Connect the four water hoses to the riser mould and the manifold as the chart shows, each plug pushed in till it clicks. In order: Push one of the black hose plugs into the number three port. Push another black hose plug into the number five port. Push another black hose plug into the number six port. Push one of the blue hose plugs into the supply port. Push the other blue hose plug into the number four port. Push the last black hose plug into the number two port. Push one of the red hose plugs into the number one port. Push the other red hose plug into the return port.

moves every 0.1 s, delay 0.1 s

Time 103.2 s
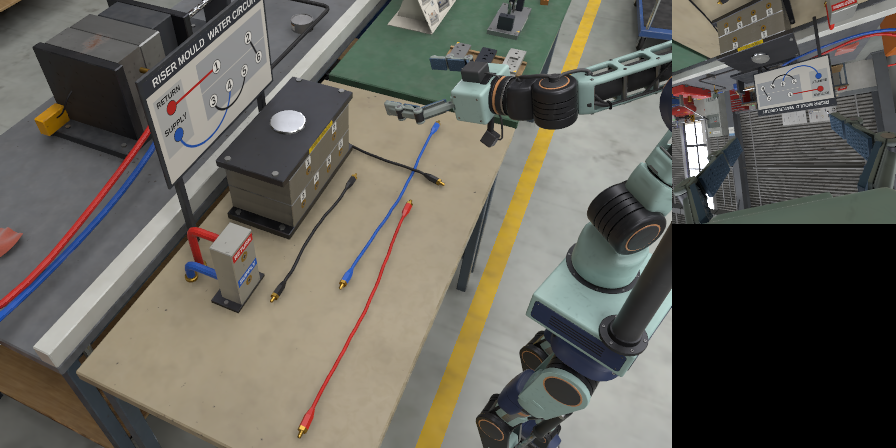C547 R535655487427529561439512421138e672626464

hold
B502498500
B507493500
B513486500
B519479500
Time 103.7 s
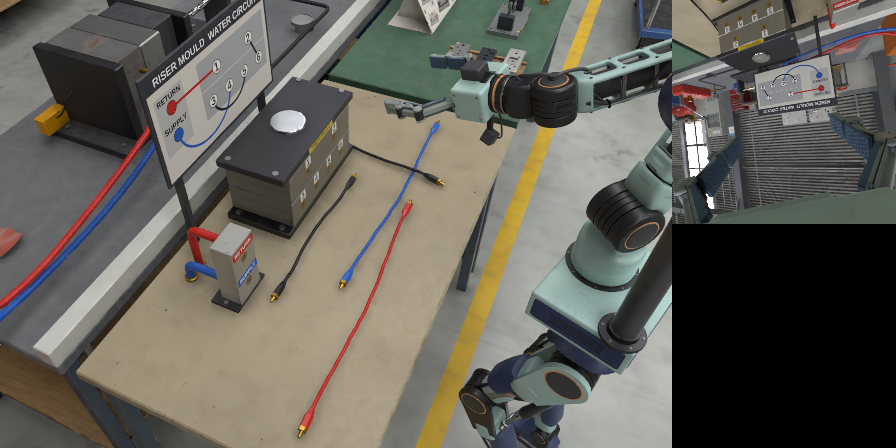C547 R535655489427529561439512421138e672626466

B524473500
B528469500
B530467500
B530467500
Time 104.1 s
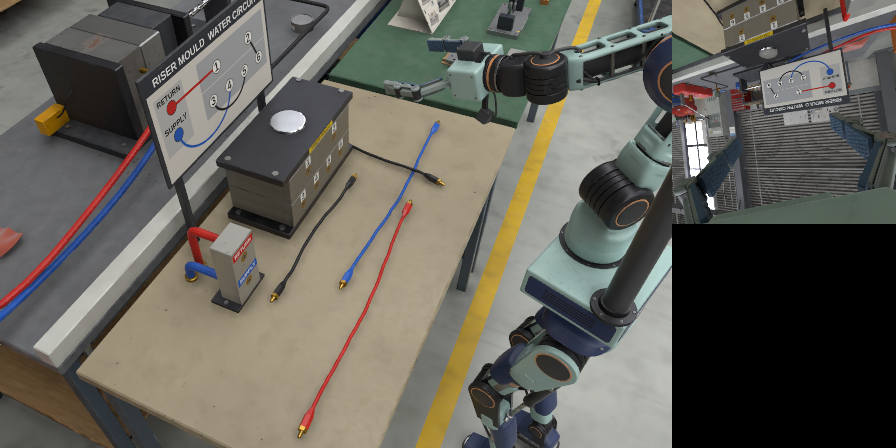C547 R536655508427529561439512421138e672626485

B529468500
B527470500
B524474500
B519479500
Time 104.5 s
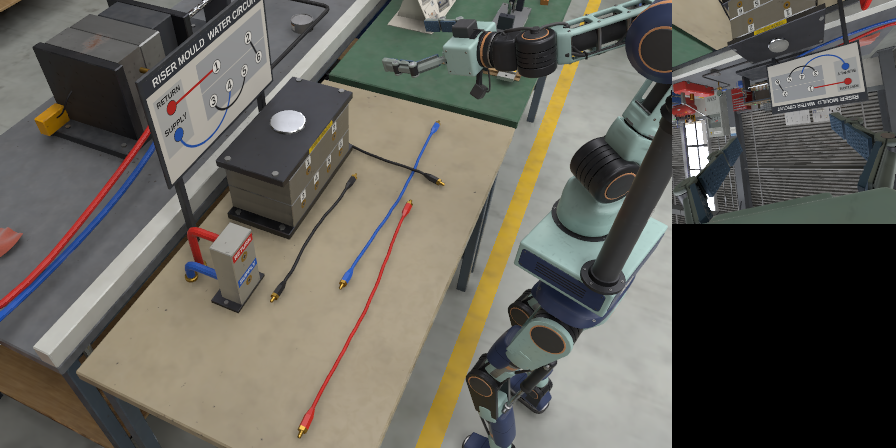C547 R536655524427529561439512421138e672626499

B513486500
B507493500
hold
hold
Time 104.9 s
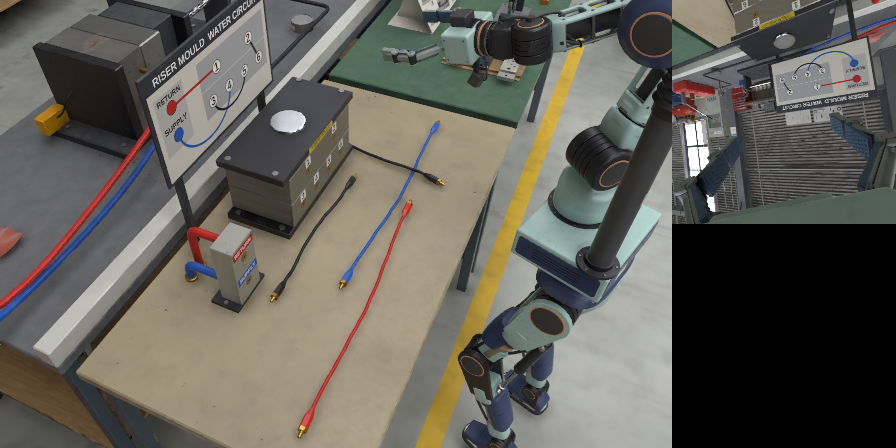C547 R536655532426530561439512421138e672626508

hold
hold
hold
hold
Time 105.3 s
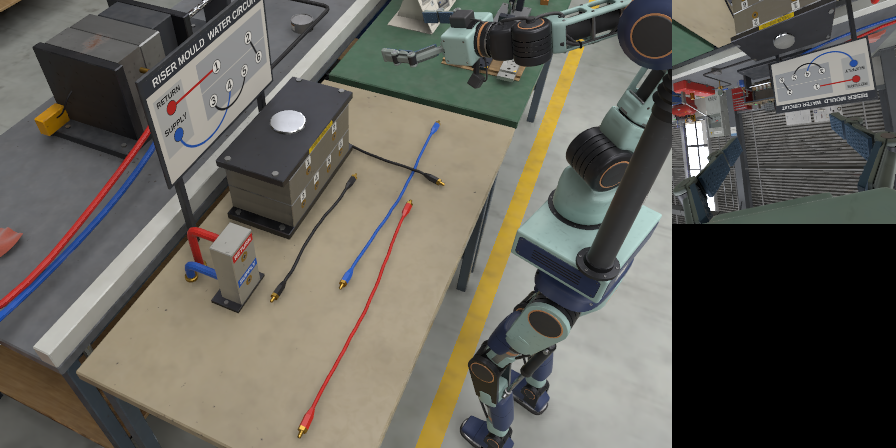C547 R536655531427529561439512421138e672626508

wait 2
R500502501498501500500
R499506502494503501500
R497509504490505502500e494497494
R496512505486506503500e492496491
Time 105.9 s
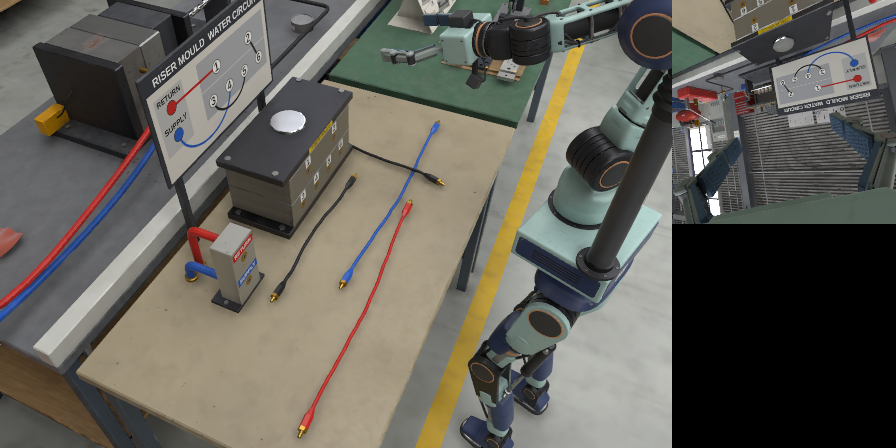C547 R535658532429534562436505423138e671625507

R496515505482508504500e490496491
R496518505479511504500e486495491
R493520505476513506500e483495490
R491521504473514508500e481494489
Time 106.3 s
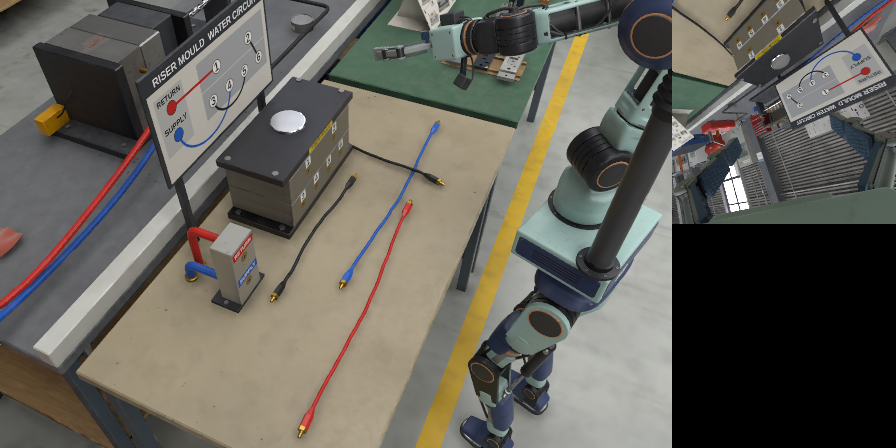C547 R534664534435546560427482434138e667623504

R489522504469517509500e479494489
R487521503467519510500e475495491
R483521503466521512500e473496492
R480518503465523514500e472496494
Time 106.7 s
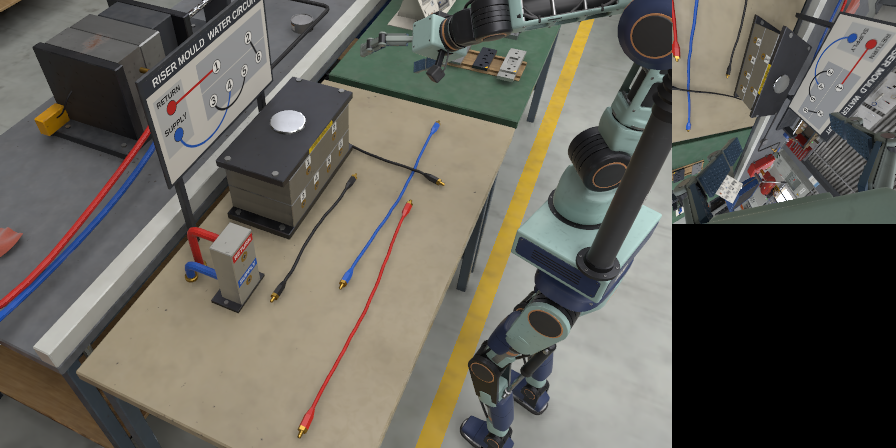C547 R527675535443566549419444480138e654621498

R476515503463525515500e470497497
R472511505462527516500e468498499
R468507508462528517500
R466503512463528518500
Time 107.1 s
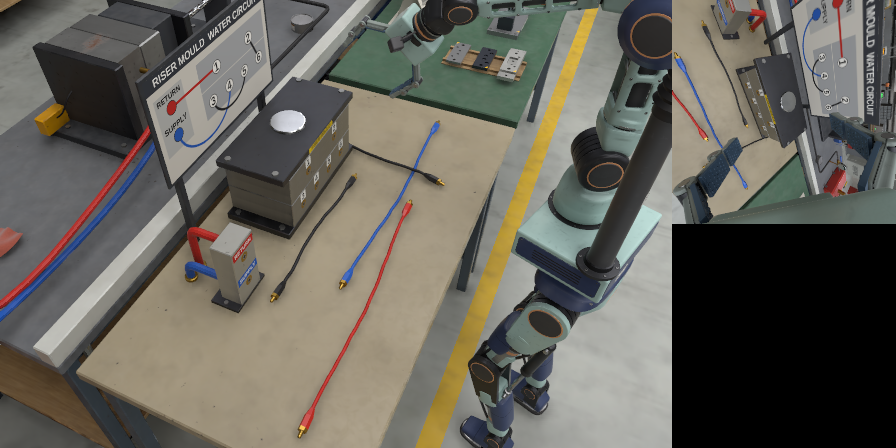C547 R517679536443576533435434539138e644620497

R464503511465526516500
R463522485476509504500
R464545453488489491500e455508513
R469556434492479486500e453511517
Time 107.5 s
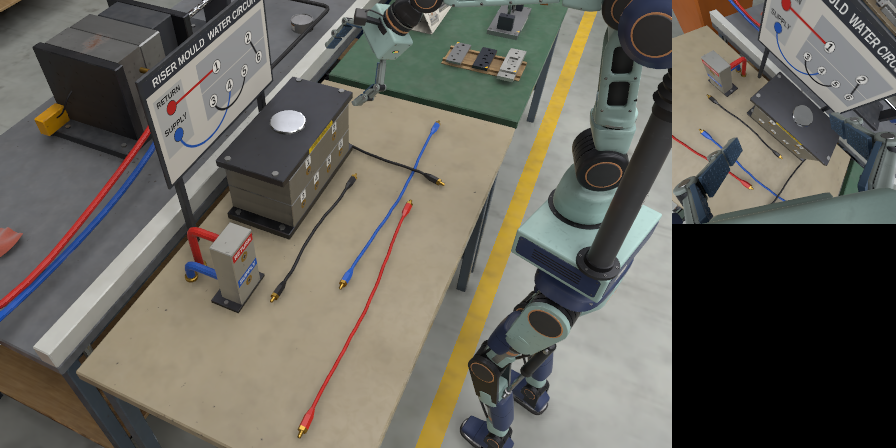C547 R499689530443582510451457576138e623622502

R477553436491478486500e456514519
R484546437490478488500e459516519
R490538441488479491500e465517520
R494530446487481493500e470517520
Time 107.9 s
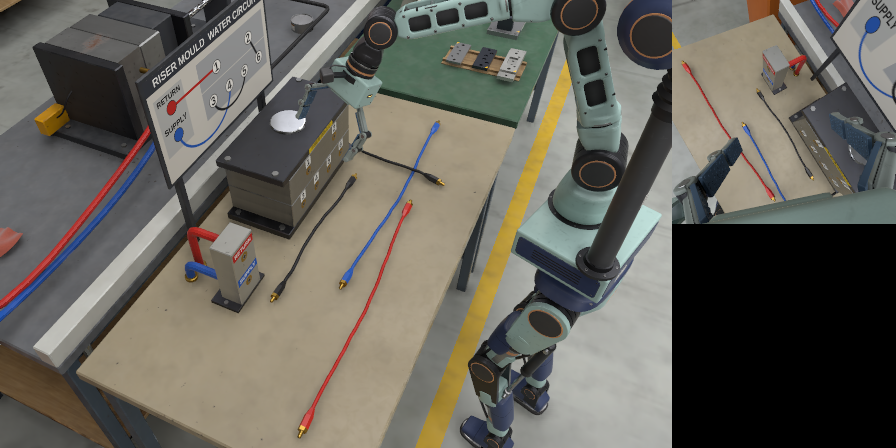C547 R492707506459590485426477563138e609627508

R497522453487484494500e474517519
R499515459488485496500e478516518
R500510464489487497500e482515516
R500505471490490498500e485513514
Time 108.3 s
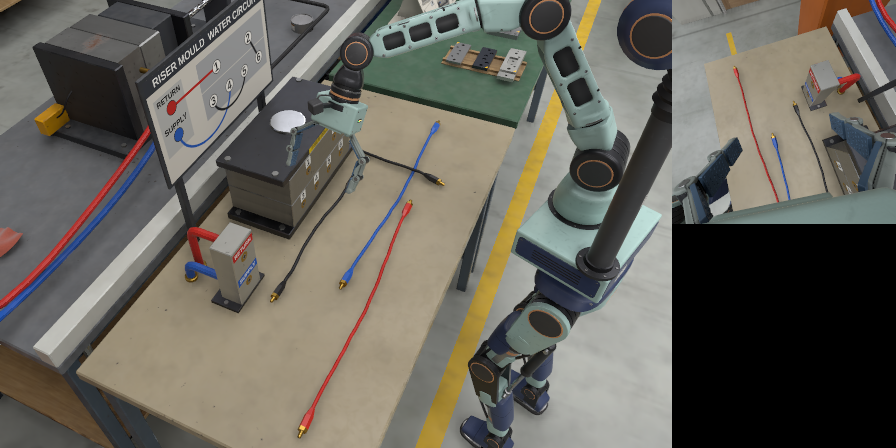C547 R491716484474587459411495545138e595636517

R500502478491492499500
R500501485493494500500
R501501491496497500500
R501500496
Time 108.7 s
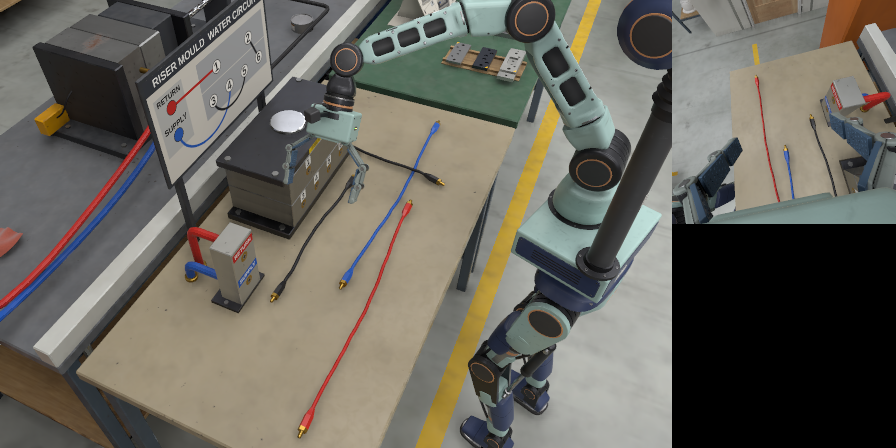C547 R491716478479583449407499537138e591639520

hold
hold
hold
R500502500
R500506500e499508502
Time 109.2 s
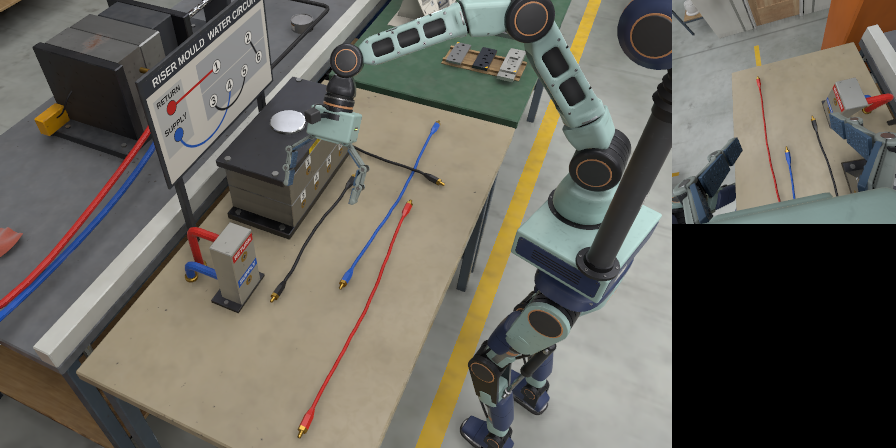C547 R491716477479583448407500537138e591639520

R500512500e499514502
R500517500e499519500
R500521500e499521500
R500525500e498523501
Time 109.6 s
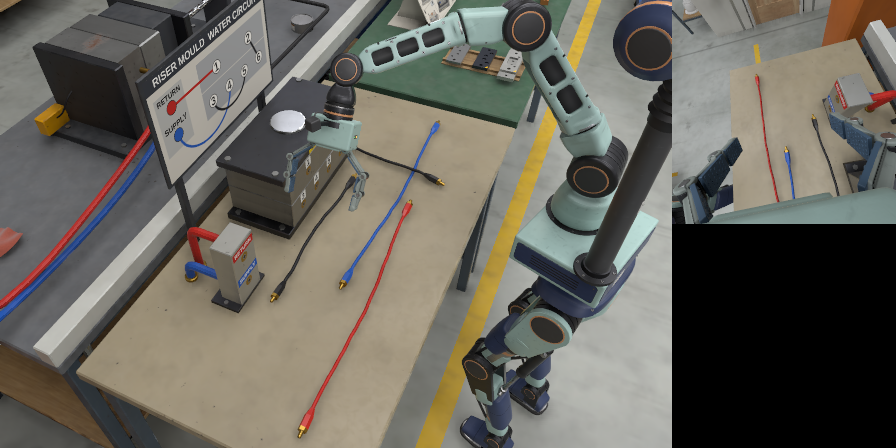C547 R491723477479583448407500537138e591646521

R500527500e498523501
R500525500e498522500
R500522500e499521500
R500519500e499521500
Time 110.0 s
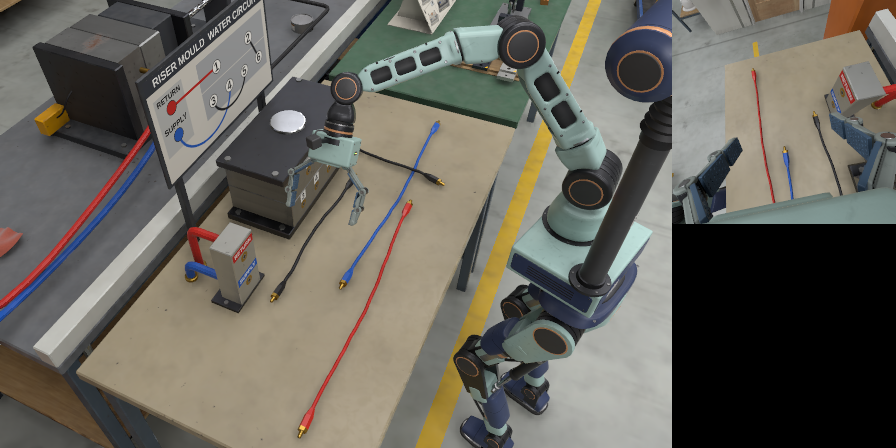C547 R491735477479583448407500537138e591656521

R500519500e499521499
R500521500e499521499
R500522499e499522500
R500521500e499522500
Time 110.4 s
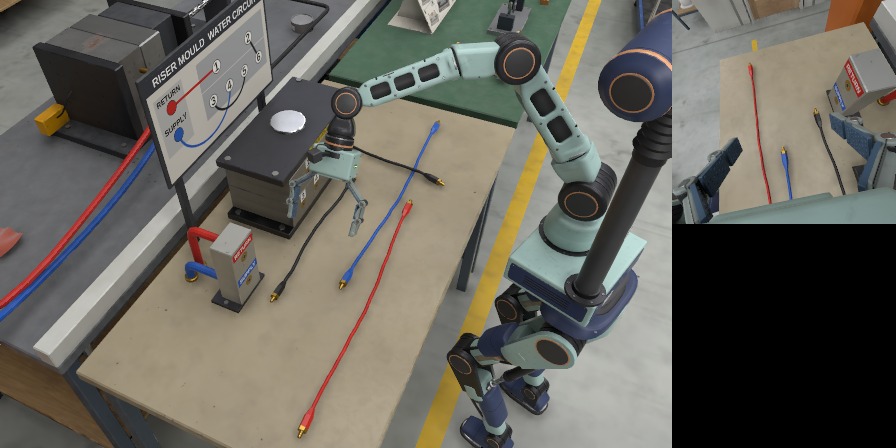C547 R491742477479583448407500537138e591663521

R500521500e500522500
R500520500e500521500
R500521500e499521500
R500521500e499521500
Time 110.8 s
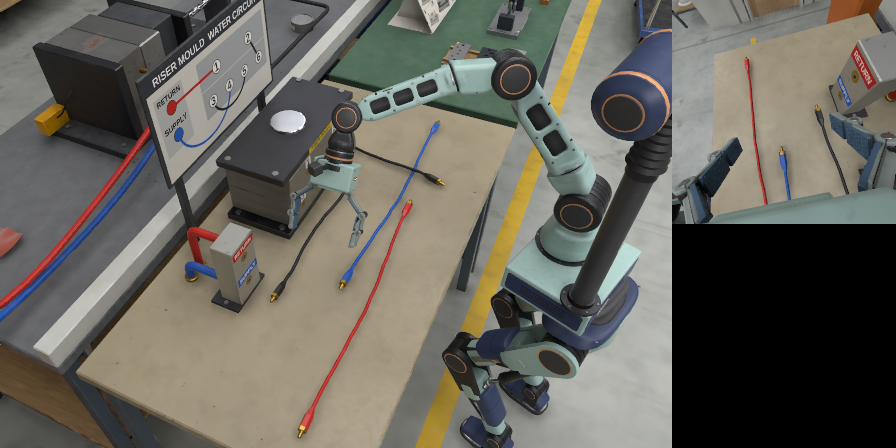C547 R491753477479583448407500537138e591675521

R500522500e499521500
R500521500e499521500
R500520500e500521500
R500518500e500520499
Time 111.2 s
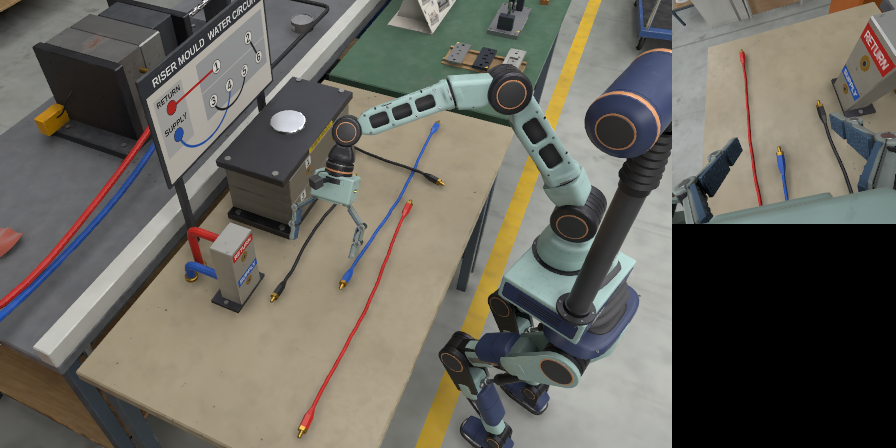C547 R491761477479583448407500537138e591681521

R501514500e501519499
R500508500e501513499
Re500505499
hold
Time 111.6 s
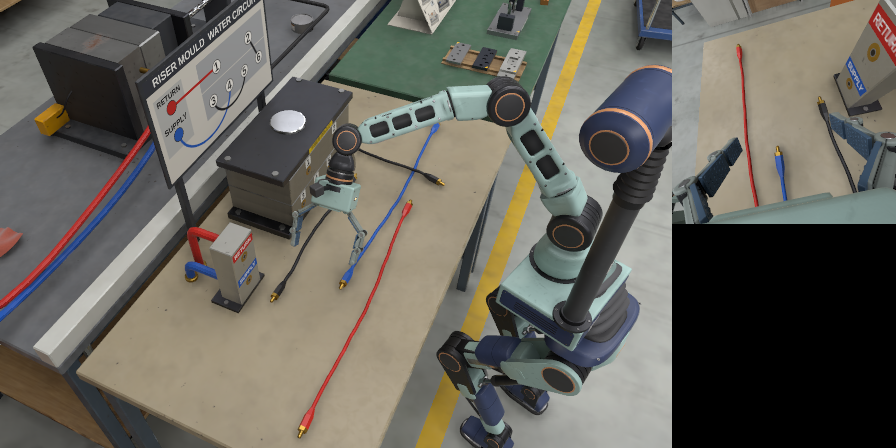C547 R491766477479583448407500537138e591689521

hold
hold
hold
R490506500
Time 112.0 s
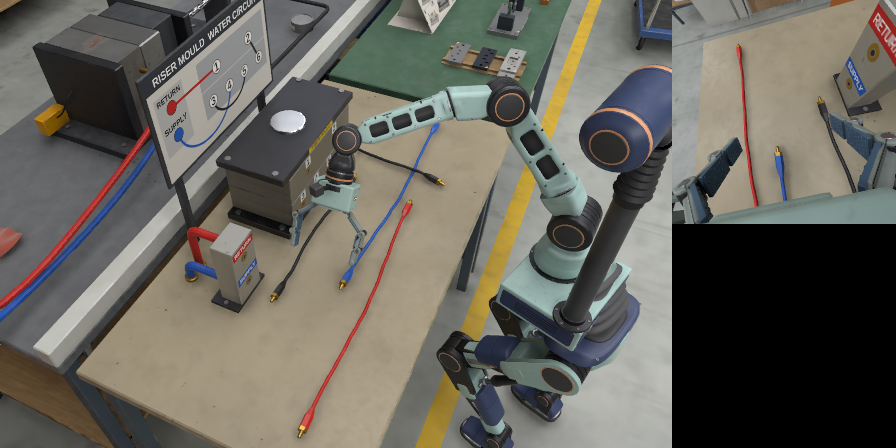C547 R491766477479583448407500537138e591689521

R478512501500501500460
R465520501500502499460
R458524501500502500460
R457528501500502501460
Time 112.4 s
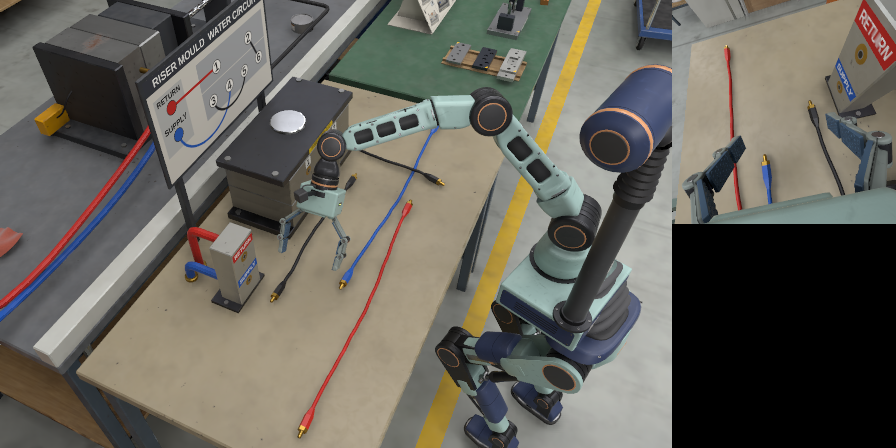C547 R480772477479583448408501539124e583696521

R463528502500502501460
R475523501500502501460
R488517500500501501460
R496507501500501501470
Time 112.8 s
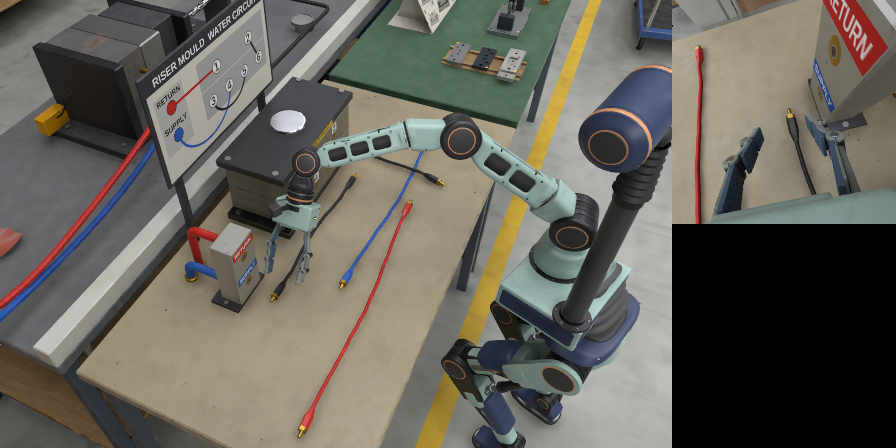C547 R467783477478583448409501541067e569711519

hold
R499501500
hold
hold
hold
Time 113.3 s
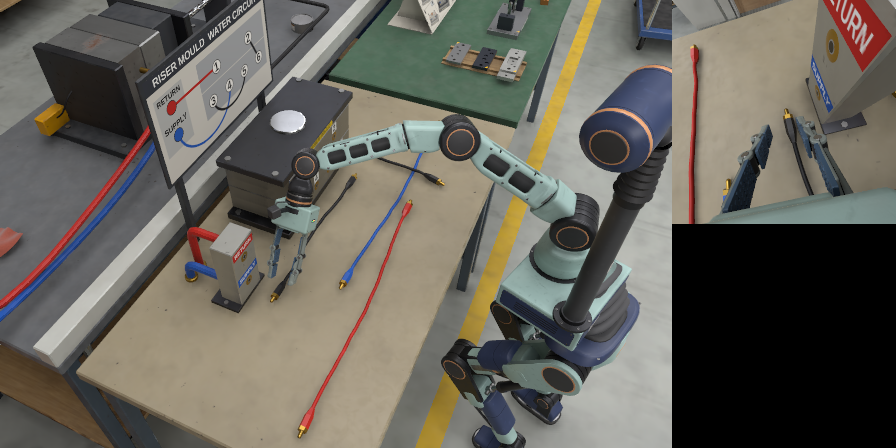C547 R466784478477582448409501541044e568712519

R495507496
R491514493501501500500
R492519494
R495518497
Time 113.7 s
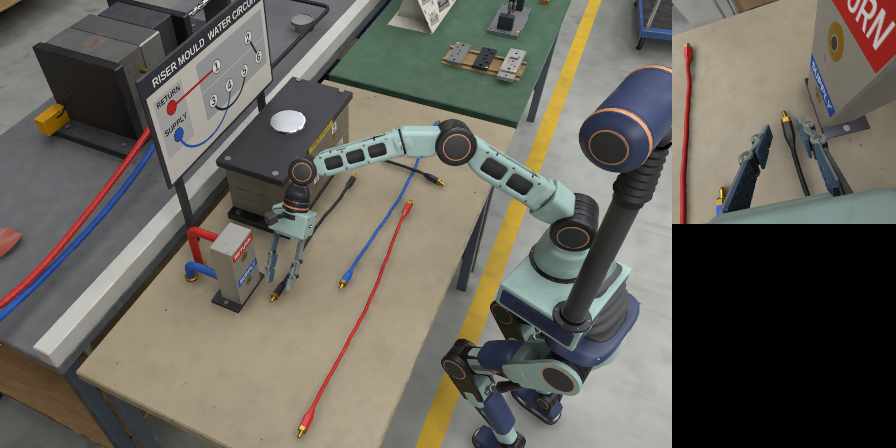C547 R463789476477583449409500542044e566716517

R498514499
R499510499500500501500
R500505500
R500503500
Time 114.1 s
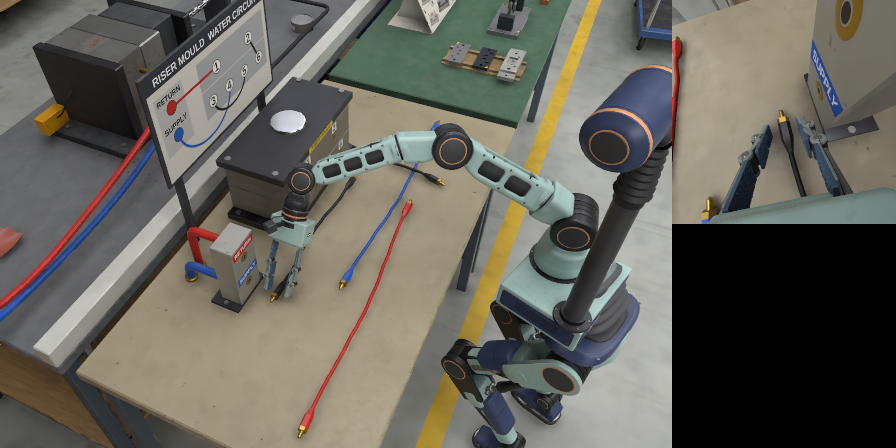C547 R463793475476583449409500542044e565717518

R500502500
hold
R500500500500500500460
R500500500500500500460
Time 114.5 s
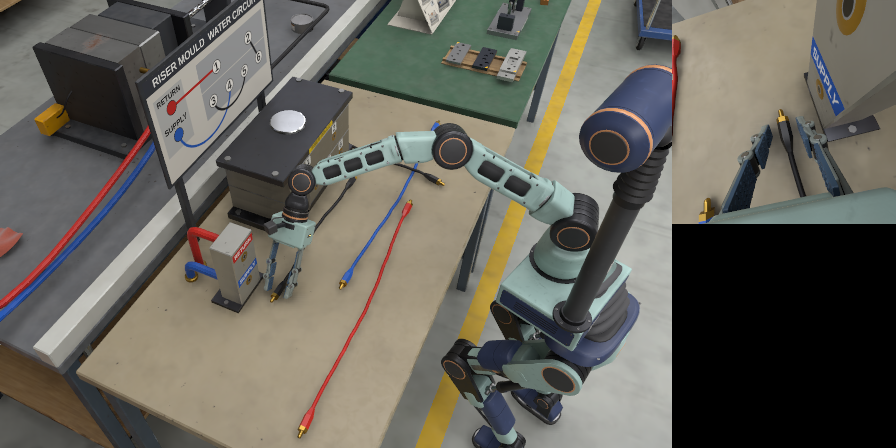C547 R463794475476583449409500542044e565718518

R500500500500500500460
R500500500500500500463
hold
hold
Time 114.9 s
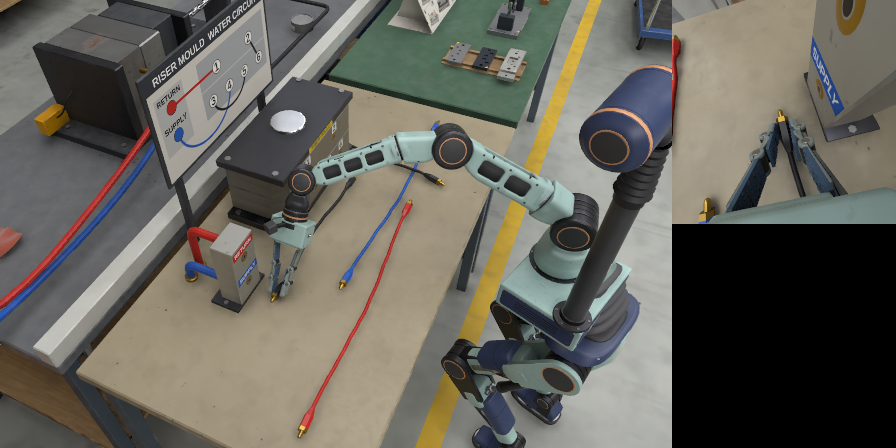C547 R463794475476583449409500542020e565718518

hold
hold
R503490503500503500500
R506480506500506500500
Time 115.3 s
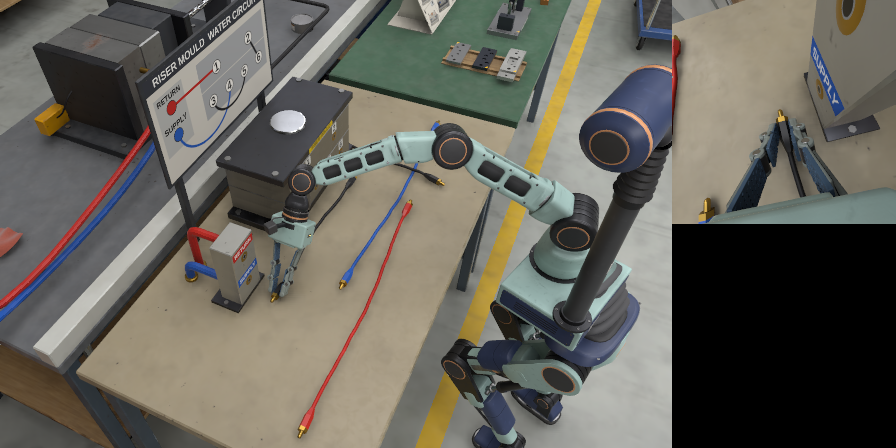C547 R463794475476583449409500542019e565718518

R511476512500511500500
R514482517500515500500
R517487520500518500500
R517490520500518500500
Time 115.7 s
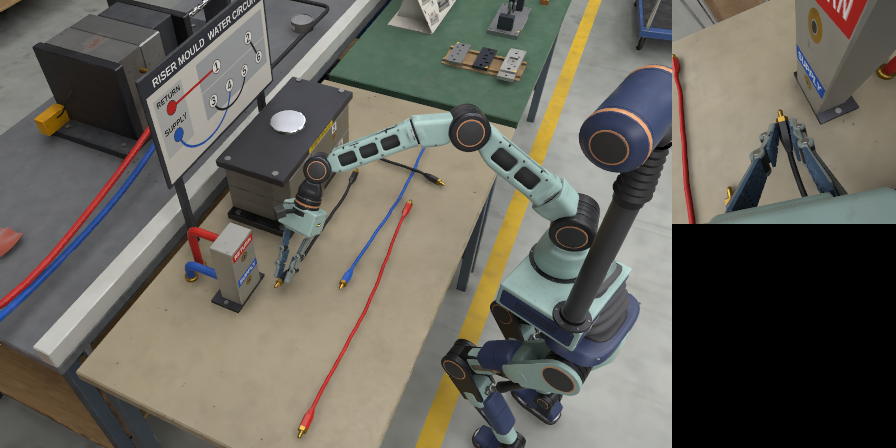C547 R468785481467583455419499559019e573706519

R516493519500518500500
R516494520500518499500
R516495520500518499500
R515495521500518500500
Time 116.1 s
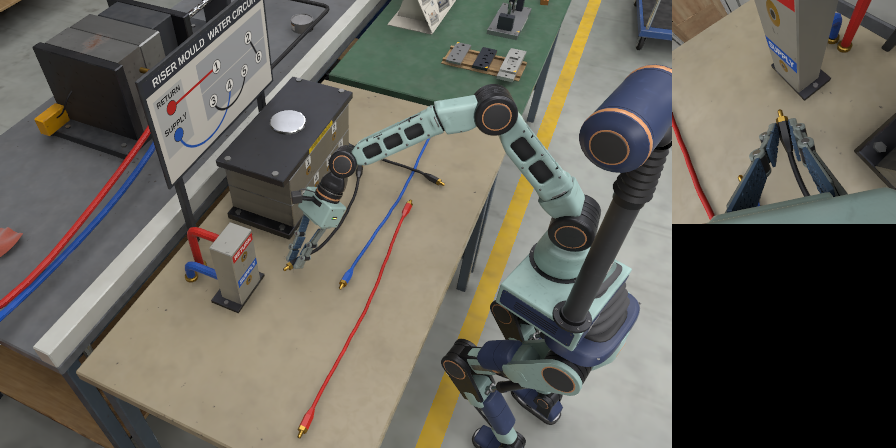C547 R475782490456583465438500579019e585693519

R515496521500518500500
R515496520500518500500
R515497520501518500500
R515497520501518499500
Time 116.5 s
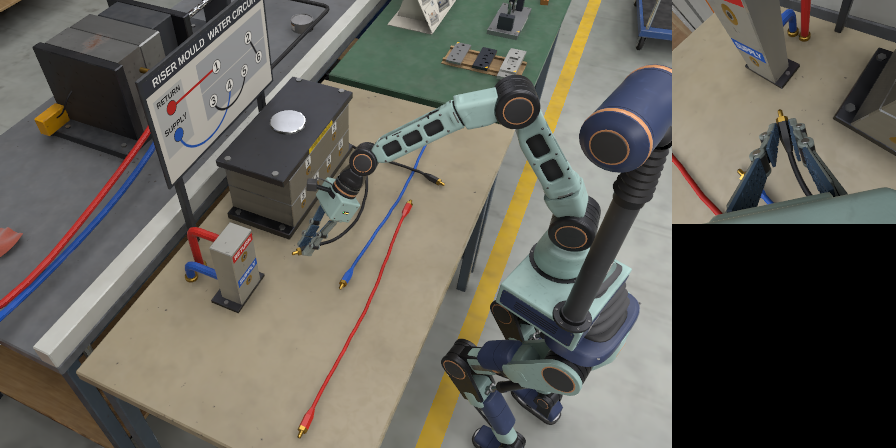C547 R481781499448582478462500592019e595685514

R515497520500518499500
R514497520500518500500
R514497521500518500500
R515497521500519500500
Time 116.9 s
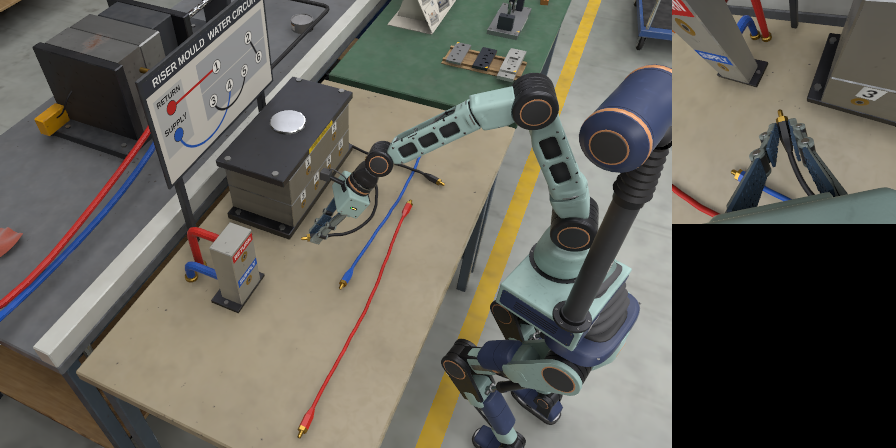C547 R488780509444583495492500600019e603679506

R514498521501519500500
R513498521501518500500
R511499521500518499500
R510499522500518499500
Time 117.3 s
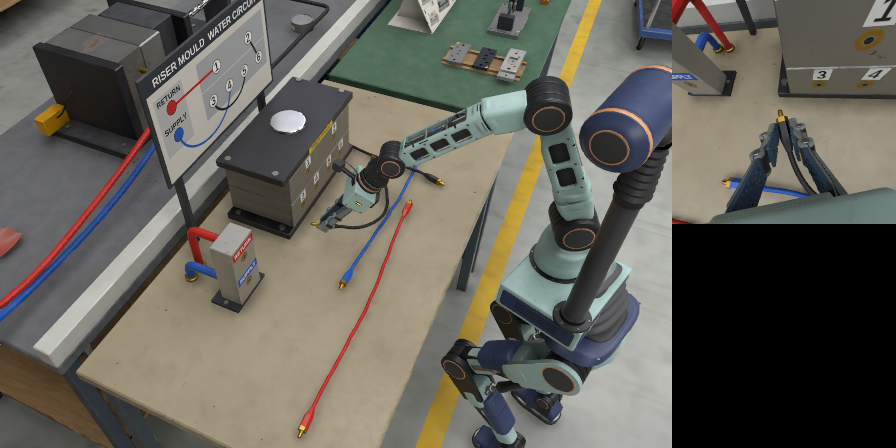C547 R493780517444583509516500599019e606677500

R507500522500518500500
R503502521500516500500
R498504517501511500500
R495505512501506500500
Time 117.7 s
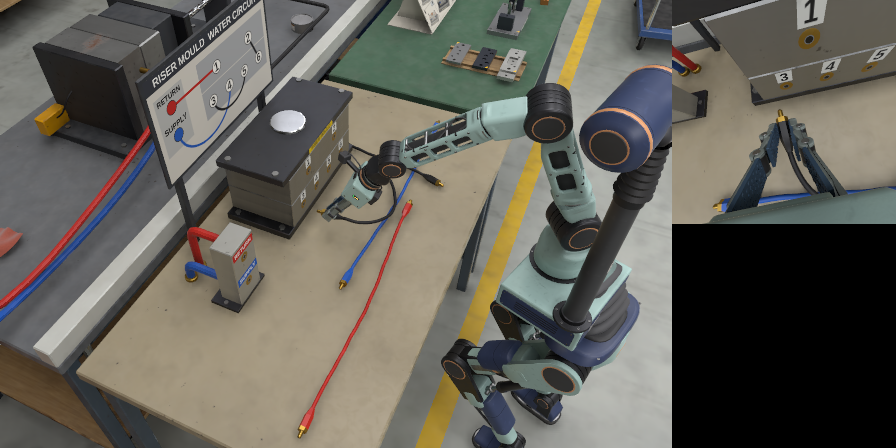C547 R495780527449583522540500592019e604678493

R496503506
R498501502500501500500
hold
hold
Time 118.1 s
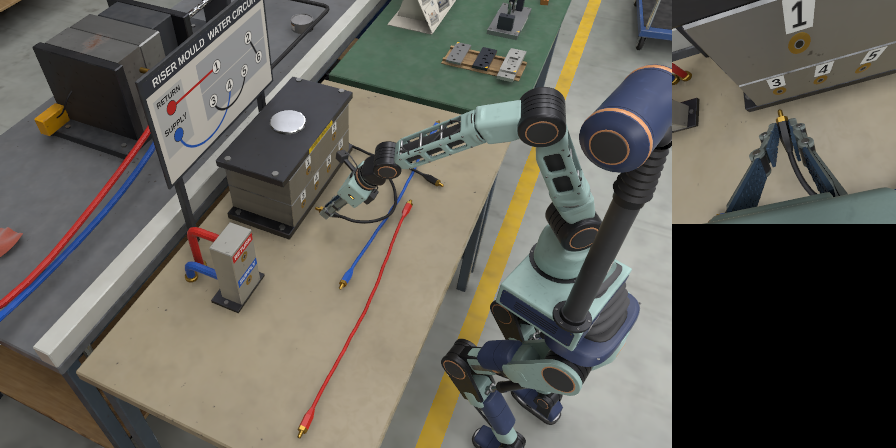C547 R494781529449583524542500591019e602679493

hold
R495501504
R489503509
R487504512
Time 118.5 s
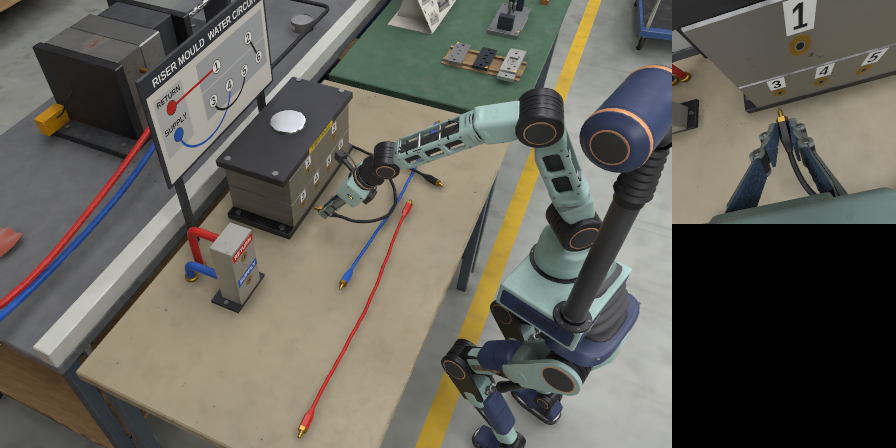C547 R492782530449583524542500591019e601679493

R487503511499500500500
R489502508
R491502506
R491500505
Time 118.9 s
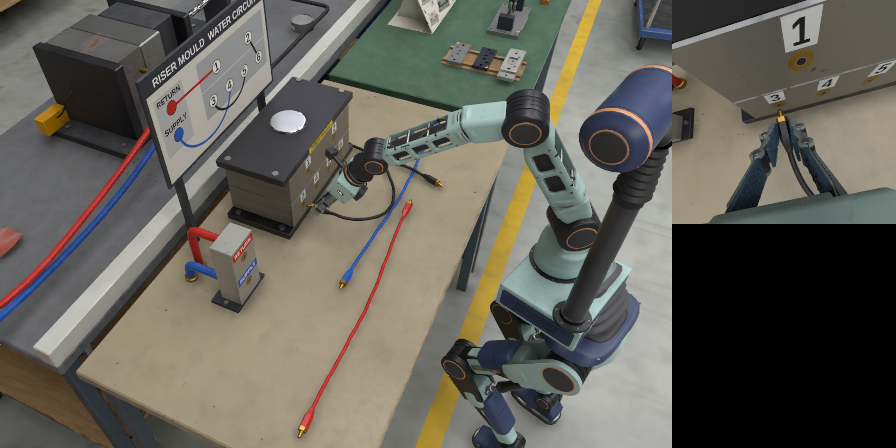C547 R487783534450583523542501591019e596682496

R491499505
R491500504
R491500504
hold
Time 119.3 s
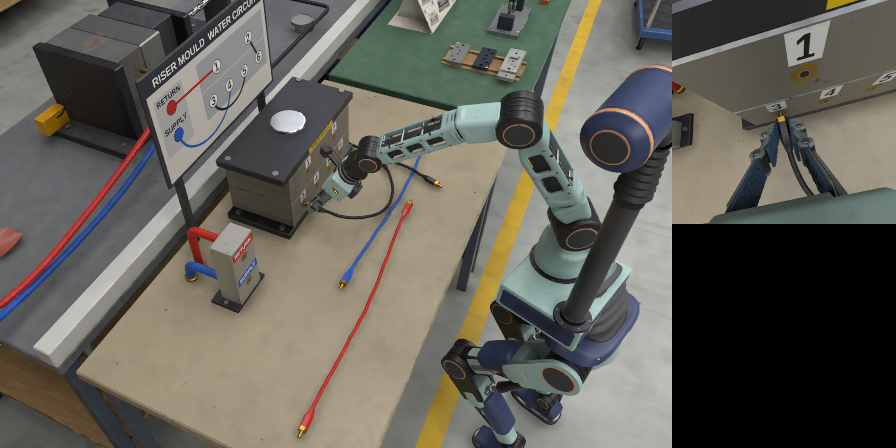C547 R483783535450583523542501591019e593684497

R496500502
hold
hold
hold
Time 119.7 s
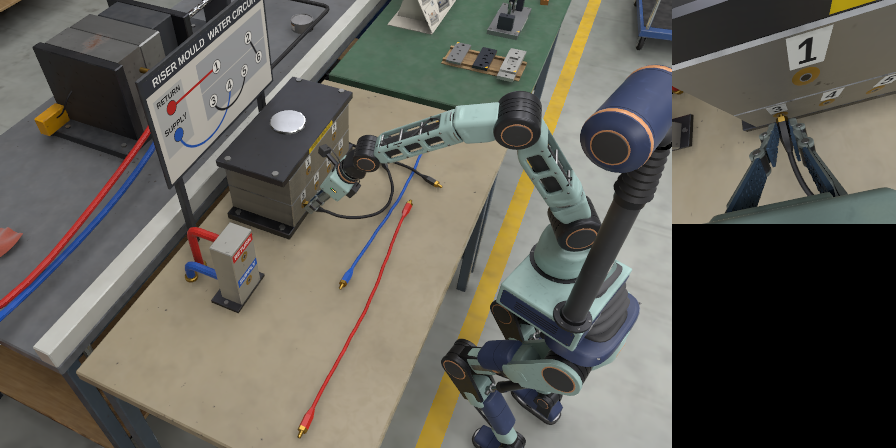C547 R483783536450584523542501591019e592684498

hold
R494500503
R492500504
R489500505
R488500506501500501500
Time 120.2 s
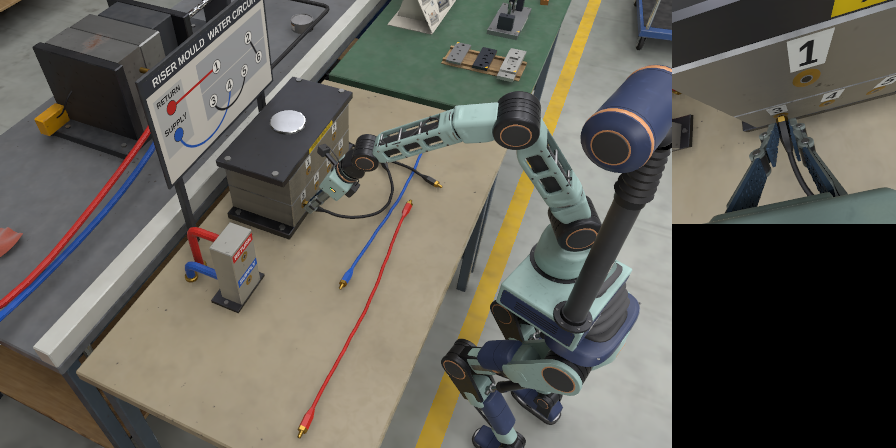C547 R483783536451584522542501591019e592685498

R490500505
hold
hold
R495500503
R498500501
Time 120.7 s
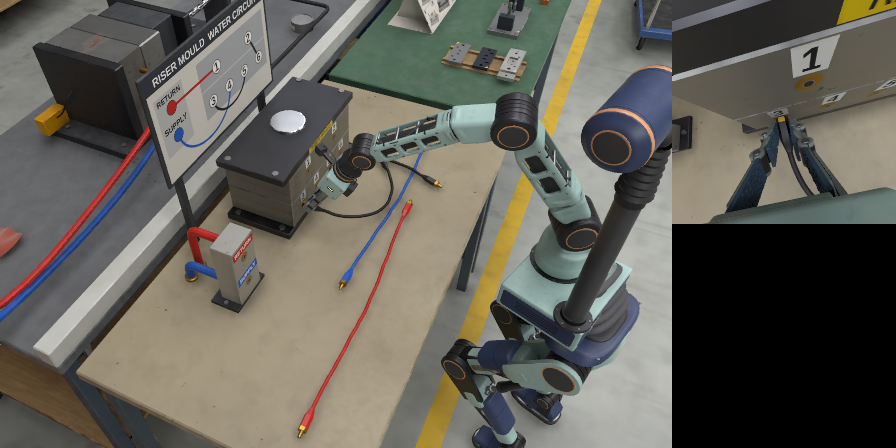C547 R482783536451584523542500591019e591685498

R501500500
R502500499
R503500499
hold
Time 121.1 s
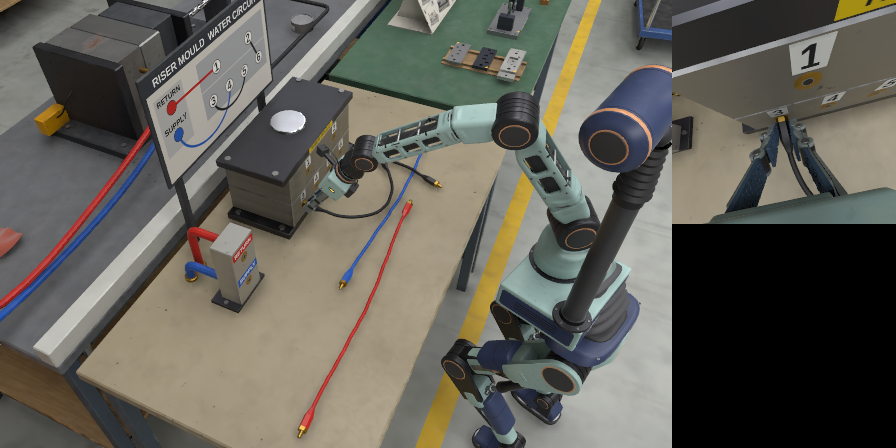C547 R482783536450583523542500591019e592685498

hold
R501500499
R501500500500500500524
hold
R500500500
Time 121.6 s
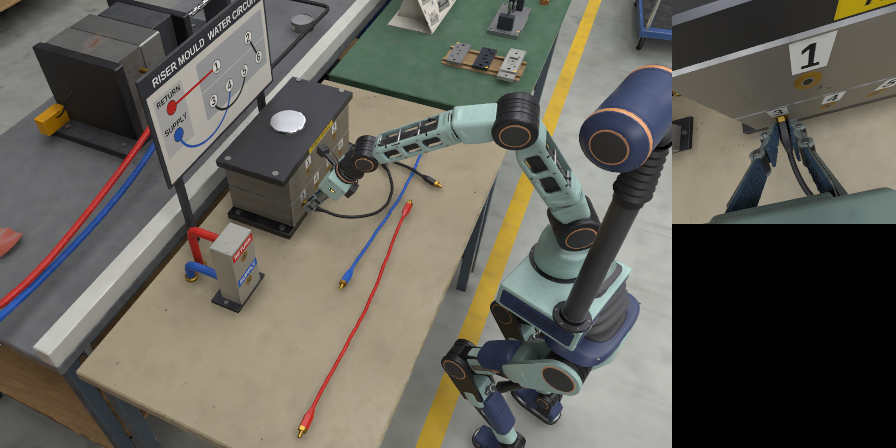C547 R482783536450583523542500591023e592685498

hold
hold
hold
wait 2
R507489499500501500500
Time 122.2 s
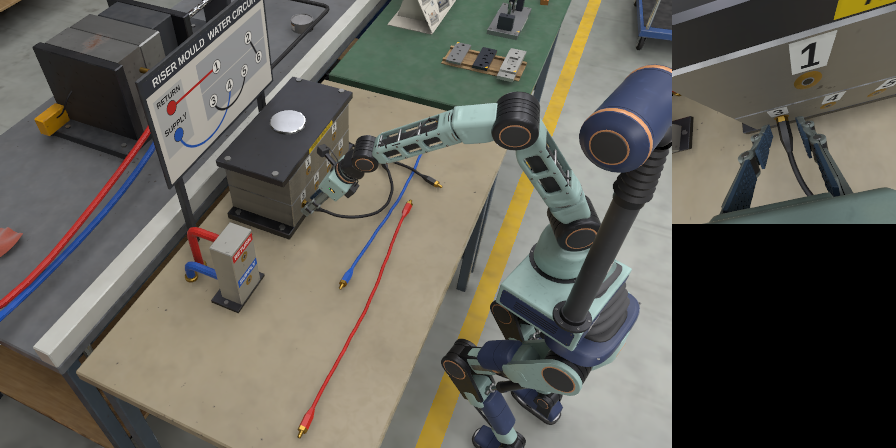C547 R482783536450583523542500591043e592685498

R515479500500503500500
R526475512500508500500
R534480526500513500500
R538488536500517500500
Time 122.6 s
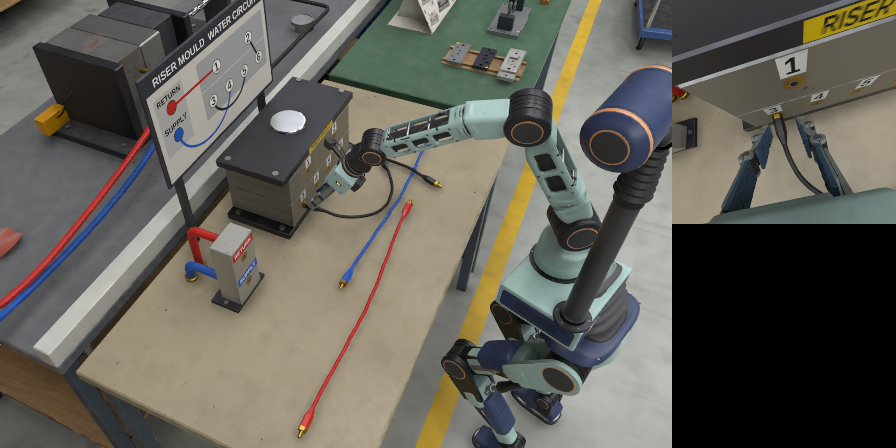C547 R490775540452583527550500587043e601679496

R539496540500519500500
R537501542500518500500
R537503543500518500500
R538504542500518499500
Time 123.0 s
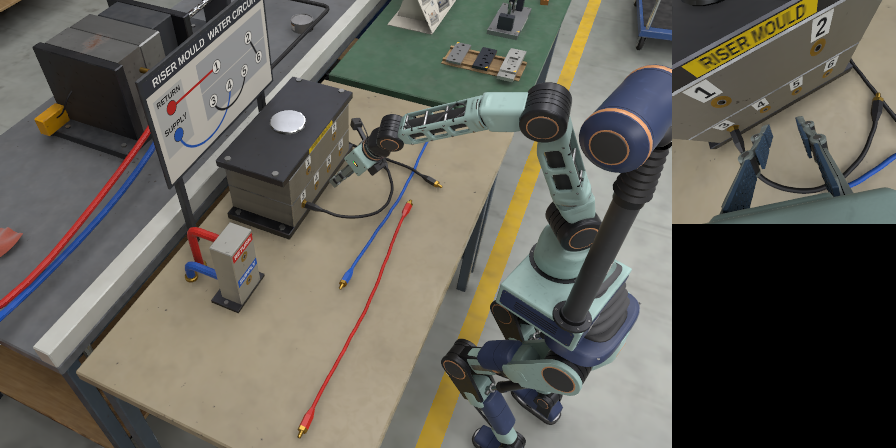C547 R504773555459583538568501573043e605677495

R538505542500519499500e496501497
R537506542501518500500
R536508541501518500500
R535511539501517499500
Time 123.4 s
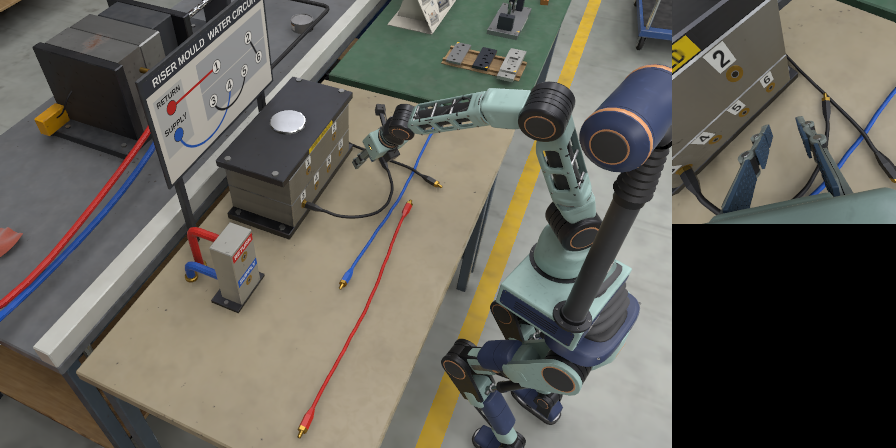C547 R520776573471583547586501552043e605677495

R531514534500515499500
R519514522500510500500
R510511511501505500500
R503507503501502500500
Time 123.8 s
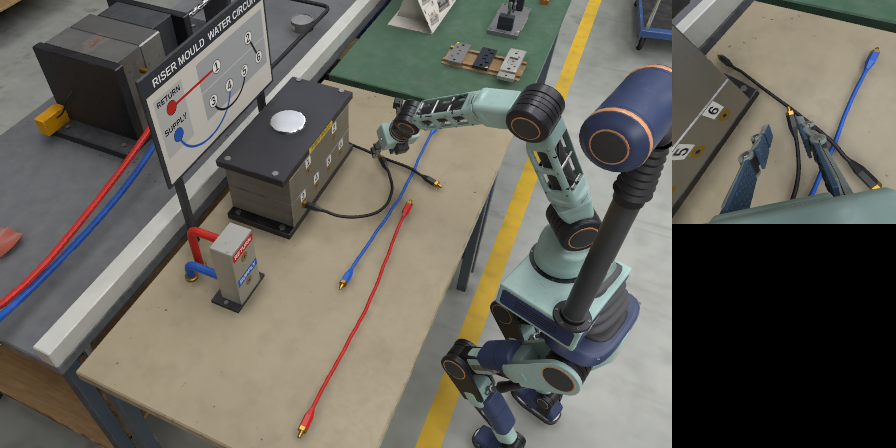C547 R533781588482583552595501532043e600680497

hold
R500501500
hold
hold
hold
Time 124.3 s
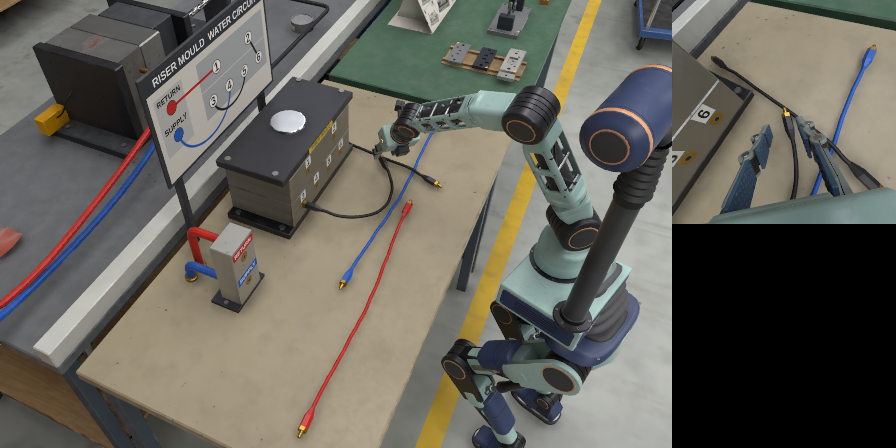C547 R534783589483583553595500530043e598681497

R500503501500503500500
R501507503500506500487
R500516506500509500500
R500522508500509500500
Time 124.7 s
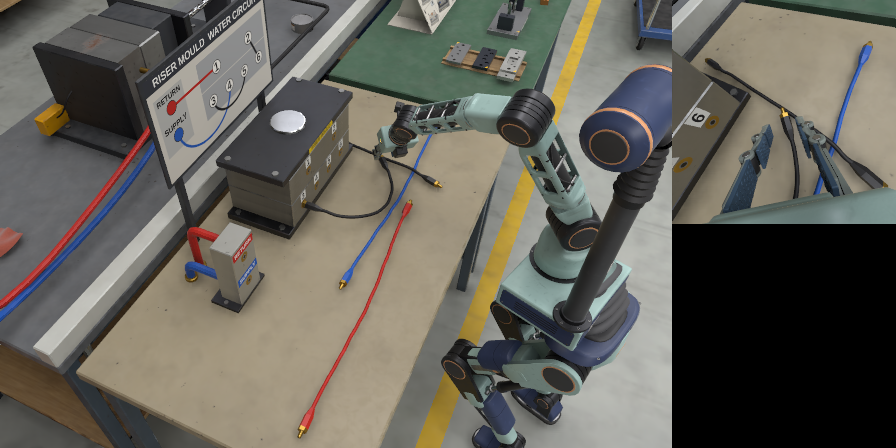C547 R534785590486583554597500525038e596682496

R499523509500506499500
R499517507
R499511504
R500508502
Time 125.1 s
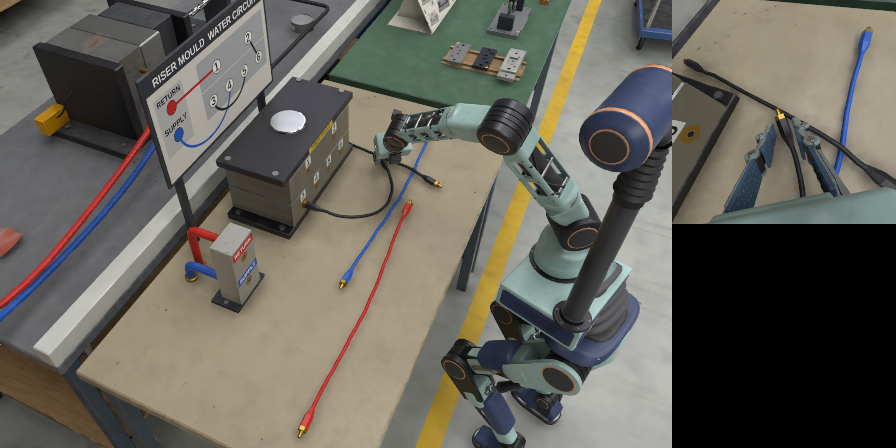C547 R533794593491583555598499517030e587688497

R500505502
R500503501
hold
hold
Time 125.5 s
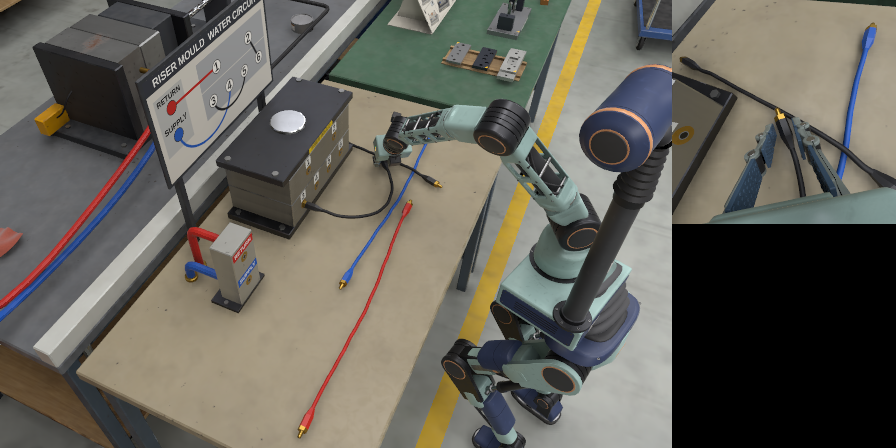C547 R533796594491583555598499517030e585689498

R500500500500500500469
hold
hold
hold
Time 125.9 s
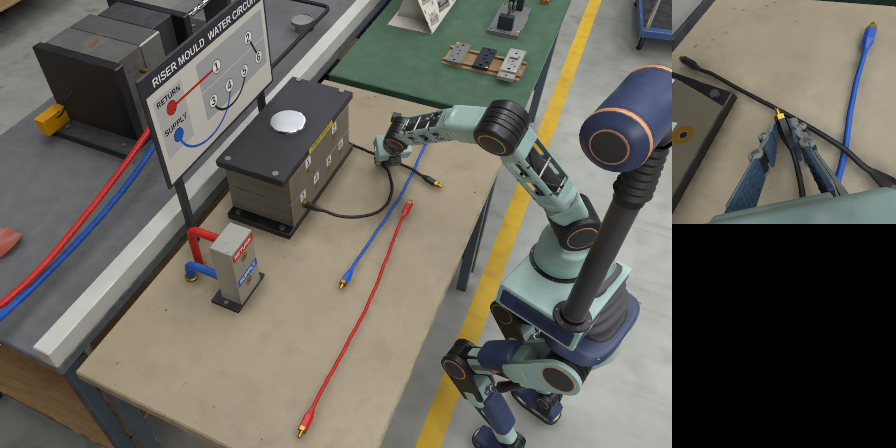C547 R533796594491583555598499517019e585689498

hold
hold
hold
hold
R499489498500498500500
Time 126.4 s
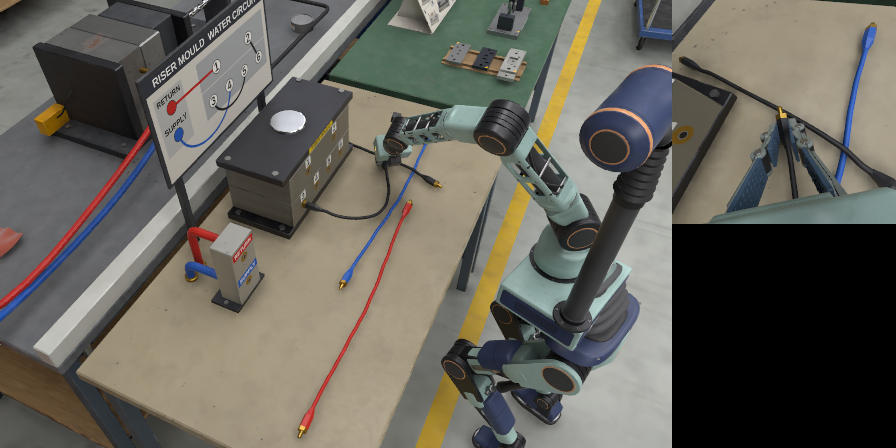C547 R533796594491583555598499517017e585689498

R497479495500495500500
R494476489500490500500
R490481484499486500500
R488486481499483500500
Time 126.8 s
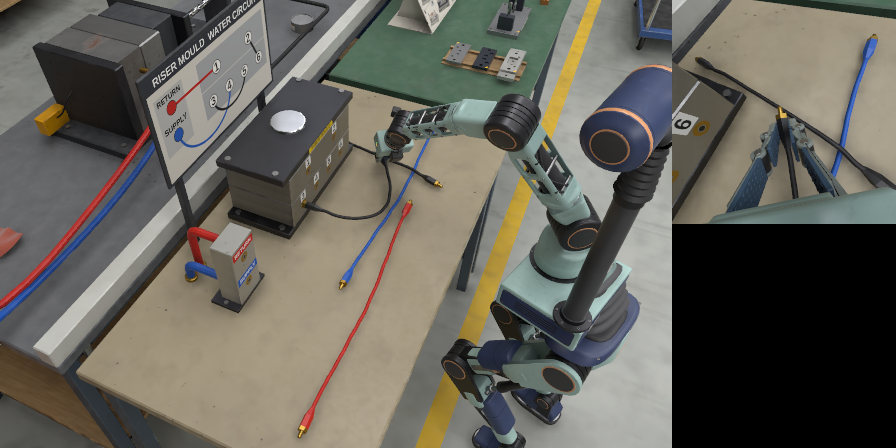C547 R532789591486583554597499526017e591685498

R488490481499483500500
R488493481499483500500
R488495480499482499500
R488495480499482499500
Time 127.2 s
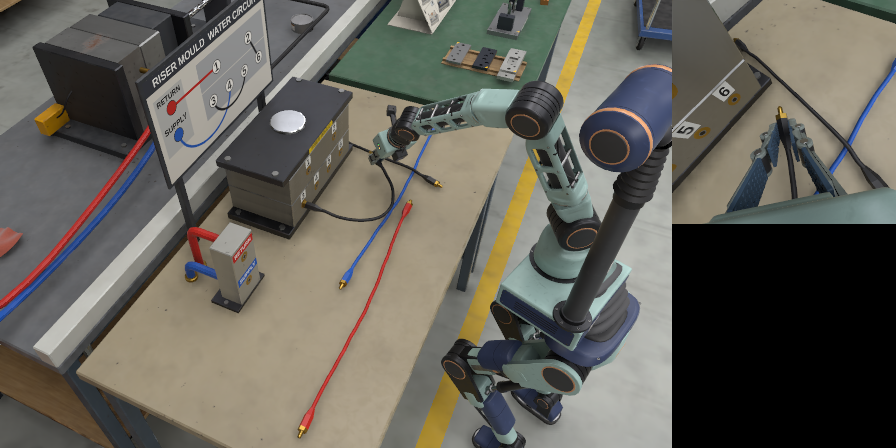C547 R527784583473583548587500549017e601679500

R488496480498483500500
R488496480498483500500
R487496480499482500500
R486497480499482500500
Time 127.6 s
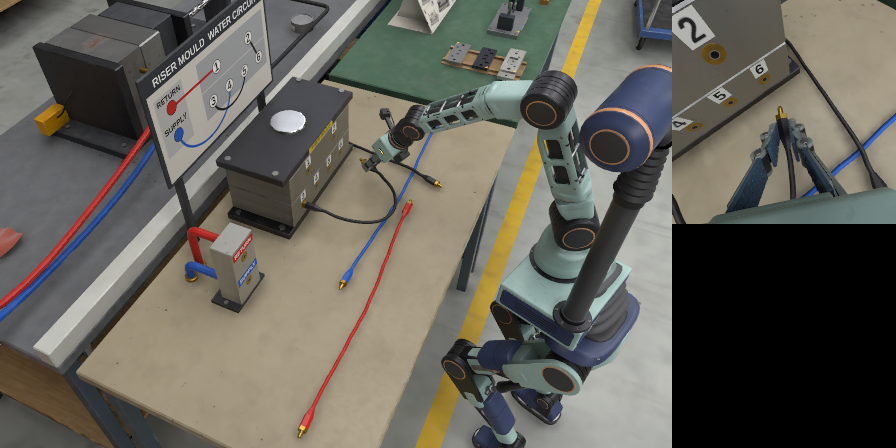C547 R522782574462584538571500570017e608676504

R486498481499483499500
R485499484499484499500
R484501487499485500500
R485504494499491500500
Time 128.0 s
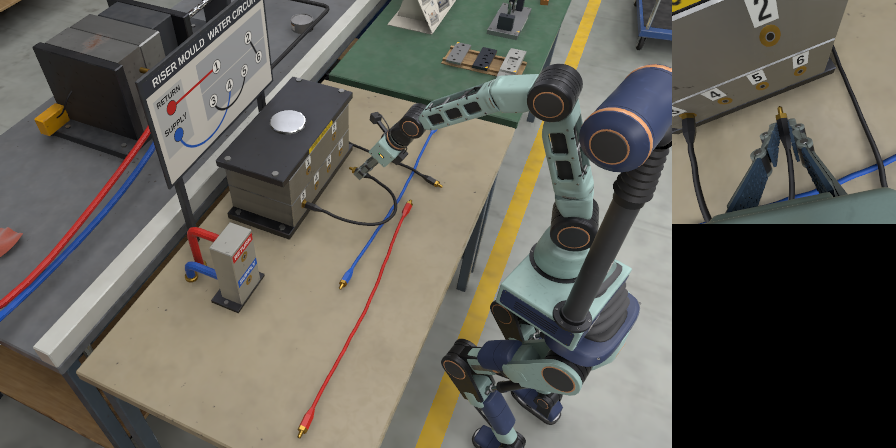C547 R516781566454585527551500586017e612675509

R488504500499496500500
R492503502
R497501502500500500500
R500500500
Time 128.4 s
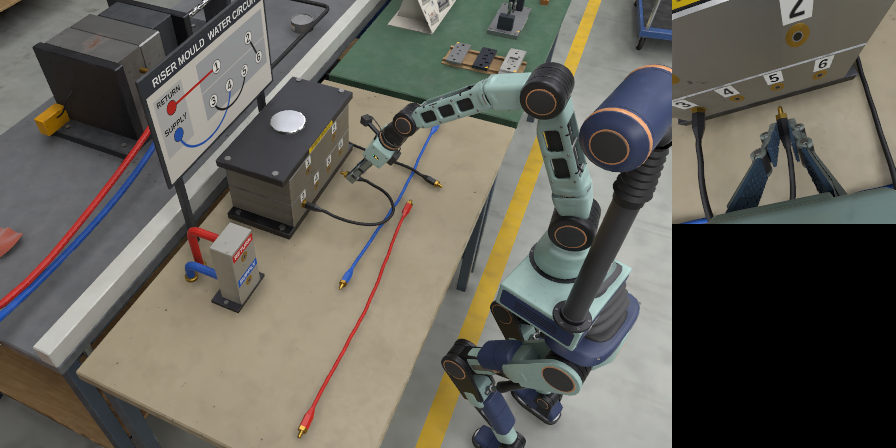C547 R510783565452585522543501590017e609677513

hold
hold
hold
R494500504500499499500
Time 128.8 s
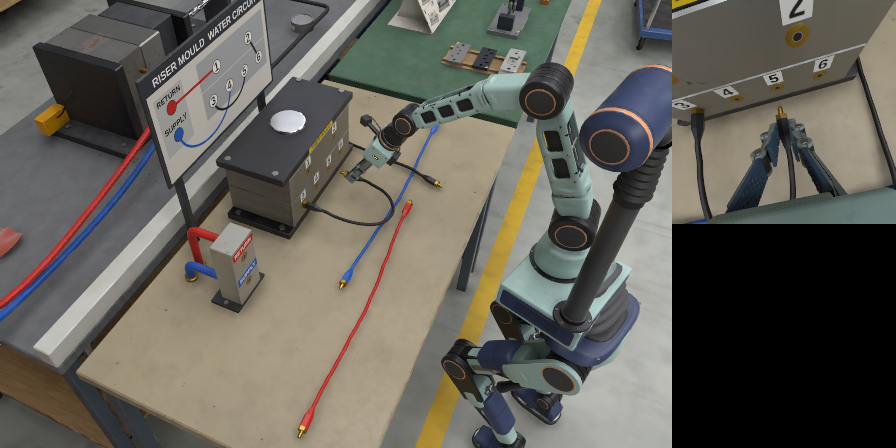C547 R511783565452585522543501590017e609677513

R489501509
R488502510500499499500
R488500508500499500500
R489500506500499500500
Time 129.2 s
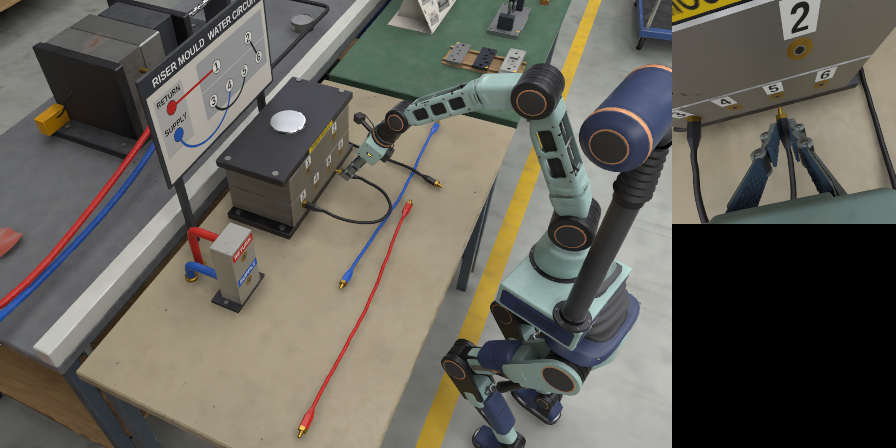C547 R506783568453586521541500591017e605679515

R491500505
R492500505
R492499504
R491500504
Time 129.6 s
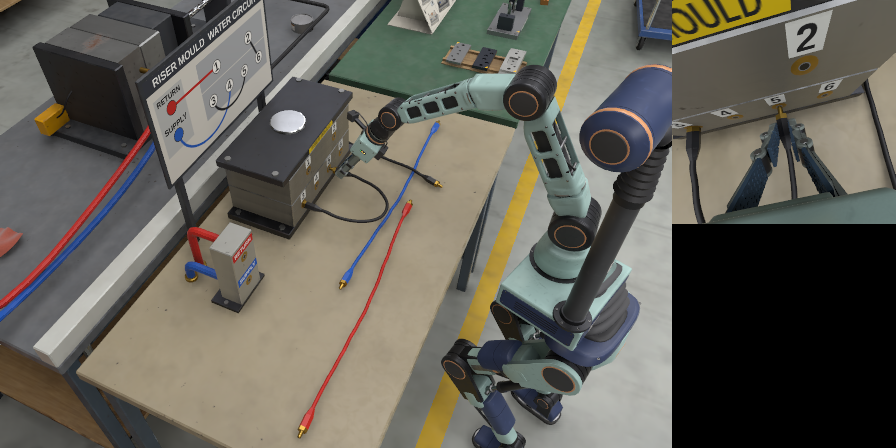C547 R502783570453586521541500591017e602681517

R492500504
R493500504
hold
hold
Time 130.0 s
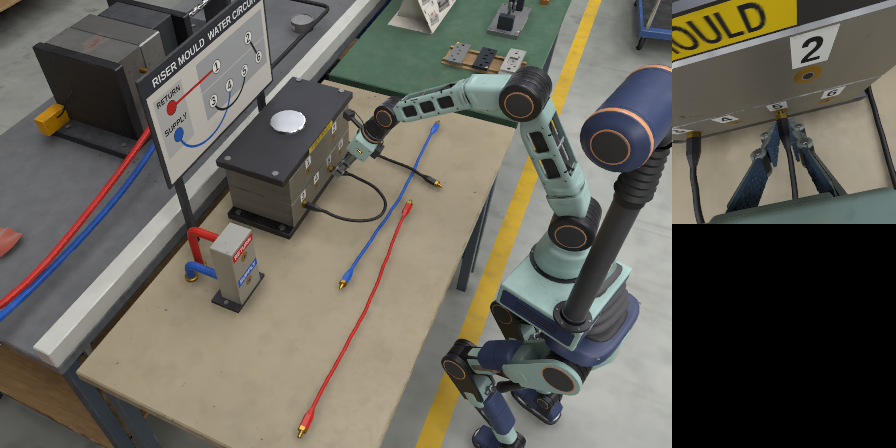C547 R500783571453586521540500591017e600682518

R494501503
R491501505
R489501506
R488501506
R490501505
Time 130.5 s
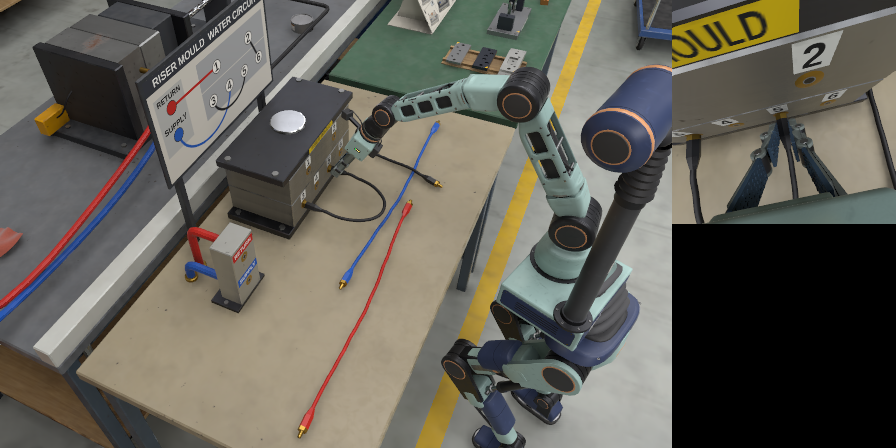C547 R499783572454586520540500591017e599683519

hold
hold
R494501503
R498501501
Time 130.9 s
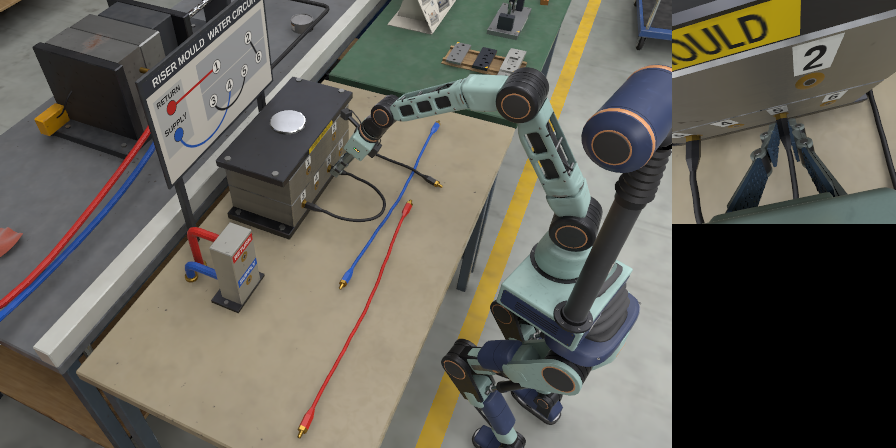C547 R499783572454586520541500591017e598684519

R500500500
R502500499
hold
hold
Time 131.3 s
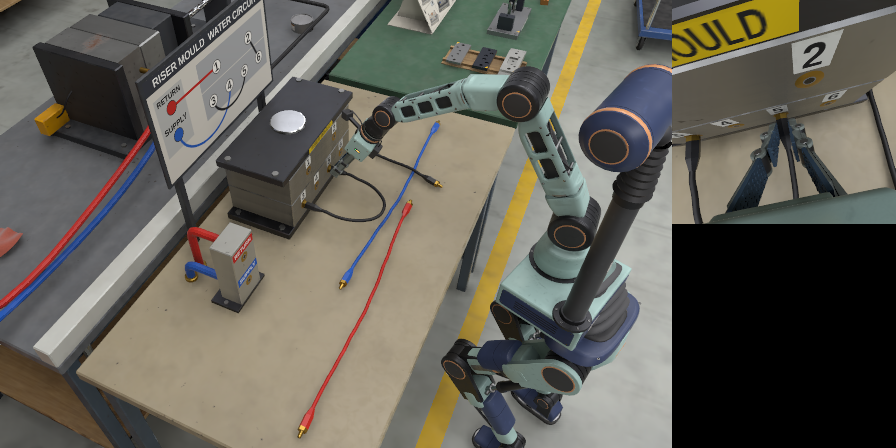C547 R499783572453585521541500591017e599683518

R501500500
R500500500500500499527
R499500500
hold
R500500500
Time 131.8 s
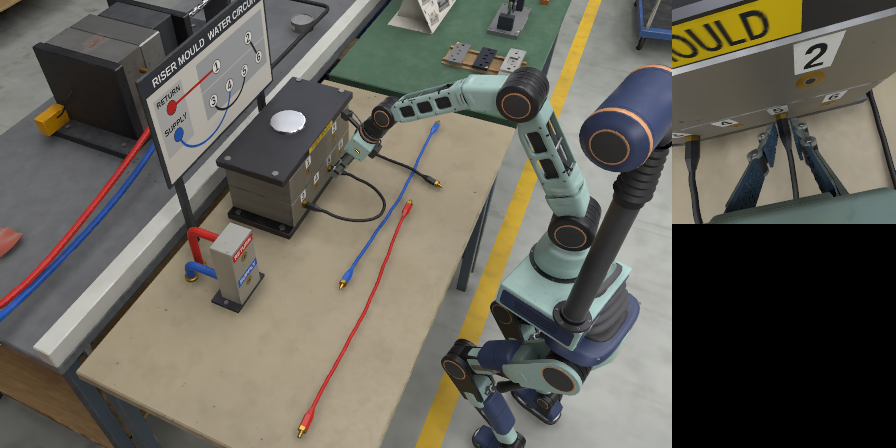C547 R499783572453586521541500591031e599683518

hold
hold
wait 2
R506491498500498500500
R513483496500494500500
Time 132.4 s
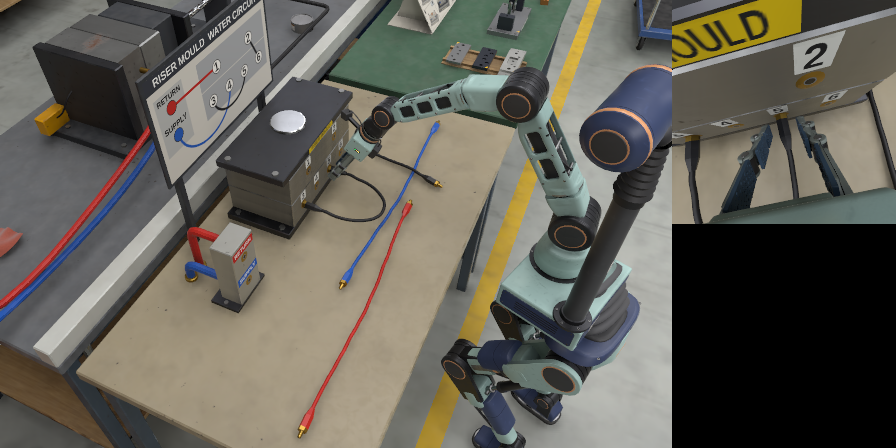C547 R499783572453586521540500592044e599683518

R518482496500489501500
R518487497500485500500
R517491498500483500500
R515493498499482500500
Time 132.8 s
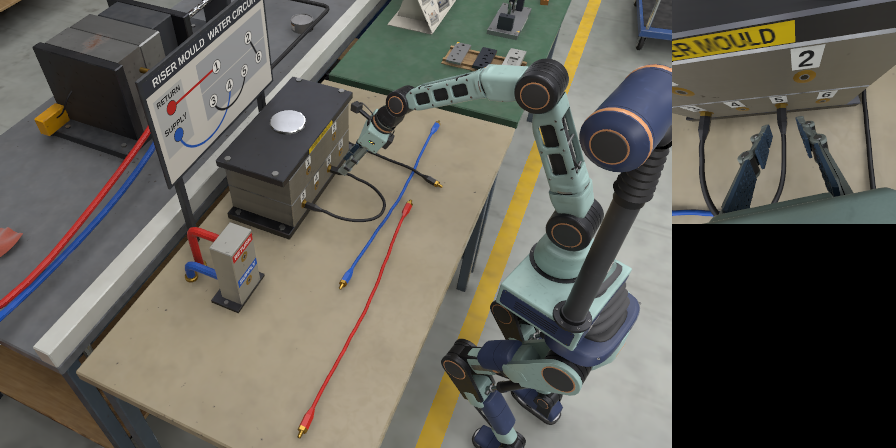C547 R506776570450585513523499597044e608679520

R514496500499481500500
R514497500499481500500
R514498500499481500500e506502511
R514499500499481500500e504503511
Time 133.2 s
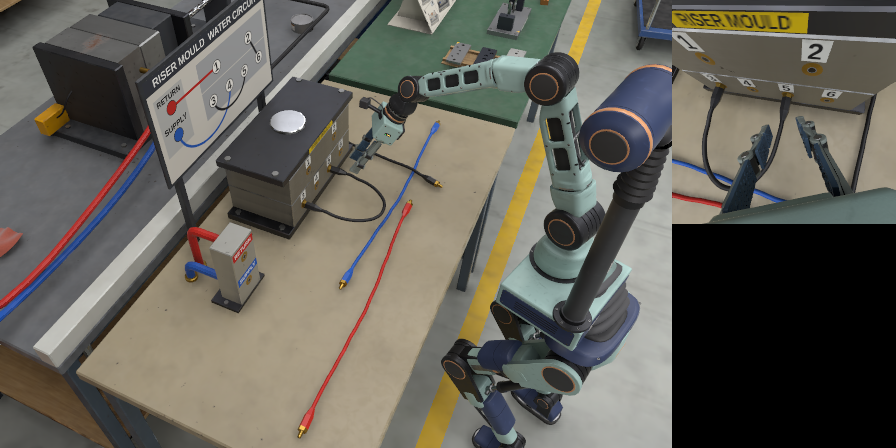C547 R513774570447585498496500600044e615678526

R513500501500482500500e504504514
R514501502500482500500e504505515
R514501501499482500500
R514502501499482499500
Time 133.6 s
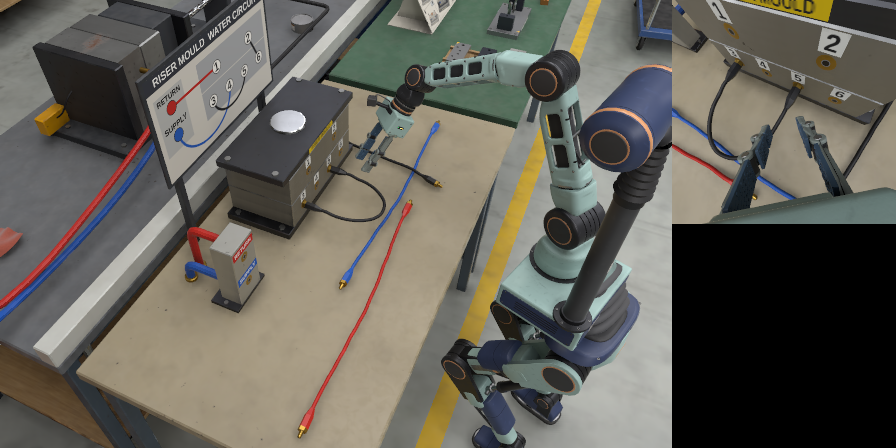C547 R518773570449585483468500595044e617680531

R514501503500482500500
R514501502500482500500
R514501502499482500500
R513502502499482499500
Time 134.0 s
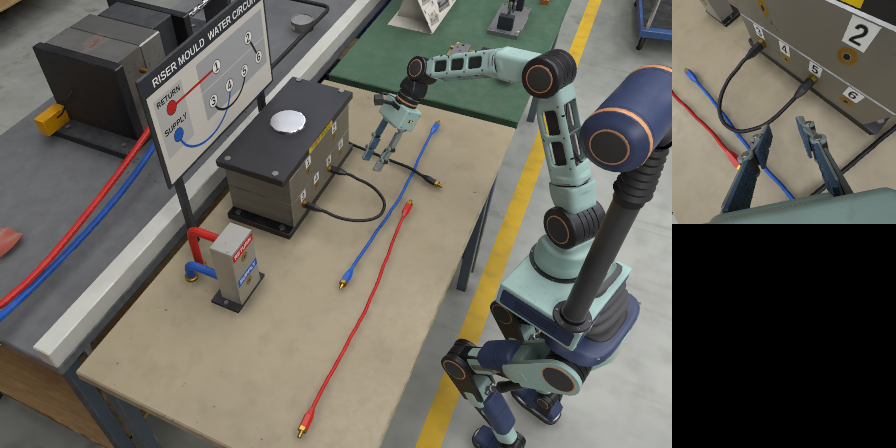C547 R525773571456584469441500581044e617684539

R513502503499482499500
R514502502499481500500
R514502502499482500500
R514502502500482500500
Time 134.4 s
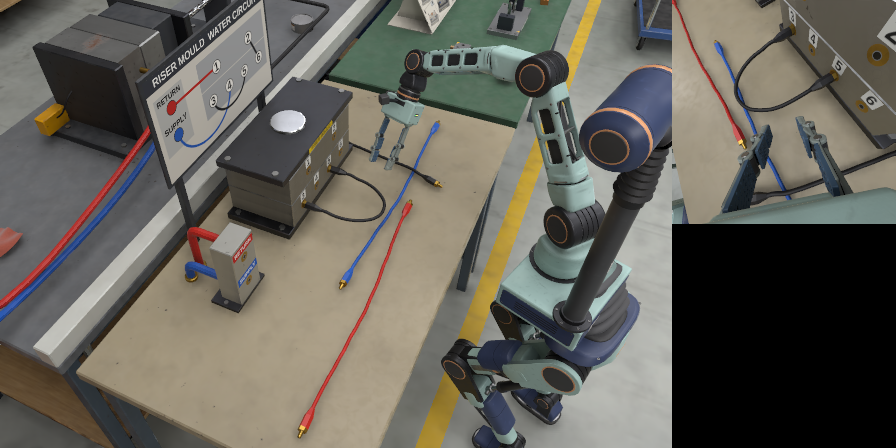C547 R531774573465584458423500564044e616687544

R514501502500482500500
R514501503499482499500
R514501503499482499500
R514502502499482500500
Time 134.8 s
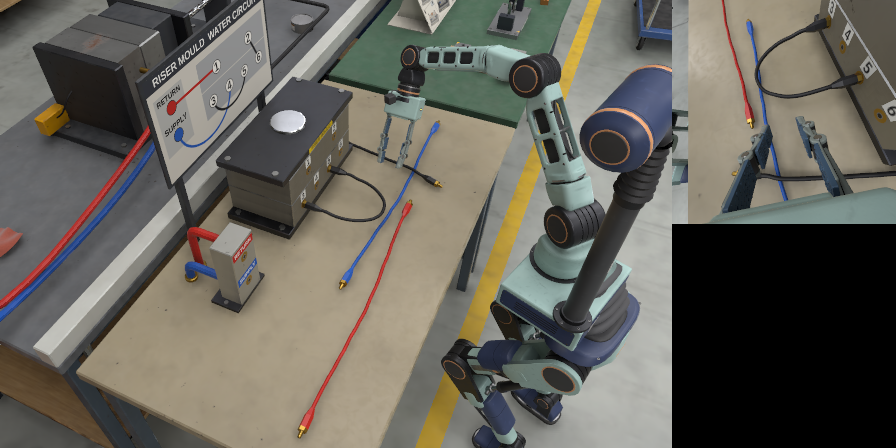C547 R537774574480584450407500538044e614694551

R515502502499482500500
R514502503500482499500
R513501503500482499500
R514501502499481500500
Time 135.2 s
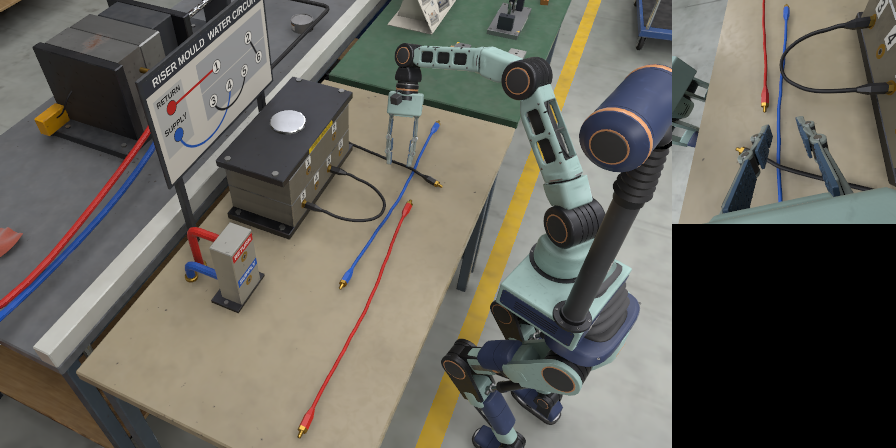C547 R544775575494584446401500511044e611698555

R515502502499481500500
R515503503499482499500
R515502503499482499500
R515503503499482499500
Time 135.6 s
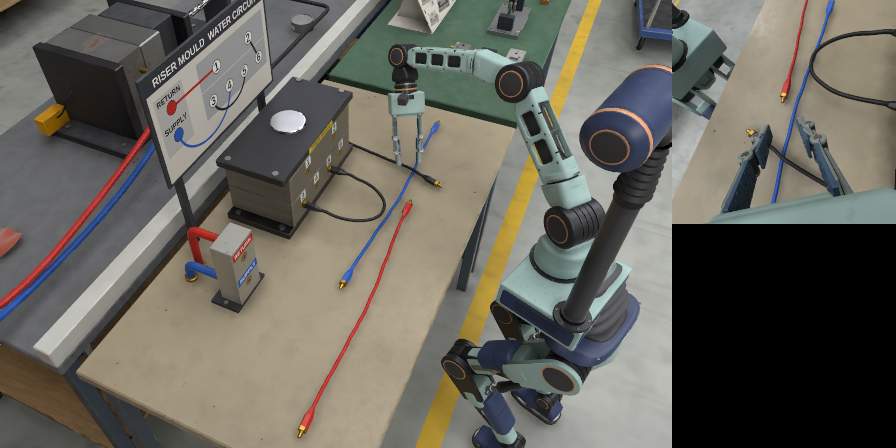C547 R549776576507583445401500487044e609701557

R515503503500482499500
R515504503500481500500
R515505503499482500500
R515507503499482499500
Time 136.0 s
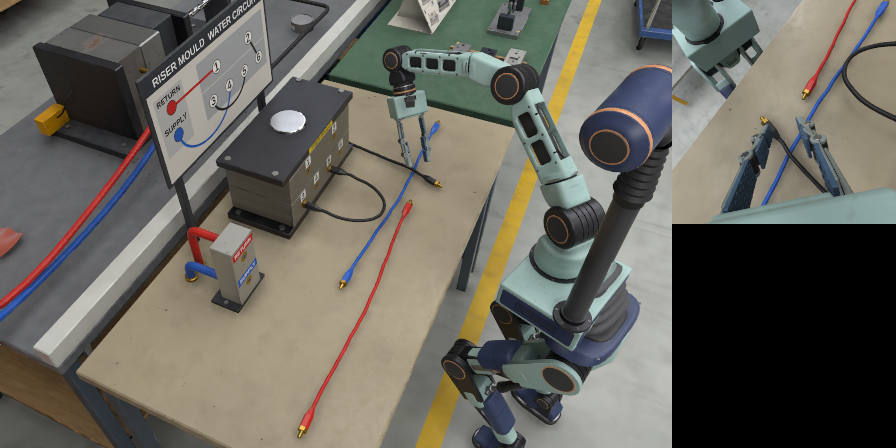C547 R556777578522583449408500460044e607704558

R515508503499483499500
R513509503500484499500
R510509503500489499500
R505509501500493500500
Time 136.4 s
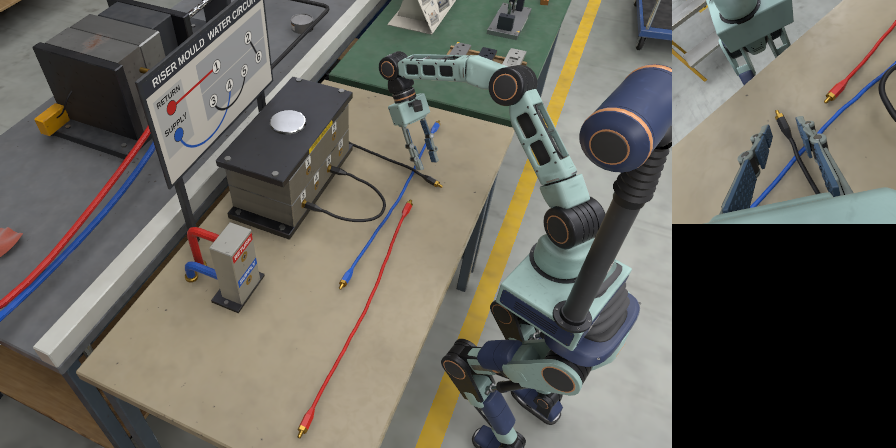C547 R562781579534582455420500439044e606705559

R503506501
R501502500
hold
hold
hold
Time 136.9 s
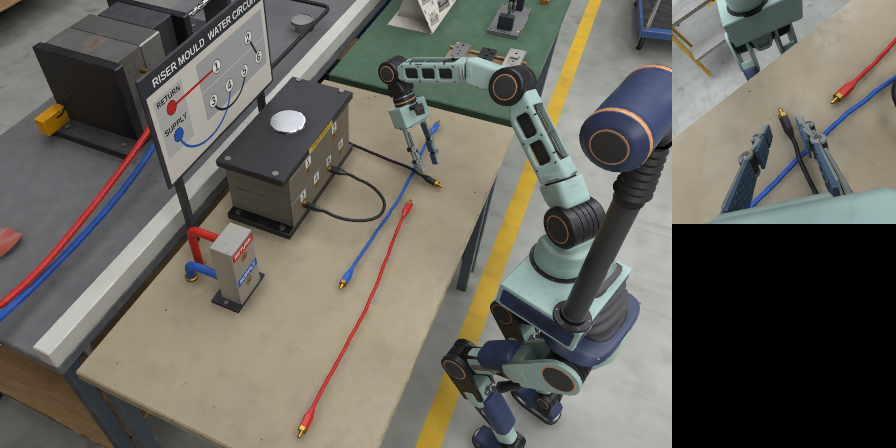C547 R563783579536582456423500436044e606705559

R504507493500498500500
R508513487500497500500
R507517489500497500500
R505520494
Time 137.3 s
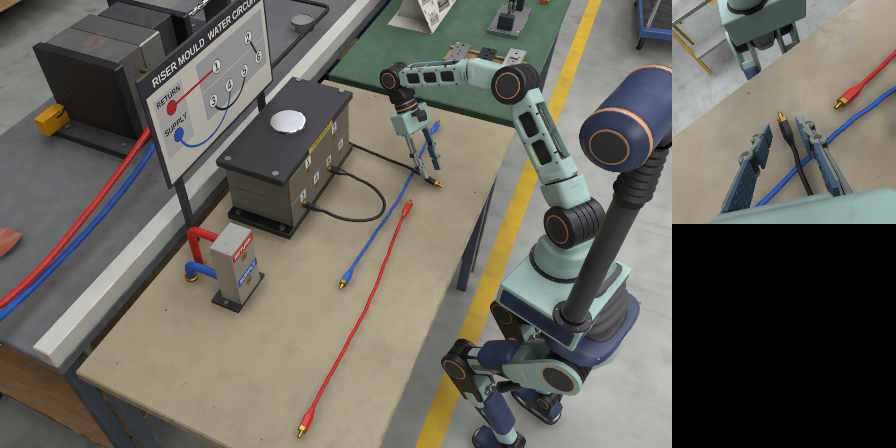C547 R566788576538582458425500434044e607703558

R502517497
R501510499
R500506500
R500504501
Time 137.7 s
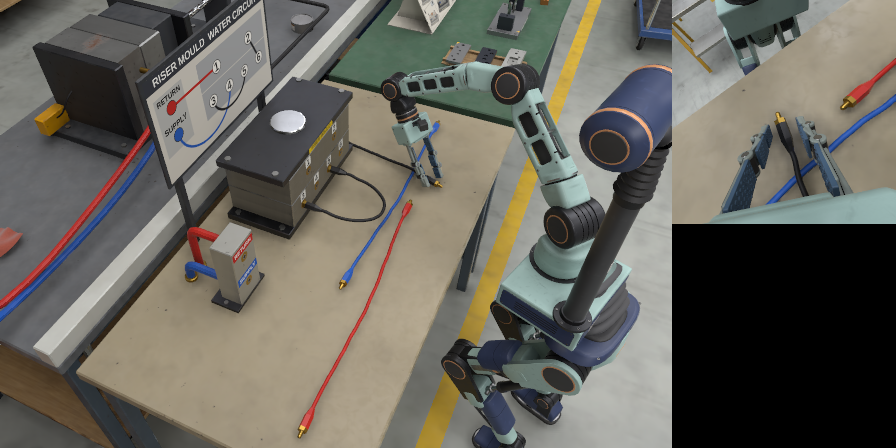C547 R566793575538582458425500434044e607704559

R500502500
hold
hold
R500500500500500500460
R500500500500500500460
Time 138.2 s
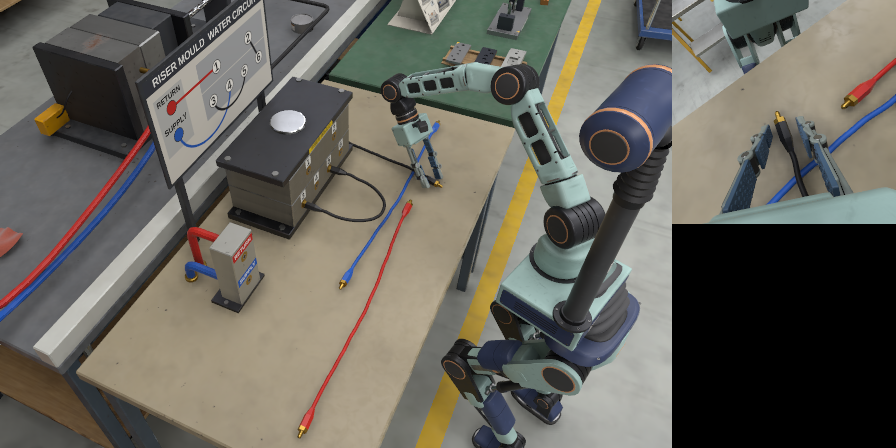C547 R566794575538582458425500434044e607704559

R500500500500500500460
R500500500500500500465
hold
hold
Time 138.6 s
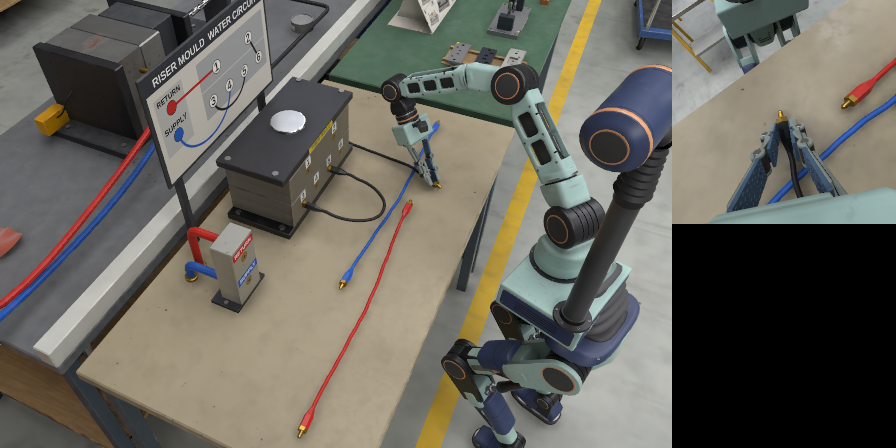C547 R566794575538582458425500434018e607704559

hold
hold
R499491500500503500500
R497482499500507499500
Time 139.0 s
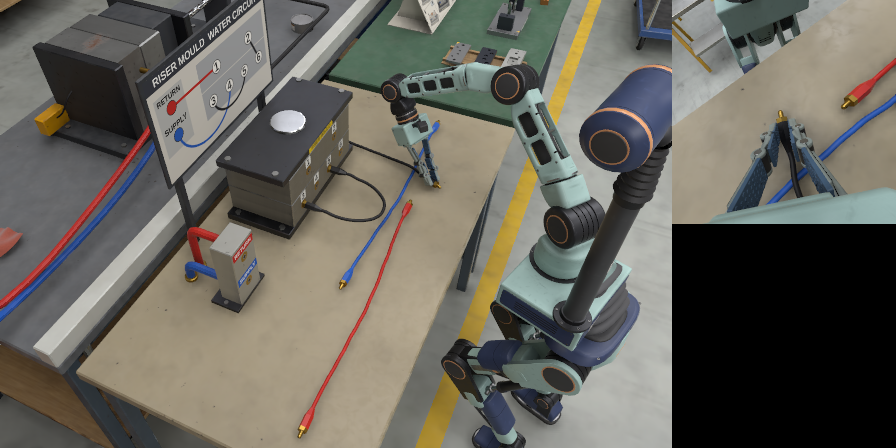C547 R566794575538582458425500433017e607704559

R495479498499513499500
R494483498499517499500
R494486497499518500500
R493488496499518500500
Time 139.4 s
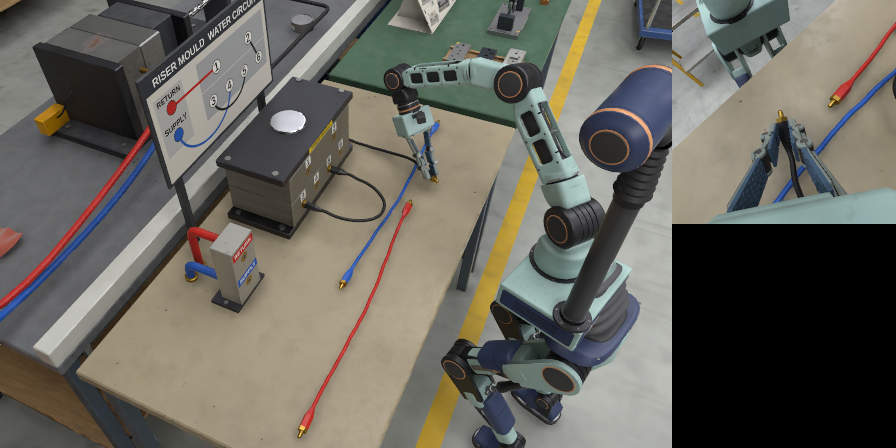C547 R564786574531582451415501447017e609702558

R492489496498519500500
R491490497498519500500
R490491496499519500500
R490492495500519500500
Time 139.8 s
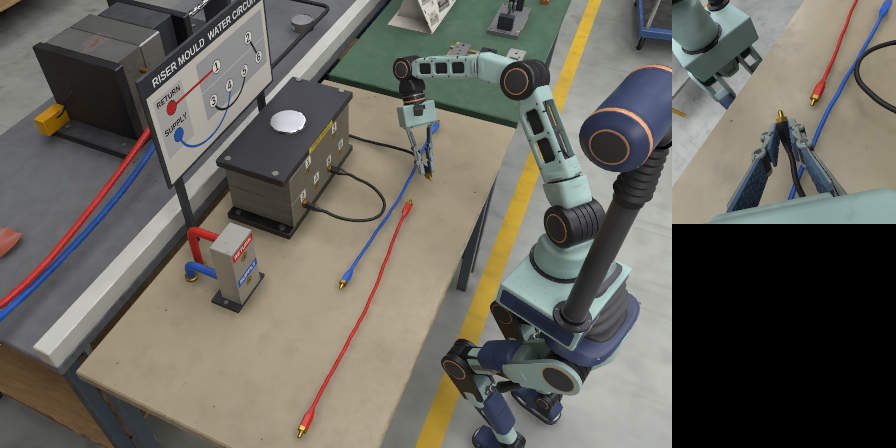C547 R561781573517580443404500473017e612700558

R490492495500518500500
R488492495499518500500
R487491494499519501500
R487492494500519501500
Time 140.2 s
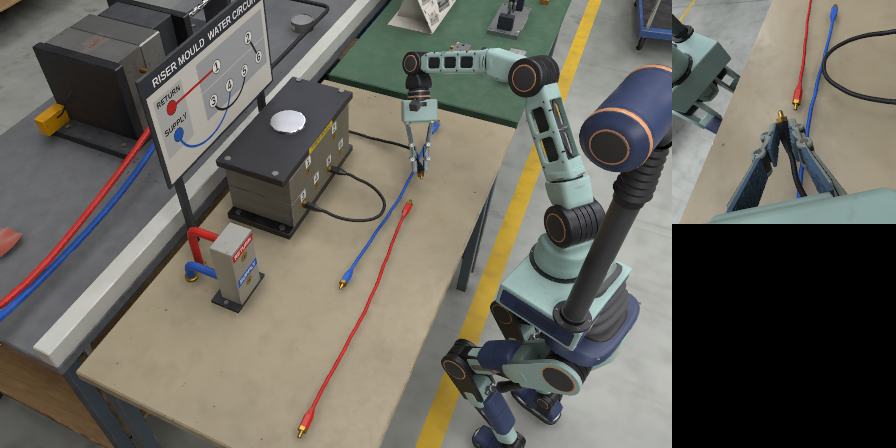C547 R556778570501580439400501500017e616696555

R486492494500519501500
R486493494500518500500
R485493494500519500500
R485494494501519500500
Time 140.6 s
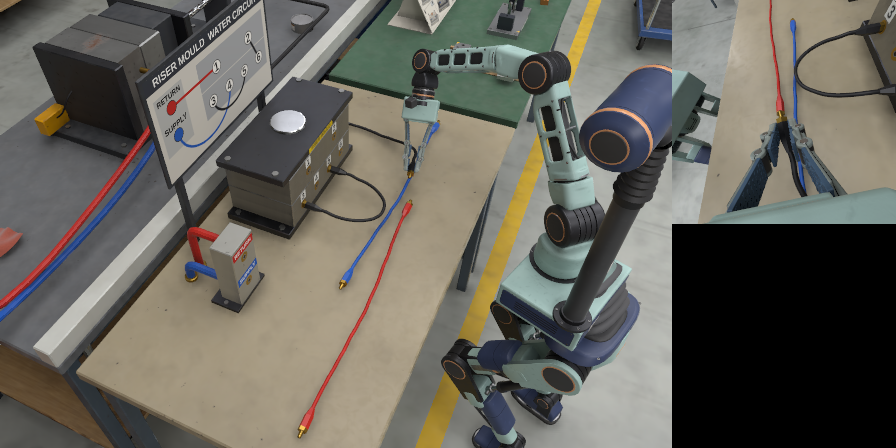C547 R550774567483579441404501528017e620690550

R485495495501519501500
R485496495500518501500
R484496497500518500500
R484497498500518500500
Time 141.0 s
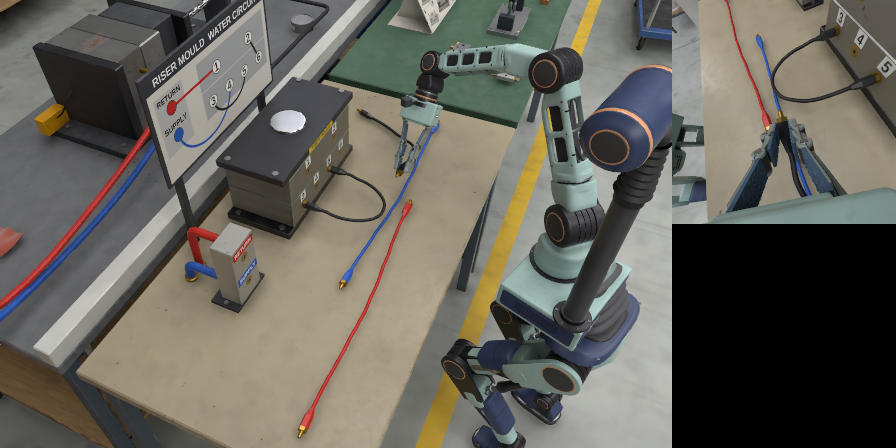C547 R543772565467579448416500554017e623685543

R485498498501519500500
R486498499501519501500
R486499501501519501500
R487500503500518500500
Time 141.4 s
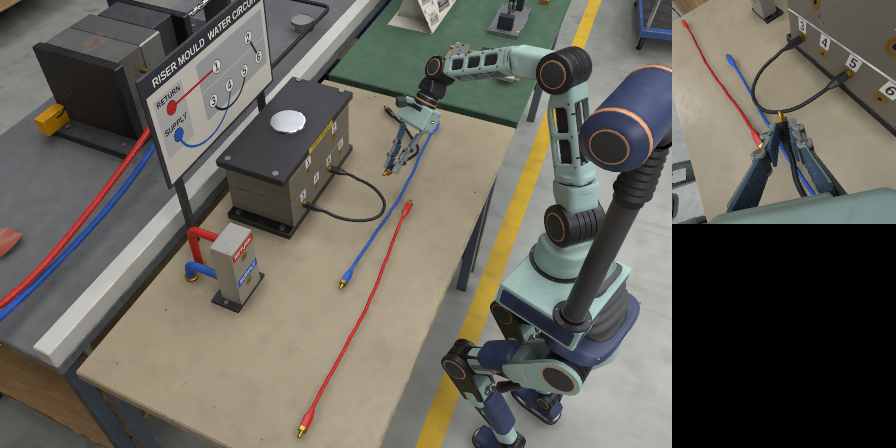C547 R536772564453579461436500577017e625679535

R487501505500518500500
R488501506501519500500
R489502507500519500500
R490502508500518500500
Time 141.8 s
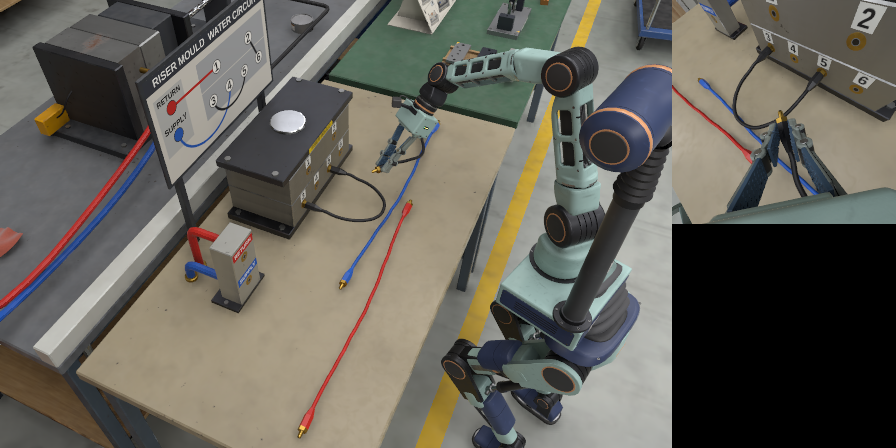C547 R531772566445579473457501590017e626677530

R490503510501518500500
R490504510501519501500
R491505511501519501500
R493506513500519500500
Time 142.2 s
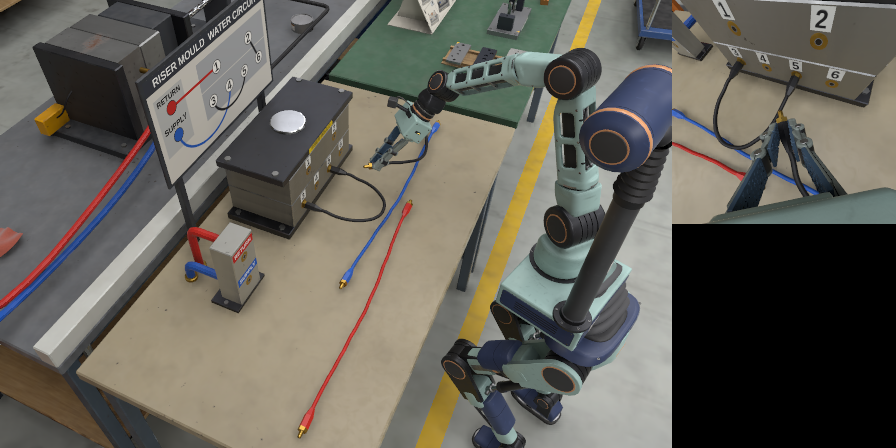C547 R526774570439579492487500599017e625676526

R493506513500519500500
R493506513501518500500
R494507513501519500500
R494508513500519500500
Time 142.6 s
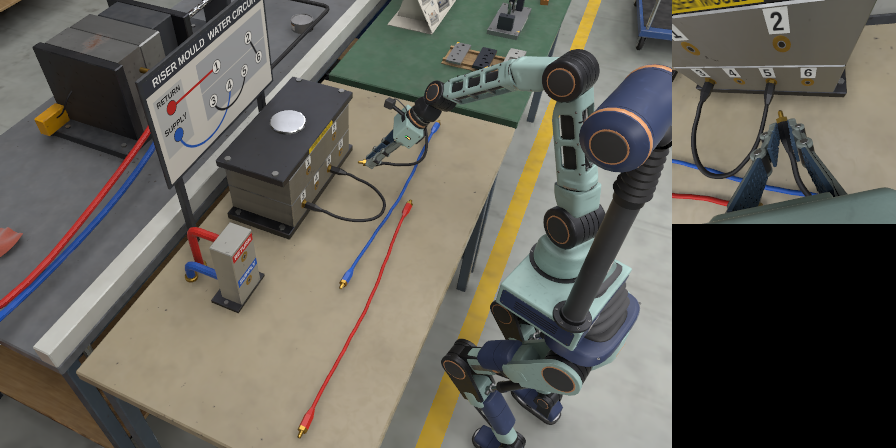C547 R523777576440579509515500599017e622676523

R494509513500517500500
R493509513501515500500
R492508511501511500500
R493506507501507500500
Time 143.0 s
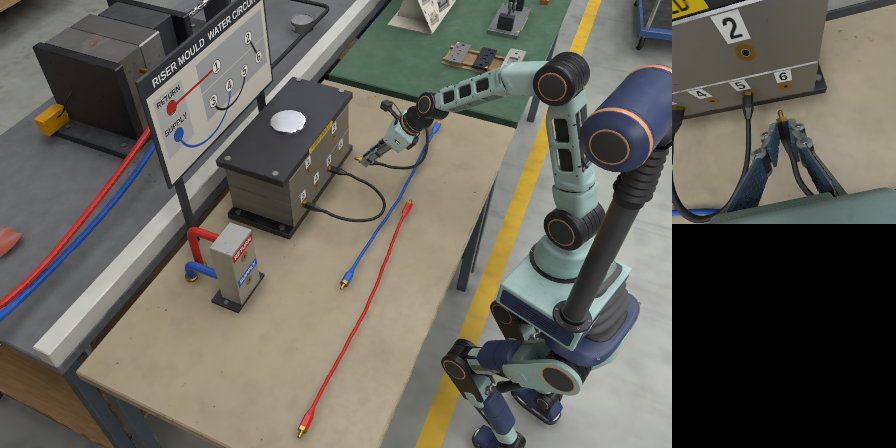C547 R520781582444579523538500592017e616677522

R496503504
R499501501500501500500
hold
hold
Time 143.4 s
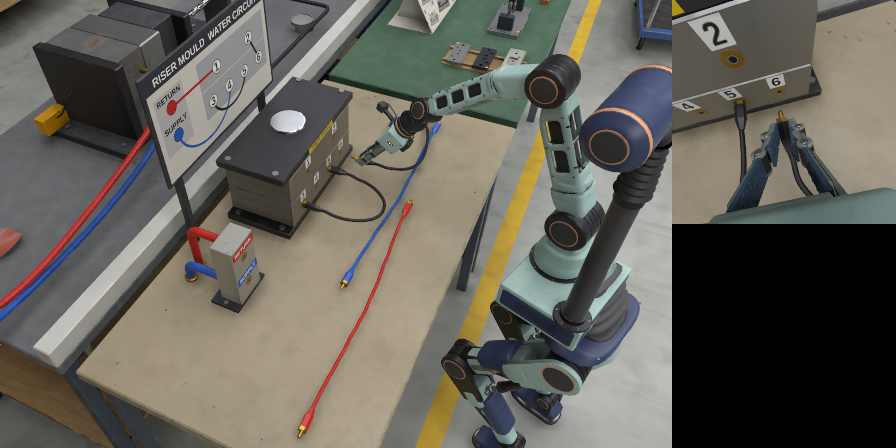C547 R518783583445579526542500591017e614677522

hold
hold
R494500505500501500500
R488500509
R486500510499501499500
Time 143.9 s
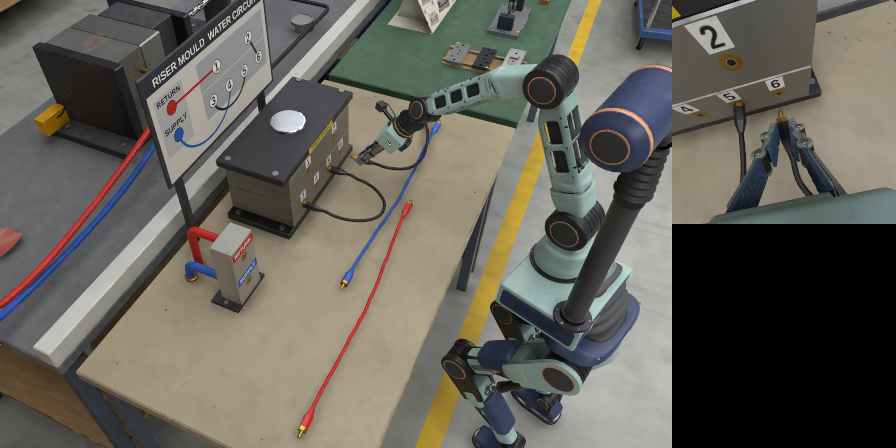C547 R516783585445579526543500590017e613678522

R487498510
R489499507
R491500506501501500500
R491500504
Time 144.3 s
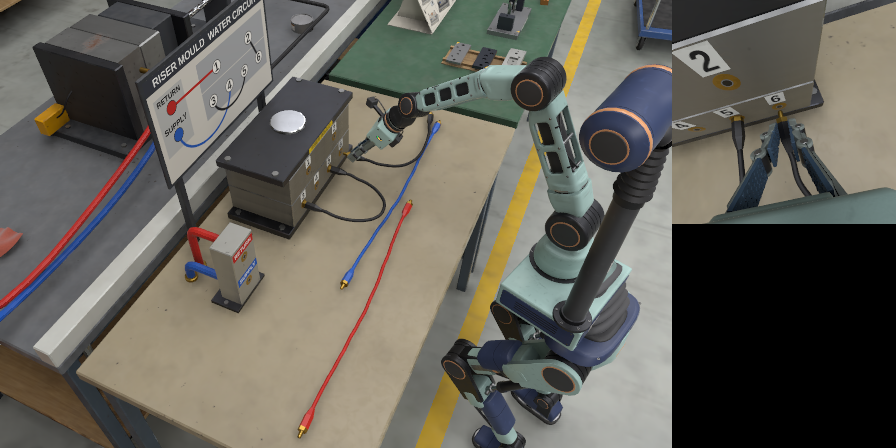C547 R511783588446580525543501590017e608681524

R491499504
R491500504
R491500504
R493500504
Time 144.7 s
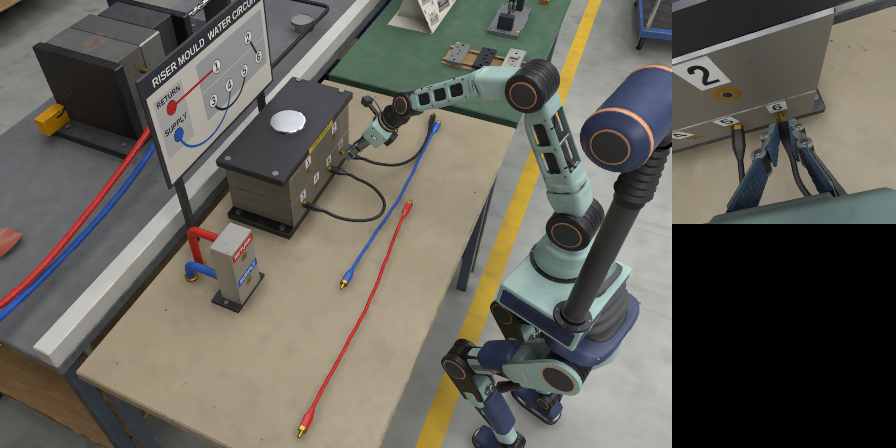C547 R508783590446580526544500590017e605682525

R495500502
hold
hold
R494500503
R492500504
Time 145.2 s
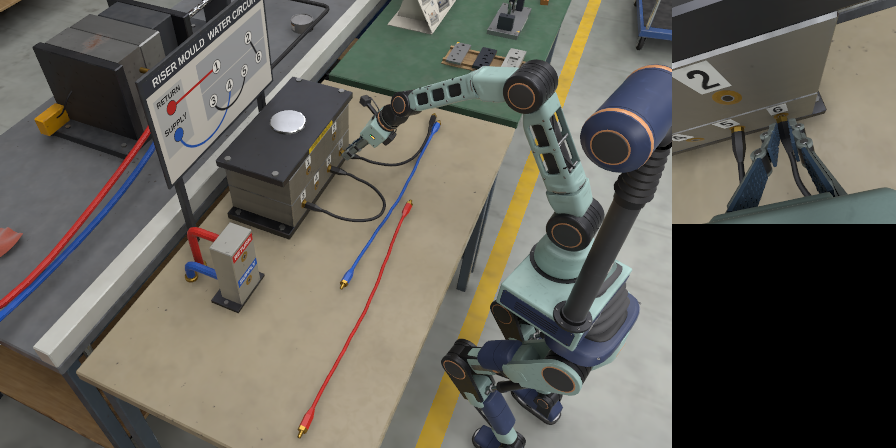C547 R507783590446580526544500590017e604683525

R489500505
R488500506
R491500505
hold
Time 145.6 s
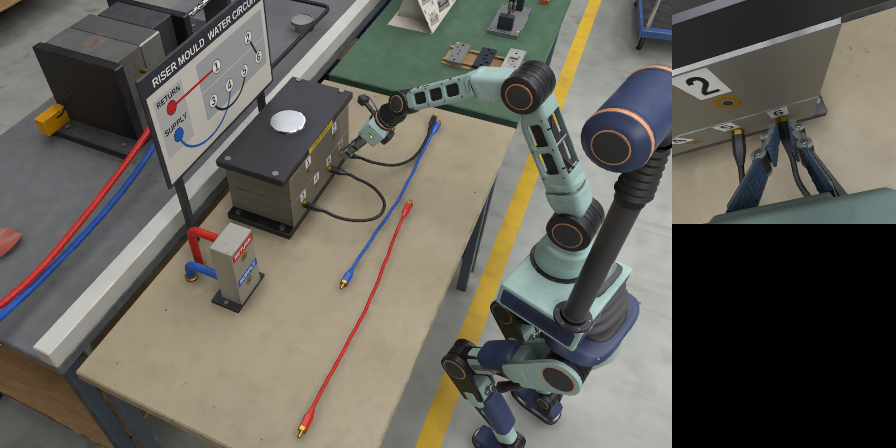C547 R506783590447581525544500590017e603683525

hold
hold
R494500503
R498500501
R500500500
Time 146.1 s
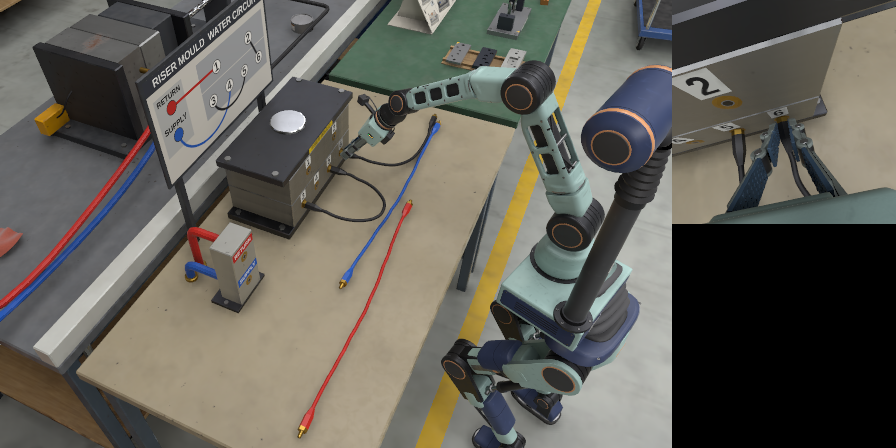C547 R506783590447581525543500590017e603683525

R502500499
R502500499
hold
hold
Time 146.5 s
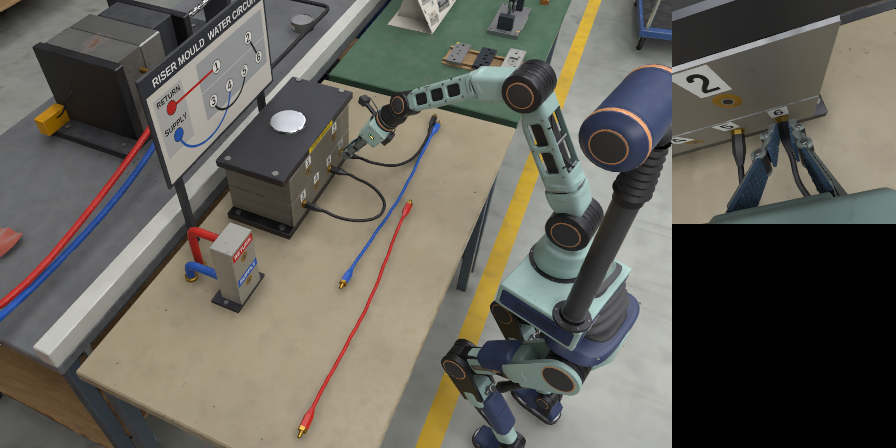C547 R506783590446580526544500590017e604683525

R501500499
R500500500500500500527
hold
hold
hold
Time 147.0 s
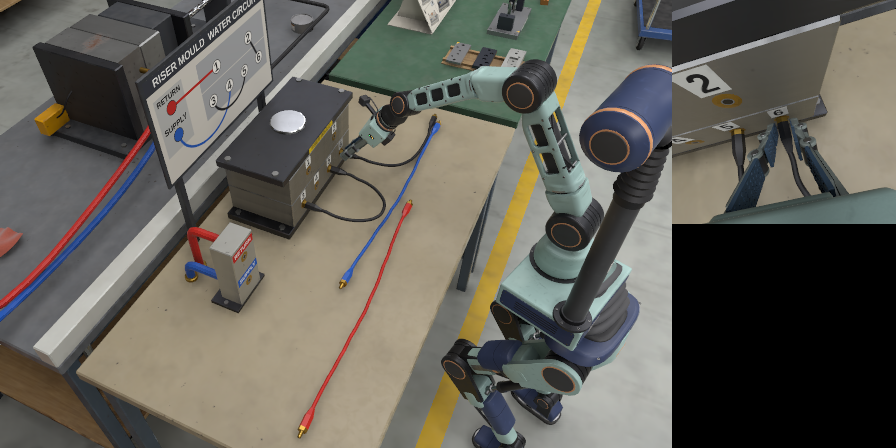C547 R506783590446580526544500590036e604683525

hold
hold
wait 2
R504490495500498500500
R509480488500495500500
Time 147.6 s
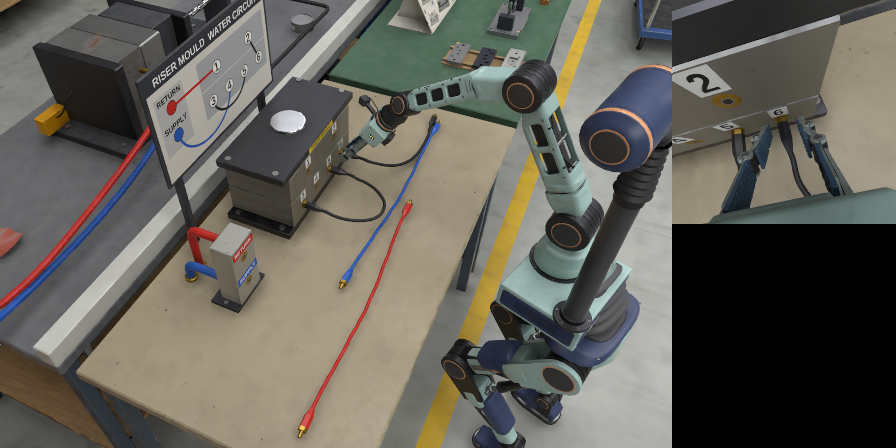C547 R506782590446580526543500590044e605682525

R509476477500490500500
R506480467499485499500
R502486463499482499500
R500491462499481500500
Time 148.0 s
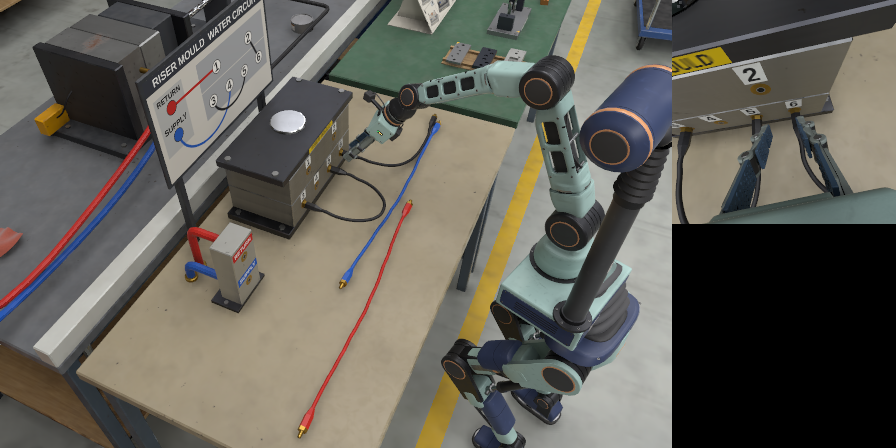C547 R510774581443580518530500595044e613678522

R498496461499481500500
R498498460500481500500
R498500460500481500500e503498496
R498501458499481499500
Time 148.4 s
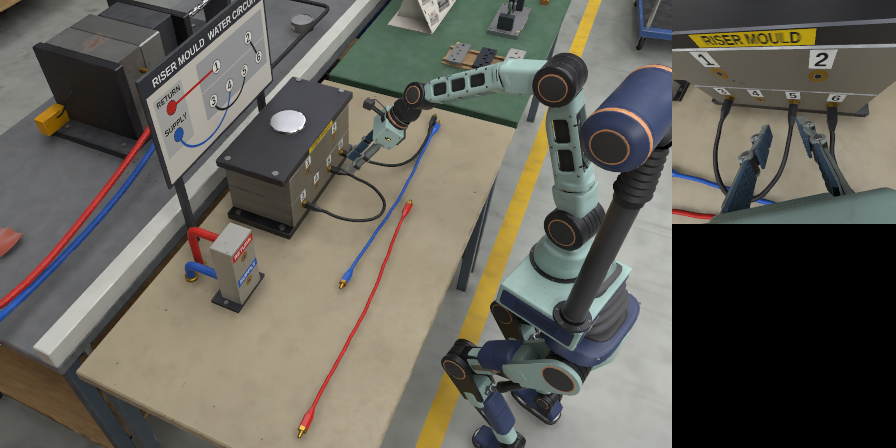C547 R509771562439580500499499600044e618676520

R497502458499481499500
R497502459499481500500
R498503460499481500500
R498503458500481500500
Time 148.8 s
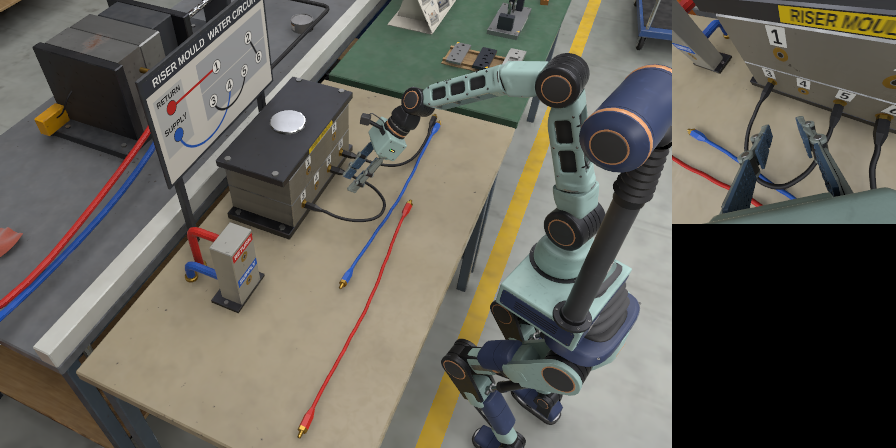C547 R509771546442580485475500597044e618676520

R497503458500481500500
R497504459499481499500
R498504459499481499500
R498504458500481500500
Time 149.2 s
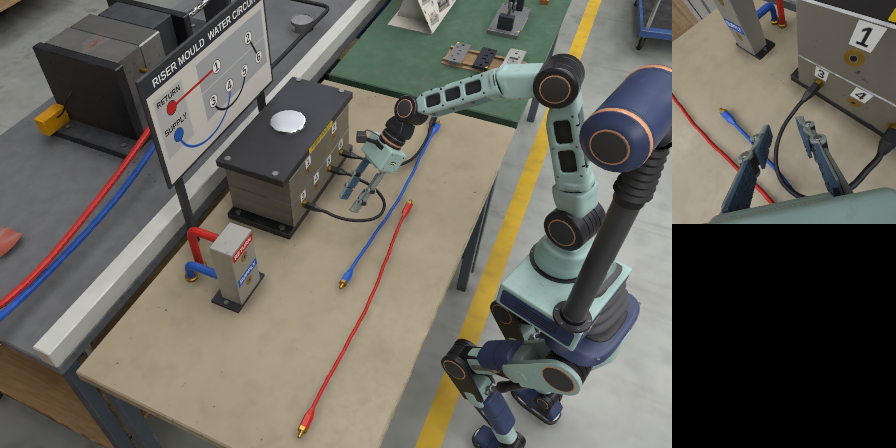C547 R508773526450580467445500584044e615677521

R498504458500481500500
R498506460499482500500
R498507460499482500500
R498508460500481500500
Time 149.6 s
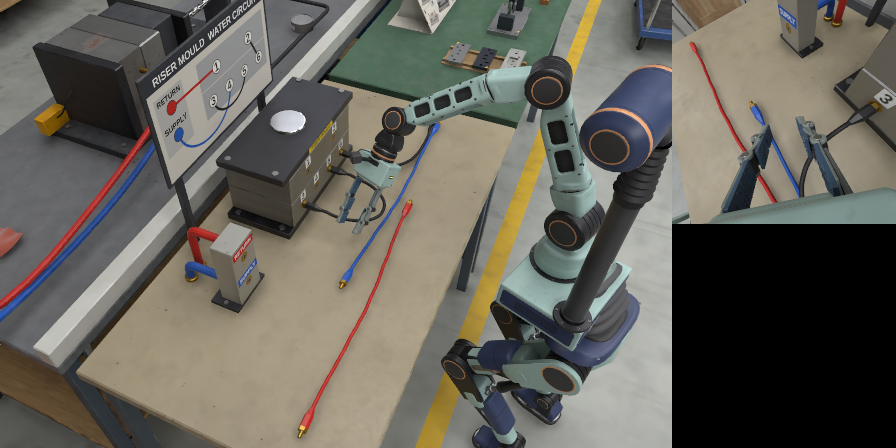C547 R508775508461580454424500565044e610679523

R498510462500482500500
R498512467500484499500
R499513477500489500500
R499511486500494500500
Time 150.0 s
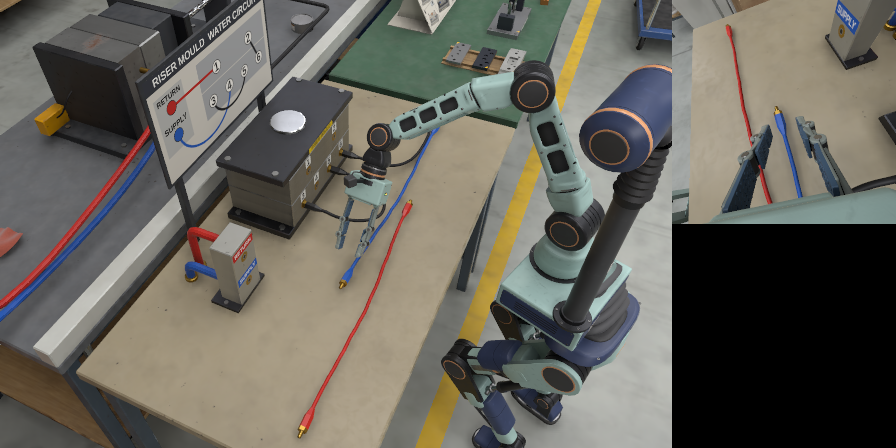C547 R507779492474580446410500544044e602683524

R500506495
R500503498499499500500
hold
hold
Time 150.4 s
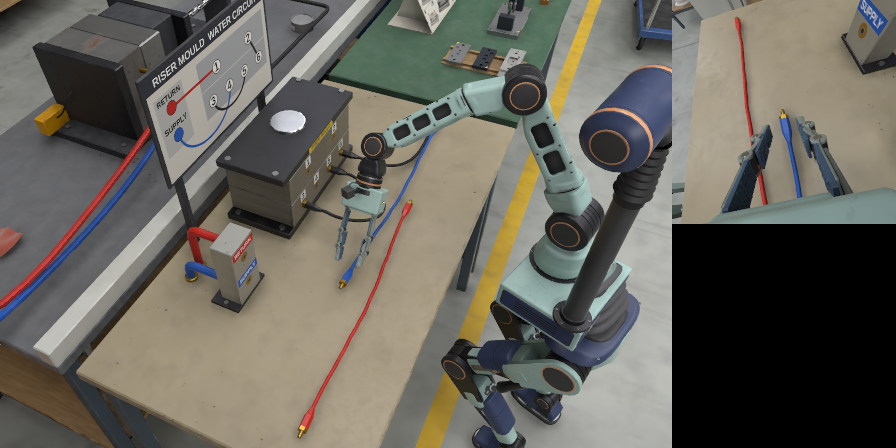C547 R507782490476580445409500540044e601684525

hold
R498506493501501500500
R495514487501502500500
R495520488
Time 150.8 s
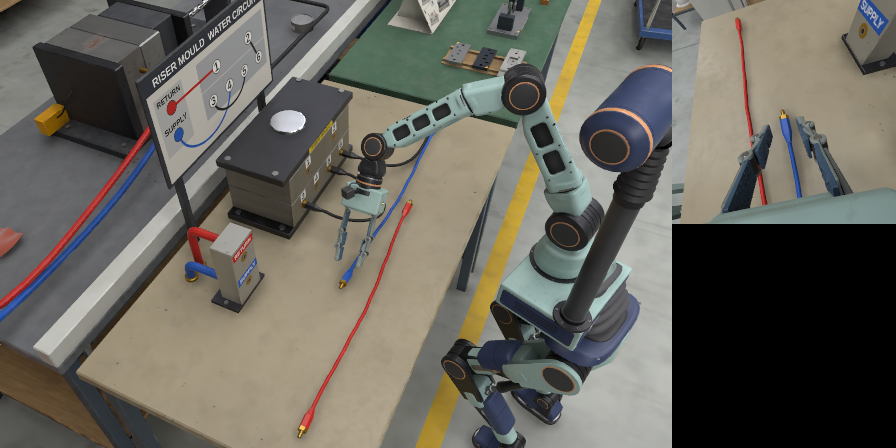C547 R507784488475580445409500541044e599685525

R498522494
R500518497
R500511499
R500506500
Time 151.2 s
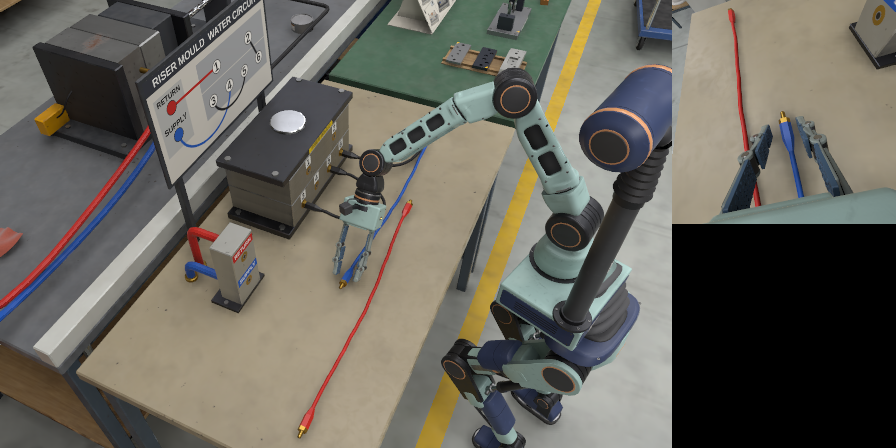C547 R506792485475580446409500542044e596688526

R500504501
hold
hold
R500500500500500501460
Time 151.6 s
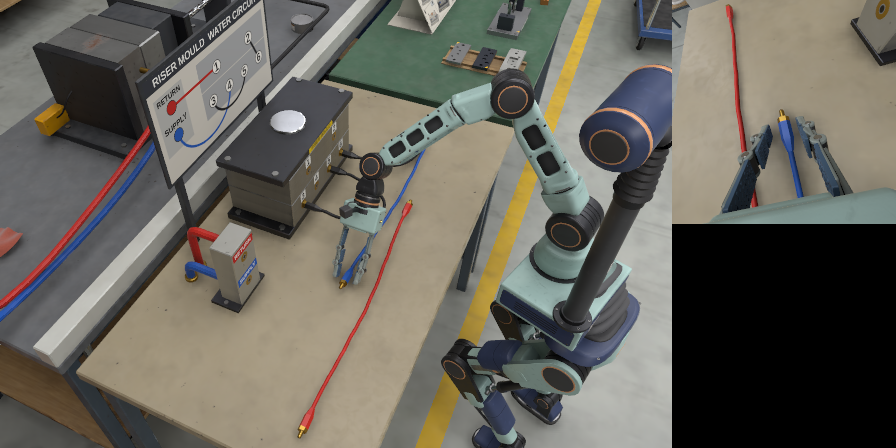C547 R506793485475580446409500542044e596688527

R500500500500500501460
R500500500500500500460
R500500500500500500462
hold
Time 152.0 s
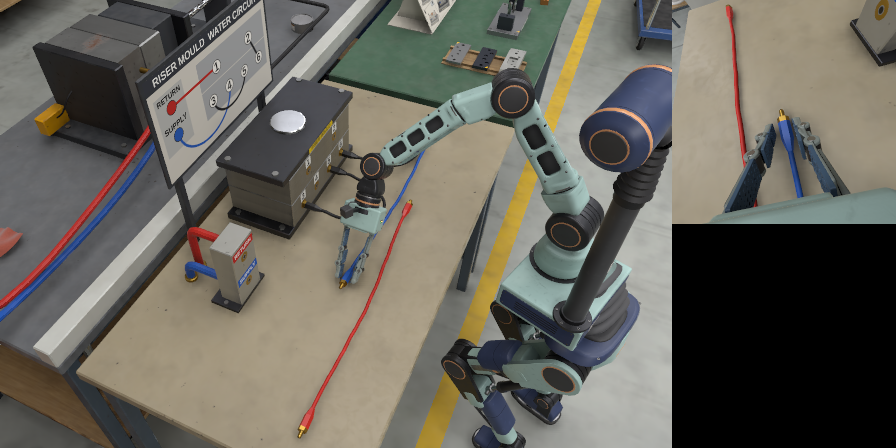C547 R506793485474580446409500542025e596688527

R500500500
hold
hold
R497489498500503500500
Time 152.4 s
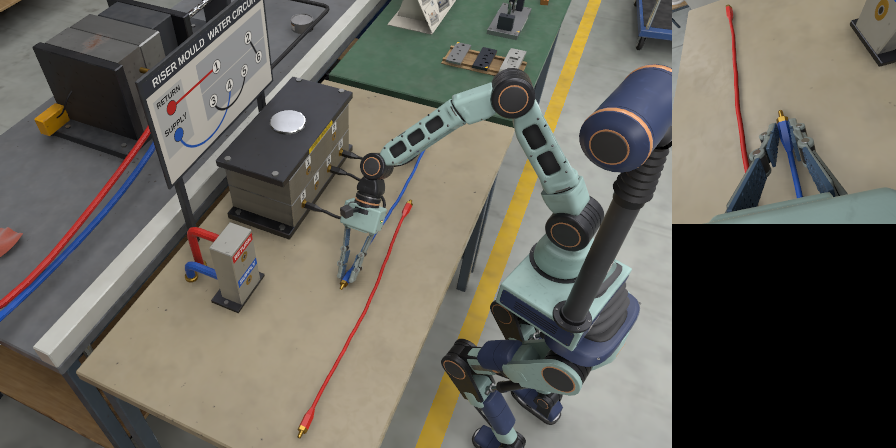C547 R506793485474580446409499542019e596688527

R494479497500506500500
R491478494500511500500
R486482491500516500500
R484487489500518500500
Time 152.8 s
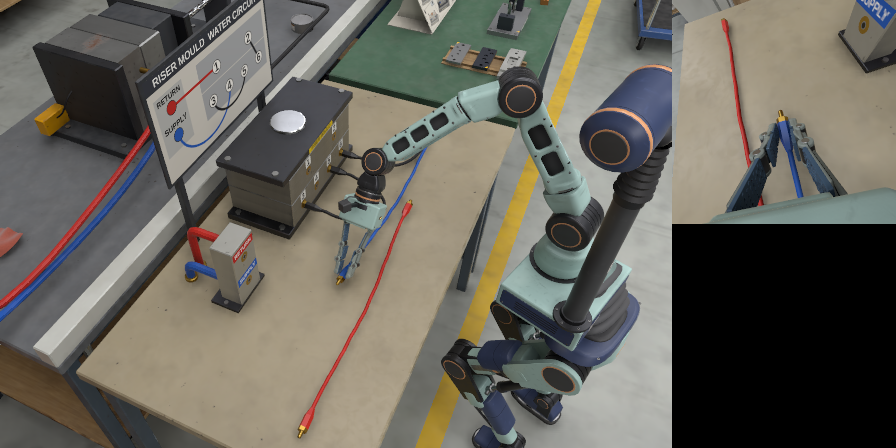C547 R503787484470580448414500550019e599685523

R484491490500518501500
R484494491500518501500
R484494490500518500500
R484495490500518500500
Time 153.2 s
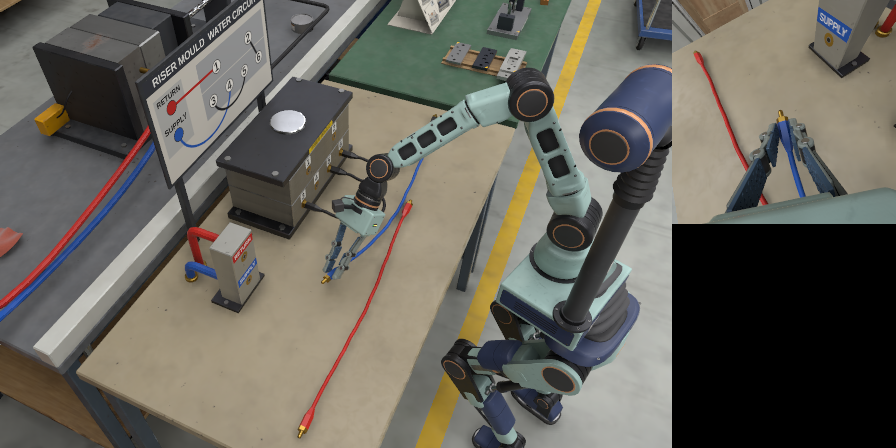C547 R496783479456580460433500574019e601681512

R484496490500518501500
R485497490500519501500
R485497489500519501500
R484497490501518500500
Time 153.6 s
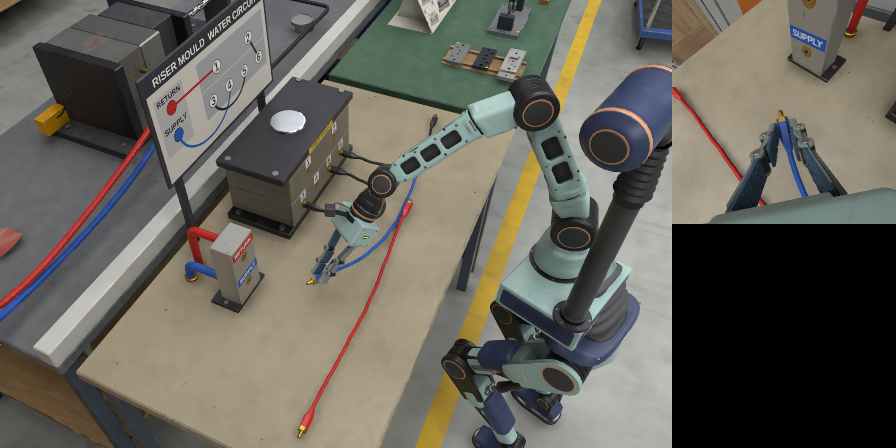C547 R490782475447580471453501588019e601680504

R484496490501518500500
R484497489500519501500
R484497490500519501500
R484497491500519500500
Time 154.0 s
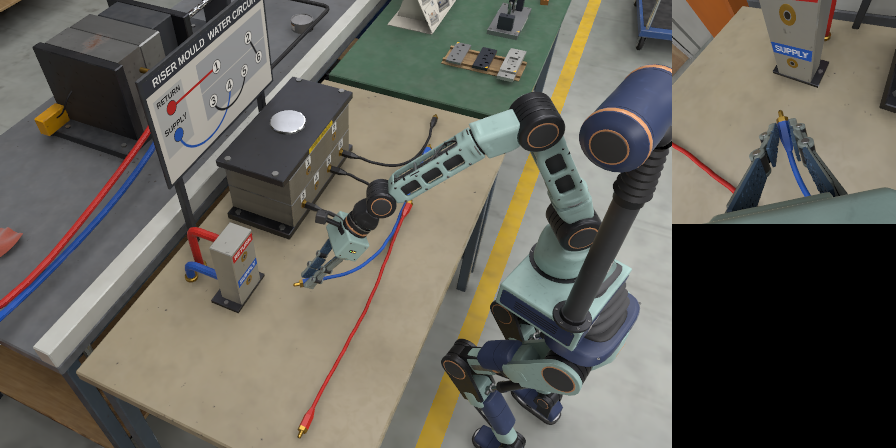C547 R482781470441580489482500598019e599681484

R484497490500519500500
R483497490500519501500
R482498491501519501500
R481499492501519501500
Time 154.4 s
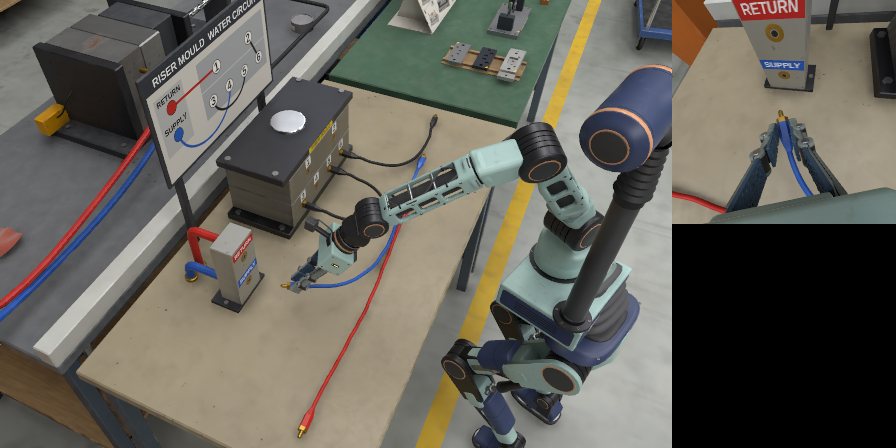C547 R475780466441580505509501600019e596688466

R480500492500518501500
R479501493500517501500
R478502496500516501500
R481504498500511501500
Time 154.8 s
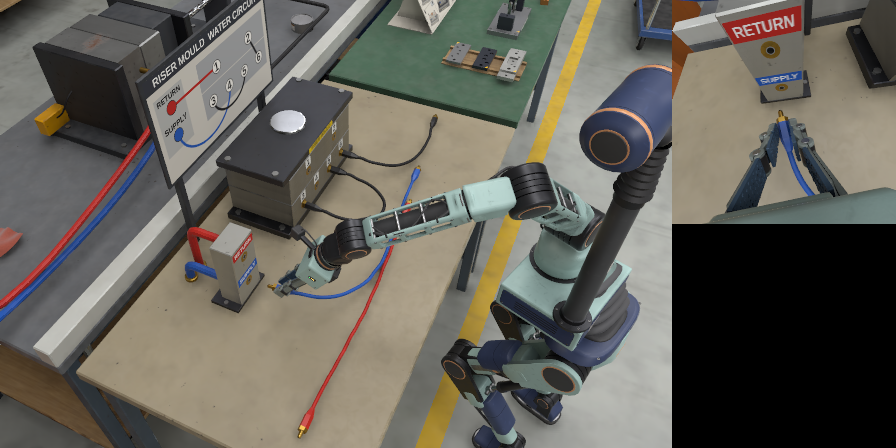C547 R467780463444580519532500595019e591698456

R487505502500506501500
R493503502
hold
hold
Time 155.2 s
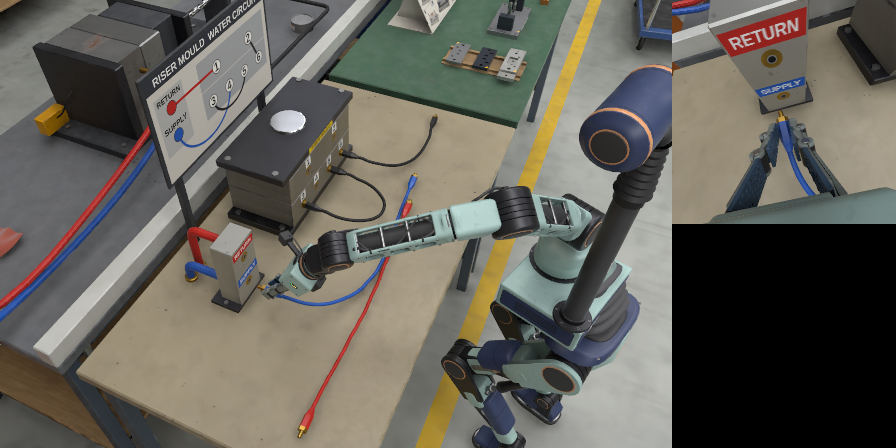C547 R461782463446580525543500590019e585706452

hold
R500500500
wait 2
R497502506500502499500
R494503511500503498500
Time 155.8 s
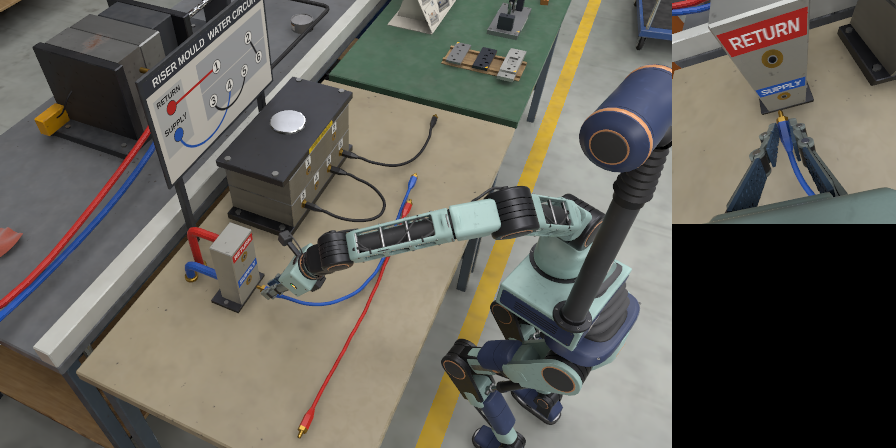C547 R461782463446580525543500590019e584706453

R492504513
R492503510499502499500
R492502508
R492501505
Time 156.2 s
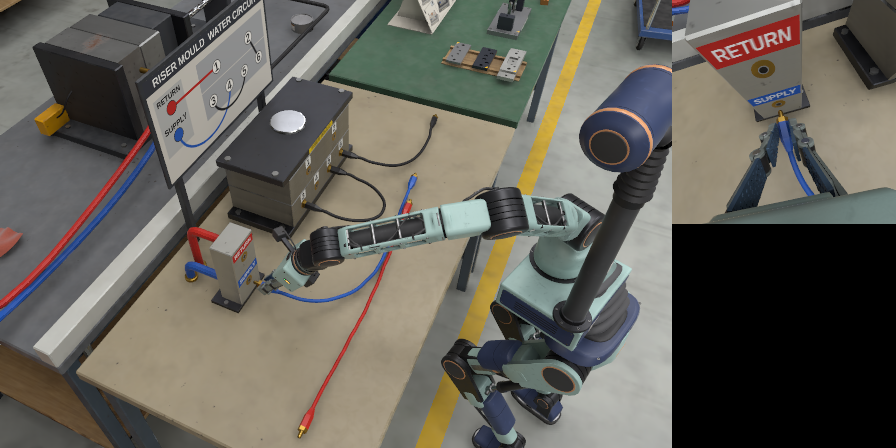C547 R458783468448581527546500589019e579709455

R492500504
R492499504
R492500504
R492500506
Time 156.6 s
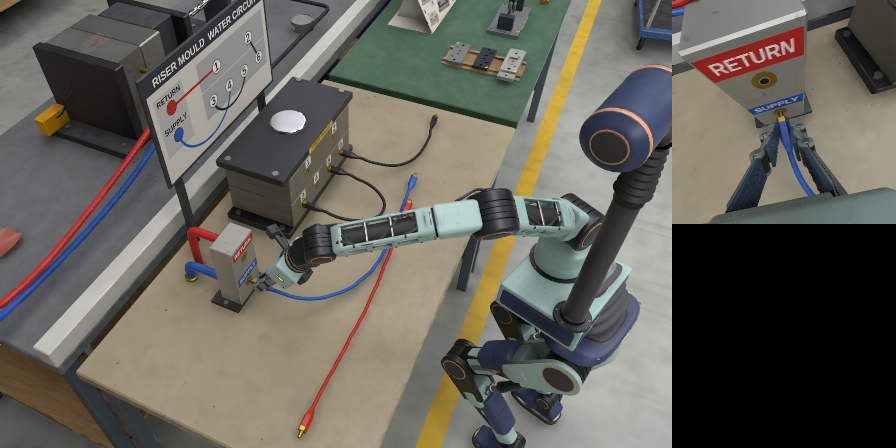C547 R455783469449582526546500589019e577711457

hold
hold
R497501503501500501500
hold
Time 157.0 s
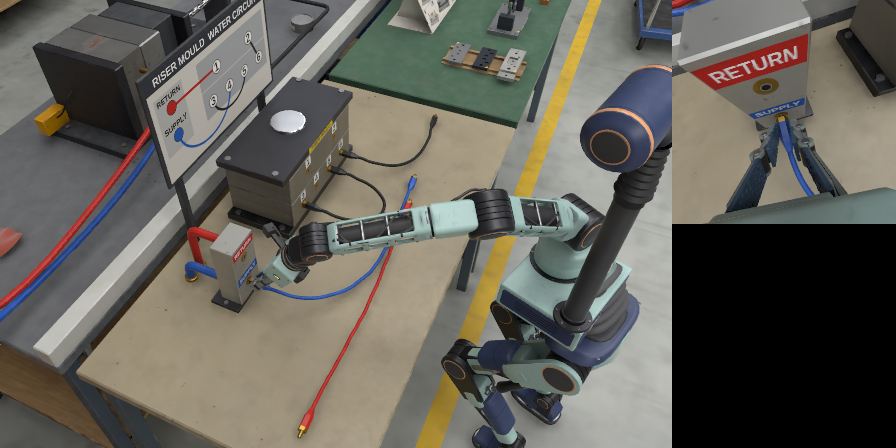C547 R453783470449582526546500589019e576712458

hold
R495500504
R492500505
R490501507
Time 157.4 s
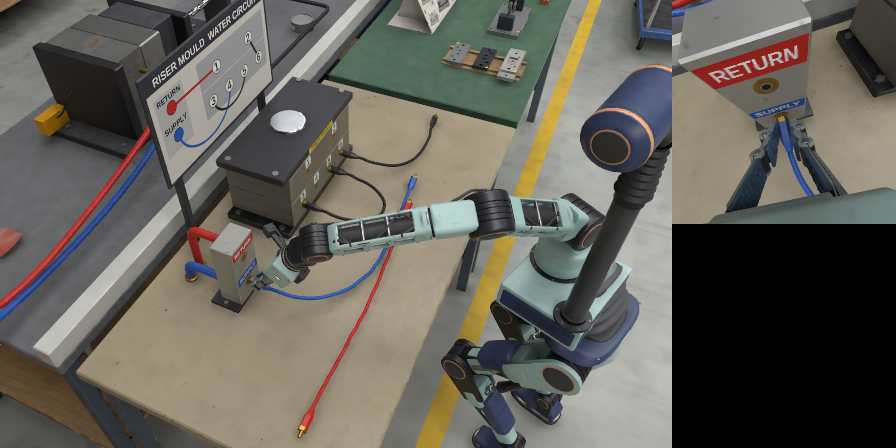C547 R453783470449582526545500589019e575712458

R488501507
hold
hold
R495501504
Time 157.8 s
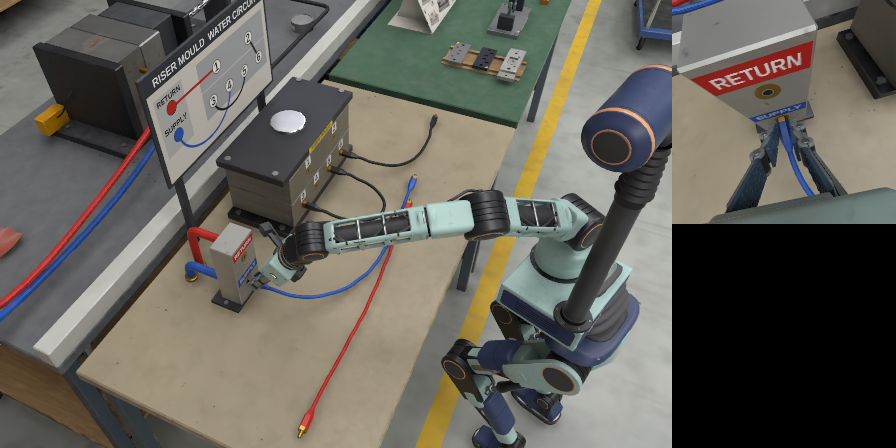C547 R452783470450582526546499589019e573714459

R499501502
R501501501
R502501500
R502500500
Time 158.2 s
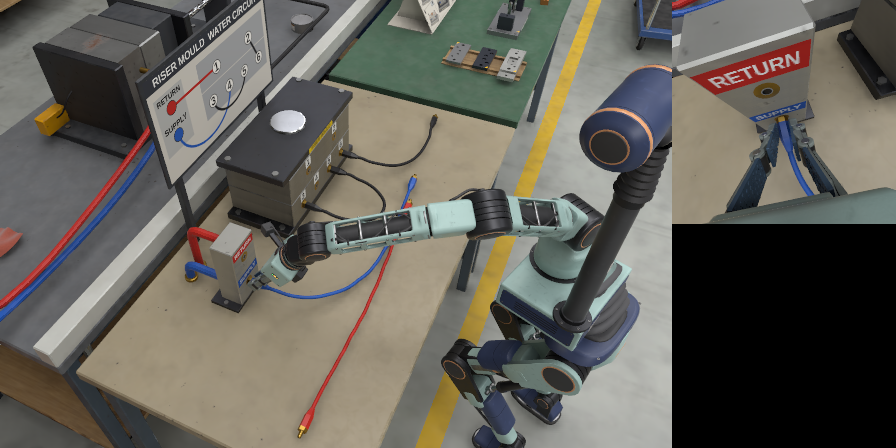C547 R452783470448581526545500589019e575713458

hold
R502500500
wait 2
R501500501
R501500501500501500524
R500500501
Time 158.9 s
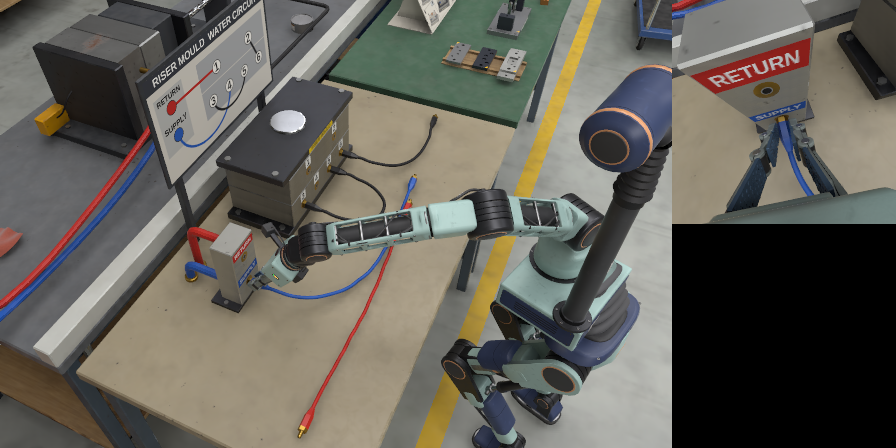C547 R452783471448581526545500589020e575712458

hold
hold
hold
hold
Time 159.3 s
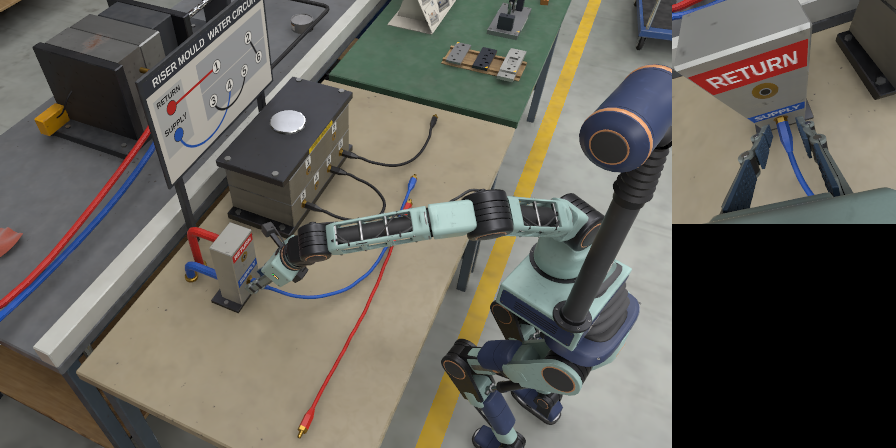C547 R452783471448581527546500589043e575713458

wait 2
R508491501500501500500
R518482504500504500500
R530477514500509500500
R537482526500513499500
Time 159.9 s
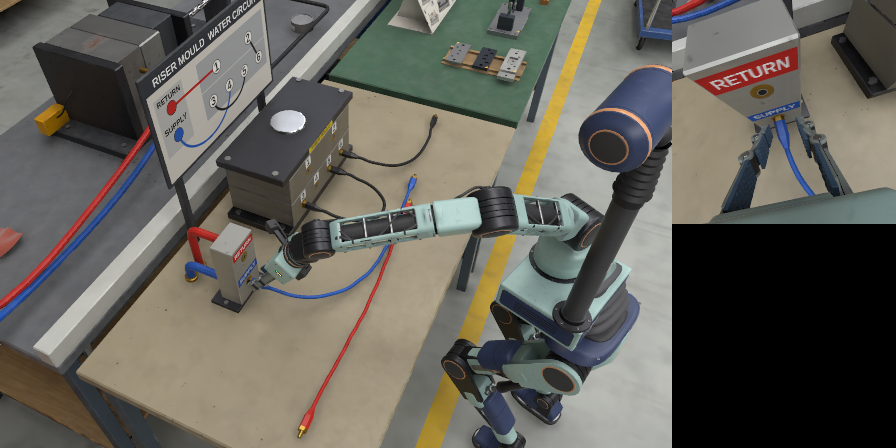C547 R457778472449581529549500587043e581706456

R540487535499515499500e525480494
R542492539500517499500e523483494
R542496539500518499500e519486496
R541498540500518499500
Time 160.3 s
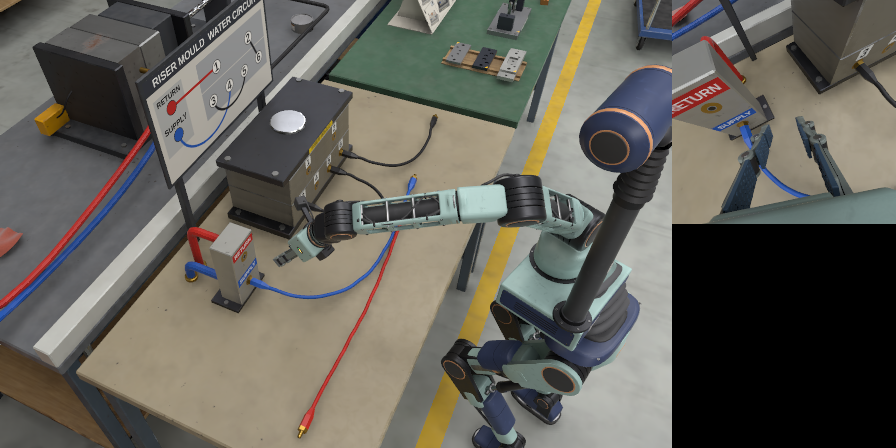C547 R472773485456581538565500576043e589699455

R541500541500518499500
R540502540500517500500
R539502540500517500500
R541502542500518499500
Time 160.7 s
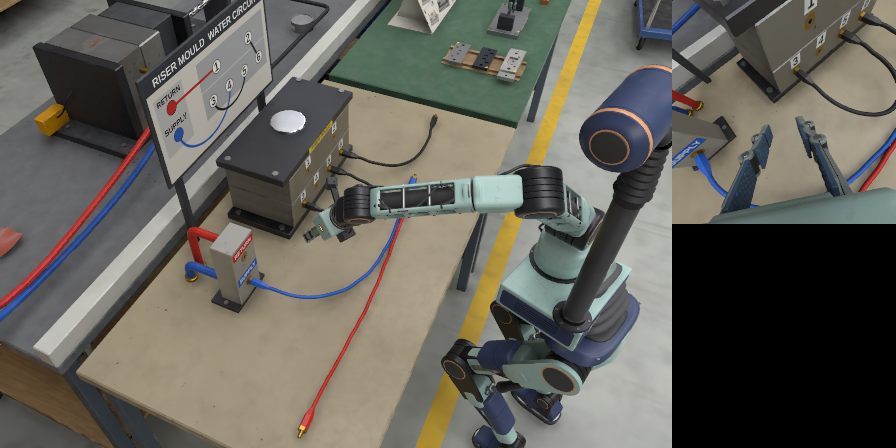C547 R490773502467582547582501557044e597694455

R541503541500518499500
R540503539500517499500
R540503540500517499500e503498500
R540502540500517499500
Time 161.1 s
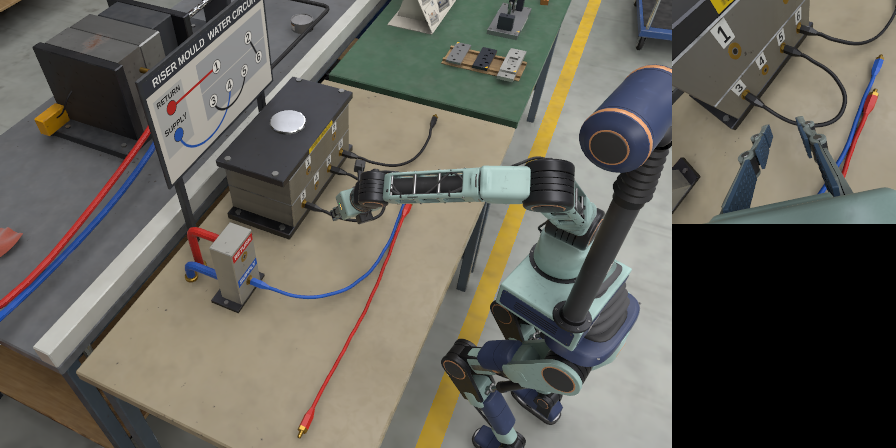C547 R507775520480582553594501534043e600691456

R540503539500517499500
R541503540500517500500
R541504539500517500500
R540504539500517500500
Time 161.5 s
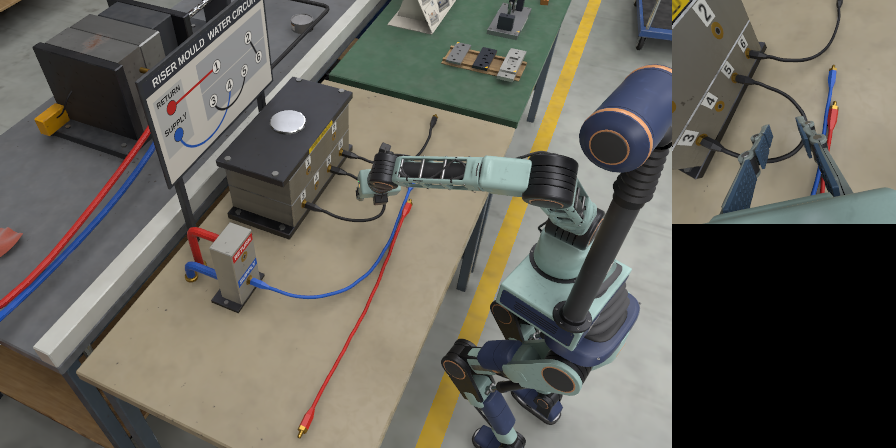C547 R524776538494583556600500509043e601689458

R540505540500517499500
R539506538500516499500
R538509536500516500500
R533511532500514500500
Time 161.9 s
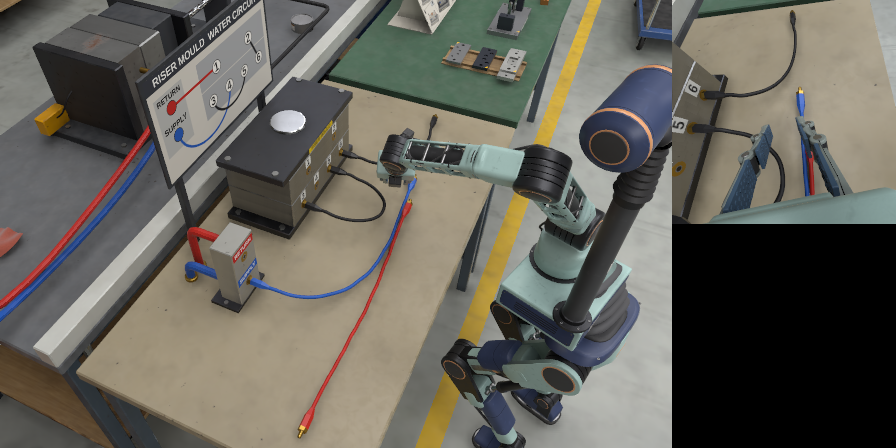C547 R541778555509583555599500484043e597689462

R523511523500509500500
R512510511500505500500
R505506503
hold
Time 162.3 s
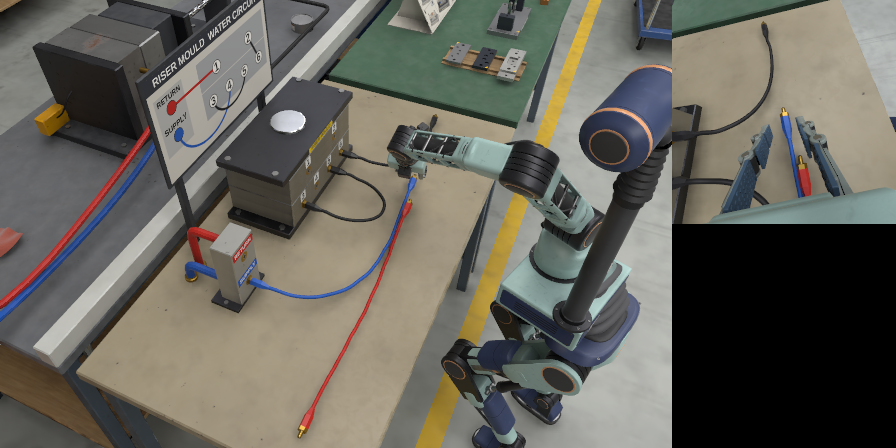C547 R552783565517583553595500469043e592691466

hold
R500500500
hold
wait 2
R501508508500501500500
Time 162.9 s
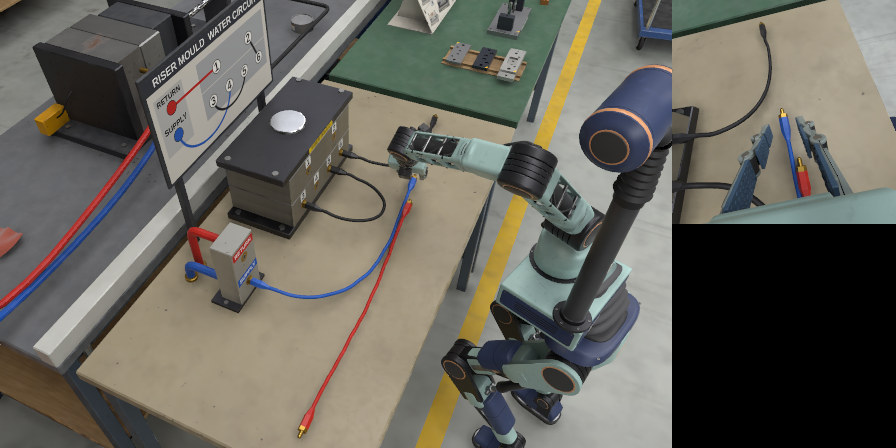C547 R552783565517583553595500469044e592691466

R503517516501502500500
R503524515
R502526509
R501520503500500500500
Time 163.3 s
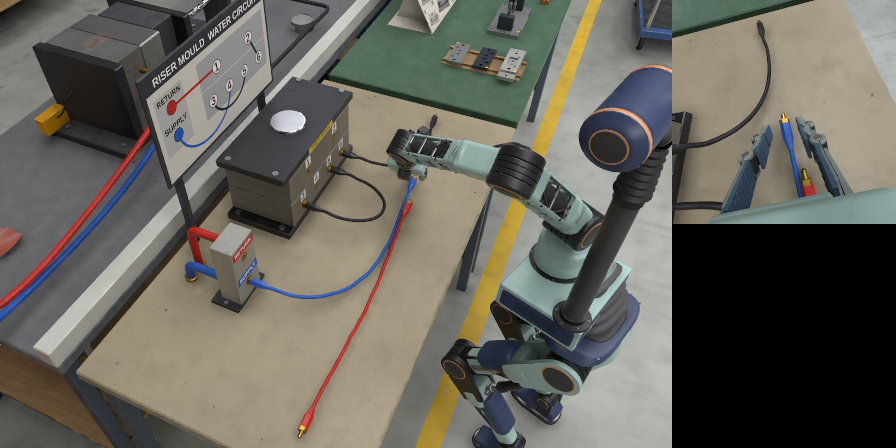C547 R553790570518583553595500467043e587694469

R501513501
R500507499
R500504500
hold
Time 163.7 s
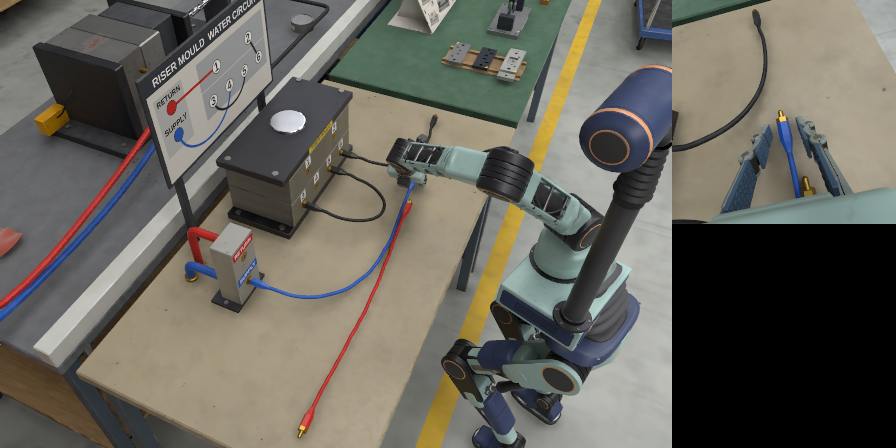C547 R553796571519582553594500467043e583697470

hold
R500500500500500500460
R500500500500500500460
R499500500500500500460
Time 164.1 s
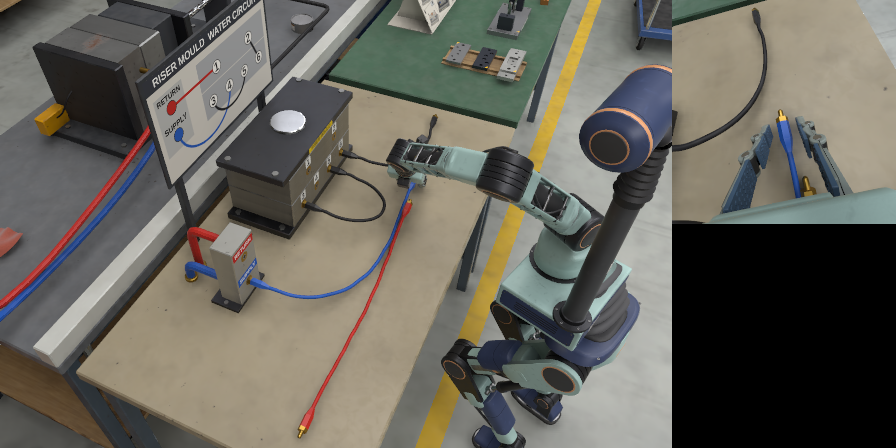C547 R553797571519582553594500467036e583697470

R499500500500500500464
hold
hold
hold
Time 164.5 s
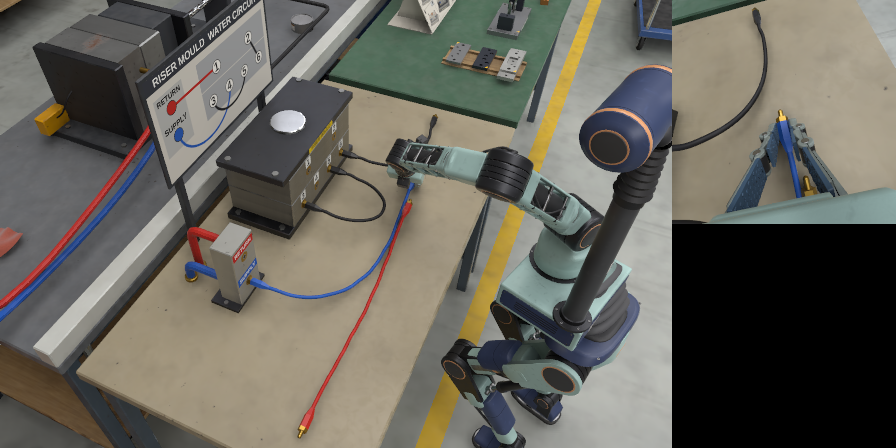C547 R553797571519582553594500467019e583697470

hold
R498489498500498500500
R495477496500494500500
R489473492500489500500
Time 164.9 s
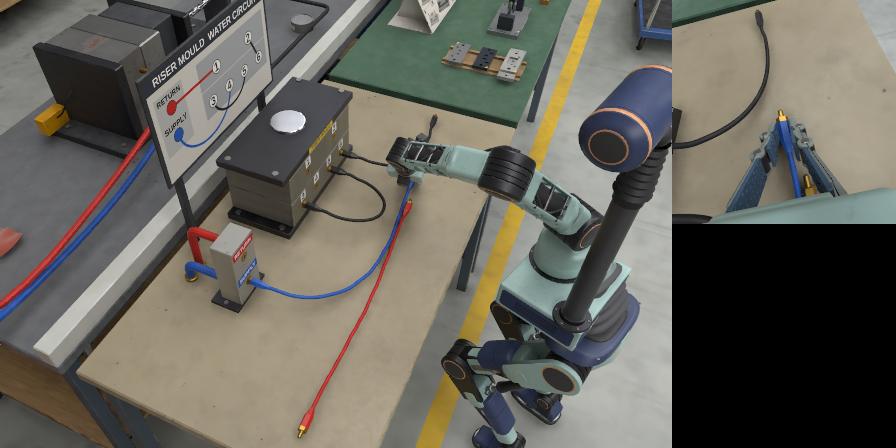C547 R552794571517582554595500470019e584696469

R484477489500484500500
R481481488500482499500
R481484488500481499500
R481487487500481500500
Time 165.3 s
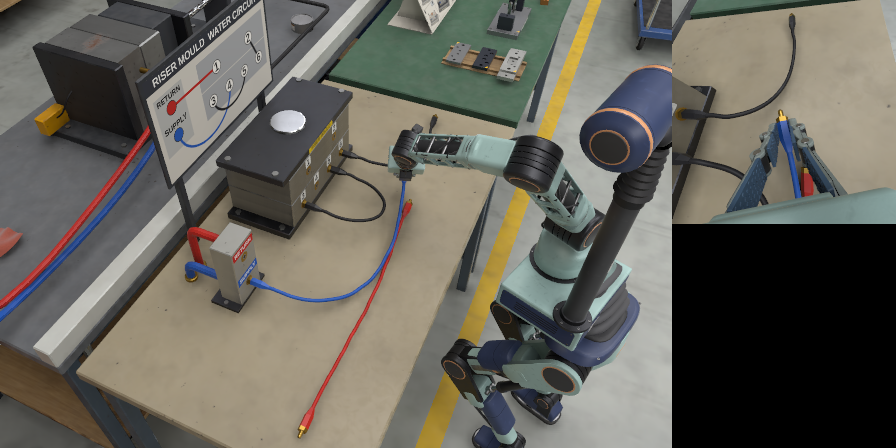C547 R545784566504582556600500493019e595688468

R481489487500482500500
R480490487499482500500
R480492488499482500500
R480493487500481500500
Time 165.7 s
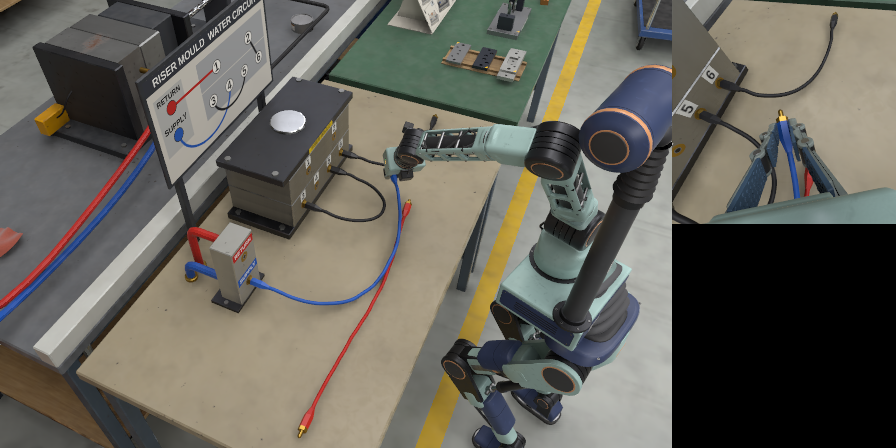C547 R537779560488583555598500521019e604682471

R479495487500481500500
R479496488500481500500
R479497488499481500500
R479498489499481500500
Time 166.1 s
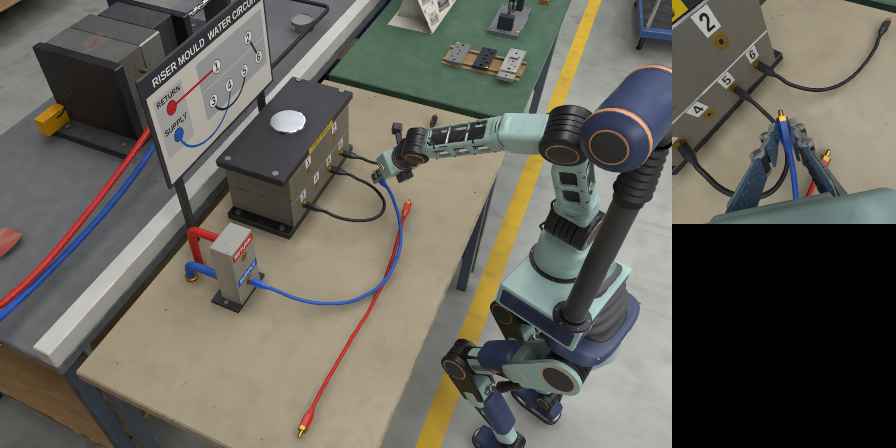C547 R527777554472583549586500551019e612677479

R478500489500481500500
R478502489500481500500
R477504490499482500500
R476506491499482500500
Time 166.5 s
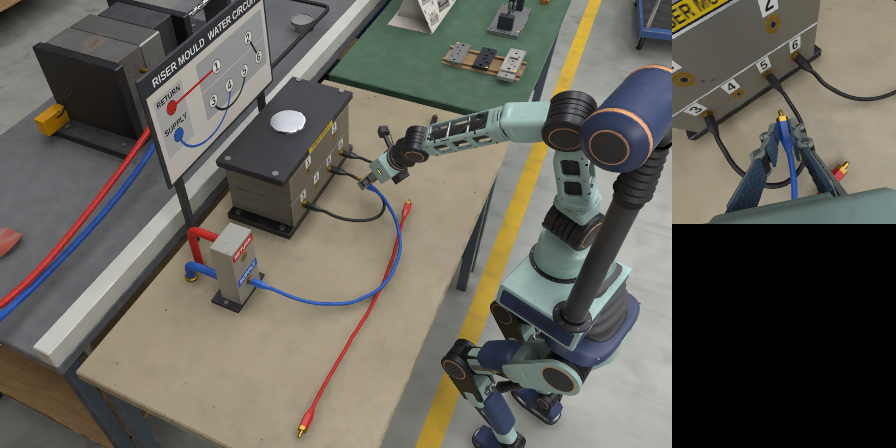C547 R518777550460582540571500571019e613675484

R475508492500481500500
R474509494500482500500
R474510497499484500500
R478509499499489500500
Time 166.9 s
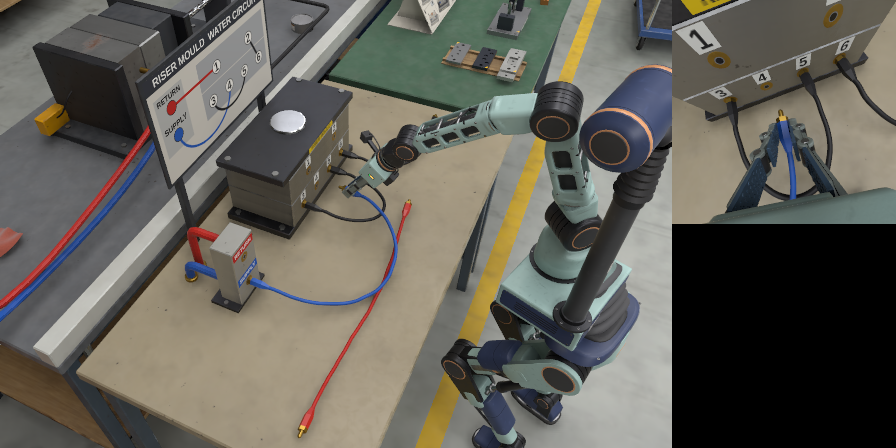C547 R507780547451583529550499587019e609676493

R485507501500494500500
R492504501500497500500
hold
hold
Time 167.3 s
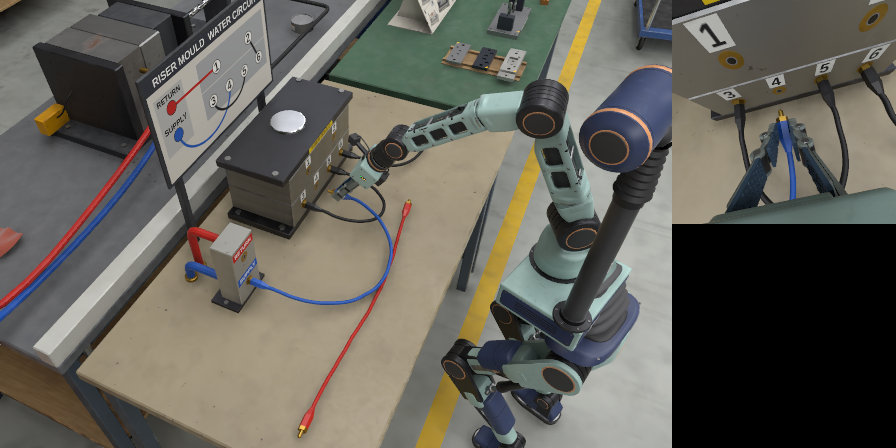C547 R501783547449583524543500591019e604678498

hold
R500501500
hold
hold
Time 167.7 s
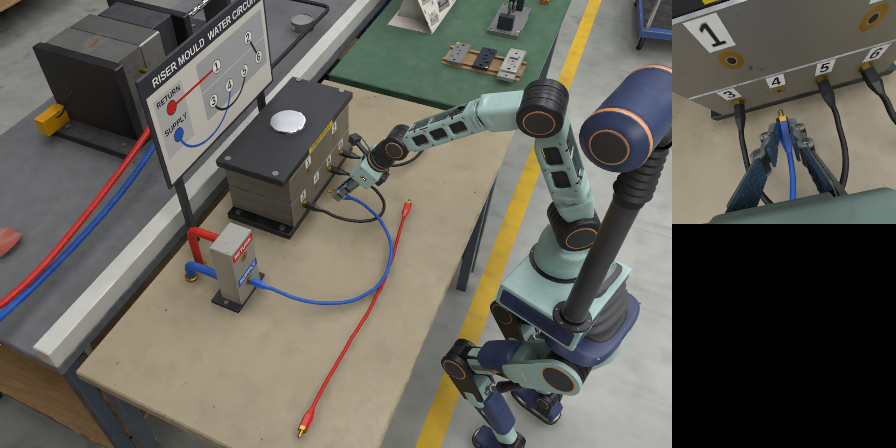C547 R501783547449583524543500590019e604678499

hold
R496499504
R491499509500499500500
R488500511
R489500509
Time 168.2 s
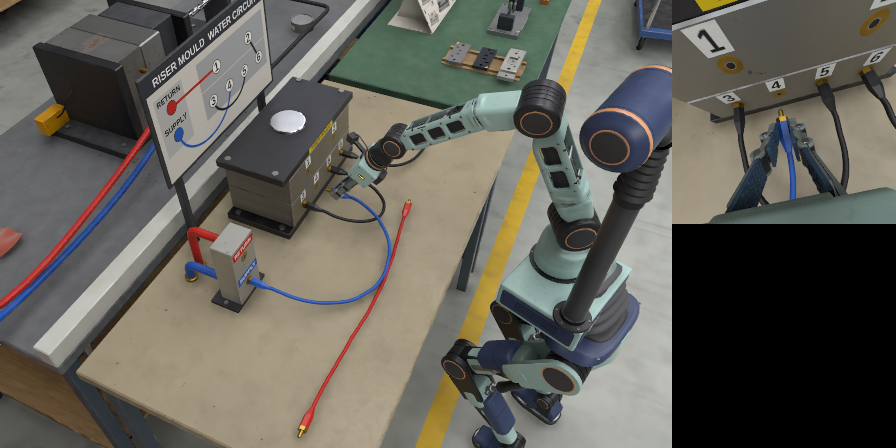C547 R499783549449583524542500591019e602679500

R490499507
R491500505
R491500504
R491499504
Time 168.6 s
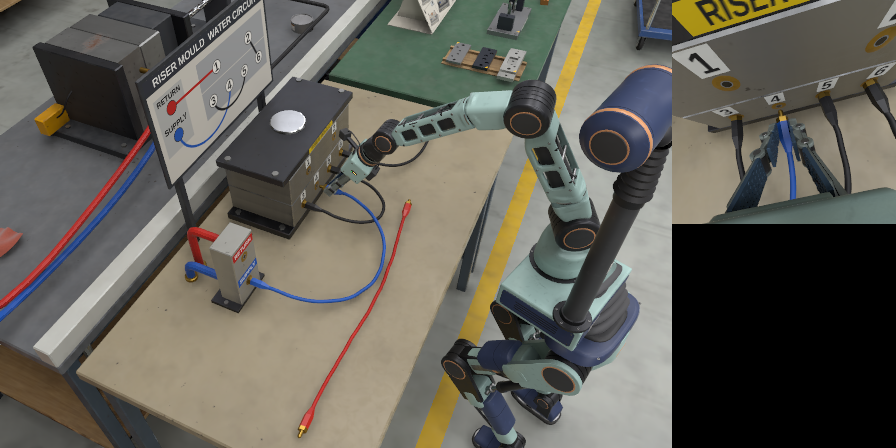C547 R495783552449583523542500591019e598681502

R492500504
R493500504
R494500503
hold
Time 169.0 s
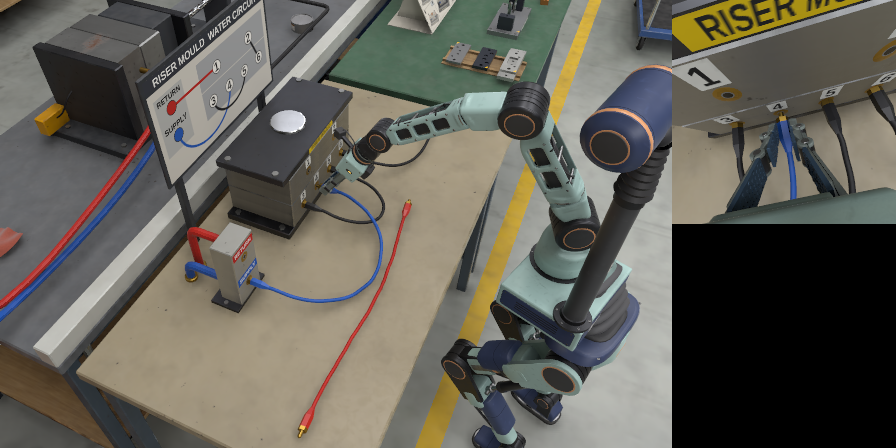C547 R492783553449583523542500591019e596682503

hold
R495500503
R492500505
R490501506
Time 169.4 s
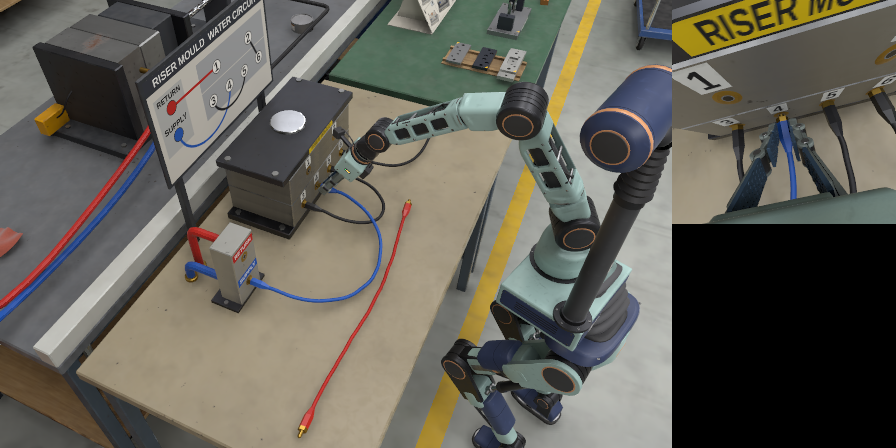C547 R491783553449583523542500591019e595683503

R489501506
R490501505
R492500505501500501500
hold
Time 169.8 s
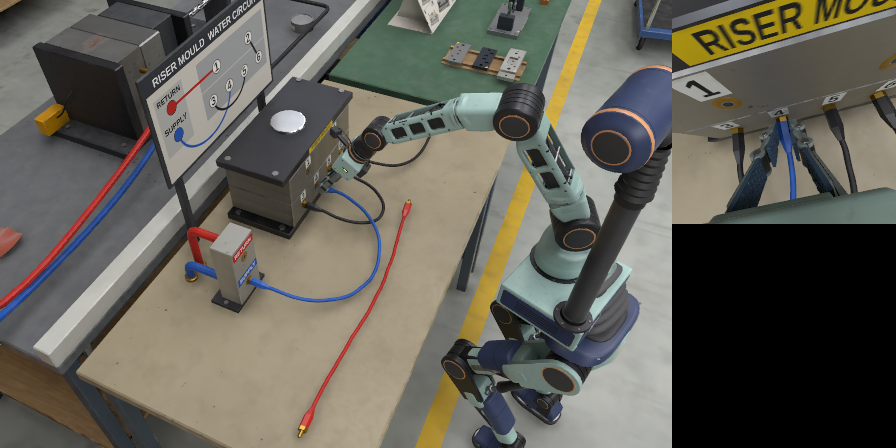C547 R490783554450584523541500591018e594684504

hold
R495500503
R499500501
R501500500
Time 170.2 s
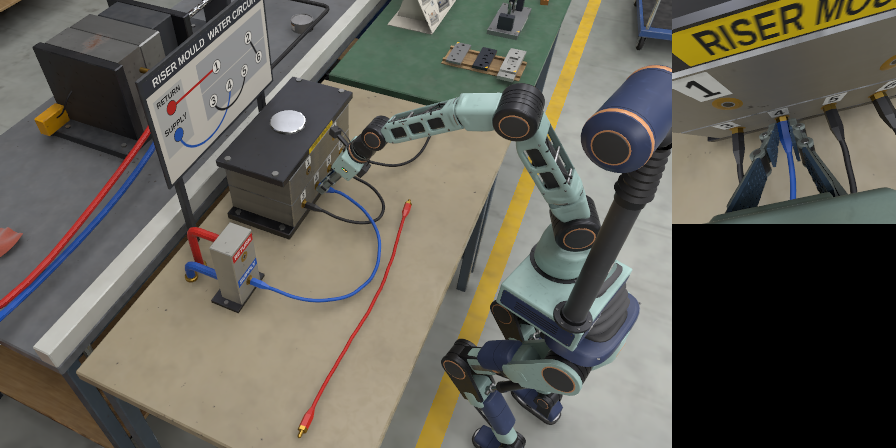C547 R490783554450584523541500591018e594684504

R503500499
hold
hold
R502499500
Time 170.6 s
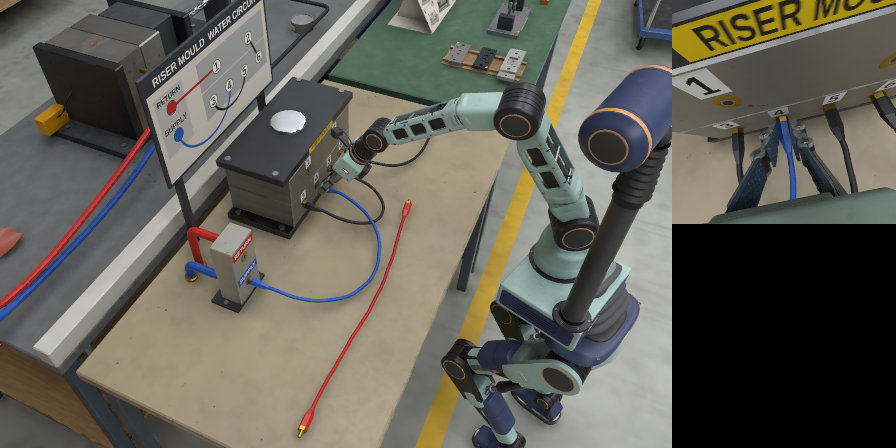C547 R490783554449583523541500591018e595683503

R501500500500500500525
hold
hold
R501500500
hold
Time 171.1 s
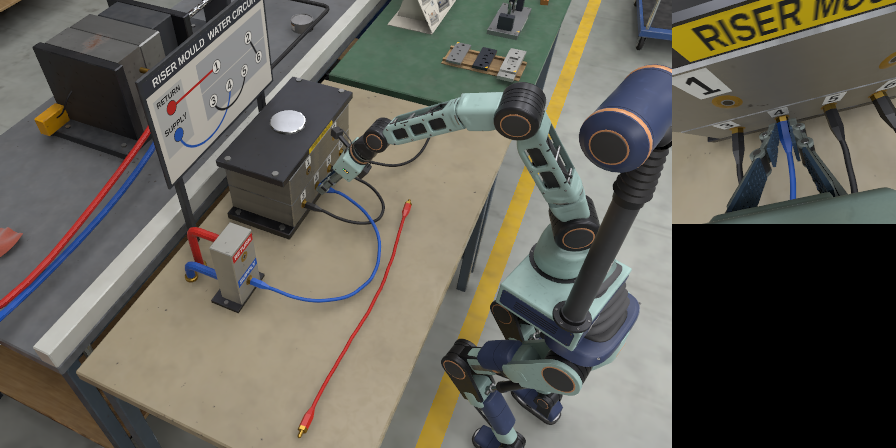C547 R490783554449583523541500591018e595683504

hold
hold
hold
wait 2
R507490501500502500500
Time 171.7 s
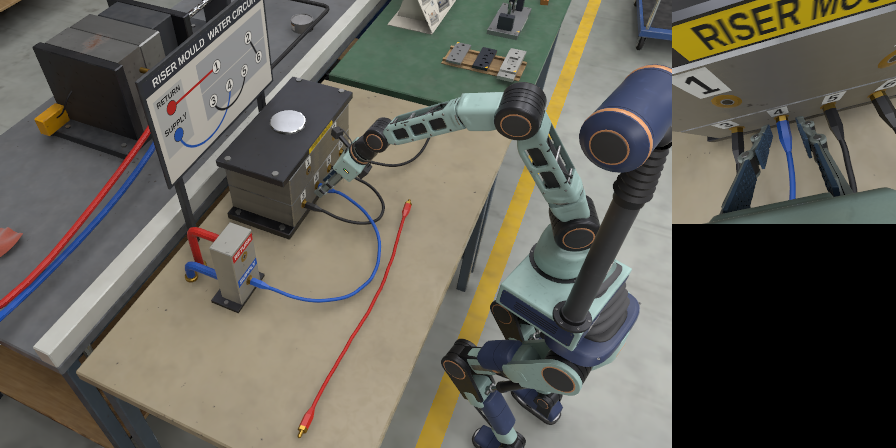C547 R490783554449583523541500591044e595683503

R515481503500504500500
R526476512500509500500e518489488
R534479524500514500500e518490487
R538484532500517500500
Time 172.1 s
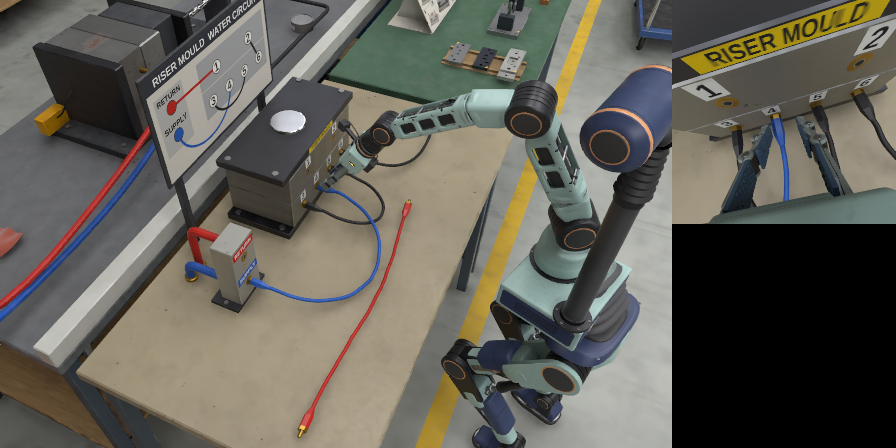C547 R496777557450583527548500588044e600680500

R539490536500518500500
R538495538500519499500
R538498538500519499500
R538501539500519500500
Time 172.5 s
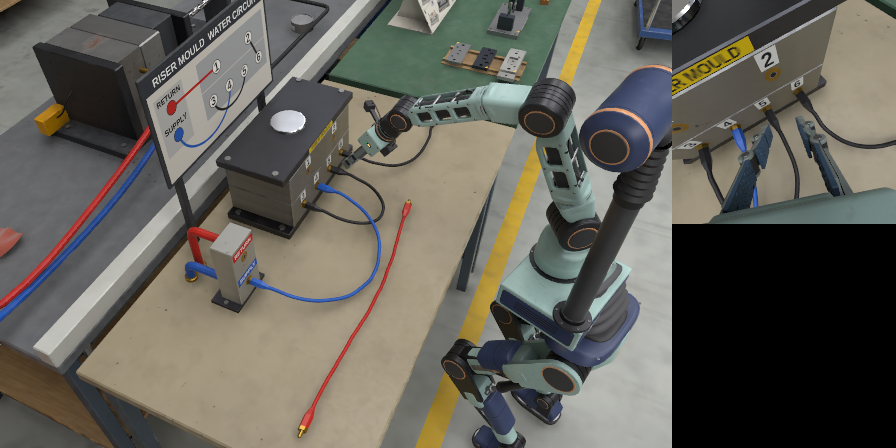C547 R515772574461583540571500570044e606677498

R539503540500519500500
R539503541500519500500
R537503539501518500500
R538503539501518499500
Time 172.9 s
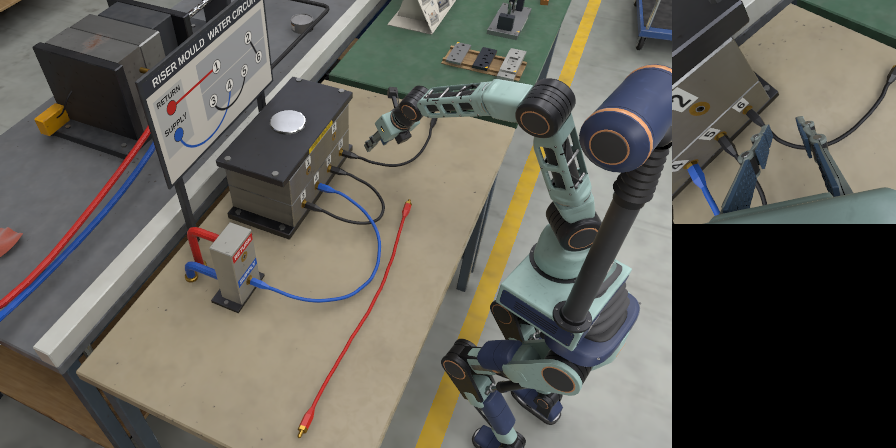C547 R531773591473583549588501548044e604678499

R538503539500519499500
R538503539500519500500
R539504539501518500500
R538504538501518500500e479513511
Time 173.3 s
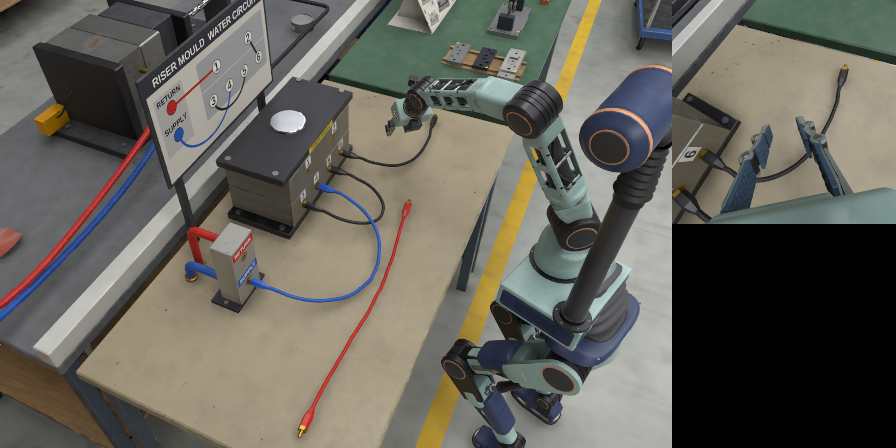C547 R545774606486583554597500525044e599680501

R538505539501519500500
R538506539500519500500
R537507537500518500500
R536510535501517499500
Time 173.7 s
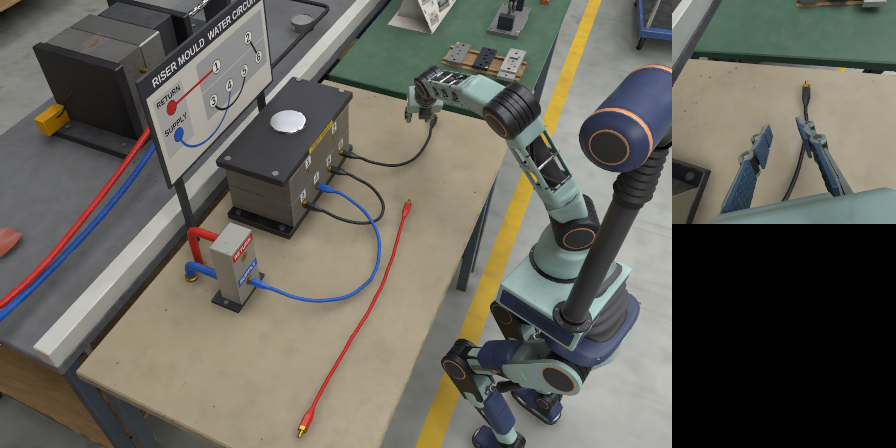C547 R561777623501583555600500497044e590686508

R531512531501515499500
R520512521501510500500
R512511511500505500500
R503506503
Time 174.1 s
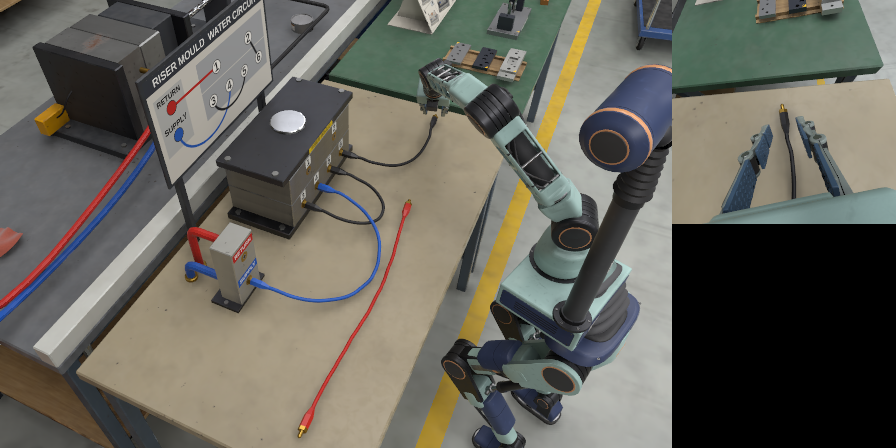C547 R574782637514583554597500475044e584694518

hold
R500500500501500500500
R500500500
hold
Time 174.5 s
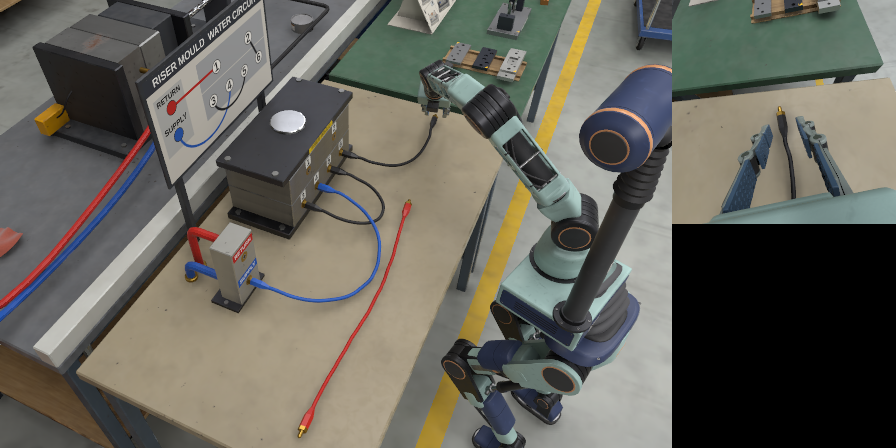C547 R575783638515583554597500474044e583695519

hold
hold
R500507510500502500500
R500515519500503500500
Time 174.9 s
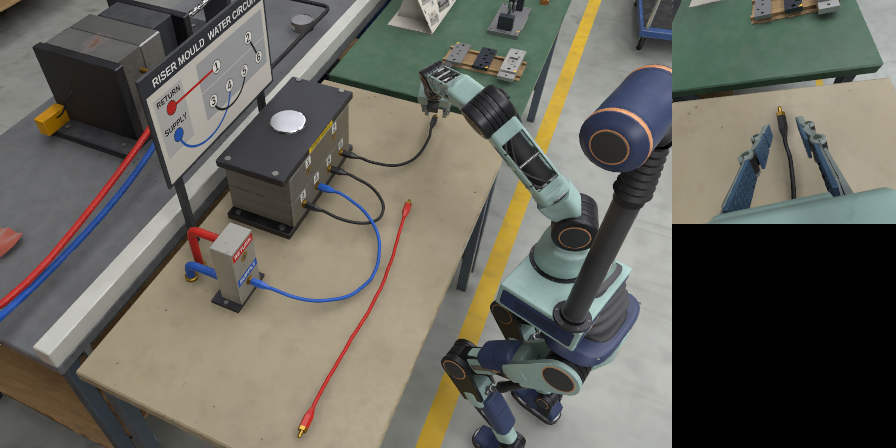C547 R575784639515583554596500473044e582696521

R501524519500503500500
R501526512
R500521505
R500513502
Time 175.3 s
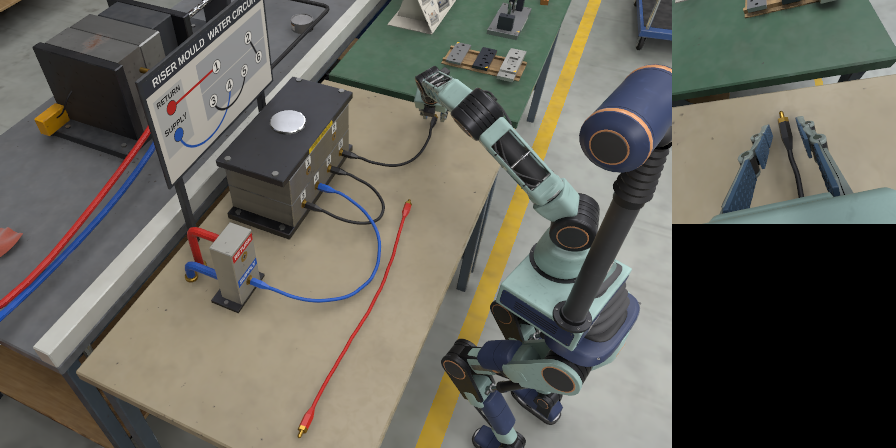C547 R575793645517583553595500470044e579702527

R500507499
R500505500
hold
hold
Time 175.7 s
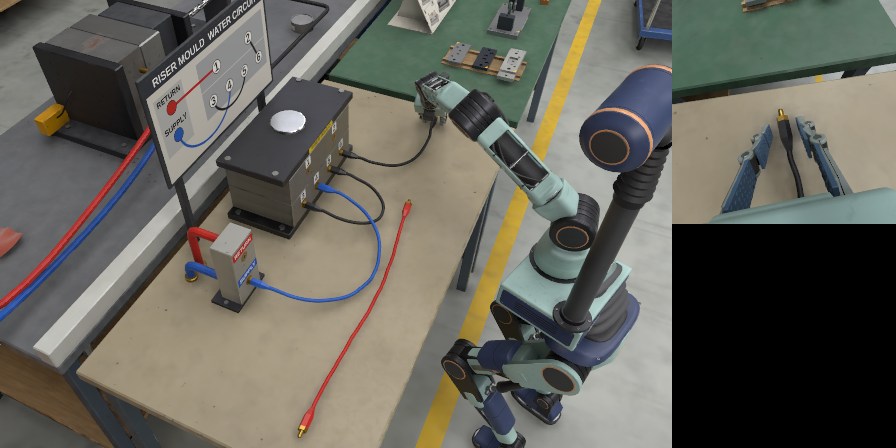C547 R575797645517583554595500470044e578704528

R500500500500500500460
R500500500500500500460
R500500500500500500460
R500500500500500500467
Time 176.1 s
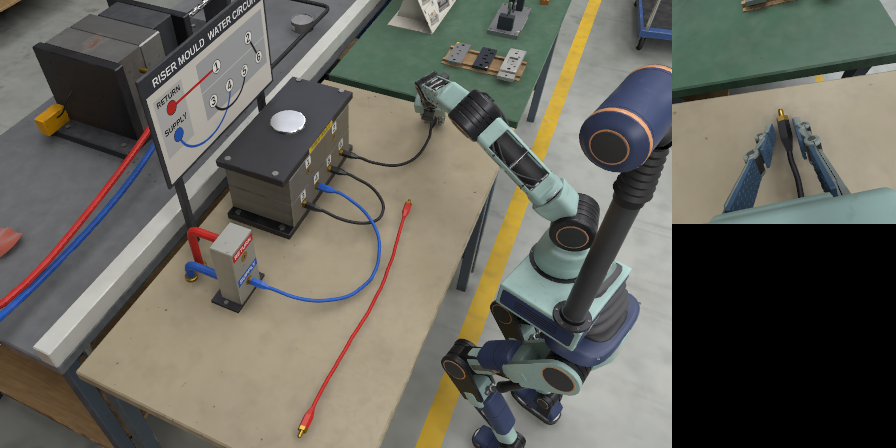C547 R575797645517583554595500470026e578704528

hold
hold
hold
hold
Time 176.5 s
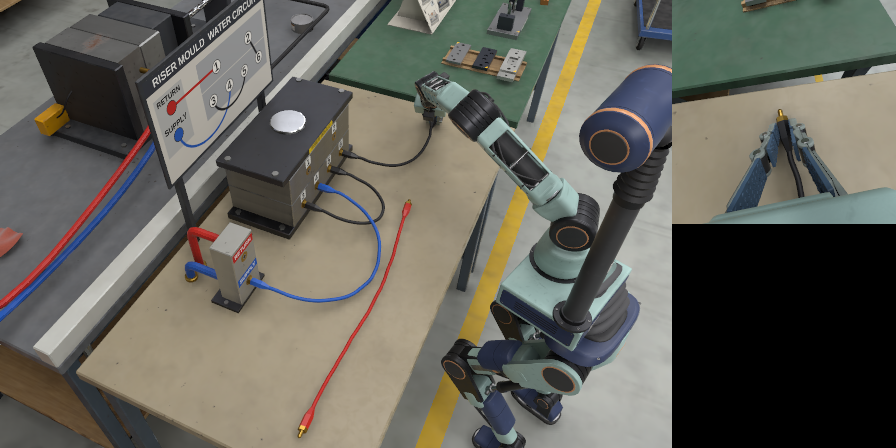C547 R575797645517583554595500470019e578704528

R497489496500498500500
R493478492500495500500
R486472482500490500500
R480474475499485500500
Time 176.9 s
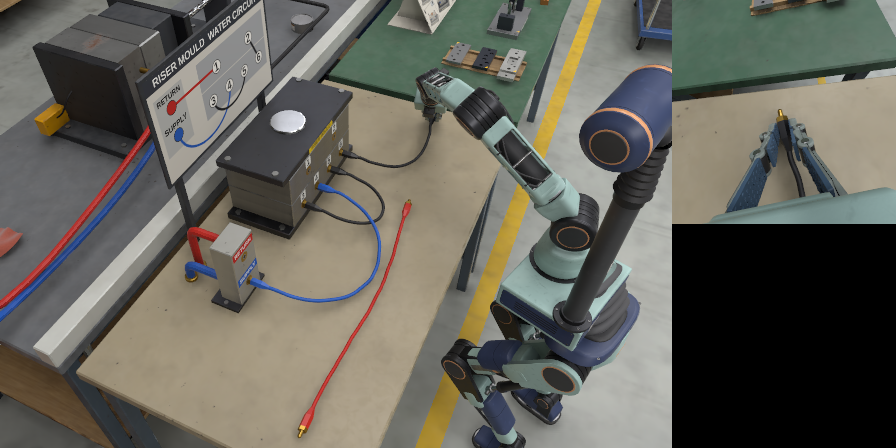C547 R573790643514583555597500476019e580701526

R475477469499483500500
R474481469499482500500
R474484468500482500500
R474486468500482500500
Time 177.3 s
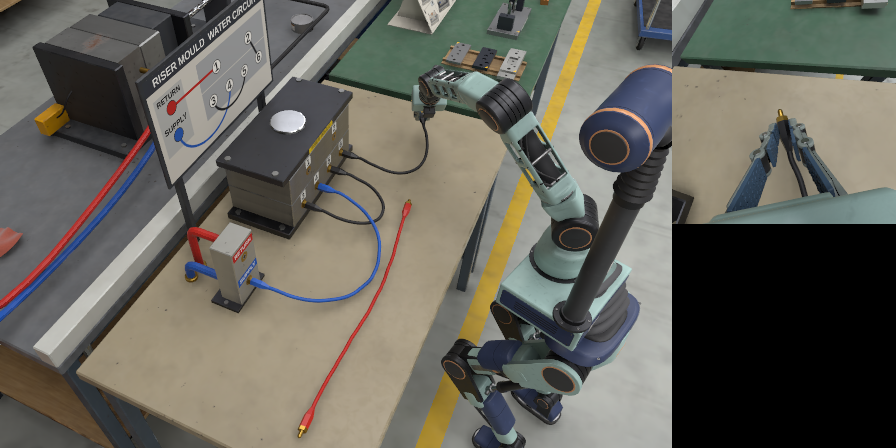C547 R563781629499583556600500502019e590688515

R473487467499482500500
R474487467499482499500
R474486467499481500500
R473486468499482500500
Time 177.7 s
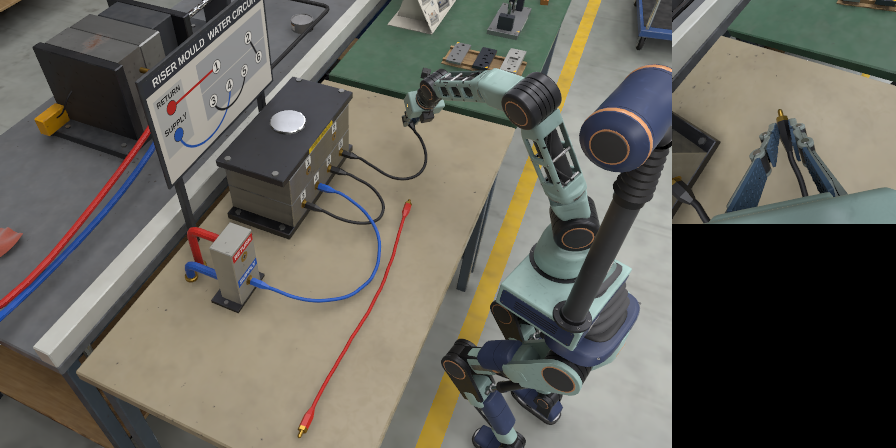C547 R551774613482582554595500533019e604679507

R473487467499482500500
R473488467499482500500
R473487467499481500500
R473486467499482500500
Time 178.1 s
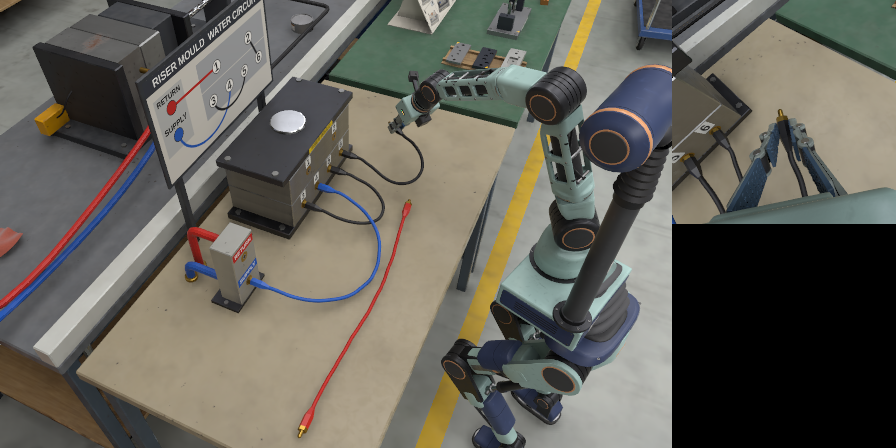C547 R541769600470583547584499555019e611675506

R473487467499482500500
R472487467499481500500
R472488469499482500500
R471490470499482500500
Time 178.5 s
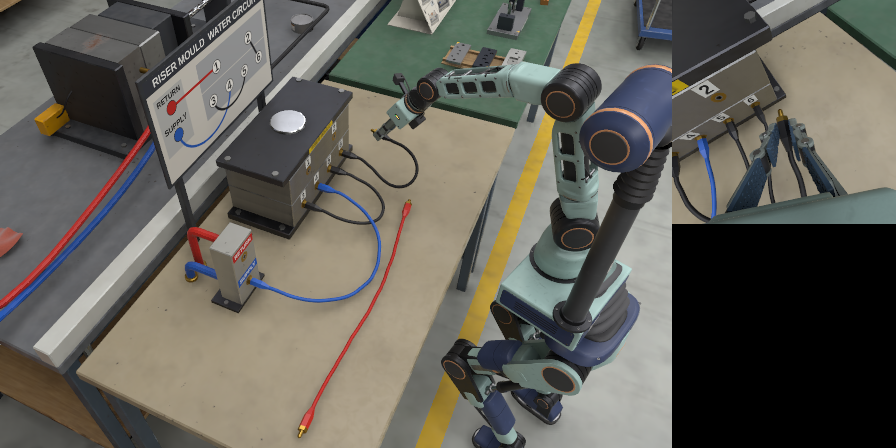C547 R527762584457583535563499578019e619673505

R470492473500483501500
R470494477499485501500
R475498486499490500500e488504501
R484502495499495500500e487504501
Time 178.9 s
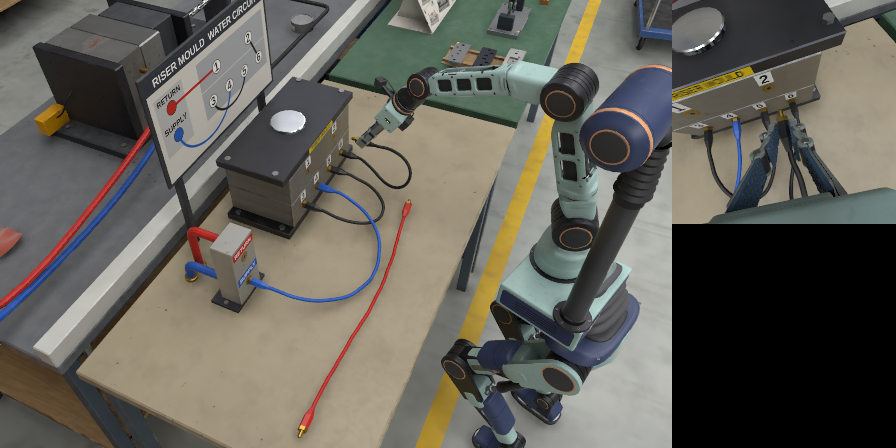C547 R516759575450583525545500589019e616674506

R492502498500498501500
R497500500500499501500
hold
hold
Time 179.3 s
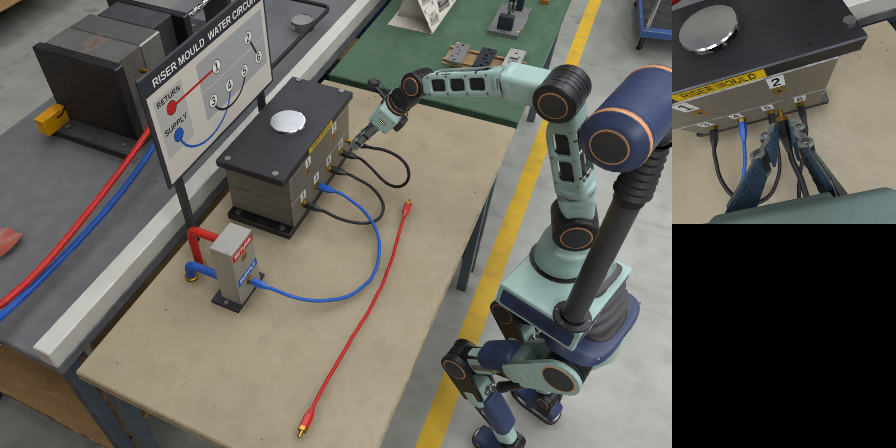C547 R513760574449583524542500591019e614674506

hold
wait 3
R495501504
R489501508
R487501510
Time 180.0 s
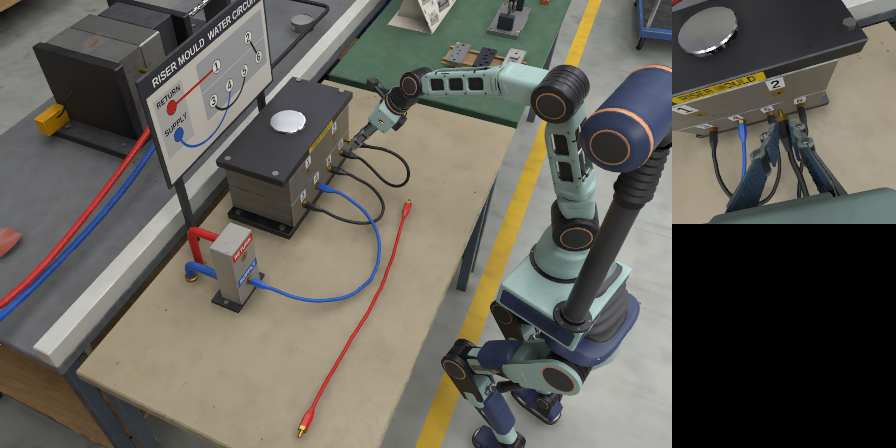C547 R511760576449583524542500591019e612675507

R489500508
R490500507
R490500505500501500500
R491500504
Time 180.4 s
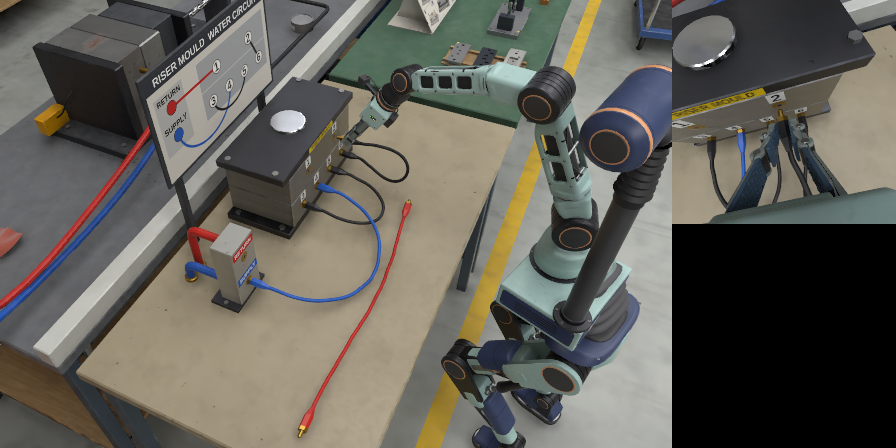C547 R506760579450583524543500590019e607677509

R492500504
R492500504
R491500503
R493500503
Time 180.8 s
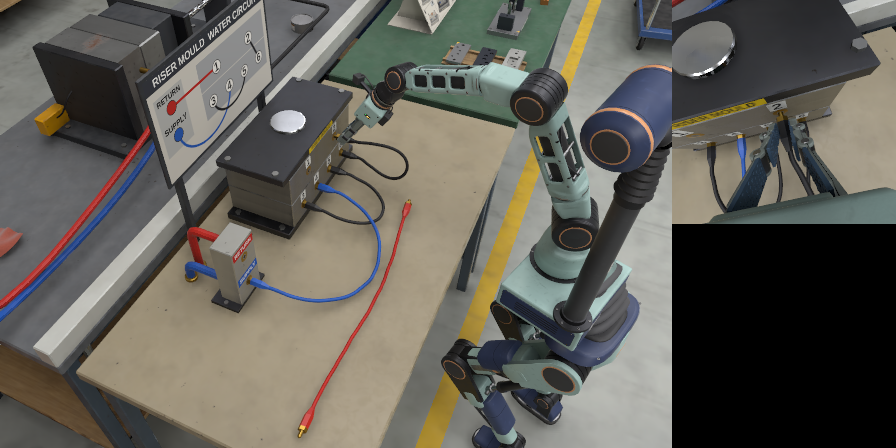C547 R504760580450583524543500590019e604679510

R496500501
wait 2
R494501502
R491501504
R489501505
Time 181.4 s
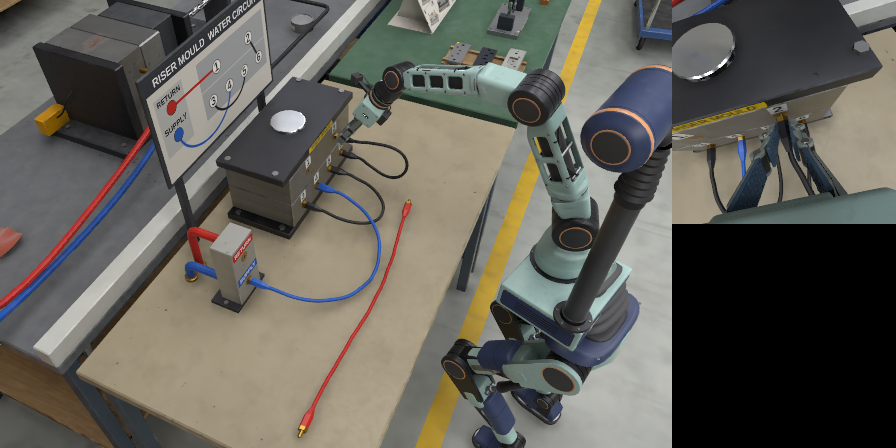C547 R503760581450584524543500590019e603679510

R487501505
hold
hold
R494500502
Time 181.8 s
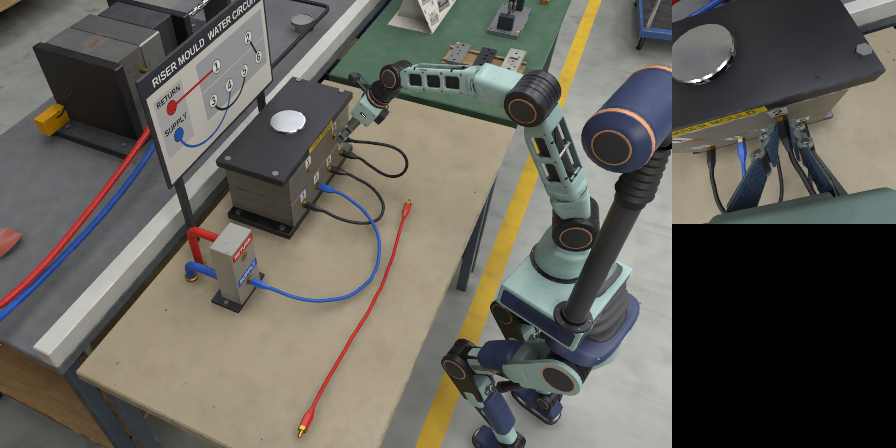C547 R502760581451584523543500590019e601680511

R498500500
R500500499
R502500498
hold
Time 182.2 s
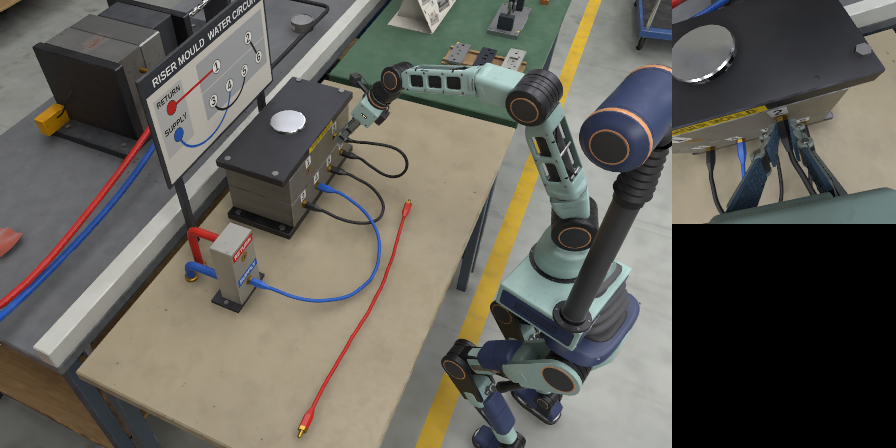C547 R502760581450583524543500590019e603680510

hold
R501499499
R500500499500500500525
hold
R500500499
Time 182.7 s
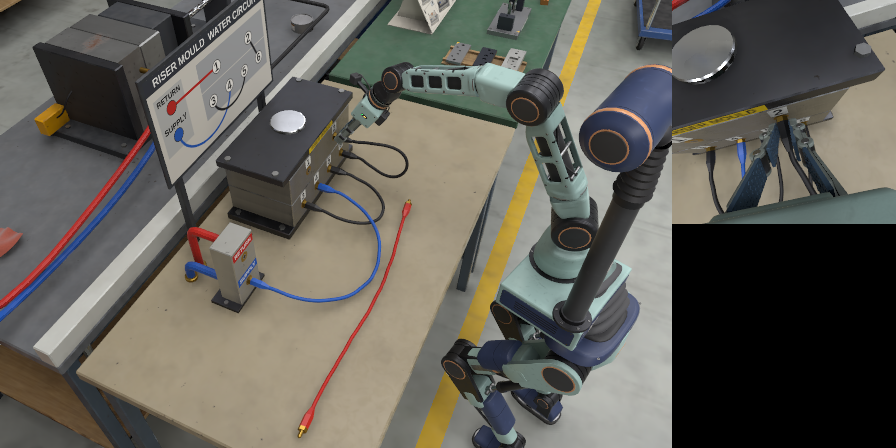C547 R502760581450583524543500590022e603679510

hold
hold
hold
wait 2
R505490496500502500500
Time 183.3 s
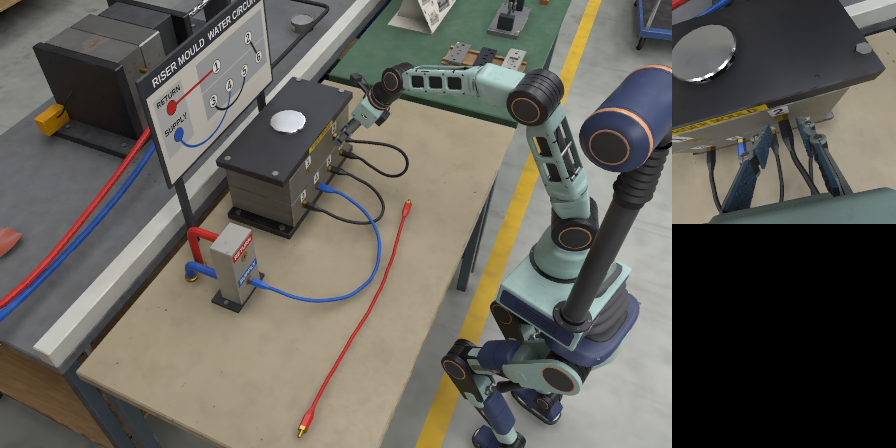C547 R502760581450583524543500590044e603679510

R512480491500504500500
R516476483500510501500
R517481478500515500500
R516486475500518500500
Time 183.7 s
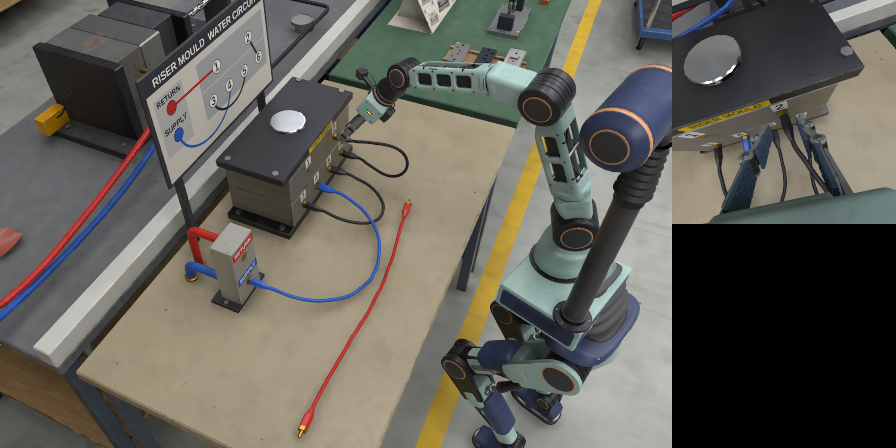C547 R507754577451583528550500587044e609676506

R515492477500519500500
R514498478500519500500
R514503478500519500500
R516506478500519500500
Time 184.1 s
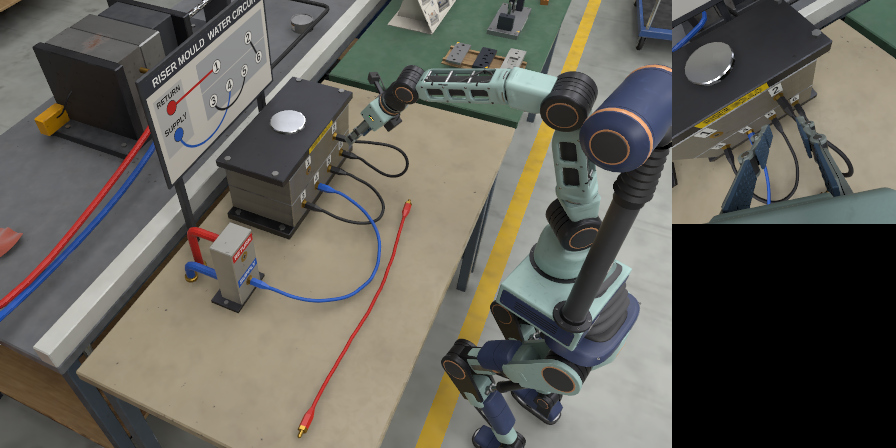C547 R514750566462583541574500568044e617673496

R517509479500519500500
R517512481500519500500
R517514482500519500500
R518516482500519500500
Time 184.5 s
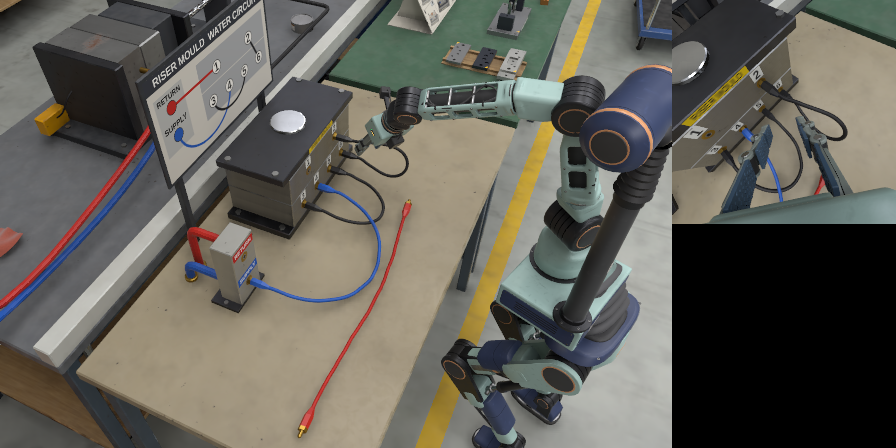C547 R521754558473583550588500548044e619673492

R519517483499519500500
R520518483499519500500
R519519484500519500500
R519520485500518500500e489506484
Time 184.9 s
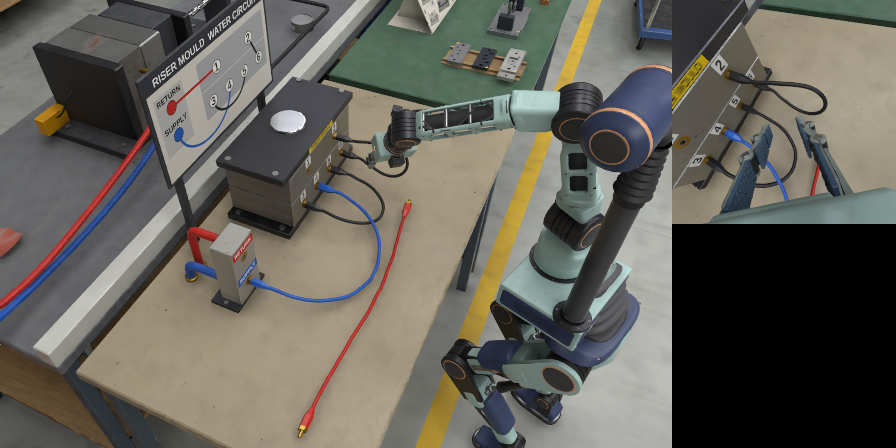C547 R530761551488583555598500521044e617673488

R519521485500518500500
R520522484500518500500
R520524485500519500500
R518526486499518500500
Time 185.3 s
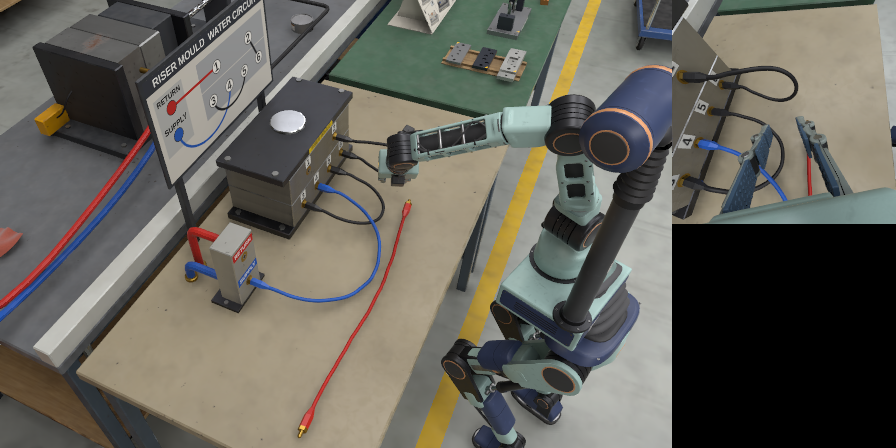C547 R538770544504582557600500493044e612676481

R516526488499515500500
R511522492500511500500
R505515496500506500500
R502508498
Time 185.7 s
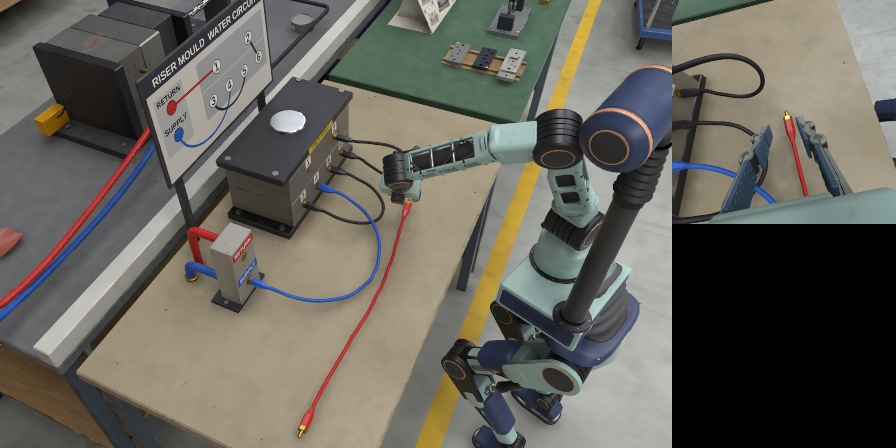C547 R545781540516582554596500471044e606680476

R501503500
hold
hold
hold
R503508507499499500500
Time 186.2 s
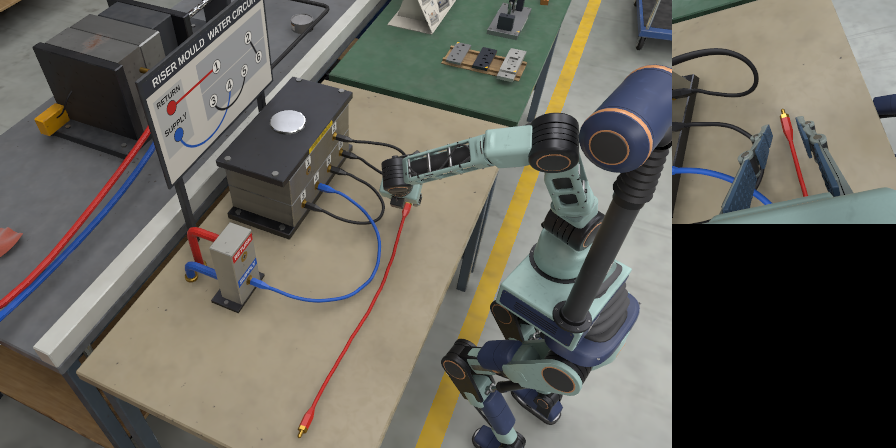C547 R546783539517582554595500469044e604681475

R506517514
R506524513500499500500
R503526507500498500500
R502521503
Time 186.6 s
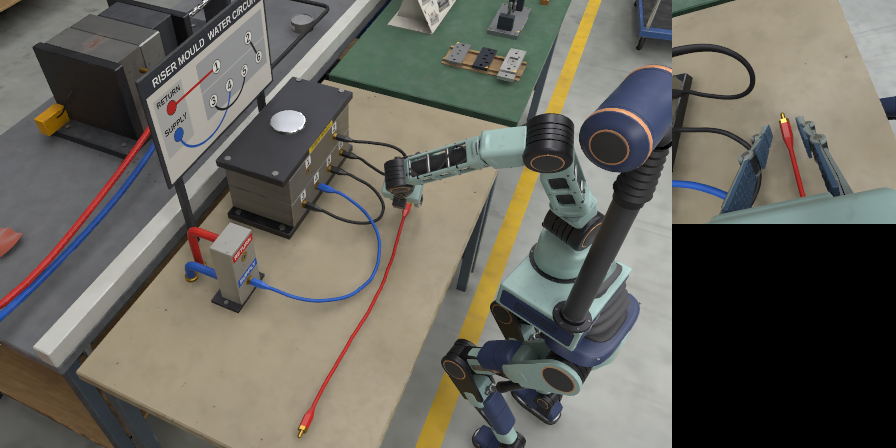C547 R547789543517583553595500470044e602682475

R501513501
R500507499
R499504500
R500501500
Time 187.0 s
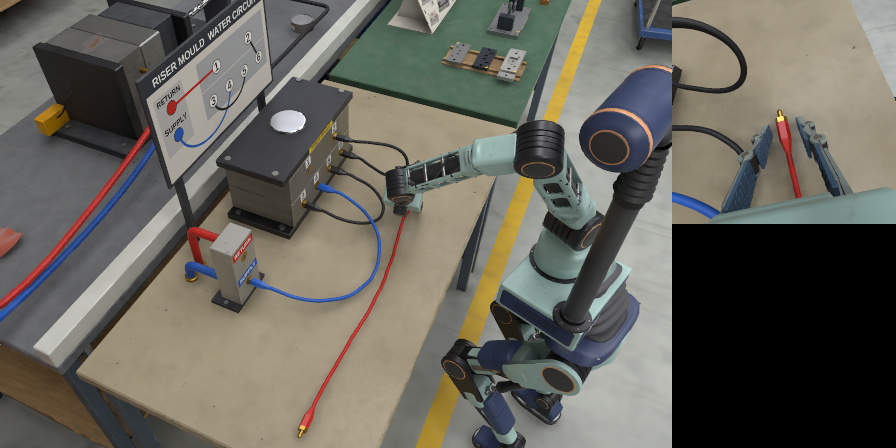C547 R548796544516583554596500471044e598684474

hold
R500500500500500500460
R500500500500500500460
R500500501500500500460
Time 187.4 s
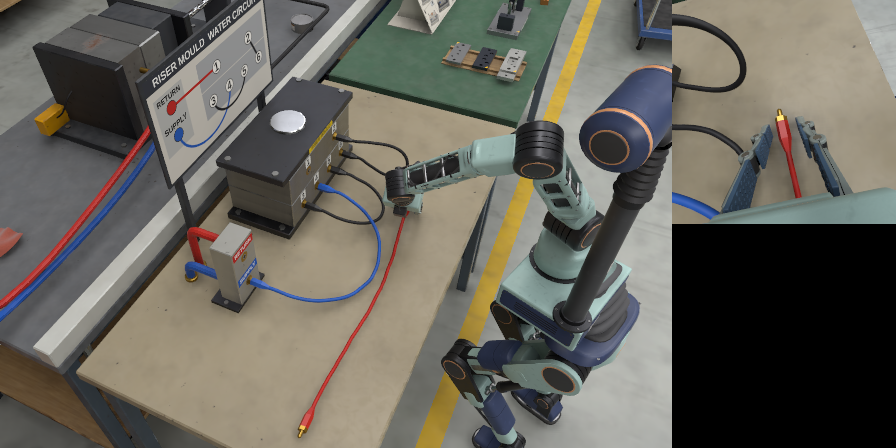C547 R548796544516583554596500471040e598684474

R500500501500500500465
R500500500
hold
hold
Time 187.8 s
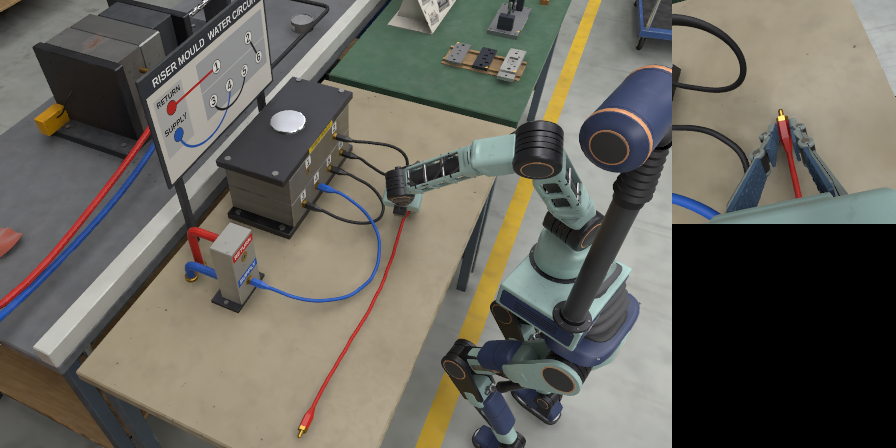C547 R548796544516583554596500471019e598684474

hold
R498489500500498500500
R494477499500495500500
R489472498500490500500
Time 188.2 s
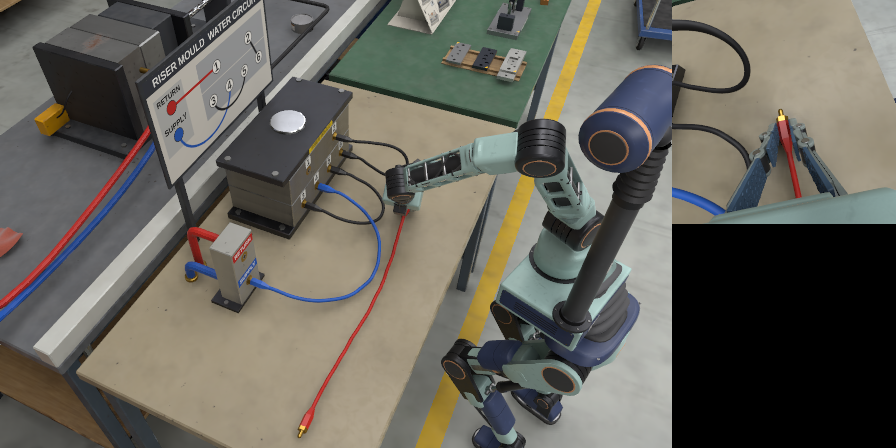C547 R547792544514583554597500475019e601682475

R483473497500485500500
R481477496500482500500
R481481496500482500500
R480484496500482500500
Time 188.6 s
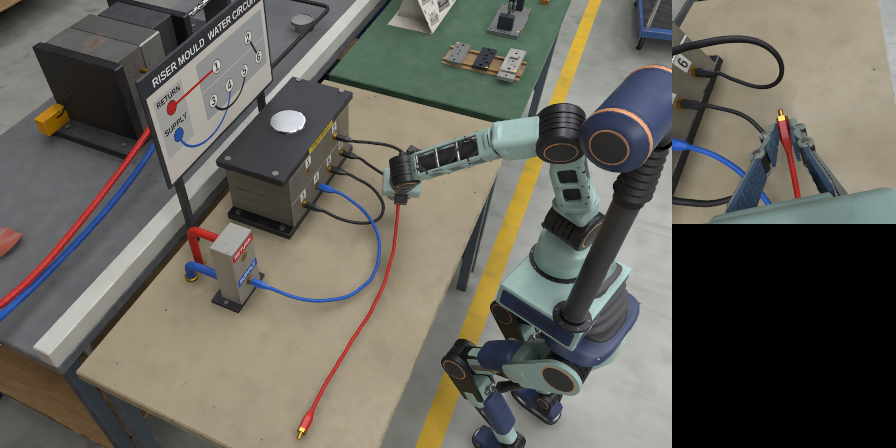C547 R539781542500583556600500499019e610677480

R479485496500482500500
R480486496500482500500
R480486497500481500500
R480486497500482500500
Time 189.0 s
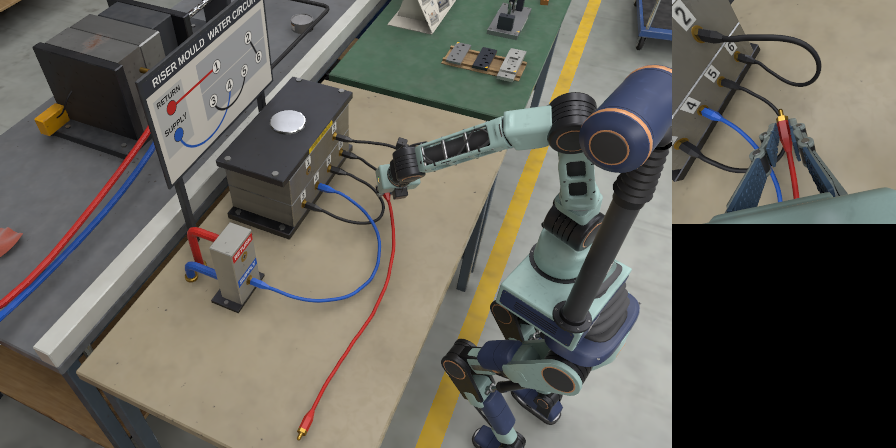C547 R530775541485583554596500527019e615675484

R479486496500482500500
R479486496500482500500
R479487496500481500500
R480487496500482500500
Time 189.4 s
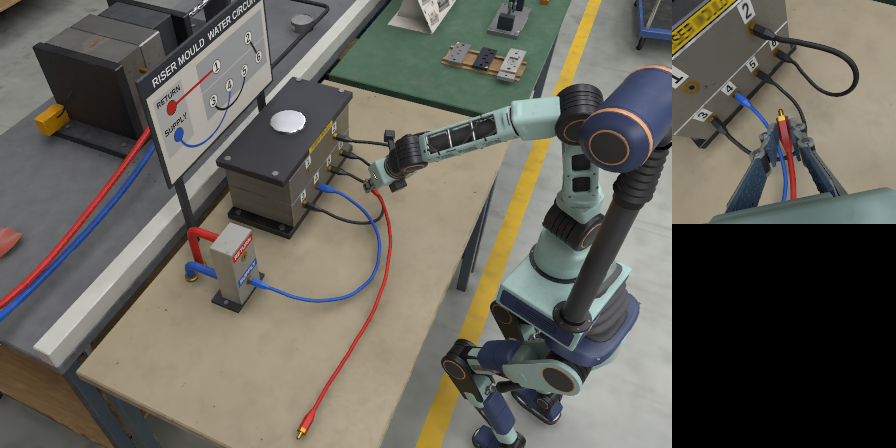C547 R521769539471583548585500552019e619673488

R479487496500482500500
R479488497500482500500
R479488497500481500500
R477488497500481500500
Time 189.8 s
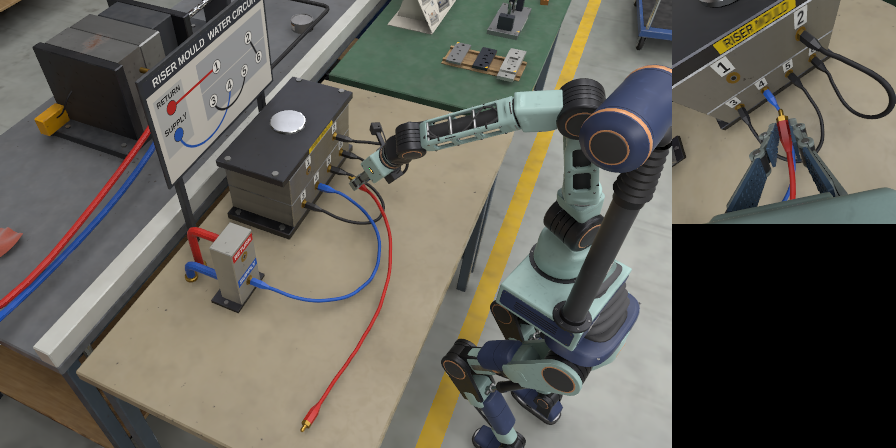C547 R512763537459583538568500573019e620673492

R476489499500482500500
R475492500500483500500
R476495502500485500500
R480499503500489500500
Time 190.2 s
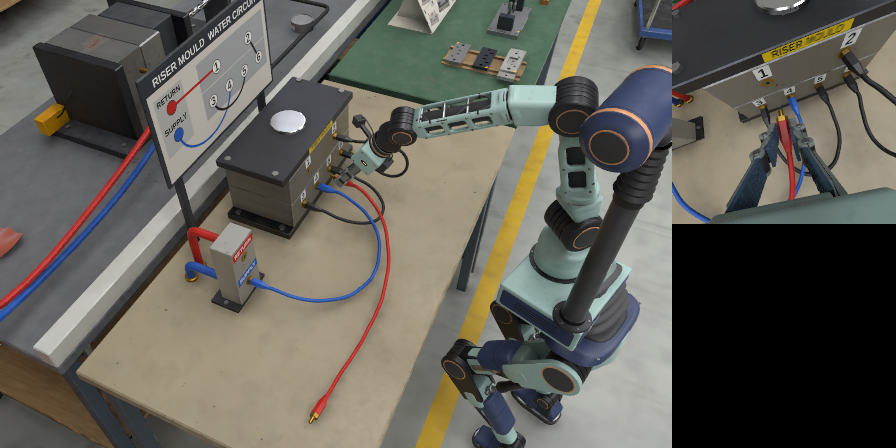C547 R502760537451583528550500587019e617673494

R486502503500494500500
R493501502
R497500500500499500500
hold
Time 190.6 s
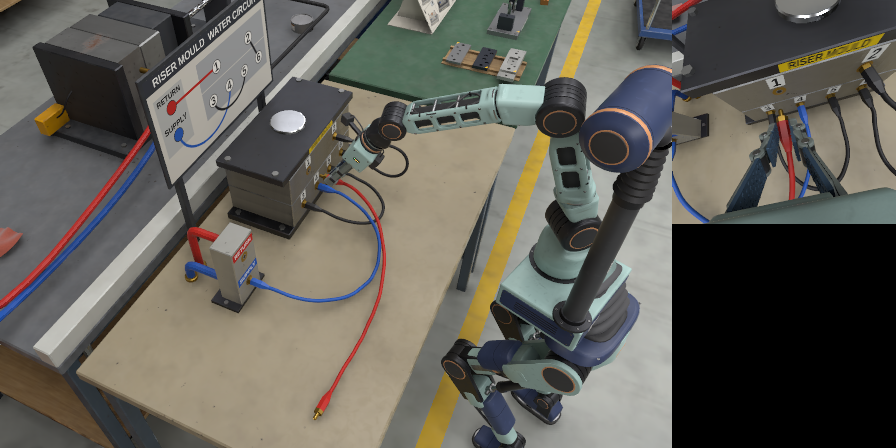C547 R497760538449583524543500590019e612675495

hold
hold
R496500505
R491501510500499499500
R488501511500499498500
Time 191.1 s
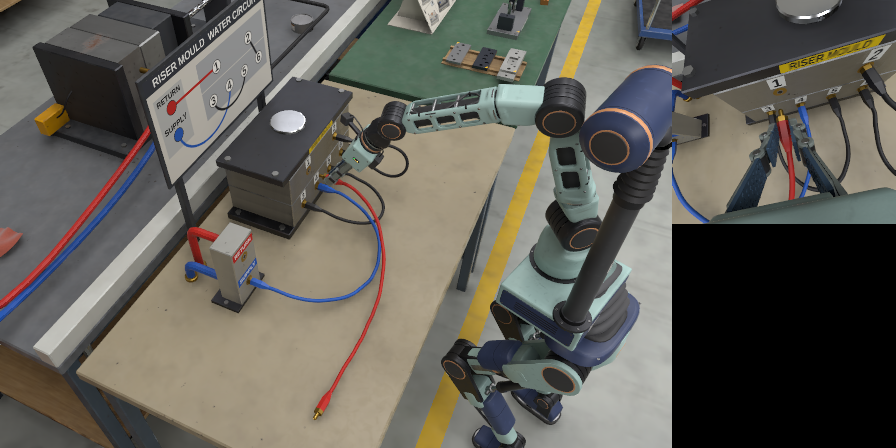C547 R496760538449583524543500590019e611675495

R488500510500499499500
R490500507
R491500505e490504499
R492500505
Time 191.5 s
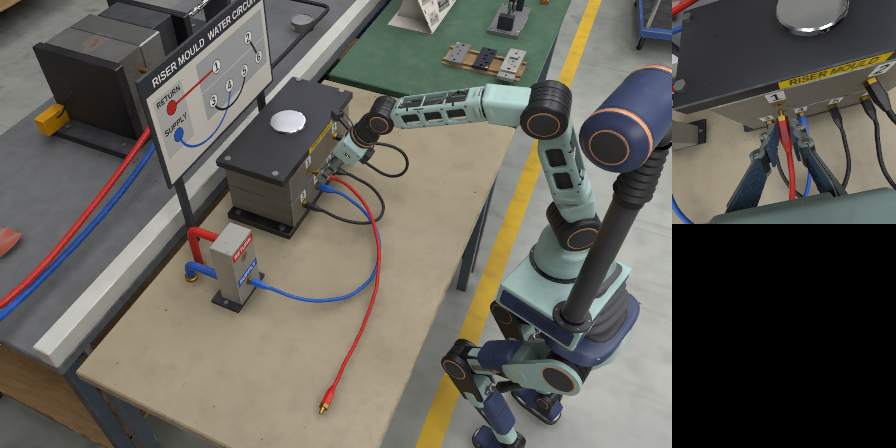C547 R490760543450584523542500591019e604678496

R492500504
R492500505
R492500504
R494500503
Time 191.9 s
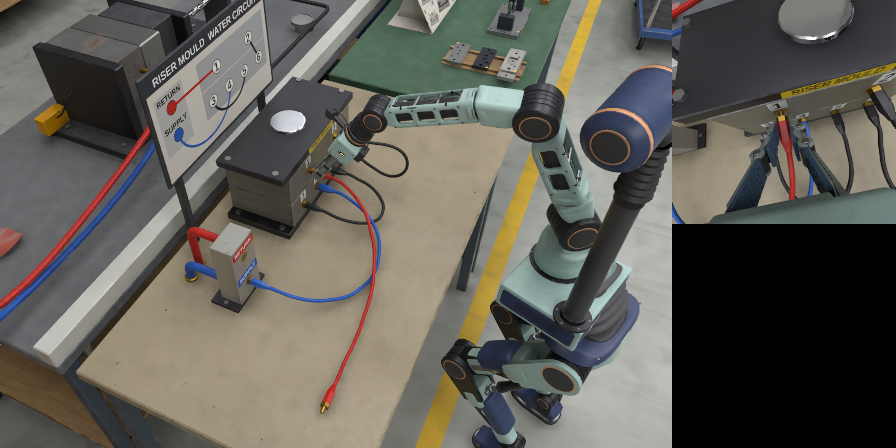C547 R488760544450584523541500591019e601679497

R496500502
hold
hold
R494500503
R492500505
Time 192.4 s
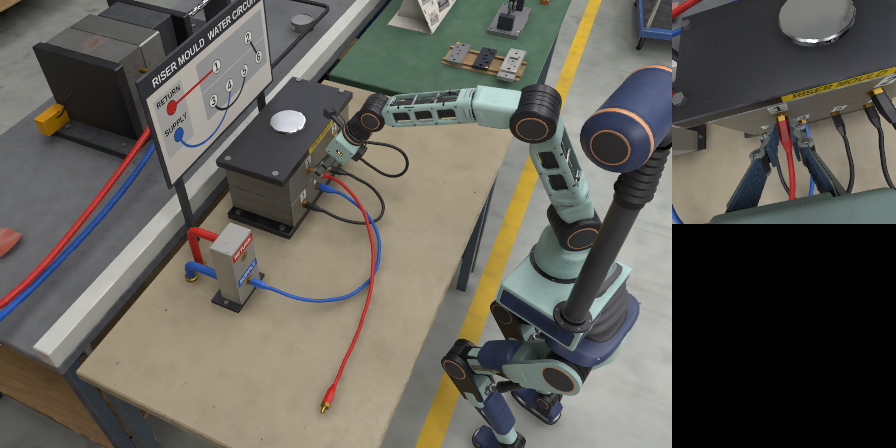C547 R487760544451584522541500591019e600680497

R490500506
R488500506
R491500505
hold
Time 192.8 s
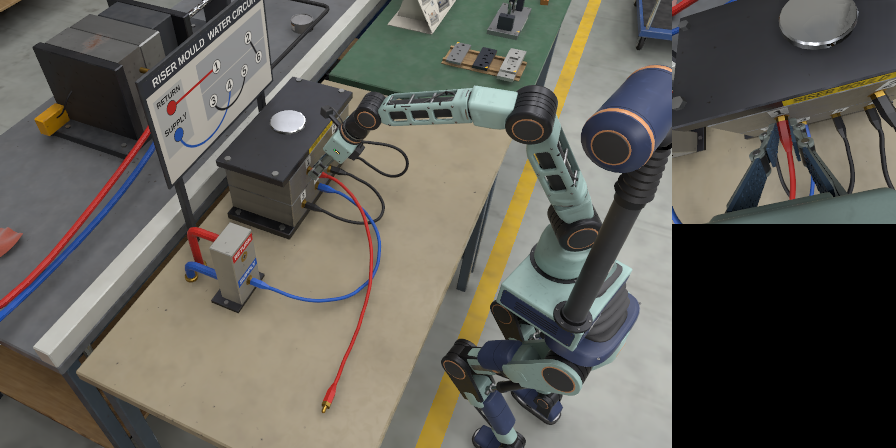C547 R486760545452585522541500591019e598681498

hold
hold
R495500503
R498500501
R501500500
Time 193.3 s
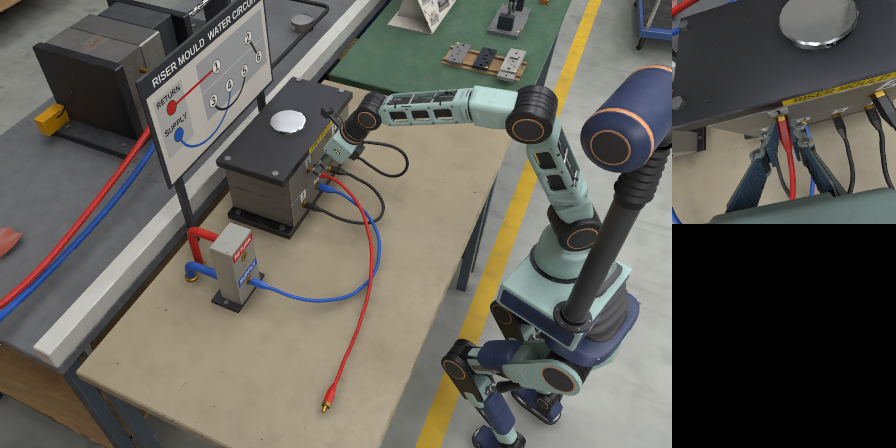C547 R486761545451584522541500591019e599680497

R502499499
R503499499
hold
hold
R501499499
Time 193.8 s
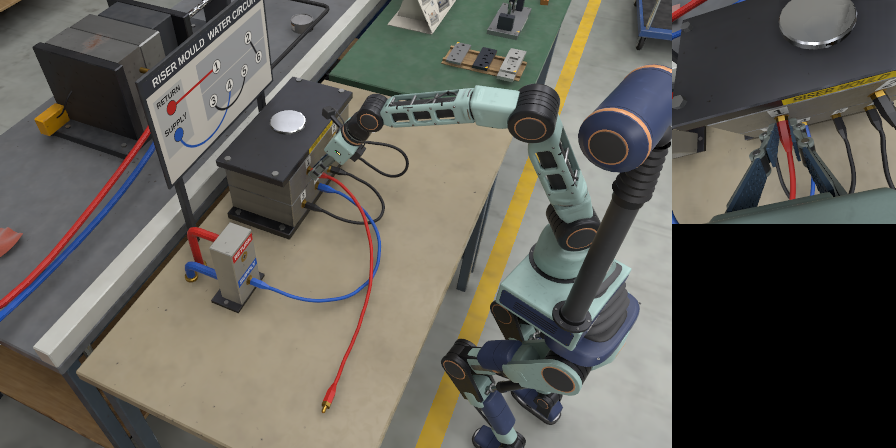C547 R486761545450583523541500591019e600680497

R500499500500501499524
hold
R501499500500500500500
hold
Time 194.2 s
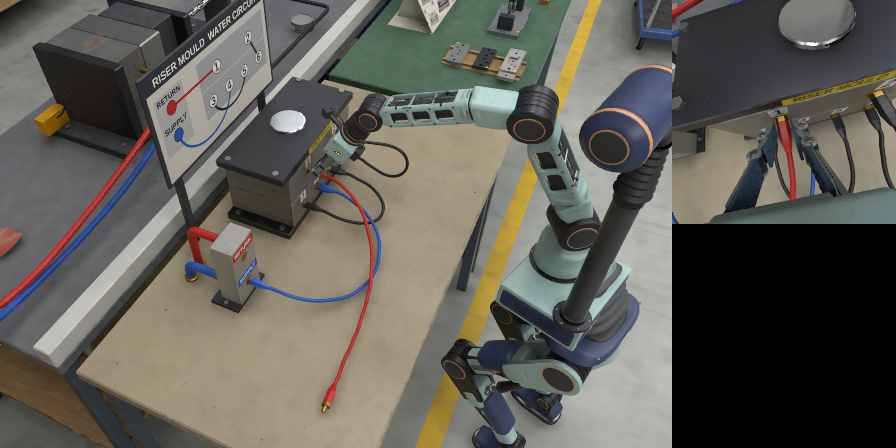C547 R486760545451584523542500591032e599680497

hold
hold
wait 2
R505492495500499500500
R510483487500497500500
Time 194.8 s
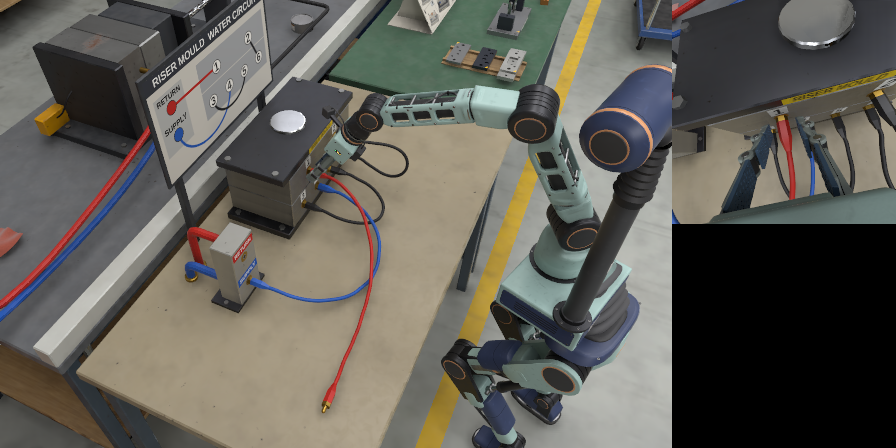C547 R486760545451584523542500591043e601679497

R513478473500492501500
R513481461500486500500
R510488453500484500500
R507495450500483500500
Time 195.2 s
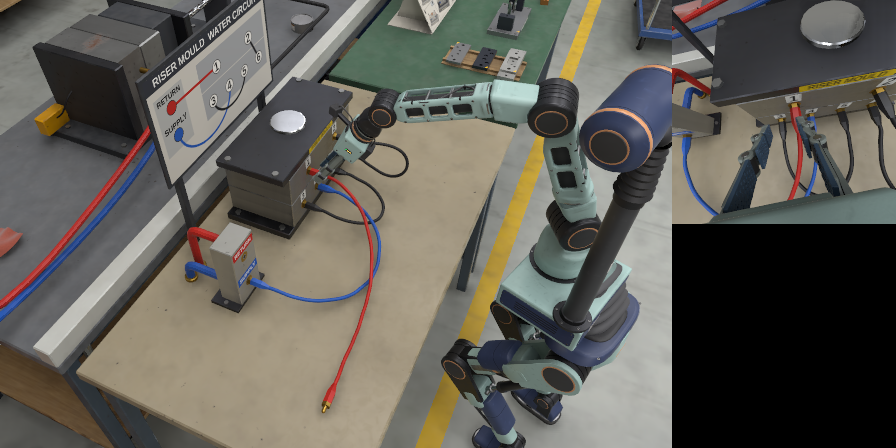C547 R492752531447583515527500596043e613674496

R504501449500482500500
R503505448499482500500
R502509448499482500500
R501510448500482501500
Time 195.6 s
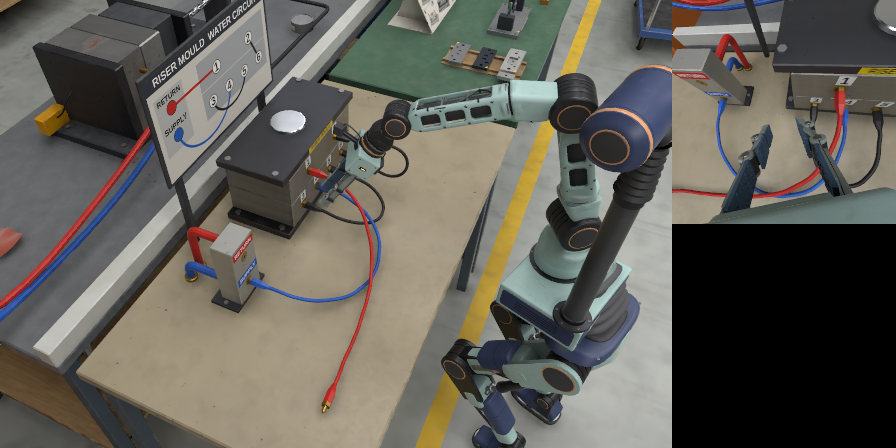C547 R494752509444583501501500600043e618673496

R501511448500482500500
R501512447499482500500
R501513448499482500500
R501513447499481500500
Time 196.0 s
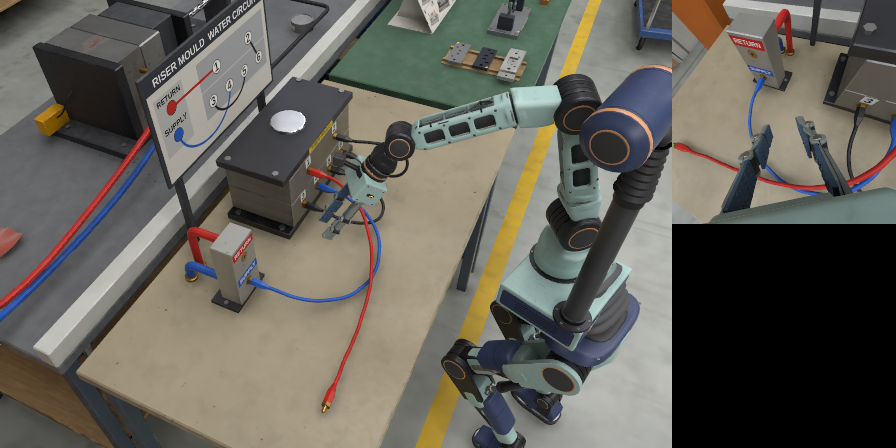C547 R495756489444582488478499597043e617673495

R500512447499481500500
R500513447499482500500
R501513448499482500500e486505492
R501513447499482501500
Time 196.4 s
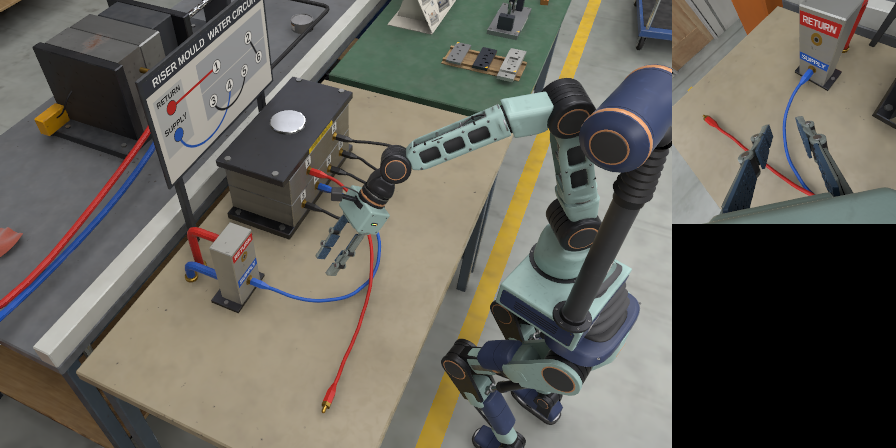C547 R496762466450582473452500588043e613674493

R501513448499482501500
R501514448499482500500
R501514449499482500500
R501515447499482501500
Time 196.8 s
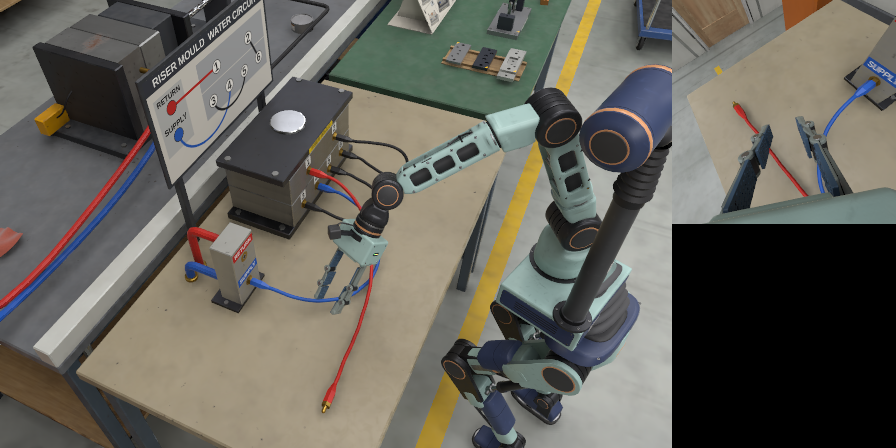C547 R497768443459581459430500572043e605678490

R501516448499482501500
R501517450499482500500
R501519454499484500500
R501520459499486500500
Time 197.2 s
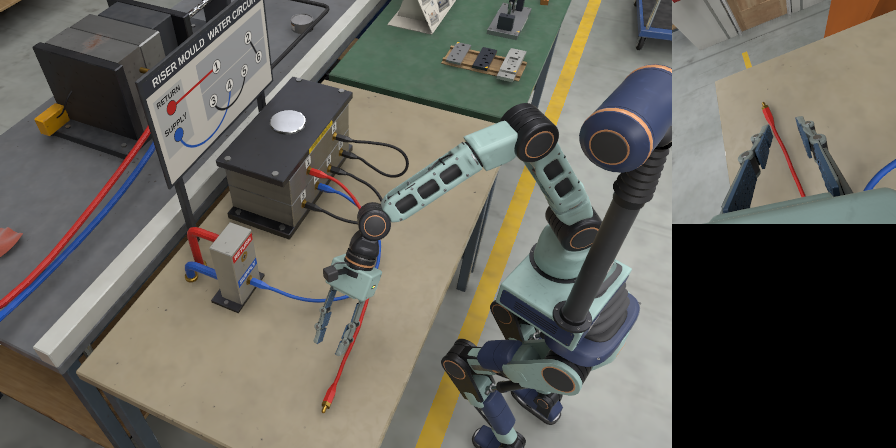C547 R498775418473581448412501547043e590687485

R501516473499491501500
R500511487499495501500
R500505495
R499503499
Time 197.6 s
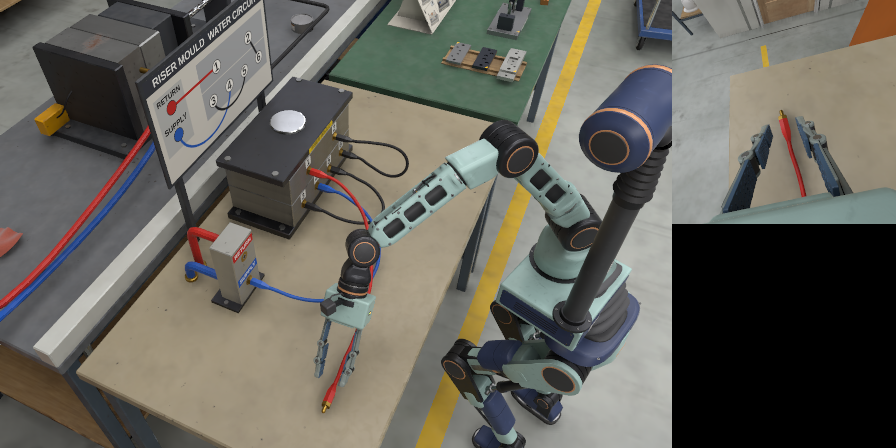C547 R498781408478580444407500536043e585691483

hold
hold
hold
R498507492
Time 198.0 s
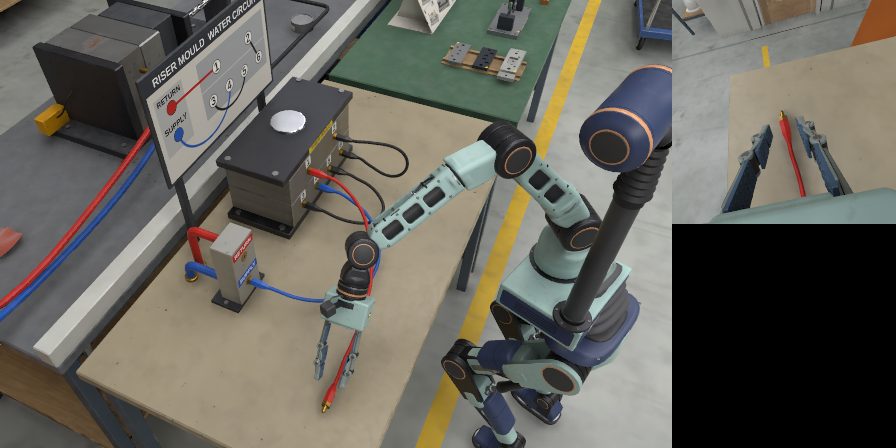C547 R498782408478580444407500536043e585691483

R497516486500499500500
R497524487
R498523494
R499518497
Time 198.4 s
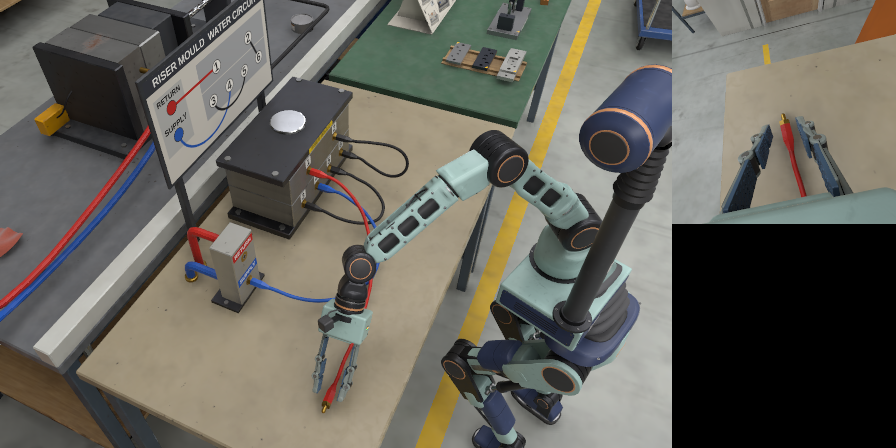C547 R497789403479580444406500535043e581695480

R500512499
R500506501
R500504501
hold
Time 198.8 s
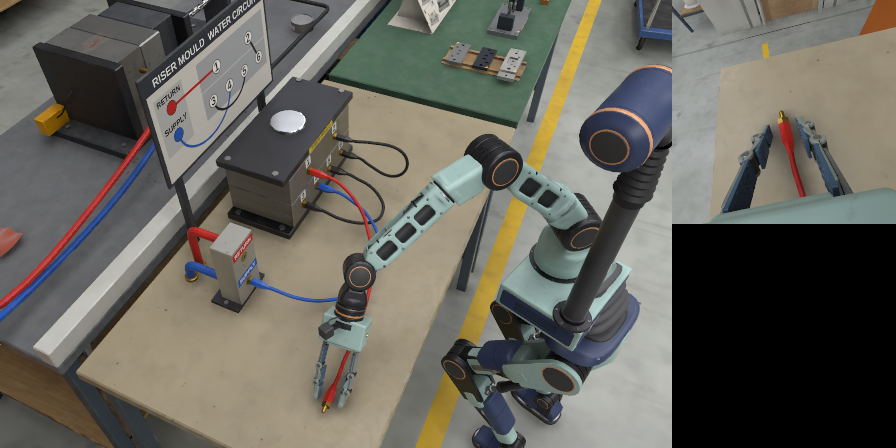C547 R497794403479580444406500535043e579697480

R500501500
R500500500501500500460
R500500500501500500460
R500500500500500500460
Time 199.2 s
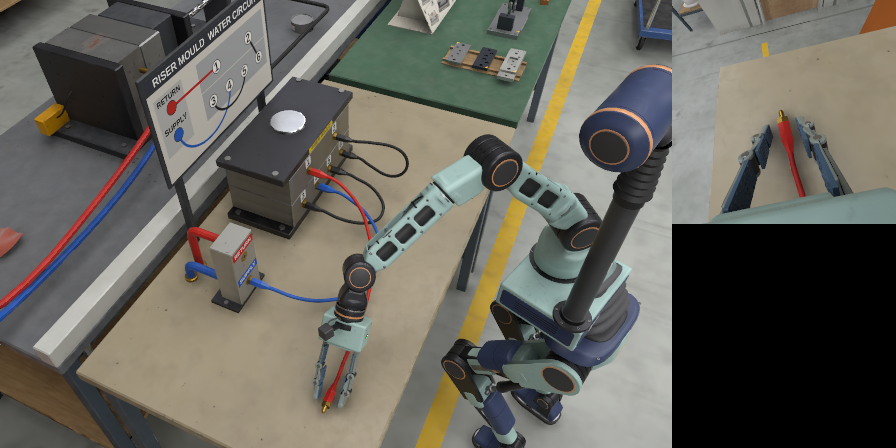C547 R497794403479580444406500535038e579697480

R500500500500500500462
R500500500
hold
hold
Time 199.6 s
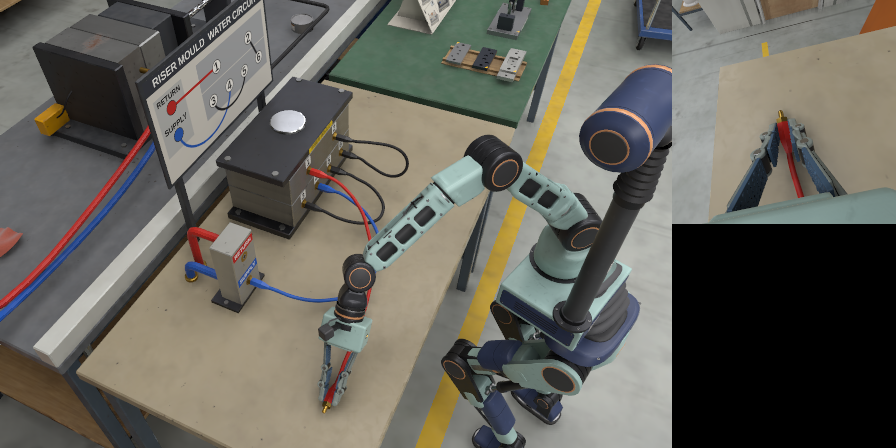C547 R497794403479580444406500535017e579697480

hold
R499489503500502500500e507494497
R497479506500505500500
R495473511500510500500
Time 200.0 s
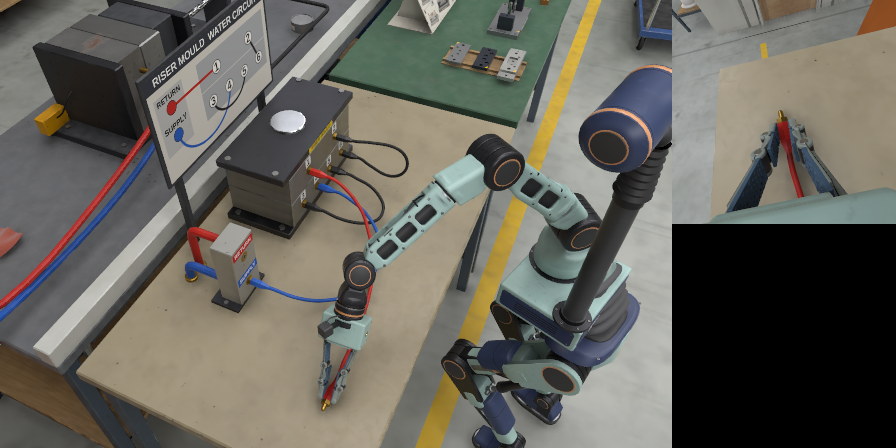C547 R496791404478580445407500537017e580696479

R491476517500515500500
R490479520500517500500
R490483521500518501500
R490486521500518501500
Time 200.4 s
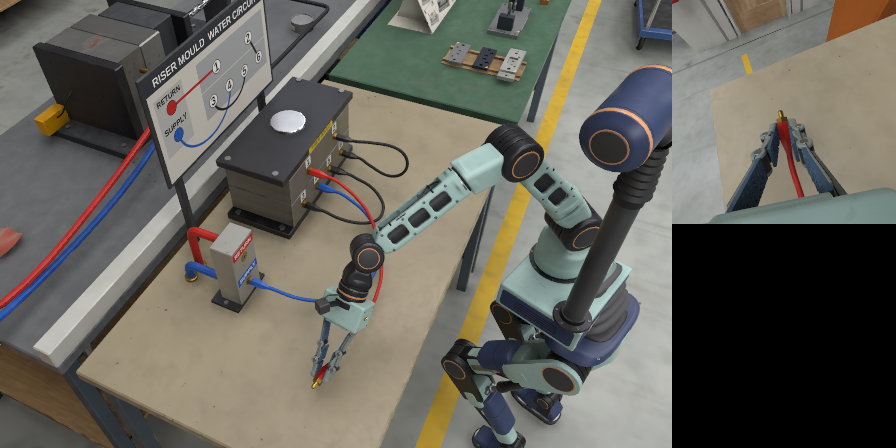C547 R492781412464580452420500560017e590688478

R489487521500518500500
R489487522500518500500
R490487522500518500500
R490488522501518501500
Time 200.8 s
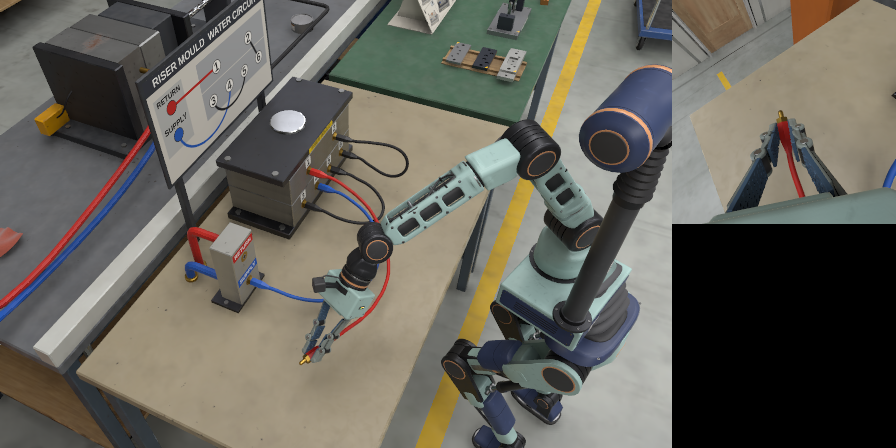C547 R488776421454580461436501577017e594686476

R490489522501518501500
R490489522500518500500
R489489523500518500500
R489490523500518500500
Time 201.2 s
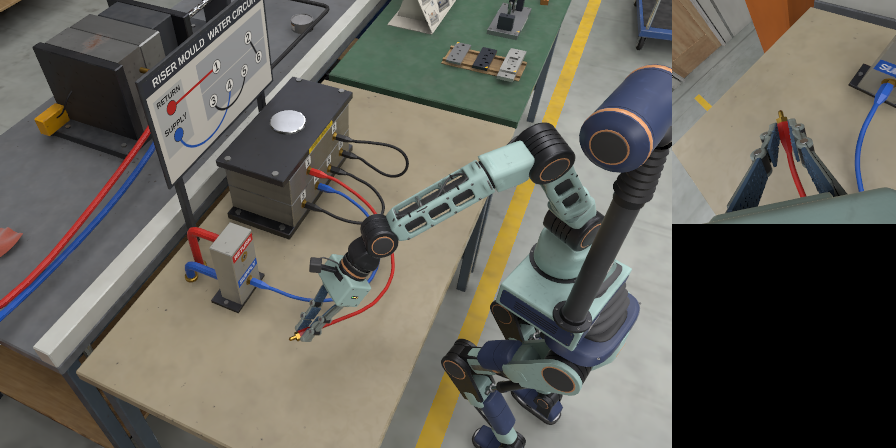C547 R483772430446580475459501591017e599684471

R490489522500518500500
R490488522501518501500
R490489522501518501500
R489490521500518500500
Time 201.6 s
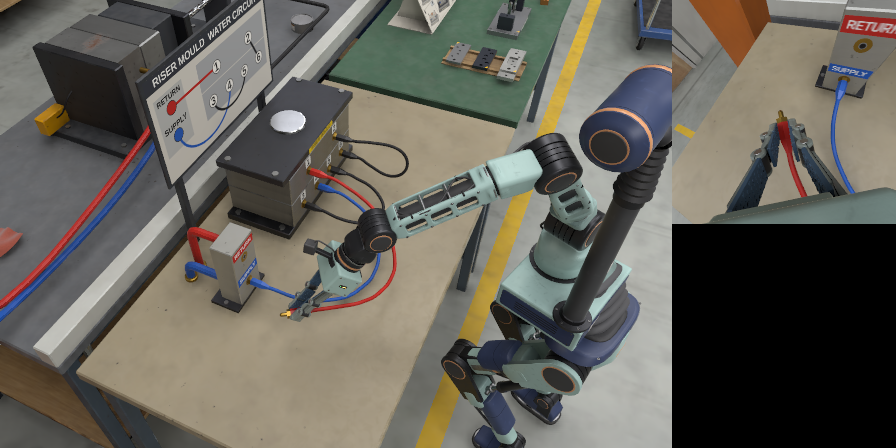C547 R479767440441580490484500599017e602685465

R489490523500518500500
R489490523500518501500
R488490523500518501500
R487492523501518500500
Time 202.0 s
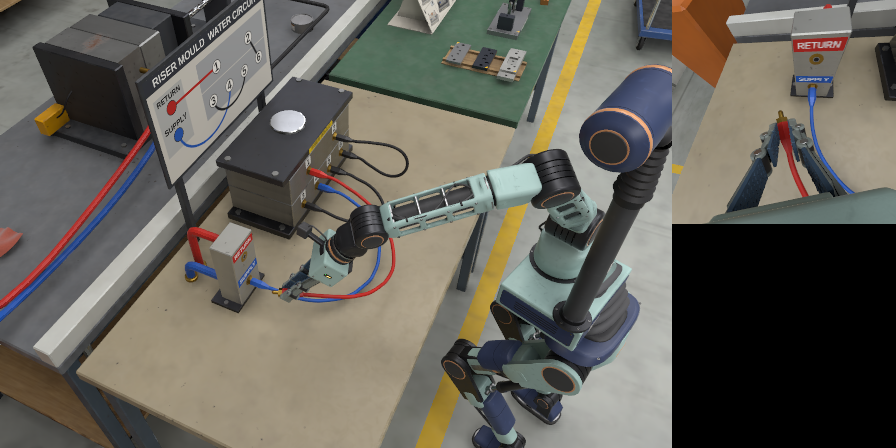C547 R473763451441580508515501599017e600690457

R486493524501517500500e485519485
R485495523500516501500
R484497520500514501500
R486500516500510500500
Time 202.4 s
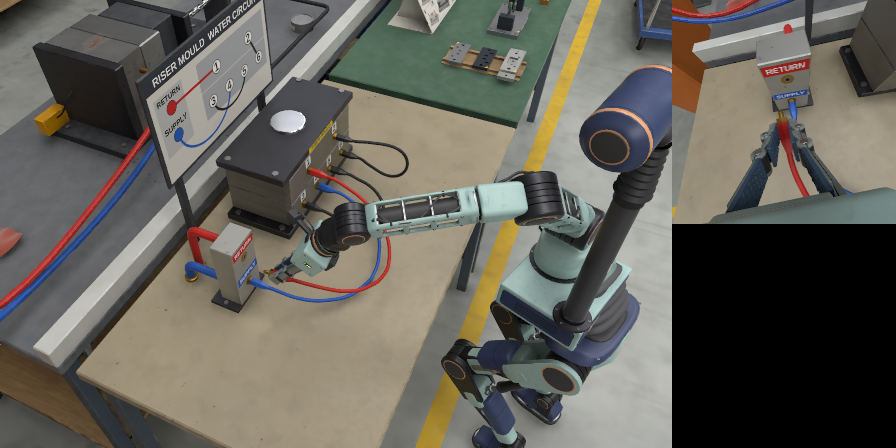C547 R467761460444580521535500594017e595696453

R489502510500505500500
R494501505500502501500
hold
hold
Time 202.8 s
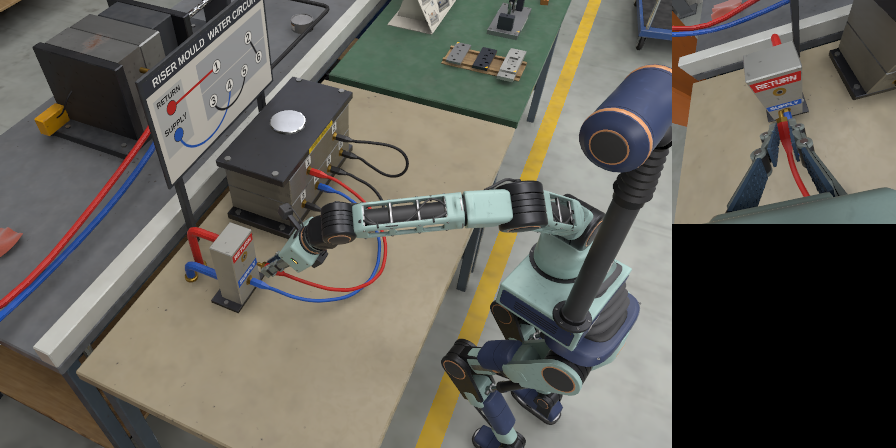C547 R463761464446580525542500591017e589702453

hold
R500500500
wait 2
R495500505500500499500
R489501509500500498500
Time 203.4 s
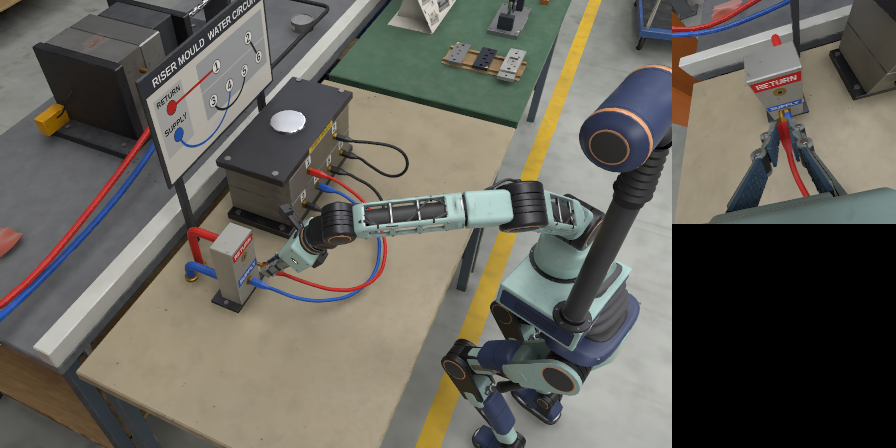C547 R462761464446580525542500591017e588702453

R487502510499500498500
R488501509
R490500507500500499500
R491500506
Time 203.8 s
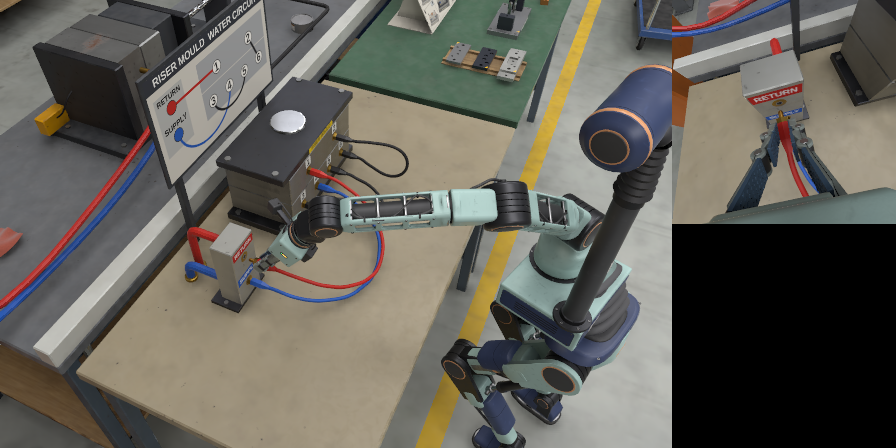C547 R457762468448582525542500591017e581706457

R491500505500500500500
R491500504
R491499504
R491501504
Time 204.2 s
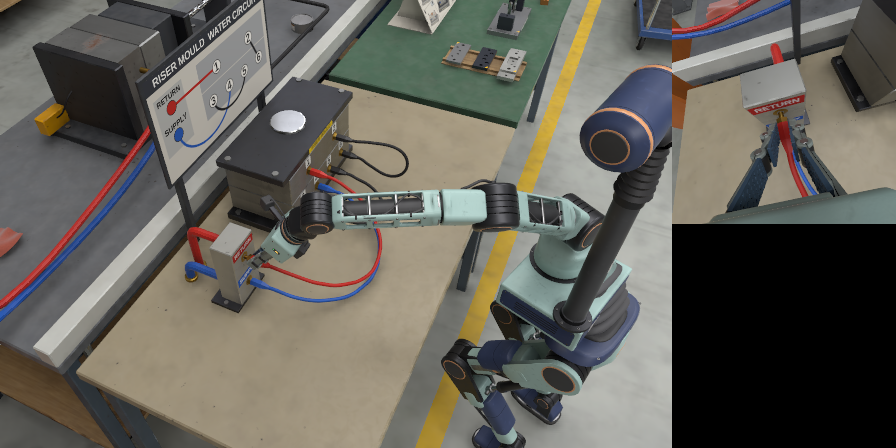C547 R454761470448582525542500591017e578708459

hold
hold
hold
R494501503
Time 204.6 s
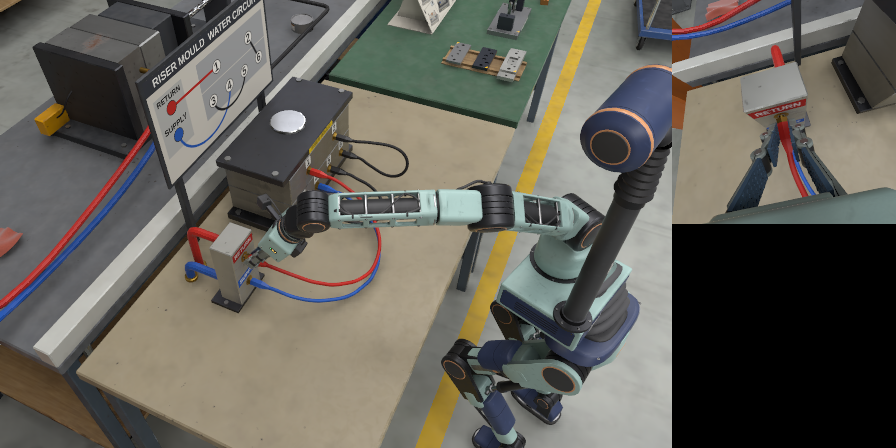C547 R453761470448582525542500591017e576710460

R492501504
R489502505
R488502506
R490502505
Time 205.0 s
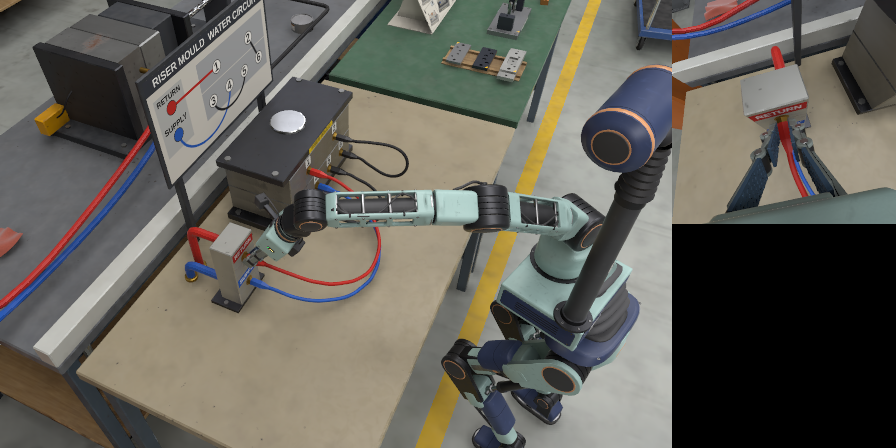C547 R451761471449582525543499590017e574712461

hold
hold
R495502502
R498502501
R500502500
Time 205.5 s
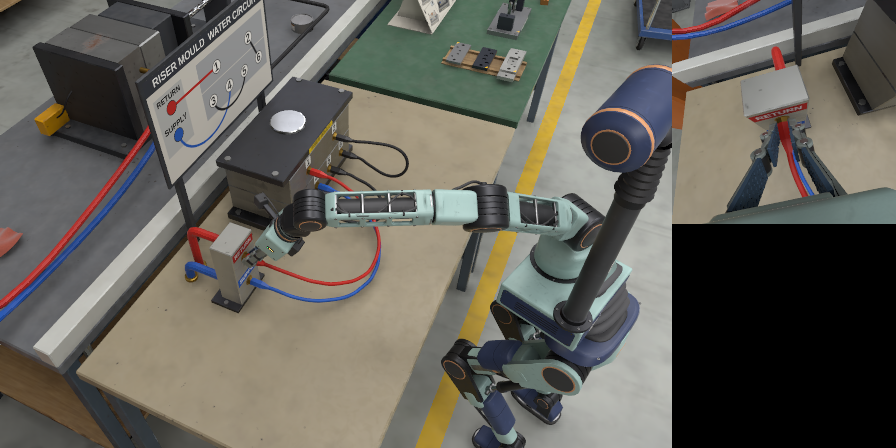C547 R451761471448582524542500591017e574712461

R502501499
R502501499
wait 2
R501501500
R500501500500500499527
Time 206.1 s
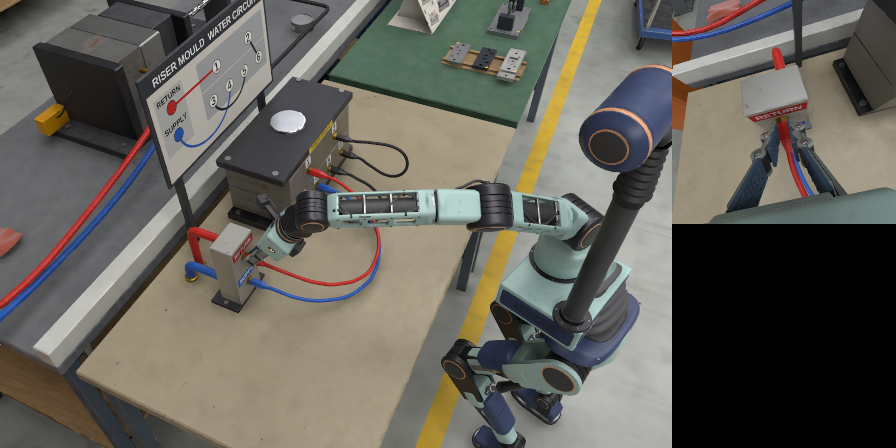C547 R451761471447581525542500591017e576710460

hold
hold
hold
hold
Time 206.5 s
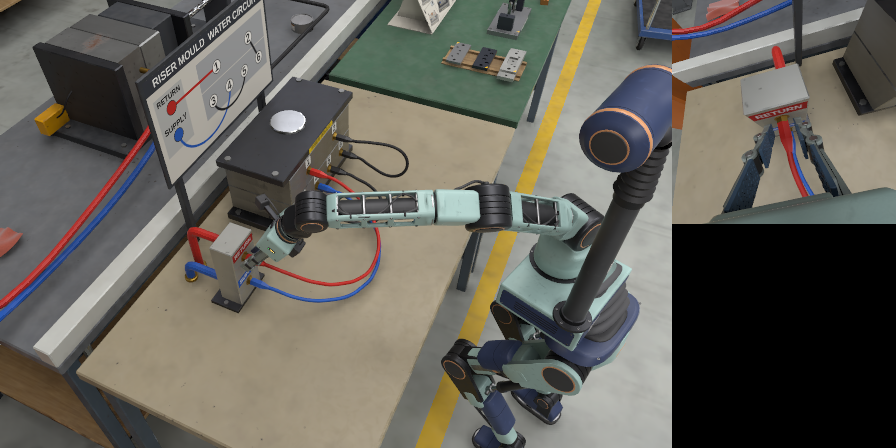C547 R451762471448582525542500591044e575710461

hold
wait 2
R506491497
R513480494500500500528
R523469489
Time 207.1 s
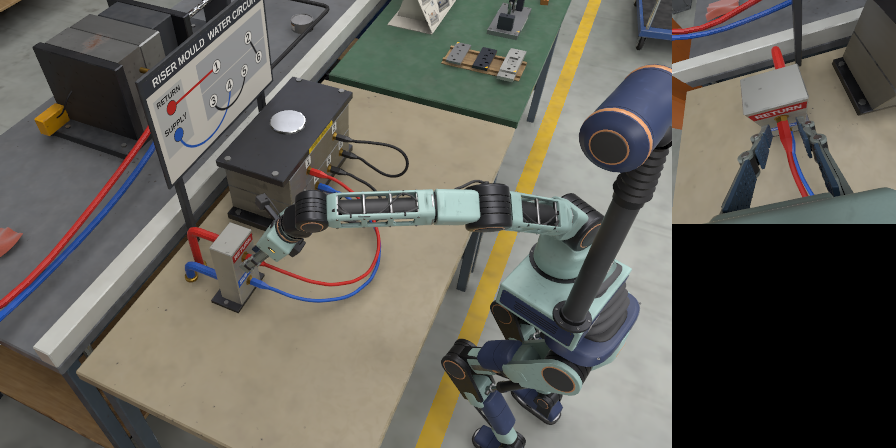C547 R452761470448582525542499591044e576710460

R531467485500501500540
R536467483500501500540
R538468482500501500538e536476489
R537470482
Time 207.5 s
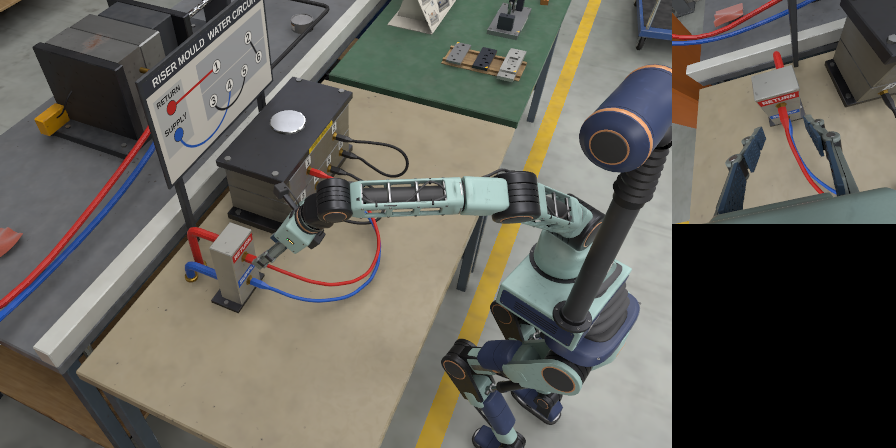C547 R465747464447581525542500591075e588699457

R534473483
R525481489
R516488493
R507495496
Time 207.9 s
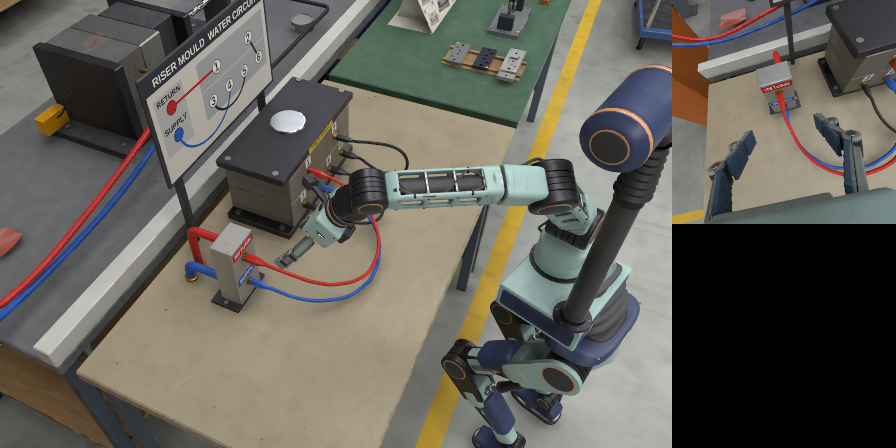C547 R479736458447581525542500591100e602691455

R502498498
hold
R500500500499500500500
hold
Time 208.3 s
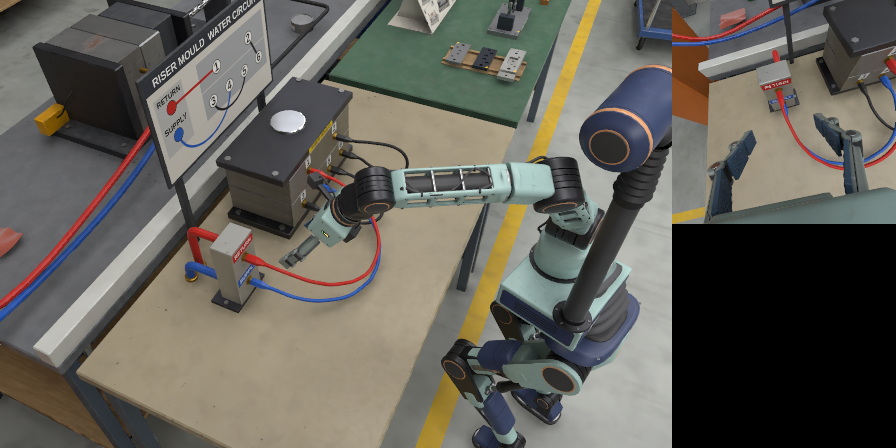C547 R481734457448582525543500590100e603690455

hold
hold
hold
hold
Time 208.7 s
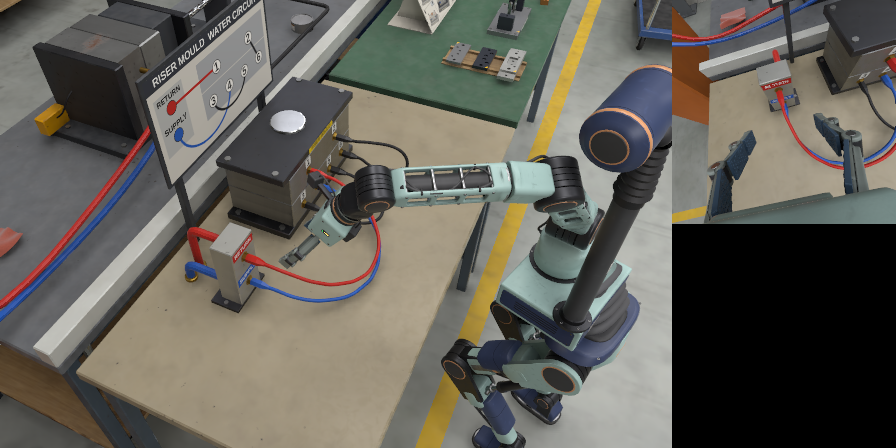C547 R481734457448582524543500590100e603690455

hold
hold
hold
hold
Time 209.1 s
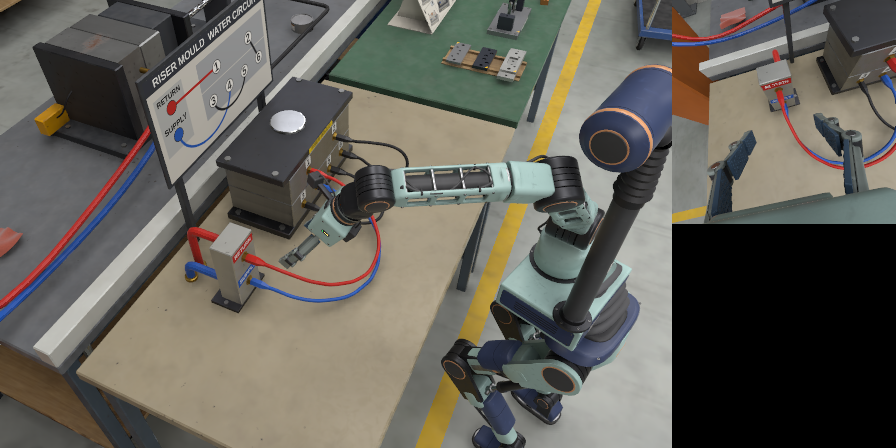C547 R481734457448582524543500590100e603690455

hold
hold
hold
hold
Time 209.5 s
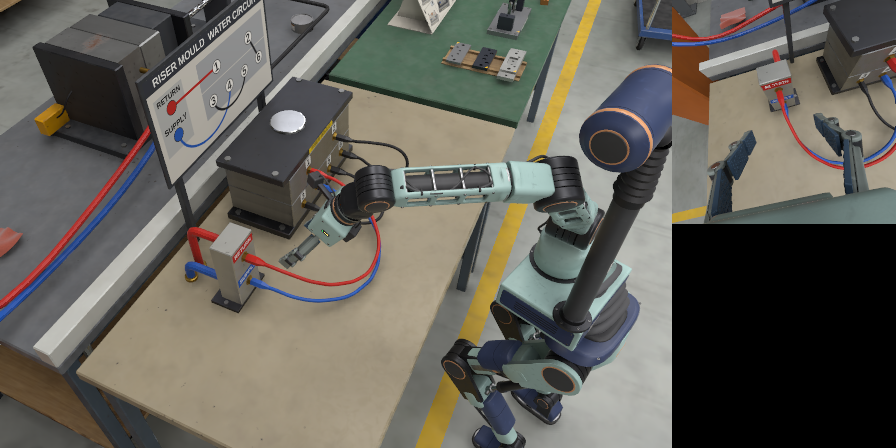C547 R481734457448582524543500590100e603690455

done
